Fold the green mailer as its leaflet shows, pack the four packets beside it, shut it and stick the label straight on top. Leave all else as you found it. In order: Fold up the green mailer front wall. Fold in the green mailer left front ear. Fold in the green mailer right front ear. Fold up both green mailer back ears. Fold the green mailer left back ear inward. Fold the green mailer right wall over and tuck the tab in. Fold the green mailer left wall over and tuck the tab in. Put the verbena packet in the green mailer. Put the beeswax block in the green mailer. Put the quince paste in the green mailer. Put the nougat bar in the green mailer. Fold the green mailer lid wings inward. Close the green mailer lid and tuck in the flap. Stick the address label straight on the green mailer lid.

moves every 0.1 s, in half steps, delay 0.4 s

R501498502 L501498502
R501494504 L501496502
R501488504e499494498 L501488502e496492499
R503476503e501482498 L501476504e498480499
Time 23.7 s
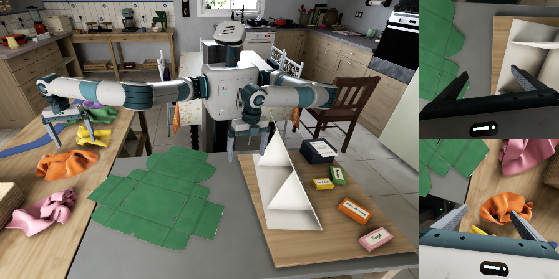C535 R354640440500600500404500472128e437576427 L538641418501600500596499528128e614587454

R502462501e501468498 L503462503e498468499
R502452501e501458498 L503452503e498456499
R501440502e500448500 L502442501e498448499
R501430502e500442500 L501432502e496440499
R501426504e501438502 L501428502e496436499
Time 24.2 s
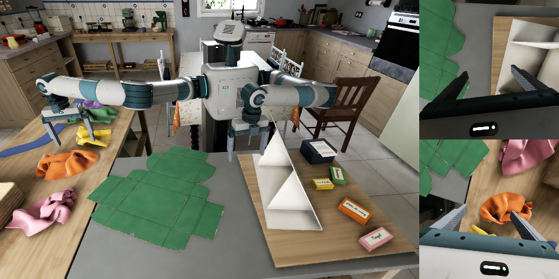C535 R353639440500600500404500472128e437575427 L538640418501600500596499528128e614586453

R501432504e500442500 L501432504e496438499
R503434503e500442500 L501434504e496440499
R502440501e500446500 L501442504e498446499
R502442501e500448500 L501442502e496448499
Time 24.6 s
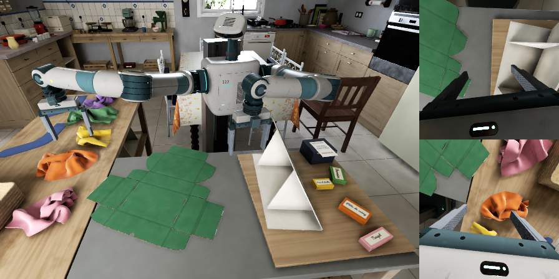C535 R354632440500600500404500472128e437566427 L538632418501600500596499528128e614578454

R501448502e499452498 L501448502e498452499
R501446502e499450498 L501446504e498450499
R501442504e499448498 L501444504e498448499
R501440504e499446498 L503442503e498446499
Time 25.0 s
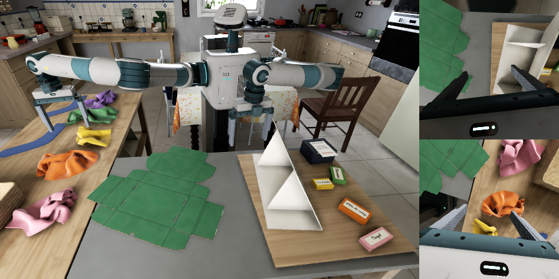C535 R354619440500600500404500472128e437556427 L538620418501600500596499528128e614567454

R501438504e499446498 L502440501e498444499
R503436503e500444500 L502438501e496442499
R502442501e500448500 L501442502e496446499
R502446501e499452498 L501446504e496452499
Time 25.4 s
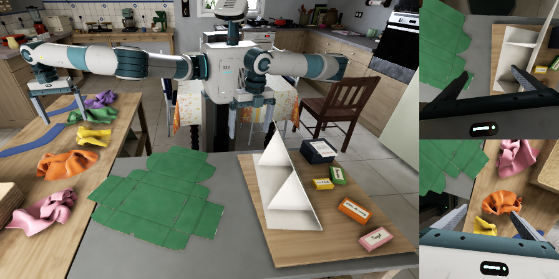C535 R354611440500600500404500472128e437547427 L538612418501600500596499528128e614558454

R501446502e499452498 L501446504e496452499
R501446504e499452498 L501448504e498452499
R501444504e499450498 L501444504e498448499
R501442504e499448498 L501442504e498446499
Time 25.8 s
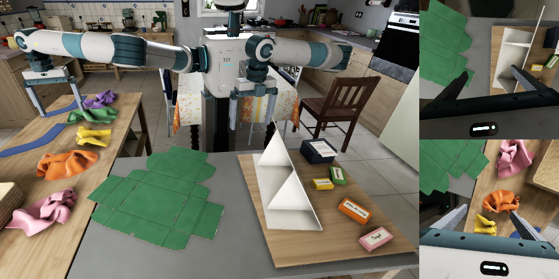C535 R354601440500600500404500472128e437538427 L538602418501600500596499528128e614549454

R501442504e499446498 L503442503e498444499
R503446503e501448498 L503448503e498448499
R503456503e501456498 L502456501e497456497
R502468501e501470498 L501468502e497470497
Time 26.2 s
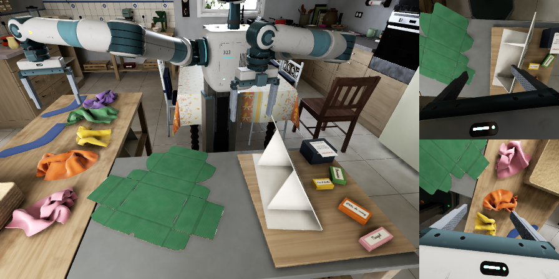C535 R354593440500600500404500472128e437529427 L538593418501600500596499528128e614540454

R501480502
hold
hold
hold
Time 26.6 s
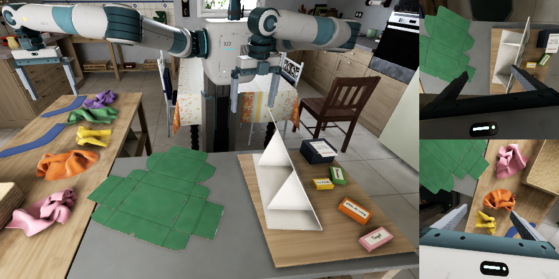C535 R354584440500600500404500472128e437520427 L538585418501600500596499528128e614531454

hold
L545502491
L586510480500502500500
L620518468500508500500
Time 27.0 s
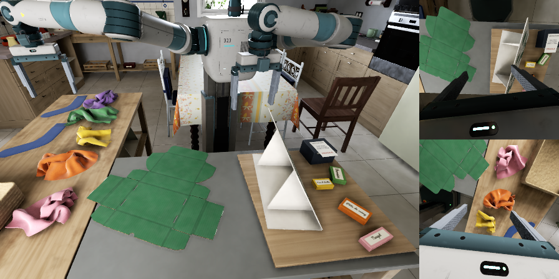C535 R353582440500600500404500472128e437518427 L538583418501600500596499528128e614529453

L630520467500518500500
L628520468500530500500
L624518467498540501500
L622518468498546499500
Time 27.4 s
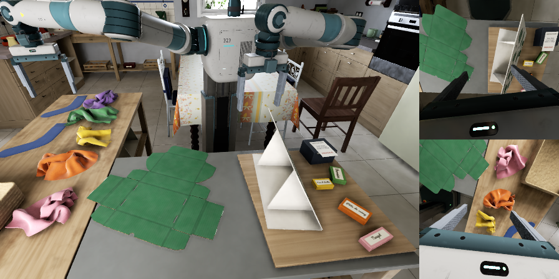C535 R353582440500600500404500472128e437518427 L545584416501600500596499527128e618530454

L624518467498548499500
L626518467499548498500
R503496503 L620516468499546498500
L586512480500534500500
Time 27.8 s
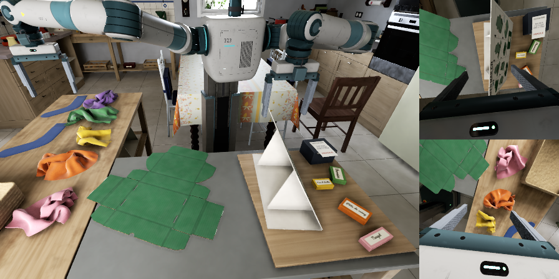C535 R354582440500600500404500472128e437518427 L566588410500600500599500510128e632534459

L547506491
hold
hold
hold
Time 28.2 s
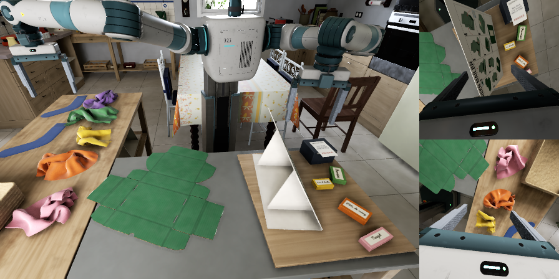C535 R354582440500600500404500472128e437518427 L586591404500600500599500483128e643538464

hold
hold
L503498503
L504496505
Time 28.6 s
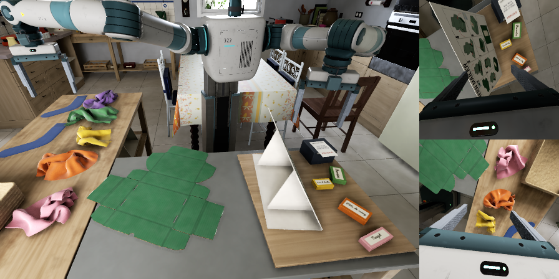C535 R353582440500600500404500472128e437518427 L589591403500600500598500478128e646539465

hold
hold
hold
hold
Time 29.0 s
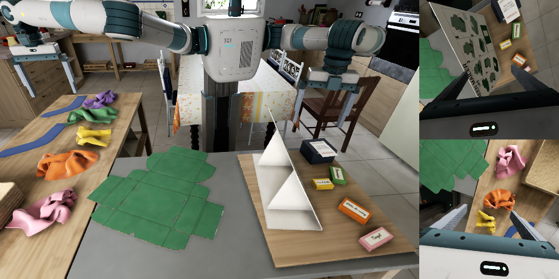C535 R354582440500600500404500472128e437518427 L589591403500600500598500478128e646539466

hold
R501498504
R500498506501500502500
R498498509502500501500
R499498511505500503500
R497500513507500502500
R498500515507498502500
R497502518507498502500
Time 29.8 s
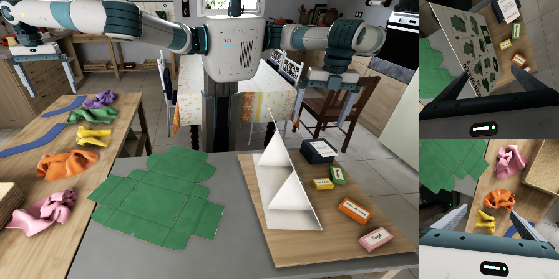C535 R353582440500600500404500472128e437518427 L590591403500600500598500478128e646539466

R495500520509498504500
R494500524510500506500
R493500525512500505500
R493502527514498504500
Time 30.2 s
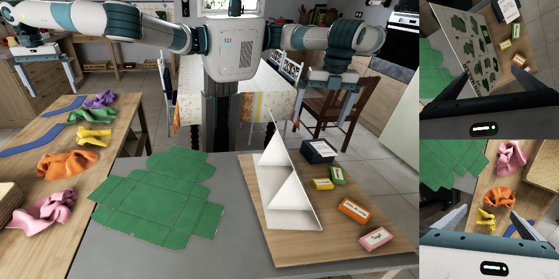C535 R353582442499600504404500472128e437519426 L590591403500600500598500478128e646539466

R492500529516498506500
R490500532516498506500
R489498534517498508500e503538489
R489498536519498507500
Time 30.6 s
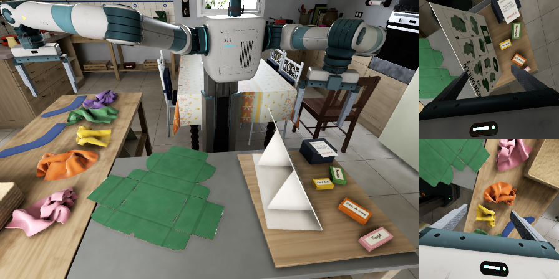C535 R352583445496600509404499472128e437522425 L590591403500600500598500478128e646539466

R488496539521498507500
R489496541521498507500
R487494543523498508500
R488492545525498507500
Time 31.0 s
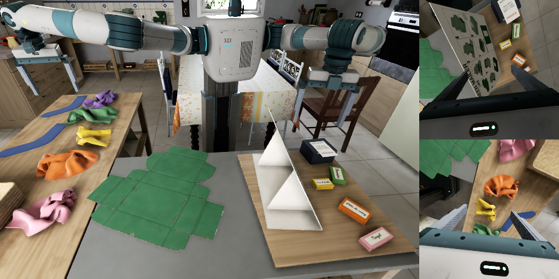C535 R350583449494598517404499470128e438526424 L590591403500600500598500478128e646539466

R488488545526496509500e502554491
R486486546527496509500e506552492
R486484547527496509500e500558494
R486480547530498510500e505552495
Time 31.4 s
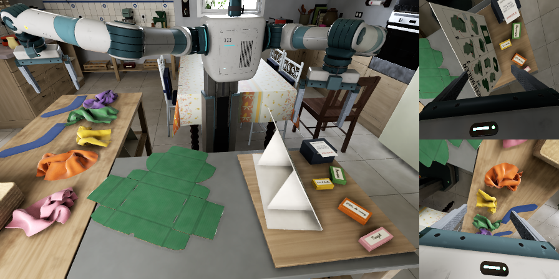C535 R348583455489595529405499469128e438532423 L590591403500600500598500478128e646538466

R487476549532498510500e503558495 Le495496497
R487474549532496510500e501560496
R486470547534496509500
R486468547534496509500
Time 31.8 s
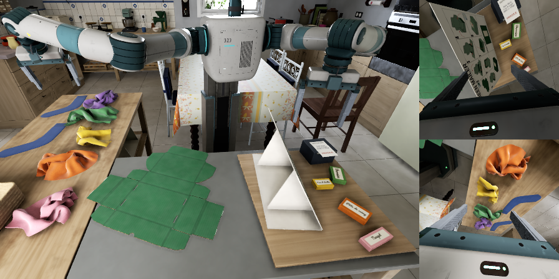C535 R346582461485590541406499467128e438539422 L590591403500600500598500478128e646539466

R488464547536496511500
R490460544538496510500
R491456542538498510500e502572506
R491452540540498509500e496574509
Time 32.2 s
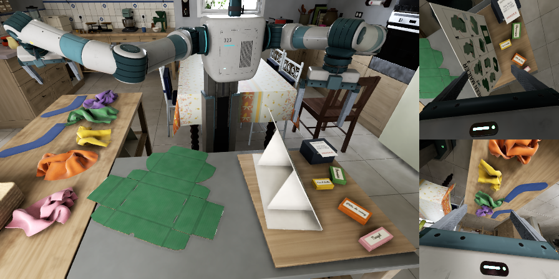C535 R343578469479580556406500465128e438548421 L589591403500600500598500478128e646538466

R492446540543498511500e497576511
R493442535543496511500e497576513
R496440530544498510500
R499436525544498510500
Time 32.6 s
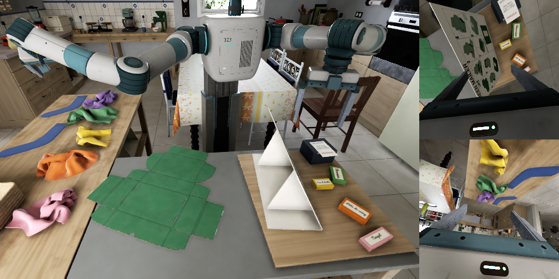C535 R341572477473564572407502463128e438558422 L590591403500600500598500478128e646538466

R500434521546498510500
R502432516546498510500e493576525
R505430509548498509500e492580529
R507428504548500509500e488580532
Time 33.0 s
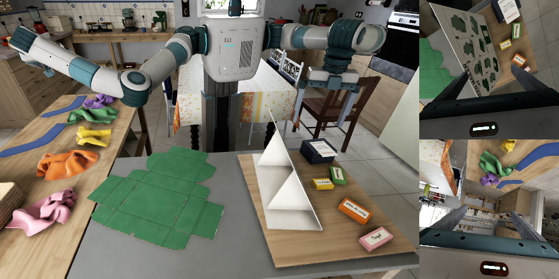C535 R340563482469544584407506463128e437570424 L589591403500600500598500478128e646538466

R512426497551500511500
R514426490553500510500
R517426481553502510500
R520428474553502510500e484576548
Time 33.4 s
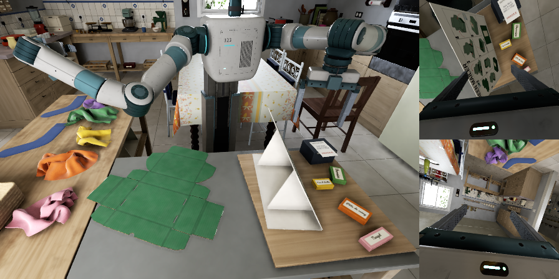C535 R339553485466518592407511464128e436582427 L590591403500600500598500478128e646538466

R523430464555502511500
R525434457555504511500
R530438450557504511500
R534442443557506511500e480572562
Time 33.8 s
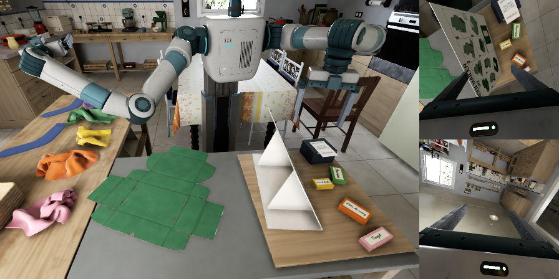C535 R341542483466493594407515467128e434594433 L590591403500600500598500478128e646538466

R538448435557506511500e479570566
R539454426558506513500e476568571
R542464422558508513500e477564573
R544472415560508514500e476562577
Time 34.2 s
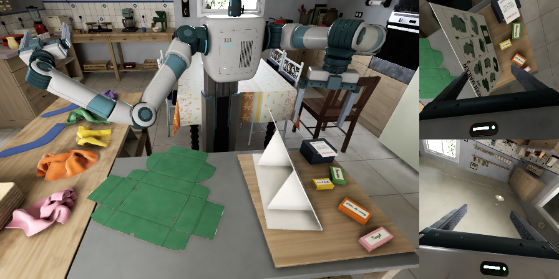C535 R345530476469459586405519475128e431606441 L589591403500600500598500478128e646538466

R549482409560510514500e475558582
R551492407560514514500e472552585
R551502409560522514500e467546588
R547508418562538514500e459538591
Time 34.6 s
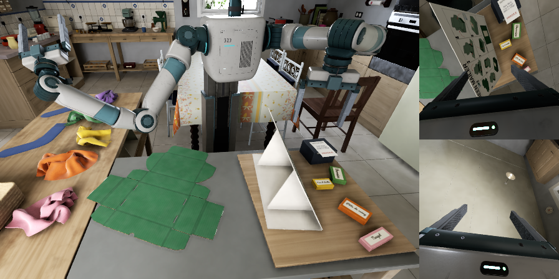C535 R350523466474435572404520483128e428617452 L590591403500600500598500478128e646538466

R544510429561560516500e448526594
R541510445554582520500e439512592
R536506457544596525500e433498586
R535504463536602531500e432488577
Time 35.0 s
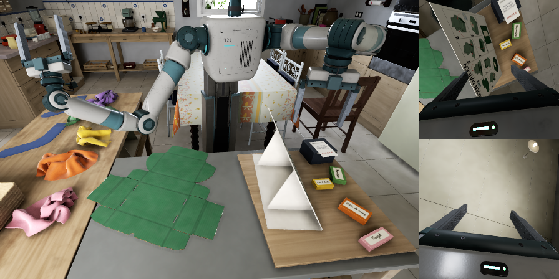C535 R359521448485411544401516498128e424626466 L590591403500600500598500478128e646538466

R541502461528604540500e430478570
R551502452522602550500e427468564
R566504440515598562500e424456561
R586512428511594576500e420444556
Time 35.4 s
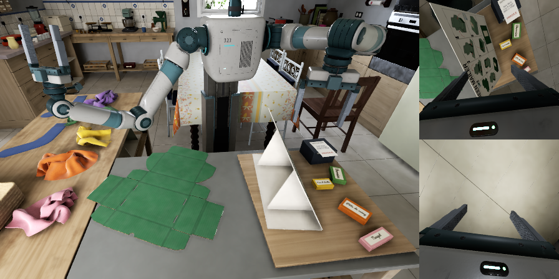C535 R365523438505401515409501540128e415629481 L589591403500600500598500478128e646538466

R604528412507586592500e417430551
R620550402503576605500e415416545
R633576398499564621500e412402535
R644596405494546633500e413386524
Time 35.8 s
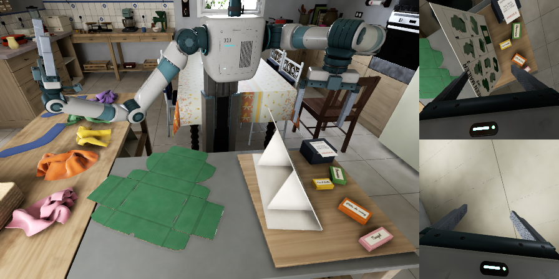C535 R373524430532406489449473582128e403625492 L590591403500600500598500478128e646538466

R650602427495522637500e419374506
R650594456504498632500e429366485
R646578488518480622500e443364466
R635562514532474612500e454362455
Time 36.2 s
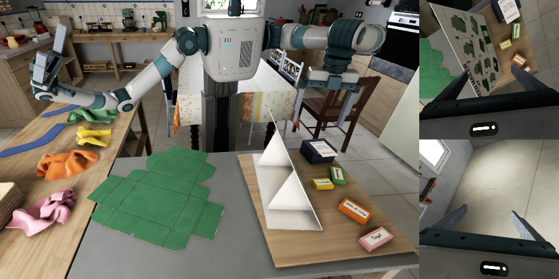C535 R388529416562429467503460591128e390613500 L589591403500600500598500478128e646538466

R614552530542478605500e463358450
R590546533542488598500e471354450
R575542524539492585500e480354452
R574542510532488562500e488362458
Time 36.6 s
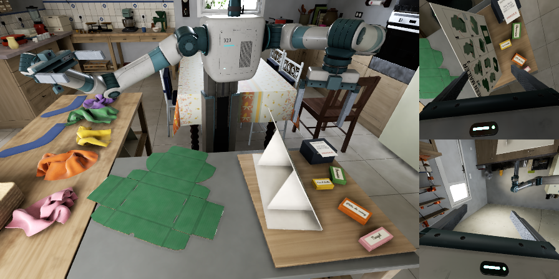C535 R412545404590488458539479590128e378593500 L589591403500600500598500478128e646538466

R577544495526486534500e495380466 L501498504
R576546483522486512500e500394471
R569548478518490499500
R558552477517494495500
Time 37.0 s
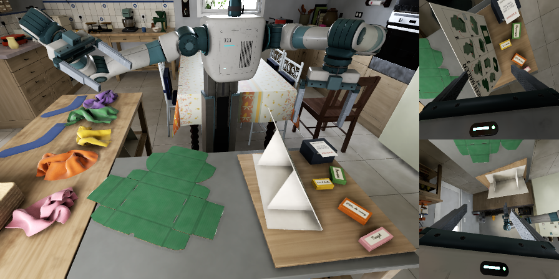C535 R432555408581553474540482590128e373571492 L590591403500600500598500478128e646538466

R545556475517500493500e508418483 Le495502495
R532560474517506495500e510414485
R515564473517512495500e511416488
R499570473516518498500e514416490
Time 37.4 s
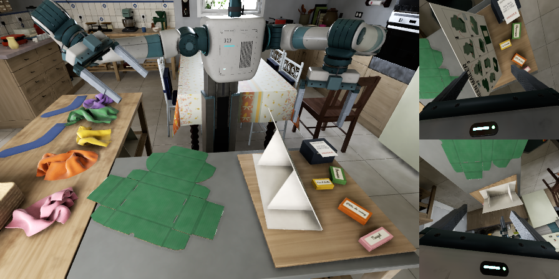C535 R443562406573567488537476590128e372553487 L590591403500600500598500478128e646538466

R480572472515524500500e515416494
R461574472512528505500e517416495
R442574473511532509500e520414498
R423574476510534512500e521418500
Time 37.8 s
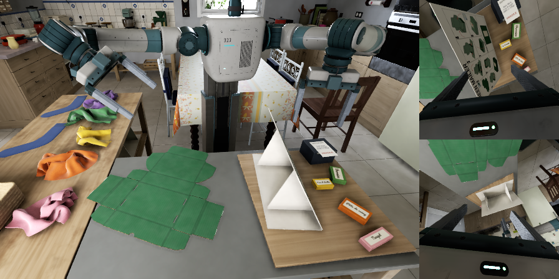C535 R450573401575567496536464586128e374540484 L590591403501600500598499478128e646538466

R403570480506538515500e523418502
R381568484505540519500e524422506
R360562490503542524500e527422507
R339554498502544529500e527424509
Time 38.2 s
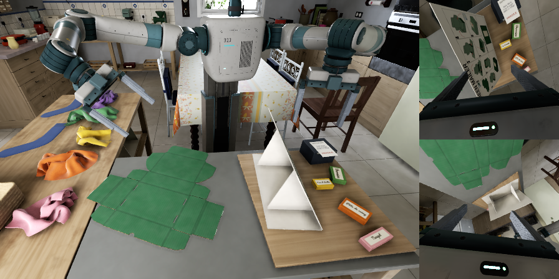C535 R445585396573568492548458577128e376526484 L590591403500600500598500478128e646539466

R324544508500546531500e530424510
R307530517499550534500e531424514
R299516517497564532500e530428518
R326500503497584518500
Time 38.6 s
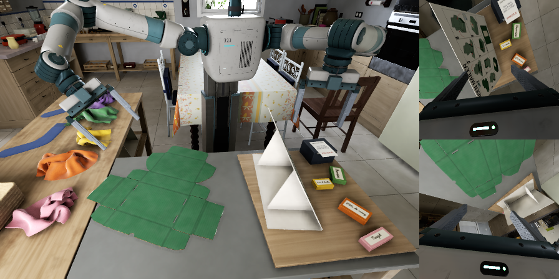C535 R427597392563574479567460563128e380513485 L590591403500600500598500478128e646539466

R381490484495600497500
R439486467493606477500e504482520
R482484459490602463500e495496518
R503484460489598453500e490506517
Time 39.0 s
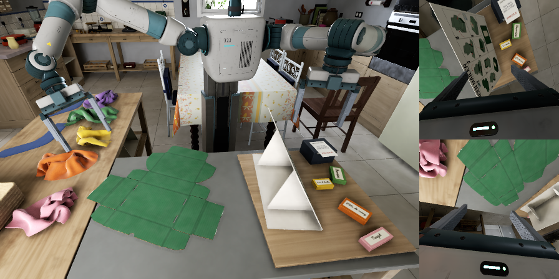C535 R397604393542583464588473540128e384501489 L590591403500600500598500478128e646539466

R509484464488594449500e490510515
R509486473489594445500e487514514
R508488477488592443500
R511494480488594435500
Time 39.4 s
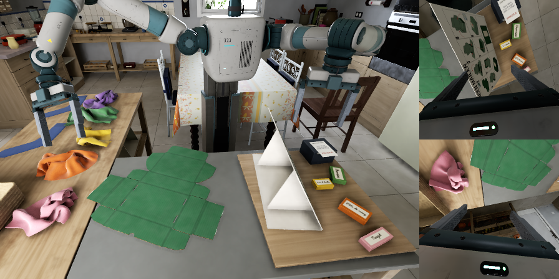C535 R382602390523581446595469495128e385496493 L590591403500600500598500478128e646539466

R520506482489598424500
R534524480491596415500
R550540480496588412500
R565554480501574415500
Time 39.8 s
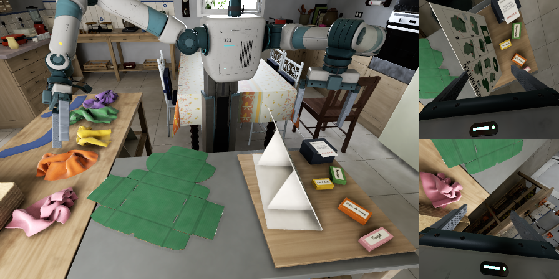C535 R383600383510571430561440448128e383497496 L590591403500600500598500478128e646538466

R578560482506564417500e467604480
R594562486511556420500e472610475
R606562491515550421500e478608473
R617558494519544422500e483608469
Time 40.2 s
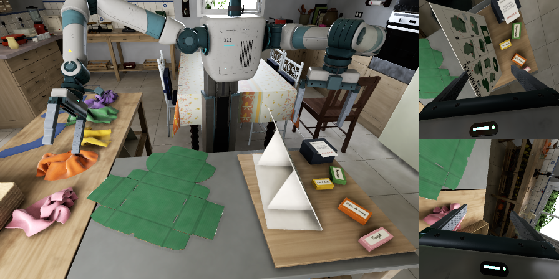C535 R387603380500565424495424435128e378507498 L590591403500600500598500478128e646538466

R627554500524540425500e489606468
R639548506529536425500e496604464
R649542514533530426500e500606463
R659534519536526428500
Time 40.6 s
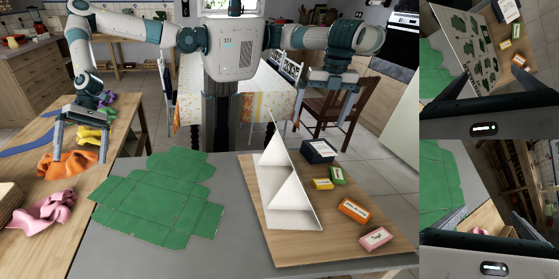C535 R399613377504567426447439442128e373524495 L589591403500600500598500478128e646539466

R670522527539520431500
R679516537542512436500
R677512546541500447500
R658512551536488465500
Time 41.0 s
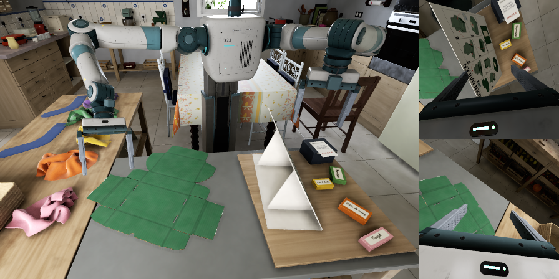C535 R422623376520573434413483454128e372540490 L590591403500600500598500478128e646539466

R630516555526478482500e531576450
R602518552518472497500e530556452
R582520547510468507500e527540455
R569520545506466513500e529534454
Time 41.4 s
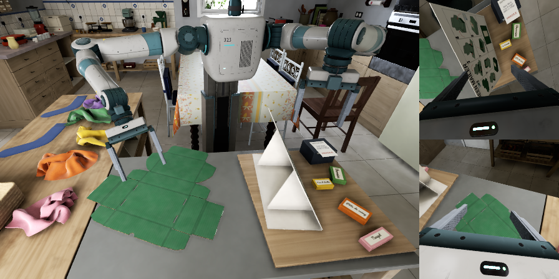C535 R450627381542575448410525464128e374556483 L590591403500600500598500478128e646538466

R562518543504464513500e529526454
R555516541502464514500e529524456
R553512539502464514500e531518454
R549510540501466516500e531512454
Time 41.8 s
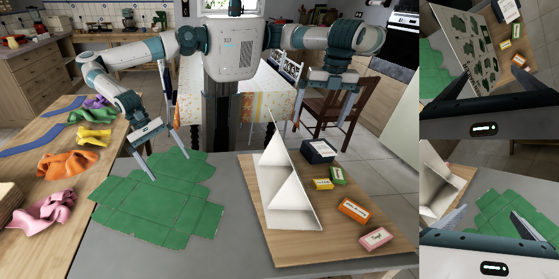C535 R469630389552578465418536456128e378566476 L590591403500600500598500478128e646538466

R546508539501466516500e531510454
R544506537501466516500e533508453
R539504535501466516500e531508456
R534502532499466517500e533504455
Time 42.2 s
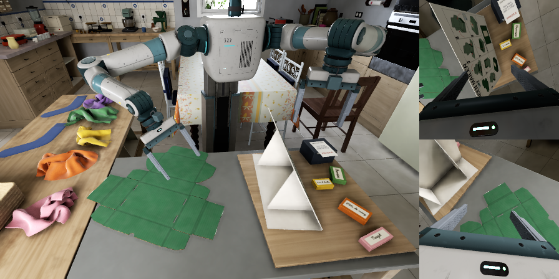C535 R479633395552582477425530441128e382569470 L590591403500600500598500478128e646538466

R530500531499468517500e532502458
R527498530499468517500e532498458
R525496528498470515500e530494460
R522496527498470515500e530490460
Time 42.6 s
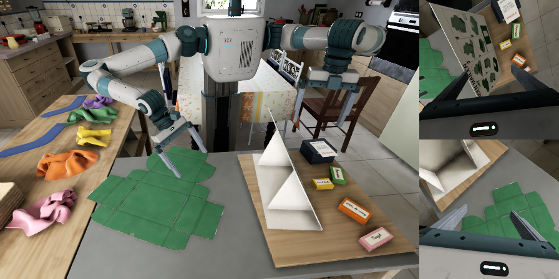C535 R486635401548587486436524427128e387570463 L590591403500600500598500478128e646538466

R517494524496470516500e531490462
R515494523497472518500e531488462
R512492520497472518500e533488462
R509492518496474516500e531484464
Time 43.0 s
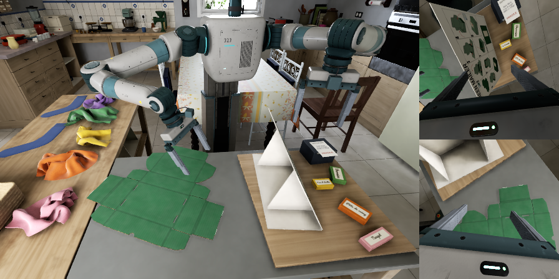C535 R490635405541591494448518416128e391570456 L590591403500600500598500478128e646538466

R507490517498474515500e530486467
R504490515498476515500e527484470
R504490513498476515500e529484469
R502490514496478516500e527484472
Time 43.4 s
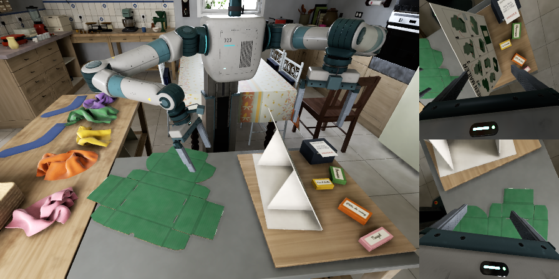C535 R493634409533594498461512409128e396567451 L590591403500600500598500478128e646538466

R499490513496480516500e524484475
R499488511496480514500e523482477
R498488509497482513500e523482477
R496488507497482513500e521484479
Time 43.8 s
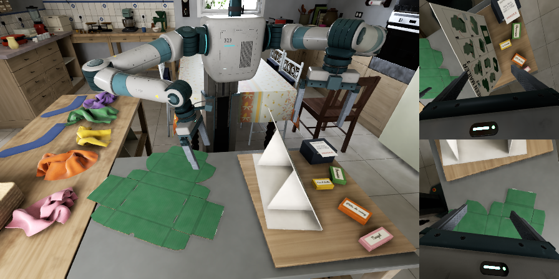C535 R494633411526597501474508404128e399565446 L590591403500600500598500478128e646538466

R496488507497484513500e521484479
R495488505497484513500e523482479
R495488505497486511500
R497488505499488511500
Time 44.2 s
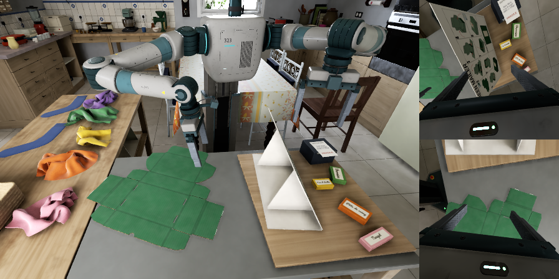C535 R494632412518598501484504401128e403562443 L590591403500600500598500478128e646538466

R495490505498488509500
R497490503498490509500e518484484
R497490503498490509500
R497490503498492509500
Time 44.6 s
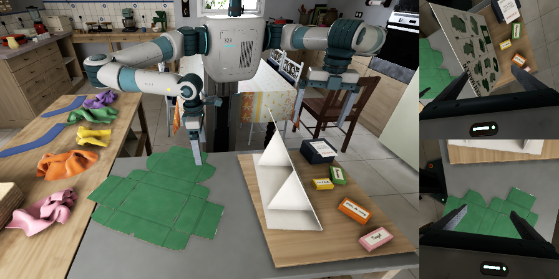C535 R493630413510599501494502400128e405559440 L590591403500600500598500478128e646538466

R497490503498492507500
R497492503498494507500
R497494503499494504500
R499494502499496504500
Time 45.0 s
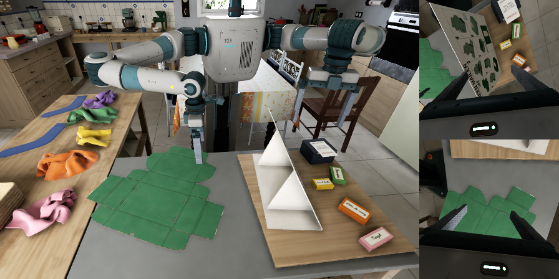C535 R492629413505600501500501400128e407556438 L590591403500600500598500478128e646539466

hold
R501496502499498502500
hold
hold
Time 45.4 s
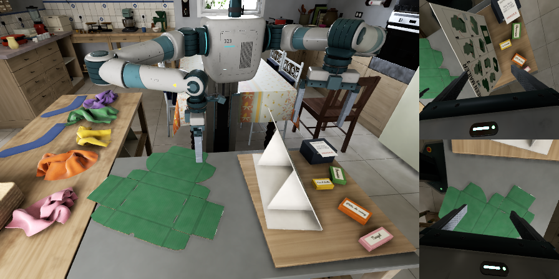C535 R491628413502600500503500400128e409555437 L590591403500600500598500478128e646539466

hold
hold
R501496504
R502494506
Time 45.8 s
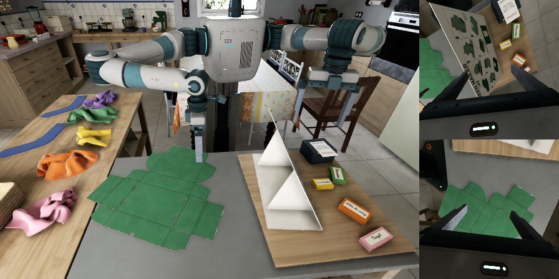C535 R491628413500600500505500400128e409555437 L590591403500600500598500478128e646539466

hold
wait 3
B500494494
B500482483
R496500501 L494498502499500498500 B500469470
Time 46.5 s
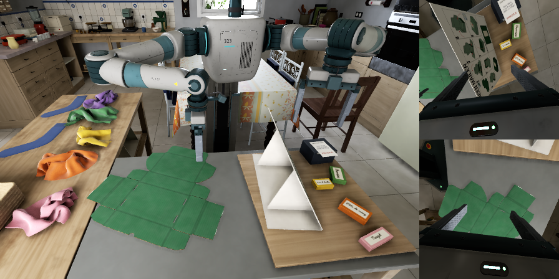C535 R491627414500600500505500400128e409555437 L590591403500600500598500478128e646539466

B500457459
B500448450
B499442445
B498440442
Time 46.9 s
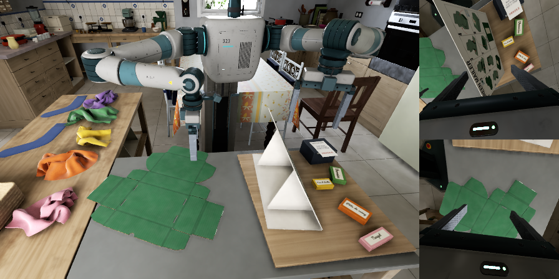C535 R486627414499600500503500400128e403555439 L585591401500600500597500476128e641539462

B498441442
B499445446
B499452453
B499462462
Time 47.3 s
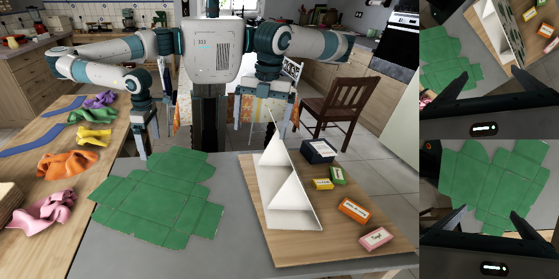C535 R437628416500600500486500401128e367555452 L532591387501600500592499460128e605539441

B500474474
B501487487
hold
hold
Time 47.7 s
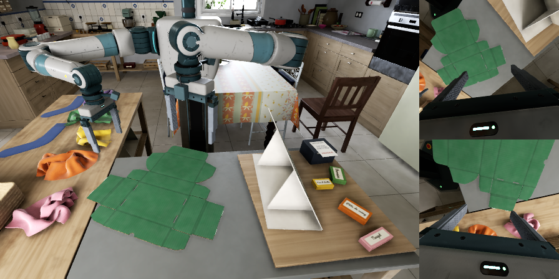C535 R394628427500600500471500404128e329555474 L483591384501600500585499447128e562539425

hold
hold
hold
hold
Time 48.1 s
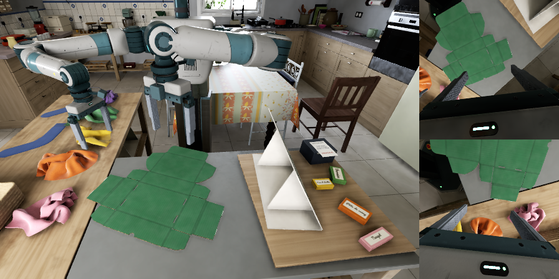C535 R386627430500600500468500405128e318555481 L474591384501600499583499444128e549539421

hold
hold
hold
hold
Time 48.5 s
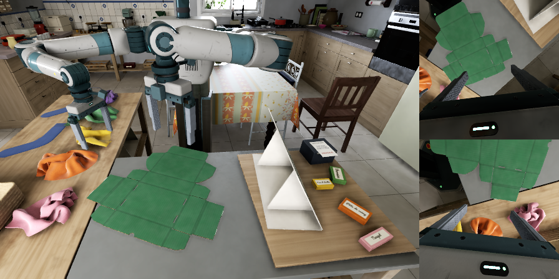C535 R385627430500600500468500405128e318555482 L473591384501600499583499444128e549539421

hold
hold
hold
L500500506501498504500
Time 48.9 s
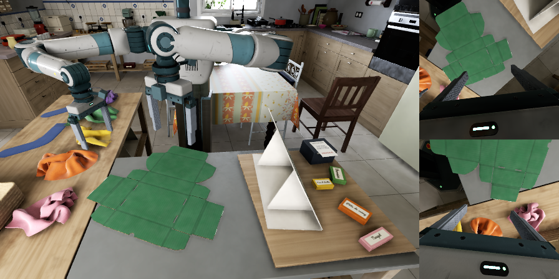C535 R386627430500600500468500405128e318555482 L474591384501600499583499444128e549539421

L491504511504496507500e498504499
L480506518507494510500e500504500
L470510525511490516500e500500500
L459510532514486521500e504502501
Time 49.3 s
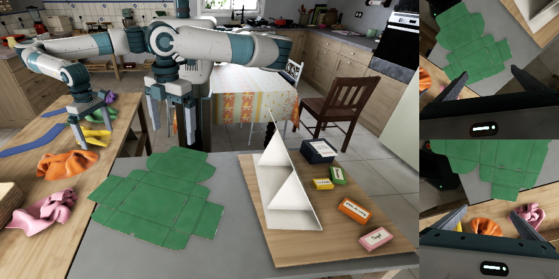C535 R385627430500600500468500405128e318555482 L473591384501600499583499444128e549539421

L451510539518482526500e509504502
L443508547523478531500e511508501
L434504554528472534500e518510503
L427498558533468536500e515512502
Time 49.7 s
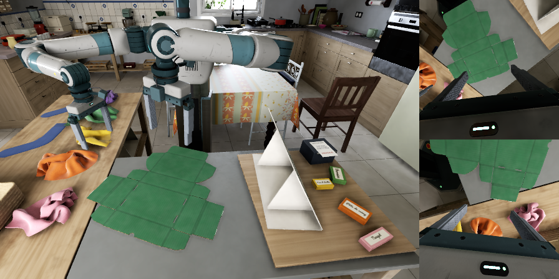C535 R386627430500600500468500405128e318555482 L470593387494600504585507447128e549539421

L419490560538462539500e515512502
L415480561545456541500e522514504
L412470558554448543500e522512504
L412456550560442543500e529514506
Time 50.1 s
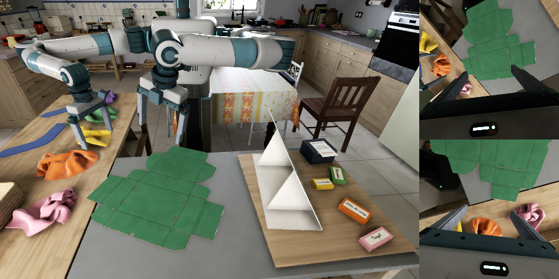C535 R386627430500600500468500405128e318555482 L461594393479597513588524459128e551539422

L415446537566436542500e529516506
L421436520574432539500e524516506
L427430500580428540500e524518506
L435428477587422536500e527516507
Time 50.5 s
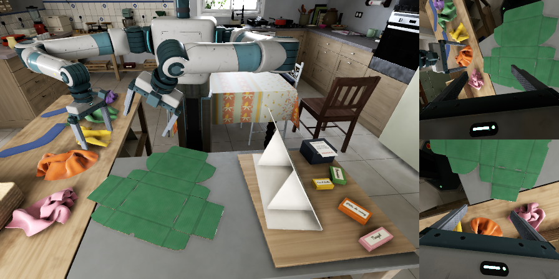C535 R386627430500600500468500405128e318555482 L445592404451582528585553494128e555540422

L449432452593418534500e531520508
L465442429598416530500e529518508
L484458405602414529500e534520511
L504478382603410527500e530518510
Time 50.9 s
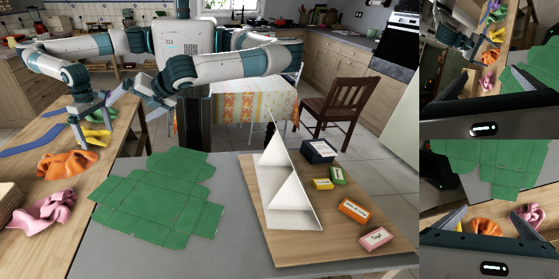C535 R386627430500600500468500405128e318555482 L432582406423556532564560548128e559542423

L525502368606408522500
L548530362607408520500
L569558362607408518500
L590586369604408514500
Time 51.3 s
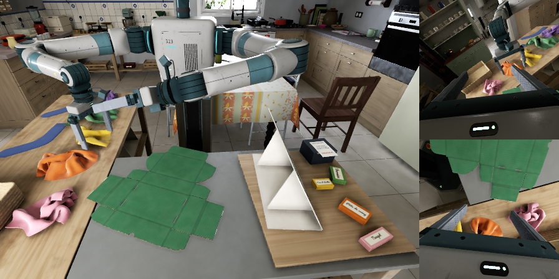C535 R386627430500600500468500405128e318555482 L426574397406531517527533591128e565543425

L608610382601408513500
L624630403598408510500e526510511
L637644426595410506500e529512513
L644652451590412502500
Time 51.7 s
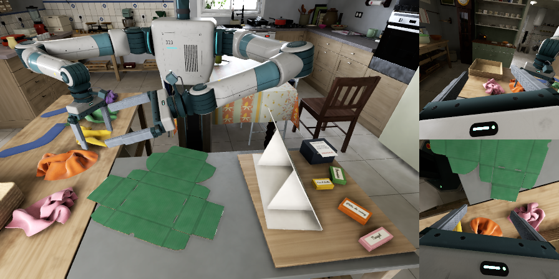C535 R386627430500600500468500405128e318555482 L433578372405521477471467590128e570546427

L649658477585416499500
L649652499578420497500
L647642521571424494500
L641628535566428492500
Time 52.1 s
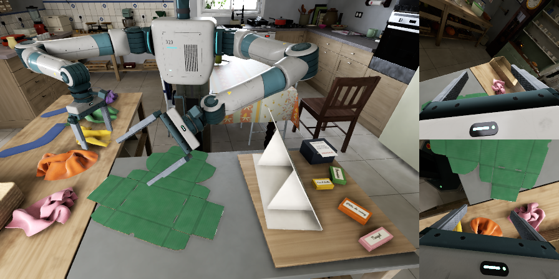C535 R386627430500600500468500405128e318555482 L449596357421535450443430543128e575548429

L632616548559434489500
L618600558553442489500
L607586561546448487500
L592570559538456489500e504498501
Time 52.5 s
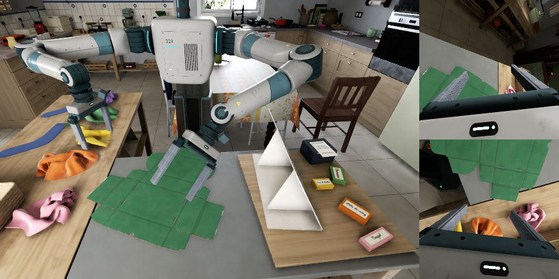C535 R386627430500600500468500405128e318555482 L476624355450564442438427472128e580549431

L575556554532464489500
L561542547524472491500
L544530537519480493500
L528518525513486494500
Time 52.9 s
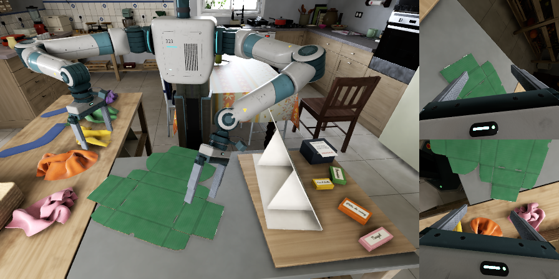C535 R386627430500600500468500405128e318555482 L496640363473583451450444434128e583550433

L515508515
hold
hold
hold
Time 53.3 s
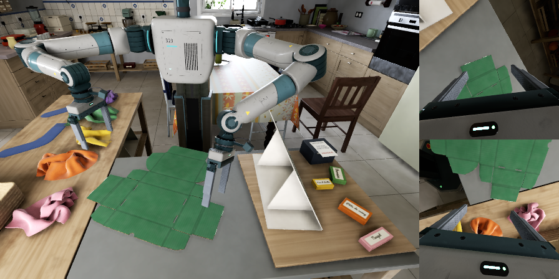C535 R386627430500600500468500405128e318555482 L505647370483589459459455421128e584550434

hold
hold
hold
L499498502
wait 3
R529524513 L494508545512496497500
R555552524500500500460 L488520589523494493460
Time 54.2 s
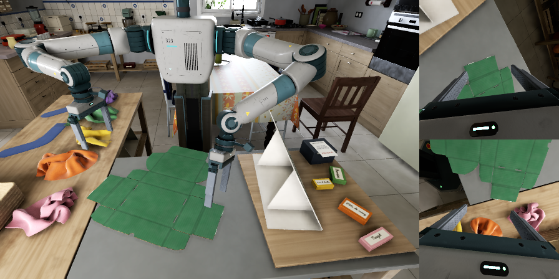C535 R386627430500600500468500405128e318555482 L506648371486591461461459418128e584550434

R576574535500500500460 L482528621531492491460e479500485
R582580539500500500460 L482532634535492490460e470502483
R584582541500500500460 L480532636537492490460e468502482
R586582540500500500460 L480536636537490490460e462508477
R584586539499500498460 L481548630537490490460e457526479
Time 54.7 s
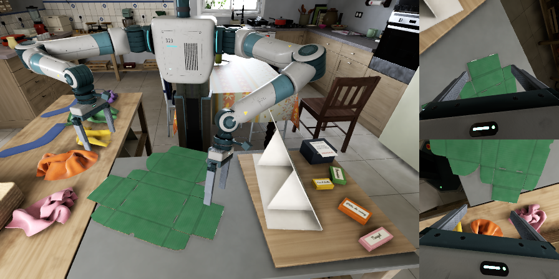C535 R388629431500600500468500405128e320556480 L506649375487592464461461416128e583550433

R579588536499500498463 L483566617537492490463e452544478
R567594531 L489580586527494492500e462554484
R557600525 L493582556
R540598518 L496560530
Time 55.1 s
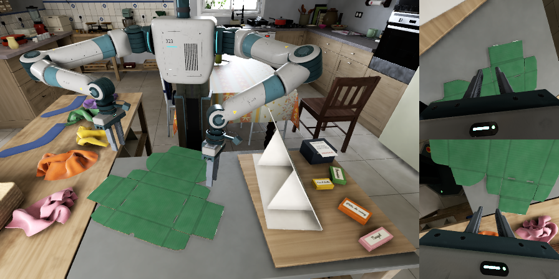C535 R402644437499600500468500405037e326565472 L502655398494598483465482408037e579550431

R525586514 L498532515
R513558509
hold
hold
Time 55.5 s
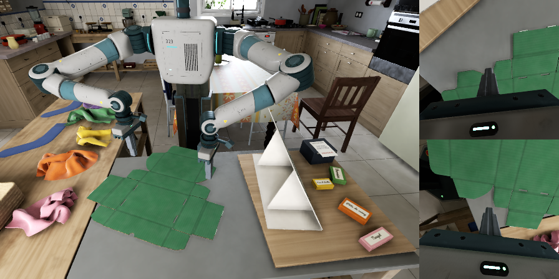C535 R414660442500600500468500405000e334577466 L500667414499600499468499405000e573558428

hold
hold
R500502500 L501502502
R500516500 L501518502
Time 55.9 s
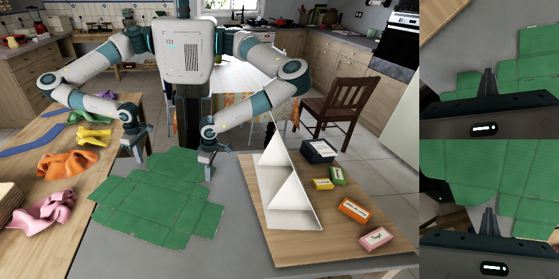C535 R417671444500600500468500405000e338584465 L500671415499600500468500405000e572560428

R501532502 L501534502
R501532502 L501534502
R501522502 L501524502
R501512502 L501512502
R501506502 L501506502
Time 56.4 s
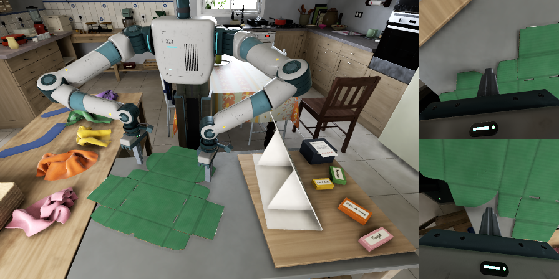C535 R417672444500600500468500405000e338585466 L500672415499600500468500405000e572561428

hold
hold
R507502509 L499504511499500498500
R512502513 L499502519
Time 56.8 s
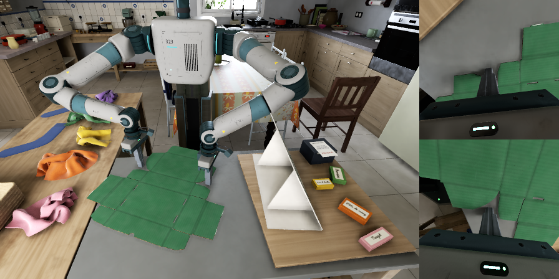C535 R417677444500600500468500405000e338587466 L500677416499600500468500405000e571564428

R513502523500496500500 L502502537501496498500
R513502532502492499500 L506502557502494499500
R509502545502488499500 L511502582502488499500
R505502555502484499500 L517502603502484499500
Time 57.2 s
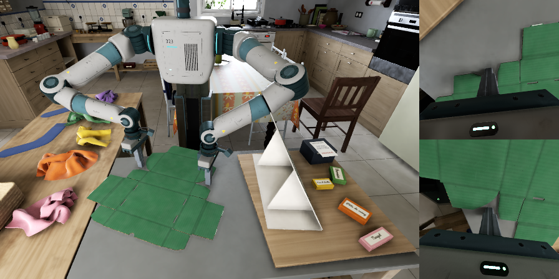C535 R417677444500600500468500405000e339588466 L500677416500600500468499405000e571564428

R503502562502480499500 L516502616502480501500e526526518
R503502562502478499500 L515502620502480501500e524530518
R502502560502478499500 L513502621502480501500e519534517
R506502557500480500500 L514502617502480499500e515538517
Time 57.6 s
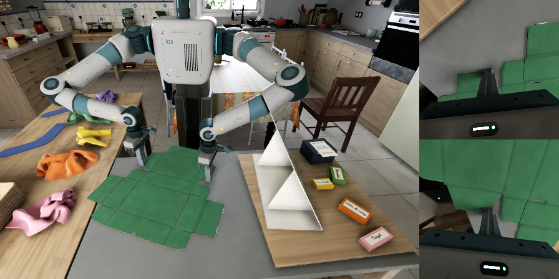C535 R419677447500600500471500404000e339588466 L500677422501600499471499404000e573565429

R504502551502482499500 L512502601502482499500e510536514
R504502543502486499500 L509502583502486499500
L505502555
R501498516 L504500530
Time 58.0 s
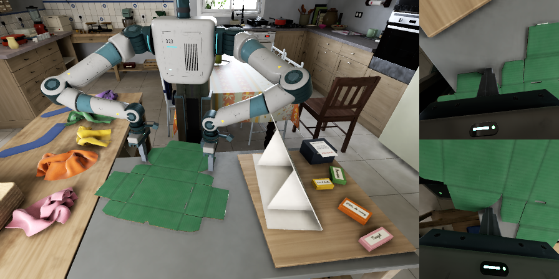C535 R419677455500600500482500402000e338589468 L503677440500600499482499402000e577570432

R496488501 L504488507
R496474487 L503476487
R517464456500500492500 L486468450
R541460430499500482500 L467470420
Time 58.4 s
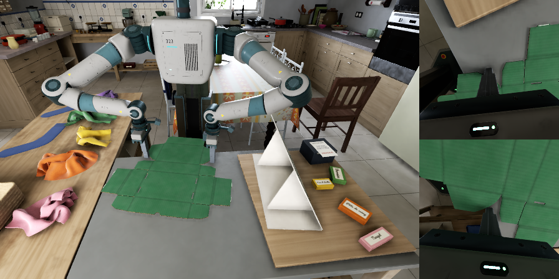C535 R420677461500600500490500400000e338590469 L504677452500600499490499400000e579575434

R560464412499500473500 L450474398502500499500
R568468404498500471540 L442474390
R574476400496500470500e518488476 L439474386e441462467
R576486400496500470500e525498476 L439474388e439468467
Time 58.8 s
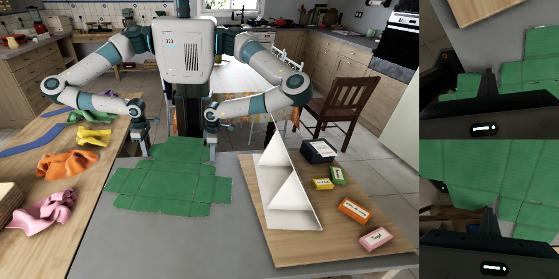C535 R419675461500600500491500400000e337588468 L505675453500600500491500400000e579572434

R576500402495500468500e527508478 L441476386501500502500e437472474
R574510402496500470500 L441480388
R569518408496502478500 L441484386
R561520416496502487500 L439490386500500500500
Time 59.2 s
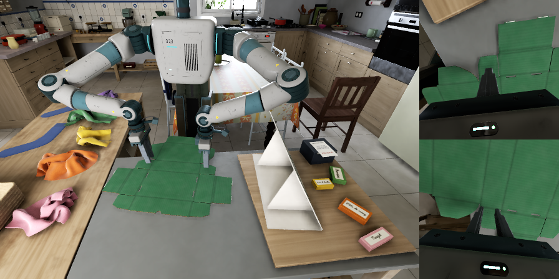C535 R430669445516599500491501400040e339585465 L496670435501600501491501400000e572566429

R544514444 L441498388502500499500
L441504388
R508502492 L441508388e408522484
R502500499 L439510388e403526488
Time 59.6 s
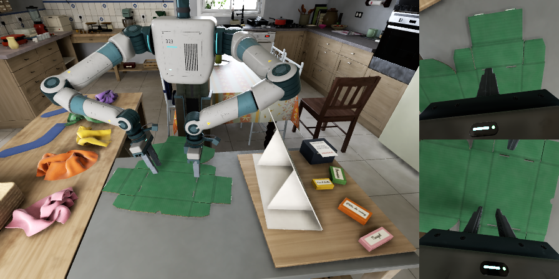C535 R442670429531595498491501400040e344587461 L486667416500600502491502400000e561562424

L439512386498500501500e392530491
L441514388e382538496
L445514393e378540501
L452514405498500501500
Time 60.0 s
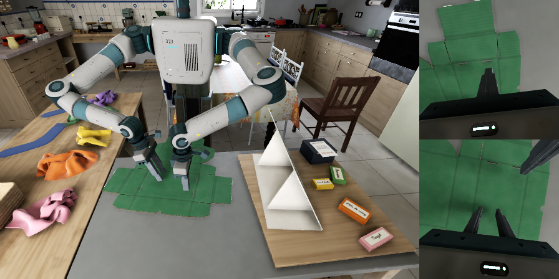C535 R448672421534594497491500400040e349589457 L476668397501600504491504401000e548565421

L467510436
hold
hold
hold
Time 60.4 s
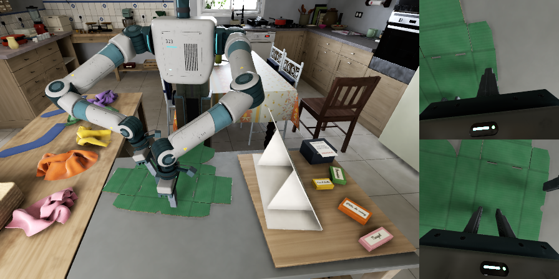C535 R447672421534594497491500400040e349589457 L466670378501600505491505401000e530570420

hold
hold
hold
R501500502
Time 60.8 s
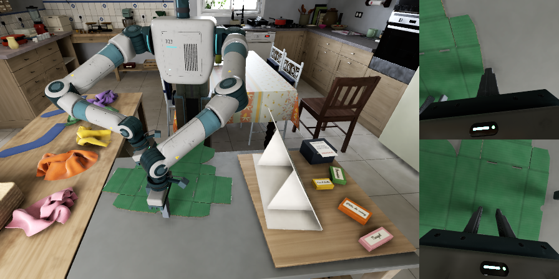C535 R447672421534594497491500400040e349589457 L461671370501600505491505401000e520573421

R496516499500502500500
R489530499502504499500
R489534499
R494528500499504498500
R497526503500502500500 L501498502
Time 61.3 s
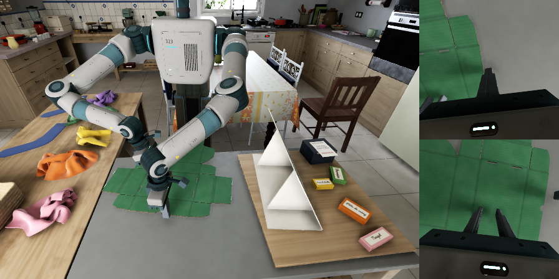C535 R447672421534594497491500400040e349589458 L461671370501600504491504401000e520573421

R497524503
R497522503
hold
hold
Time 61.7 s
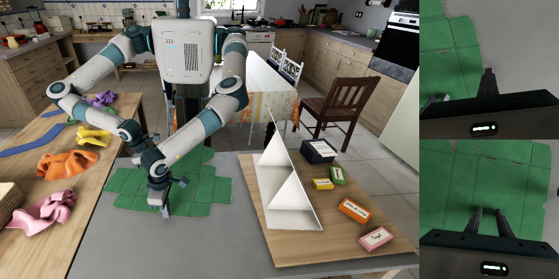C535 R446675421535594497489500401039e349591459 L461671370501600504491504400000e520573421

hold
L490518503500502500500
L480534504498504501500
L481538505
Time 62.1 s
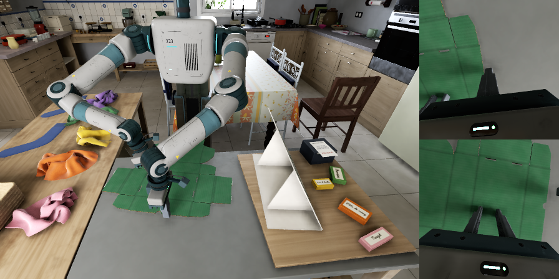C535 R446675421535593496489500401039e349591459 L461671370501600504491504400000e520573421

R497518503 L487526506
L498512509500502500500
R497516503 L501504510
L503502518
L503502524
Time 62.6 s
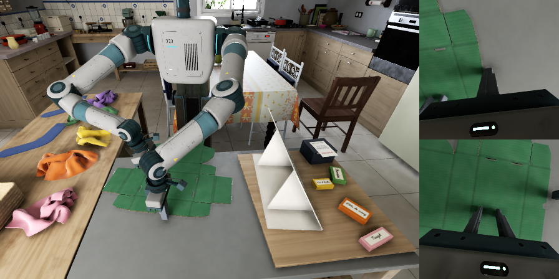C535 R446675421535593496489500401039e349591459 L459675370501600503489503401000e516577422

L503502526
L503500524
L502494522
L502486520
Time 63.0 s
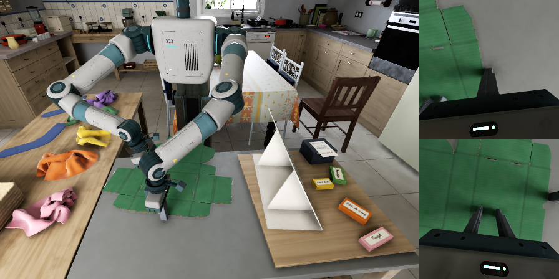C535 R446675421535593496489500401039e349591459 L459677371500600503489503401000e517577423

L499476519
R498514501 L499468519e505478495
L498460523
L499456525
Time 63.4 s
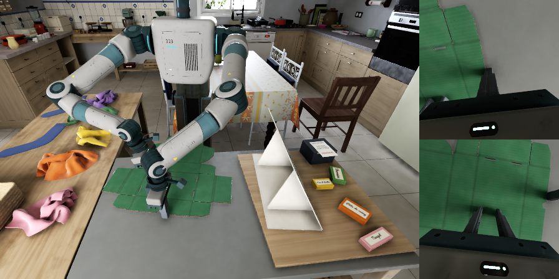C535 R446675421535594497489500401039e348591459 L459676373501600502489502401000e520576422

L500456531
L500460529
R498516501 L496480501
L494506471
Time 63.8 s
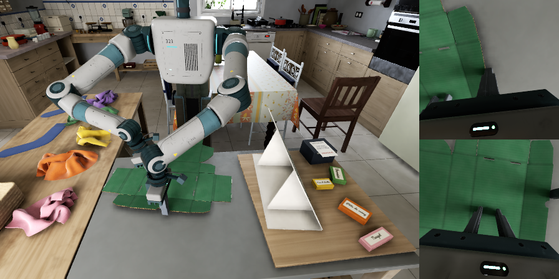C535 R446675421535594497489501401039e348591459 L460672374501600501489501401000e522572421

L494534462511500501500
L496552472516500499500
L499552490520500498500
L502542506518500497500
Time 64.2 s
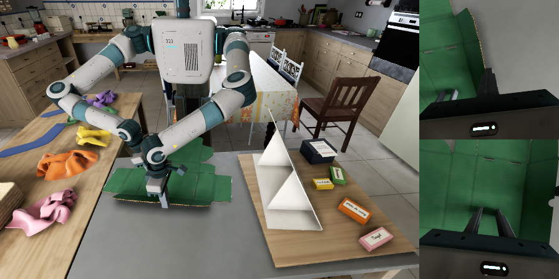C535 R446675421535594497489500401039e348591459 L460666377501600501489501401000e525568420

L502524516514500498500
L504508522
L505486524504500499500
L507466525502500499500e535470486
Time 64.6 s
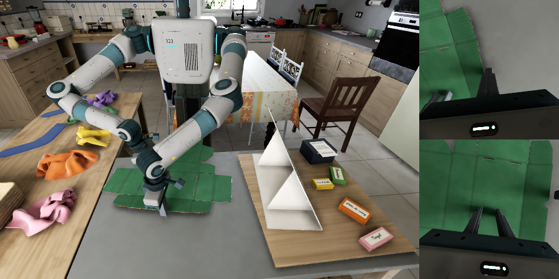C535 R446675421535594496489500401039e348591459 L459673372501600510488510401000e514576423

L507452531
L508448542
L509450554
L510458564
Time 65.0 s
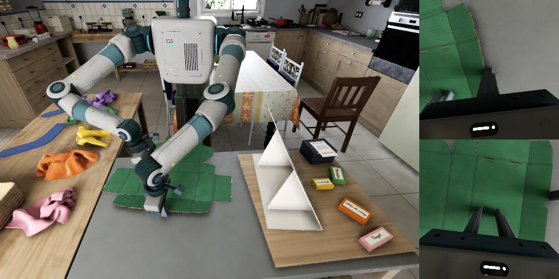C535 R446675421535594496489500401039e348591459 L459675374502599516489516402000e510579424

L510472564504500505500
L511490559505502511520
L508510552506502515500
L508520543505502517529
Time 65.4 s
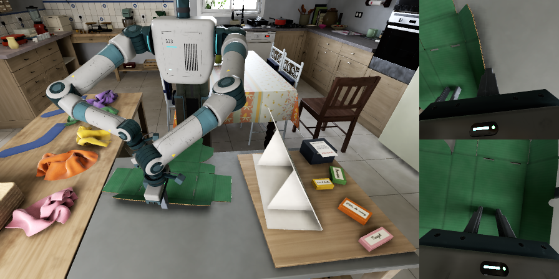C535 R446675421535594497489500401039e348591459 L459667379502599515489515402000e519572421

L506528536504500515500
L506532527504500513517e533524507
L504532520
L502524514501500504504
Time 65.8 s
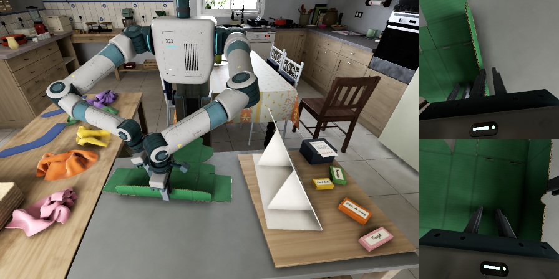C535 R446675421535594496489500401039e348591459 L460663387497599516488516402019e530569420

hold
L502508506
L505490517496500501500
L505474532490500501500
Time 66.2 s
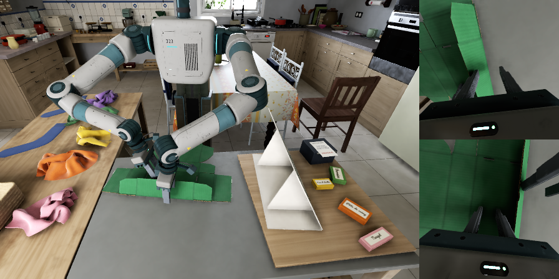C535 R446675421535594496489500401039e348591459 L461667392489598518487517402060e537572421

L507462548487500497500
L508462556484498494500
L510476541488498493500
L511492518490498494500
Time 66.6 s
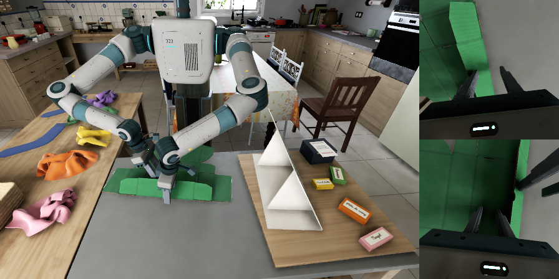C535 R446675421535594496489500401039e349591459 L461669393488598518487517402063e538573421

L510500497
hold
hold
hold
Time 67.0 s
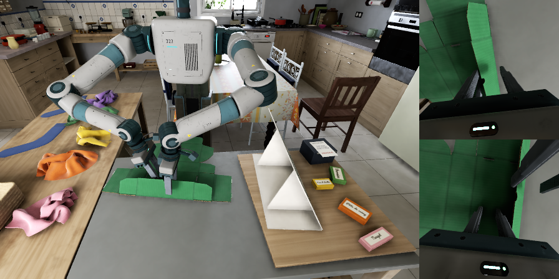C535 R446675421535594496489500401039e348591459 L462663400490599509488508401064e544567421

hold
hold
hold
L500500500
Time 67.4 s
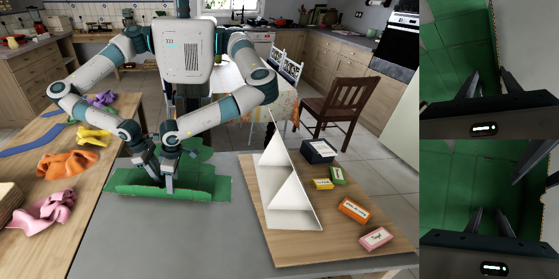C535 R446675421535594496489500401039e348591459 L463663400492599507488506401064e544566421

hold
hold
L514508490499498498500
L525516478499496496470
L529520469493494496500e504500501
L524516468487496497500
L514508477485498500500
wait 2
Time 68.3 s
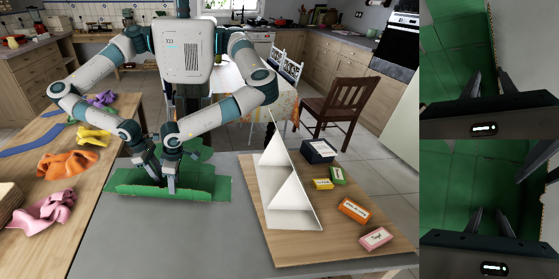C535 R446675421535594496489500401039e348591459 L466665398493600507489506401036e545567421

L501500498500500500466
L500500500500500500500
hold
hold
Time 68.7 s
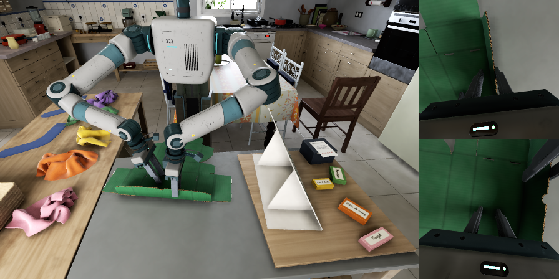C535 R446675421535594496489500401039e348591459 L468666394493600501491500400035e546566421

R498512501
R500488500501500510500
R498456499502498520500
R485418498502498531500
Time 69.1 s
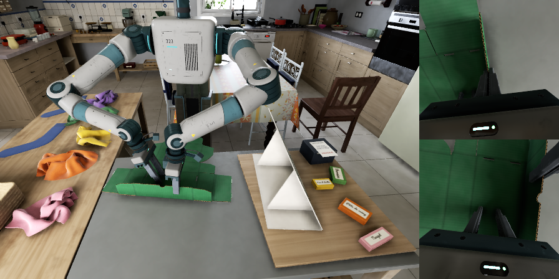C535 R446675421535594496489500401039e348591459 L468666394493600500491499400003e546566421

R469390494502498537540
R443402481503498532540
R421424462503498524539e493424481
R399444445503500518500
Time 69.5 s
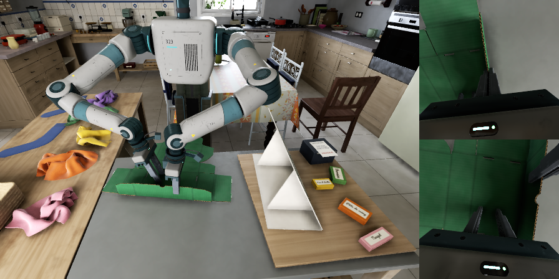C535 R446672421529596497489500401040e350589457 L468666394493600501491500400003e546566421

R389456438502500514500
R387482438502500514500
R393514445502500514500
R419562463501500512500
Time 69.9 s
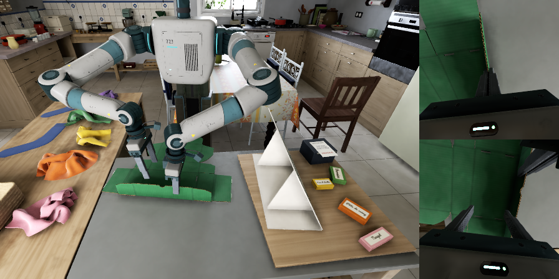C535 R436657417513599499490500400090e352577451 L468666394493600500491499400003e546565421

R449592487
R475582522500500506500
R493548548
R498520567e480508518
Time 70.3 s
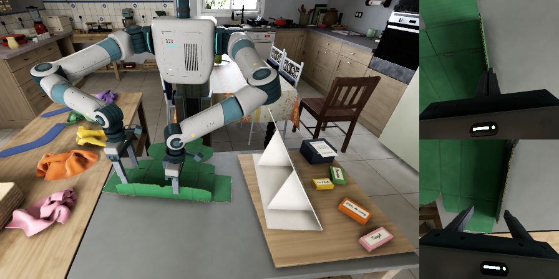C535 R418655407506600500490501400090e346570453 L468666394493600500491500400003e546565421

R507506575
R534502567
R562502551500500500479
R588502523
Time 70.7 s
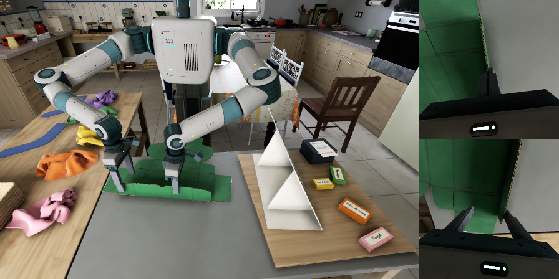C535 R414667410502600500490501400090e345576456 L468666394493600500491500400003e546565421

R595500496502500499467
R589498469
R576498454500500500490
R558498448
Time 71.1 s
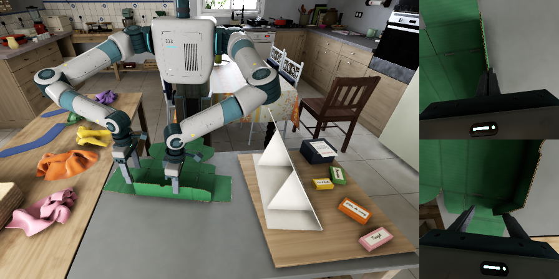C535 R419668419502600499490500400070e344577457 L468666394493600501490500401003e546566421

R543498453
R523498458
R511498464
R501498475
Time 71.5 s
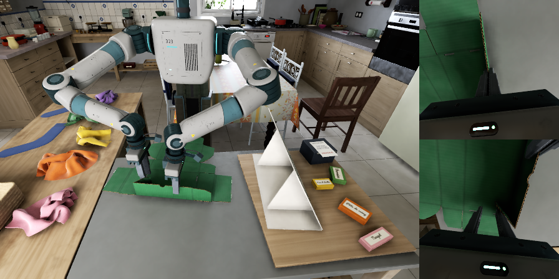C535 R433668414502600500490500401040e355580450 L468666394493600501490500400003e546565421

R502498491
R507498525e498498501
R518500557499500496500e491506507
R532512576498500486500e475524522
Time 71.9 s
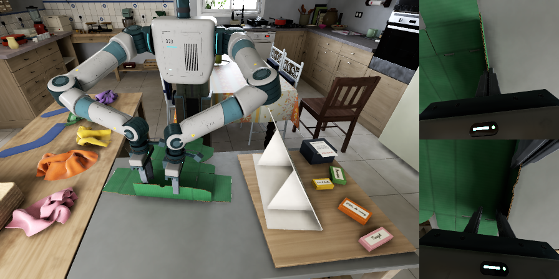C535 R437668408502600500490500400039e362580446 L468666394493600500491500400003e546565421

R543526579499500473500e462540536
R539536564497500468500
R529538544497500468500
R517534524498500478500
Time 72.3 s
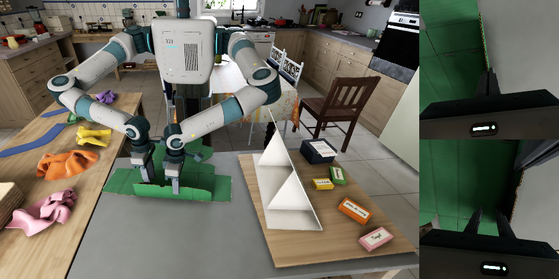C535 R439668412503600500490500400039e362580446 L468666394493600500491500400003e546565421

R510528512
R505518505500500494500
R503514503
hold
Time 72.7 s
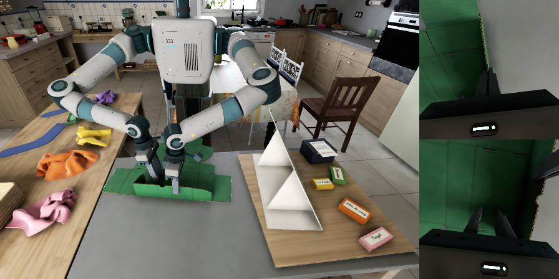C535 R444674421519598498490500401040e356586452 L468666394493600500491500400003e546565421

hold
hold
L500500500
hold
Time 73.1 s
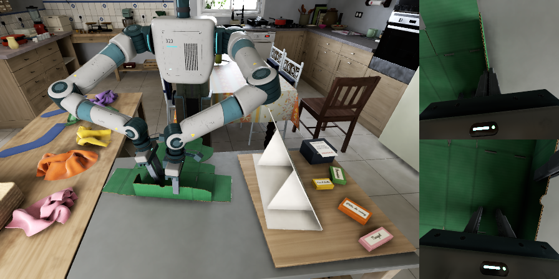C535 R445675422523597498490500400040e353589455 L468666394493600500491499400003e546565421

hold
hold
L501500502500500500540
L501500502500500500540
L502498499500500500540
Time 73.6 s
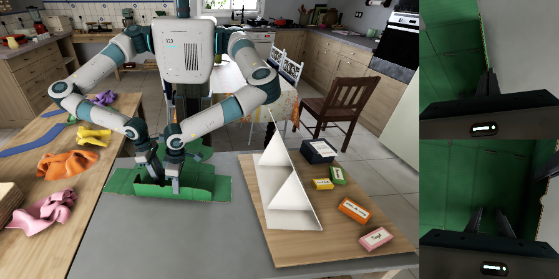C535 R445675422523597498490500400040e353589455 L468666394493600500491500400003e546565421

L502496499498500501521
hold
hold
L504500501500500500500
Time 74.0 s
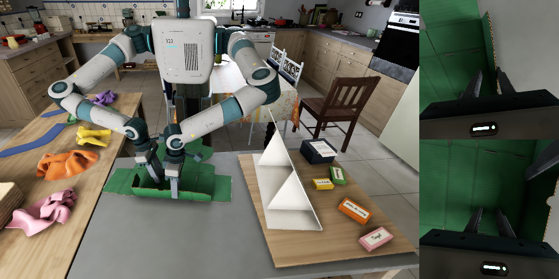C535 R445675422523597498490500400040e353589455 L468666394493600500491500400043e546566421

L533502499501500498500
L570504497500500494516
L602506500
L617506509501500496510e585490520
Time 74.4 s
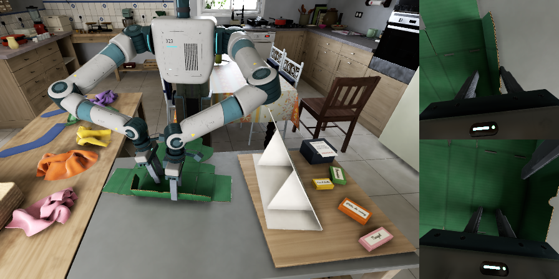C535 R445675422523597498490500400040e353589455 L468666394493600500491499400064e546565421

L615506526e597488527
L605504541e591488528
L582504568e581494529
L554502595e568494527
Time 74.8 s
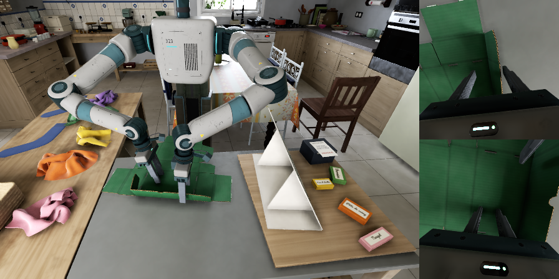C535 R445675422523597498490500400040e353589455 L479667393496600500491499400090e552565422

L507500600
L464500585500498500480
L427498550
L408500520502500499477
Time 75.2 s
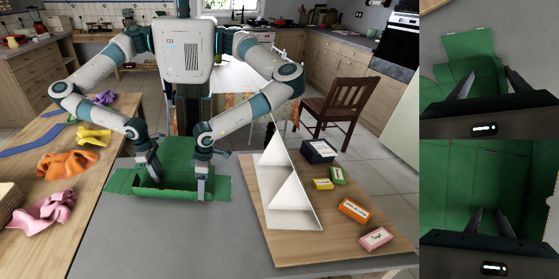C535 R445675422523597498490500400039e353589455 L495668401496600500491500400090e568563427

L407498489
L415500470502500499490
L430500457500500500500
L447498451e442502485
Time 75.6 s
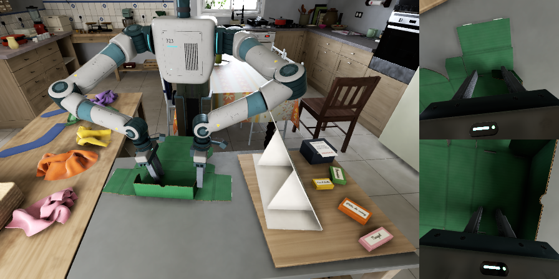C535 R445675422523597498490500400039e353589455 L490668413496600499492499400056e569564427

L466498452e456502490
L481498455e471500494
L491498469e487500497
R501512504 L498498486
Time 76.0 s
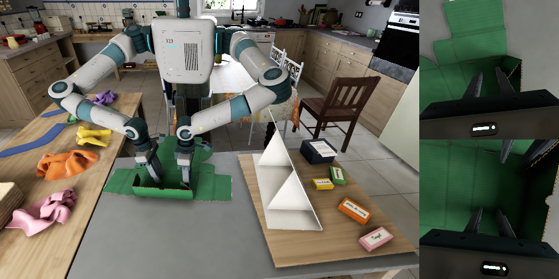C535 R445675422523597498490500400039e354589455 L476668408497600500492500400040e556566423

R501498504500500500500 L498498523
R501480504 L497500561
R493466512499488502500 L500498581500512500500
R481456522497474503460 L504492582498526501460
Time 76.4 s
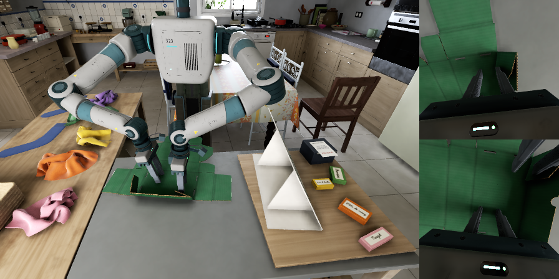C535 R445675422523597498490500400039e354589455 L473668402497600500491500400040e550566422

R469460532495462505500 L512490573498540501500e511488501
R464466533495454505500 L517490566500546500500
R462474534495450505500 L523490558499548498500
R460478534495450505500 L527490553499550498500
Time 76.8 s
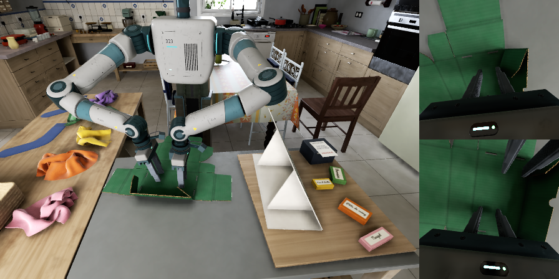C535 R445673423523597498493500400040e353588455 L472668410497600500488499401037e551566422

R458484537496450507500 L533492549499550498500
R458486537496450507500 L538492545500550500500
R456490535496450507500 L545494541500550500500
R456494535495450505500 L549494534498550501500
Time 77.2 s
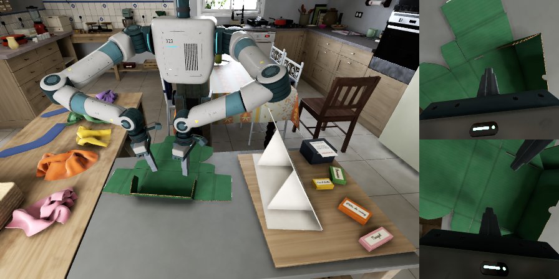C535 R438667428520598501519497402000e348582456 L475666420497600500464499407000e554563422

R455498531495450505500 L554498528498550499500
R453502532495450505500e477478513 L555500526499550498500e537480512
R452504530494450508500 L555504524499550498500e536478511
R452506528494450508500 L556508522499550498500
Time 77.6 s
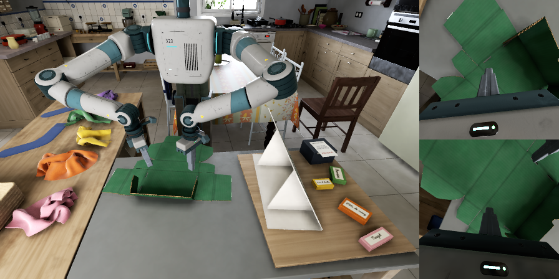C535 R432665433516599503543496410000e344578457 L480665427497600500442498419000e559561423

R451508524494450508500 L557510519500550500500
R448512523496450507500 L556512515498550501500
R450514522495450505500 L556514513498552501500
R450516522495450505500 L557516511498550499500e551516525
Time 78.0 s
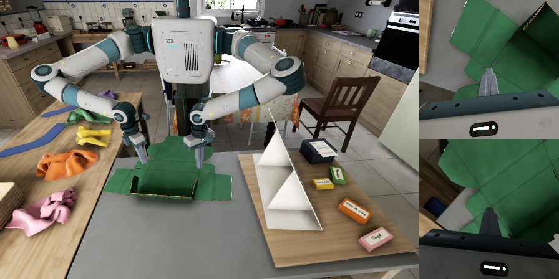C535 R424666438511599504569495428000e339574460 L490666431497600500419498442000e566558425

R451516518493450506500 L555518511499550498500e553520527
R451516518494450508500 L557520511499550498500e552524529
R451516518494450508500 L557520509498550499500e555524532
R451518518496452507500 L555518509498550499500e552518531
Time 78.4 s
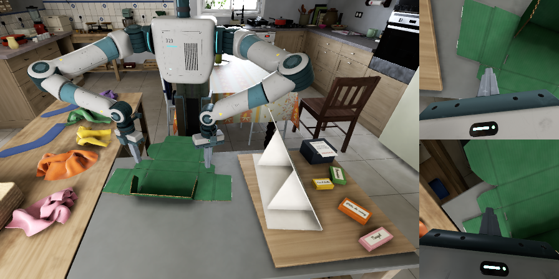C535 R416668442507600503587496451000e335572463 L499668433497600500405497468000e573556428

R463514515497462505500 L542514509498538501500e536510523
L524508506500522500500e518504512
hold
hold
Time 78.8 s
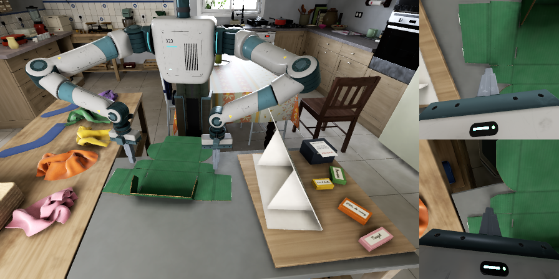C535 R407671444502600501597498478000e332570467 L509671435498600500400498496000e581559433

hold
hold
hold
hold
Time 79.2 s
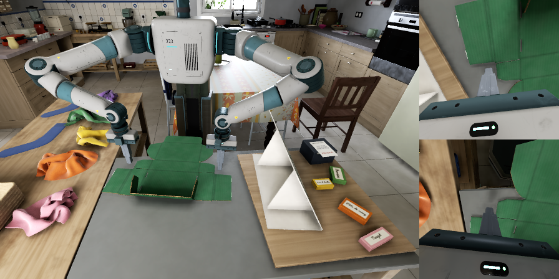C535 R404672446501600500600499490000e330570469 L513673435498600500400498509000e586561436

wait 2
R506514498498498499500 L495514505
R510528497497498497500 L492526508500498500500
R510530499 L490528509
R510522499 L491520505
R510510499 L490510503
R511504501 L488504503
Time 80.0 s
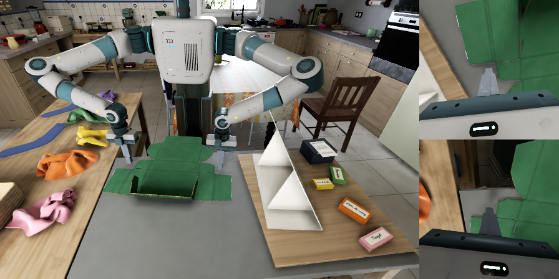C535 R404673446501600500600499491000e330570469 L513673436498600500400498509000e586561436

R517502501 L482504503
R521502500 L478504504
R521502500 L478502504
R515500500
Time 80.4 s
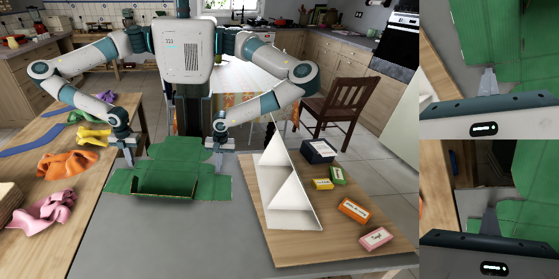C535 R405677445502600499600498491000e331573468 L511677436499600500400499508000e584564435

R513492501 L486494502
R513482501 L486484502
R515468500 L484470502
R519456501 L480456504
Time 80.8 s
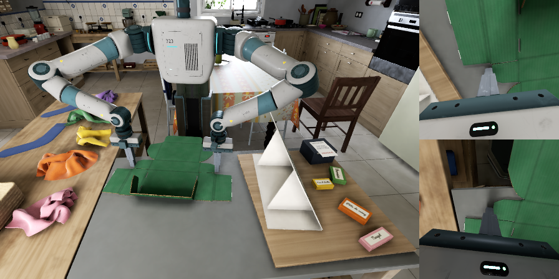C535 R407677445501600500600499491000e333573466 L509677437500600500400499508000e582565433

R525450501 L474450505
R529450500 L472448504
R533454499 L466452505
R529462500 L470462504
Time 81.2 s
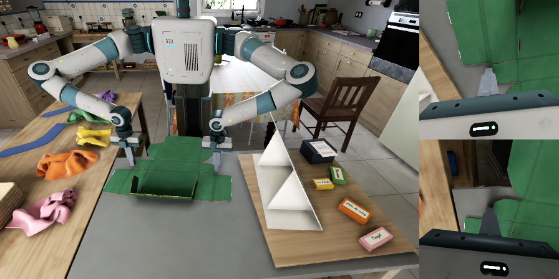C535 R407676445500600500600500491000e333573466 L509676436500600500400500508000e581564433

R501484502 L499484502
R470510504500500494500e471492529 L529510500
R460540505499500488500e458510549 L539540499499500513500
R470558504498500480500 L531558500500500521500
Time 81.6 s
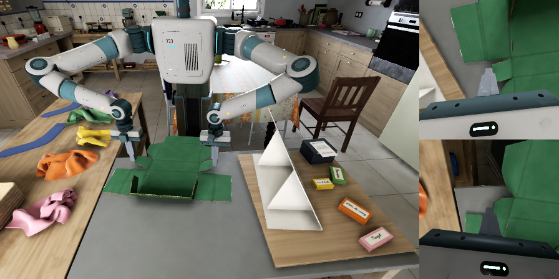C535 R410667445500600499600500491000e334569464 L506667437500600500400500508000e580559432

R489558505498500478500 L513556503500500523500
R503544503498500478500 L499544502500500521500
R515524500498500484500 L488526501501500516500
R518508499497500488500 L482508501501500512500
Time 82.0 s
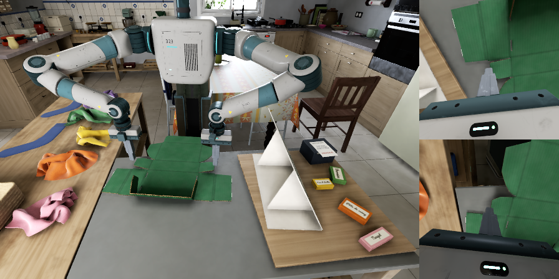C535 R409666445502600500600498491000e331568467 L507667437499600500400499508000e584559434

R523486500498500494500 L478486502
R527466499 L474466503
R535450498 L464450504
R541448499 L460448505
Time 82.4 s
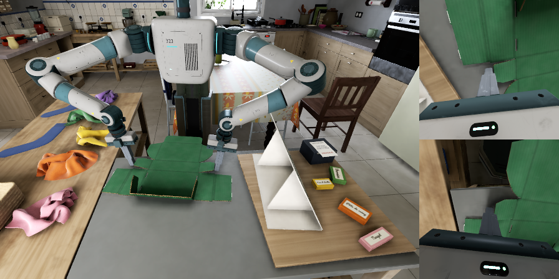C535 R407675445515599499599485491000e326572474 L509676437486599501401486508000e591565440

R535462498 L464462506
L476480505
hold
hold
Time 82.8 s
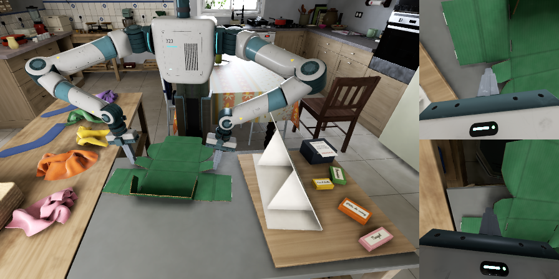C535 R410671445517599498598483492000e326571473 L506672437484599501402484508000e591563439

hold
hold
hold
R523486500 L478488504e479492485
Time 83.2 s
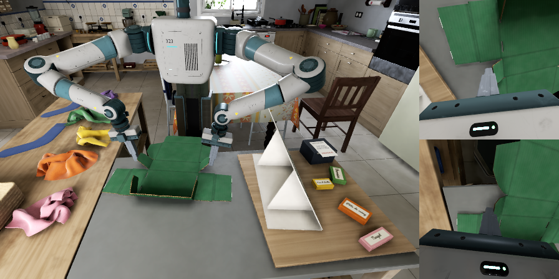C535 R414667444517599498598483492000e328569471 L502667437483599501402483508000e589561437

R543476498500502500500 L458478506500498500500e459492474
R562474497502514499500 L440476507502486499500e447500467
R565484496506528498500 L435484506504470501500e446512470
R568500497508540498500 L433500506506460500500
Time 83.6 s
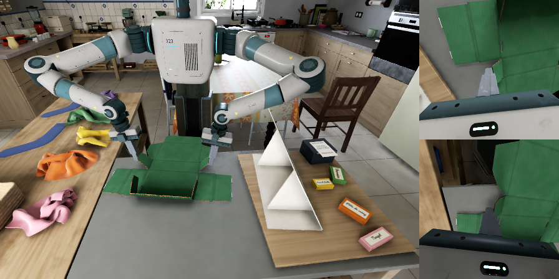C535 R414667444517598498598483492000e328569471 L502667437483598501402483508000e589561437

R570514497508546500500 L433514506508454500500
R564528499508548500500 L436528508508454500500
R557538496508548500500 L443538506508452500500
R543544498506546500500 L455544504508452498500
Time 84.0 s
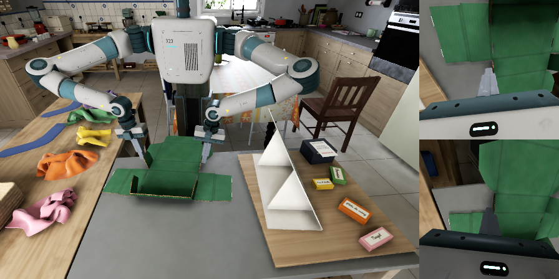C535 R424664443518598498597482482000e333570465 L493664438483599501402483498000e582561433

R533546499507546502500 L468546503507454496500
R521538500506546507500 L480538504504454493500
R513528501507546509500 L488526503504454493500
R506514500506546507500 L495514504505454495500
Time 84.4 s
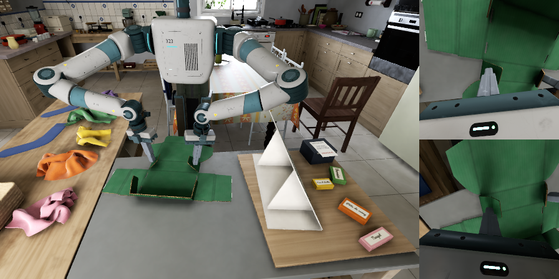C535 R434668443517598499588484456000e341577459 L482669439483599501405484472000e573568429

R501502502507546504500e508514500 L501502502505454496500
R494476502506546500500 L506476500506454498500
R488450503506546500500 L513450501506454498500
R480430504504546501500 L521430500505454496500
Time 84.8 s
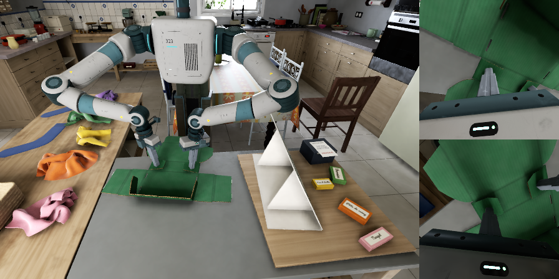C535 R437674442514599499577488437000e347584457 L479674439486599501414488450000e567576429

R478422504505546503500 L520424496505454496500
R478428504504540505500 L493432475507454502500
R484438502504532507500 L461448449508456508500
R488446503504528507500 L431472432510458514500e473494487
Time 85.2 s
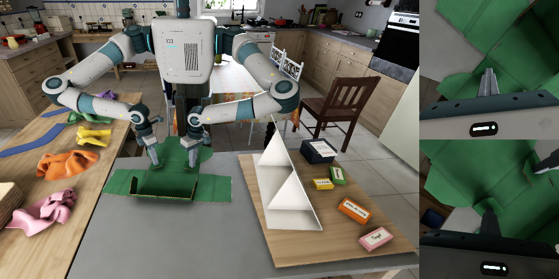C535 R436670443512599499555492417000e347585458 L480670439488599501432492427000e568578430

R492450502504526505500 L416496430511458516540
R488462503504532507500 L411522436509458518540
R485474504502536508540 L407540443509458518540
R483482505502540508540e503490495 L408552447509458518540
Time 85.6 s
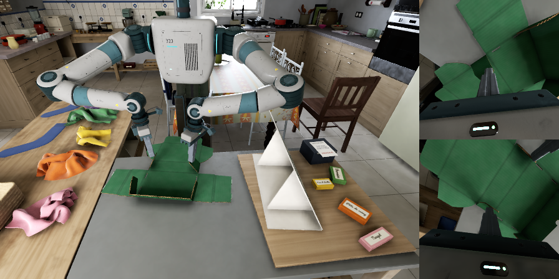C535 R433659443510600498535495406000e344580458 L478660434486599501454495412000e570573429

R483486505502542508540e501494498 L411556450509460518535
R480488504502540508540e499492498 L417554455506472513500
R478488504502536508540 L426550461502484508500
R485490504502526506535 L449544473
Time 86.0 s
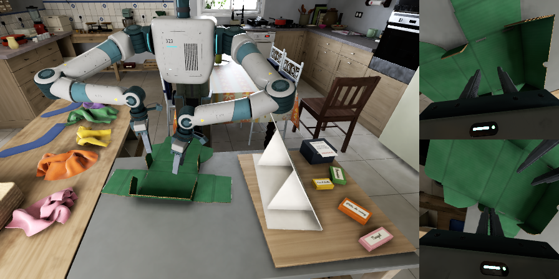C535 R431653443506600499517498402021e344577457 L463664423477597503476497403064e563577428

L473538487
L493526496
hold
hold
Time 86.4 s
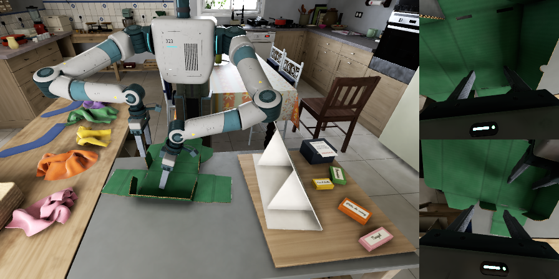C535 R428651443501600499495499400101e344576457 L450673416470595503491501400084e553586427

R500500500
hold
hold
hold
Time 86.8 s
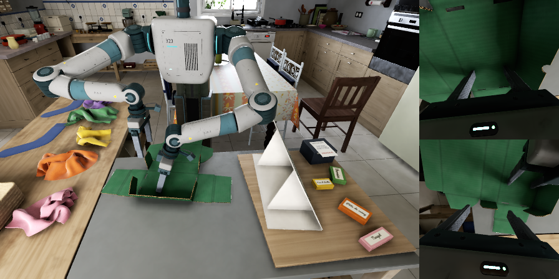C535 R427651444500600499491499400110e344575457 L448675414469595502492500400084e549589428

hold
R500498500
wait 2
R499538496 L501520502
R498578494 L501526502
R498610494 L501528502
R497612490
R498584486
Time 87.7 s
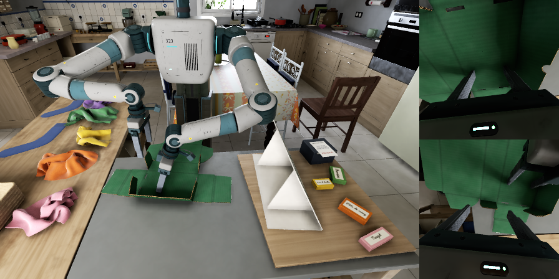C535 R427651444500600500491500400110e343575457 L448675414469595503492500400084e549589428

R498546484
R497508482
R499480484
R498464480496500499500
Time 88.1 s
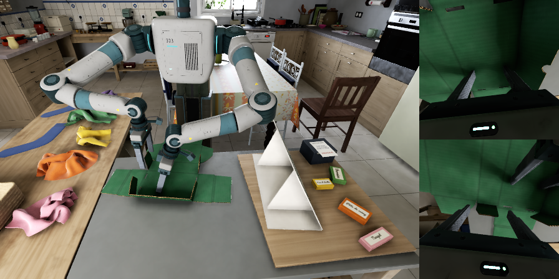C535 R427665443500600500491500400110e345584459 L448675414469595503492500400084e549589428

R499454473492500500500
R496446464484500501500
R495442454476500503505
R493442440472502504500e495464489
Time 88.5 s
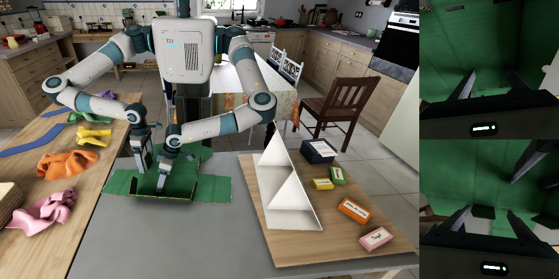C535 R426669440500600500491500400110e345586460 L448675414469595503492500400084e549589428

R493448431474502503505e499464488
R501512510504500499500e501510504 L498502501
R502528531512500499500e502522508
Re500522508
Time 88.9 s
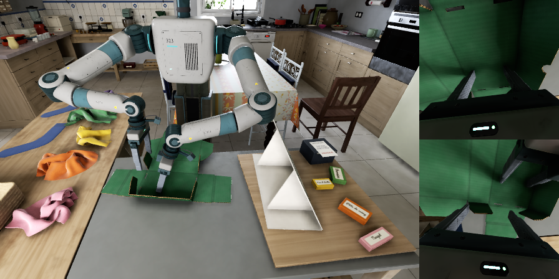C535 R426662436500600493492493401117e344582459 L448675414469595502492500400084e549589428

hold
hold
hold
L502508506
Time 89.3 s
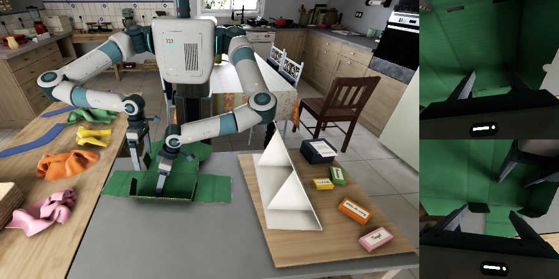C535 R426661434500600491491491401122e344581458 L448675414470595502493500400084e549589428

R501500502 L502514506
L502516506500500500500
L502518506
L502520506
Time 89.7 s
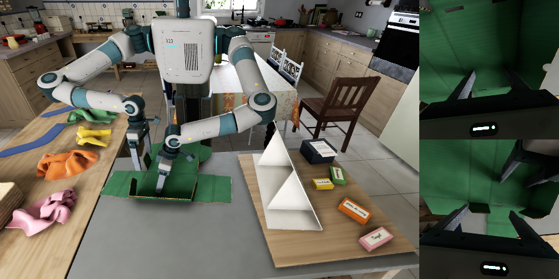C535 R426661435500600492491492401122e344581458 L447675413470595502492500400084e549588428

hold
hold
R500508515506498500500
R501520527510496499494 L502522506
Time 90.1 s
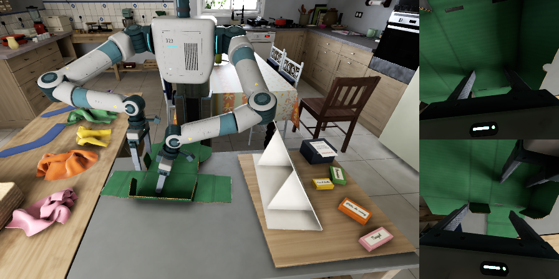C535 R426661435500600491491491401122e344581458 L447675413469595502492500400084e549589428

R500544529515496500500
R501560518513496501500
R501550502508498500500
R500526492
R500498485502500499500 L502520506
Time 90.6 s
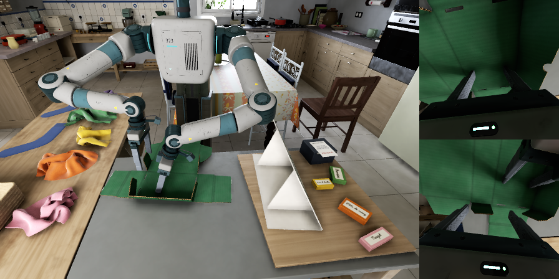C535 R426663437500600495493495400116e344582459 L447675413469595502492500400084e549589428

R500478485
R499468482496500499500
R498462480492500500500
R498460478488500501500
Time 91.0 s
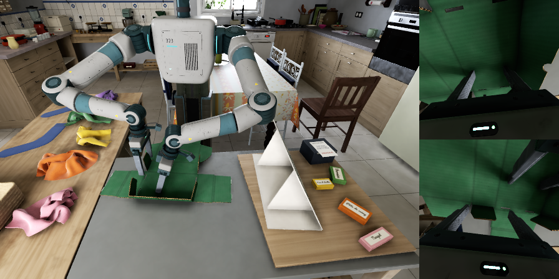C535 R426670438500600500494500400116e346586459 L447675413469595502492500400084e549589428

R498458471484500501500
R498460465482500501500
R497462459480500502505
R498464455480500502500
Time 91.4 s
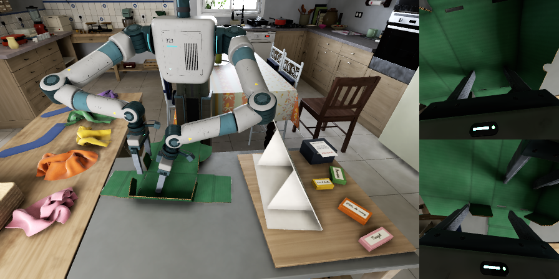C535 R426665435500600498494498400117e345584459 L447675413469595502492500400084e549589428

R497466453480502502500
R497476461
hold
hold
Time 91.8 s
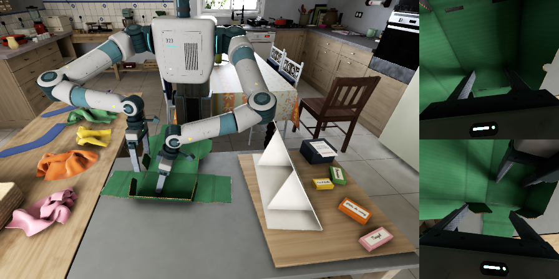C535 R425659431500599489494489401124e344580458 L447675413469595502492500400084e549589428

R498498492
hold
hold
hold
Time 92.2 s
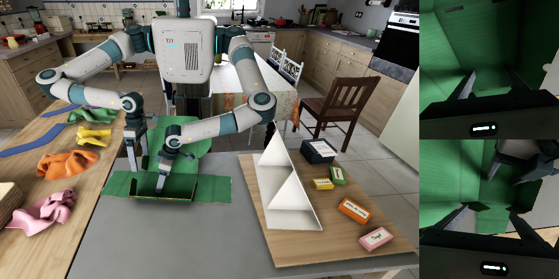C535 R425655426499599483494483402123e344578457 L447675413469595502492500400084e549589428

hold
R498498471498500501500
R495496447500500500503
R494498429502500499500
R495506424502500499500e518490482
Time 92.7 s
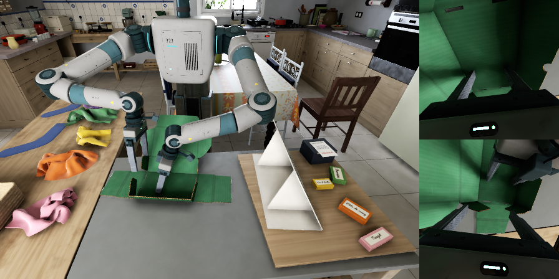C535 R425655425499598483494483402123e344578457 L447675413469595502492500400084e549589428

R496512426502500499500e522494481 L502522506
R496518433502500501500e522496481
R495520454504500501500
R497518474508500500495 L502520506
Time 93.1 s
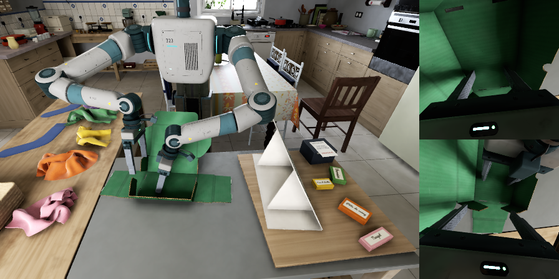C535 R425654420499599485494485401127e345577456 L447675413469595502492500400084e549589428

R498514499
R501512516502500499478
R501514527500500500500
R500520529504500501482
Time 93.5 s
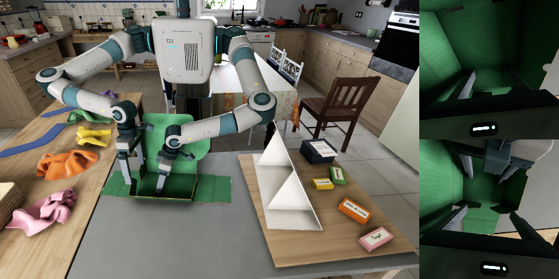C535 R424657409499599488494488401127e349576453 L447675413469595502492500400084e549589428

R500530531510500499500
R500532523515500500478
R500536523515500500500
R501528516513500501500
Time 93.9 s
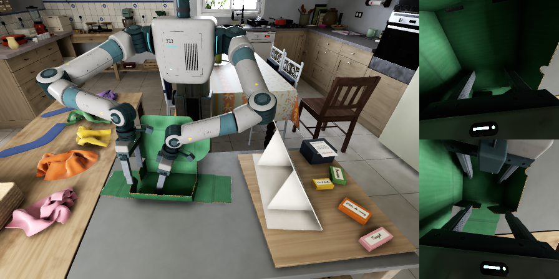C535 R424657410500600491494491401099e349576453 L447675413469595502492500400084e549589428

R500528515
R499528513506500500500
hold
L502522506
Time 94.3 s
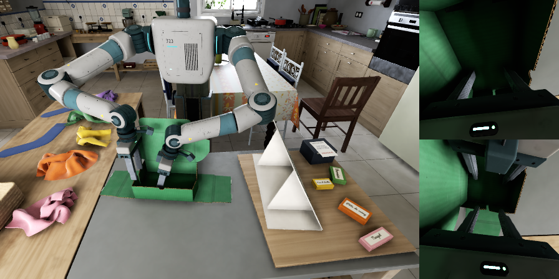C535 R424660413500600497494497400057e350577453 L447675413469595502492500400084e549589428

hold
hold
L502494506
L503464503
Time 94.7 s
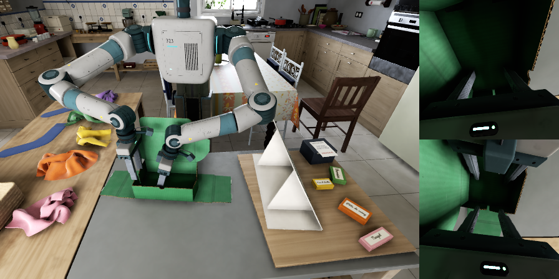C535 R424660413500600500494500400056e351577452 L447675413469595502492500400084e549589428

L514426498
L525392487
L545390483498510499500
L558404484498520499500e552430494
L569430487497530497500
L576450489495538495500
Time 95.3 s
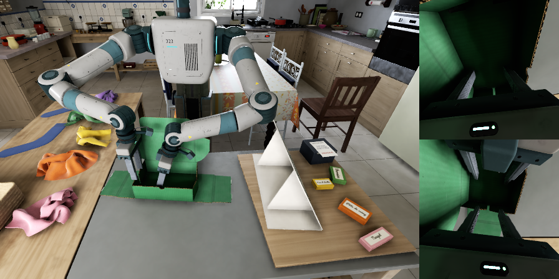C535 R424660413501600501494501400056e350577452 L448673414470595503492500400084e550587427

L581470492494544493500
L583484493492546492460
L584494495492548492460
L584500495492548492460
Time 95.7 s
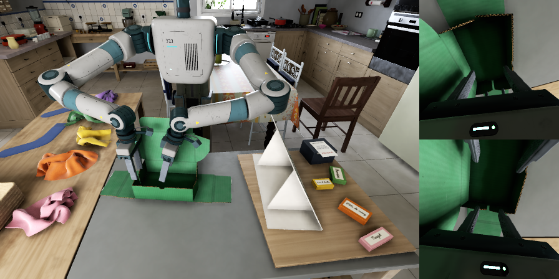C535 R424660413500600501494501400056e350577452 L456655411470595503484498401084e558576426

L586502496492546492460
L588502496492546494460e547482518
L586502496492546494500e545482519
L586502494494546493500e545478519
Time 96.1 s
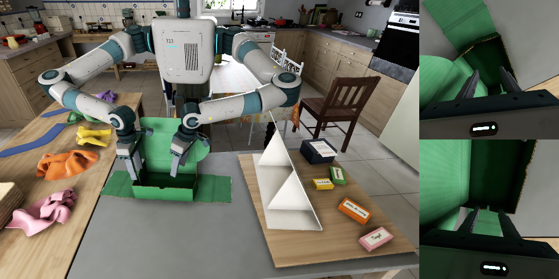C535 R424660413500600501494501400056e350577452 L468651409474597506463495407061e567571428

L586504496493546491500e545482520
L586502494492548492500
L586502496492548492500
L586504496492548492500
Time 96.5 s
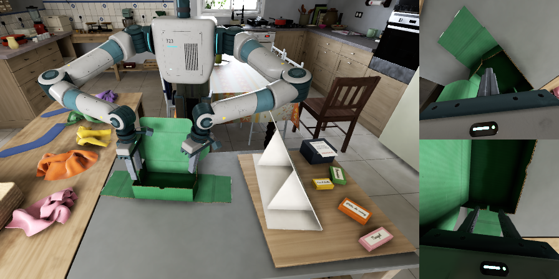C535 R424660413500600501494501400056e350577452 L484651408480598507437493423000e576568431

L586504496492546492500
L586506496492546494500
L586510496492546494500
L582518497492546492500
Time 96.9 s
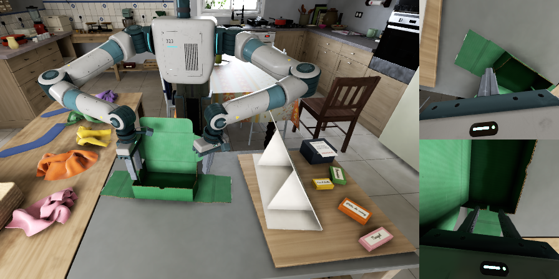C535 R424660413500600501494501400056e350577452 L498652408486599507418493443000e584565435

L577530499492546492500e532496524
L571542501492546492500
L559556502492546494500
L549568505492542494500
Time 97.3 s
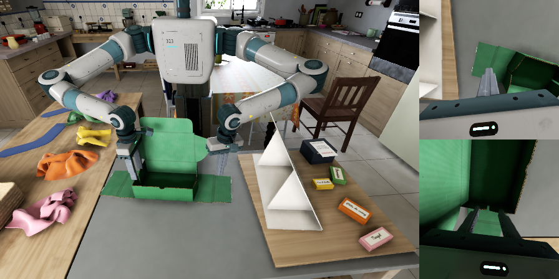C535 R424660413500600501494501400056e350577452 L513653407491599505406493467000e592563440

L535580507495530495500
L525580507
L512560507
hold
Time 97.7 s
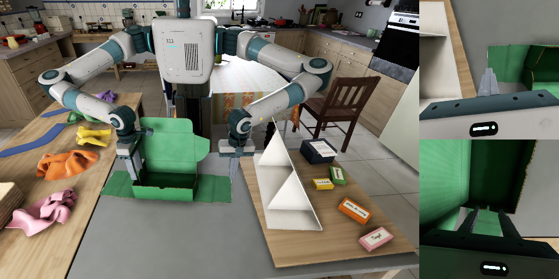C535 R424660413500600501494501400056e350577452 L525659407496600502400496493000e597564444

L501512502
hold
hold
hold
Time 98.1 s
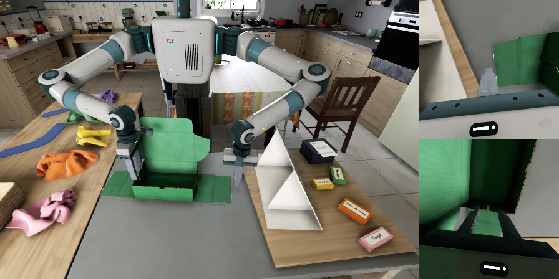C535 R424660413500600501494501400056e350577452 L529670408498600500400498506000e598569446

hold
hold
L498498499
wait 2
L498500499e491488490
Le487472483
Le480454474
Le475444470
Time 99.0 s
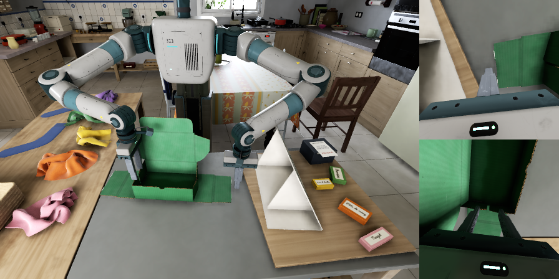C535 R424660413500600501494501400056e350577452 L530673408498600500400498506000e598570446

L496498501e470438467
Le468442469
Le464440469
Le460438468
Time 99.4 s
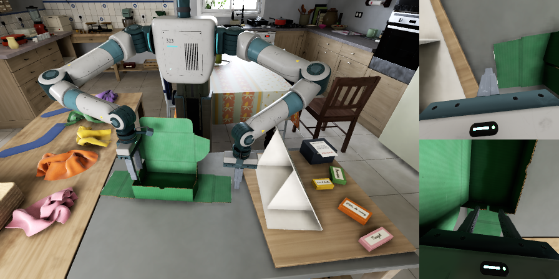C535 R424660413500600501494501400056e350577452 L530673407498600500400498506000e597566444

Re505518503 Le455440467
Le454440469
hold
Le473474485
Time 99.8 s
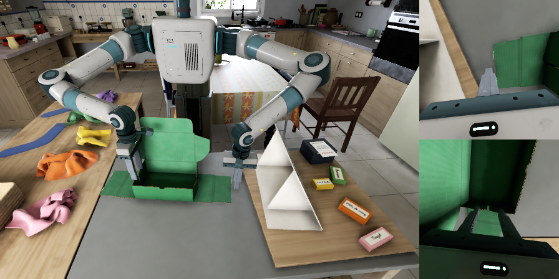C535 R424660413500600501494501400056e350577452 L529673408498600500400498506000e592556439

hold
hold
hold
hold
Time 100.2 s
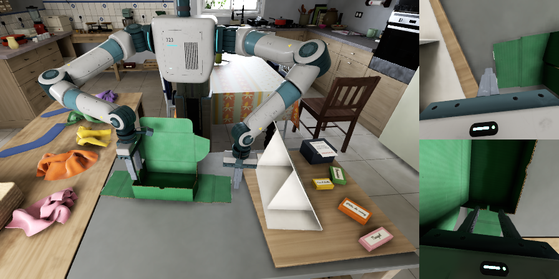C535 R424660413500600501494501400056e351577452 L529673407498600500400498506000e586547435

Re507516502 L495512497500502500500e500524500
L492522494e504544499
L490526494e505550503
L491520496e505538503
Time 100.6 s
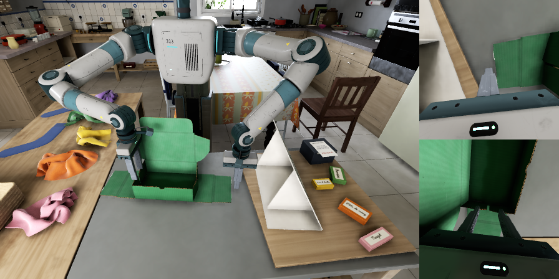C535 R425660413500600501494501400056e350578452 L530673407498600500400498506000e584545434

Re504510501 L491510498e504530501
L490504501e503528503
L482504501e501528502
L478504502e498528501
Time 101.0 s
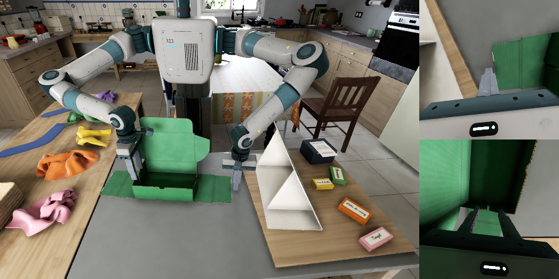C535 R425660413500600501494501400056e350578452 L529676407498600500400498507000e585550434

L476504503e498528501
L480502502501500502500e501526502
L484500502e505522505
L486496502e508518506
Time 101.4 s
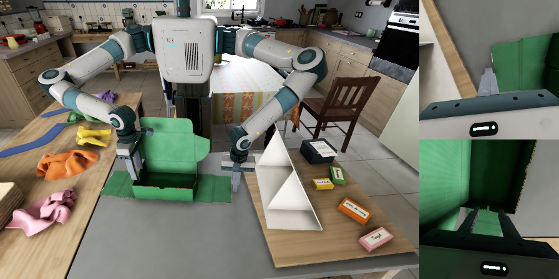C535 R425660413500600501494501400056e351577452 L528677406499600500400499507000e586554435

L486490502e510514507
L484482502e513510509
L482472503e510504507
L480464502e507490504
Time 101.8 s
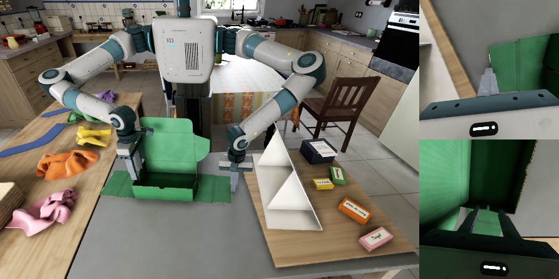C535 R425660413500600501494501400056e351577452 L526677407500600500400500507000e586557435

L474456503
L468450503
L459448503
L454450505
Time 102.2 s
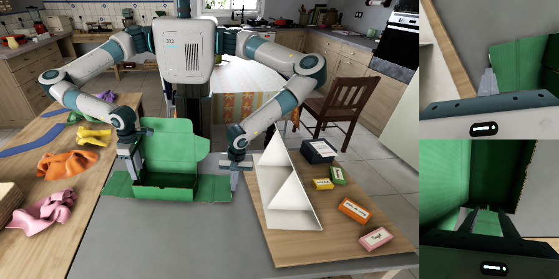C535 R425660413500600501494501400056e350577452 L526675407500600500400500507000e588558437

L449456504
L449466504
L462480505
L478492502
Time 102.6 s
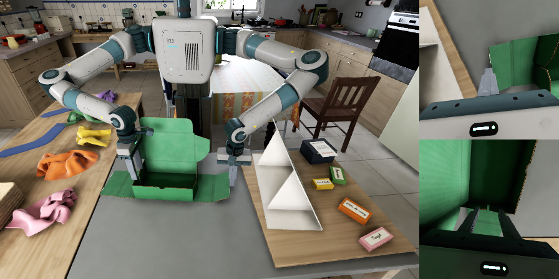C535 R425660413500600501494500400056e350577452 L524668407500600500400500507000e588555436

L508504500
L535514498
L553520497
L560524498499500502500
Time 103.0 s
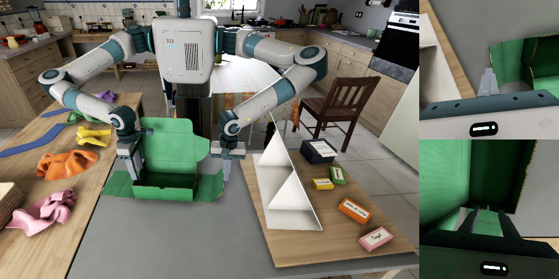C535 R425660413500600500494500400056e350577452 L517661407500600500400500507000e586551435

L549546497499500513500
L533570499502500522500e541546534
L515572500503500524500e528548525
L502556501500500523500
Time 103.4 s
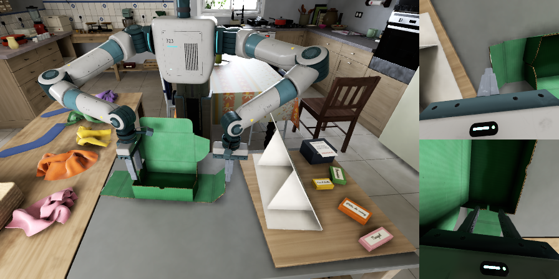C535 R425660413500600501494501400056e350577452 L521663407499600500400499507000e589552437

L498530499
hold
hold
L496500501501500502500
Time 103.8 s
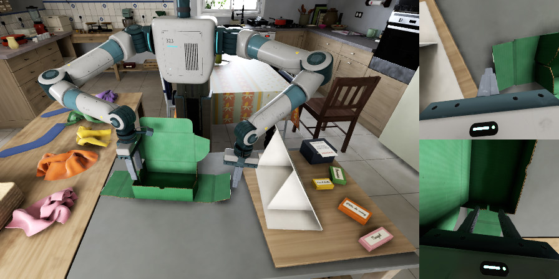C535 R425660413500600500494501400056e350577452 L528672407489599502401489507000e596558442

hold
hold
hold
L488500501
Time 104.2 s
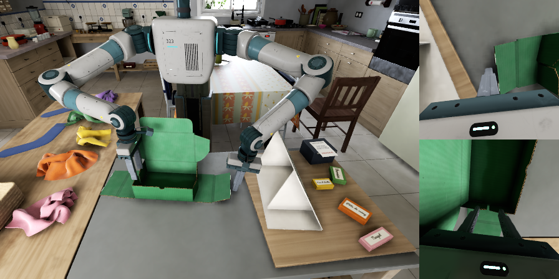C535 R425660413500600501494501400056e350577452 L527676406483599501402483507000e598561444

L478496502
L469482502
L468464503
L461454503
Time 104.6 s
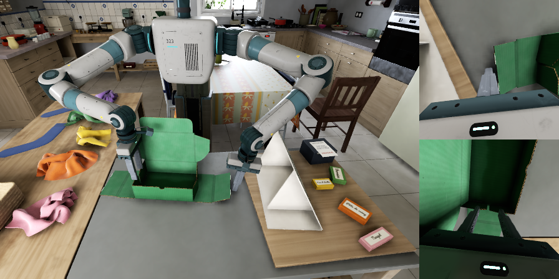C535 R425660413500600501494501400056e350577452 L527676406483598501402483507000e598561444

L453460503
L443490504
L435524506e451518466
L437546505
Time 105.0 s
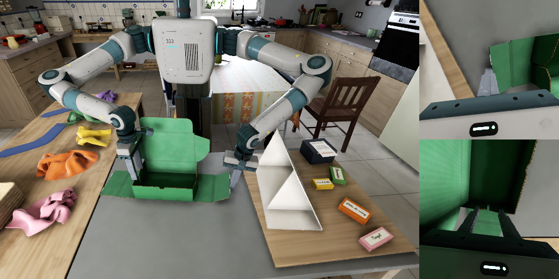C535 R425660413500600501494501400056e350577452 L523672407483599501402483507000e596561443

L445548505
L454538505
L462536505
L473502501
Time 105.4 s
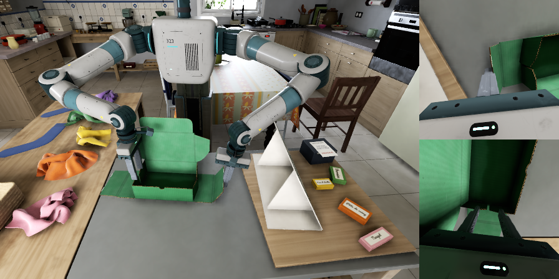C535 R425660413500600501494501400056e351577452 L515671407483599501402483507000e592560440

L480480502
L484464501
L480450502
L476444503499502504500
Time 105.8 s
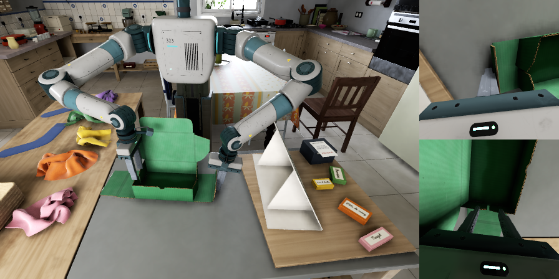C535 R425660413500600501494501400056e351577452 L509676408483599502402483507000e586564436

L473444501501502510514
L471448502501502516510e517482510
L468456503500500523521e523490514
L461474503501500527500
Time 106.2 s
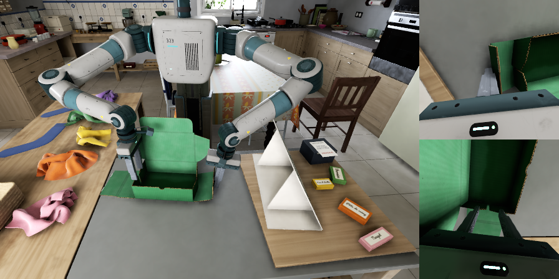C535 R425659413500600500494500400058e350577452 L508672408484599501402483507000e585562435

L455494504502500529523
L452510505506500529500
L454516505508500529500
L468514503508500521500
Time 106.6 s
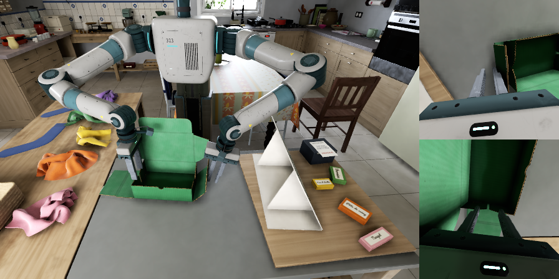C535 R425660413500600500494500400056e350577452 L503664408475597502403475507022e588558436

hold
hold
hold
hold
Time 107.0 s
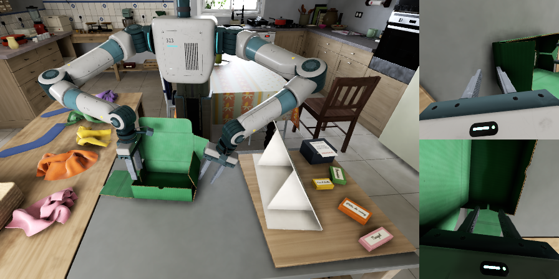C535 R425660413500600500494500400056e350577452 L496665409460591505409460506044e590563439

L501480498504500505500
L505460496509500510514
L498440494514500513500
L484434494517500510507e499484496
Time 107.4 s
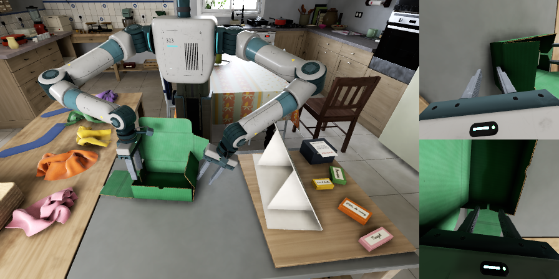C535 R425660413500600500494500400056e350577452 L495665409457590506410456505044e590565439

L461452494518500505500e471490477
L444480493519500501500e445500461
L433504492521500492500e421508450
L437520491520502484494
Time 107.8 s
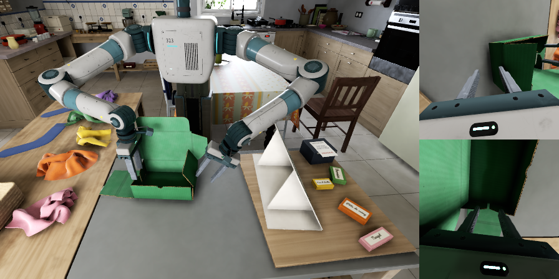C535 R424660413500600500494500400056e350577452 L495659408453587511412452503062e593565441

L449530489522506473500
L463536488520508467494
L478532488518508468500
L489528491515508471494
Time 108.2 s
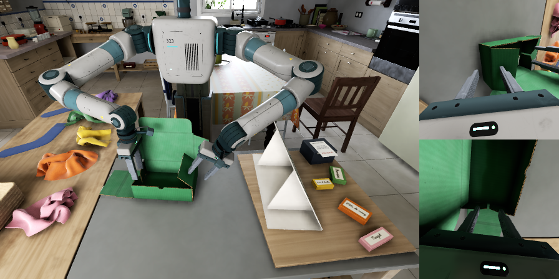C535 R425660413501600500494500400056e351577452 L487656407453586521412453498062e586564436

L495522491512506476500
L498520492510508476500
L501522489511510472500
L505526488513514465491
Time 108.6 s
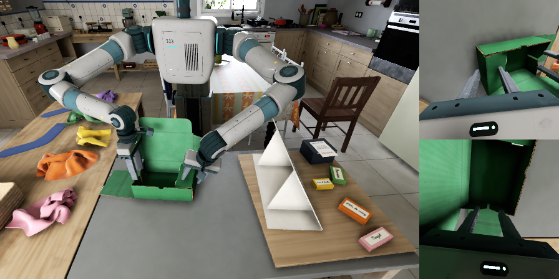C535 R425660413501600500494500400056e350577452 L481661405468589532405468497049e569565427

L511534487514516461500e374518480
L511536487514516463486
L511526488
L512518492504506486500
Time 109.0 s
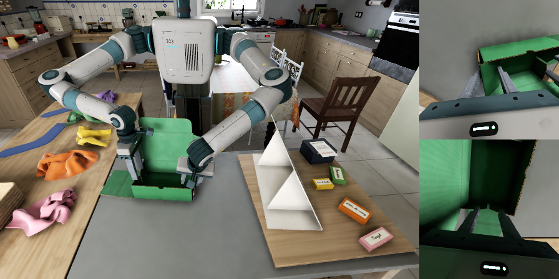C535 R425660413501600500494500400056e350577452 L481664403483590540402481500041e556566423

L513512496500502494481
hold
L504504499
hold
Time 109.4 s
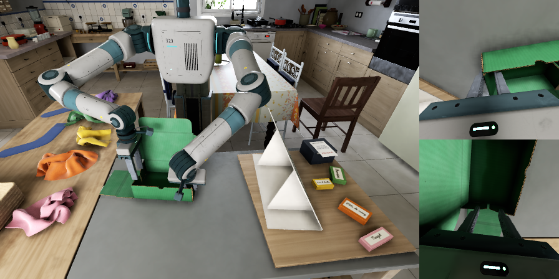C535 R425660413501600500494500400056e350577452 L482668401502588547400498507027e538569421

hold
L500502500498500499495
L500502500498500499504
hold
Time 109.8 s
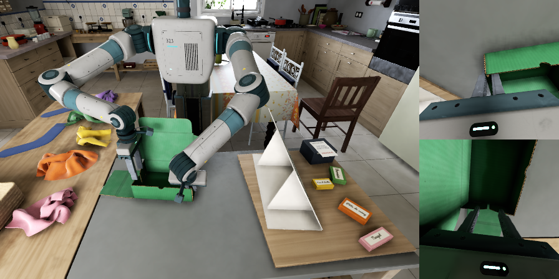C535 R425660413501600500494500400056e350577452 L483669401503588547400500508013e536570421

L500502500500500500504
hold
hold
hold
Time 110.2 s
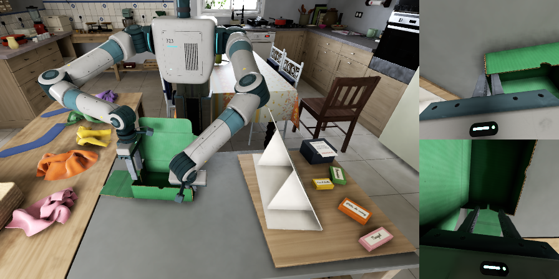C535 R425660413501600500494500400056e350577452 L484669401504588547400500508011e536570421

hold
hold
hold
hold
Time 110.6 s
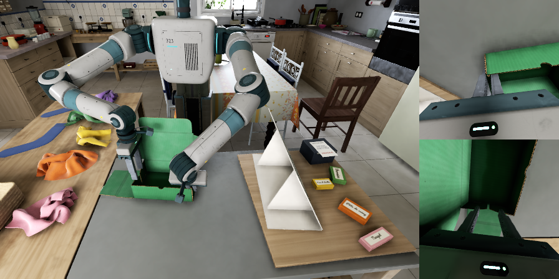C535 R425660413501600500494500400056e350577452 L484669401504588547400500507010e537570421

hold
hold
hold
R496506509 L498500499498500501504
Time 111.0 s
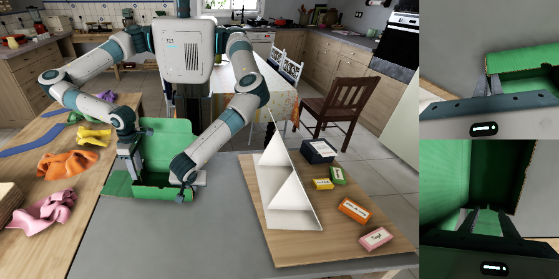C535 R425660413501600500494500400056e350577452 L484669401504588547400500507009e537570421

R503486510502500499495
R533468507502500491500
R573454500499500482495 L499500502500500500500
R607448495497502476500
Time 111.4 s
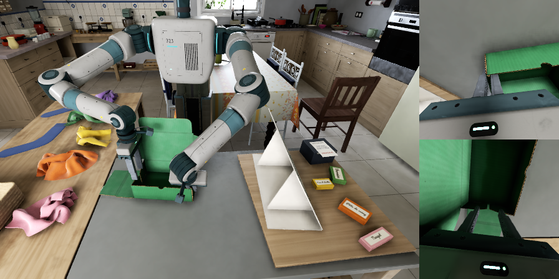C535 R425660413501600500494500400056e350577452 L484669401504588547400500507009e537570421

R624454496498502471495
R630466497498502469500e545516477
R630478498498500469495e548520478
R631488500496500470500
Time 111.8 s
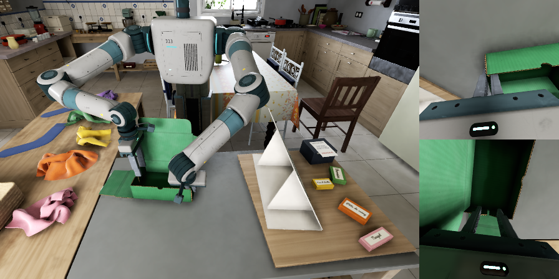C535 R431655414506600501494501400046e351576452 L483669401504588547400500508009e537570421

R634498502496500470495
R635506506496502470500
R629514507496502472495
R617520509
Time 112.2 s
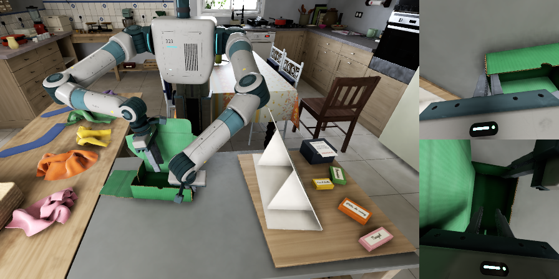C535 R452650413523597500493501400036e358578448 L483669401504588547400500508009e537570421

R598524508499500488495
R566530506
R535540505499500498495 L501502502
R511544503 L501508502
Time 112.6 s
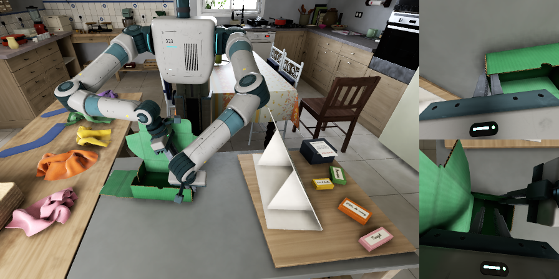C535 R473651413537593498493500400026e368585445 L483669401504588547400500508009e537570421

R503544503498500501495 L501516502
R499540502 L501524502
R499544504501500502496 L501530502
L501530502
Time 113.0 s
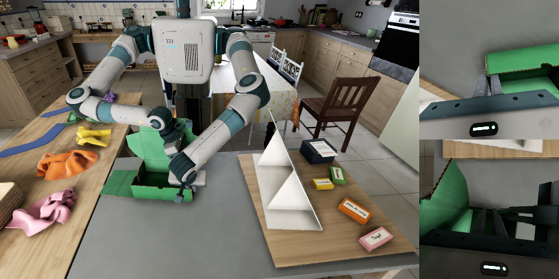C535 R484657414540591498493501400016e376591444 L483669401504588547400500508009e537570421

hold
L499522504500500500504
R501538504503500503497 L499518504
hold
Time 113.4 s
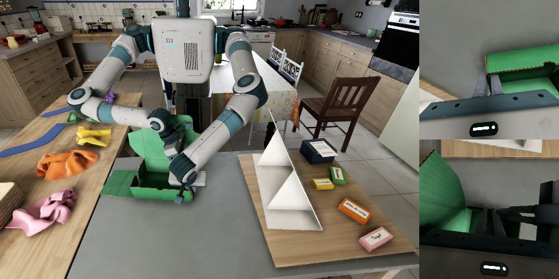C535 R484658414542591496493499400010e377593445 L483670401504588547400500508010e536571421

hold
hold
R501536504502500506497
hold
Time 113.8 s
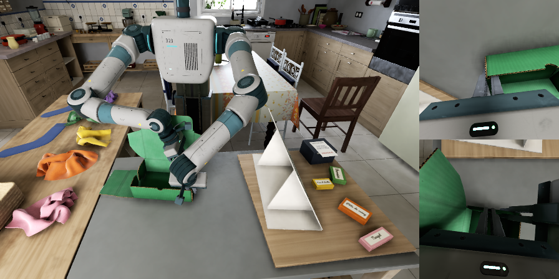C535 R484658414543590496493500400008e376593445 L484672401503589546400500508010e536572421

hold
R503508503501500504495 L499512504501500498490
R496482501e502482491
R471460485e479462491
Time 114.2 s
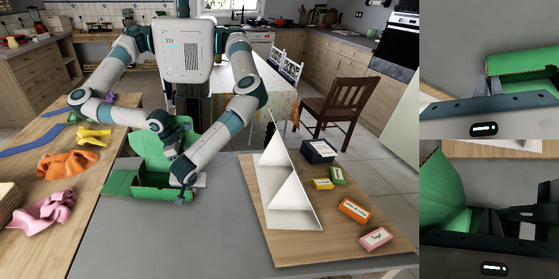C535 R484658414543590497493500400004e376593445 L484672401503589546400500508009e536573421

R437442470e454452498
R403446467499494502500
R390464477497484505500
R392482491494472508500
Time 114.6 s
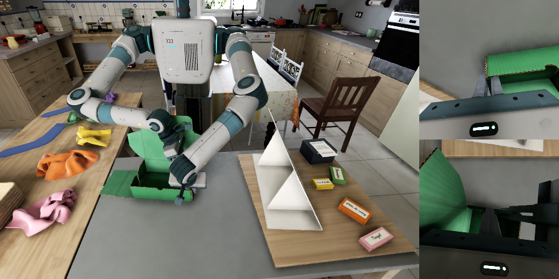C535 R483658414541591497493500400000e376593445 L483672401504588546400500508009e536572421

R399494502492462508500 L503512503
R404500506491456511500 L509512504
R407502508491454511500 L519512503
R407502510491452511500 L530512502
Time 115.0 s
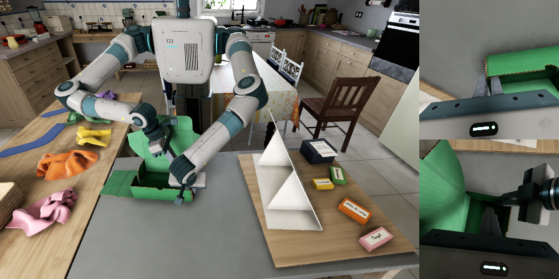C535 R469650409540592498498499400000e367586446 L483672401504588546400501508009e536572421

R407502510491452511500 L535512500e509506502
R409502509491454511500 L530512502
R409502509491454511500
R409504509491454511500e462474519
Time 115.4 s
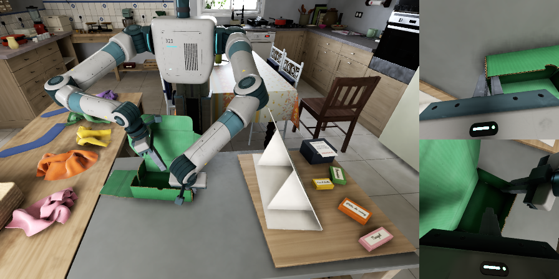C535 R452650410535594502522494403000e357582450 L484672401503588546400500508009e536572421

R407504510491452513500
R407502510491452513500
R409502509491454511500
R409502509491454511500
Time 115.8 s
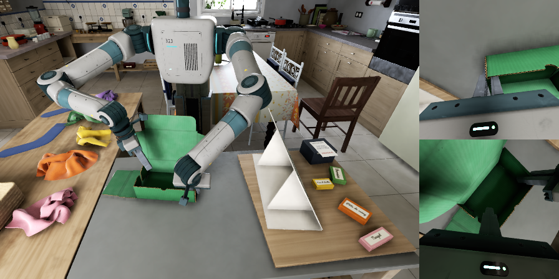C535 R437650411528596505547491412000e349578454 L487672400503588546400500508009e539571421

R409502509491454511500
R409502509491452511500
R407504510491454513500
R409508509491454513500
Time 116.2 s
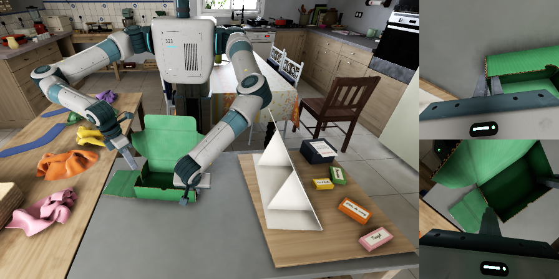C535 R424651412521597506567490427000e342574458 L487672400503589546400500508009e539571421

R412514510491454511500
R416526511491452511500e468492534
R423538514491452511500e472500533
R435556512491454511500e480508526
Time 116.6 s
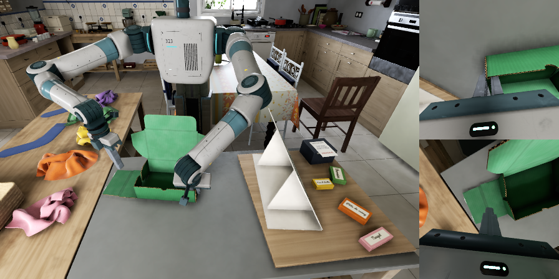C535 R408651414514599506585491448000e335572464 L487672400504589546400500508009e539571421

R447572513493460510500
R464582512494472508500
R476582511
R488562510
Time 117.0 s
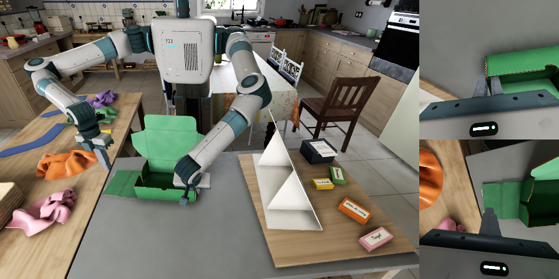C535 R394655415507600503596494473000e329570470 L487672400504589546400500508009e539571421

hold
hold
hold
hold
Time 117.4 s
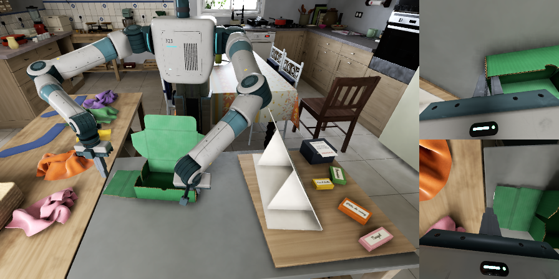C535 R386669417502600500600498491000e327574473 L487672400504589546400500508009e539571421

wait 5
R500516500
R499532498
R501534498
R503524497
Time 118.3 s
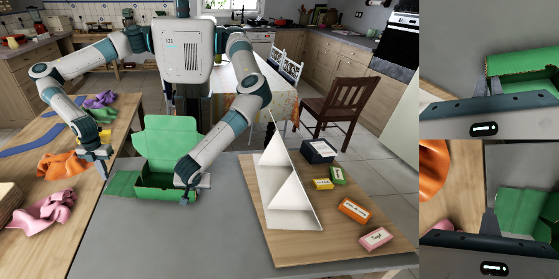C535 R386672418502600500600498491000e327576474 L487672400504589546400500508009e539571421

R510510497
R513504501
R520504498
R527504499499498498500 L507512504502500499500
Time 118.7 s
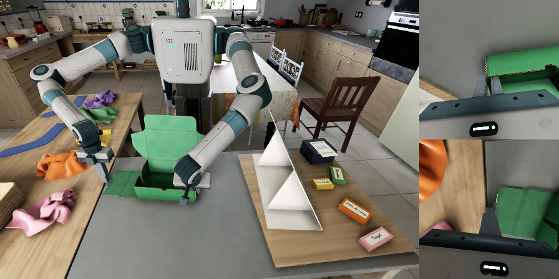C535 R385676418502600500600498491000e328578474 L487672400504589546400500508009e539571421

R527504499
R523504500
R517500501
R517496501
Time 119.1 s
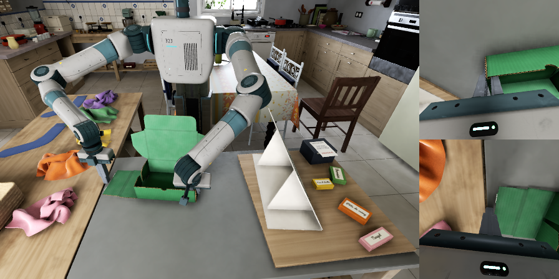C535 R386677417501600500600499491000e329579473 L487672400504589546400500508009e539571421

R517490501
R515482500
R514472498
R516464498
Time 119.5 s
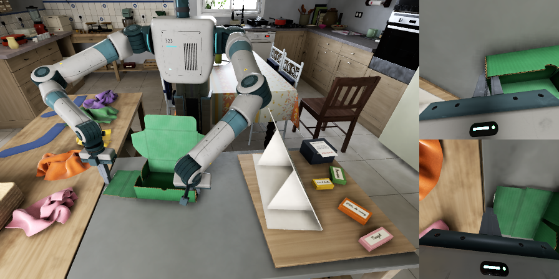C535 R387677417500600500600500491000e330579472 L487672400504589546400500508009e539571421

R522456498
R529450498
R537446498
R543448496
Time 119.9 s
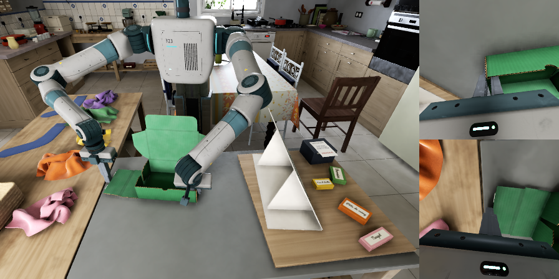C535 R388675417501600500600499492000e330579472 L488672400504589546400500508009e539571421

R547454497e516480475
R545464498
R535476498
R518490499
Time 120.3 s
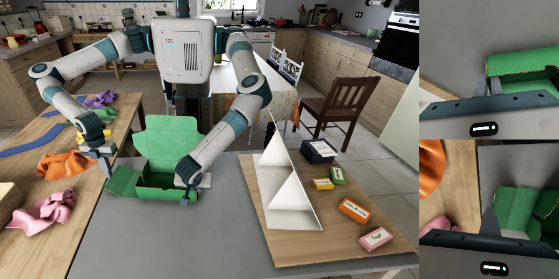C535 R392667417501600500600499491000e330576471 L488672400504589546400501508009e539571421

R490504501
R464512504
R445516505
R441522506499500498500
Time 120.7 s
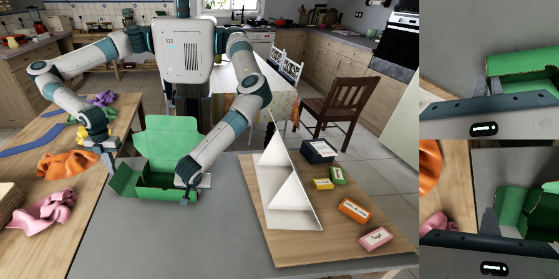C535 R397661416501600500600499492000e332573467 L488672400504589546400500508009e539571421

R452546505499500488500
R468572503498500480500
R486572502497500476500
R498556501498500478500
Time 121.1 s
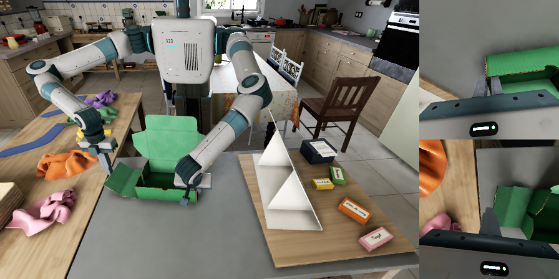C535 R392663417502600500600498492000e329573470 L488672400504589546400500508009e539571421

R502530499
R502512501498500492500
hold
R502500501
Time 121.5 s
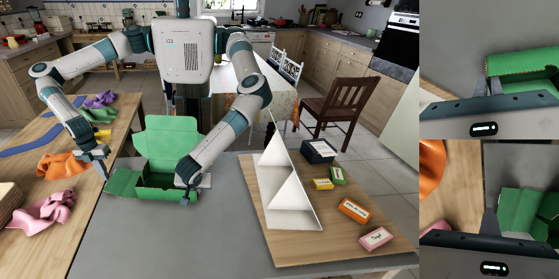C535 R386673417512599499599488492000e325577477 L488672400504589546400501508009e539571421

hold
hold
R516498498
R530496496
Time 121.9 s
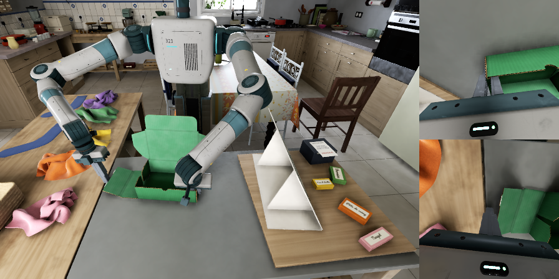C535 R386676417517598498598483492000e324579480 L488672400504589546400500508009e539571421

R538480494
R536464496
R539454497
R549458497
R559488496e526500466
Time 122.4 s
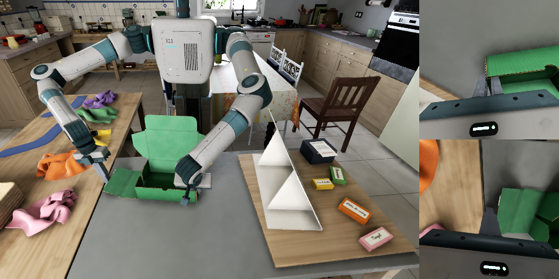C535 R388676417517598498598483492000e325579479 L488672400504589546400500508009e539571421

R565522496
R565546496
R555548497
R547540497
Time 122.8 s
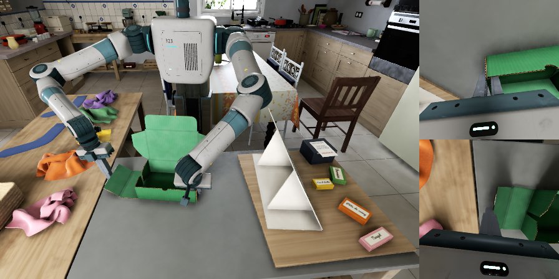C535 R393670416517599498598483492000e326578476 L488672400504589546400501508009e539571421

R539534499
R526498497
R520482498
R518464499
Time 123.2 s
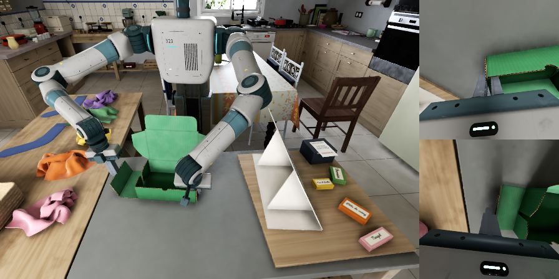C535 R402672415518598498598482492000e331580471 L488672400504589546400500508009e539571421

R522450498499500498500
R524444497498500494500
R526444497499500490514
R528448496498500484510
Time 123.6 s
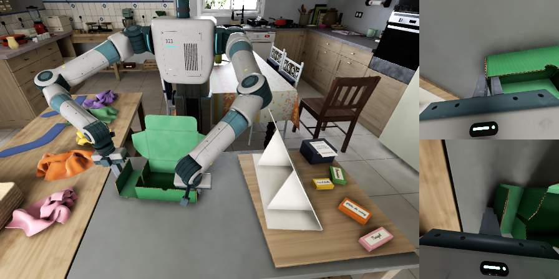C535 R406676415517599499598483492000e334582469 L488672400504589546400501508009e539571421

R534456497498500478515
R541476497497500474500
R545494498498500471527
R547508497501502468500
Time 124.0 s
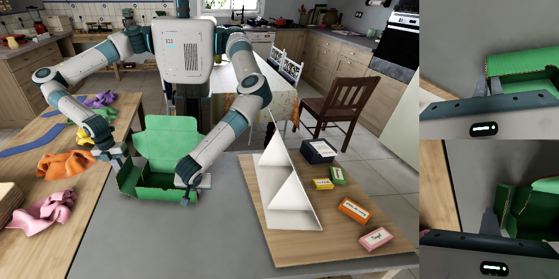C535 R408668415518598499598482492007e333579468 L489672400504589546400501508009e539571421

R545514498504502470500
R532512497504502478500
hold
R508502500501500496500
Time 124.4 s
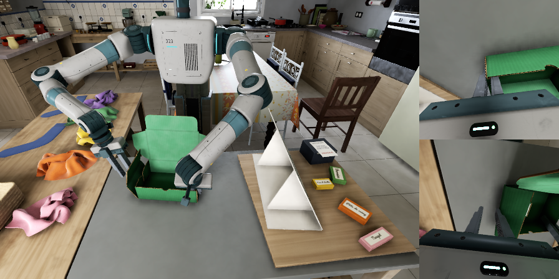C535 R415663415531595498595469493044e331580470 L489672400504589546400501508009e539571421

hold
hold
hold
R496480499504500493500
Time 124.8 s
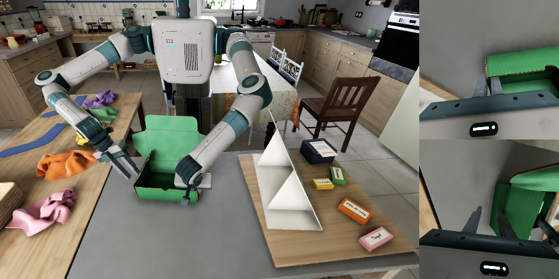C535 R420665414543590499590457491044e332584472 L489672400504589546400501508009e539571421

R491460496507498488514
R498440492511500487500e496478495
R514434492514500490505e509476479
R536454488517500493500e530488460
R554480487520500496500e549502447
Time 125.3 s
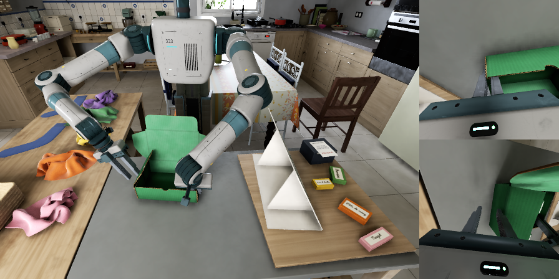C535 R420665414545590500589456491044e331584472 L489672400504589546400501508009e539571421

R562504485522498504500
R559520481523496514494
R547530483525494524500
R534534482525492528494
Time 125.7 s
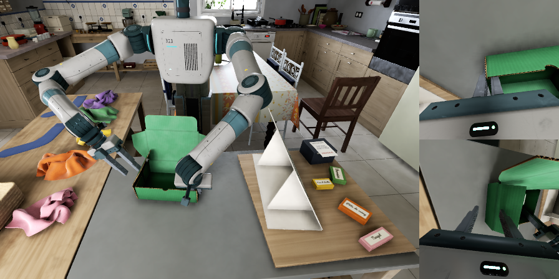C535 R421656413550586506586451488062e332581471 L489672400504589546400501507009e539571421

R519532486521492529500
R509526489518492526494
R502522491515494525500
R499518490513494523500
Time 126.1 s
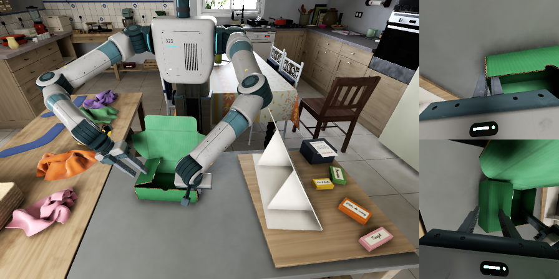C535 R430657410546587519589457483056e343582459 L488672400504589546400501507009e539571421

R495522489516490527500
R492526488517486531492
R490532488518484534500
R491532490517484532485
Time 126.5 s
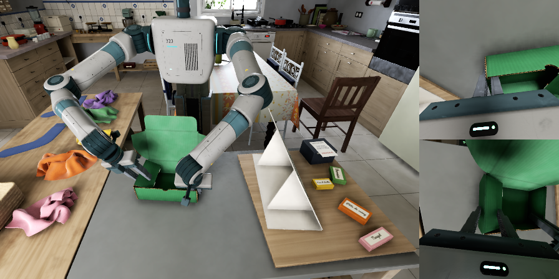C535 R433662408532590531595472483048e357581449 L488672400504589546400501507009e539571421

R488524493513488525500
R490514494506494513482
R489510497502498506500
hold
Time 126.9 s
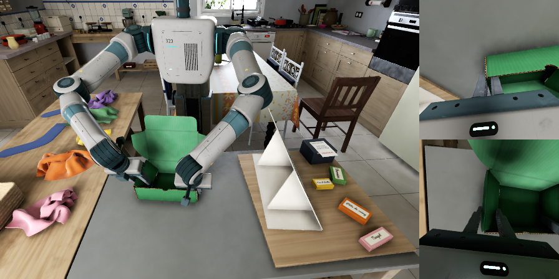C535 R432666406515590541599489488041e371581442 L488672400504589546400501507009e539571421

hold
hold
hold
R501506498496502501492
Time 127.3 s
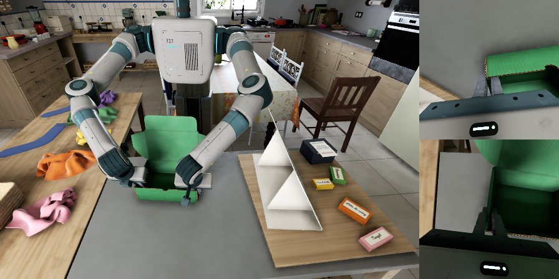C535 R429668405503588548600500493014e381582439 L488672400504589546400501507009e539571421

hold
R504504499496502499497
hold
hold
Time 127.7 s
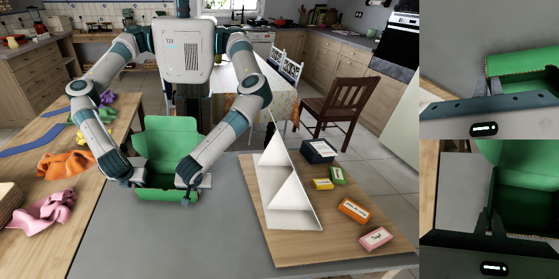C535 R429669405503588548600500493012e381582439 L488672400504589546400501507009e539571421

R504504499498500501497
hold
hold
hold
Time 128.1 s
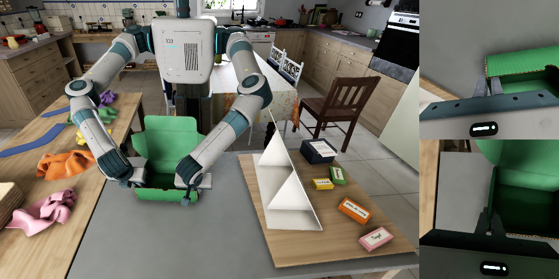C535 R429669405503588548600500493010e381582439 L488672400504589546400501507009e539571421

hold
hold
hold
hold
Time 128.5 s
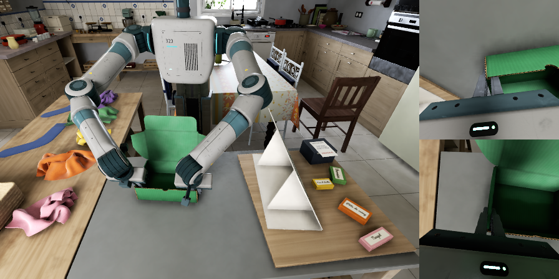C535 R429669405503588548600500493010e381582439 L488672400504589546400501507009e539571421

L501500502500500500500
hold
hold
hold
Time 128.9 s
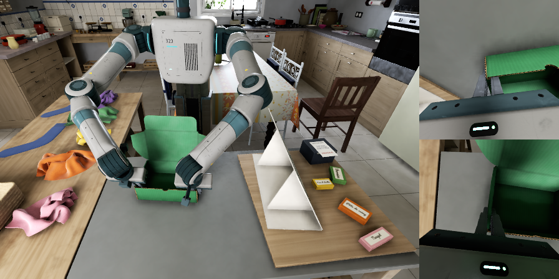C535 R429669405503588548600500493009e381582439 L488672400504589546400501507009e539571421

L501498502500500500500
hold
R506502500498502499500
hold
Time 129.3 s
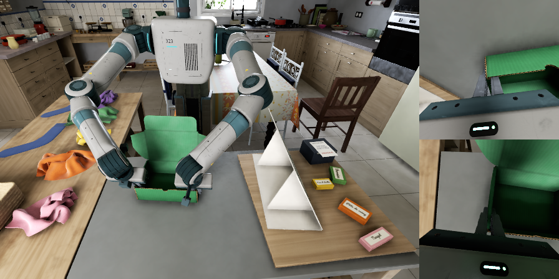C535 R429669405503588548600500493009e381582439 L489672400504589546400501507009e540571421

R504502501
hold
R504502501498502499497 L499498502500500500521
hold
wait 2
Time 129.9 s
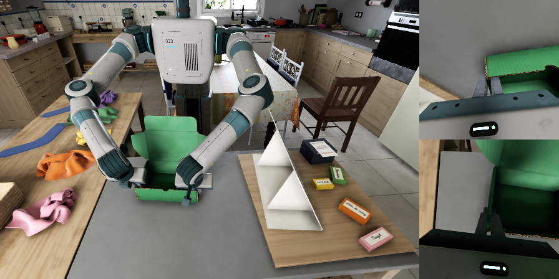C535 R429669404503588548600500493009e381582439 L489672400504589546400501506009e540571421

L501490502500502500500
L498472501
L498450499501502502500
L497432497
L498418494e507454494
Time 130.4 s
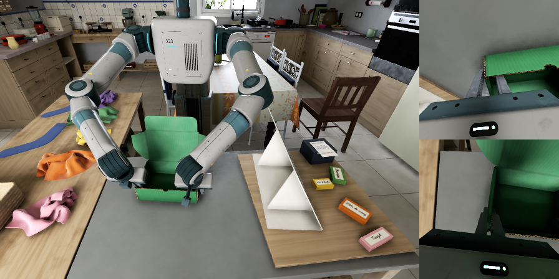C535 R429669404503588548600500493008e381582439 L489672400504589546400501506030e540571421

L499402496e506440492
L492404502500496500500
L476426511499484498500
L462456519499470498500
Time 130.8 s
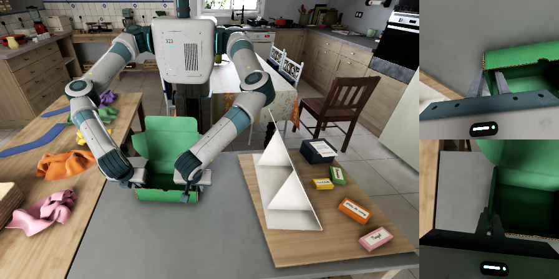C535 R429669404503588548600500493008e381582439 L488666399503588546400500507030e541567421

L452478522499460498500
L450488520499456498500
L449494519500454500500e506500500
L449496519500452500500e509494502
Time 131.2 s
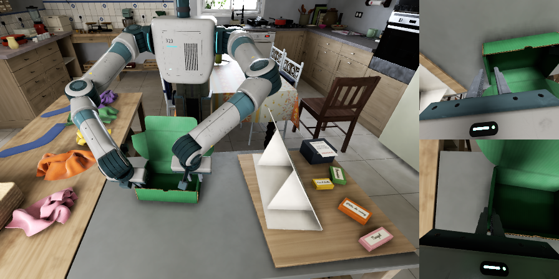C535 R429669404503588548600500493008e381582439 L487651399502589546400500505030e544557420

L451498518500452500500
L451498518498452499500
L451498516498452499500
L449498517498452499500
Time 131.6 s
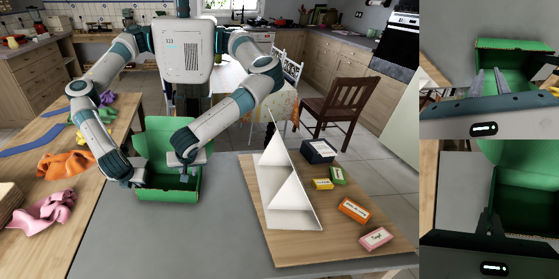C535 R429669404503588548600500493008e381582439 L479648402493589545402501481030e546556420

L449500517498454501500
L449500517498454501495e498490499
L449500517498454501500e498486499
L449500517498452499495e491480496
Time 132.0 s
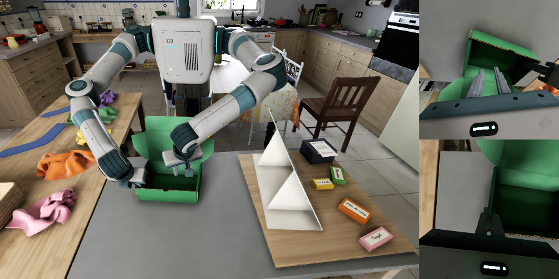C535 R429669404503588548600500493008e381582439 L471648405482590541410502456030e549554420

L449502519499452498500e487484497
L449498517499452498495e482478497
L449500517500454500500e476474496
L449498517498454501495e470466496
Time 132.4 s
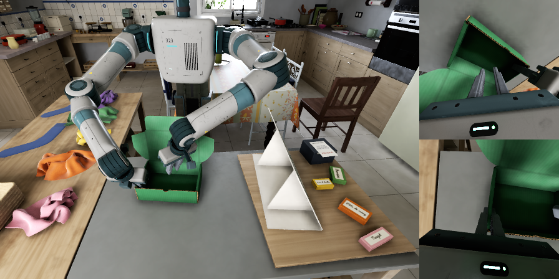C535 R429669404503588548600500493008e382582439 L463649407473590534423502436025e550552421

L449500517498454499500e462462496
L451502516498452499497e453458497
L449502517498452499500e447468496
L449504517498454499497e445476497
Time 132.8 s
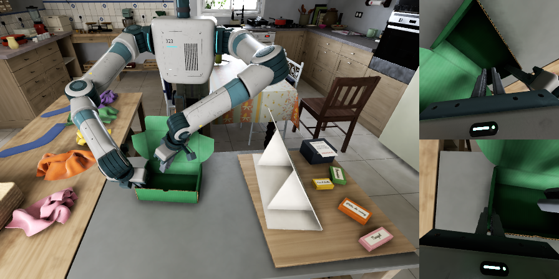C535 R429669404503588548600500493008e381582439 L454649409465591524446502416015e547547420

L447508517498456499500e443484497
L439512519498462501500e439502497
L432522523500476500500e445536495
L433530521e453556495
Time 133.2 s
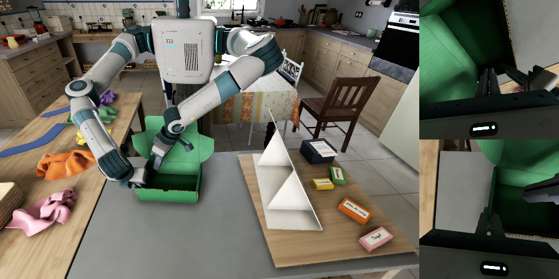C535 R429669404503588548600500493008e381582439 L447650411461591514467501406003e540540420

L454538515500494500500
R501506504 L477542508
R501512504 L495544504
R501520504 L501540502
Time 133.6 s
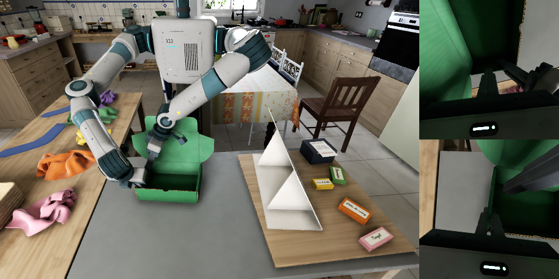C535 R429669404503588548600500493008e382582439 L437651414460592504490500400000e531539419

R503528503 L501542502
R503532503498500501504 L501544502e500546500
R503530503500500500504
R503524503
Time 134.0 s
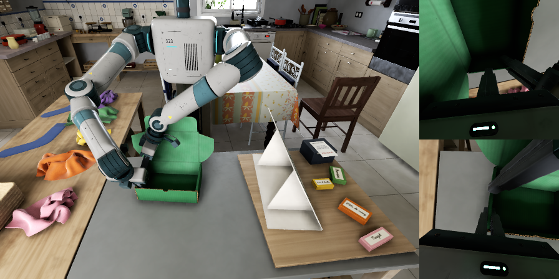C535 R429669404503588548600500493008e381582439 L430657416460591503494500400000e526545419

L499538502
hold
hold
hold
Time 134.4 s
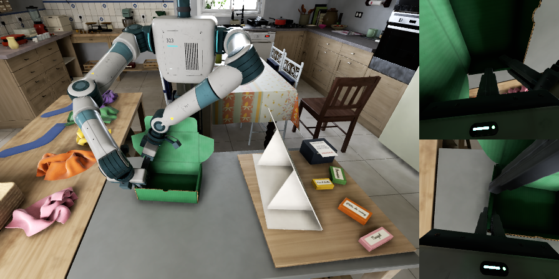C535 R429671404503588546600500493010e383583439 L430658416458591502494499400000e527548419

hold
R498502499500500500500
hold
hold
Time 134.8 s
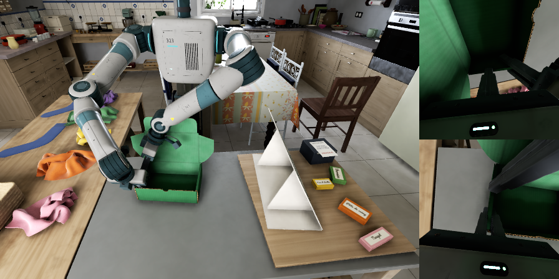C535 R429671404503588547600500493009e383584439 L430658416458591502494500400000e528549419

hold
R498500499500500500500
hold
hold
hold
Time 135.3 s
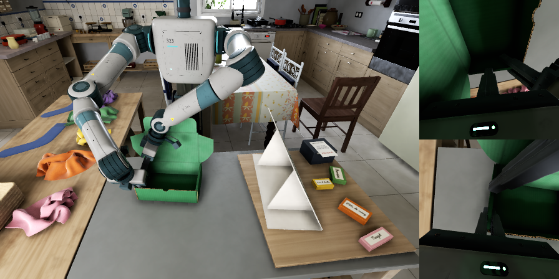C535 R429671404504588547600499493009e382584439 L430658416458591502494500400000e528549419

R498500501500500500500
hold
hold
hold
R498500501501500502521
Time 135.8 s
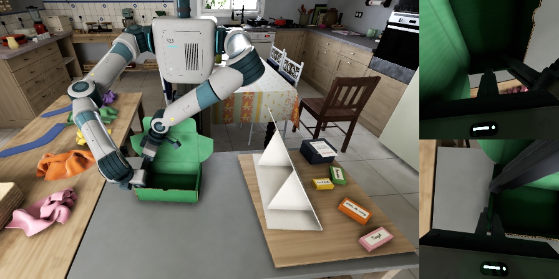C535 R429671404504588547600499493009e382584439 L430658416458591502494500400000e528549419

hold
hold
hold
R499500498 L507536502
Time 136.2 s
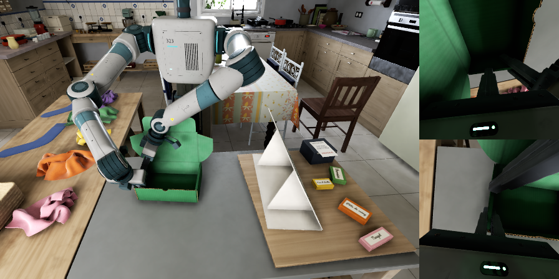C535 R429671404505588547600498493009e381584440 L430658416458591503494500400000e528549419

R501486498501500502500 L525504499
R505466495 L551458496
R507442494 L587428486e585438507
R505424495 L623408478499496498500e621424516
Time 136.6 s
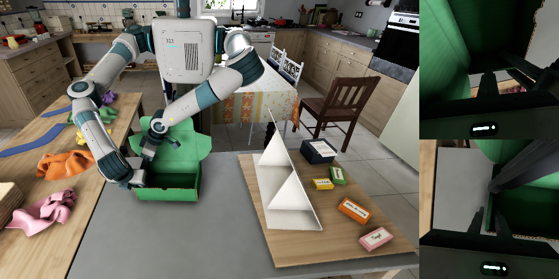C535 R429671404504588547600499493030e382584439 L429658416457590502494500400000e528549418

R506406498 L654414477501490496500e644432526
R504398501 L667424482504480493500e647438535
R497410503499512504500 L665418489506474492500
R490436509500528506500 L655406498507468490500e649446558
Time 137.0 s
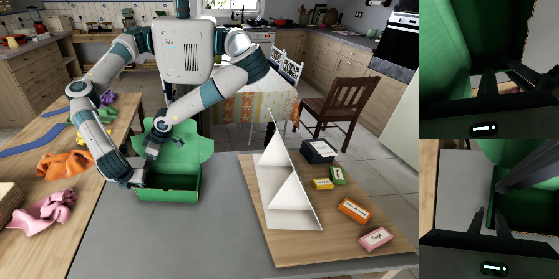C535 R429669403504588547600500493030e381582439 L434656415459591503494500400000e534545419

R483458513501540510500 L647392506507468490500e644448567
R480468516501546510500 L643384512507466490540e636442578
R480470516501548512500 L641378514507468490540e624436586
R480472516501548512500 L642376516507466490540e616438594
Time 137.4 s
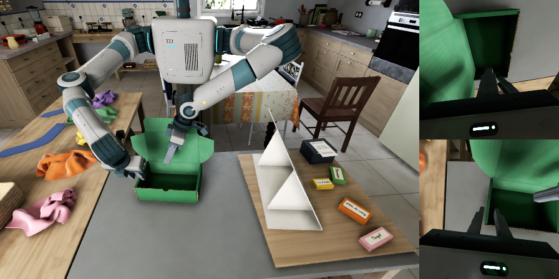C535 R430652402504589546600500492030e377573438 L461640411462592500503501400000e558532424

R480474516501550512500 L642378516509468489540e611446599
R480474516501550510500 L642382516509466489535e604454604
R480474516501548510500 L650396518509468489500e607486605
R480472516501548510500 L659414519507468490500e610514608
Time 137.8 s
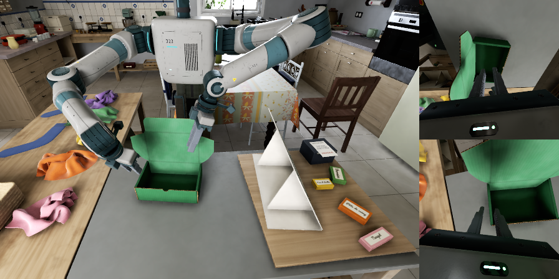C535 R427646404509589545595506468030e369570440 L485622411467594496522504403037e581522436

R480472516501548512500 L672442520507468490500e606536609
R482472516501548512500 L680466520507466490500e597546610
R480474516501548512500 L684486519509466489500e590566605
R479474514501548512540 L686494518509466489500
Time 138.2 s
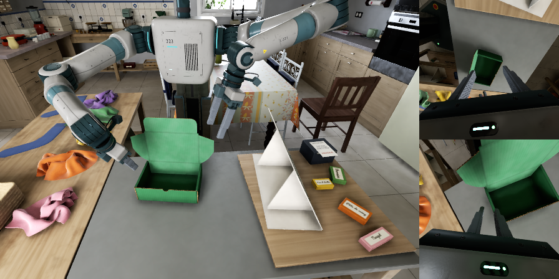C535 R424642406516590542581512443030e360567444 L508603413472596494540506409081e600514454

R480474516501550512540e458476527 L686498518507466488500
R480472516499550513540e460476526 L686498520507466488500
R478472517499548513530e461474525 L685502521507466488500
R480472516501548510500e463474525 L683510521509468489500
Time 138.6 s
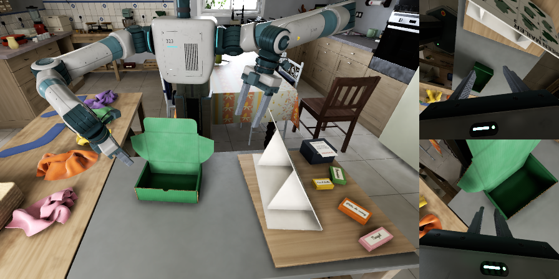C535 R421637409520591537562517423030e352564448 L537596416478597493557507418081e618522473

R485478513500536508500e472482520 L642512518508474492500
R490488509501522504500 L586508511
hold
L511500503501498496500
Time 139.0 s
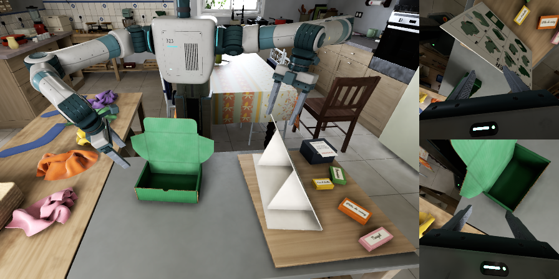C535 R418633411523592531536521409100e345560453 L567595418485599493572506431081e629534490

L501498502
hold
hold
hold
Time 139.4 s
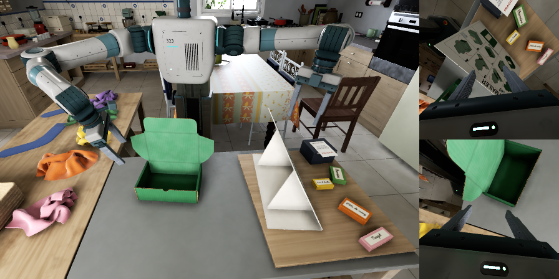C535 R416630412524593527521522405100e341558456 L585597419488599495579507439081e632540498

R497498503 L499496504
L498496507
hold
hold
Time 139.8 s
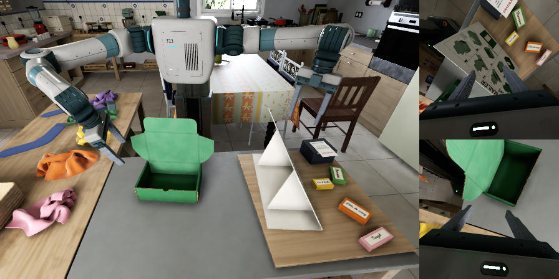C535 R416631412524593527520522405100e341558456 L585597419489599495580506440081e632540498

hold
hold
R494490508499516504500 L549526505501490498500
R487482514500532508500 L596558510503478495500
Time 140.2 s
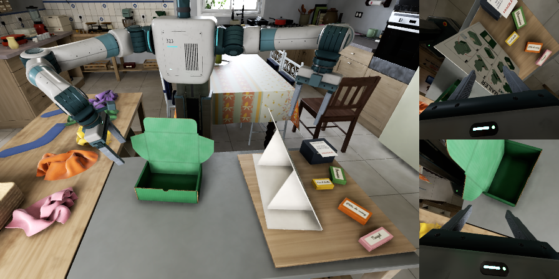C535 R416631412524593527521522405100e341558456 L585597420489599495580506440081e632540498

R484474517499542511500 L629592514506470492500
R486472518499546511500 L632610517506468490500
R487472520501548510500 L629620515506468490500
R487472520501548512500e477470521 L627626514505468488500
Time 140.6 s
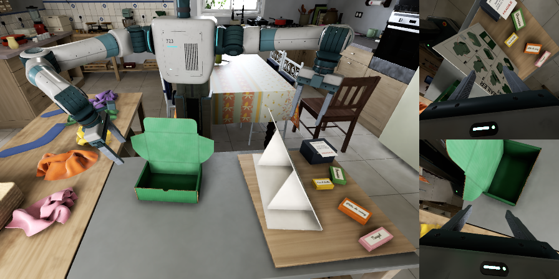C535 R415630413524593526516523404100e340557456 L589599420490599495581505442081e632541499

R487472520501548512500 L629630514505470488500
R488472522501548512500 L629630514506474490500
R490470522501548510500 L627628514502482493500
R492470523501548510500 L620622514501490496500
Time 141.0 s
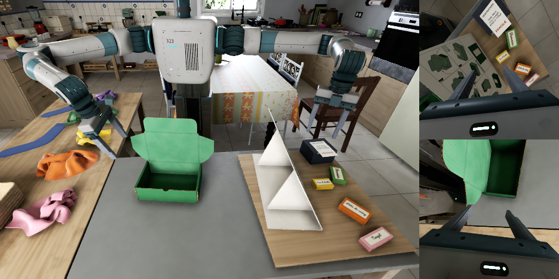C535 R413626416524595519489522403100e335554460 L610617422495600498590504457081e634549506

R492470523501548512500 L605606512
R492472523501548512500 L588586510
R494472524501548512500 L557554505
R494472524499548513500e496468507 L530526504
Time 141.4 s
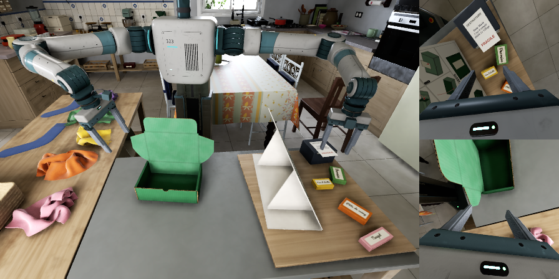C535 R412622418523596514465521409100e332549464 L628636423499600501595502469081e635552507

R497472526499548513500
R497470526499548513500
R499472527501548512500
R499472525501548510500
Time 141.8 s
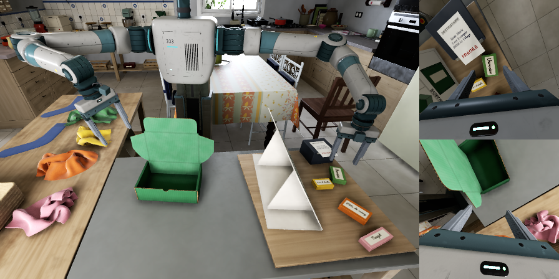C535 R411617422518598508437518424100e329545467 L645652425499600501596501471081e634552503

R501472525501548510500 L498498501
R501474525501548512500
R501472527501550512500
R501472527501550512500e516468489
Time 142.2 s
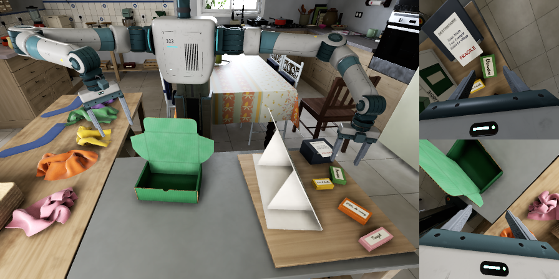C535 R411612426513599503418512444100e329540468 L645653425500600500596500471081e634552503

R501472527499548513500e518464489
R500470529499546511500e515462494
R502452545500536508500
R503434563
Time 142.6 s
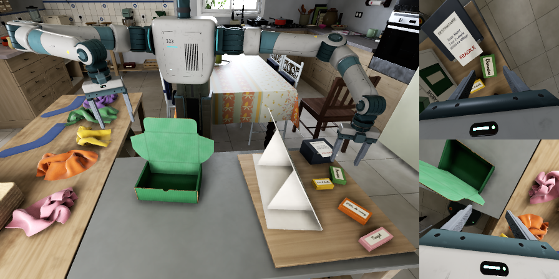C535 R411608429507600501406507466100e330536467 L645653425500600500596500471081e634552503

R503440555501510502500
R500462537
hold
hold
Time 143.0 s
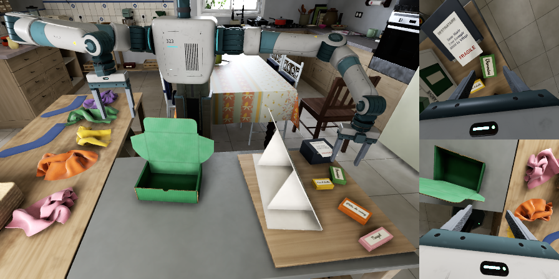C535 R412602435501600500400501494100e332529467 L645653424500600500596500471081e634552502

hold
hold
L497528503
Re499502498 L496558501e491512469
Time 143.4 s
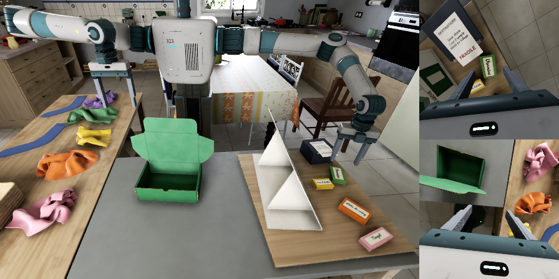C535 R412596441500600500400500496100e332525469 L645653425500600500596500471081e634552503

L496580499e487520460
R498500501 L495584497
L493578498
L494560500498500499466
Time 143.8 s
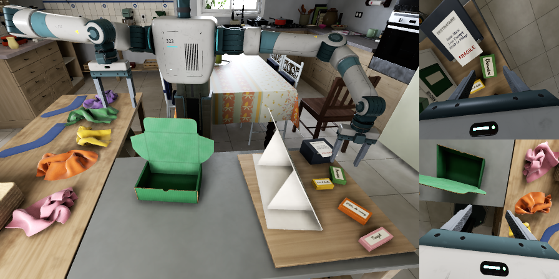C535 R412596441500600500400500496100e332524469 L645655425500600500596500471081e634552502

L496536501
hold
L499510502
hold
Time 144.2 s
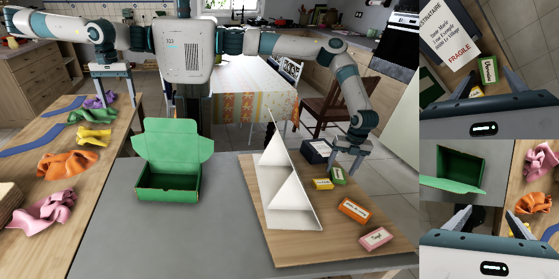C535 R412596441500600500400500496100e332525469 L645667424500600501596500471081e632555496

hold
L499508502502500499490
hold
L499502504
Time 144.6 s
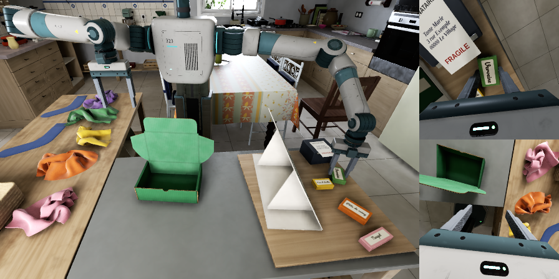C535 R412596441500600500400500496100e332525469 L644671424500600499596500471053e631556494

L499466504
L497422503
L491370496
L476340490498502501500
L456340477500510500500
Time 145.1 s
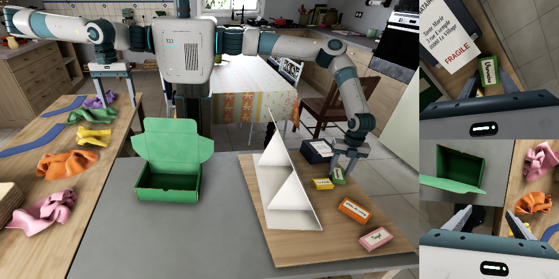C535 R412596441500600500400500496100e332525468 L644671424501600500596499471053e631556494

L437356462500522500500
L421384450502540499500
L411406442502552499500
L406422439502560499500
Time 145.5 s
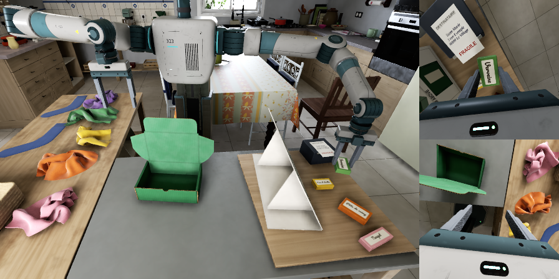C535 R412596441500600500400500496100e331525469 L642652422500600499595499470053e633553501

L402428438501564502500e478474429
L400430439501564502500e474470424
L400432439500564500500e472468423
L402432438500564500500e468466422
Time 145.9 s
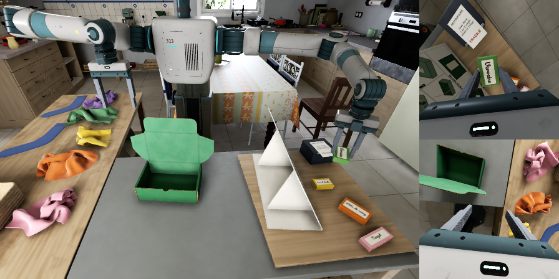C535 R412596441500600500400500496100e332525469 L630633414501600500587499450053e633551500

L402432438500564500500
L401432437500566500500
L401432437500564500500
L401432437500564500500
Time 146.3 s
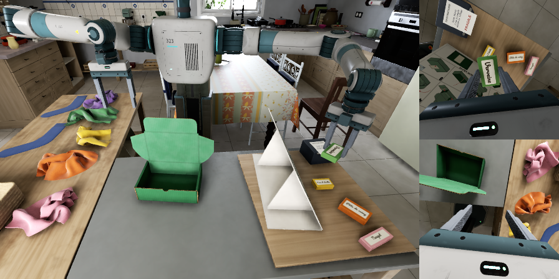C535 R412596441500600500400500496100e332525469 L614622404500600500563500422053e630546489

L405436442500560500500
L430452459500544500500
hold
hold
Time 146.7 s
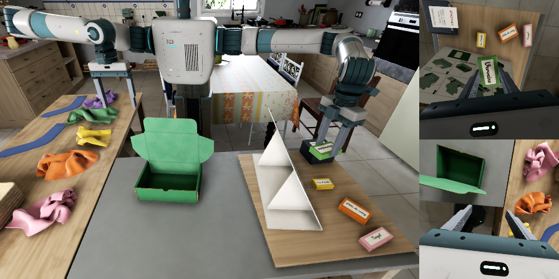C535 R412596441500600500400500496100e332525469 L598611393500600500531500405053e624541476

hold
hold
hold
L465478481500522500500
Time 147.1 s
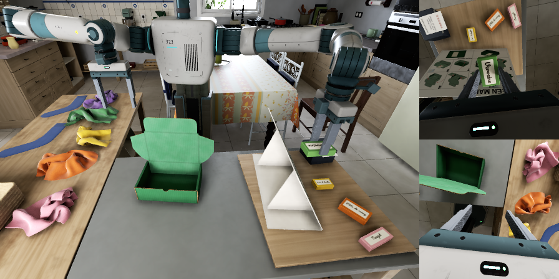C535 R412596441500600500400500496100e332525469 L588604386501600500508500400053e617537467

L435456460500542500500
L411440444500558500500
L402434438500562500500e428464423
L398436440498564501500e421460420
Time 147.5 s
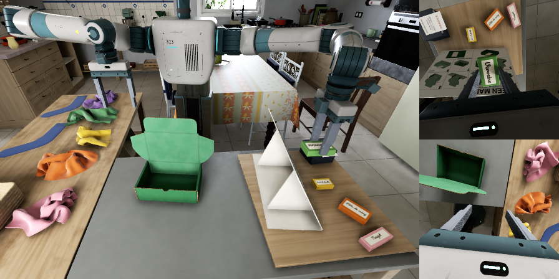C535 R412596441500600500400500496100e332525469 L588604386500600500507500400053e617537466

L395440444498564501500
L388456457498564499500
L379472470498564501500
L375500492500564500500
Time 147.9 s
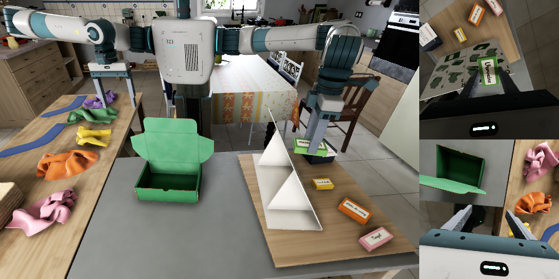C535 R412596441500600500400500496100e332525469 L574595377500600501476501403053e609533457

L377524512500564500500e451506460
L382546529500564500500e462514467
L389554540501564502500e470518473
L392562545501564502500e472526475
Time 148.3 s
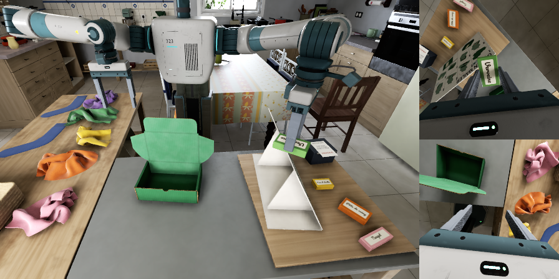C535 R412596441500600500400500496100e332524469 L556589370501600500443500418053e597528446

L393564547501564502500e470528473
L393564547501566502500e462528469
L393566547500566500500
L393564549500564500500
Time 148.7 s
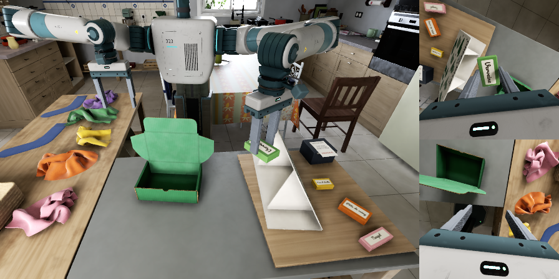C535 R412596441500600500400500496100e332524469 L536596374501600500417501444053e591529441

L391566549501562502500
L384570552501548502500e435534460
L373578557501532502500e421536456
L363584560e408542453
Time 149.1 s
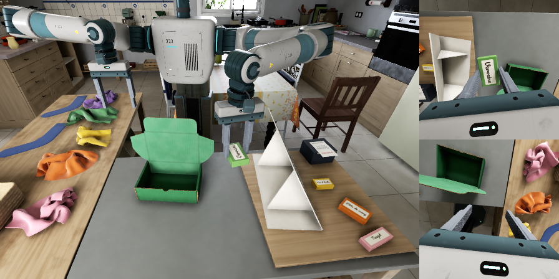C535 R412596441500600500400500496100e332524469 L519607381501600500402501479053e585533436

L358588563500508500500e395548453
L354590564e386552455
L352590565e381556461
Re499504498 L351590563499500502500e372560466
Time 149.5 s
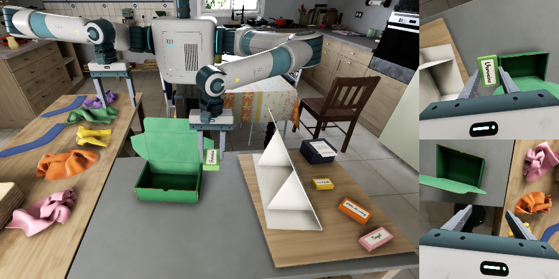C535 R412596441500600500400500496100e332525469 L500619389501600500400501504053e575539430

L353588560e366560474
L359578552
L375564542
L412540527
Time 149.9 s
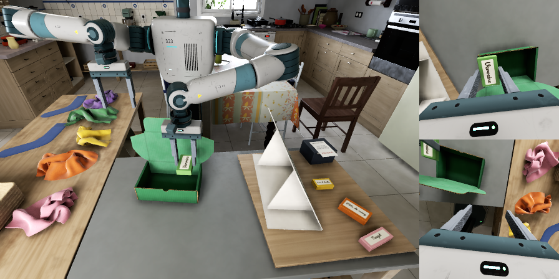C535 R412596441500600500400500496100e332524469 L476635399501600500400501507053e557546422

hold
hold
hold
hold
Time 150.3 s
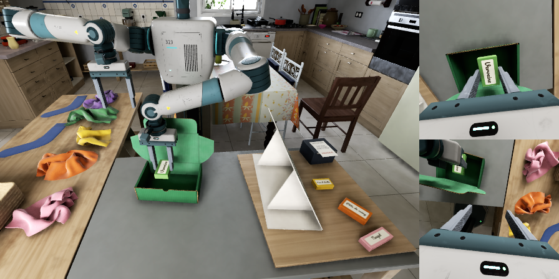C535 R411596441500600500400500496100e332525469 L453647407501600500400501507053e536555419

L501498502
hold
hold
L504498501
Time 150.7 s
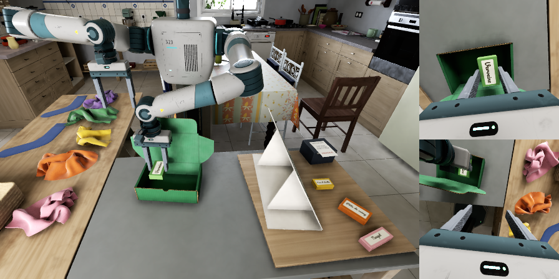C535 R412596441500600500400500496100e332525469 L450649408500600500400500507053e530558419

hold
hold
hold
hold
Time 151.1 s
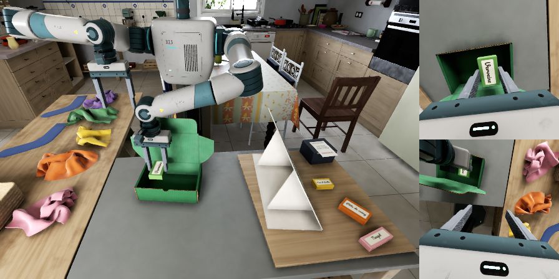C535 R411596441500600500400500496100e332525469 L449649408500600500400501507053e530558419

L502532501
L502566501
L502592501
L502596501e484562509
L503588503e484552509
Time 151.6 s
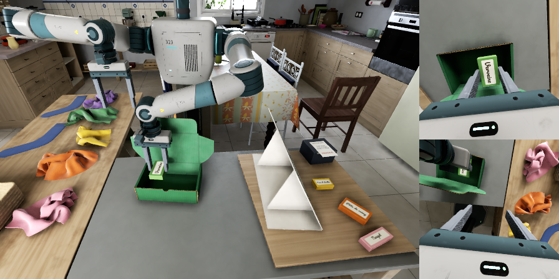C535 R412596441500600500400500496100e332525469 L450649408500600500400500507053e531558419

L501574504e488548510
L503560503e492542508
L501546504500500500521e490534507
L502528501
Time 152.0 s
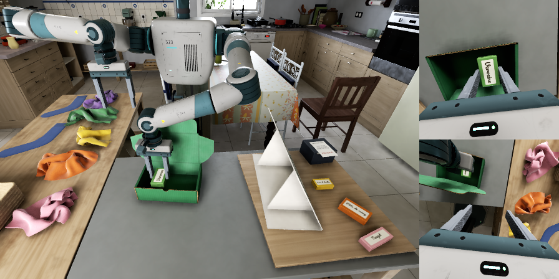C535 R412596441500600500400500496100e332525469 L450661408501600500400501507053e529566420

hold
hold
hold
hold
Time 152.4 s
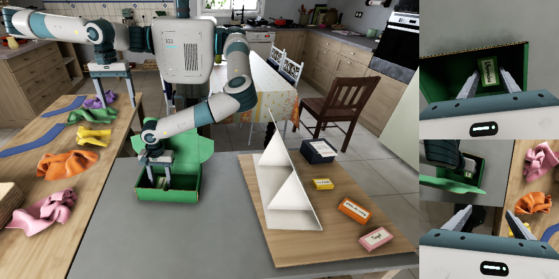C535 R412596441500600500400500496100e332525469 L450672408501600500400501507058e527573421

L502492501
L502464501
L502428499
L506386500
L515356502e534412488
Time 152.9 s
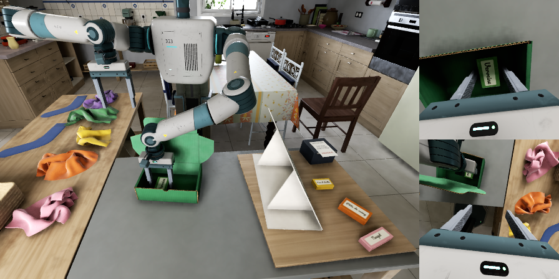C535 R412596441500600500400500496100e332525469 L450675408501600500400501507074e527574421

L543344505501494502500e556400491
L576346504500486500500
L611364504502474499500
L636380503502464499500
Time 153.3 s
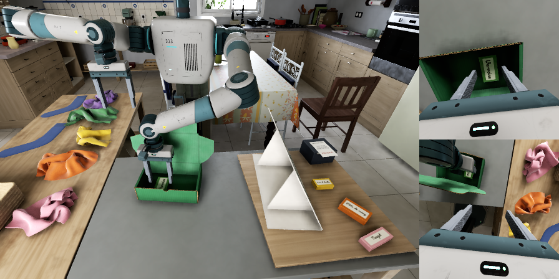C535 R412596441500600500400500496100e332525469 L450663408501600500400501507074e529568420

L651392505502456499500e644430532
L657398505502452499497e647434544
L657398505502450499500e646438554
L658400507502450499500e645446565
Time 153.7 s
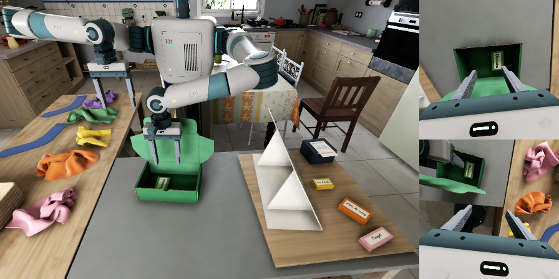C535 R411596441500600500400500496100e332525469 L459641408500600499400500500074e541552419

L657400505502450499500e637448573
L659402505501452498500e631452581
L659404505501452498500e624460587
L662408506501450498500e618468593
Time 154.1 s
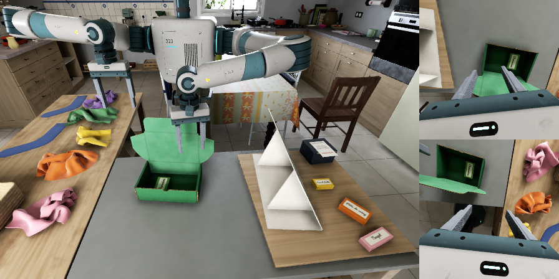C535 R412596441500600500400500496100e331525469 L487622408500600499404500471071e566541426

L666420507502450499500e616482600
L673436507502450499500e611496606
L679460508502450499500e603510608
L683478507501450498500e595520608
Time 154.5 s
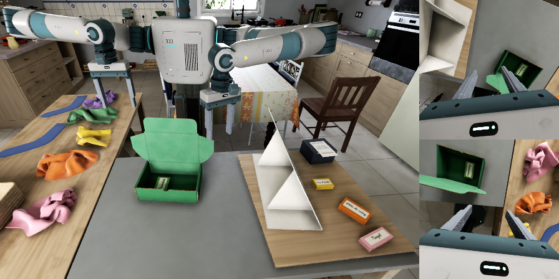C535 R412596441500600500400500496100e331525469 L509608408500600499414499449071e589532439

L685496506501450498500e584528605
L683510507499450498500
L676536506499452498500
L668562507499452498500
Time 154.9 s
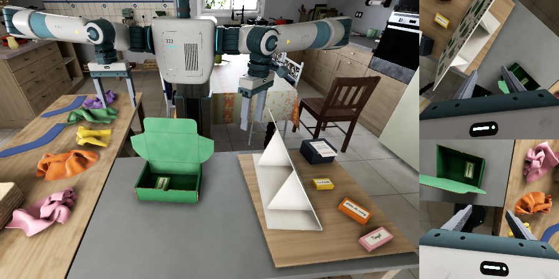C535 R412596441500600500400500496100e331525469 L540596409499600500434499425071e608530456

L654592506501450498500
L641614506501450498500
L630626505499450498500
L626632504499452498500e518536543
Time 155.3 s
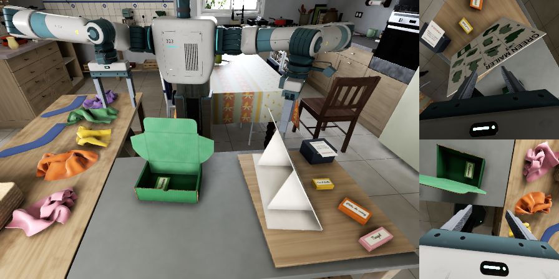C535 R412596441500600500400500496100e332525469 L570599409499600500457499410071e622536474

L626634506499454498500e513530530
L624632504499456498500e507526519
L622630505499468496500e502526508
L616622505e499524498
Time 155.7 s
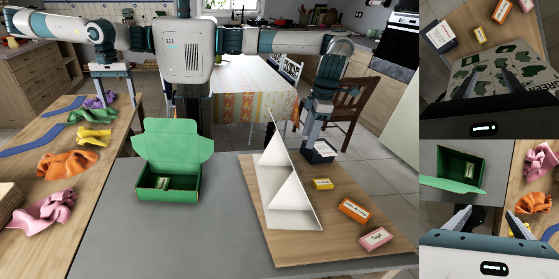C535 R412596441500600500400500496100e332525469 L590614409499600500480500402071e628545486

L601606505
L582586504
L551554502
L525526501
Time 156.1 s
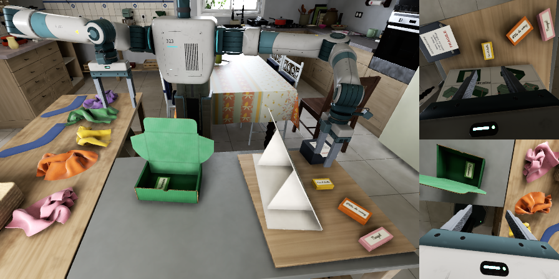C535 R412596441500600500400500496100e332525469 L613639410499600501506501400071e630549490

hold
hold
hold
hold
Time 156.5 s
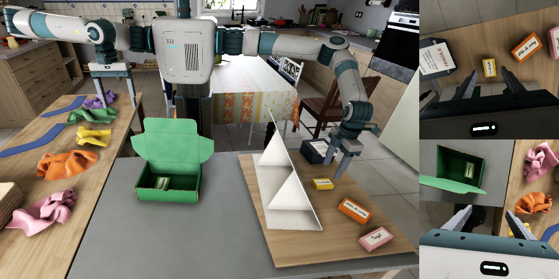C535 R412596441500600500400500496100e332525469 L625652410500600501508501400071e630553489

hold
hold
L497498503
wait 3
L496526501
L496558501
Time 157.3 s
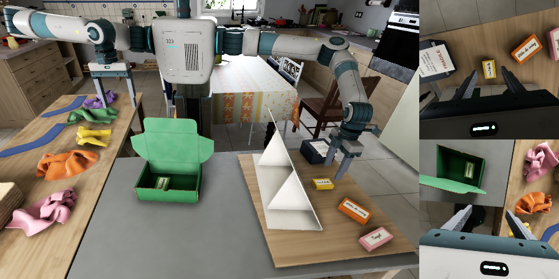C535 R412596441500600500400500496100e332525469 L626653410501600500507500400071e630553489

L494580500
L496582501
L496572501
L496558501498500501466
L497536503
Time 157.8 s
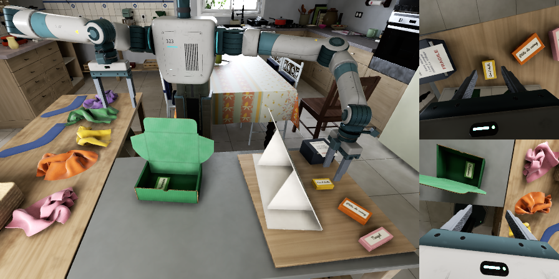C535 R412596441500600500400500496100e332525469 L626657410500600500507500400071e629554488

hold
L499504502
hold
hold
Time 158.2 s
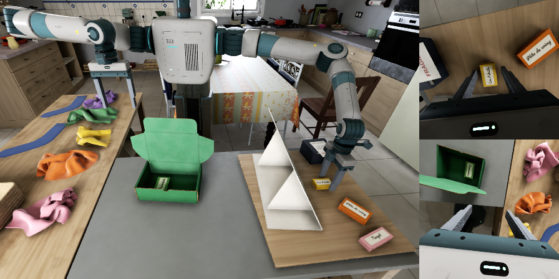C535 R412596441500600500400500496100e332525469 L625670410500600501507501400071e627558483

L499504502500500500490
hold
L499498502
L499466502
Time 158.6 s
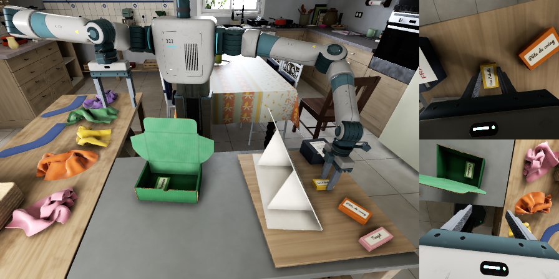C535 R412596441500600500400500496100e332525469 L625671410500600500507500400044e627559482

L496426501e511472524
L492376500e518460534
L482346503500504500500e518458541
L466336503500518500500e515464537
L449338502502534499500
L427348498502548499500
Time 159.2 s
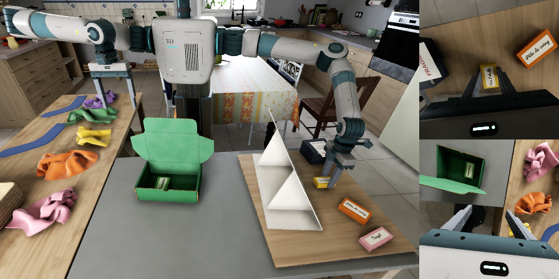C535 R412596440500600500400500496100e332525469 L625665409500600500507500400044e628557484

L408358497502556499500
L393366497502560499500
L387368497502560501500
L382370496502562501500e481460455
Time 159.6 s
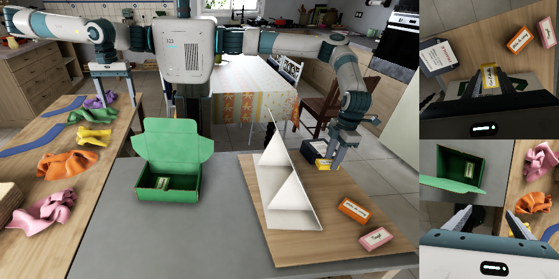C535 R412596441500600500400500496100e331525469 L619640409500600499496499400044e631551491

L379374497501562502500
L370386495500562500500
L362400495500562500500
L349424495502562499500
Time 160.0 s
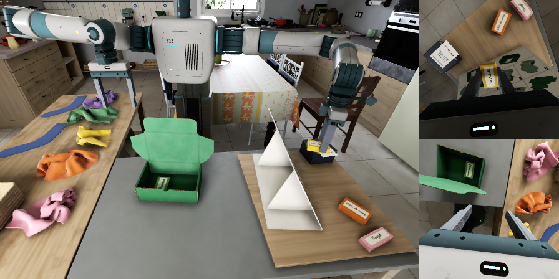C535 R412596441500600500400500496100e332525469 L603618408501600500464500407044e630547490

L339448496502562501500e447460409
L334476495502562501500e440462405
L332500495501560502500e433468403
L334524495501560502500
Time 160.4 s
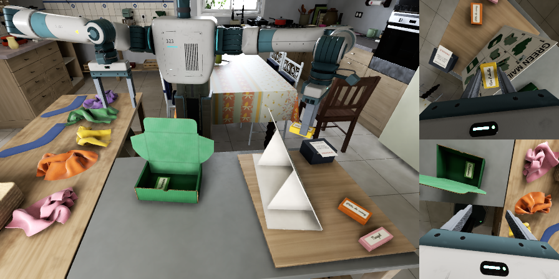C535 R412596441500600500400500496100e332525469 L582600407501600499434500425044e627540482

L339546496501562502500
L345566496501562502500
L353582496499562502500e413518404
L358594497499560502500
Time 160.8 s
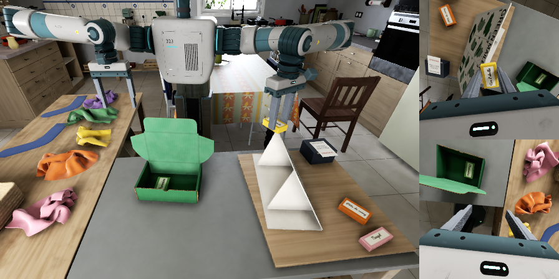C535 R412596441500600500400500496100e332525469 L555597406501600500412501452044e617534467

L362600495499556502500
L362602495499540502500
L362604495
L361604494e378554420
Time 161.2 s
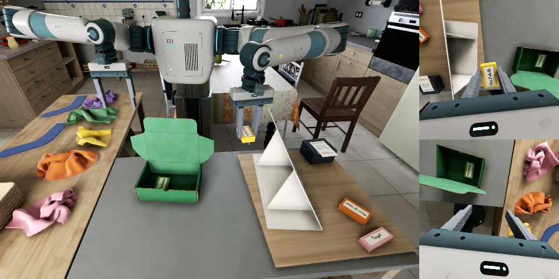C535 R412596441500600500400500496100e332525469 L530608405501600500401501485044e604534451

L362606495
L360602496
L359598500
L364586505
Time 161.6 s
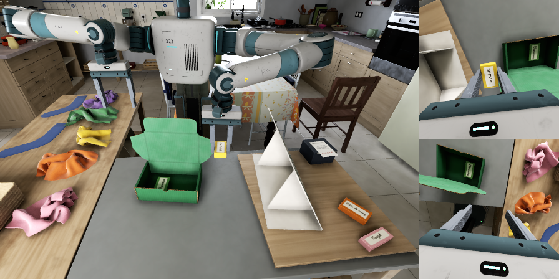C535 R412596441500600500400500496100e332525469 L508625404501600500400501507044e588541437

L380570509
L417546509
hold
hold
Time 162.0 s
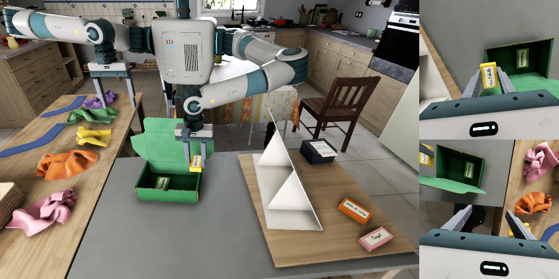C535 R412596441500600500400500496100e332525469 L485641403501600501400501507044e567550425

hold
hold
hold
hold
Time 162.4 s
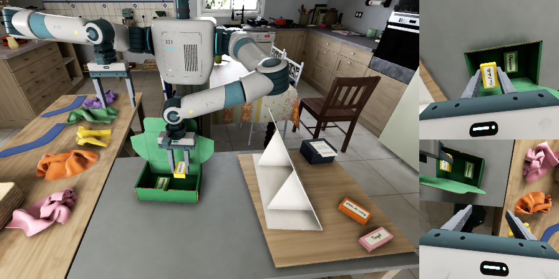C535 R411596441500600500400500496100e332525469 L472649404501600500400501507044e552557421

hold
L504498499
Le496496499
hold
hold
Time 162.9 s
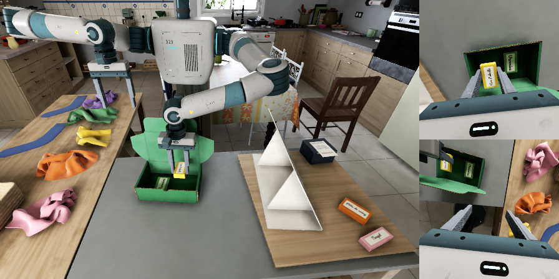C535 R412596441500600500400500496100e332525469 L472649404500600500400500507044e552558421

hold
hold
L501532504
L501566502
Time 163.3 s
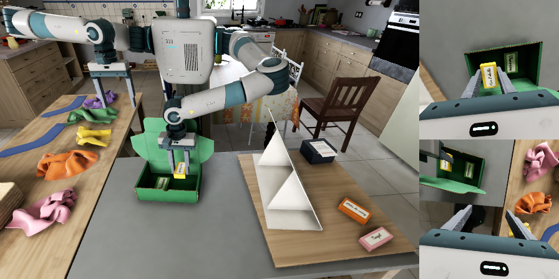C535 R412596441500600500400500496100e332525469 L472649404500600500400500507044e552557421

L503592503
L502596501500500500500
L502586501
L501574502e480544504
L501558502
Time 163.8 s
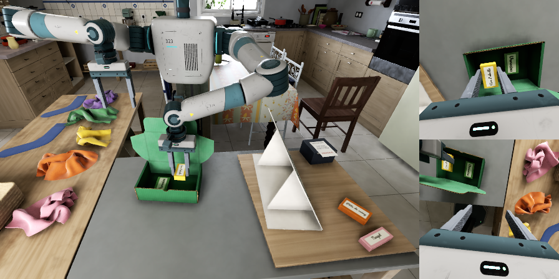C535 R412596441500600500400500496100e332525469 L472651404500600500400500507044e551560421

L502546501500500500519
L501528502
hold
hold
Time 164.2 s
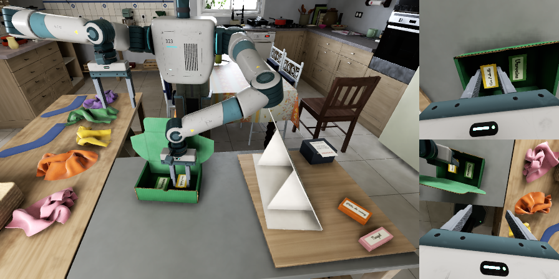C535 R412596441500600500400500496100e332525469 L472668404500600500400500507044e549569422

hold
hold
L502492501
L502464501
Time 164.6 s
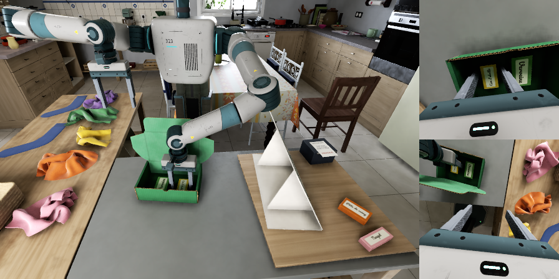C535 R412596441500600500400500496100e332525469 L472674404500600500400500507063e548572422

L502428501
L505388503
L514360504500498500500
L540350509500494500500e555408503
L569352516500490500500e581406515
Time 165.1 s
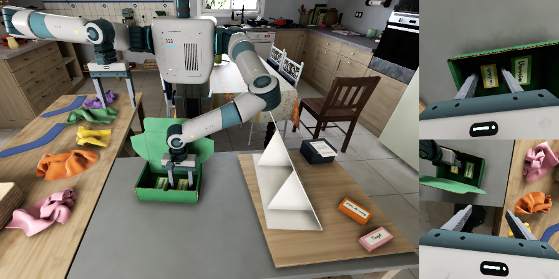C535 R412596441500600500400500496100e332525469 L472672404500600500400500507063e548572422

Re501504498 L605368524500482500500e606414530
L629384530502474499500e627426545
L644398532502470499500e633438558
L649404533502468499522e641444572
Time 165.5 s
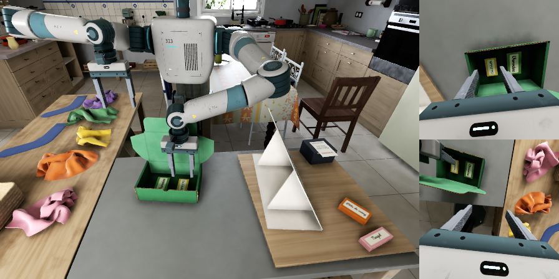C535 R412596441500600500400500496100e332525469 L474653404500600500400500506063e554560422

L651408534502468499500
L650408537502466499500
L650408537501466498500
L652408536501466498500
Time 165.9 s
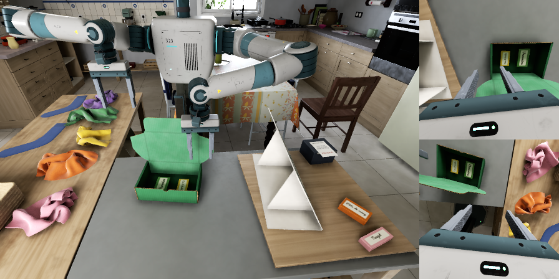C535 R412596441500600500400500496100e331525469 L495631408500600499400500491063e573546428

L652408536501466498500e611470614
L651408534502466499500e602476619
L653414536502466499500e593486621
L656422537502468499500
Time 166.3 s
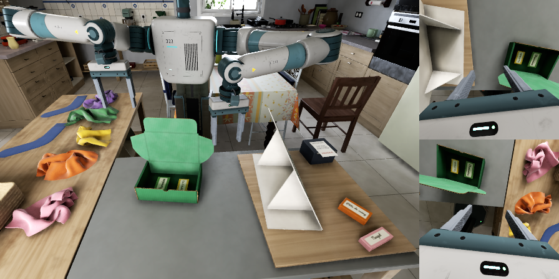C535 R412596441500600500400500496100e331525469 L517618413499600499403499475085e596539443

L662442537501468498500
L667462540501466498500
L674480540501466498500
R501498496500498500500 L675488540502466499500
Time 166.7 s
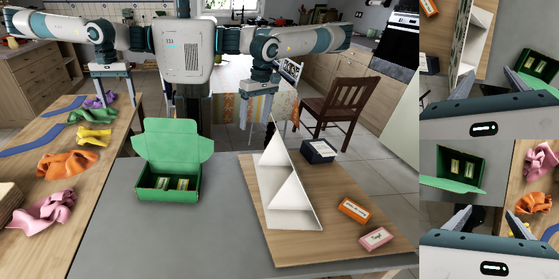C535 R412596441500600500400500496100e331525469 L544602419500600499411499455085e614535463

R506496463500494500500 L675492540501466498500
R512494424500486500500e534498465 L676494542501466498500
R516494394500476500500 L675496540501466498500
R519494382500468500500 L675496540501466498500
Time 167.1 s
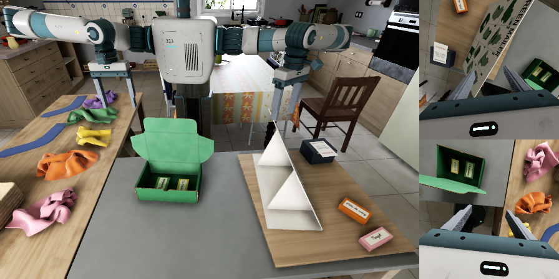C535 R412596441500600500400500496100e332525469 L571595425500600499420499439085e627539485

R518494381498464501500 L676496542501466498500
R518494379498460501500 L676494542501466498500
R516492379498460501500e539512462 L675492544499466498500e505526555
R518492379498460501500e568508446 L674492542499466498500e503522541
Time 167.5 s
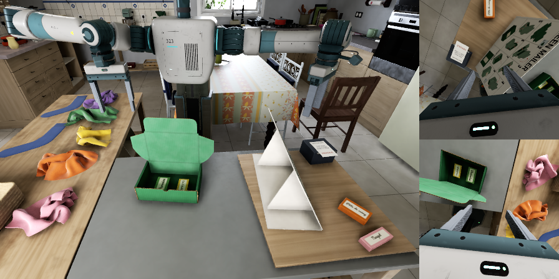C535 R414595429500600501401500487100e335525464 L600594430499600500433499426085e634547504

R517492377498460501500e574506446 L670494541499468498500e501518527
R519494382496462501500e577508447 L658496538501470498500
R511496416496472501500 L612498529501478498500
L561496518
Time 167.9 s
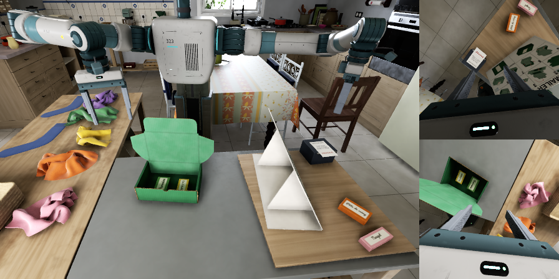C535 R417594409501600501406501466100e344527456 L628593436499600500449499414085e636551516

hold
hold
hold
hold
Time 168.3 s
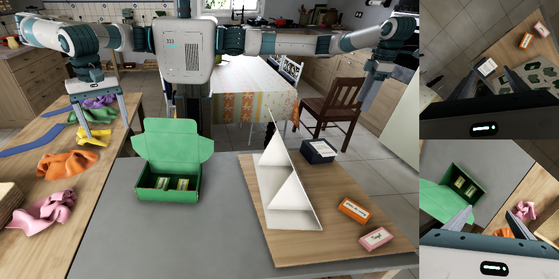C535 R420593392500600501414501450100e355528448 L650593441498600500461499408085e636554520

hold
R500498500
R500498500
hold
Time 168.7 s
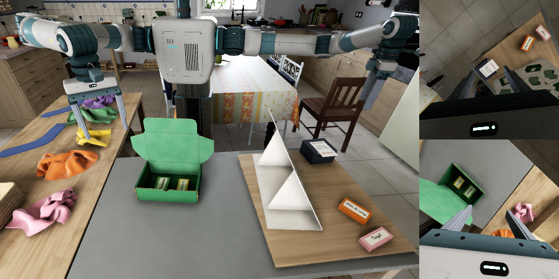C535 R420593390500600500415500447100e356528447 L653593442500600500463500407085e636554521

hold
hold
L499498502 B500501499
B497506492
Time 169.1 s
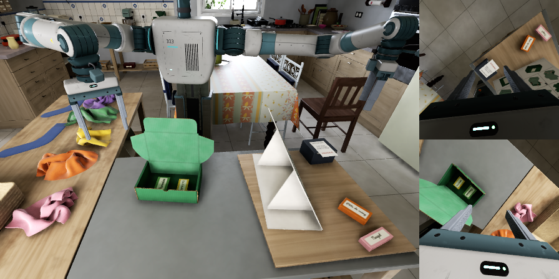C535 R420593390500600500415500447100e357528447 L653593442500600500463500407085e636554521

B492515480
B488527465
B484538452
R505496503 B480546442
B478551434
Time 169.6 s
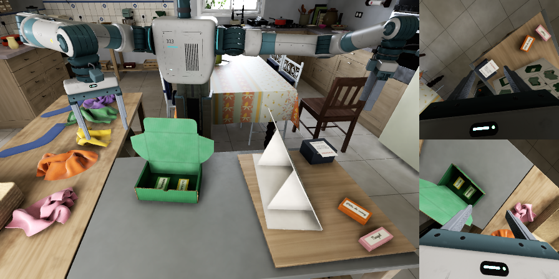C535 R420593390500600500415500448100e357528448 L653593440500600500462500407085e637554519

B477555429
B477556428
B477555430
B479550434
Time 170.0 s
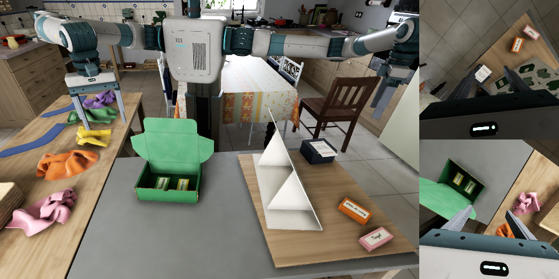C535 R414593404500600500408500460100e360528470 L652593421500600500450500413085e647554502

B482544442
B485535454
B488525467
B493514481
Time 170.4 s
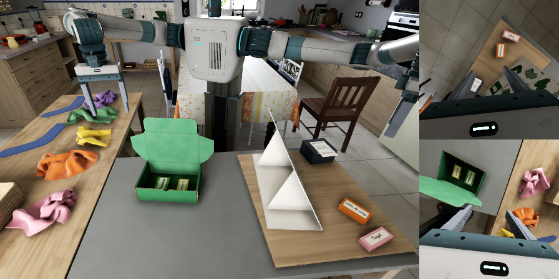C535 R410593426500600500402500481100e371528502 L646593392500600500433500426085e658554472

hold
hold
hold
hold
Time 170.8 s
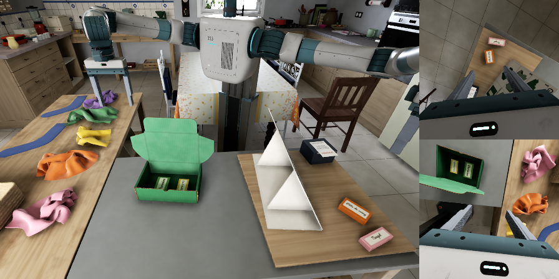C535 R410593441500600500400500495100e382528522 L639593373500600500423500437085e661554450

hold
L505540505
R499498504 L505580505
L505612505
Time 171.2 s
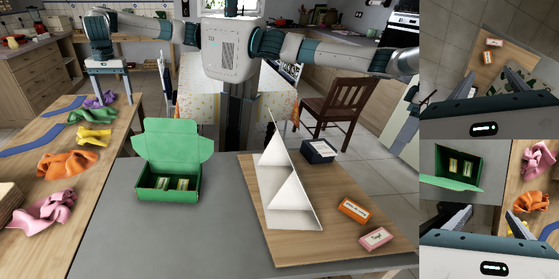C535 R409594442500600500400500497100e382528524 L637593372500600500422500438085e662554449

L507622504
L510624506e509514518
L510626506498498501500e506516513
L510626506
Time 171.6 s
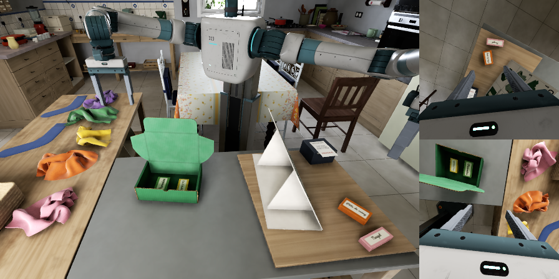C535 R410593442500600500400500496100e383528523 L638598372500600500422500437085e663555450

L510626506
L510626506
L508624506
L507612504
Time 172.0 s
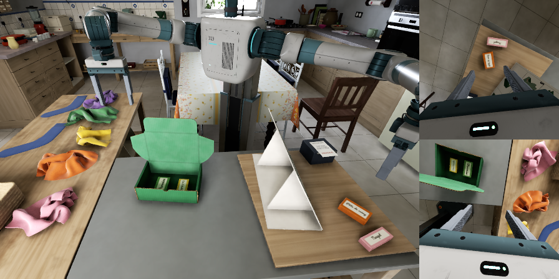C535 R409593442500600500400500496100e383528523 L639616372500600501422501437085e664557454

L507594504e488500480
L505562505
hold
hold
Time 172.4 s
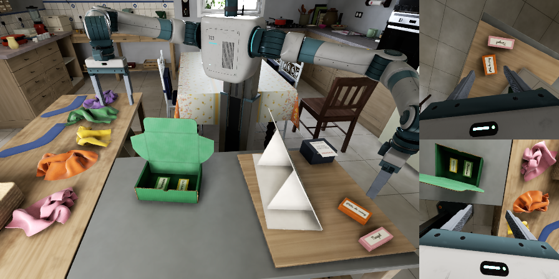C535 R409593442500600500400500496100e382528523 L641638373500600501423500437085e664557453

hold
hold
hold
hold
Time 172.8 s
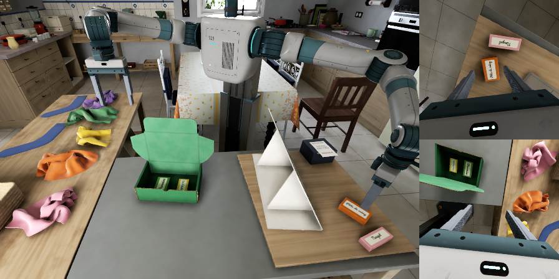C535 R409593442500600500400500496100e382528523 L642653373500600500423500437085e663558451

hold
L497496503
L495496504
hold
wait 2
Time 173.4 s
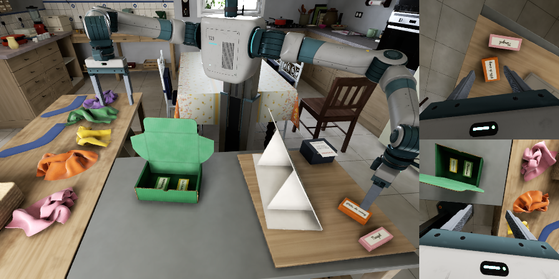C535 R409593442500600500400500496100e383528523 L642654373500600500423500437085e663558451

L499526502
L497556503e482484466
L497578503e472484454
L495582504e469488449
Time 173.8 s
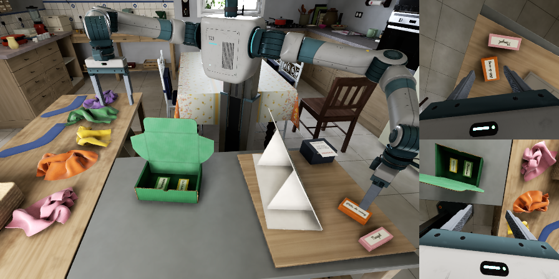C535 R409593442500600500400500496100e383528523 L641653373500600500423500437085e663558451

L496574501
L496558501498500501466
L499536502
L499516504
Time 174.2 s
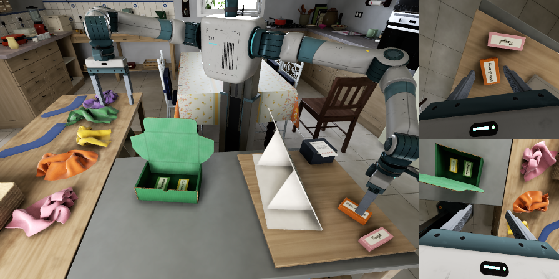C535 R409593442500600500400500496100e383528523 L641663373500600500423500437085e661556448

L499510504
hold
hold
hold
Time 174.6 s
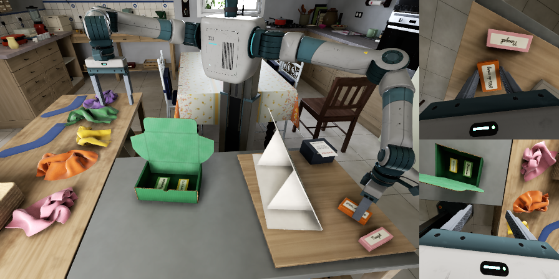C535 R409593442500600500400500496100e383528523 L640671373500600500423500437060e657555442

hold
L499504504
L499468504
L497424505
L491370505
L479334508
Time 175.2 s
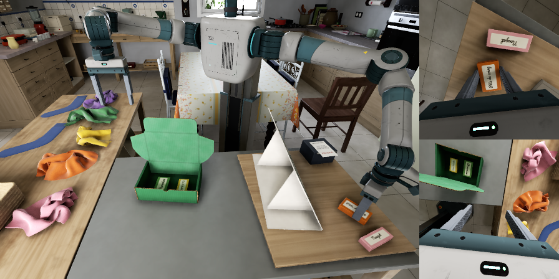C535 R409593442500600500400500496100e383528523 L640671373500600499423500437060e657555442

R498498507 L454326513500506500500
L430330516502512499500
L402346520502518499500
L382360523502522499500
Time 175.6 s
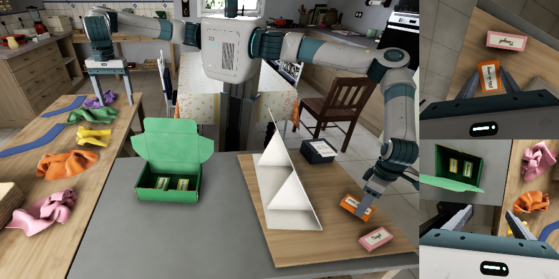C535 R410593442500600500400500496100e383528523 L640665373500600500423500437060e661555447

L368370527502524499500
L363372528502526499500
L359374530500526500500
L356376528501526502500
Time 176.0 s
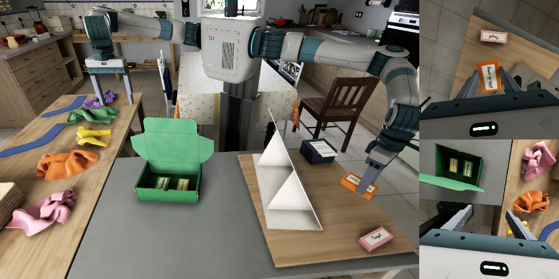C535 R409593442500600500400500496100e383528523 L630635375500600499419499441060e664554453

L350388530501526502500
L342404530502526501500
L333426533502526499500
L324450533502526499500e404462404
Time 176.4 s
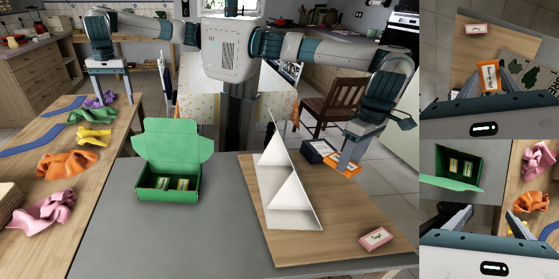C535 R409593442500600500400500496100e383528523 L609615379500600499412500453060e661552447

L319472535500526500500e394466403
L317488535501526502500e382464407
L317504537501524502500
L319522537501524502500
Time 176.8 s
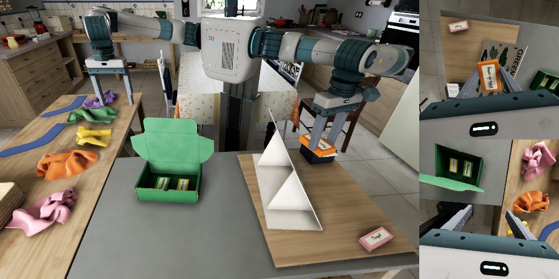C535 R409593442500600500400500496100e383528523 L584599383500600500406500466060e650548434

L325542535501524502500
L329560534501526502500
L335576532501526502500e353512438
L338586531499526502500
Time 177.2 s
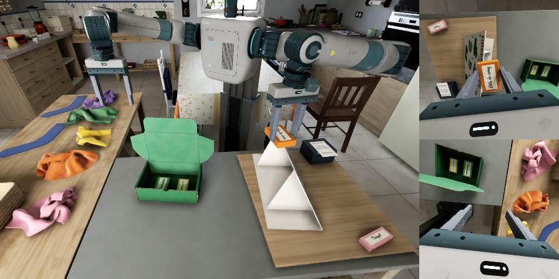C535 R409593442500600500400500496100e383528523 L554596388500600500402500480060e632542419

L340592531499522502500
L341594533499518502500
L341594533501512502500
L340594531e337546484
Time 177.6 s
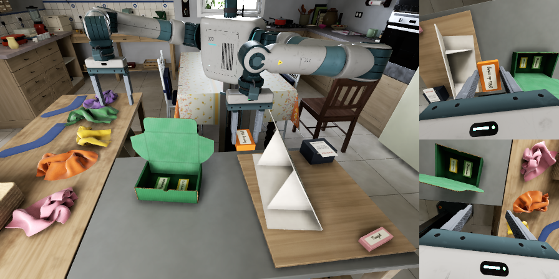C535 R409593442500600500400500496100e383528523 L526605393501600500400501494060e610542407

L342594530
L342594530
L342592530
L344588528
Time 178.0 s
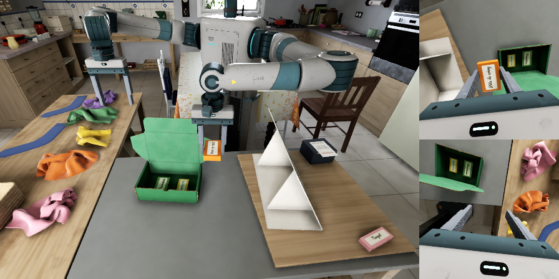C535 R409593442500600500400500496100e383528523 L500620398501600500400501505060e585547400

L352578527
L370566524e364548542
L411542517e407528532
L454522507
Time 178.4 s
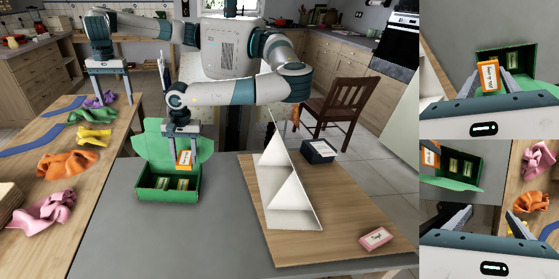C535 R409593442500600500400500496100e383528523 L474636403501600501400501506060e558556400

L485506500
hold
hold
hold
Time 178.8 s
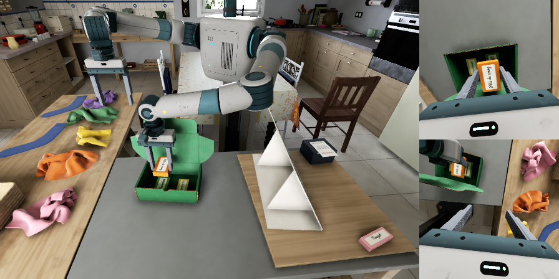C535 R409593442500600500400500496100e383528523 L452647407501600501400501506060e536563406

hold
L502498501
L504498501
hold
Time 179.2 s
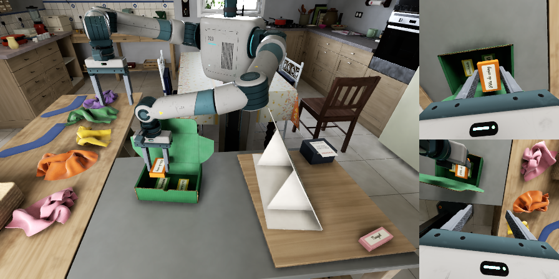C535 R409593442500600500400500496100e383528523 L450648407500600500400500506060e534564407

L504498501
hold
hold
L502534501
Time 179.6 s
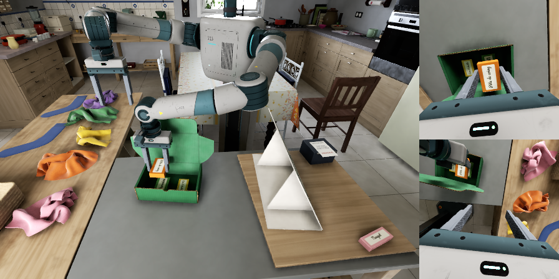C535 R409593442500600500400500496100e383528523 L450649407500600500400500506060e534564407

L502570501
L503592503
L501586502
L501572502
L501556504498502501519
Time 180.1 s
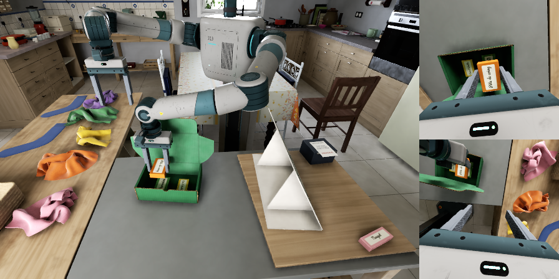C535 R409593442500600500400500496100e383528523 L450650407500600500400500506060e534564407

L502534501
hold
hold
hold
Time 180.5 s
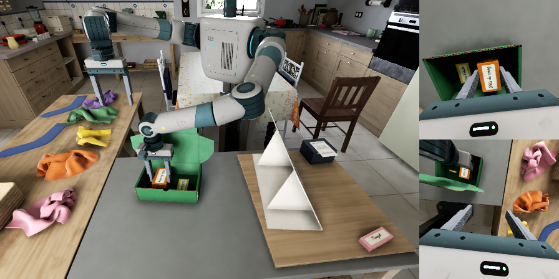C535 R409593442500600500400500496100e383528523 L450663407500600500400500506060e532573409

hold
L502494501
L502464501e496476495
L504428499
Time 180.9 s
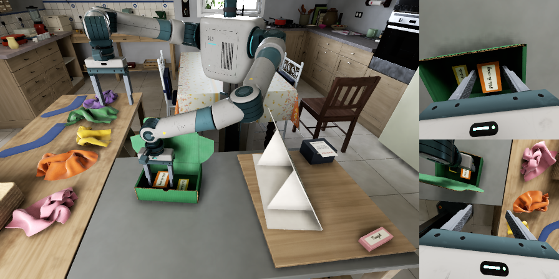C535 R409593442500600500400500496100e383528523 L450669407500600500400500507079e532576410

L516392489
L537376477500498500500
L574394452502494499500
L607424428502488499500e598456466
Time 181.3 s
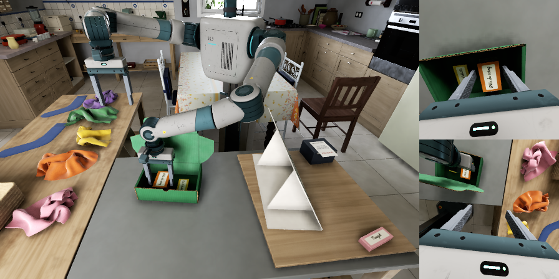C535 R409593442500600500400500496100e383528523 L450666407500600499400500507079e532575410

L631460411502474499500e618470469
L641480404502460499500
L645492401500450500500
L646496400500446500500
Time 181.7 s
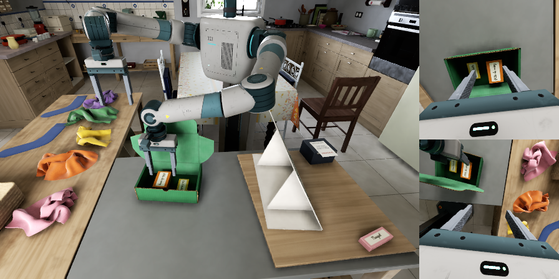C535 R409593442500600500400500496100e383528523 L457649402500600499400500505079e539565405

L645498403500446500500e613494495
L645496401500446500485
L645496401499446498500
L646496400499446498500
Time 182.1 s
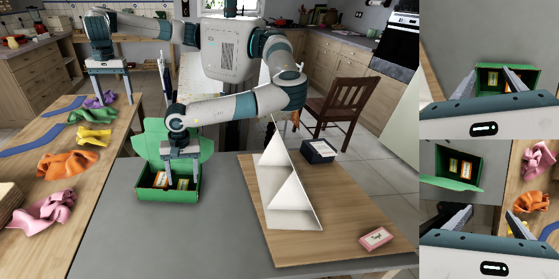C535 R409593442500600500400500496100e383528523 L476645388500600500401500487079e560561400

L646498400499446498500
L645496401500446500500e572498511
L645496403500446500500e562496512
L645496403500446500500e548496509
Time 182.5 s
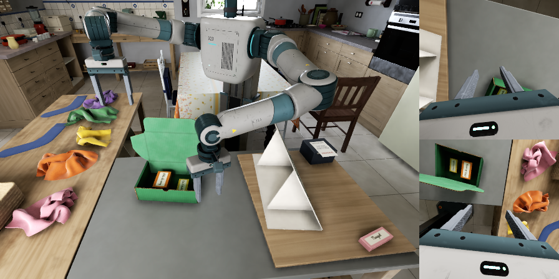C535 R409593442500600500400500496100e383528523 L500645371499600500410499457064e579560400

L643496403499446498500
L643496401499446498500
L643496401498444499500
L646496405498444499500
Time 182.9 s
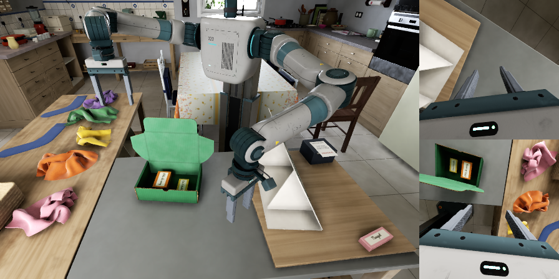C535 R409593442500600500400500496100e383528523 L526645352499600501430500429064e593560402

L650498414498446499500e491508498
L655500429499446498500e488508501
L662504463498446499500
L666508499498446499500
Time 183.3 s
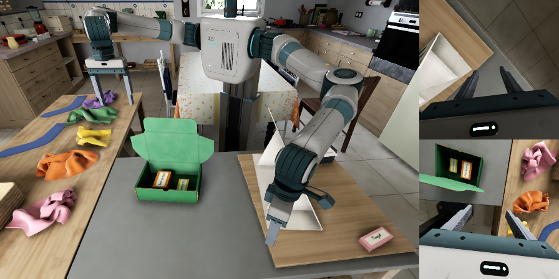C535 R409593442500600500400500496100e383528523 L550645335499600501455500411064e599560403

L667510534498446499500
L665512555499446498500
L660512567499446498500
L657514572500446500500e615488563
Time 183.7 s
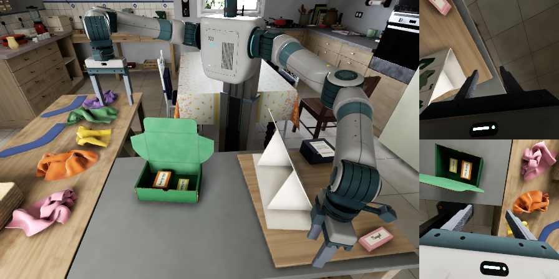C535 R409593442500600500400500496100e383528523 L575646324499600501484500401064e600561404

L658514574500450500500
L658514574500456500500
L654514573500470500500
L646514569
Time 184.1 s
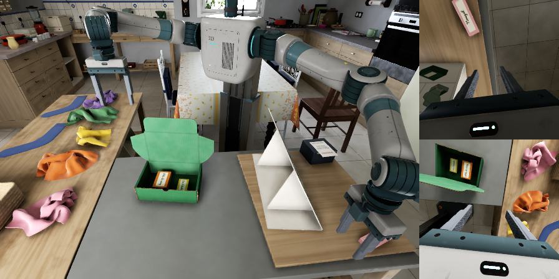C535 R410593442500600500400500496100e382528523 L603648332500600500515500401064e621561412

L625510558
L599506549
L563502532
hold
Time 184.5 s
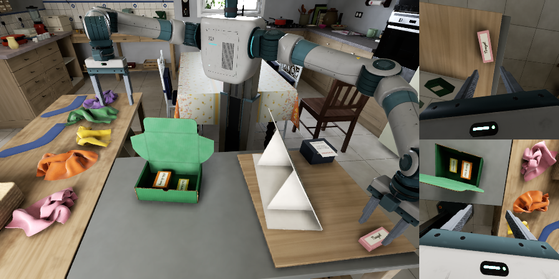C535 R409593442500600500400500496100e382528523 L628651343500600500538500407064e639559424

hold
hold
hold
hold
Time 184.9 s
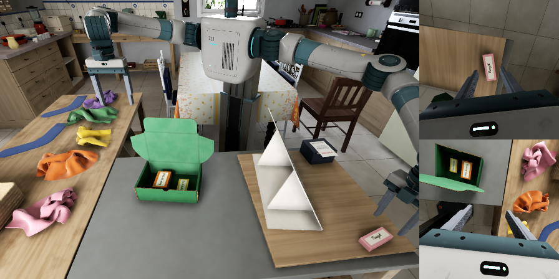C535 R409593442500600500400500496100e382528523 L644653350500600500539500408064e648557431

hold
hold
L497496503
hold
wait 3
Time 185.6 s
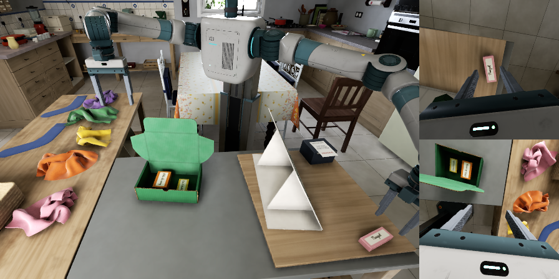C535 R409593442500600500400500496100e383528523 L645653351500600500539500408064e648557432

L499528502
L499558502
L499580502
L501582502
L501572502
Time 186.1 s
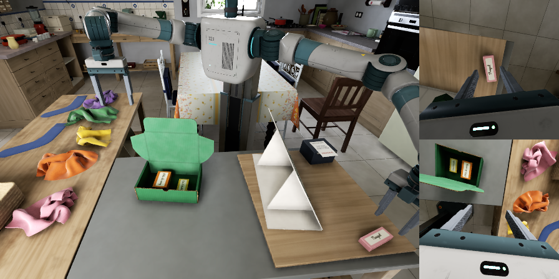C535 R409593442500600500400500496100e383528523 L644653351500600500539500408064e648557432

L501558502500498500468
L501536502
hold
hold
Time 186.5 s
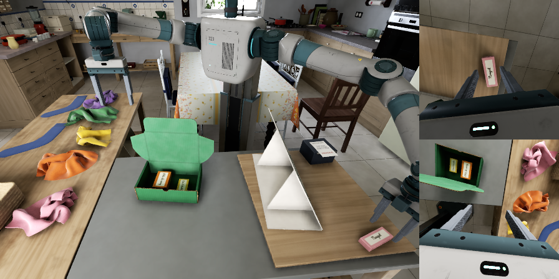C535 R409593442500600500400500496100e383528523 L644664350500600500539500408064e645561429

hold
hold
L499508502500500500490
hold
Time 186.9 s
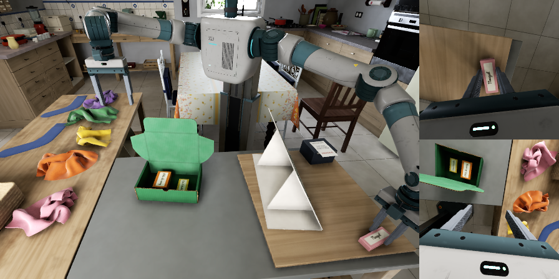C535 R409593442500600500400500496100e383528523 L644671350500600500539500408040e642565427

L499500502
L499468502
L497428503
L488378501
L473350499498504501500
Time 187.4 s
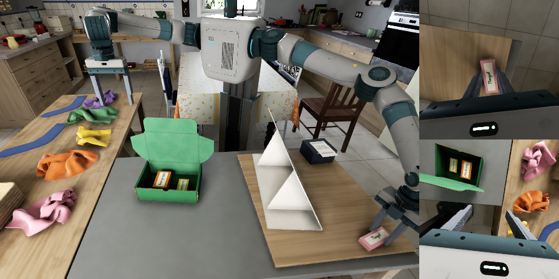C535 R409593442500600500400500496100e383528523 L644671350500600500539500408039e641565426

L440362492500516500500e513458509
L406392485500532500500
L377436477502546499500
L361468473502554499500
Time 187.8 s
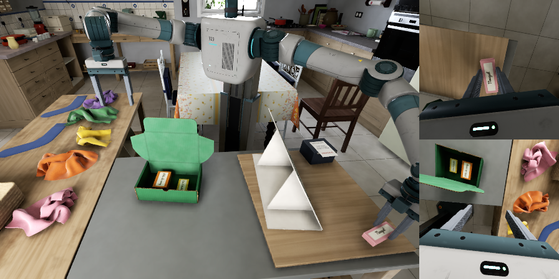C535 R410593442500600500400500496100e383528523 L643660350500600500539500408039e645561429

L355488472500558500500
L353494473498560501500
L351496473498562501500
L351496473499562502500
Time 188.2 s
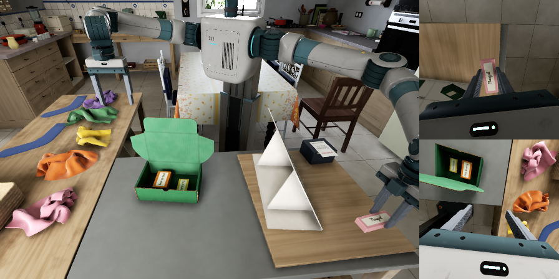C535 R409593442500600500400500496100e383528523 L628643347500600500522500402039e646555430

L351498472501562502500e408510439
L351500472500560500500e400508439
L351498472500560500500
L351498473498560501500
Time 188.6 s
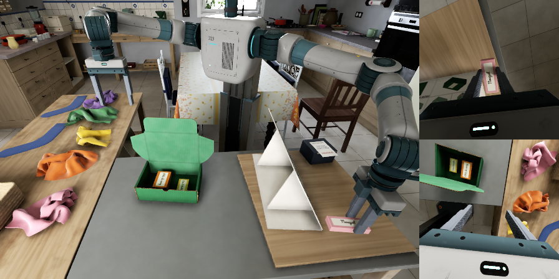C535 R409593442500600500400500496100e383528523 L604643342500600500488500401039e637557422

L352498475498562501500
L353498481498562501500
L351498496498562501500
L353498517498560501500e406504468
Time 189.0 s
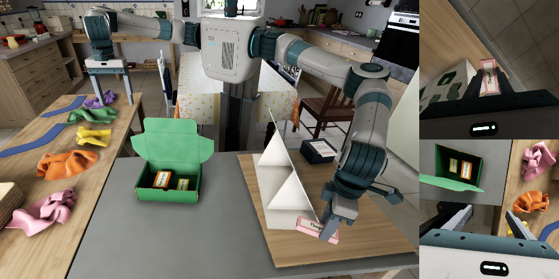C535 R409593442500600500400500496100e383528523 L580643337500600501455500411039e622558412

L361498545498560501500
L373498571498562501500
L385496593501562502500
L393498607501562502500
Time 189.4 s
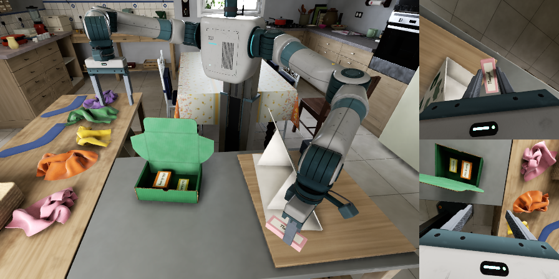C535 R409593442500600500400500496100e382528523 L556643334500600500426500432039e605560405

L399498612502560501500e473500493
L400500616502560499500e464498491
L398498618500558500500e460496491
L397500621500552500500
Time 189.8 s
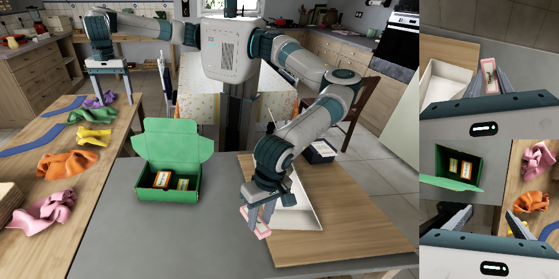C535 R409593442500600500400500496100e383528523 L535643345500600499408500462039e598560403

L392498626501536502500
L391498629
L386500634
L384500635e402510490
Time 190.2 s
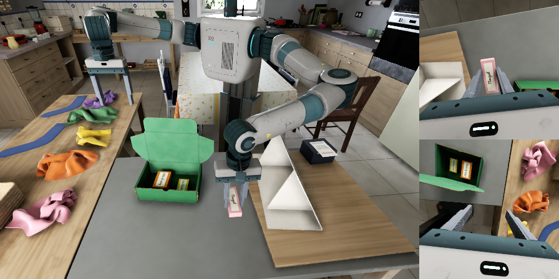C535 R409593442500600500400500496100e383528523 L518644364500600499400500495039e594560402

L379504630e390512494
L377508622e375512498
L377518601
L388524575
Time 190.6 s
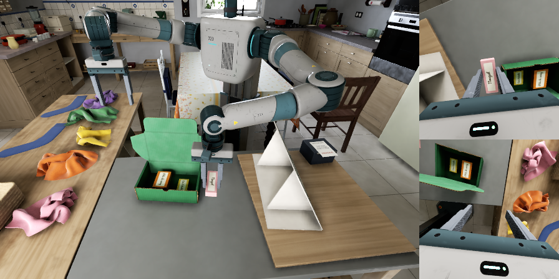C535 R409593442500600500400500496100e383528523 L500644384499600499400499506039e585561401

L421518545
L457508523
hold
hold
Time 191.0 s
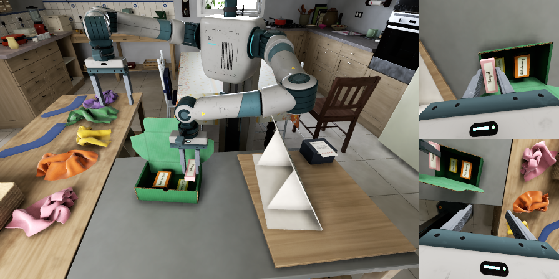C535 R409593442500600500400500496100e383528523 L483646401500600499400500506039e567563400

L502498501
hold
hold
hold
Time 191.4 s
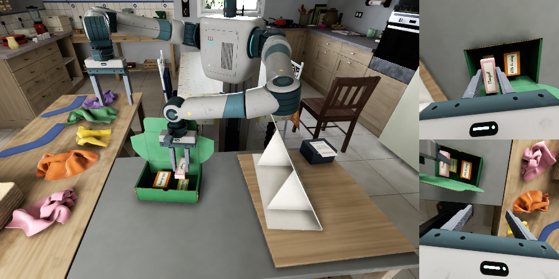C535 R409593442500600500400500496100e383528523 L472648407499600500400499506039e557565401

L502500501
hold
hold
L502498501
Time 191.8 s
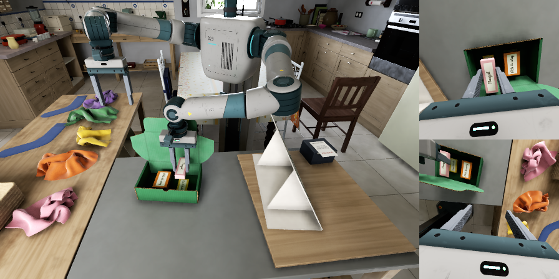C535 R409593442500600500400500496100e383528523 L472649407499600500400499506039e557565401

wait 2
R523516487501506498500 L501534502
R546532472500514494500 L501570502
R560544462501526489500 L501592502
R559546460503534487500 L500588500500500500500
R556544463504538484500 L501572502
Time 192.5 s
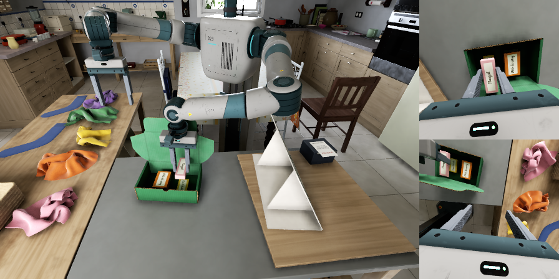C535 R409593442500600500400500496100e383528523 L473649407499600500400499506039e557565401

R557542465504540484500 L501556504500500500519
R555540468503542482500e522534461 L501534504
R556540470501542483500e519534465
R553538483501542483500e509532481
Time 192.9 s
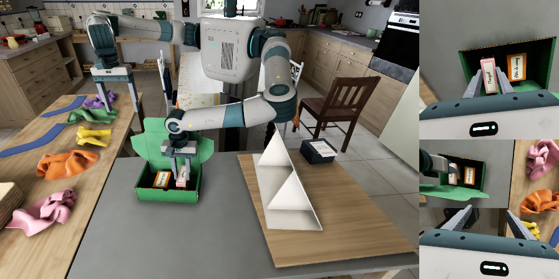C535 R417600437504600501400504508100e386532517 L473661406500600500400500506039e556573403

R552538500502540485500e499532496 L502494501
R540554516503530487500e490538507 L502464501e498478494
R526572526502520491500 L502430501e506460490
R512584521 L513400503501498502500e521446486
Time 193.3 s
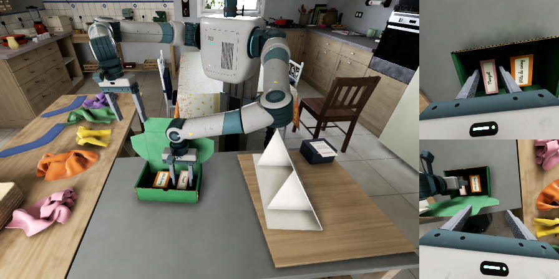C535 R426607431514599501406513531100e389537511 L472669407500600500400500506058e555577404

R506582515 L526386505501494502500e535438484
R502558506 L538380508502484506500
L542378509503474512500
L544376508506468515500
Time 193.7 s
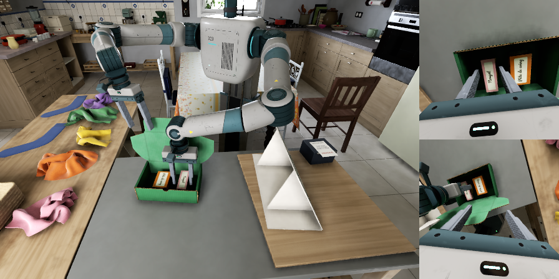C535 R433615431521598499415519548100e388542512 L473665407500600500400500506058e555574403

L546376508507466517540
R501500504 L544376508506466515540
L543380513506466515540
L541392534506466515500
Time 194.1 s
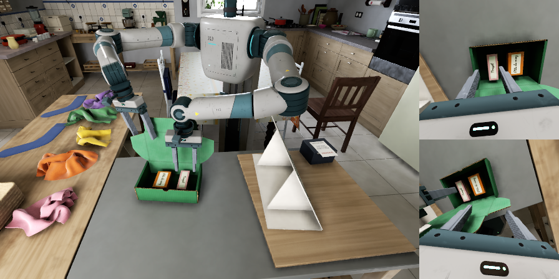C535 R433626433522597499416520550100e387548512 L477646407496600500400496499058e564564400

L538408562506466515500e564460505
L532430591506472513500
L524452606503480510500
L513500596502488506500
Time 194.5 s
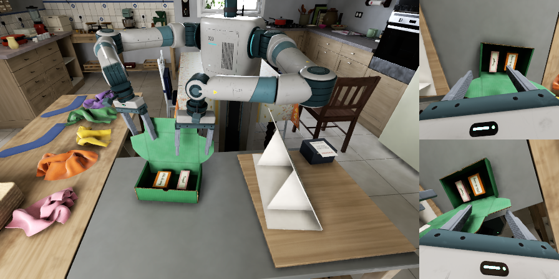C535 R433627433522598499416520550100e387549512 L485626408487599502403487480100e579556400

L502546574
L498578544
L498582521502500499500
L499560511
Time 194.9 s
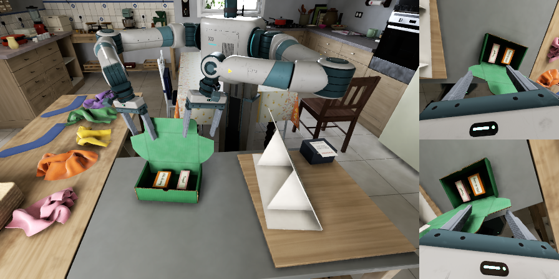C535 R433627433522598499416520550100e387549512 L490613420478598501409480463100e588551400

hold
L499510504
hold
hold
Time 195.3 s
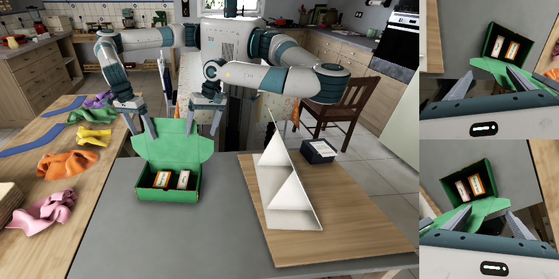C535 R433627433522598499416520550100e387549512 L490622429477597501410479461100e586556400

hold
R501498502 L501498502
hold
R499498504
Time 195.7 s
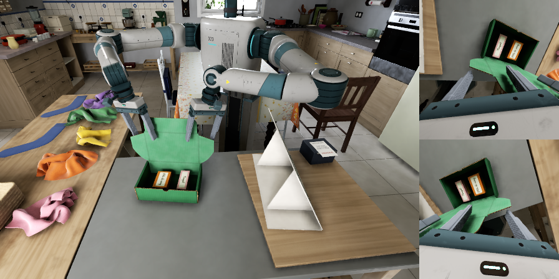C535 R433627433522598499416520550100e387549512 L490627430477597501410480461100e586559401

hold
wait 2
R500496500496486499500 L500498500498508501500
R501496496492472500500 L499498498496516501500
R503496495492466500500 L499498496496522499500
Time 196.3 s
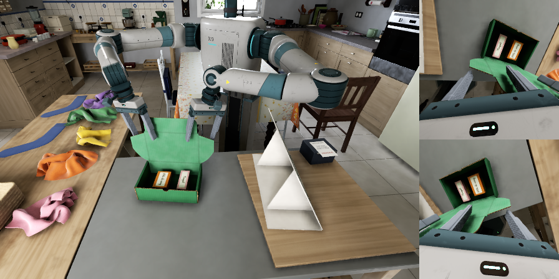C535 R433627433522598499416520550100e387549512 L490627430477597501410480461100e586559401

R503498495492468500500 L497498497494524500500
R503498495494472500500 L497498497494524500500
R501498496494474500500 L497498497494524500500
R501498498494476502500 L498498499494524500500
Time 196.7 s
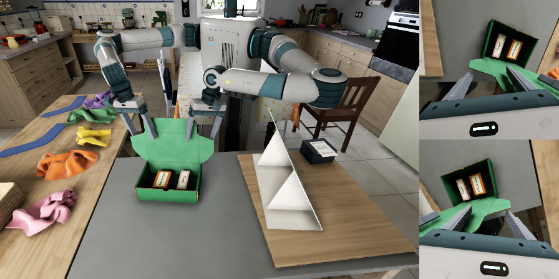C535 R433626433522597498412521542100e387549513 L490627429477597501408479466100e586559401

R503498497494476502500 L499498498494524502500
R505498496494476502500 L497498497494524502500
R507500494494474500500 L496498495494524502500e500492500
R513500488492468500500 L496498495494524500500
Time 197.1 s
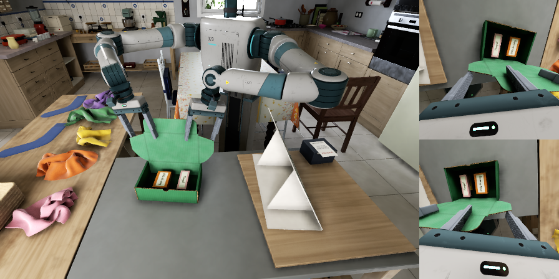C535 R433626431523597499406522526100e387551512 L490627428478597501405478479100e586558400

R520500484492462500500 L494498493494526500500
R529502479492462500500 L487500489492532500500
R533502476492466500491 L479500485492536500500
R537504477494476500500 L470502482492538500500
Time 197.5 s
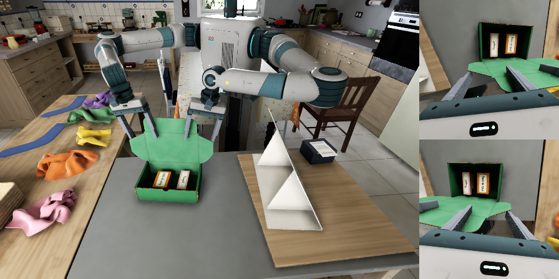C535 R434626430522597498403522513100e388551511 L489627427477597502403477493100e586558400

R538504481496486499476 L464502481492534502492
R537504490 L460502484494524502500
R531500498498498499485 L461502488497512503480
R499488502 L462502496
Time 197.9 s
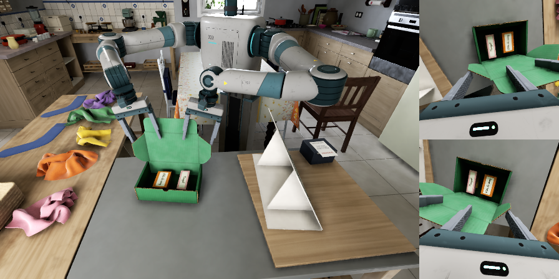C535 R438627427522598499403522493092e391552507 L488627425478598502403478511100e584557400

R464468504 L470500504499502502486
R443436510 L503488503
R444410516502500501500e486446516 L537468500
R477390515509502510500e513424488 L559436502
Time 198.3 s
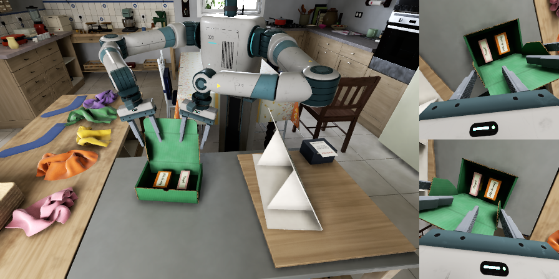C535 R443628424522598499403522488062e394553504 L482628422478598502405478523076e579557400

R510382507519506522460e550412455 L563416503e557454505
R540386509527508530460e578410432 L560428470498506501500
R552398516530508531460e589412431 L559456429498514499500
R556432536524506526478 L559484398496520499500
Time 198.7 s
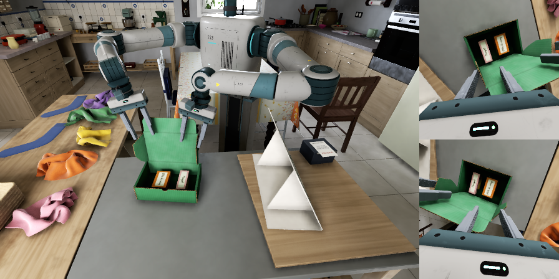C535 R435618426522598499403522489062e391549507 L483625422477597501406478524063e579556400

R550468552516504520500 L555502387496522499500
R534490548510502512500 L547530395496522499500
L536560407494520500538
L523590427494520500500
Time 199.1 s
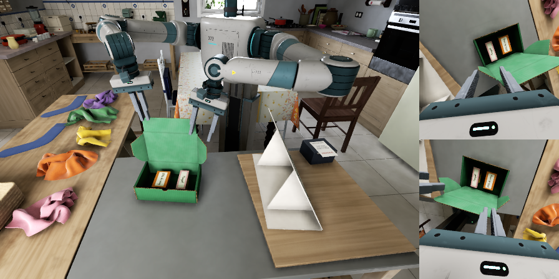C535 R441600427508599512400508495000e400534499 L492615415477597501407478528062e590550401

L513612442494520500500e501544502
L506622457494522500500
L502626464492520500500
L500624469494514500500
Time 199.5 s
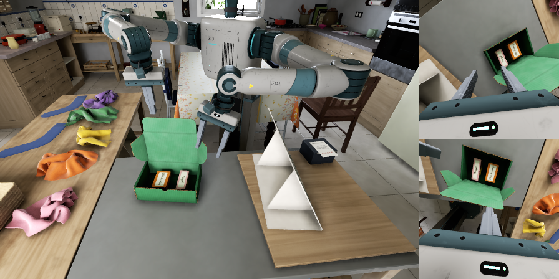C535 R446598434501599517400501496000e404528497 L500621398477597502411478540086e599553403

L498616471496508501500
L498580480
R499500504 L499544490
hold
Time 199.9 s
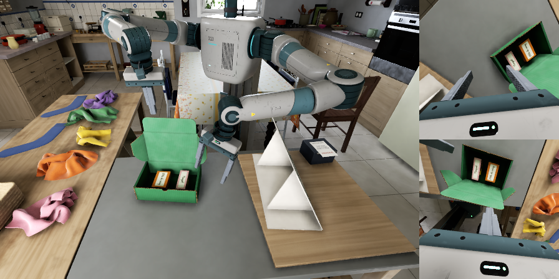C535 R446598433501598517400502496000e404528497 L501641390478597502416480551100e599560403

hold
hold
hold
hold
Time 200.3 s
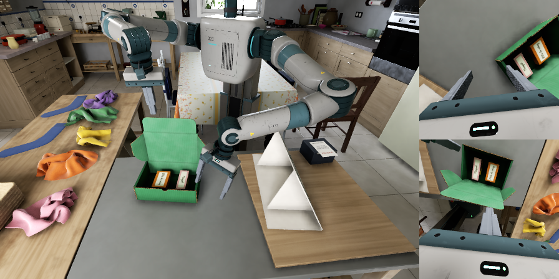C535 R446598433501598517400502496000e404528497 L501654387477597502418480553100e597567404

hold
L499496504
hold
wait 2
L497516503
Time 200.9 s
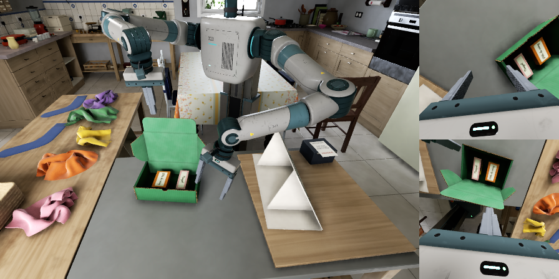C535 R446598434501598517400502496000e404528497 L500654386477597502418480553100e597568404

R499500502 L492532502
R496512501 L493540504
R492524500 L495534504
R492530502 L499520502
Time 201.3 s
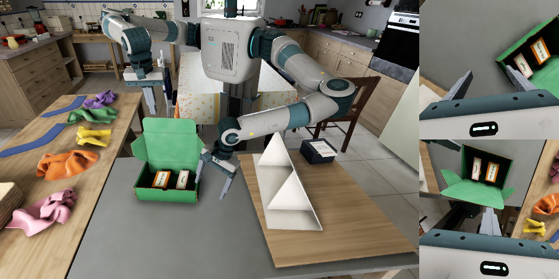C535 R446598434501598517400502496000e404528497 L500654387477597502418480553100e597568404

R494526500
R497518488504500499500
R499510475508500500500
R500508465512500499500
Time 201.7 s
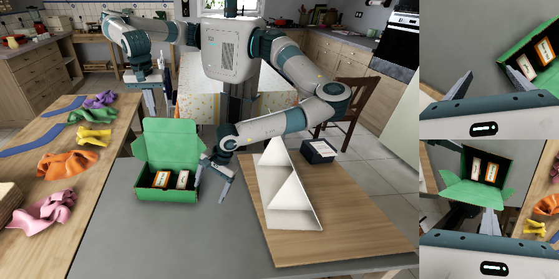C535 R446600433501598517400502496000e404530497 L499660387477597502418480553100e595571404

R499512461515500500500
R499516461514500498500
R498522465512500499500
R500526469510500499500
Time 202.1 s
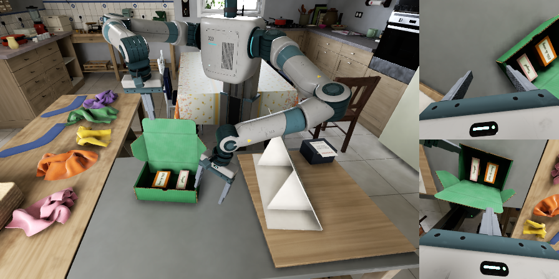C535 R445603431501598520400502496000e406532495 L499661387477597502418480553100e595571404

R499528475510500499500
R500528485
hold
hold
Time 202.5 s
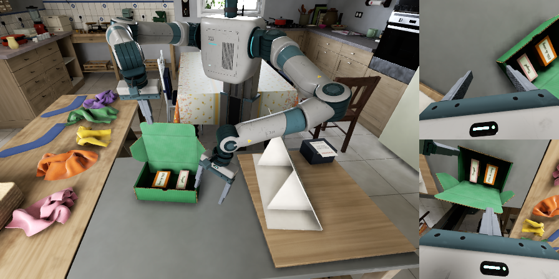C535 R445603424502596528400503496000e415535487 L500661387477597502418480553100e595571404

hold
hold
hold
hold
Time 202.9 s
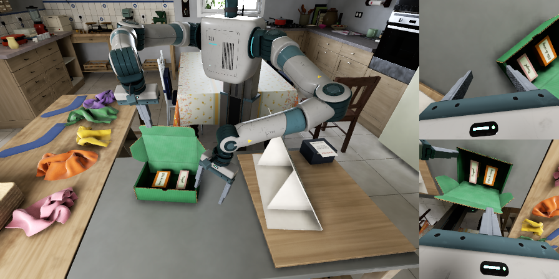C535 R444605420502595532400503496000e422538482 L500661387477597502418480553100e595571404

R502508501498500501500
R501518487492500500500
R501530473484500501500
R500546471475500501500e480512510
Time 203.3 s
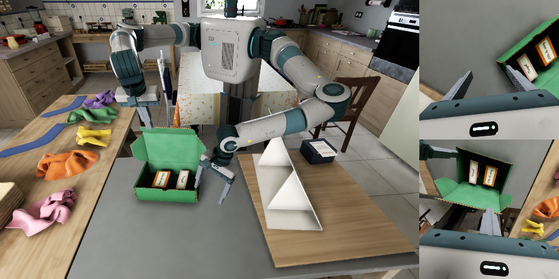C535 R444606420502595532400503496000e422538482 L500661387477597502418480553100e595571404

R499554482471500502500
R500562494469500500500
R501566502469500500500
R502572508469500500500
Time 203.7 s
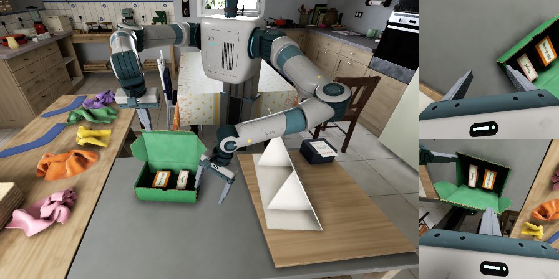C535 R444608418501596528400503496000e422539482 L500661387477597502418480553100e595571404

R500564508473500501500 L499494502
R491520496481500499500 L499470502
R476470482489498499500 L501438504e503468495
R445446480493486491500 L505404511
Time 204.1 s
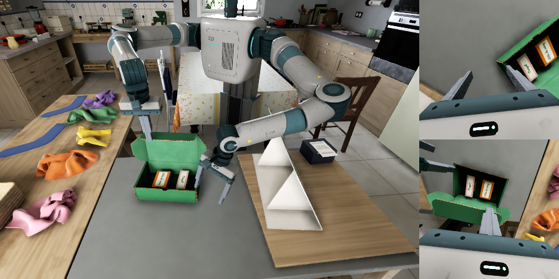C535 R444618415500599510400501496000e414541487 L500661387477597502418480553100e595571404

R417450492494474485500e464492529 L507378519
R397462517495464481500 L508366527
R394468538493460477500 L507360531
R410472565493458477500 L509360539
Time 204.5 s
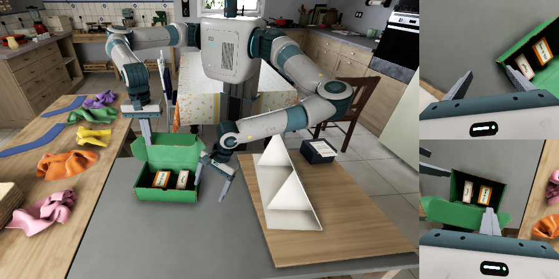C535 R442621414500600500400500495000e408543491 L500655387477597502418480553100e596569404

R430474584493458477540 L511366547e517442501
R450476595495468483540 L513380569
R460480592497478488540 L512400592
R475488567498488492540 L510430616
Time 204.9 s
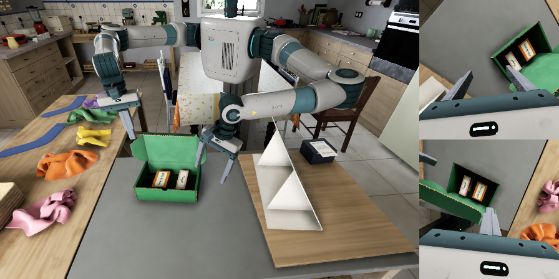C535 R429615415510600499403509479000e399542499 L501637390477597501418480553100e600560404

R486492537499494496540 L508456631
R496496514501498498520 L508476637
L507488633e477488494
R501500502 L504492596
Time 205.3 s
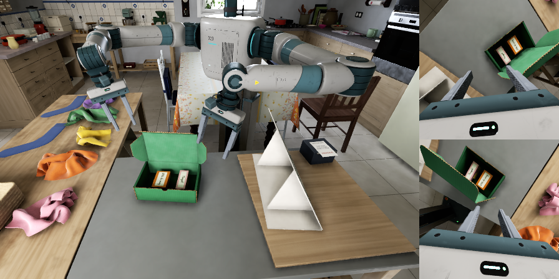C535 R418611430521598498411519459070e386544513 L503615402477597501418480553100e604551404

Re503496497 L504496557
L501498525
hold
hold
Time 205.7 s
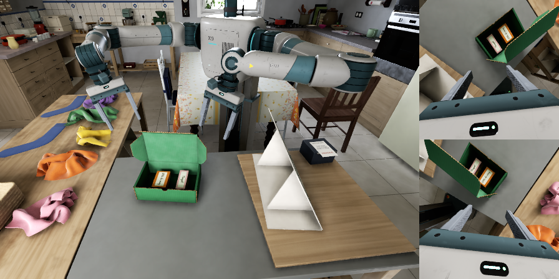C535 R417610433523597499412520458100e384544517 L504611423477597501418480553100e603548404

hold
R535508513 L466508518
R567522523 L436522533
R577546522 L422546534
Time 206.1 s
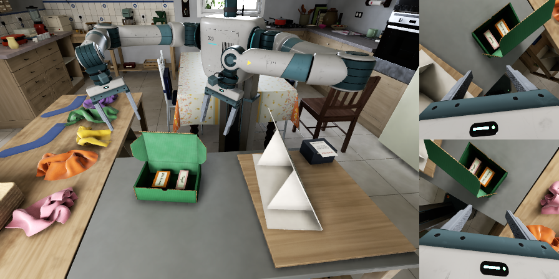C535 R417611433523597499412520458100e384544517 L504611427477597501418480553100e602547404

R565568515 L432568525
R547578505e510542483 L451578512
R534574497 L469576502
R530552487498498501500 L474552491498502501500
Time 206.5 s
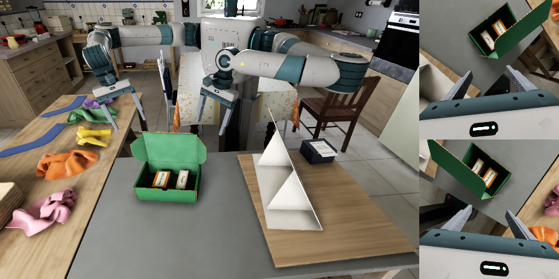C535 R421612434523597499412520458100e384544517 L500612429477597502418480553100e596548402

R531526477498496501500 L469526480498504501500
R533510470498494501500 L463508473
R536502467498492501500 L460502470498506501500
R542500473496488501500 L454500478496512501500
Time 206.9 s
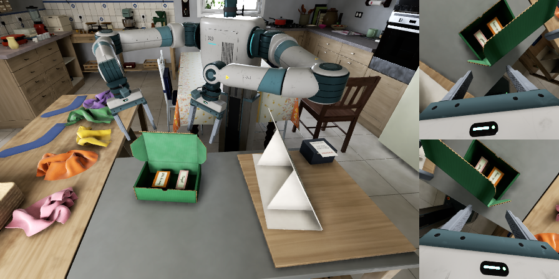C535 R430624435523597499412520458100e385550515 L491624432478598502418480553100e585555400

R548500478496484499497 L452500484494516502497e453494497
R538508473496486499500e531510464 L459508478496514501500
R525518462e536512459 L471518464e479506500
R511534451 L484534452
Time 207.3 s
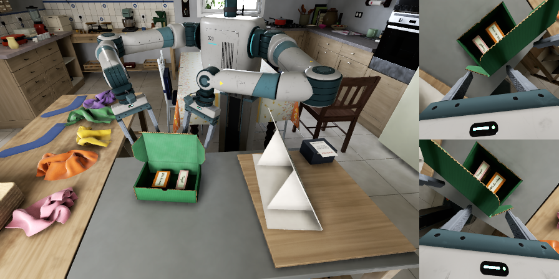C535 R436627430522598499413519455100e389552510 L485627427478598502419481556101e581557400

R506550448 L492550448
R501562452 L495562452
R497572461 L499570459499500502500
R490576474 L504574472
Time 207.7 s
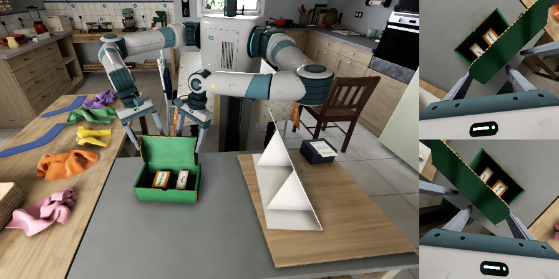C535 R441629424522597499416519448097e393553504 L478629422478598502423482561098e575556399

R486576487 L512574484
R484564502498498492500 L512552490
R486550516496498485503 L508530498
R488538524495496476500
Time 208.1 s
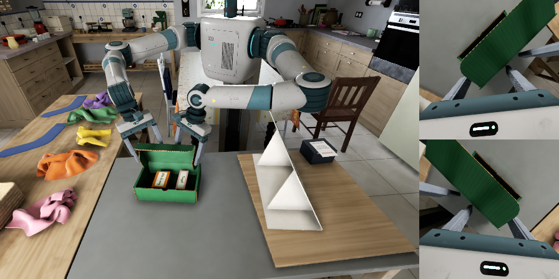C535 R442639416523597499417519448098e400559498 L478639414478597502424481562098e576562400

R489530526495496474500
R493528521496496480500e490536517
R497526513 L505494503
R501522504 L524470512
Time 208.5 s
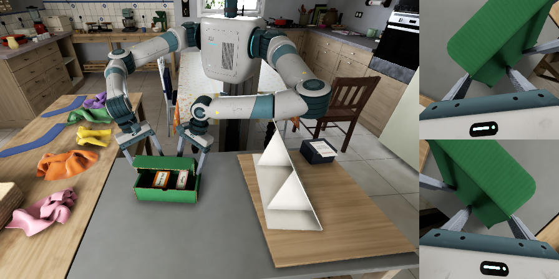C535 R440648416526597499418522447101e401567498 L479647412477597502424481562098e578567401

R501518502499498498500 L545440520
L548406522
L535386513501498498500e532438497
L514384498506490492500e498432494
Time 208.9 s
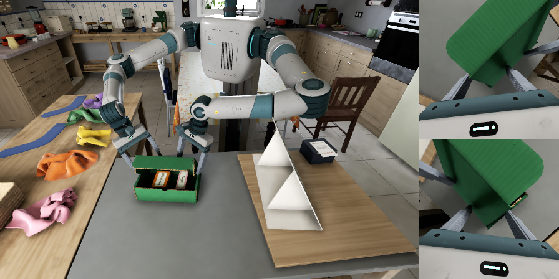C535 R438654419537593497422530445101e398573503 L479647413477597502424481562098e578567401

R501514502 L496394485511480487460
L478414467514472482460
L463434450515468479460
L451462437515466479460
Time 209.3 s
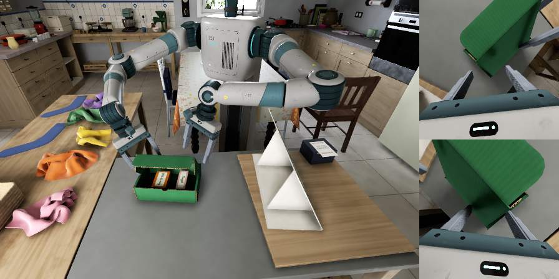C535 R438654419538593497423530444100e398574503 L486633415477597501423481561098e585561401

L443484429515466479460
L436504429515466481474
L435520433514466482500e387504505
L438542451514468482500
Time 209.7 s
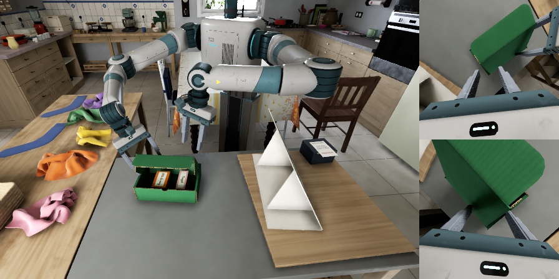C535 R438654419538593497423530444100e398575503 L483619409486599506413485547041e579551400

L446556470512470482500
L463550486507478488500
L481530493
hold
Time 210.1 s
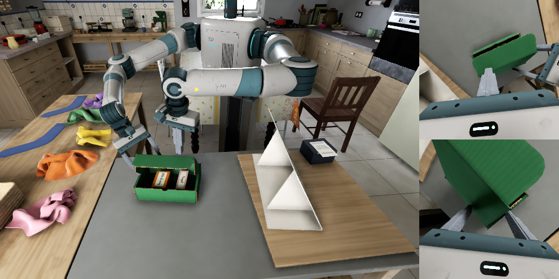C535 R438654419538593497423530444100e398574503 L473620398496599513404492528000e562551400

hold
hold
hold
hold
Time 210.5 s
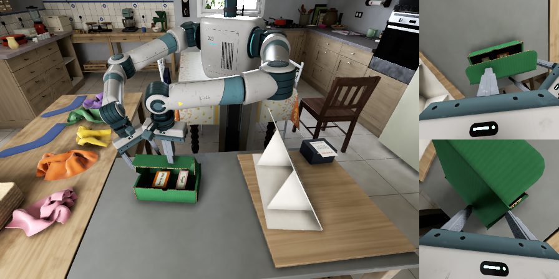C535 R438654419538593497423530444100e398574503 L467627395501598518402498517000e550554402

hold
L499502498
hold
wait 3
L499530475
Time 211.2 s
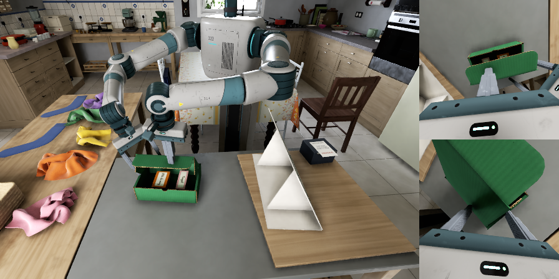C535 R438654419538593497423530444100e398574503 L467627395501599517401498517000e550554402

L498560457
L498570463
L499562488
L501548512500500500500
L503542526e501518502
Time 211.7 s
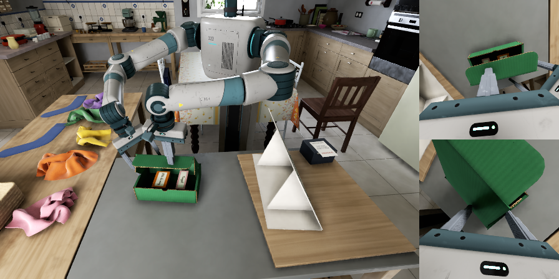C535 R438654419538593497423530444100e398574503 L467627395501599517401498517000e549555402

R502514501502502501500 L501544527502500499500
R502516499504504507500 L503546524
R502518499505506511500 L502550520504500499500
R501518498505506511496 L502550514
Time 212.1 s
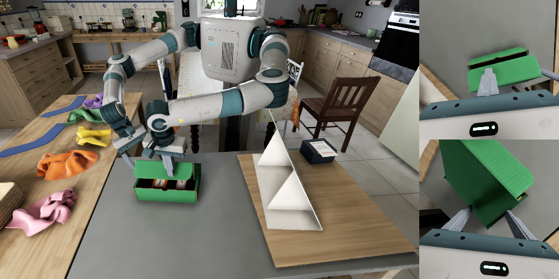C535 R438654419537593497422529444099e398574503 L466637390501598517401498517000e547561403

R501520498506506513500 L502550508
R501520498506508515495 L501544502
R501520498505508517500 L499540498
R501520498505508517495 L498534494
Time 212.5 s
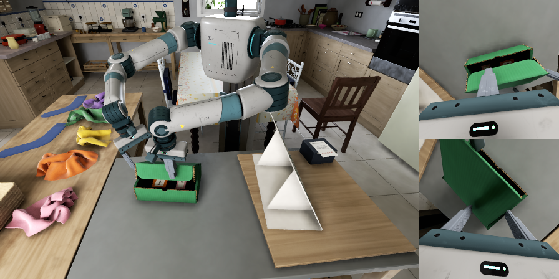C535 R438655418533594496420526446099e398573502 L466645393500598518401497516000e547564403

R502520499503506518500 L500524492
R500520500502506516500 L500516492
R500520500501504512500 L498508494
R500518500501504510500
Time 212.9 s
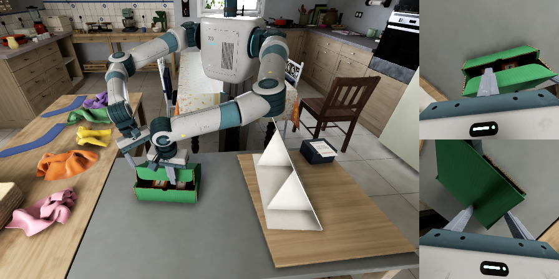C535 R438655418526597498416521449093e400571500 L467653394501598519401498516000e546569404

hold
hold
hold
L497494482
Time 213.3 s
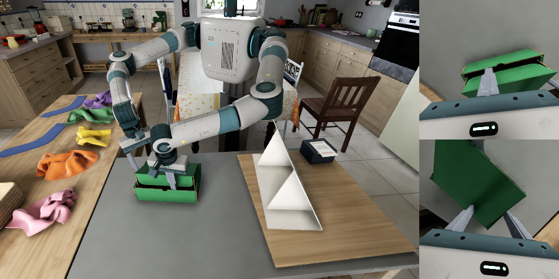C535 R438656417519598499414516451090e402569498 L467657392501598519401498516000e545571404

L497488466
R500518500499504511500 L497468466
R500520500501504516500 L498446480e489468497
R500520500501504518500 L498428494
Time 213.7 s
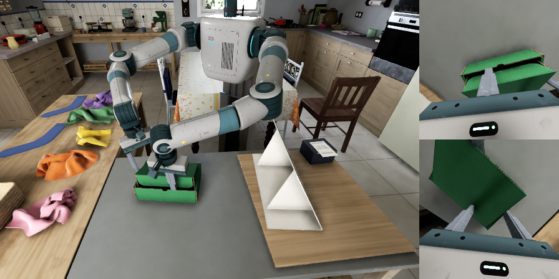C535 R438656417518598499414515452090e403569497 L466657391501598519401498516000e545571405

R502520501501502518500 L503424503498500499500
L515442517492500500500
R501516502502500508500 L529464529484500501500
R501512502502500506500e515498487 L541480540477500500500
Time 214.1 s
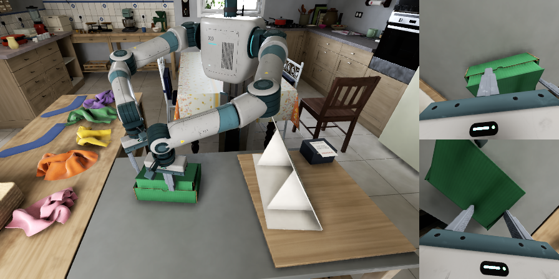C535 R438657417512599499412510453089e403568496 L466652387501598519401498516000e543569405

R501508502502500508500 L542492544475500501500
L532516539482500501500
L517542531
L507562525
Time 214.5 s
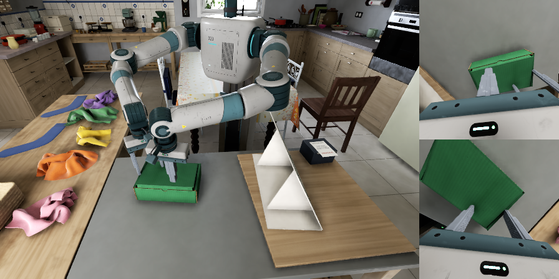C535 R438657417505600499411504454088e405567494 L469643389501599513401499517000e548562402

L504570520e489534505
L502572514
L500568508
L501548504
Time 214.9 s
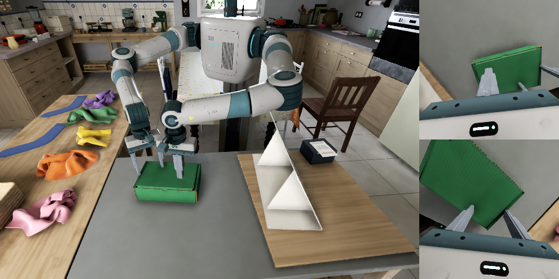C535 R438658417503600500411502454089e407565493 L473646395500600503401500517000e557561401

R501506502499500502497 L499526504
R492506500500496500500 L492506508500496500500
R479504500500490500500 L485504513500492500500
R464504498501484498500 L472502518500486500500
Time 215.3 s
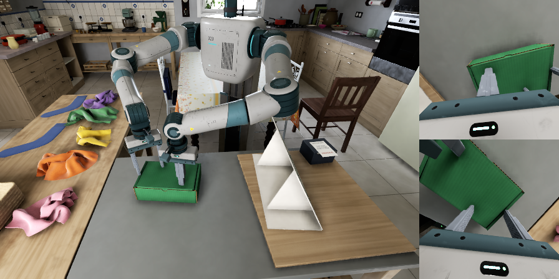C535 R438658417502600500411502454089e407565493 L474658397500600503401500517000e556567402

R451504495501480498500 L463502523500480500500
R445504495501478498500 L458502527502478499500
R445504495500478500500 L454502528501476502500
R445506495500476500500 L454502528501476502500
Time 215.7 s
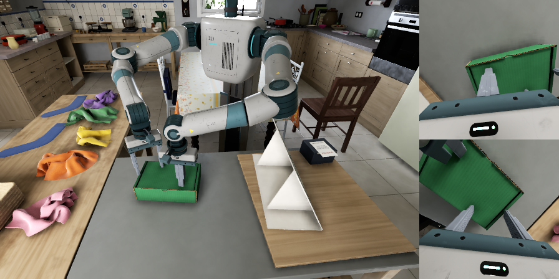C535 R437658417501600499413501451089e407565493 L473659397500600503401500514000e555568402

R445504495500476500500 L454502528501476502500
R445504495502476499500 L452502528501476502500
R446504494502478499500 L454502528501478502500
R453504495502480499500 L457502525500480500500
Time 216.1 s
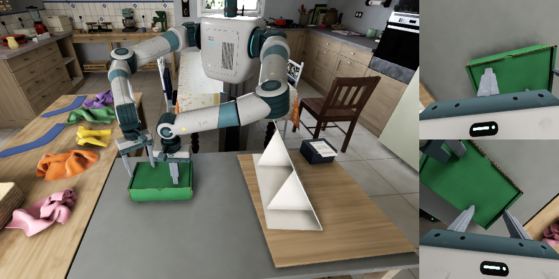C535 R428658415502600500419501441086e405566494 L466659401500600503400500501000e549569403

R462504496500484500500 L464502521502484499500e462504513
R475504499500490500500 L475502515502488499500
L486502510501494502500
hold
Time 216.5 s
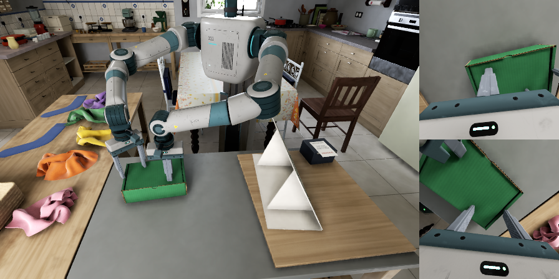C535 R421658414502600500427501432086e404567495 L460659404499600503401500490000e543570405

R497504503
hold
R497504503
R497492503 L499492504
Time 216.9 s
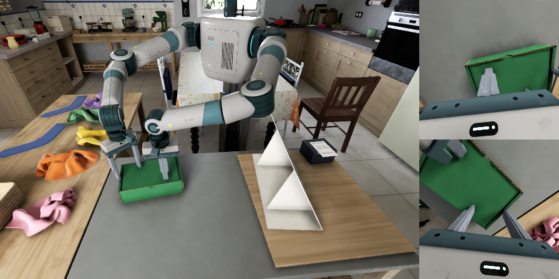C535 R416658413502600500432501427086e404567495 L456659406499600503402500482000e539570406

R497472503 L499474504
R497442503e497466497 L499446502
R501410502e492448500 L501416502
R497402526e472440518 L522404504
R489412563e444446545 L560412506
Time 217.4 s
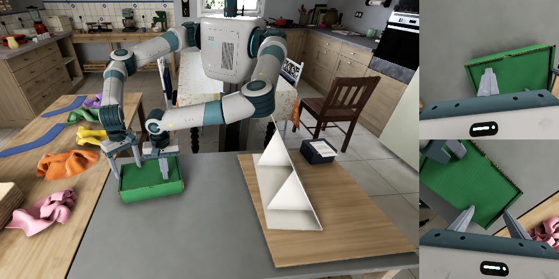C535 R416658413502600500432501426086e404567495 L456659407499600503402499482000e539570406

R480428597e422452576 L588426504500490500500
R474440620e414456593 L597440506502476501500
R471442627 L595444506502462501500
R472442628 L591450507505454503500
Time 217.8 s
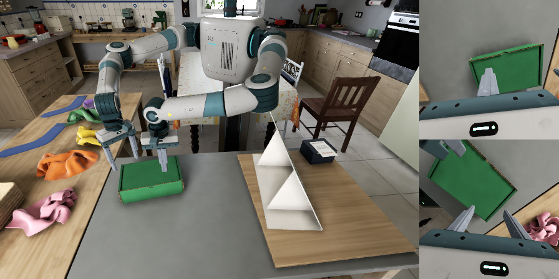C535 R415645415502600500432501427086e401560497 L457646407498600503402499482000e541564404

R472442630 L591450505505452503500
R472442628 L591452505505452503500
R472444628 L588452504503452503500e598476499
R472444628 L589452506503452503500e592472503
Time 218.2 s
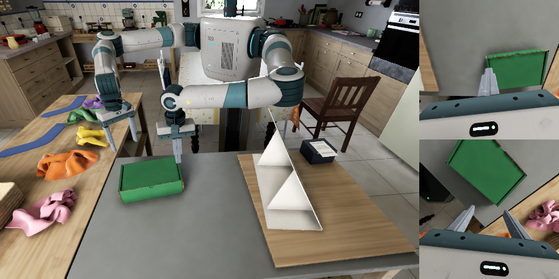C535 R411636430501600499432500427086e387551512 L470637407497600503404498472000e557558400

R470444629e459466613 L589450506503452503500
R470442629 L589452506505452503500
R470442629 L589450506505452503500
R472444628 L591452505504452501500
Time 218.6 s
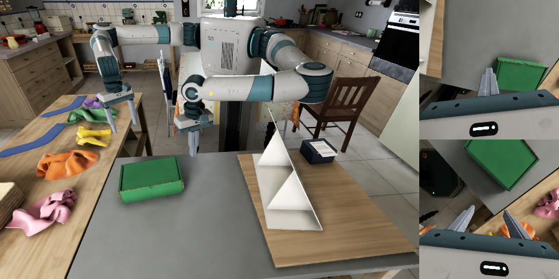C535 R406625454502600499432500427086e376545531 L487628408493600504417496444000e574554399

R472444628 L591452505502452501500
R472444628 L589452506502452501500
R472444628 L589452506503452503500
R472442628e500490627 L589452506503452503500
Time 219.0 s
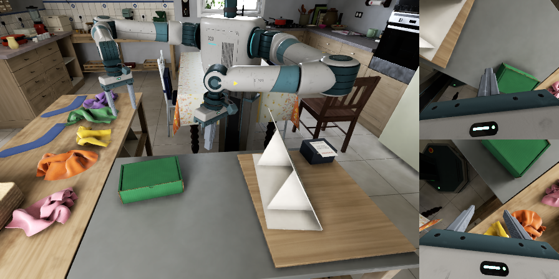C535 R401616474502600499432501427086e370539551 L501621408490599503436496423000e591550401

R472442628e507490629 L591452505503452503500
R472442628 L591452505503452503500
R472444628 L589452506503452503500
R471444627 L589452506505452503500
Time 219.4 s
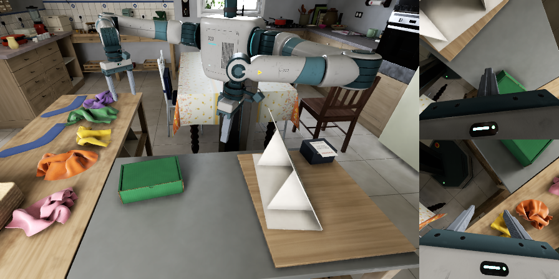C535 R396607495502600499432501427086e367537573 L516613409487599501459496409000e607547406

R476454607 L588452504503452503500
R484470569 L588452504503450503500
L588452504503450503500
L590452504503452503500
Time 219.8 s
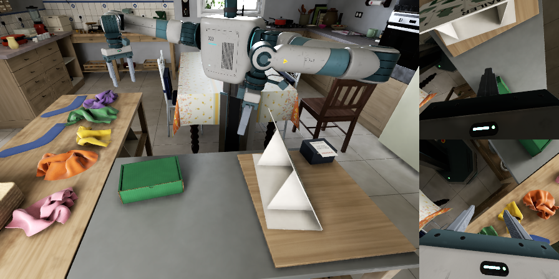C535 R392598515502600499432501427086e369537595 L530605410485599499486497401000e623545413

R501498502 L576462504502460501500
L549476505
L522488504502488499500
hold
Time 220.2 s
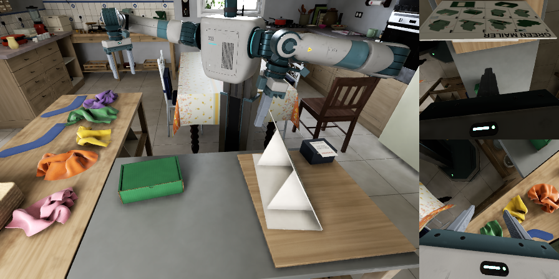C535 R389593526502600500432501427086e372539609 L544597410483598496514499401000e638545422

hold
hold
hold
hold
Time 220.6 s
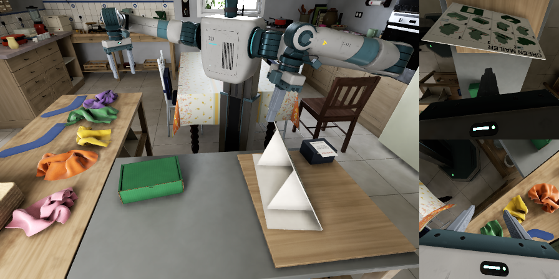C535 R389593526502600500432502427086e372539608 L552593410483598495528500404000e645546429

R503498503 L503498503
L503498503
L503498503
hold
hold
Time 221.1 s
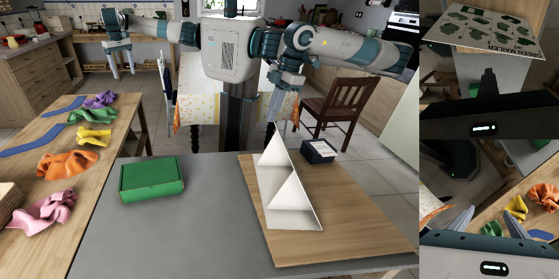C535 R389593526502600500432502427086e372539608 L552593410483598495528500404000e645546429

B500502502
B498507509
L502498501 B496514520
B493521531
B491528541
B488535550
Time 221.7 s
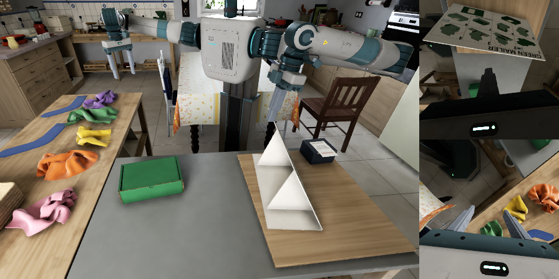C535 R390593526502600500432502427086e372539608 L553593410483598495528500404000e646546429

R506496500 B486540558
B484544565
B483548571
B482551575
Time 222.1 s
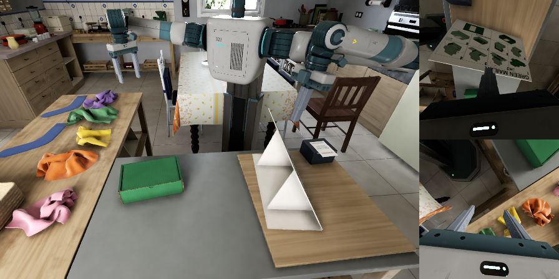C535 R404593508502600500440502420086e377539591 L579593410484599493539500408000e665546437

B481552577
B480553579
B480553579
B481552577
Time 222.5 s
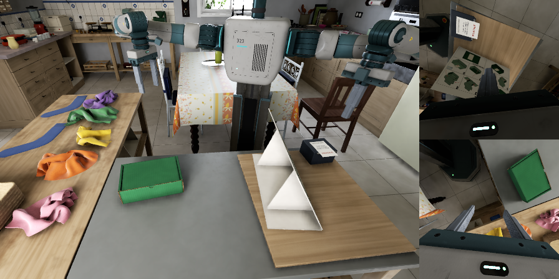C535 R437593478502600501458502409086e392539556 L628593418486598490556500417000e705546460

B482549573
B483546568
B485542562
B488537554
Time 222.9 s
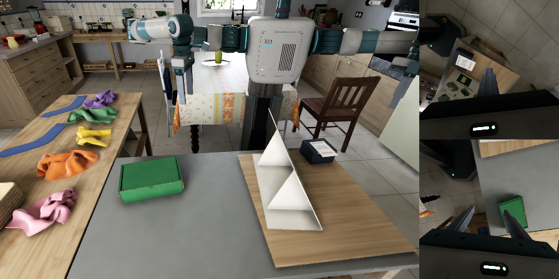C535 R483593452501600502481502402086e420539517 L682593439488598487574500433000e747546499

B490531546
B492525537
B494518526
B497510515
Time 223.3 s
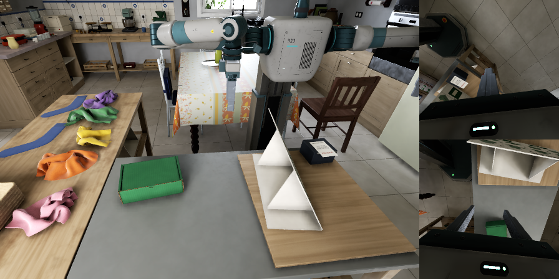C535 R525593440501600502501502400086e452539490 L723593467491598485586500449000e775546540

hold
hold
hold
hold
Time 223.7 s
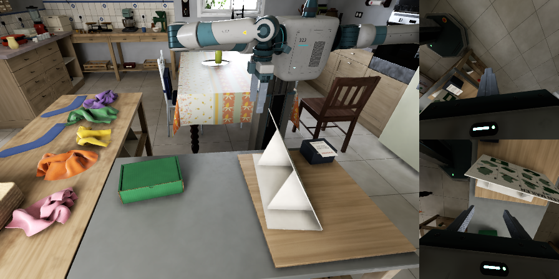C535 R546593437501600502510502401086e471539478 L741593483492598484591500458000e787546564

hold
hold
hold
hold
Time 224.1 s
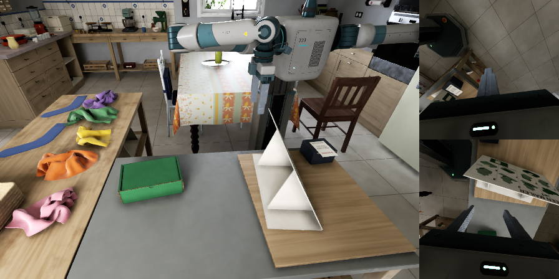C535 R546593436501600502511502401086e473539477 L740593483493598484591500459000e787546566

L460514482501500502500
L424530465502498508500
L395542453505494519500
L388544449507490533500
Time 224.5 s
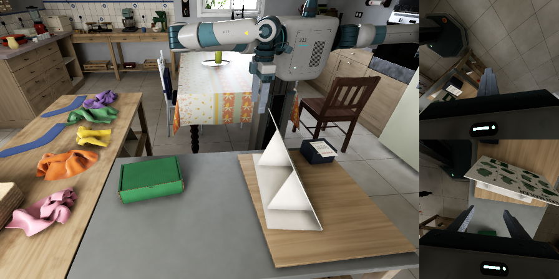C535 R547593436501600502511502401086e473539477 L741593484493598484591500459000e787546566

L385544447510486541500
L386544449511484547540
L386544449511484547540e491520430
L386544449509484547540
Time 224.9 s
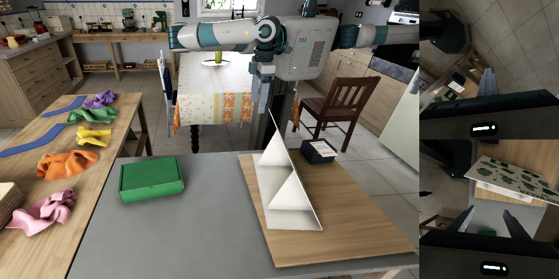C535 R546593436501600502511502401086e473539477 L729598478487598486592506460000e787545557

L387544447509484547524
L387544447510484549500
L387544447512484549500
L387544447512484549500
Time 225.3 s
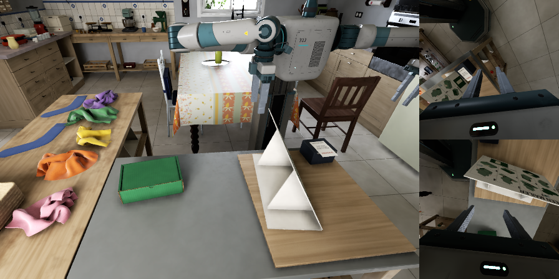C535 R546593436501600502511502401086e473539477 L710605469465593490590531469054e786548545

L387544447509484547500e479560440
L387544447509482547500e475564441
L387544447509482547500
L390546448511482547500
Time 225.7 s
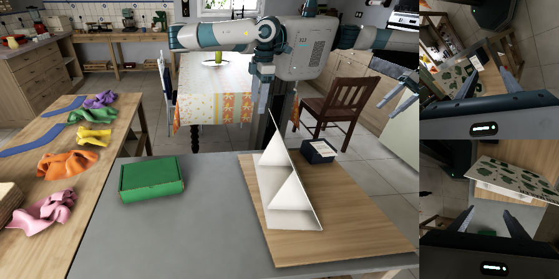C535 R546593436501600502511502401086e473539477 L692613461442581493581556479064e784554534

L392552448511484547500
L400562449511484547500
L423582457509482547500
L453598467509482545500
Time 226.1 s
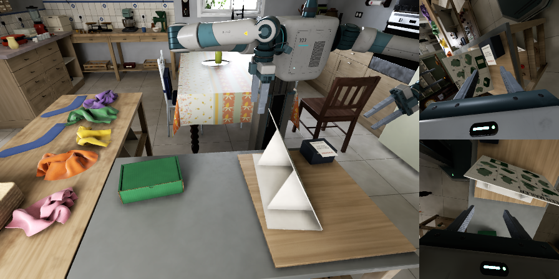C535 R546593436501600502511502401086e473539477 L673620452424564491565576490064e780564524

L489604482508486535500e458626528
L513596494505490524500e467594532
L518566499
hold
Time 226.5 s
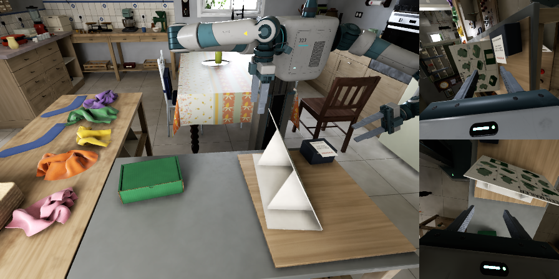C535 R546593436501600502511502401086e473539477 L657631444410543488543590501064e773583516

hold
hold
hold
hold
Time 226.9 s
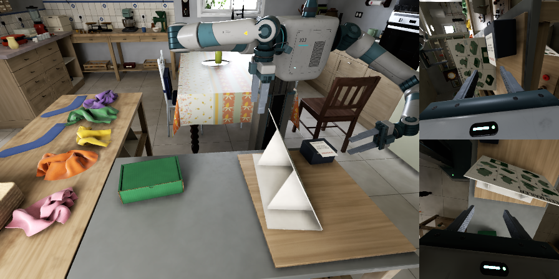C535 R546593436501600502511502401086e473539477 L658645442406531485531595505064e767600521

hold
hold
L503498503
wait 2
L502498501
hold
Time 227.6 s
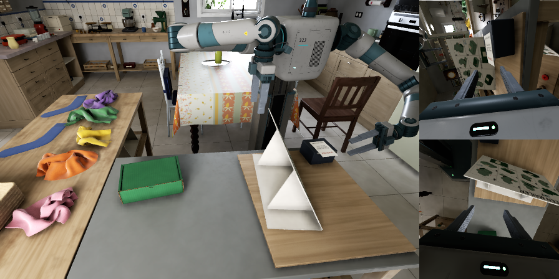C535 R546593436501600502511502401086e473539477 L658646442406531484531595505064e766601521

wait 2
L477522498498500507500
L453544495497500511460
L431550492498500515500
L426540490498500515500
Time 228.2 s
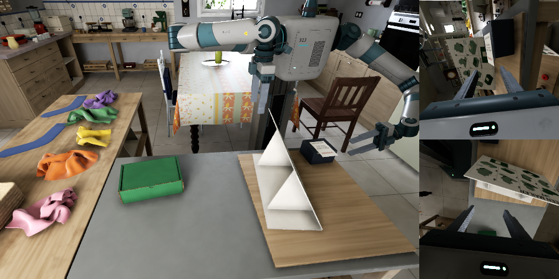C535 R546593436501600502511502401086e473539477 L659646442406531484531595505064e767601521

L431526490497498511500
L442516492498498507500
L462508496e476518482
hold
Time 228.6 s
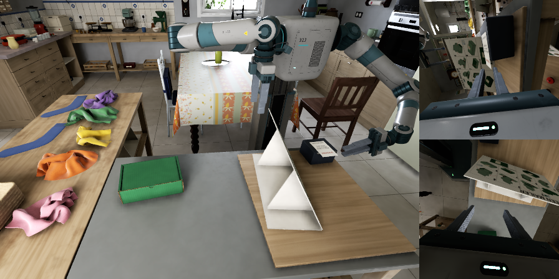C535 R546593436501600502511502401086e473539477 L651653441404525485525597504024e761608520

hold
L501498502500500500476
hold
hold
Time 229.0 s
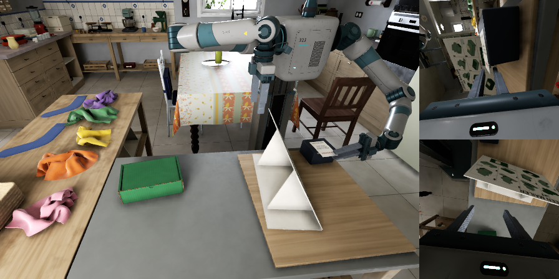C535 R546593436501600502511502401086e473539477 L642655440404521484521598503024e754616518

hold
hold
hold
L502502501
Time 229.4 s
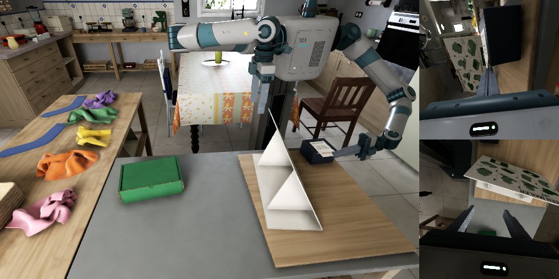C535 R546593436501600502511502401086e473539477 L642655439404521484520598503000e754615517

L502492499
L502478499
L503458497
L504440499
L504420513
L506406536499502502500e543452511
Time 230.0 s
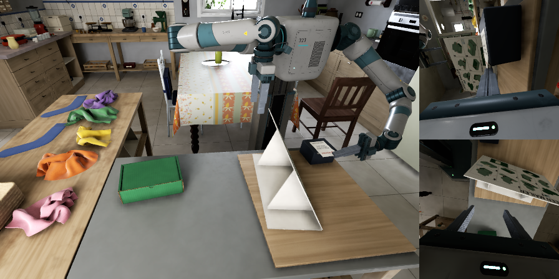C535 R546593436501600502511502401086e473539477 L642655439403521484520598504000e754615517

L513416567500502506500e550458536
L517438597498504509500
L521466619498504509500
L523484626498504509500
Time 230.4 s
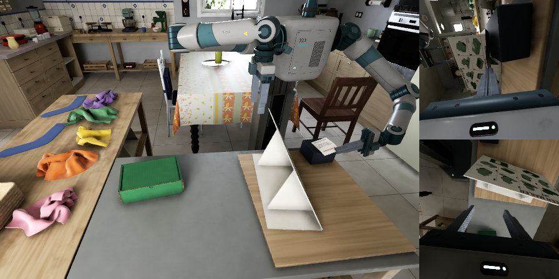C535 R546593436501600502511502401086e473539477 L642647439404521484521598504000e757611516

L524496630498506509500
L524500630498506509500e531496601
L522500631498506509500e529490602
L523500625498504509500e525486597
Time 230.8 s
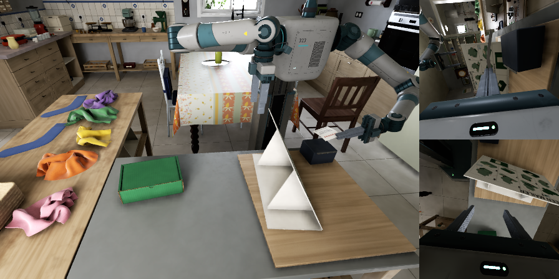C535 R546593436501600502511502401086e473539477 L645636452403518485518598503000e766605525

L515500591
L508500552499502504500
hold
L501500504501502502500
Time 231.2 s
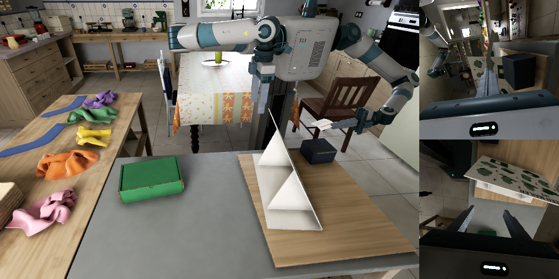C535 R546593436501600502511502401086e473539477 L649635473402514487514599502000e771604542

hold
L501498502
hold
hold
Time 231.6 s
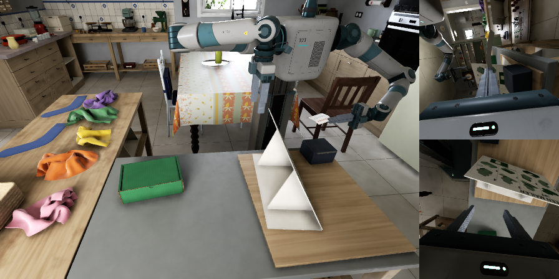C535 R546593436501600502511502401086e473539477 L651636484401511488511599501000e774603551

hold
B499496501
B498489502
B496481503
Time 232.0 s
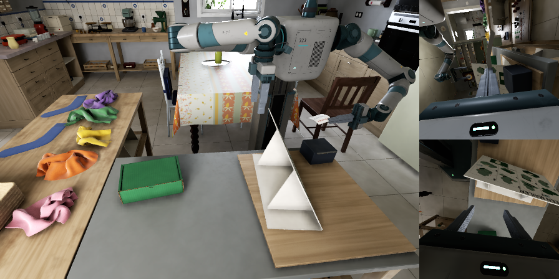C535 R546593436501600502511502401086e473539477 L651636484401510488510599501000e774603551

B494473504
B492466505
B491459506
B490453508
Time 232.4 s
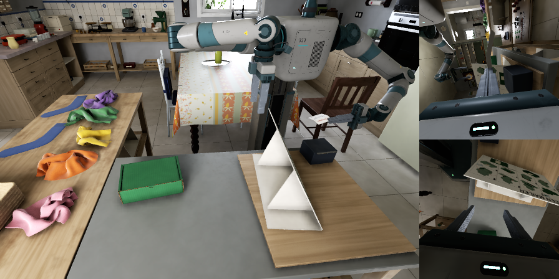C535 R546593436501600502511502401086e471539476 L650636484401510488510599501000e772603551

B488448509
B487443509
B487439509
B486435510
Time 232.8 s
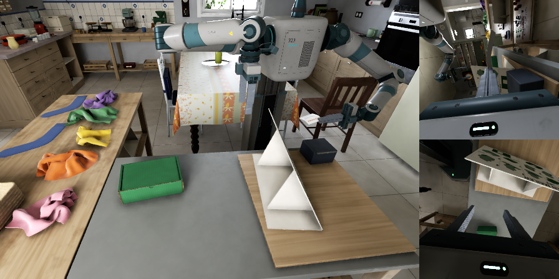C535 R532593435501600502513502401086e458539474 L636635484401510487510599501000e757603553

B485433511
B485431511
B485431511
B485431511
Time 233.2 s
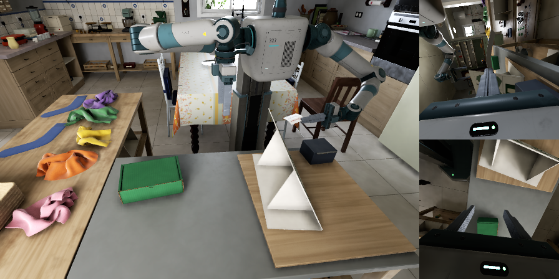C535 R511593432501600502515502401086e435539468 L613636484402510484510599502000e732603556

B486432511
B486434511
B486438510
B487442509
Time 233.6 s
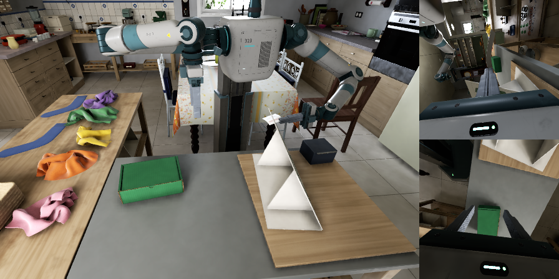C535 R484593427501600502519502402086e408539461 L585636483402510480510599502000e702603559

B488446508
B489451508
B491458507
B493465506
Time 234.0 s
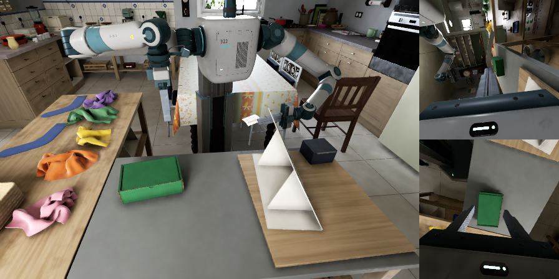C535 R462593422501600502522502402086e382539453 L561636481403511478510599503000e672603561

B494471504
B495478503
B497487502
B498495501
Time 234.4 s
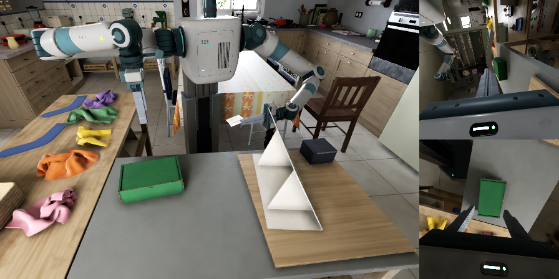C535 R440593417501600502524502403086e362539447 L537635479404511475510599503000e650603562

hold
hold
hold
L496498501
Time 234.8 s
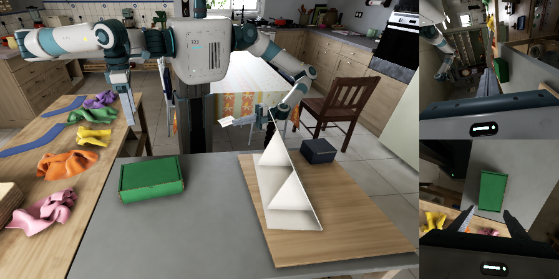C535 R432593415501600502525502403086e354539444 L528635477404511474510599503000e640603562

hold
hold
hold
hold
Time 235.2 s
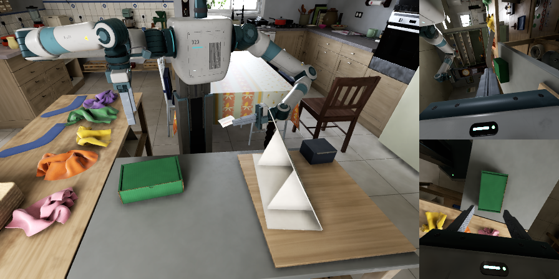C535 R432593415501600502525502403086e353539444 L529636478404510474510599503000e640603562

Le497506503
Le489520512
Le479532522
Le473540528
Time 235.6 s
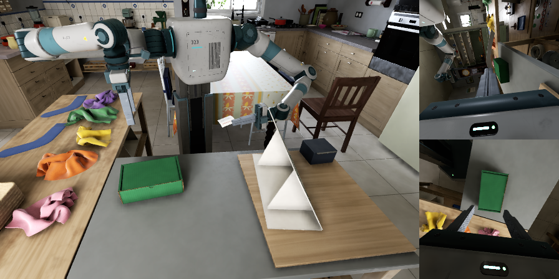C535 R432593415501600502525502403086e353539444 L528636478404510474510599503000e640603562

Le469544532
Le465548531
Le461550532
Le457552531
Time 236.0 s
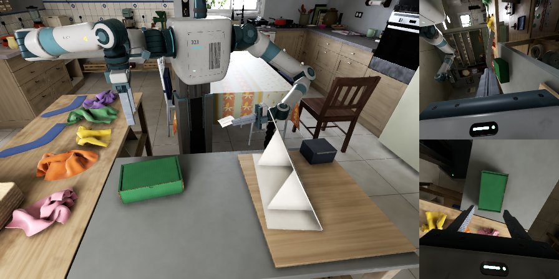C535 R432593415501600502525502403086e353539444 L528636478404510474510599503000e639605563

Le452554530
Le450556529
L501500502e447556527
Le460542520
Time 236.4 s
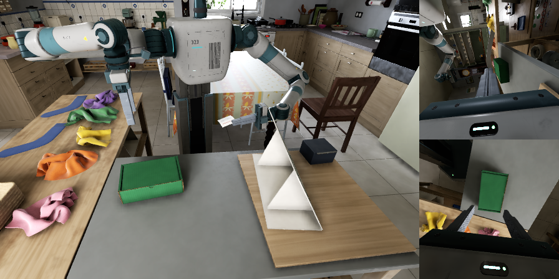C535 R432593415501600502525502403086e353539444 L528635478404510474510599503000e634613568

hold
hold
hold
hold
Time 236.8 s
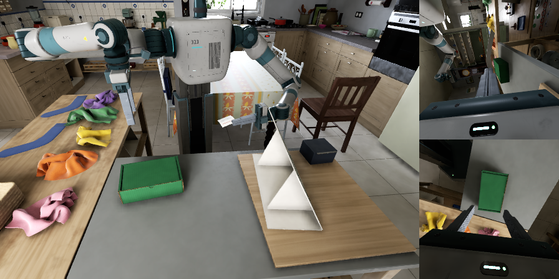C535 R432593415501600502525502403086e353539444 L528635478404510474510599503000e626621574

R499514504502516499500 L461500488
R500528506503532497500 L422500474
R498540507507544496500 L389500461
R496544507507548496500 L377500454
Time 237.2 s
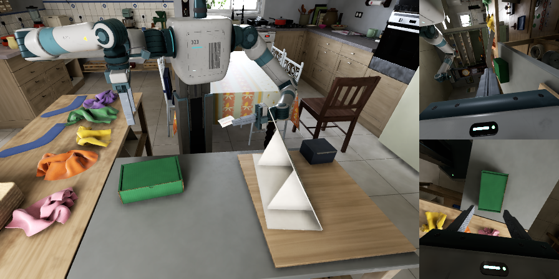C535 R432593415501600502525502403086e353539444 L528635478404510474510599503000e623624575

R496546507507550496500 L374500450
R498546509507550496460 L373500449
R500544508507550496460 L381502438
R498544509507550496461 L388504428
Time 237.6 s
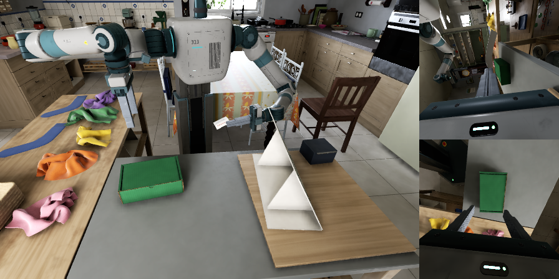C535 R432597416502600504512503401086e353540445 L519636474404510474510599503000e619629569

R498544509507550494500 L400506412
R498546509507550494500 L410508401
R500544508507550494500 L418510392
R501544510507550496500 L423510389
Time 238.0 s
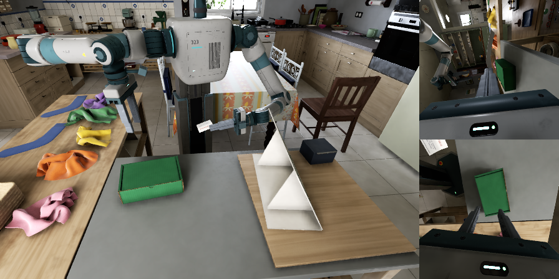C535 R431604416506600507484508402046e351544447 L498636465404510474510600503000e608639554

R500544508507550496500 L425510388
R498544509507550496500 L427512388
R498544509507550496500 L427512388
R498544509507550496500 L427512388
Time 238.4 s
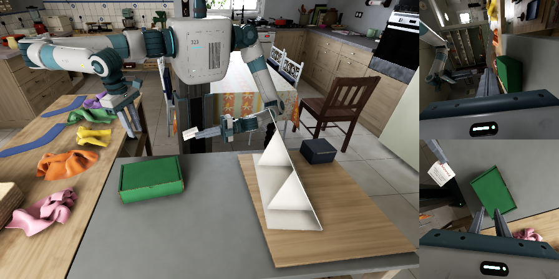C535 R431611417511599508460512409030e348547450 L483637452404510475510600503000e595644536

R501544510507550496500 L426510386
R501544510507550496500 L426510386
R500544508505550496500 L427510390
R498546509505548496500 L434510400
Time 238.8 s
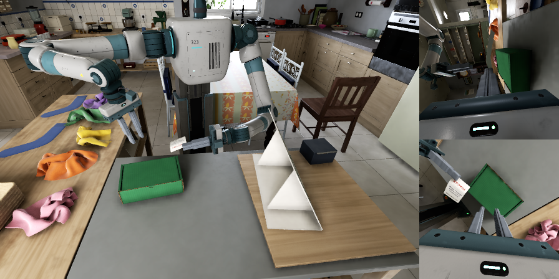C535 R431620418516598509434517427030e346549453 L469640431404510475510600503000e581645519

R499558511503536497500 L453506430
R497566511503522497500
R499552511 L494500487
hold
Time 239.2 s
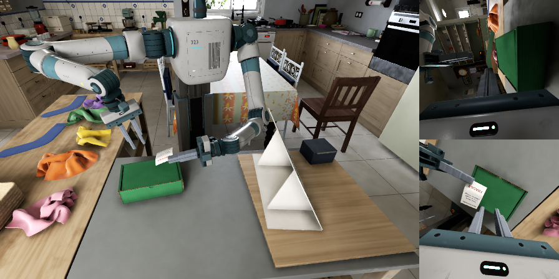C535 R431628419520598508416522450030e344551456 L457642412404510475510600502000e565641503

hold
hold
R501500502
hold
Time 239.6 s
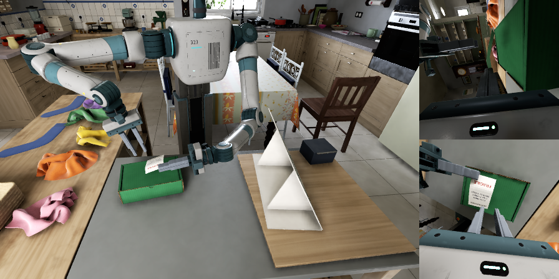C535 R430638420523597507410524464030e343553457 L450643403404510475510599502000e556638495

R514512506 L501512504
R535532513e521500465 L499536504
R553552518e533504447 L497556505
R562560522e541506439 L497560505
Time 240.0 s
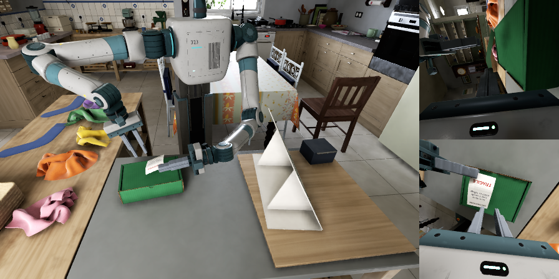C535 R430639421523597507410524465030e343553458 L450643403404511474510599503000e556638495

R553552518e539508445 L499548502
R533530514 L499528502
hold
hold
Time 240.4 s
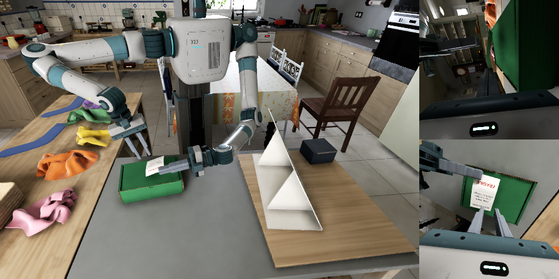C535 R434643422523597507410524465030e346553453 L450647403404510474510599503000e554638496

hold
hold
hold
hold
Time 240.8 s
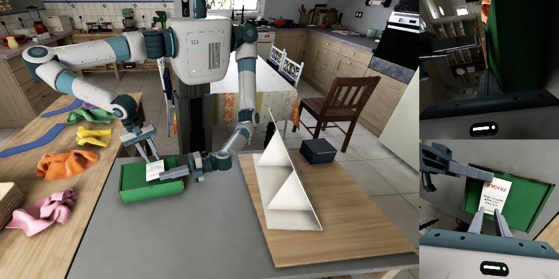C535 R441650424523597507410524465030e351554447 L450654403404510474510599503000e552640497

R503498503
hold
hold
R502498501
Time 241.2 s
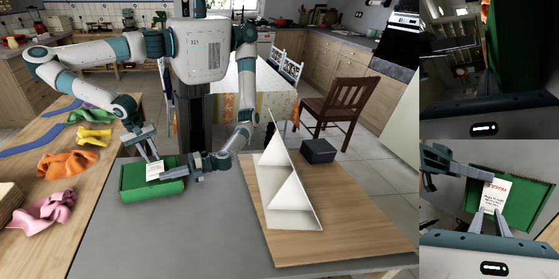C535 R441650424523597507410524465030e351554447 L450654403404510474510599503000e552640497

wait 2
R501518502
R501536504
R501548504
R501544502
R501530502
L501496504500500500514
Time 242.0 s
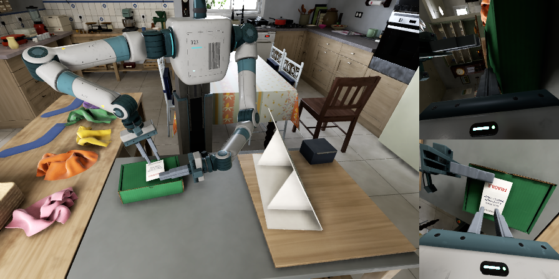C535 R441651424523597507410524465030e351555446 L450654403404511474510599503000e552640497

L501498502
hold
hold
L504500499
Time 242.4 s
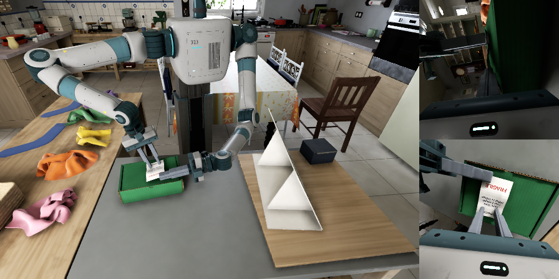C535 R441657424523597506410524465029e353556444 L450654403404511474510599502000e552640497

L516500489
L532498481
L553492468
R501512504 L565488465
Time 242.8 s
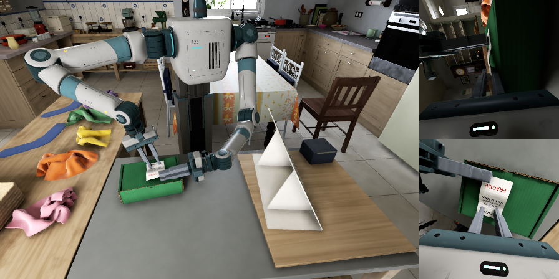C535 R441657424522597506409523465029e353557444 L450654403404511474510599503014e552640497

R501498504 L553488473
R502482499
R509476473
R516478446
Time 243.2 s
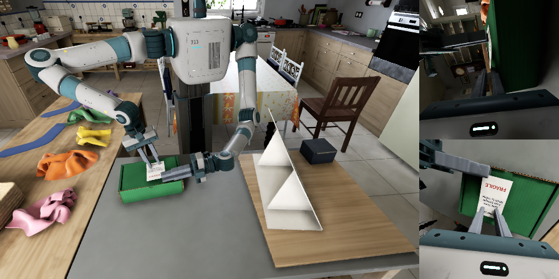C535 R441657424522597506409523465029e353557444 L453653401404511474511599503014e553638496

R518504445
R514528461
R508532483
R503518495 L501498502
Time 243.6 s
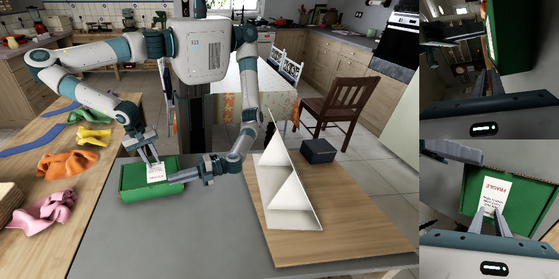C535 R441656422523597507409524465030e353556444 L460653397404511474510599503014e556637494

R501496498
R504480493e498492501
R511474466e513486486
R519480441
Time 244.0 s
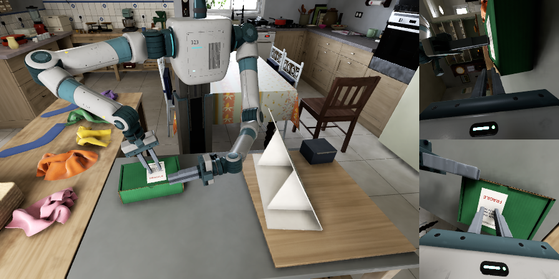C535 R443657415523597507409524465029e356557440 L460652397404511474510599503014e556637494

R518504445
R512530463
R506532484
R500518494
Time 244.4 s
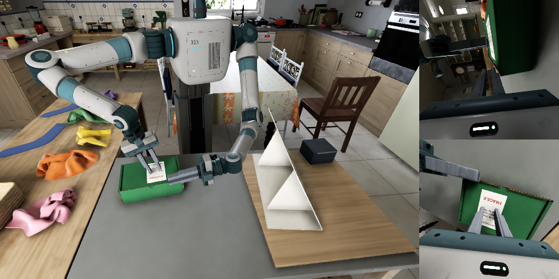C535 R444656414523597507409524465030e357556439 L460653397404511474510599503014e556637494

R501494498
R498474494 L501496504
R483446484 L499474527e527506515
R468422476498500499540 L498448559
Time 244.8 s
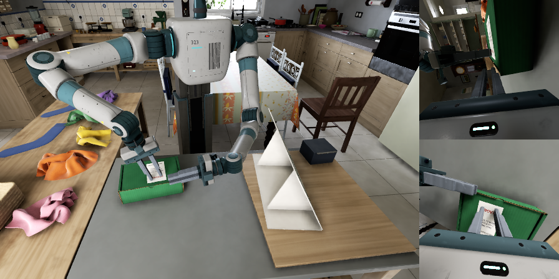C535 R446657406523597507409524465029e361556435 L460652397404511474510599503014e556637494

R454408471498500499540 L499428585
R450404469498500501533 L498420594498502501540
R448406465 L498426588499502502540
R450410462 L495436572501502502540
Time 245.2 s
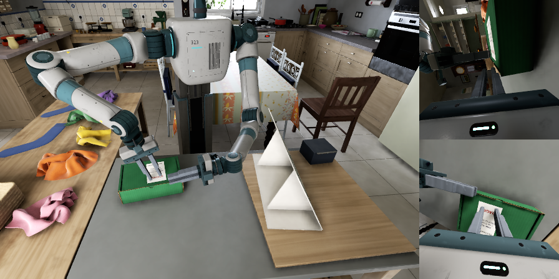C535 R445655404523597507409524465030e360555436 L460652398404511474510599503014e557637495

R455418465 L497458549501500502516
R461430474
R475452484
hold
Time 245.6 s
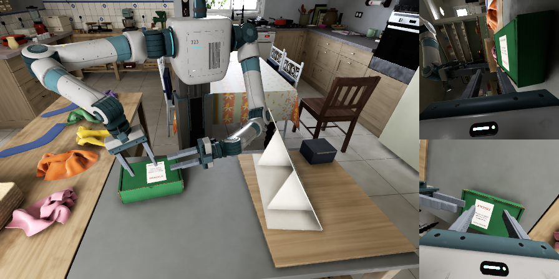C535 R437640399523597506410524465080e354551442 L459640411404511474511599502054e568640502

R496488499
hold
R501496502500500500500
R501498504
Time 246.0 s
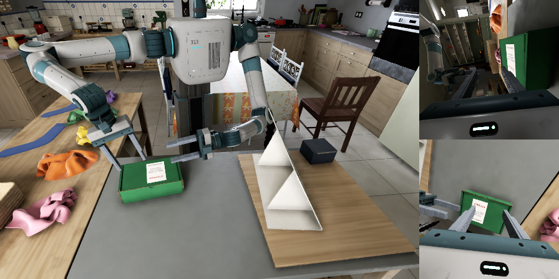C535 R431629394523597506410524465080e352549445 L459635417404511474511599503070e571641505

hold
hold
hold
hold
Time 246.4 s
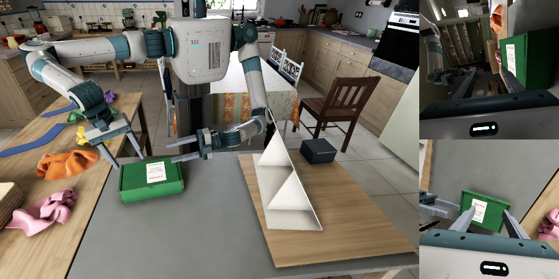C535 R430627393523597506410524465080e352549445 L459635417404511474510599503070e571641505

hold
hold
hold
hold
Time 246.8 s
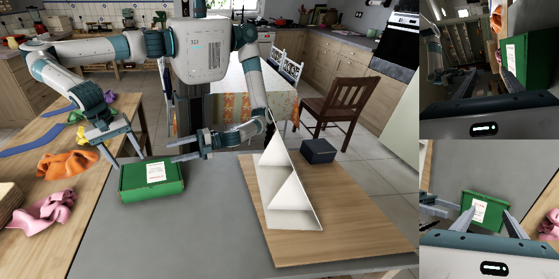C535 R430627393523597506410524465080e352549445 L459635417404511474510599503070e571641505

hold
hold
hold
hold
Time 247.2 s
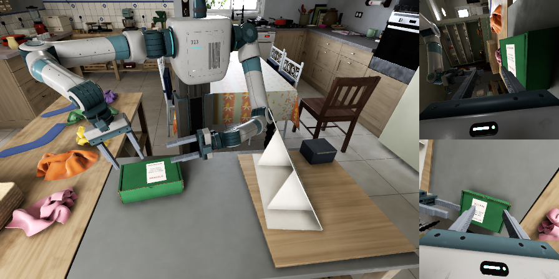C535 R430627393523597506410524465080e352549445 L459635417404511474510599503070e571641505

done
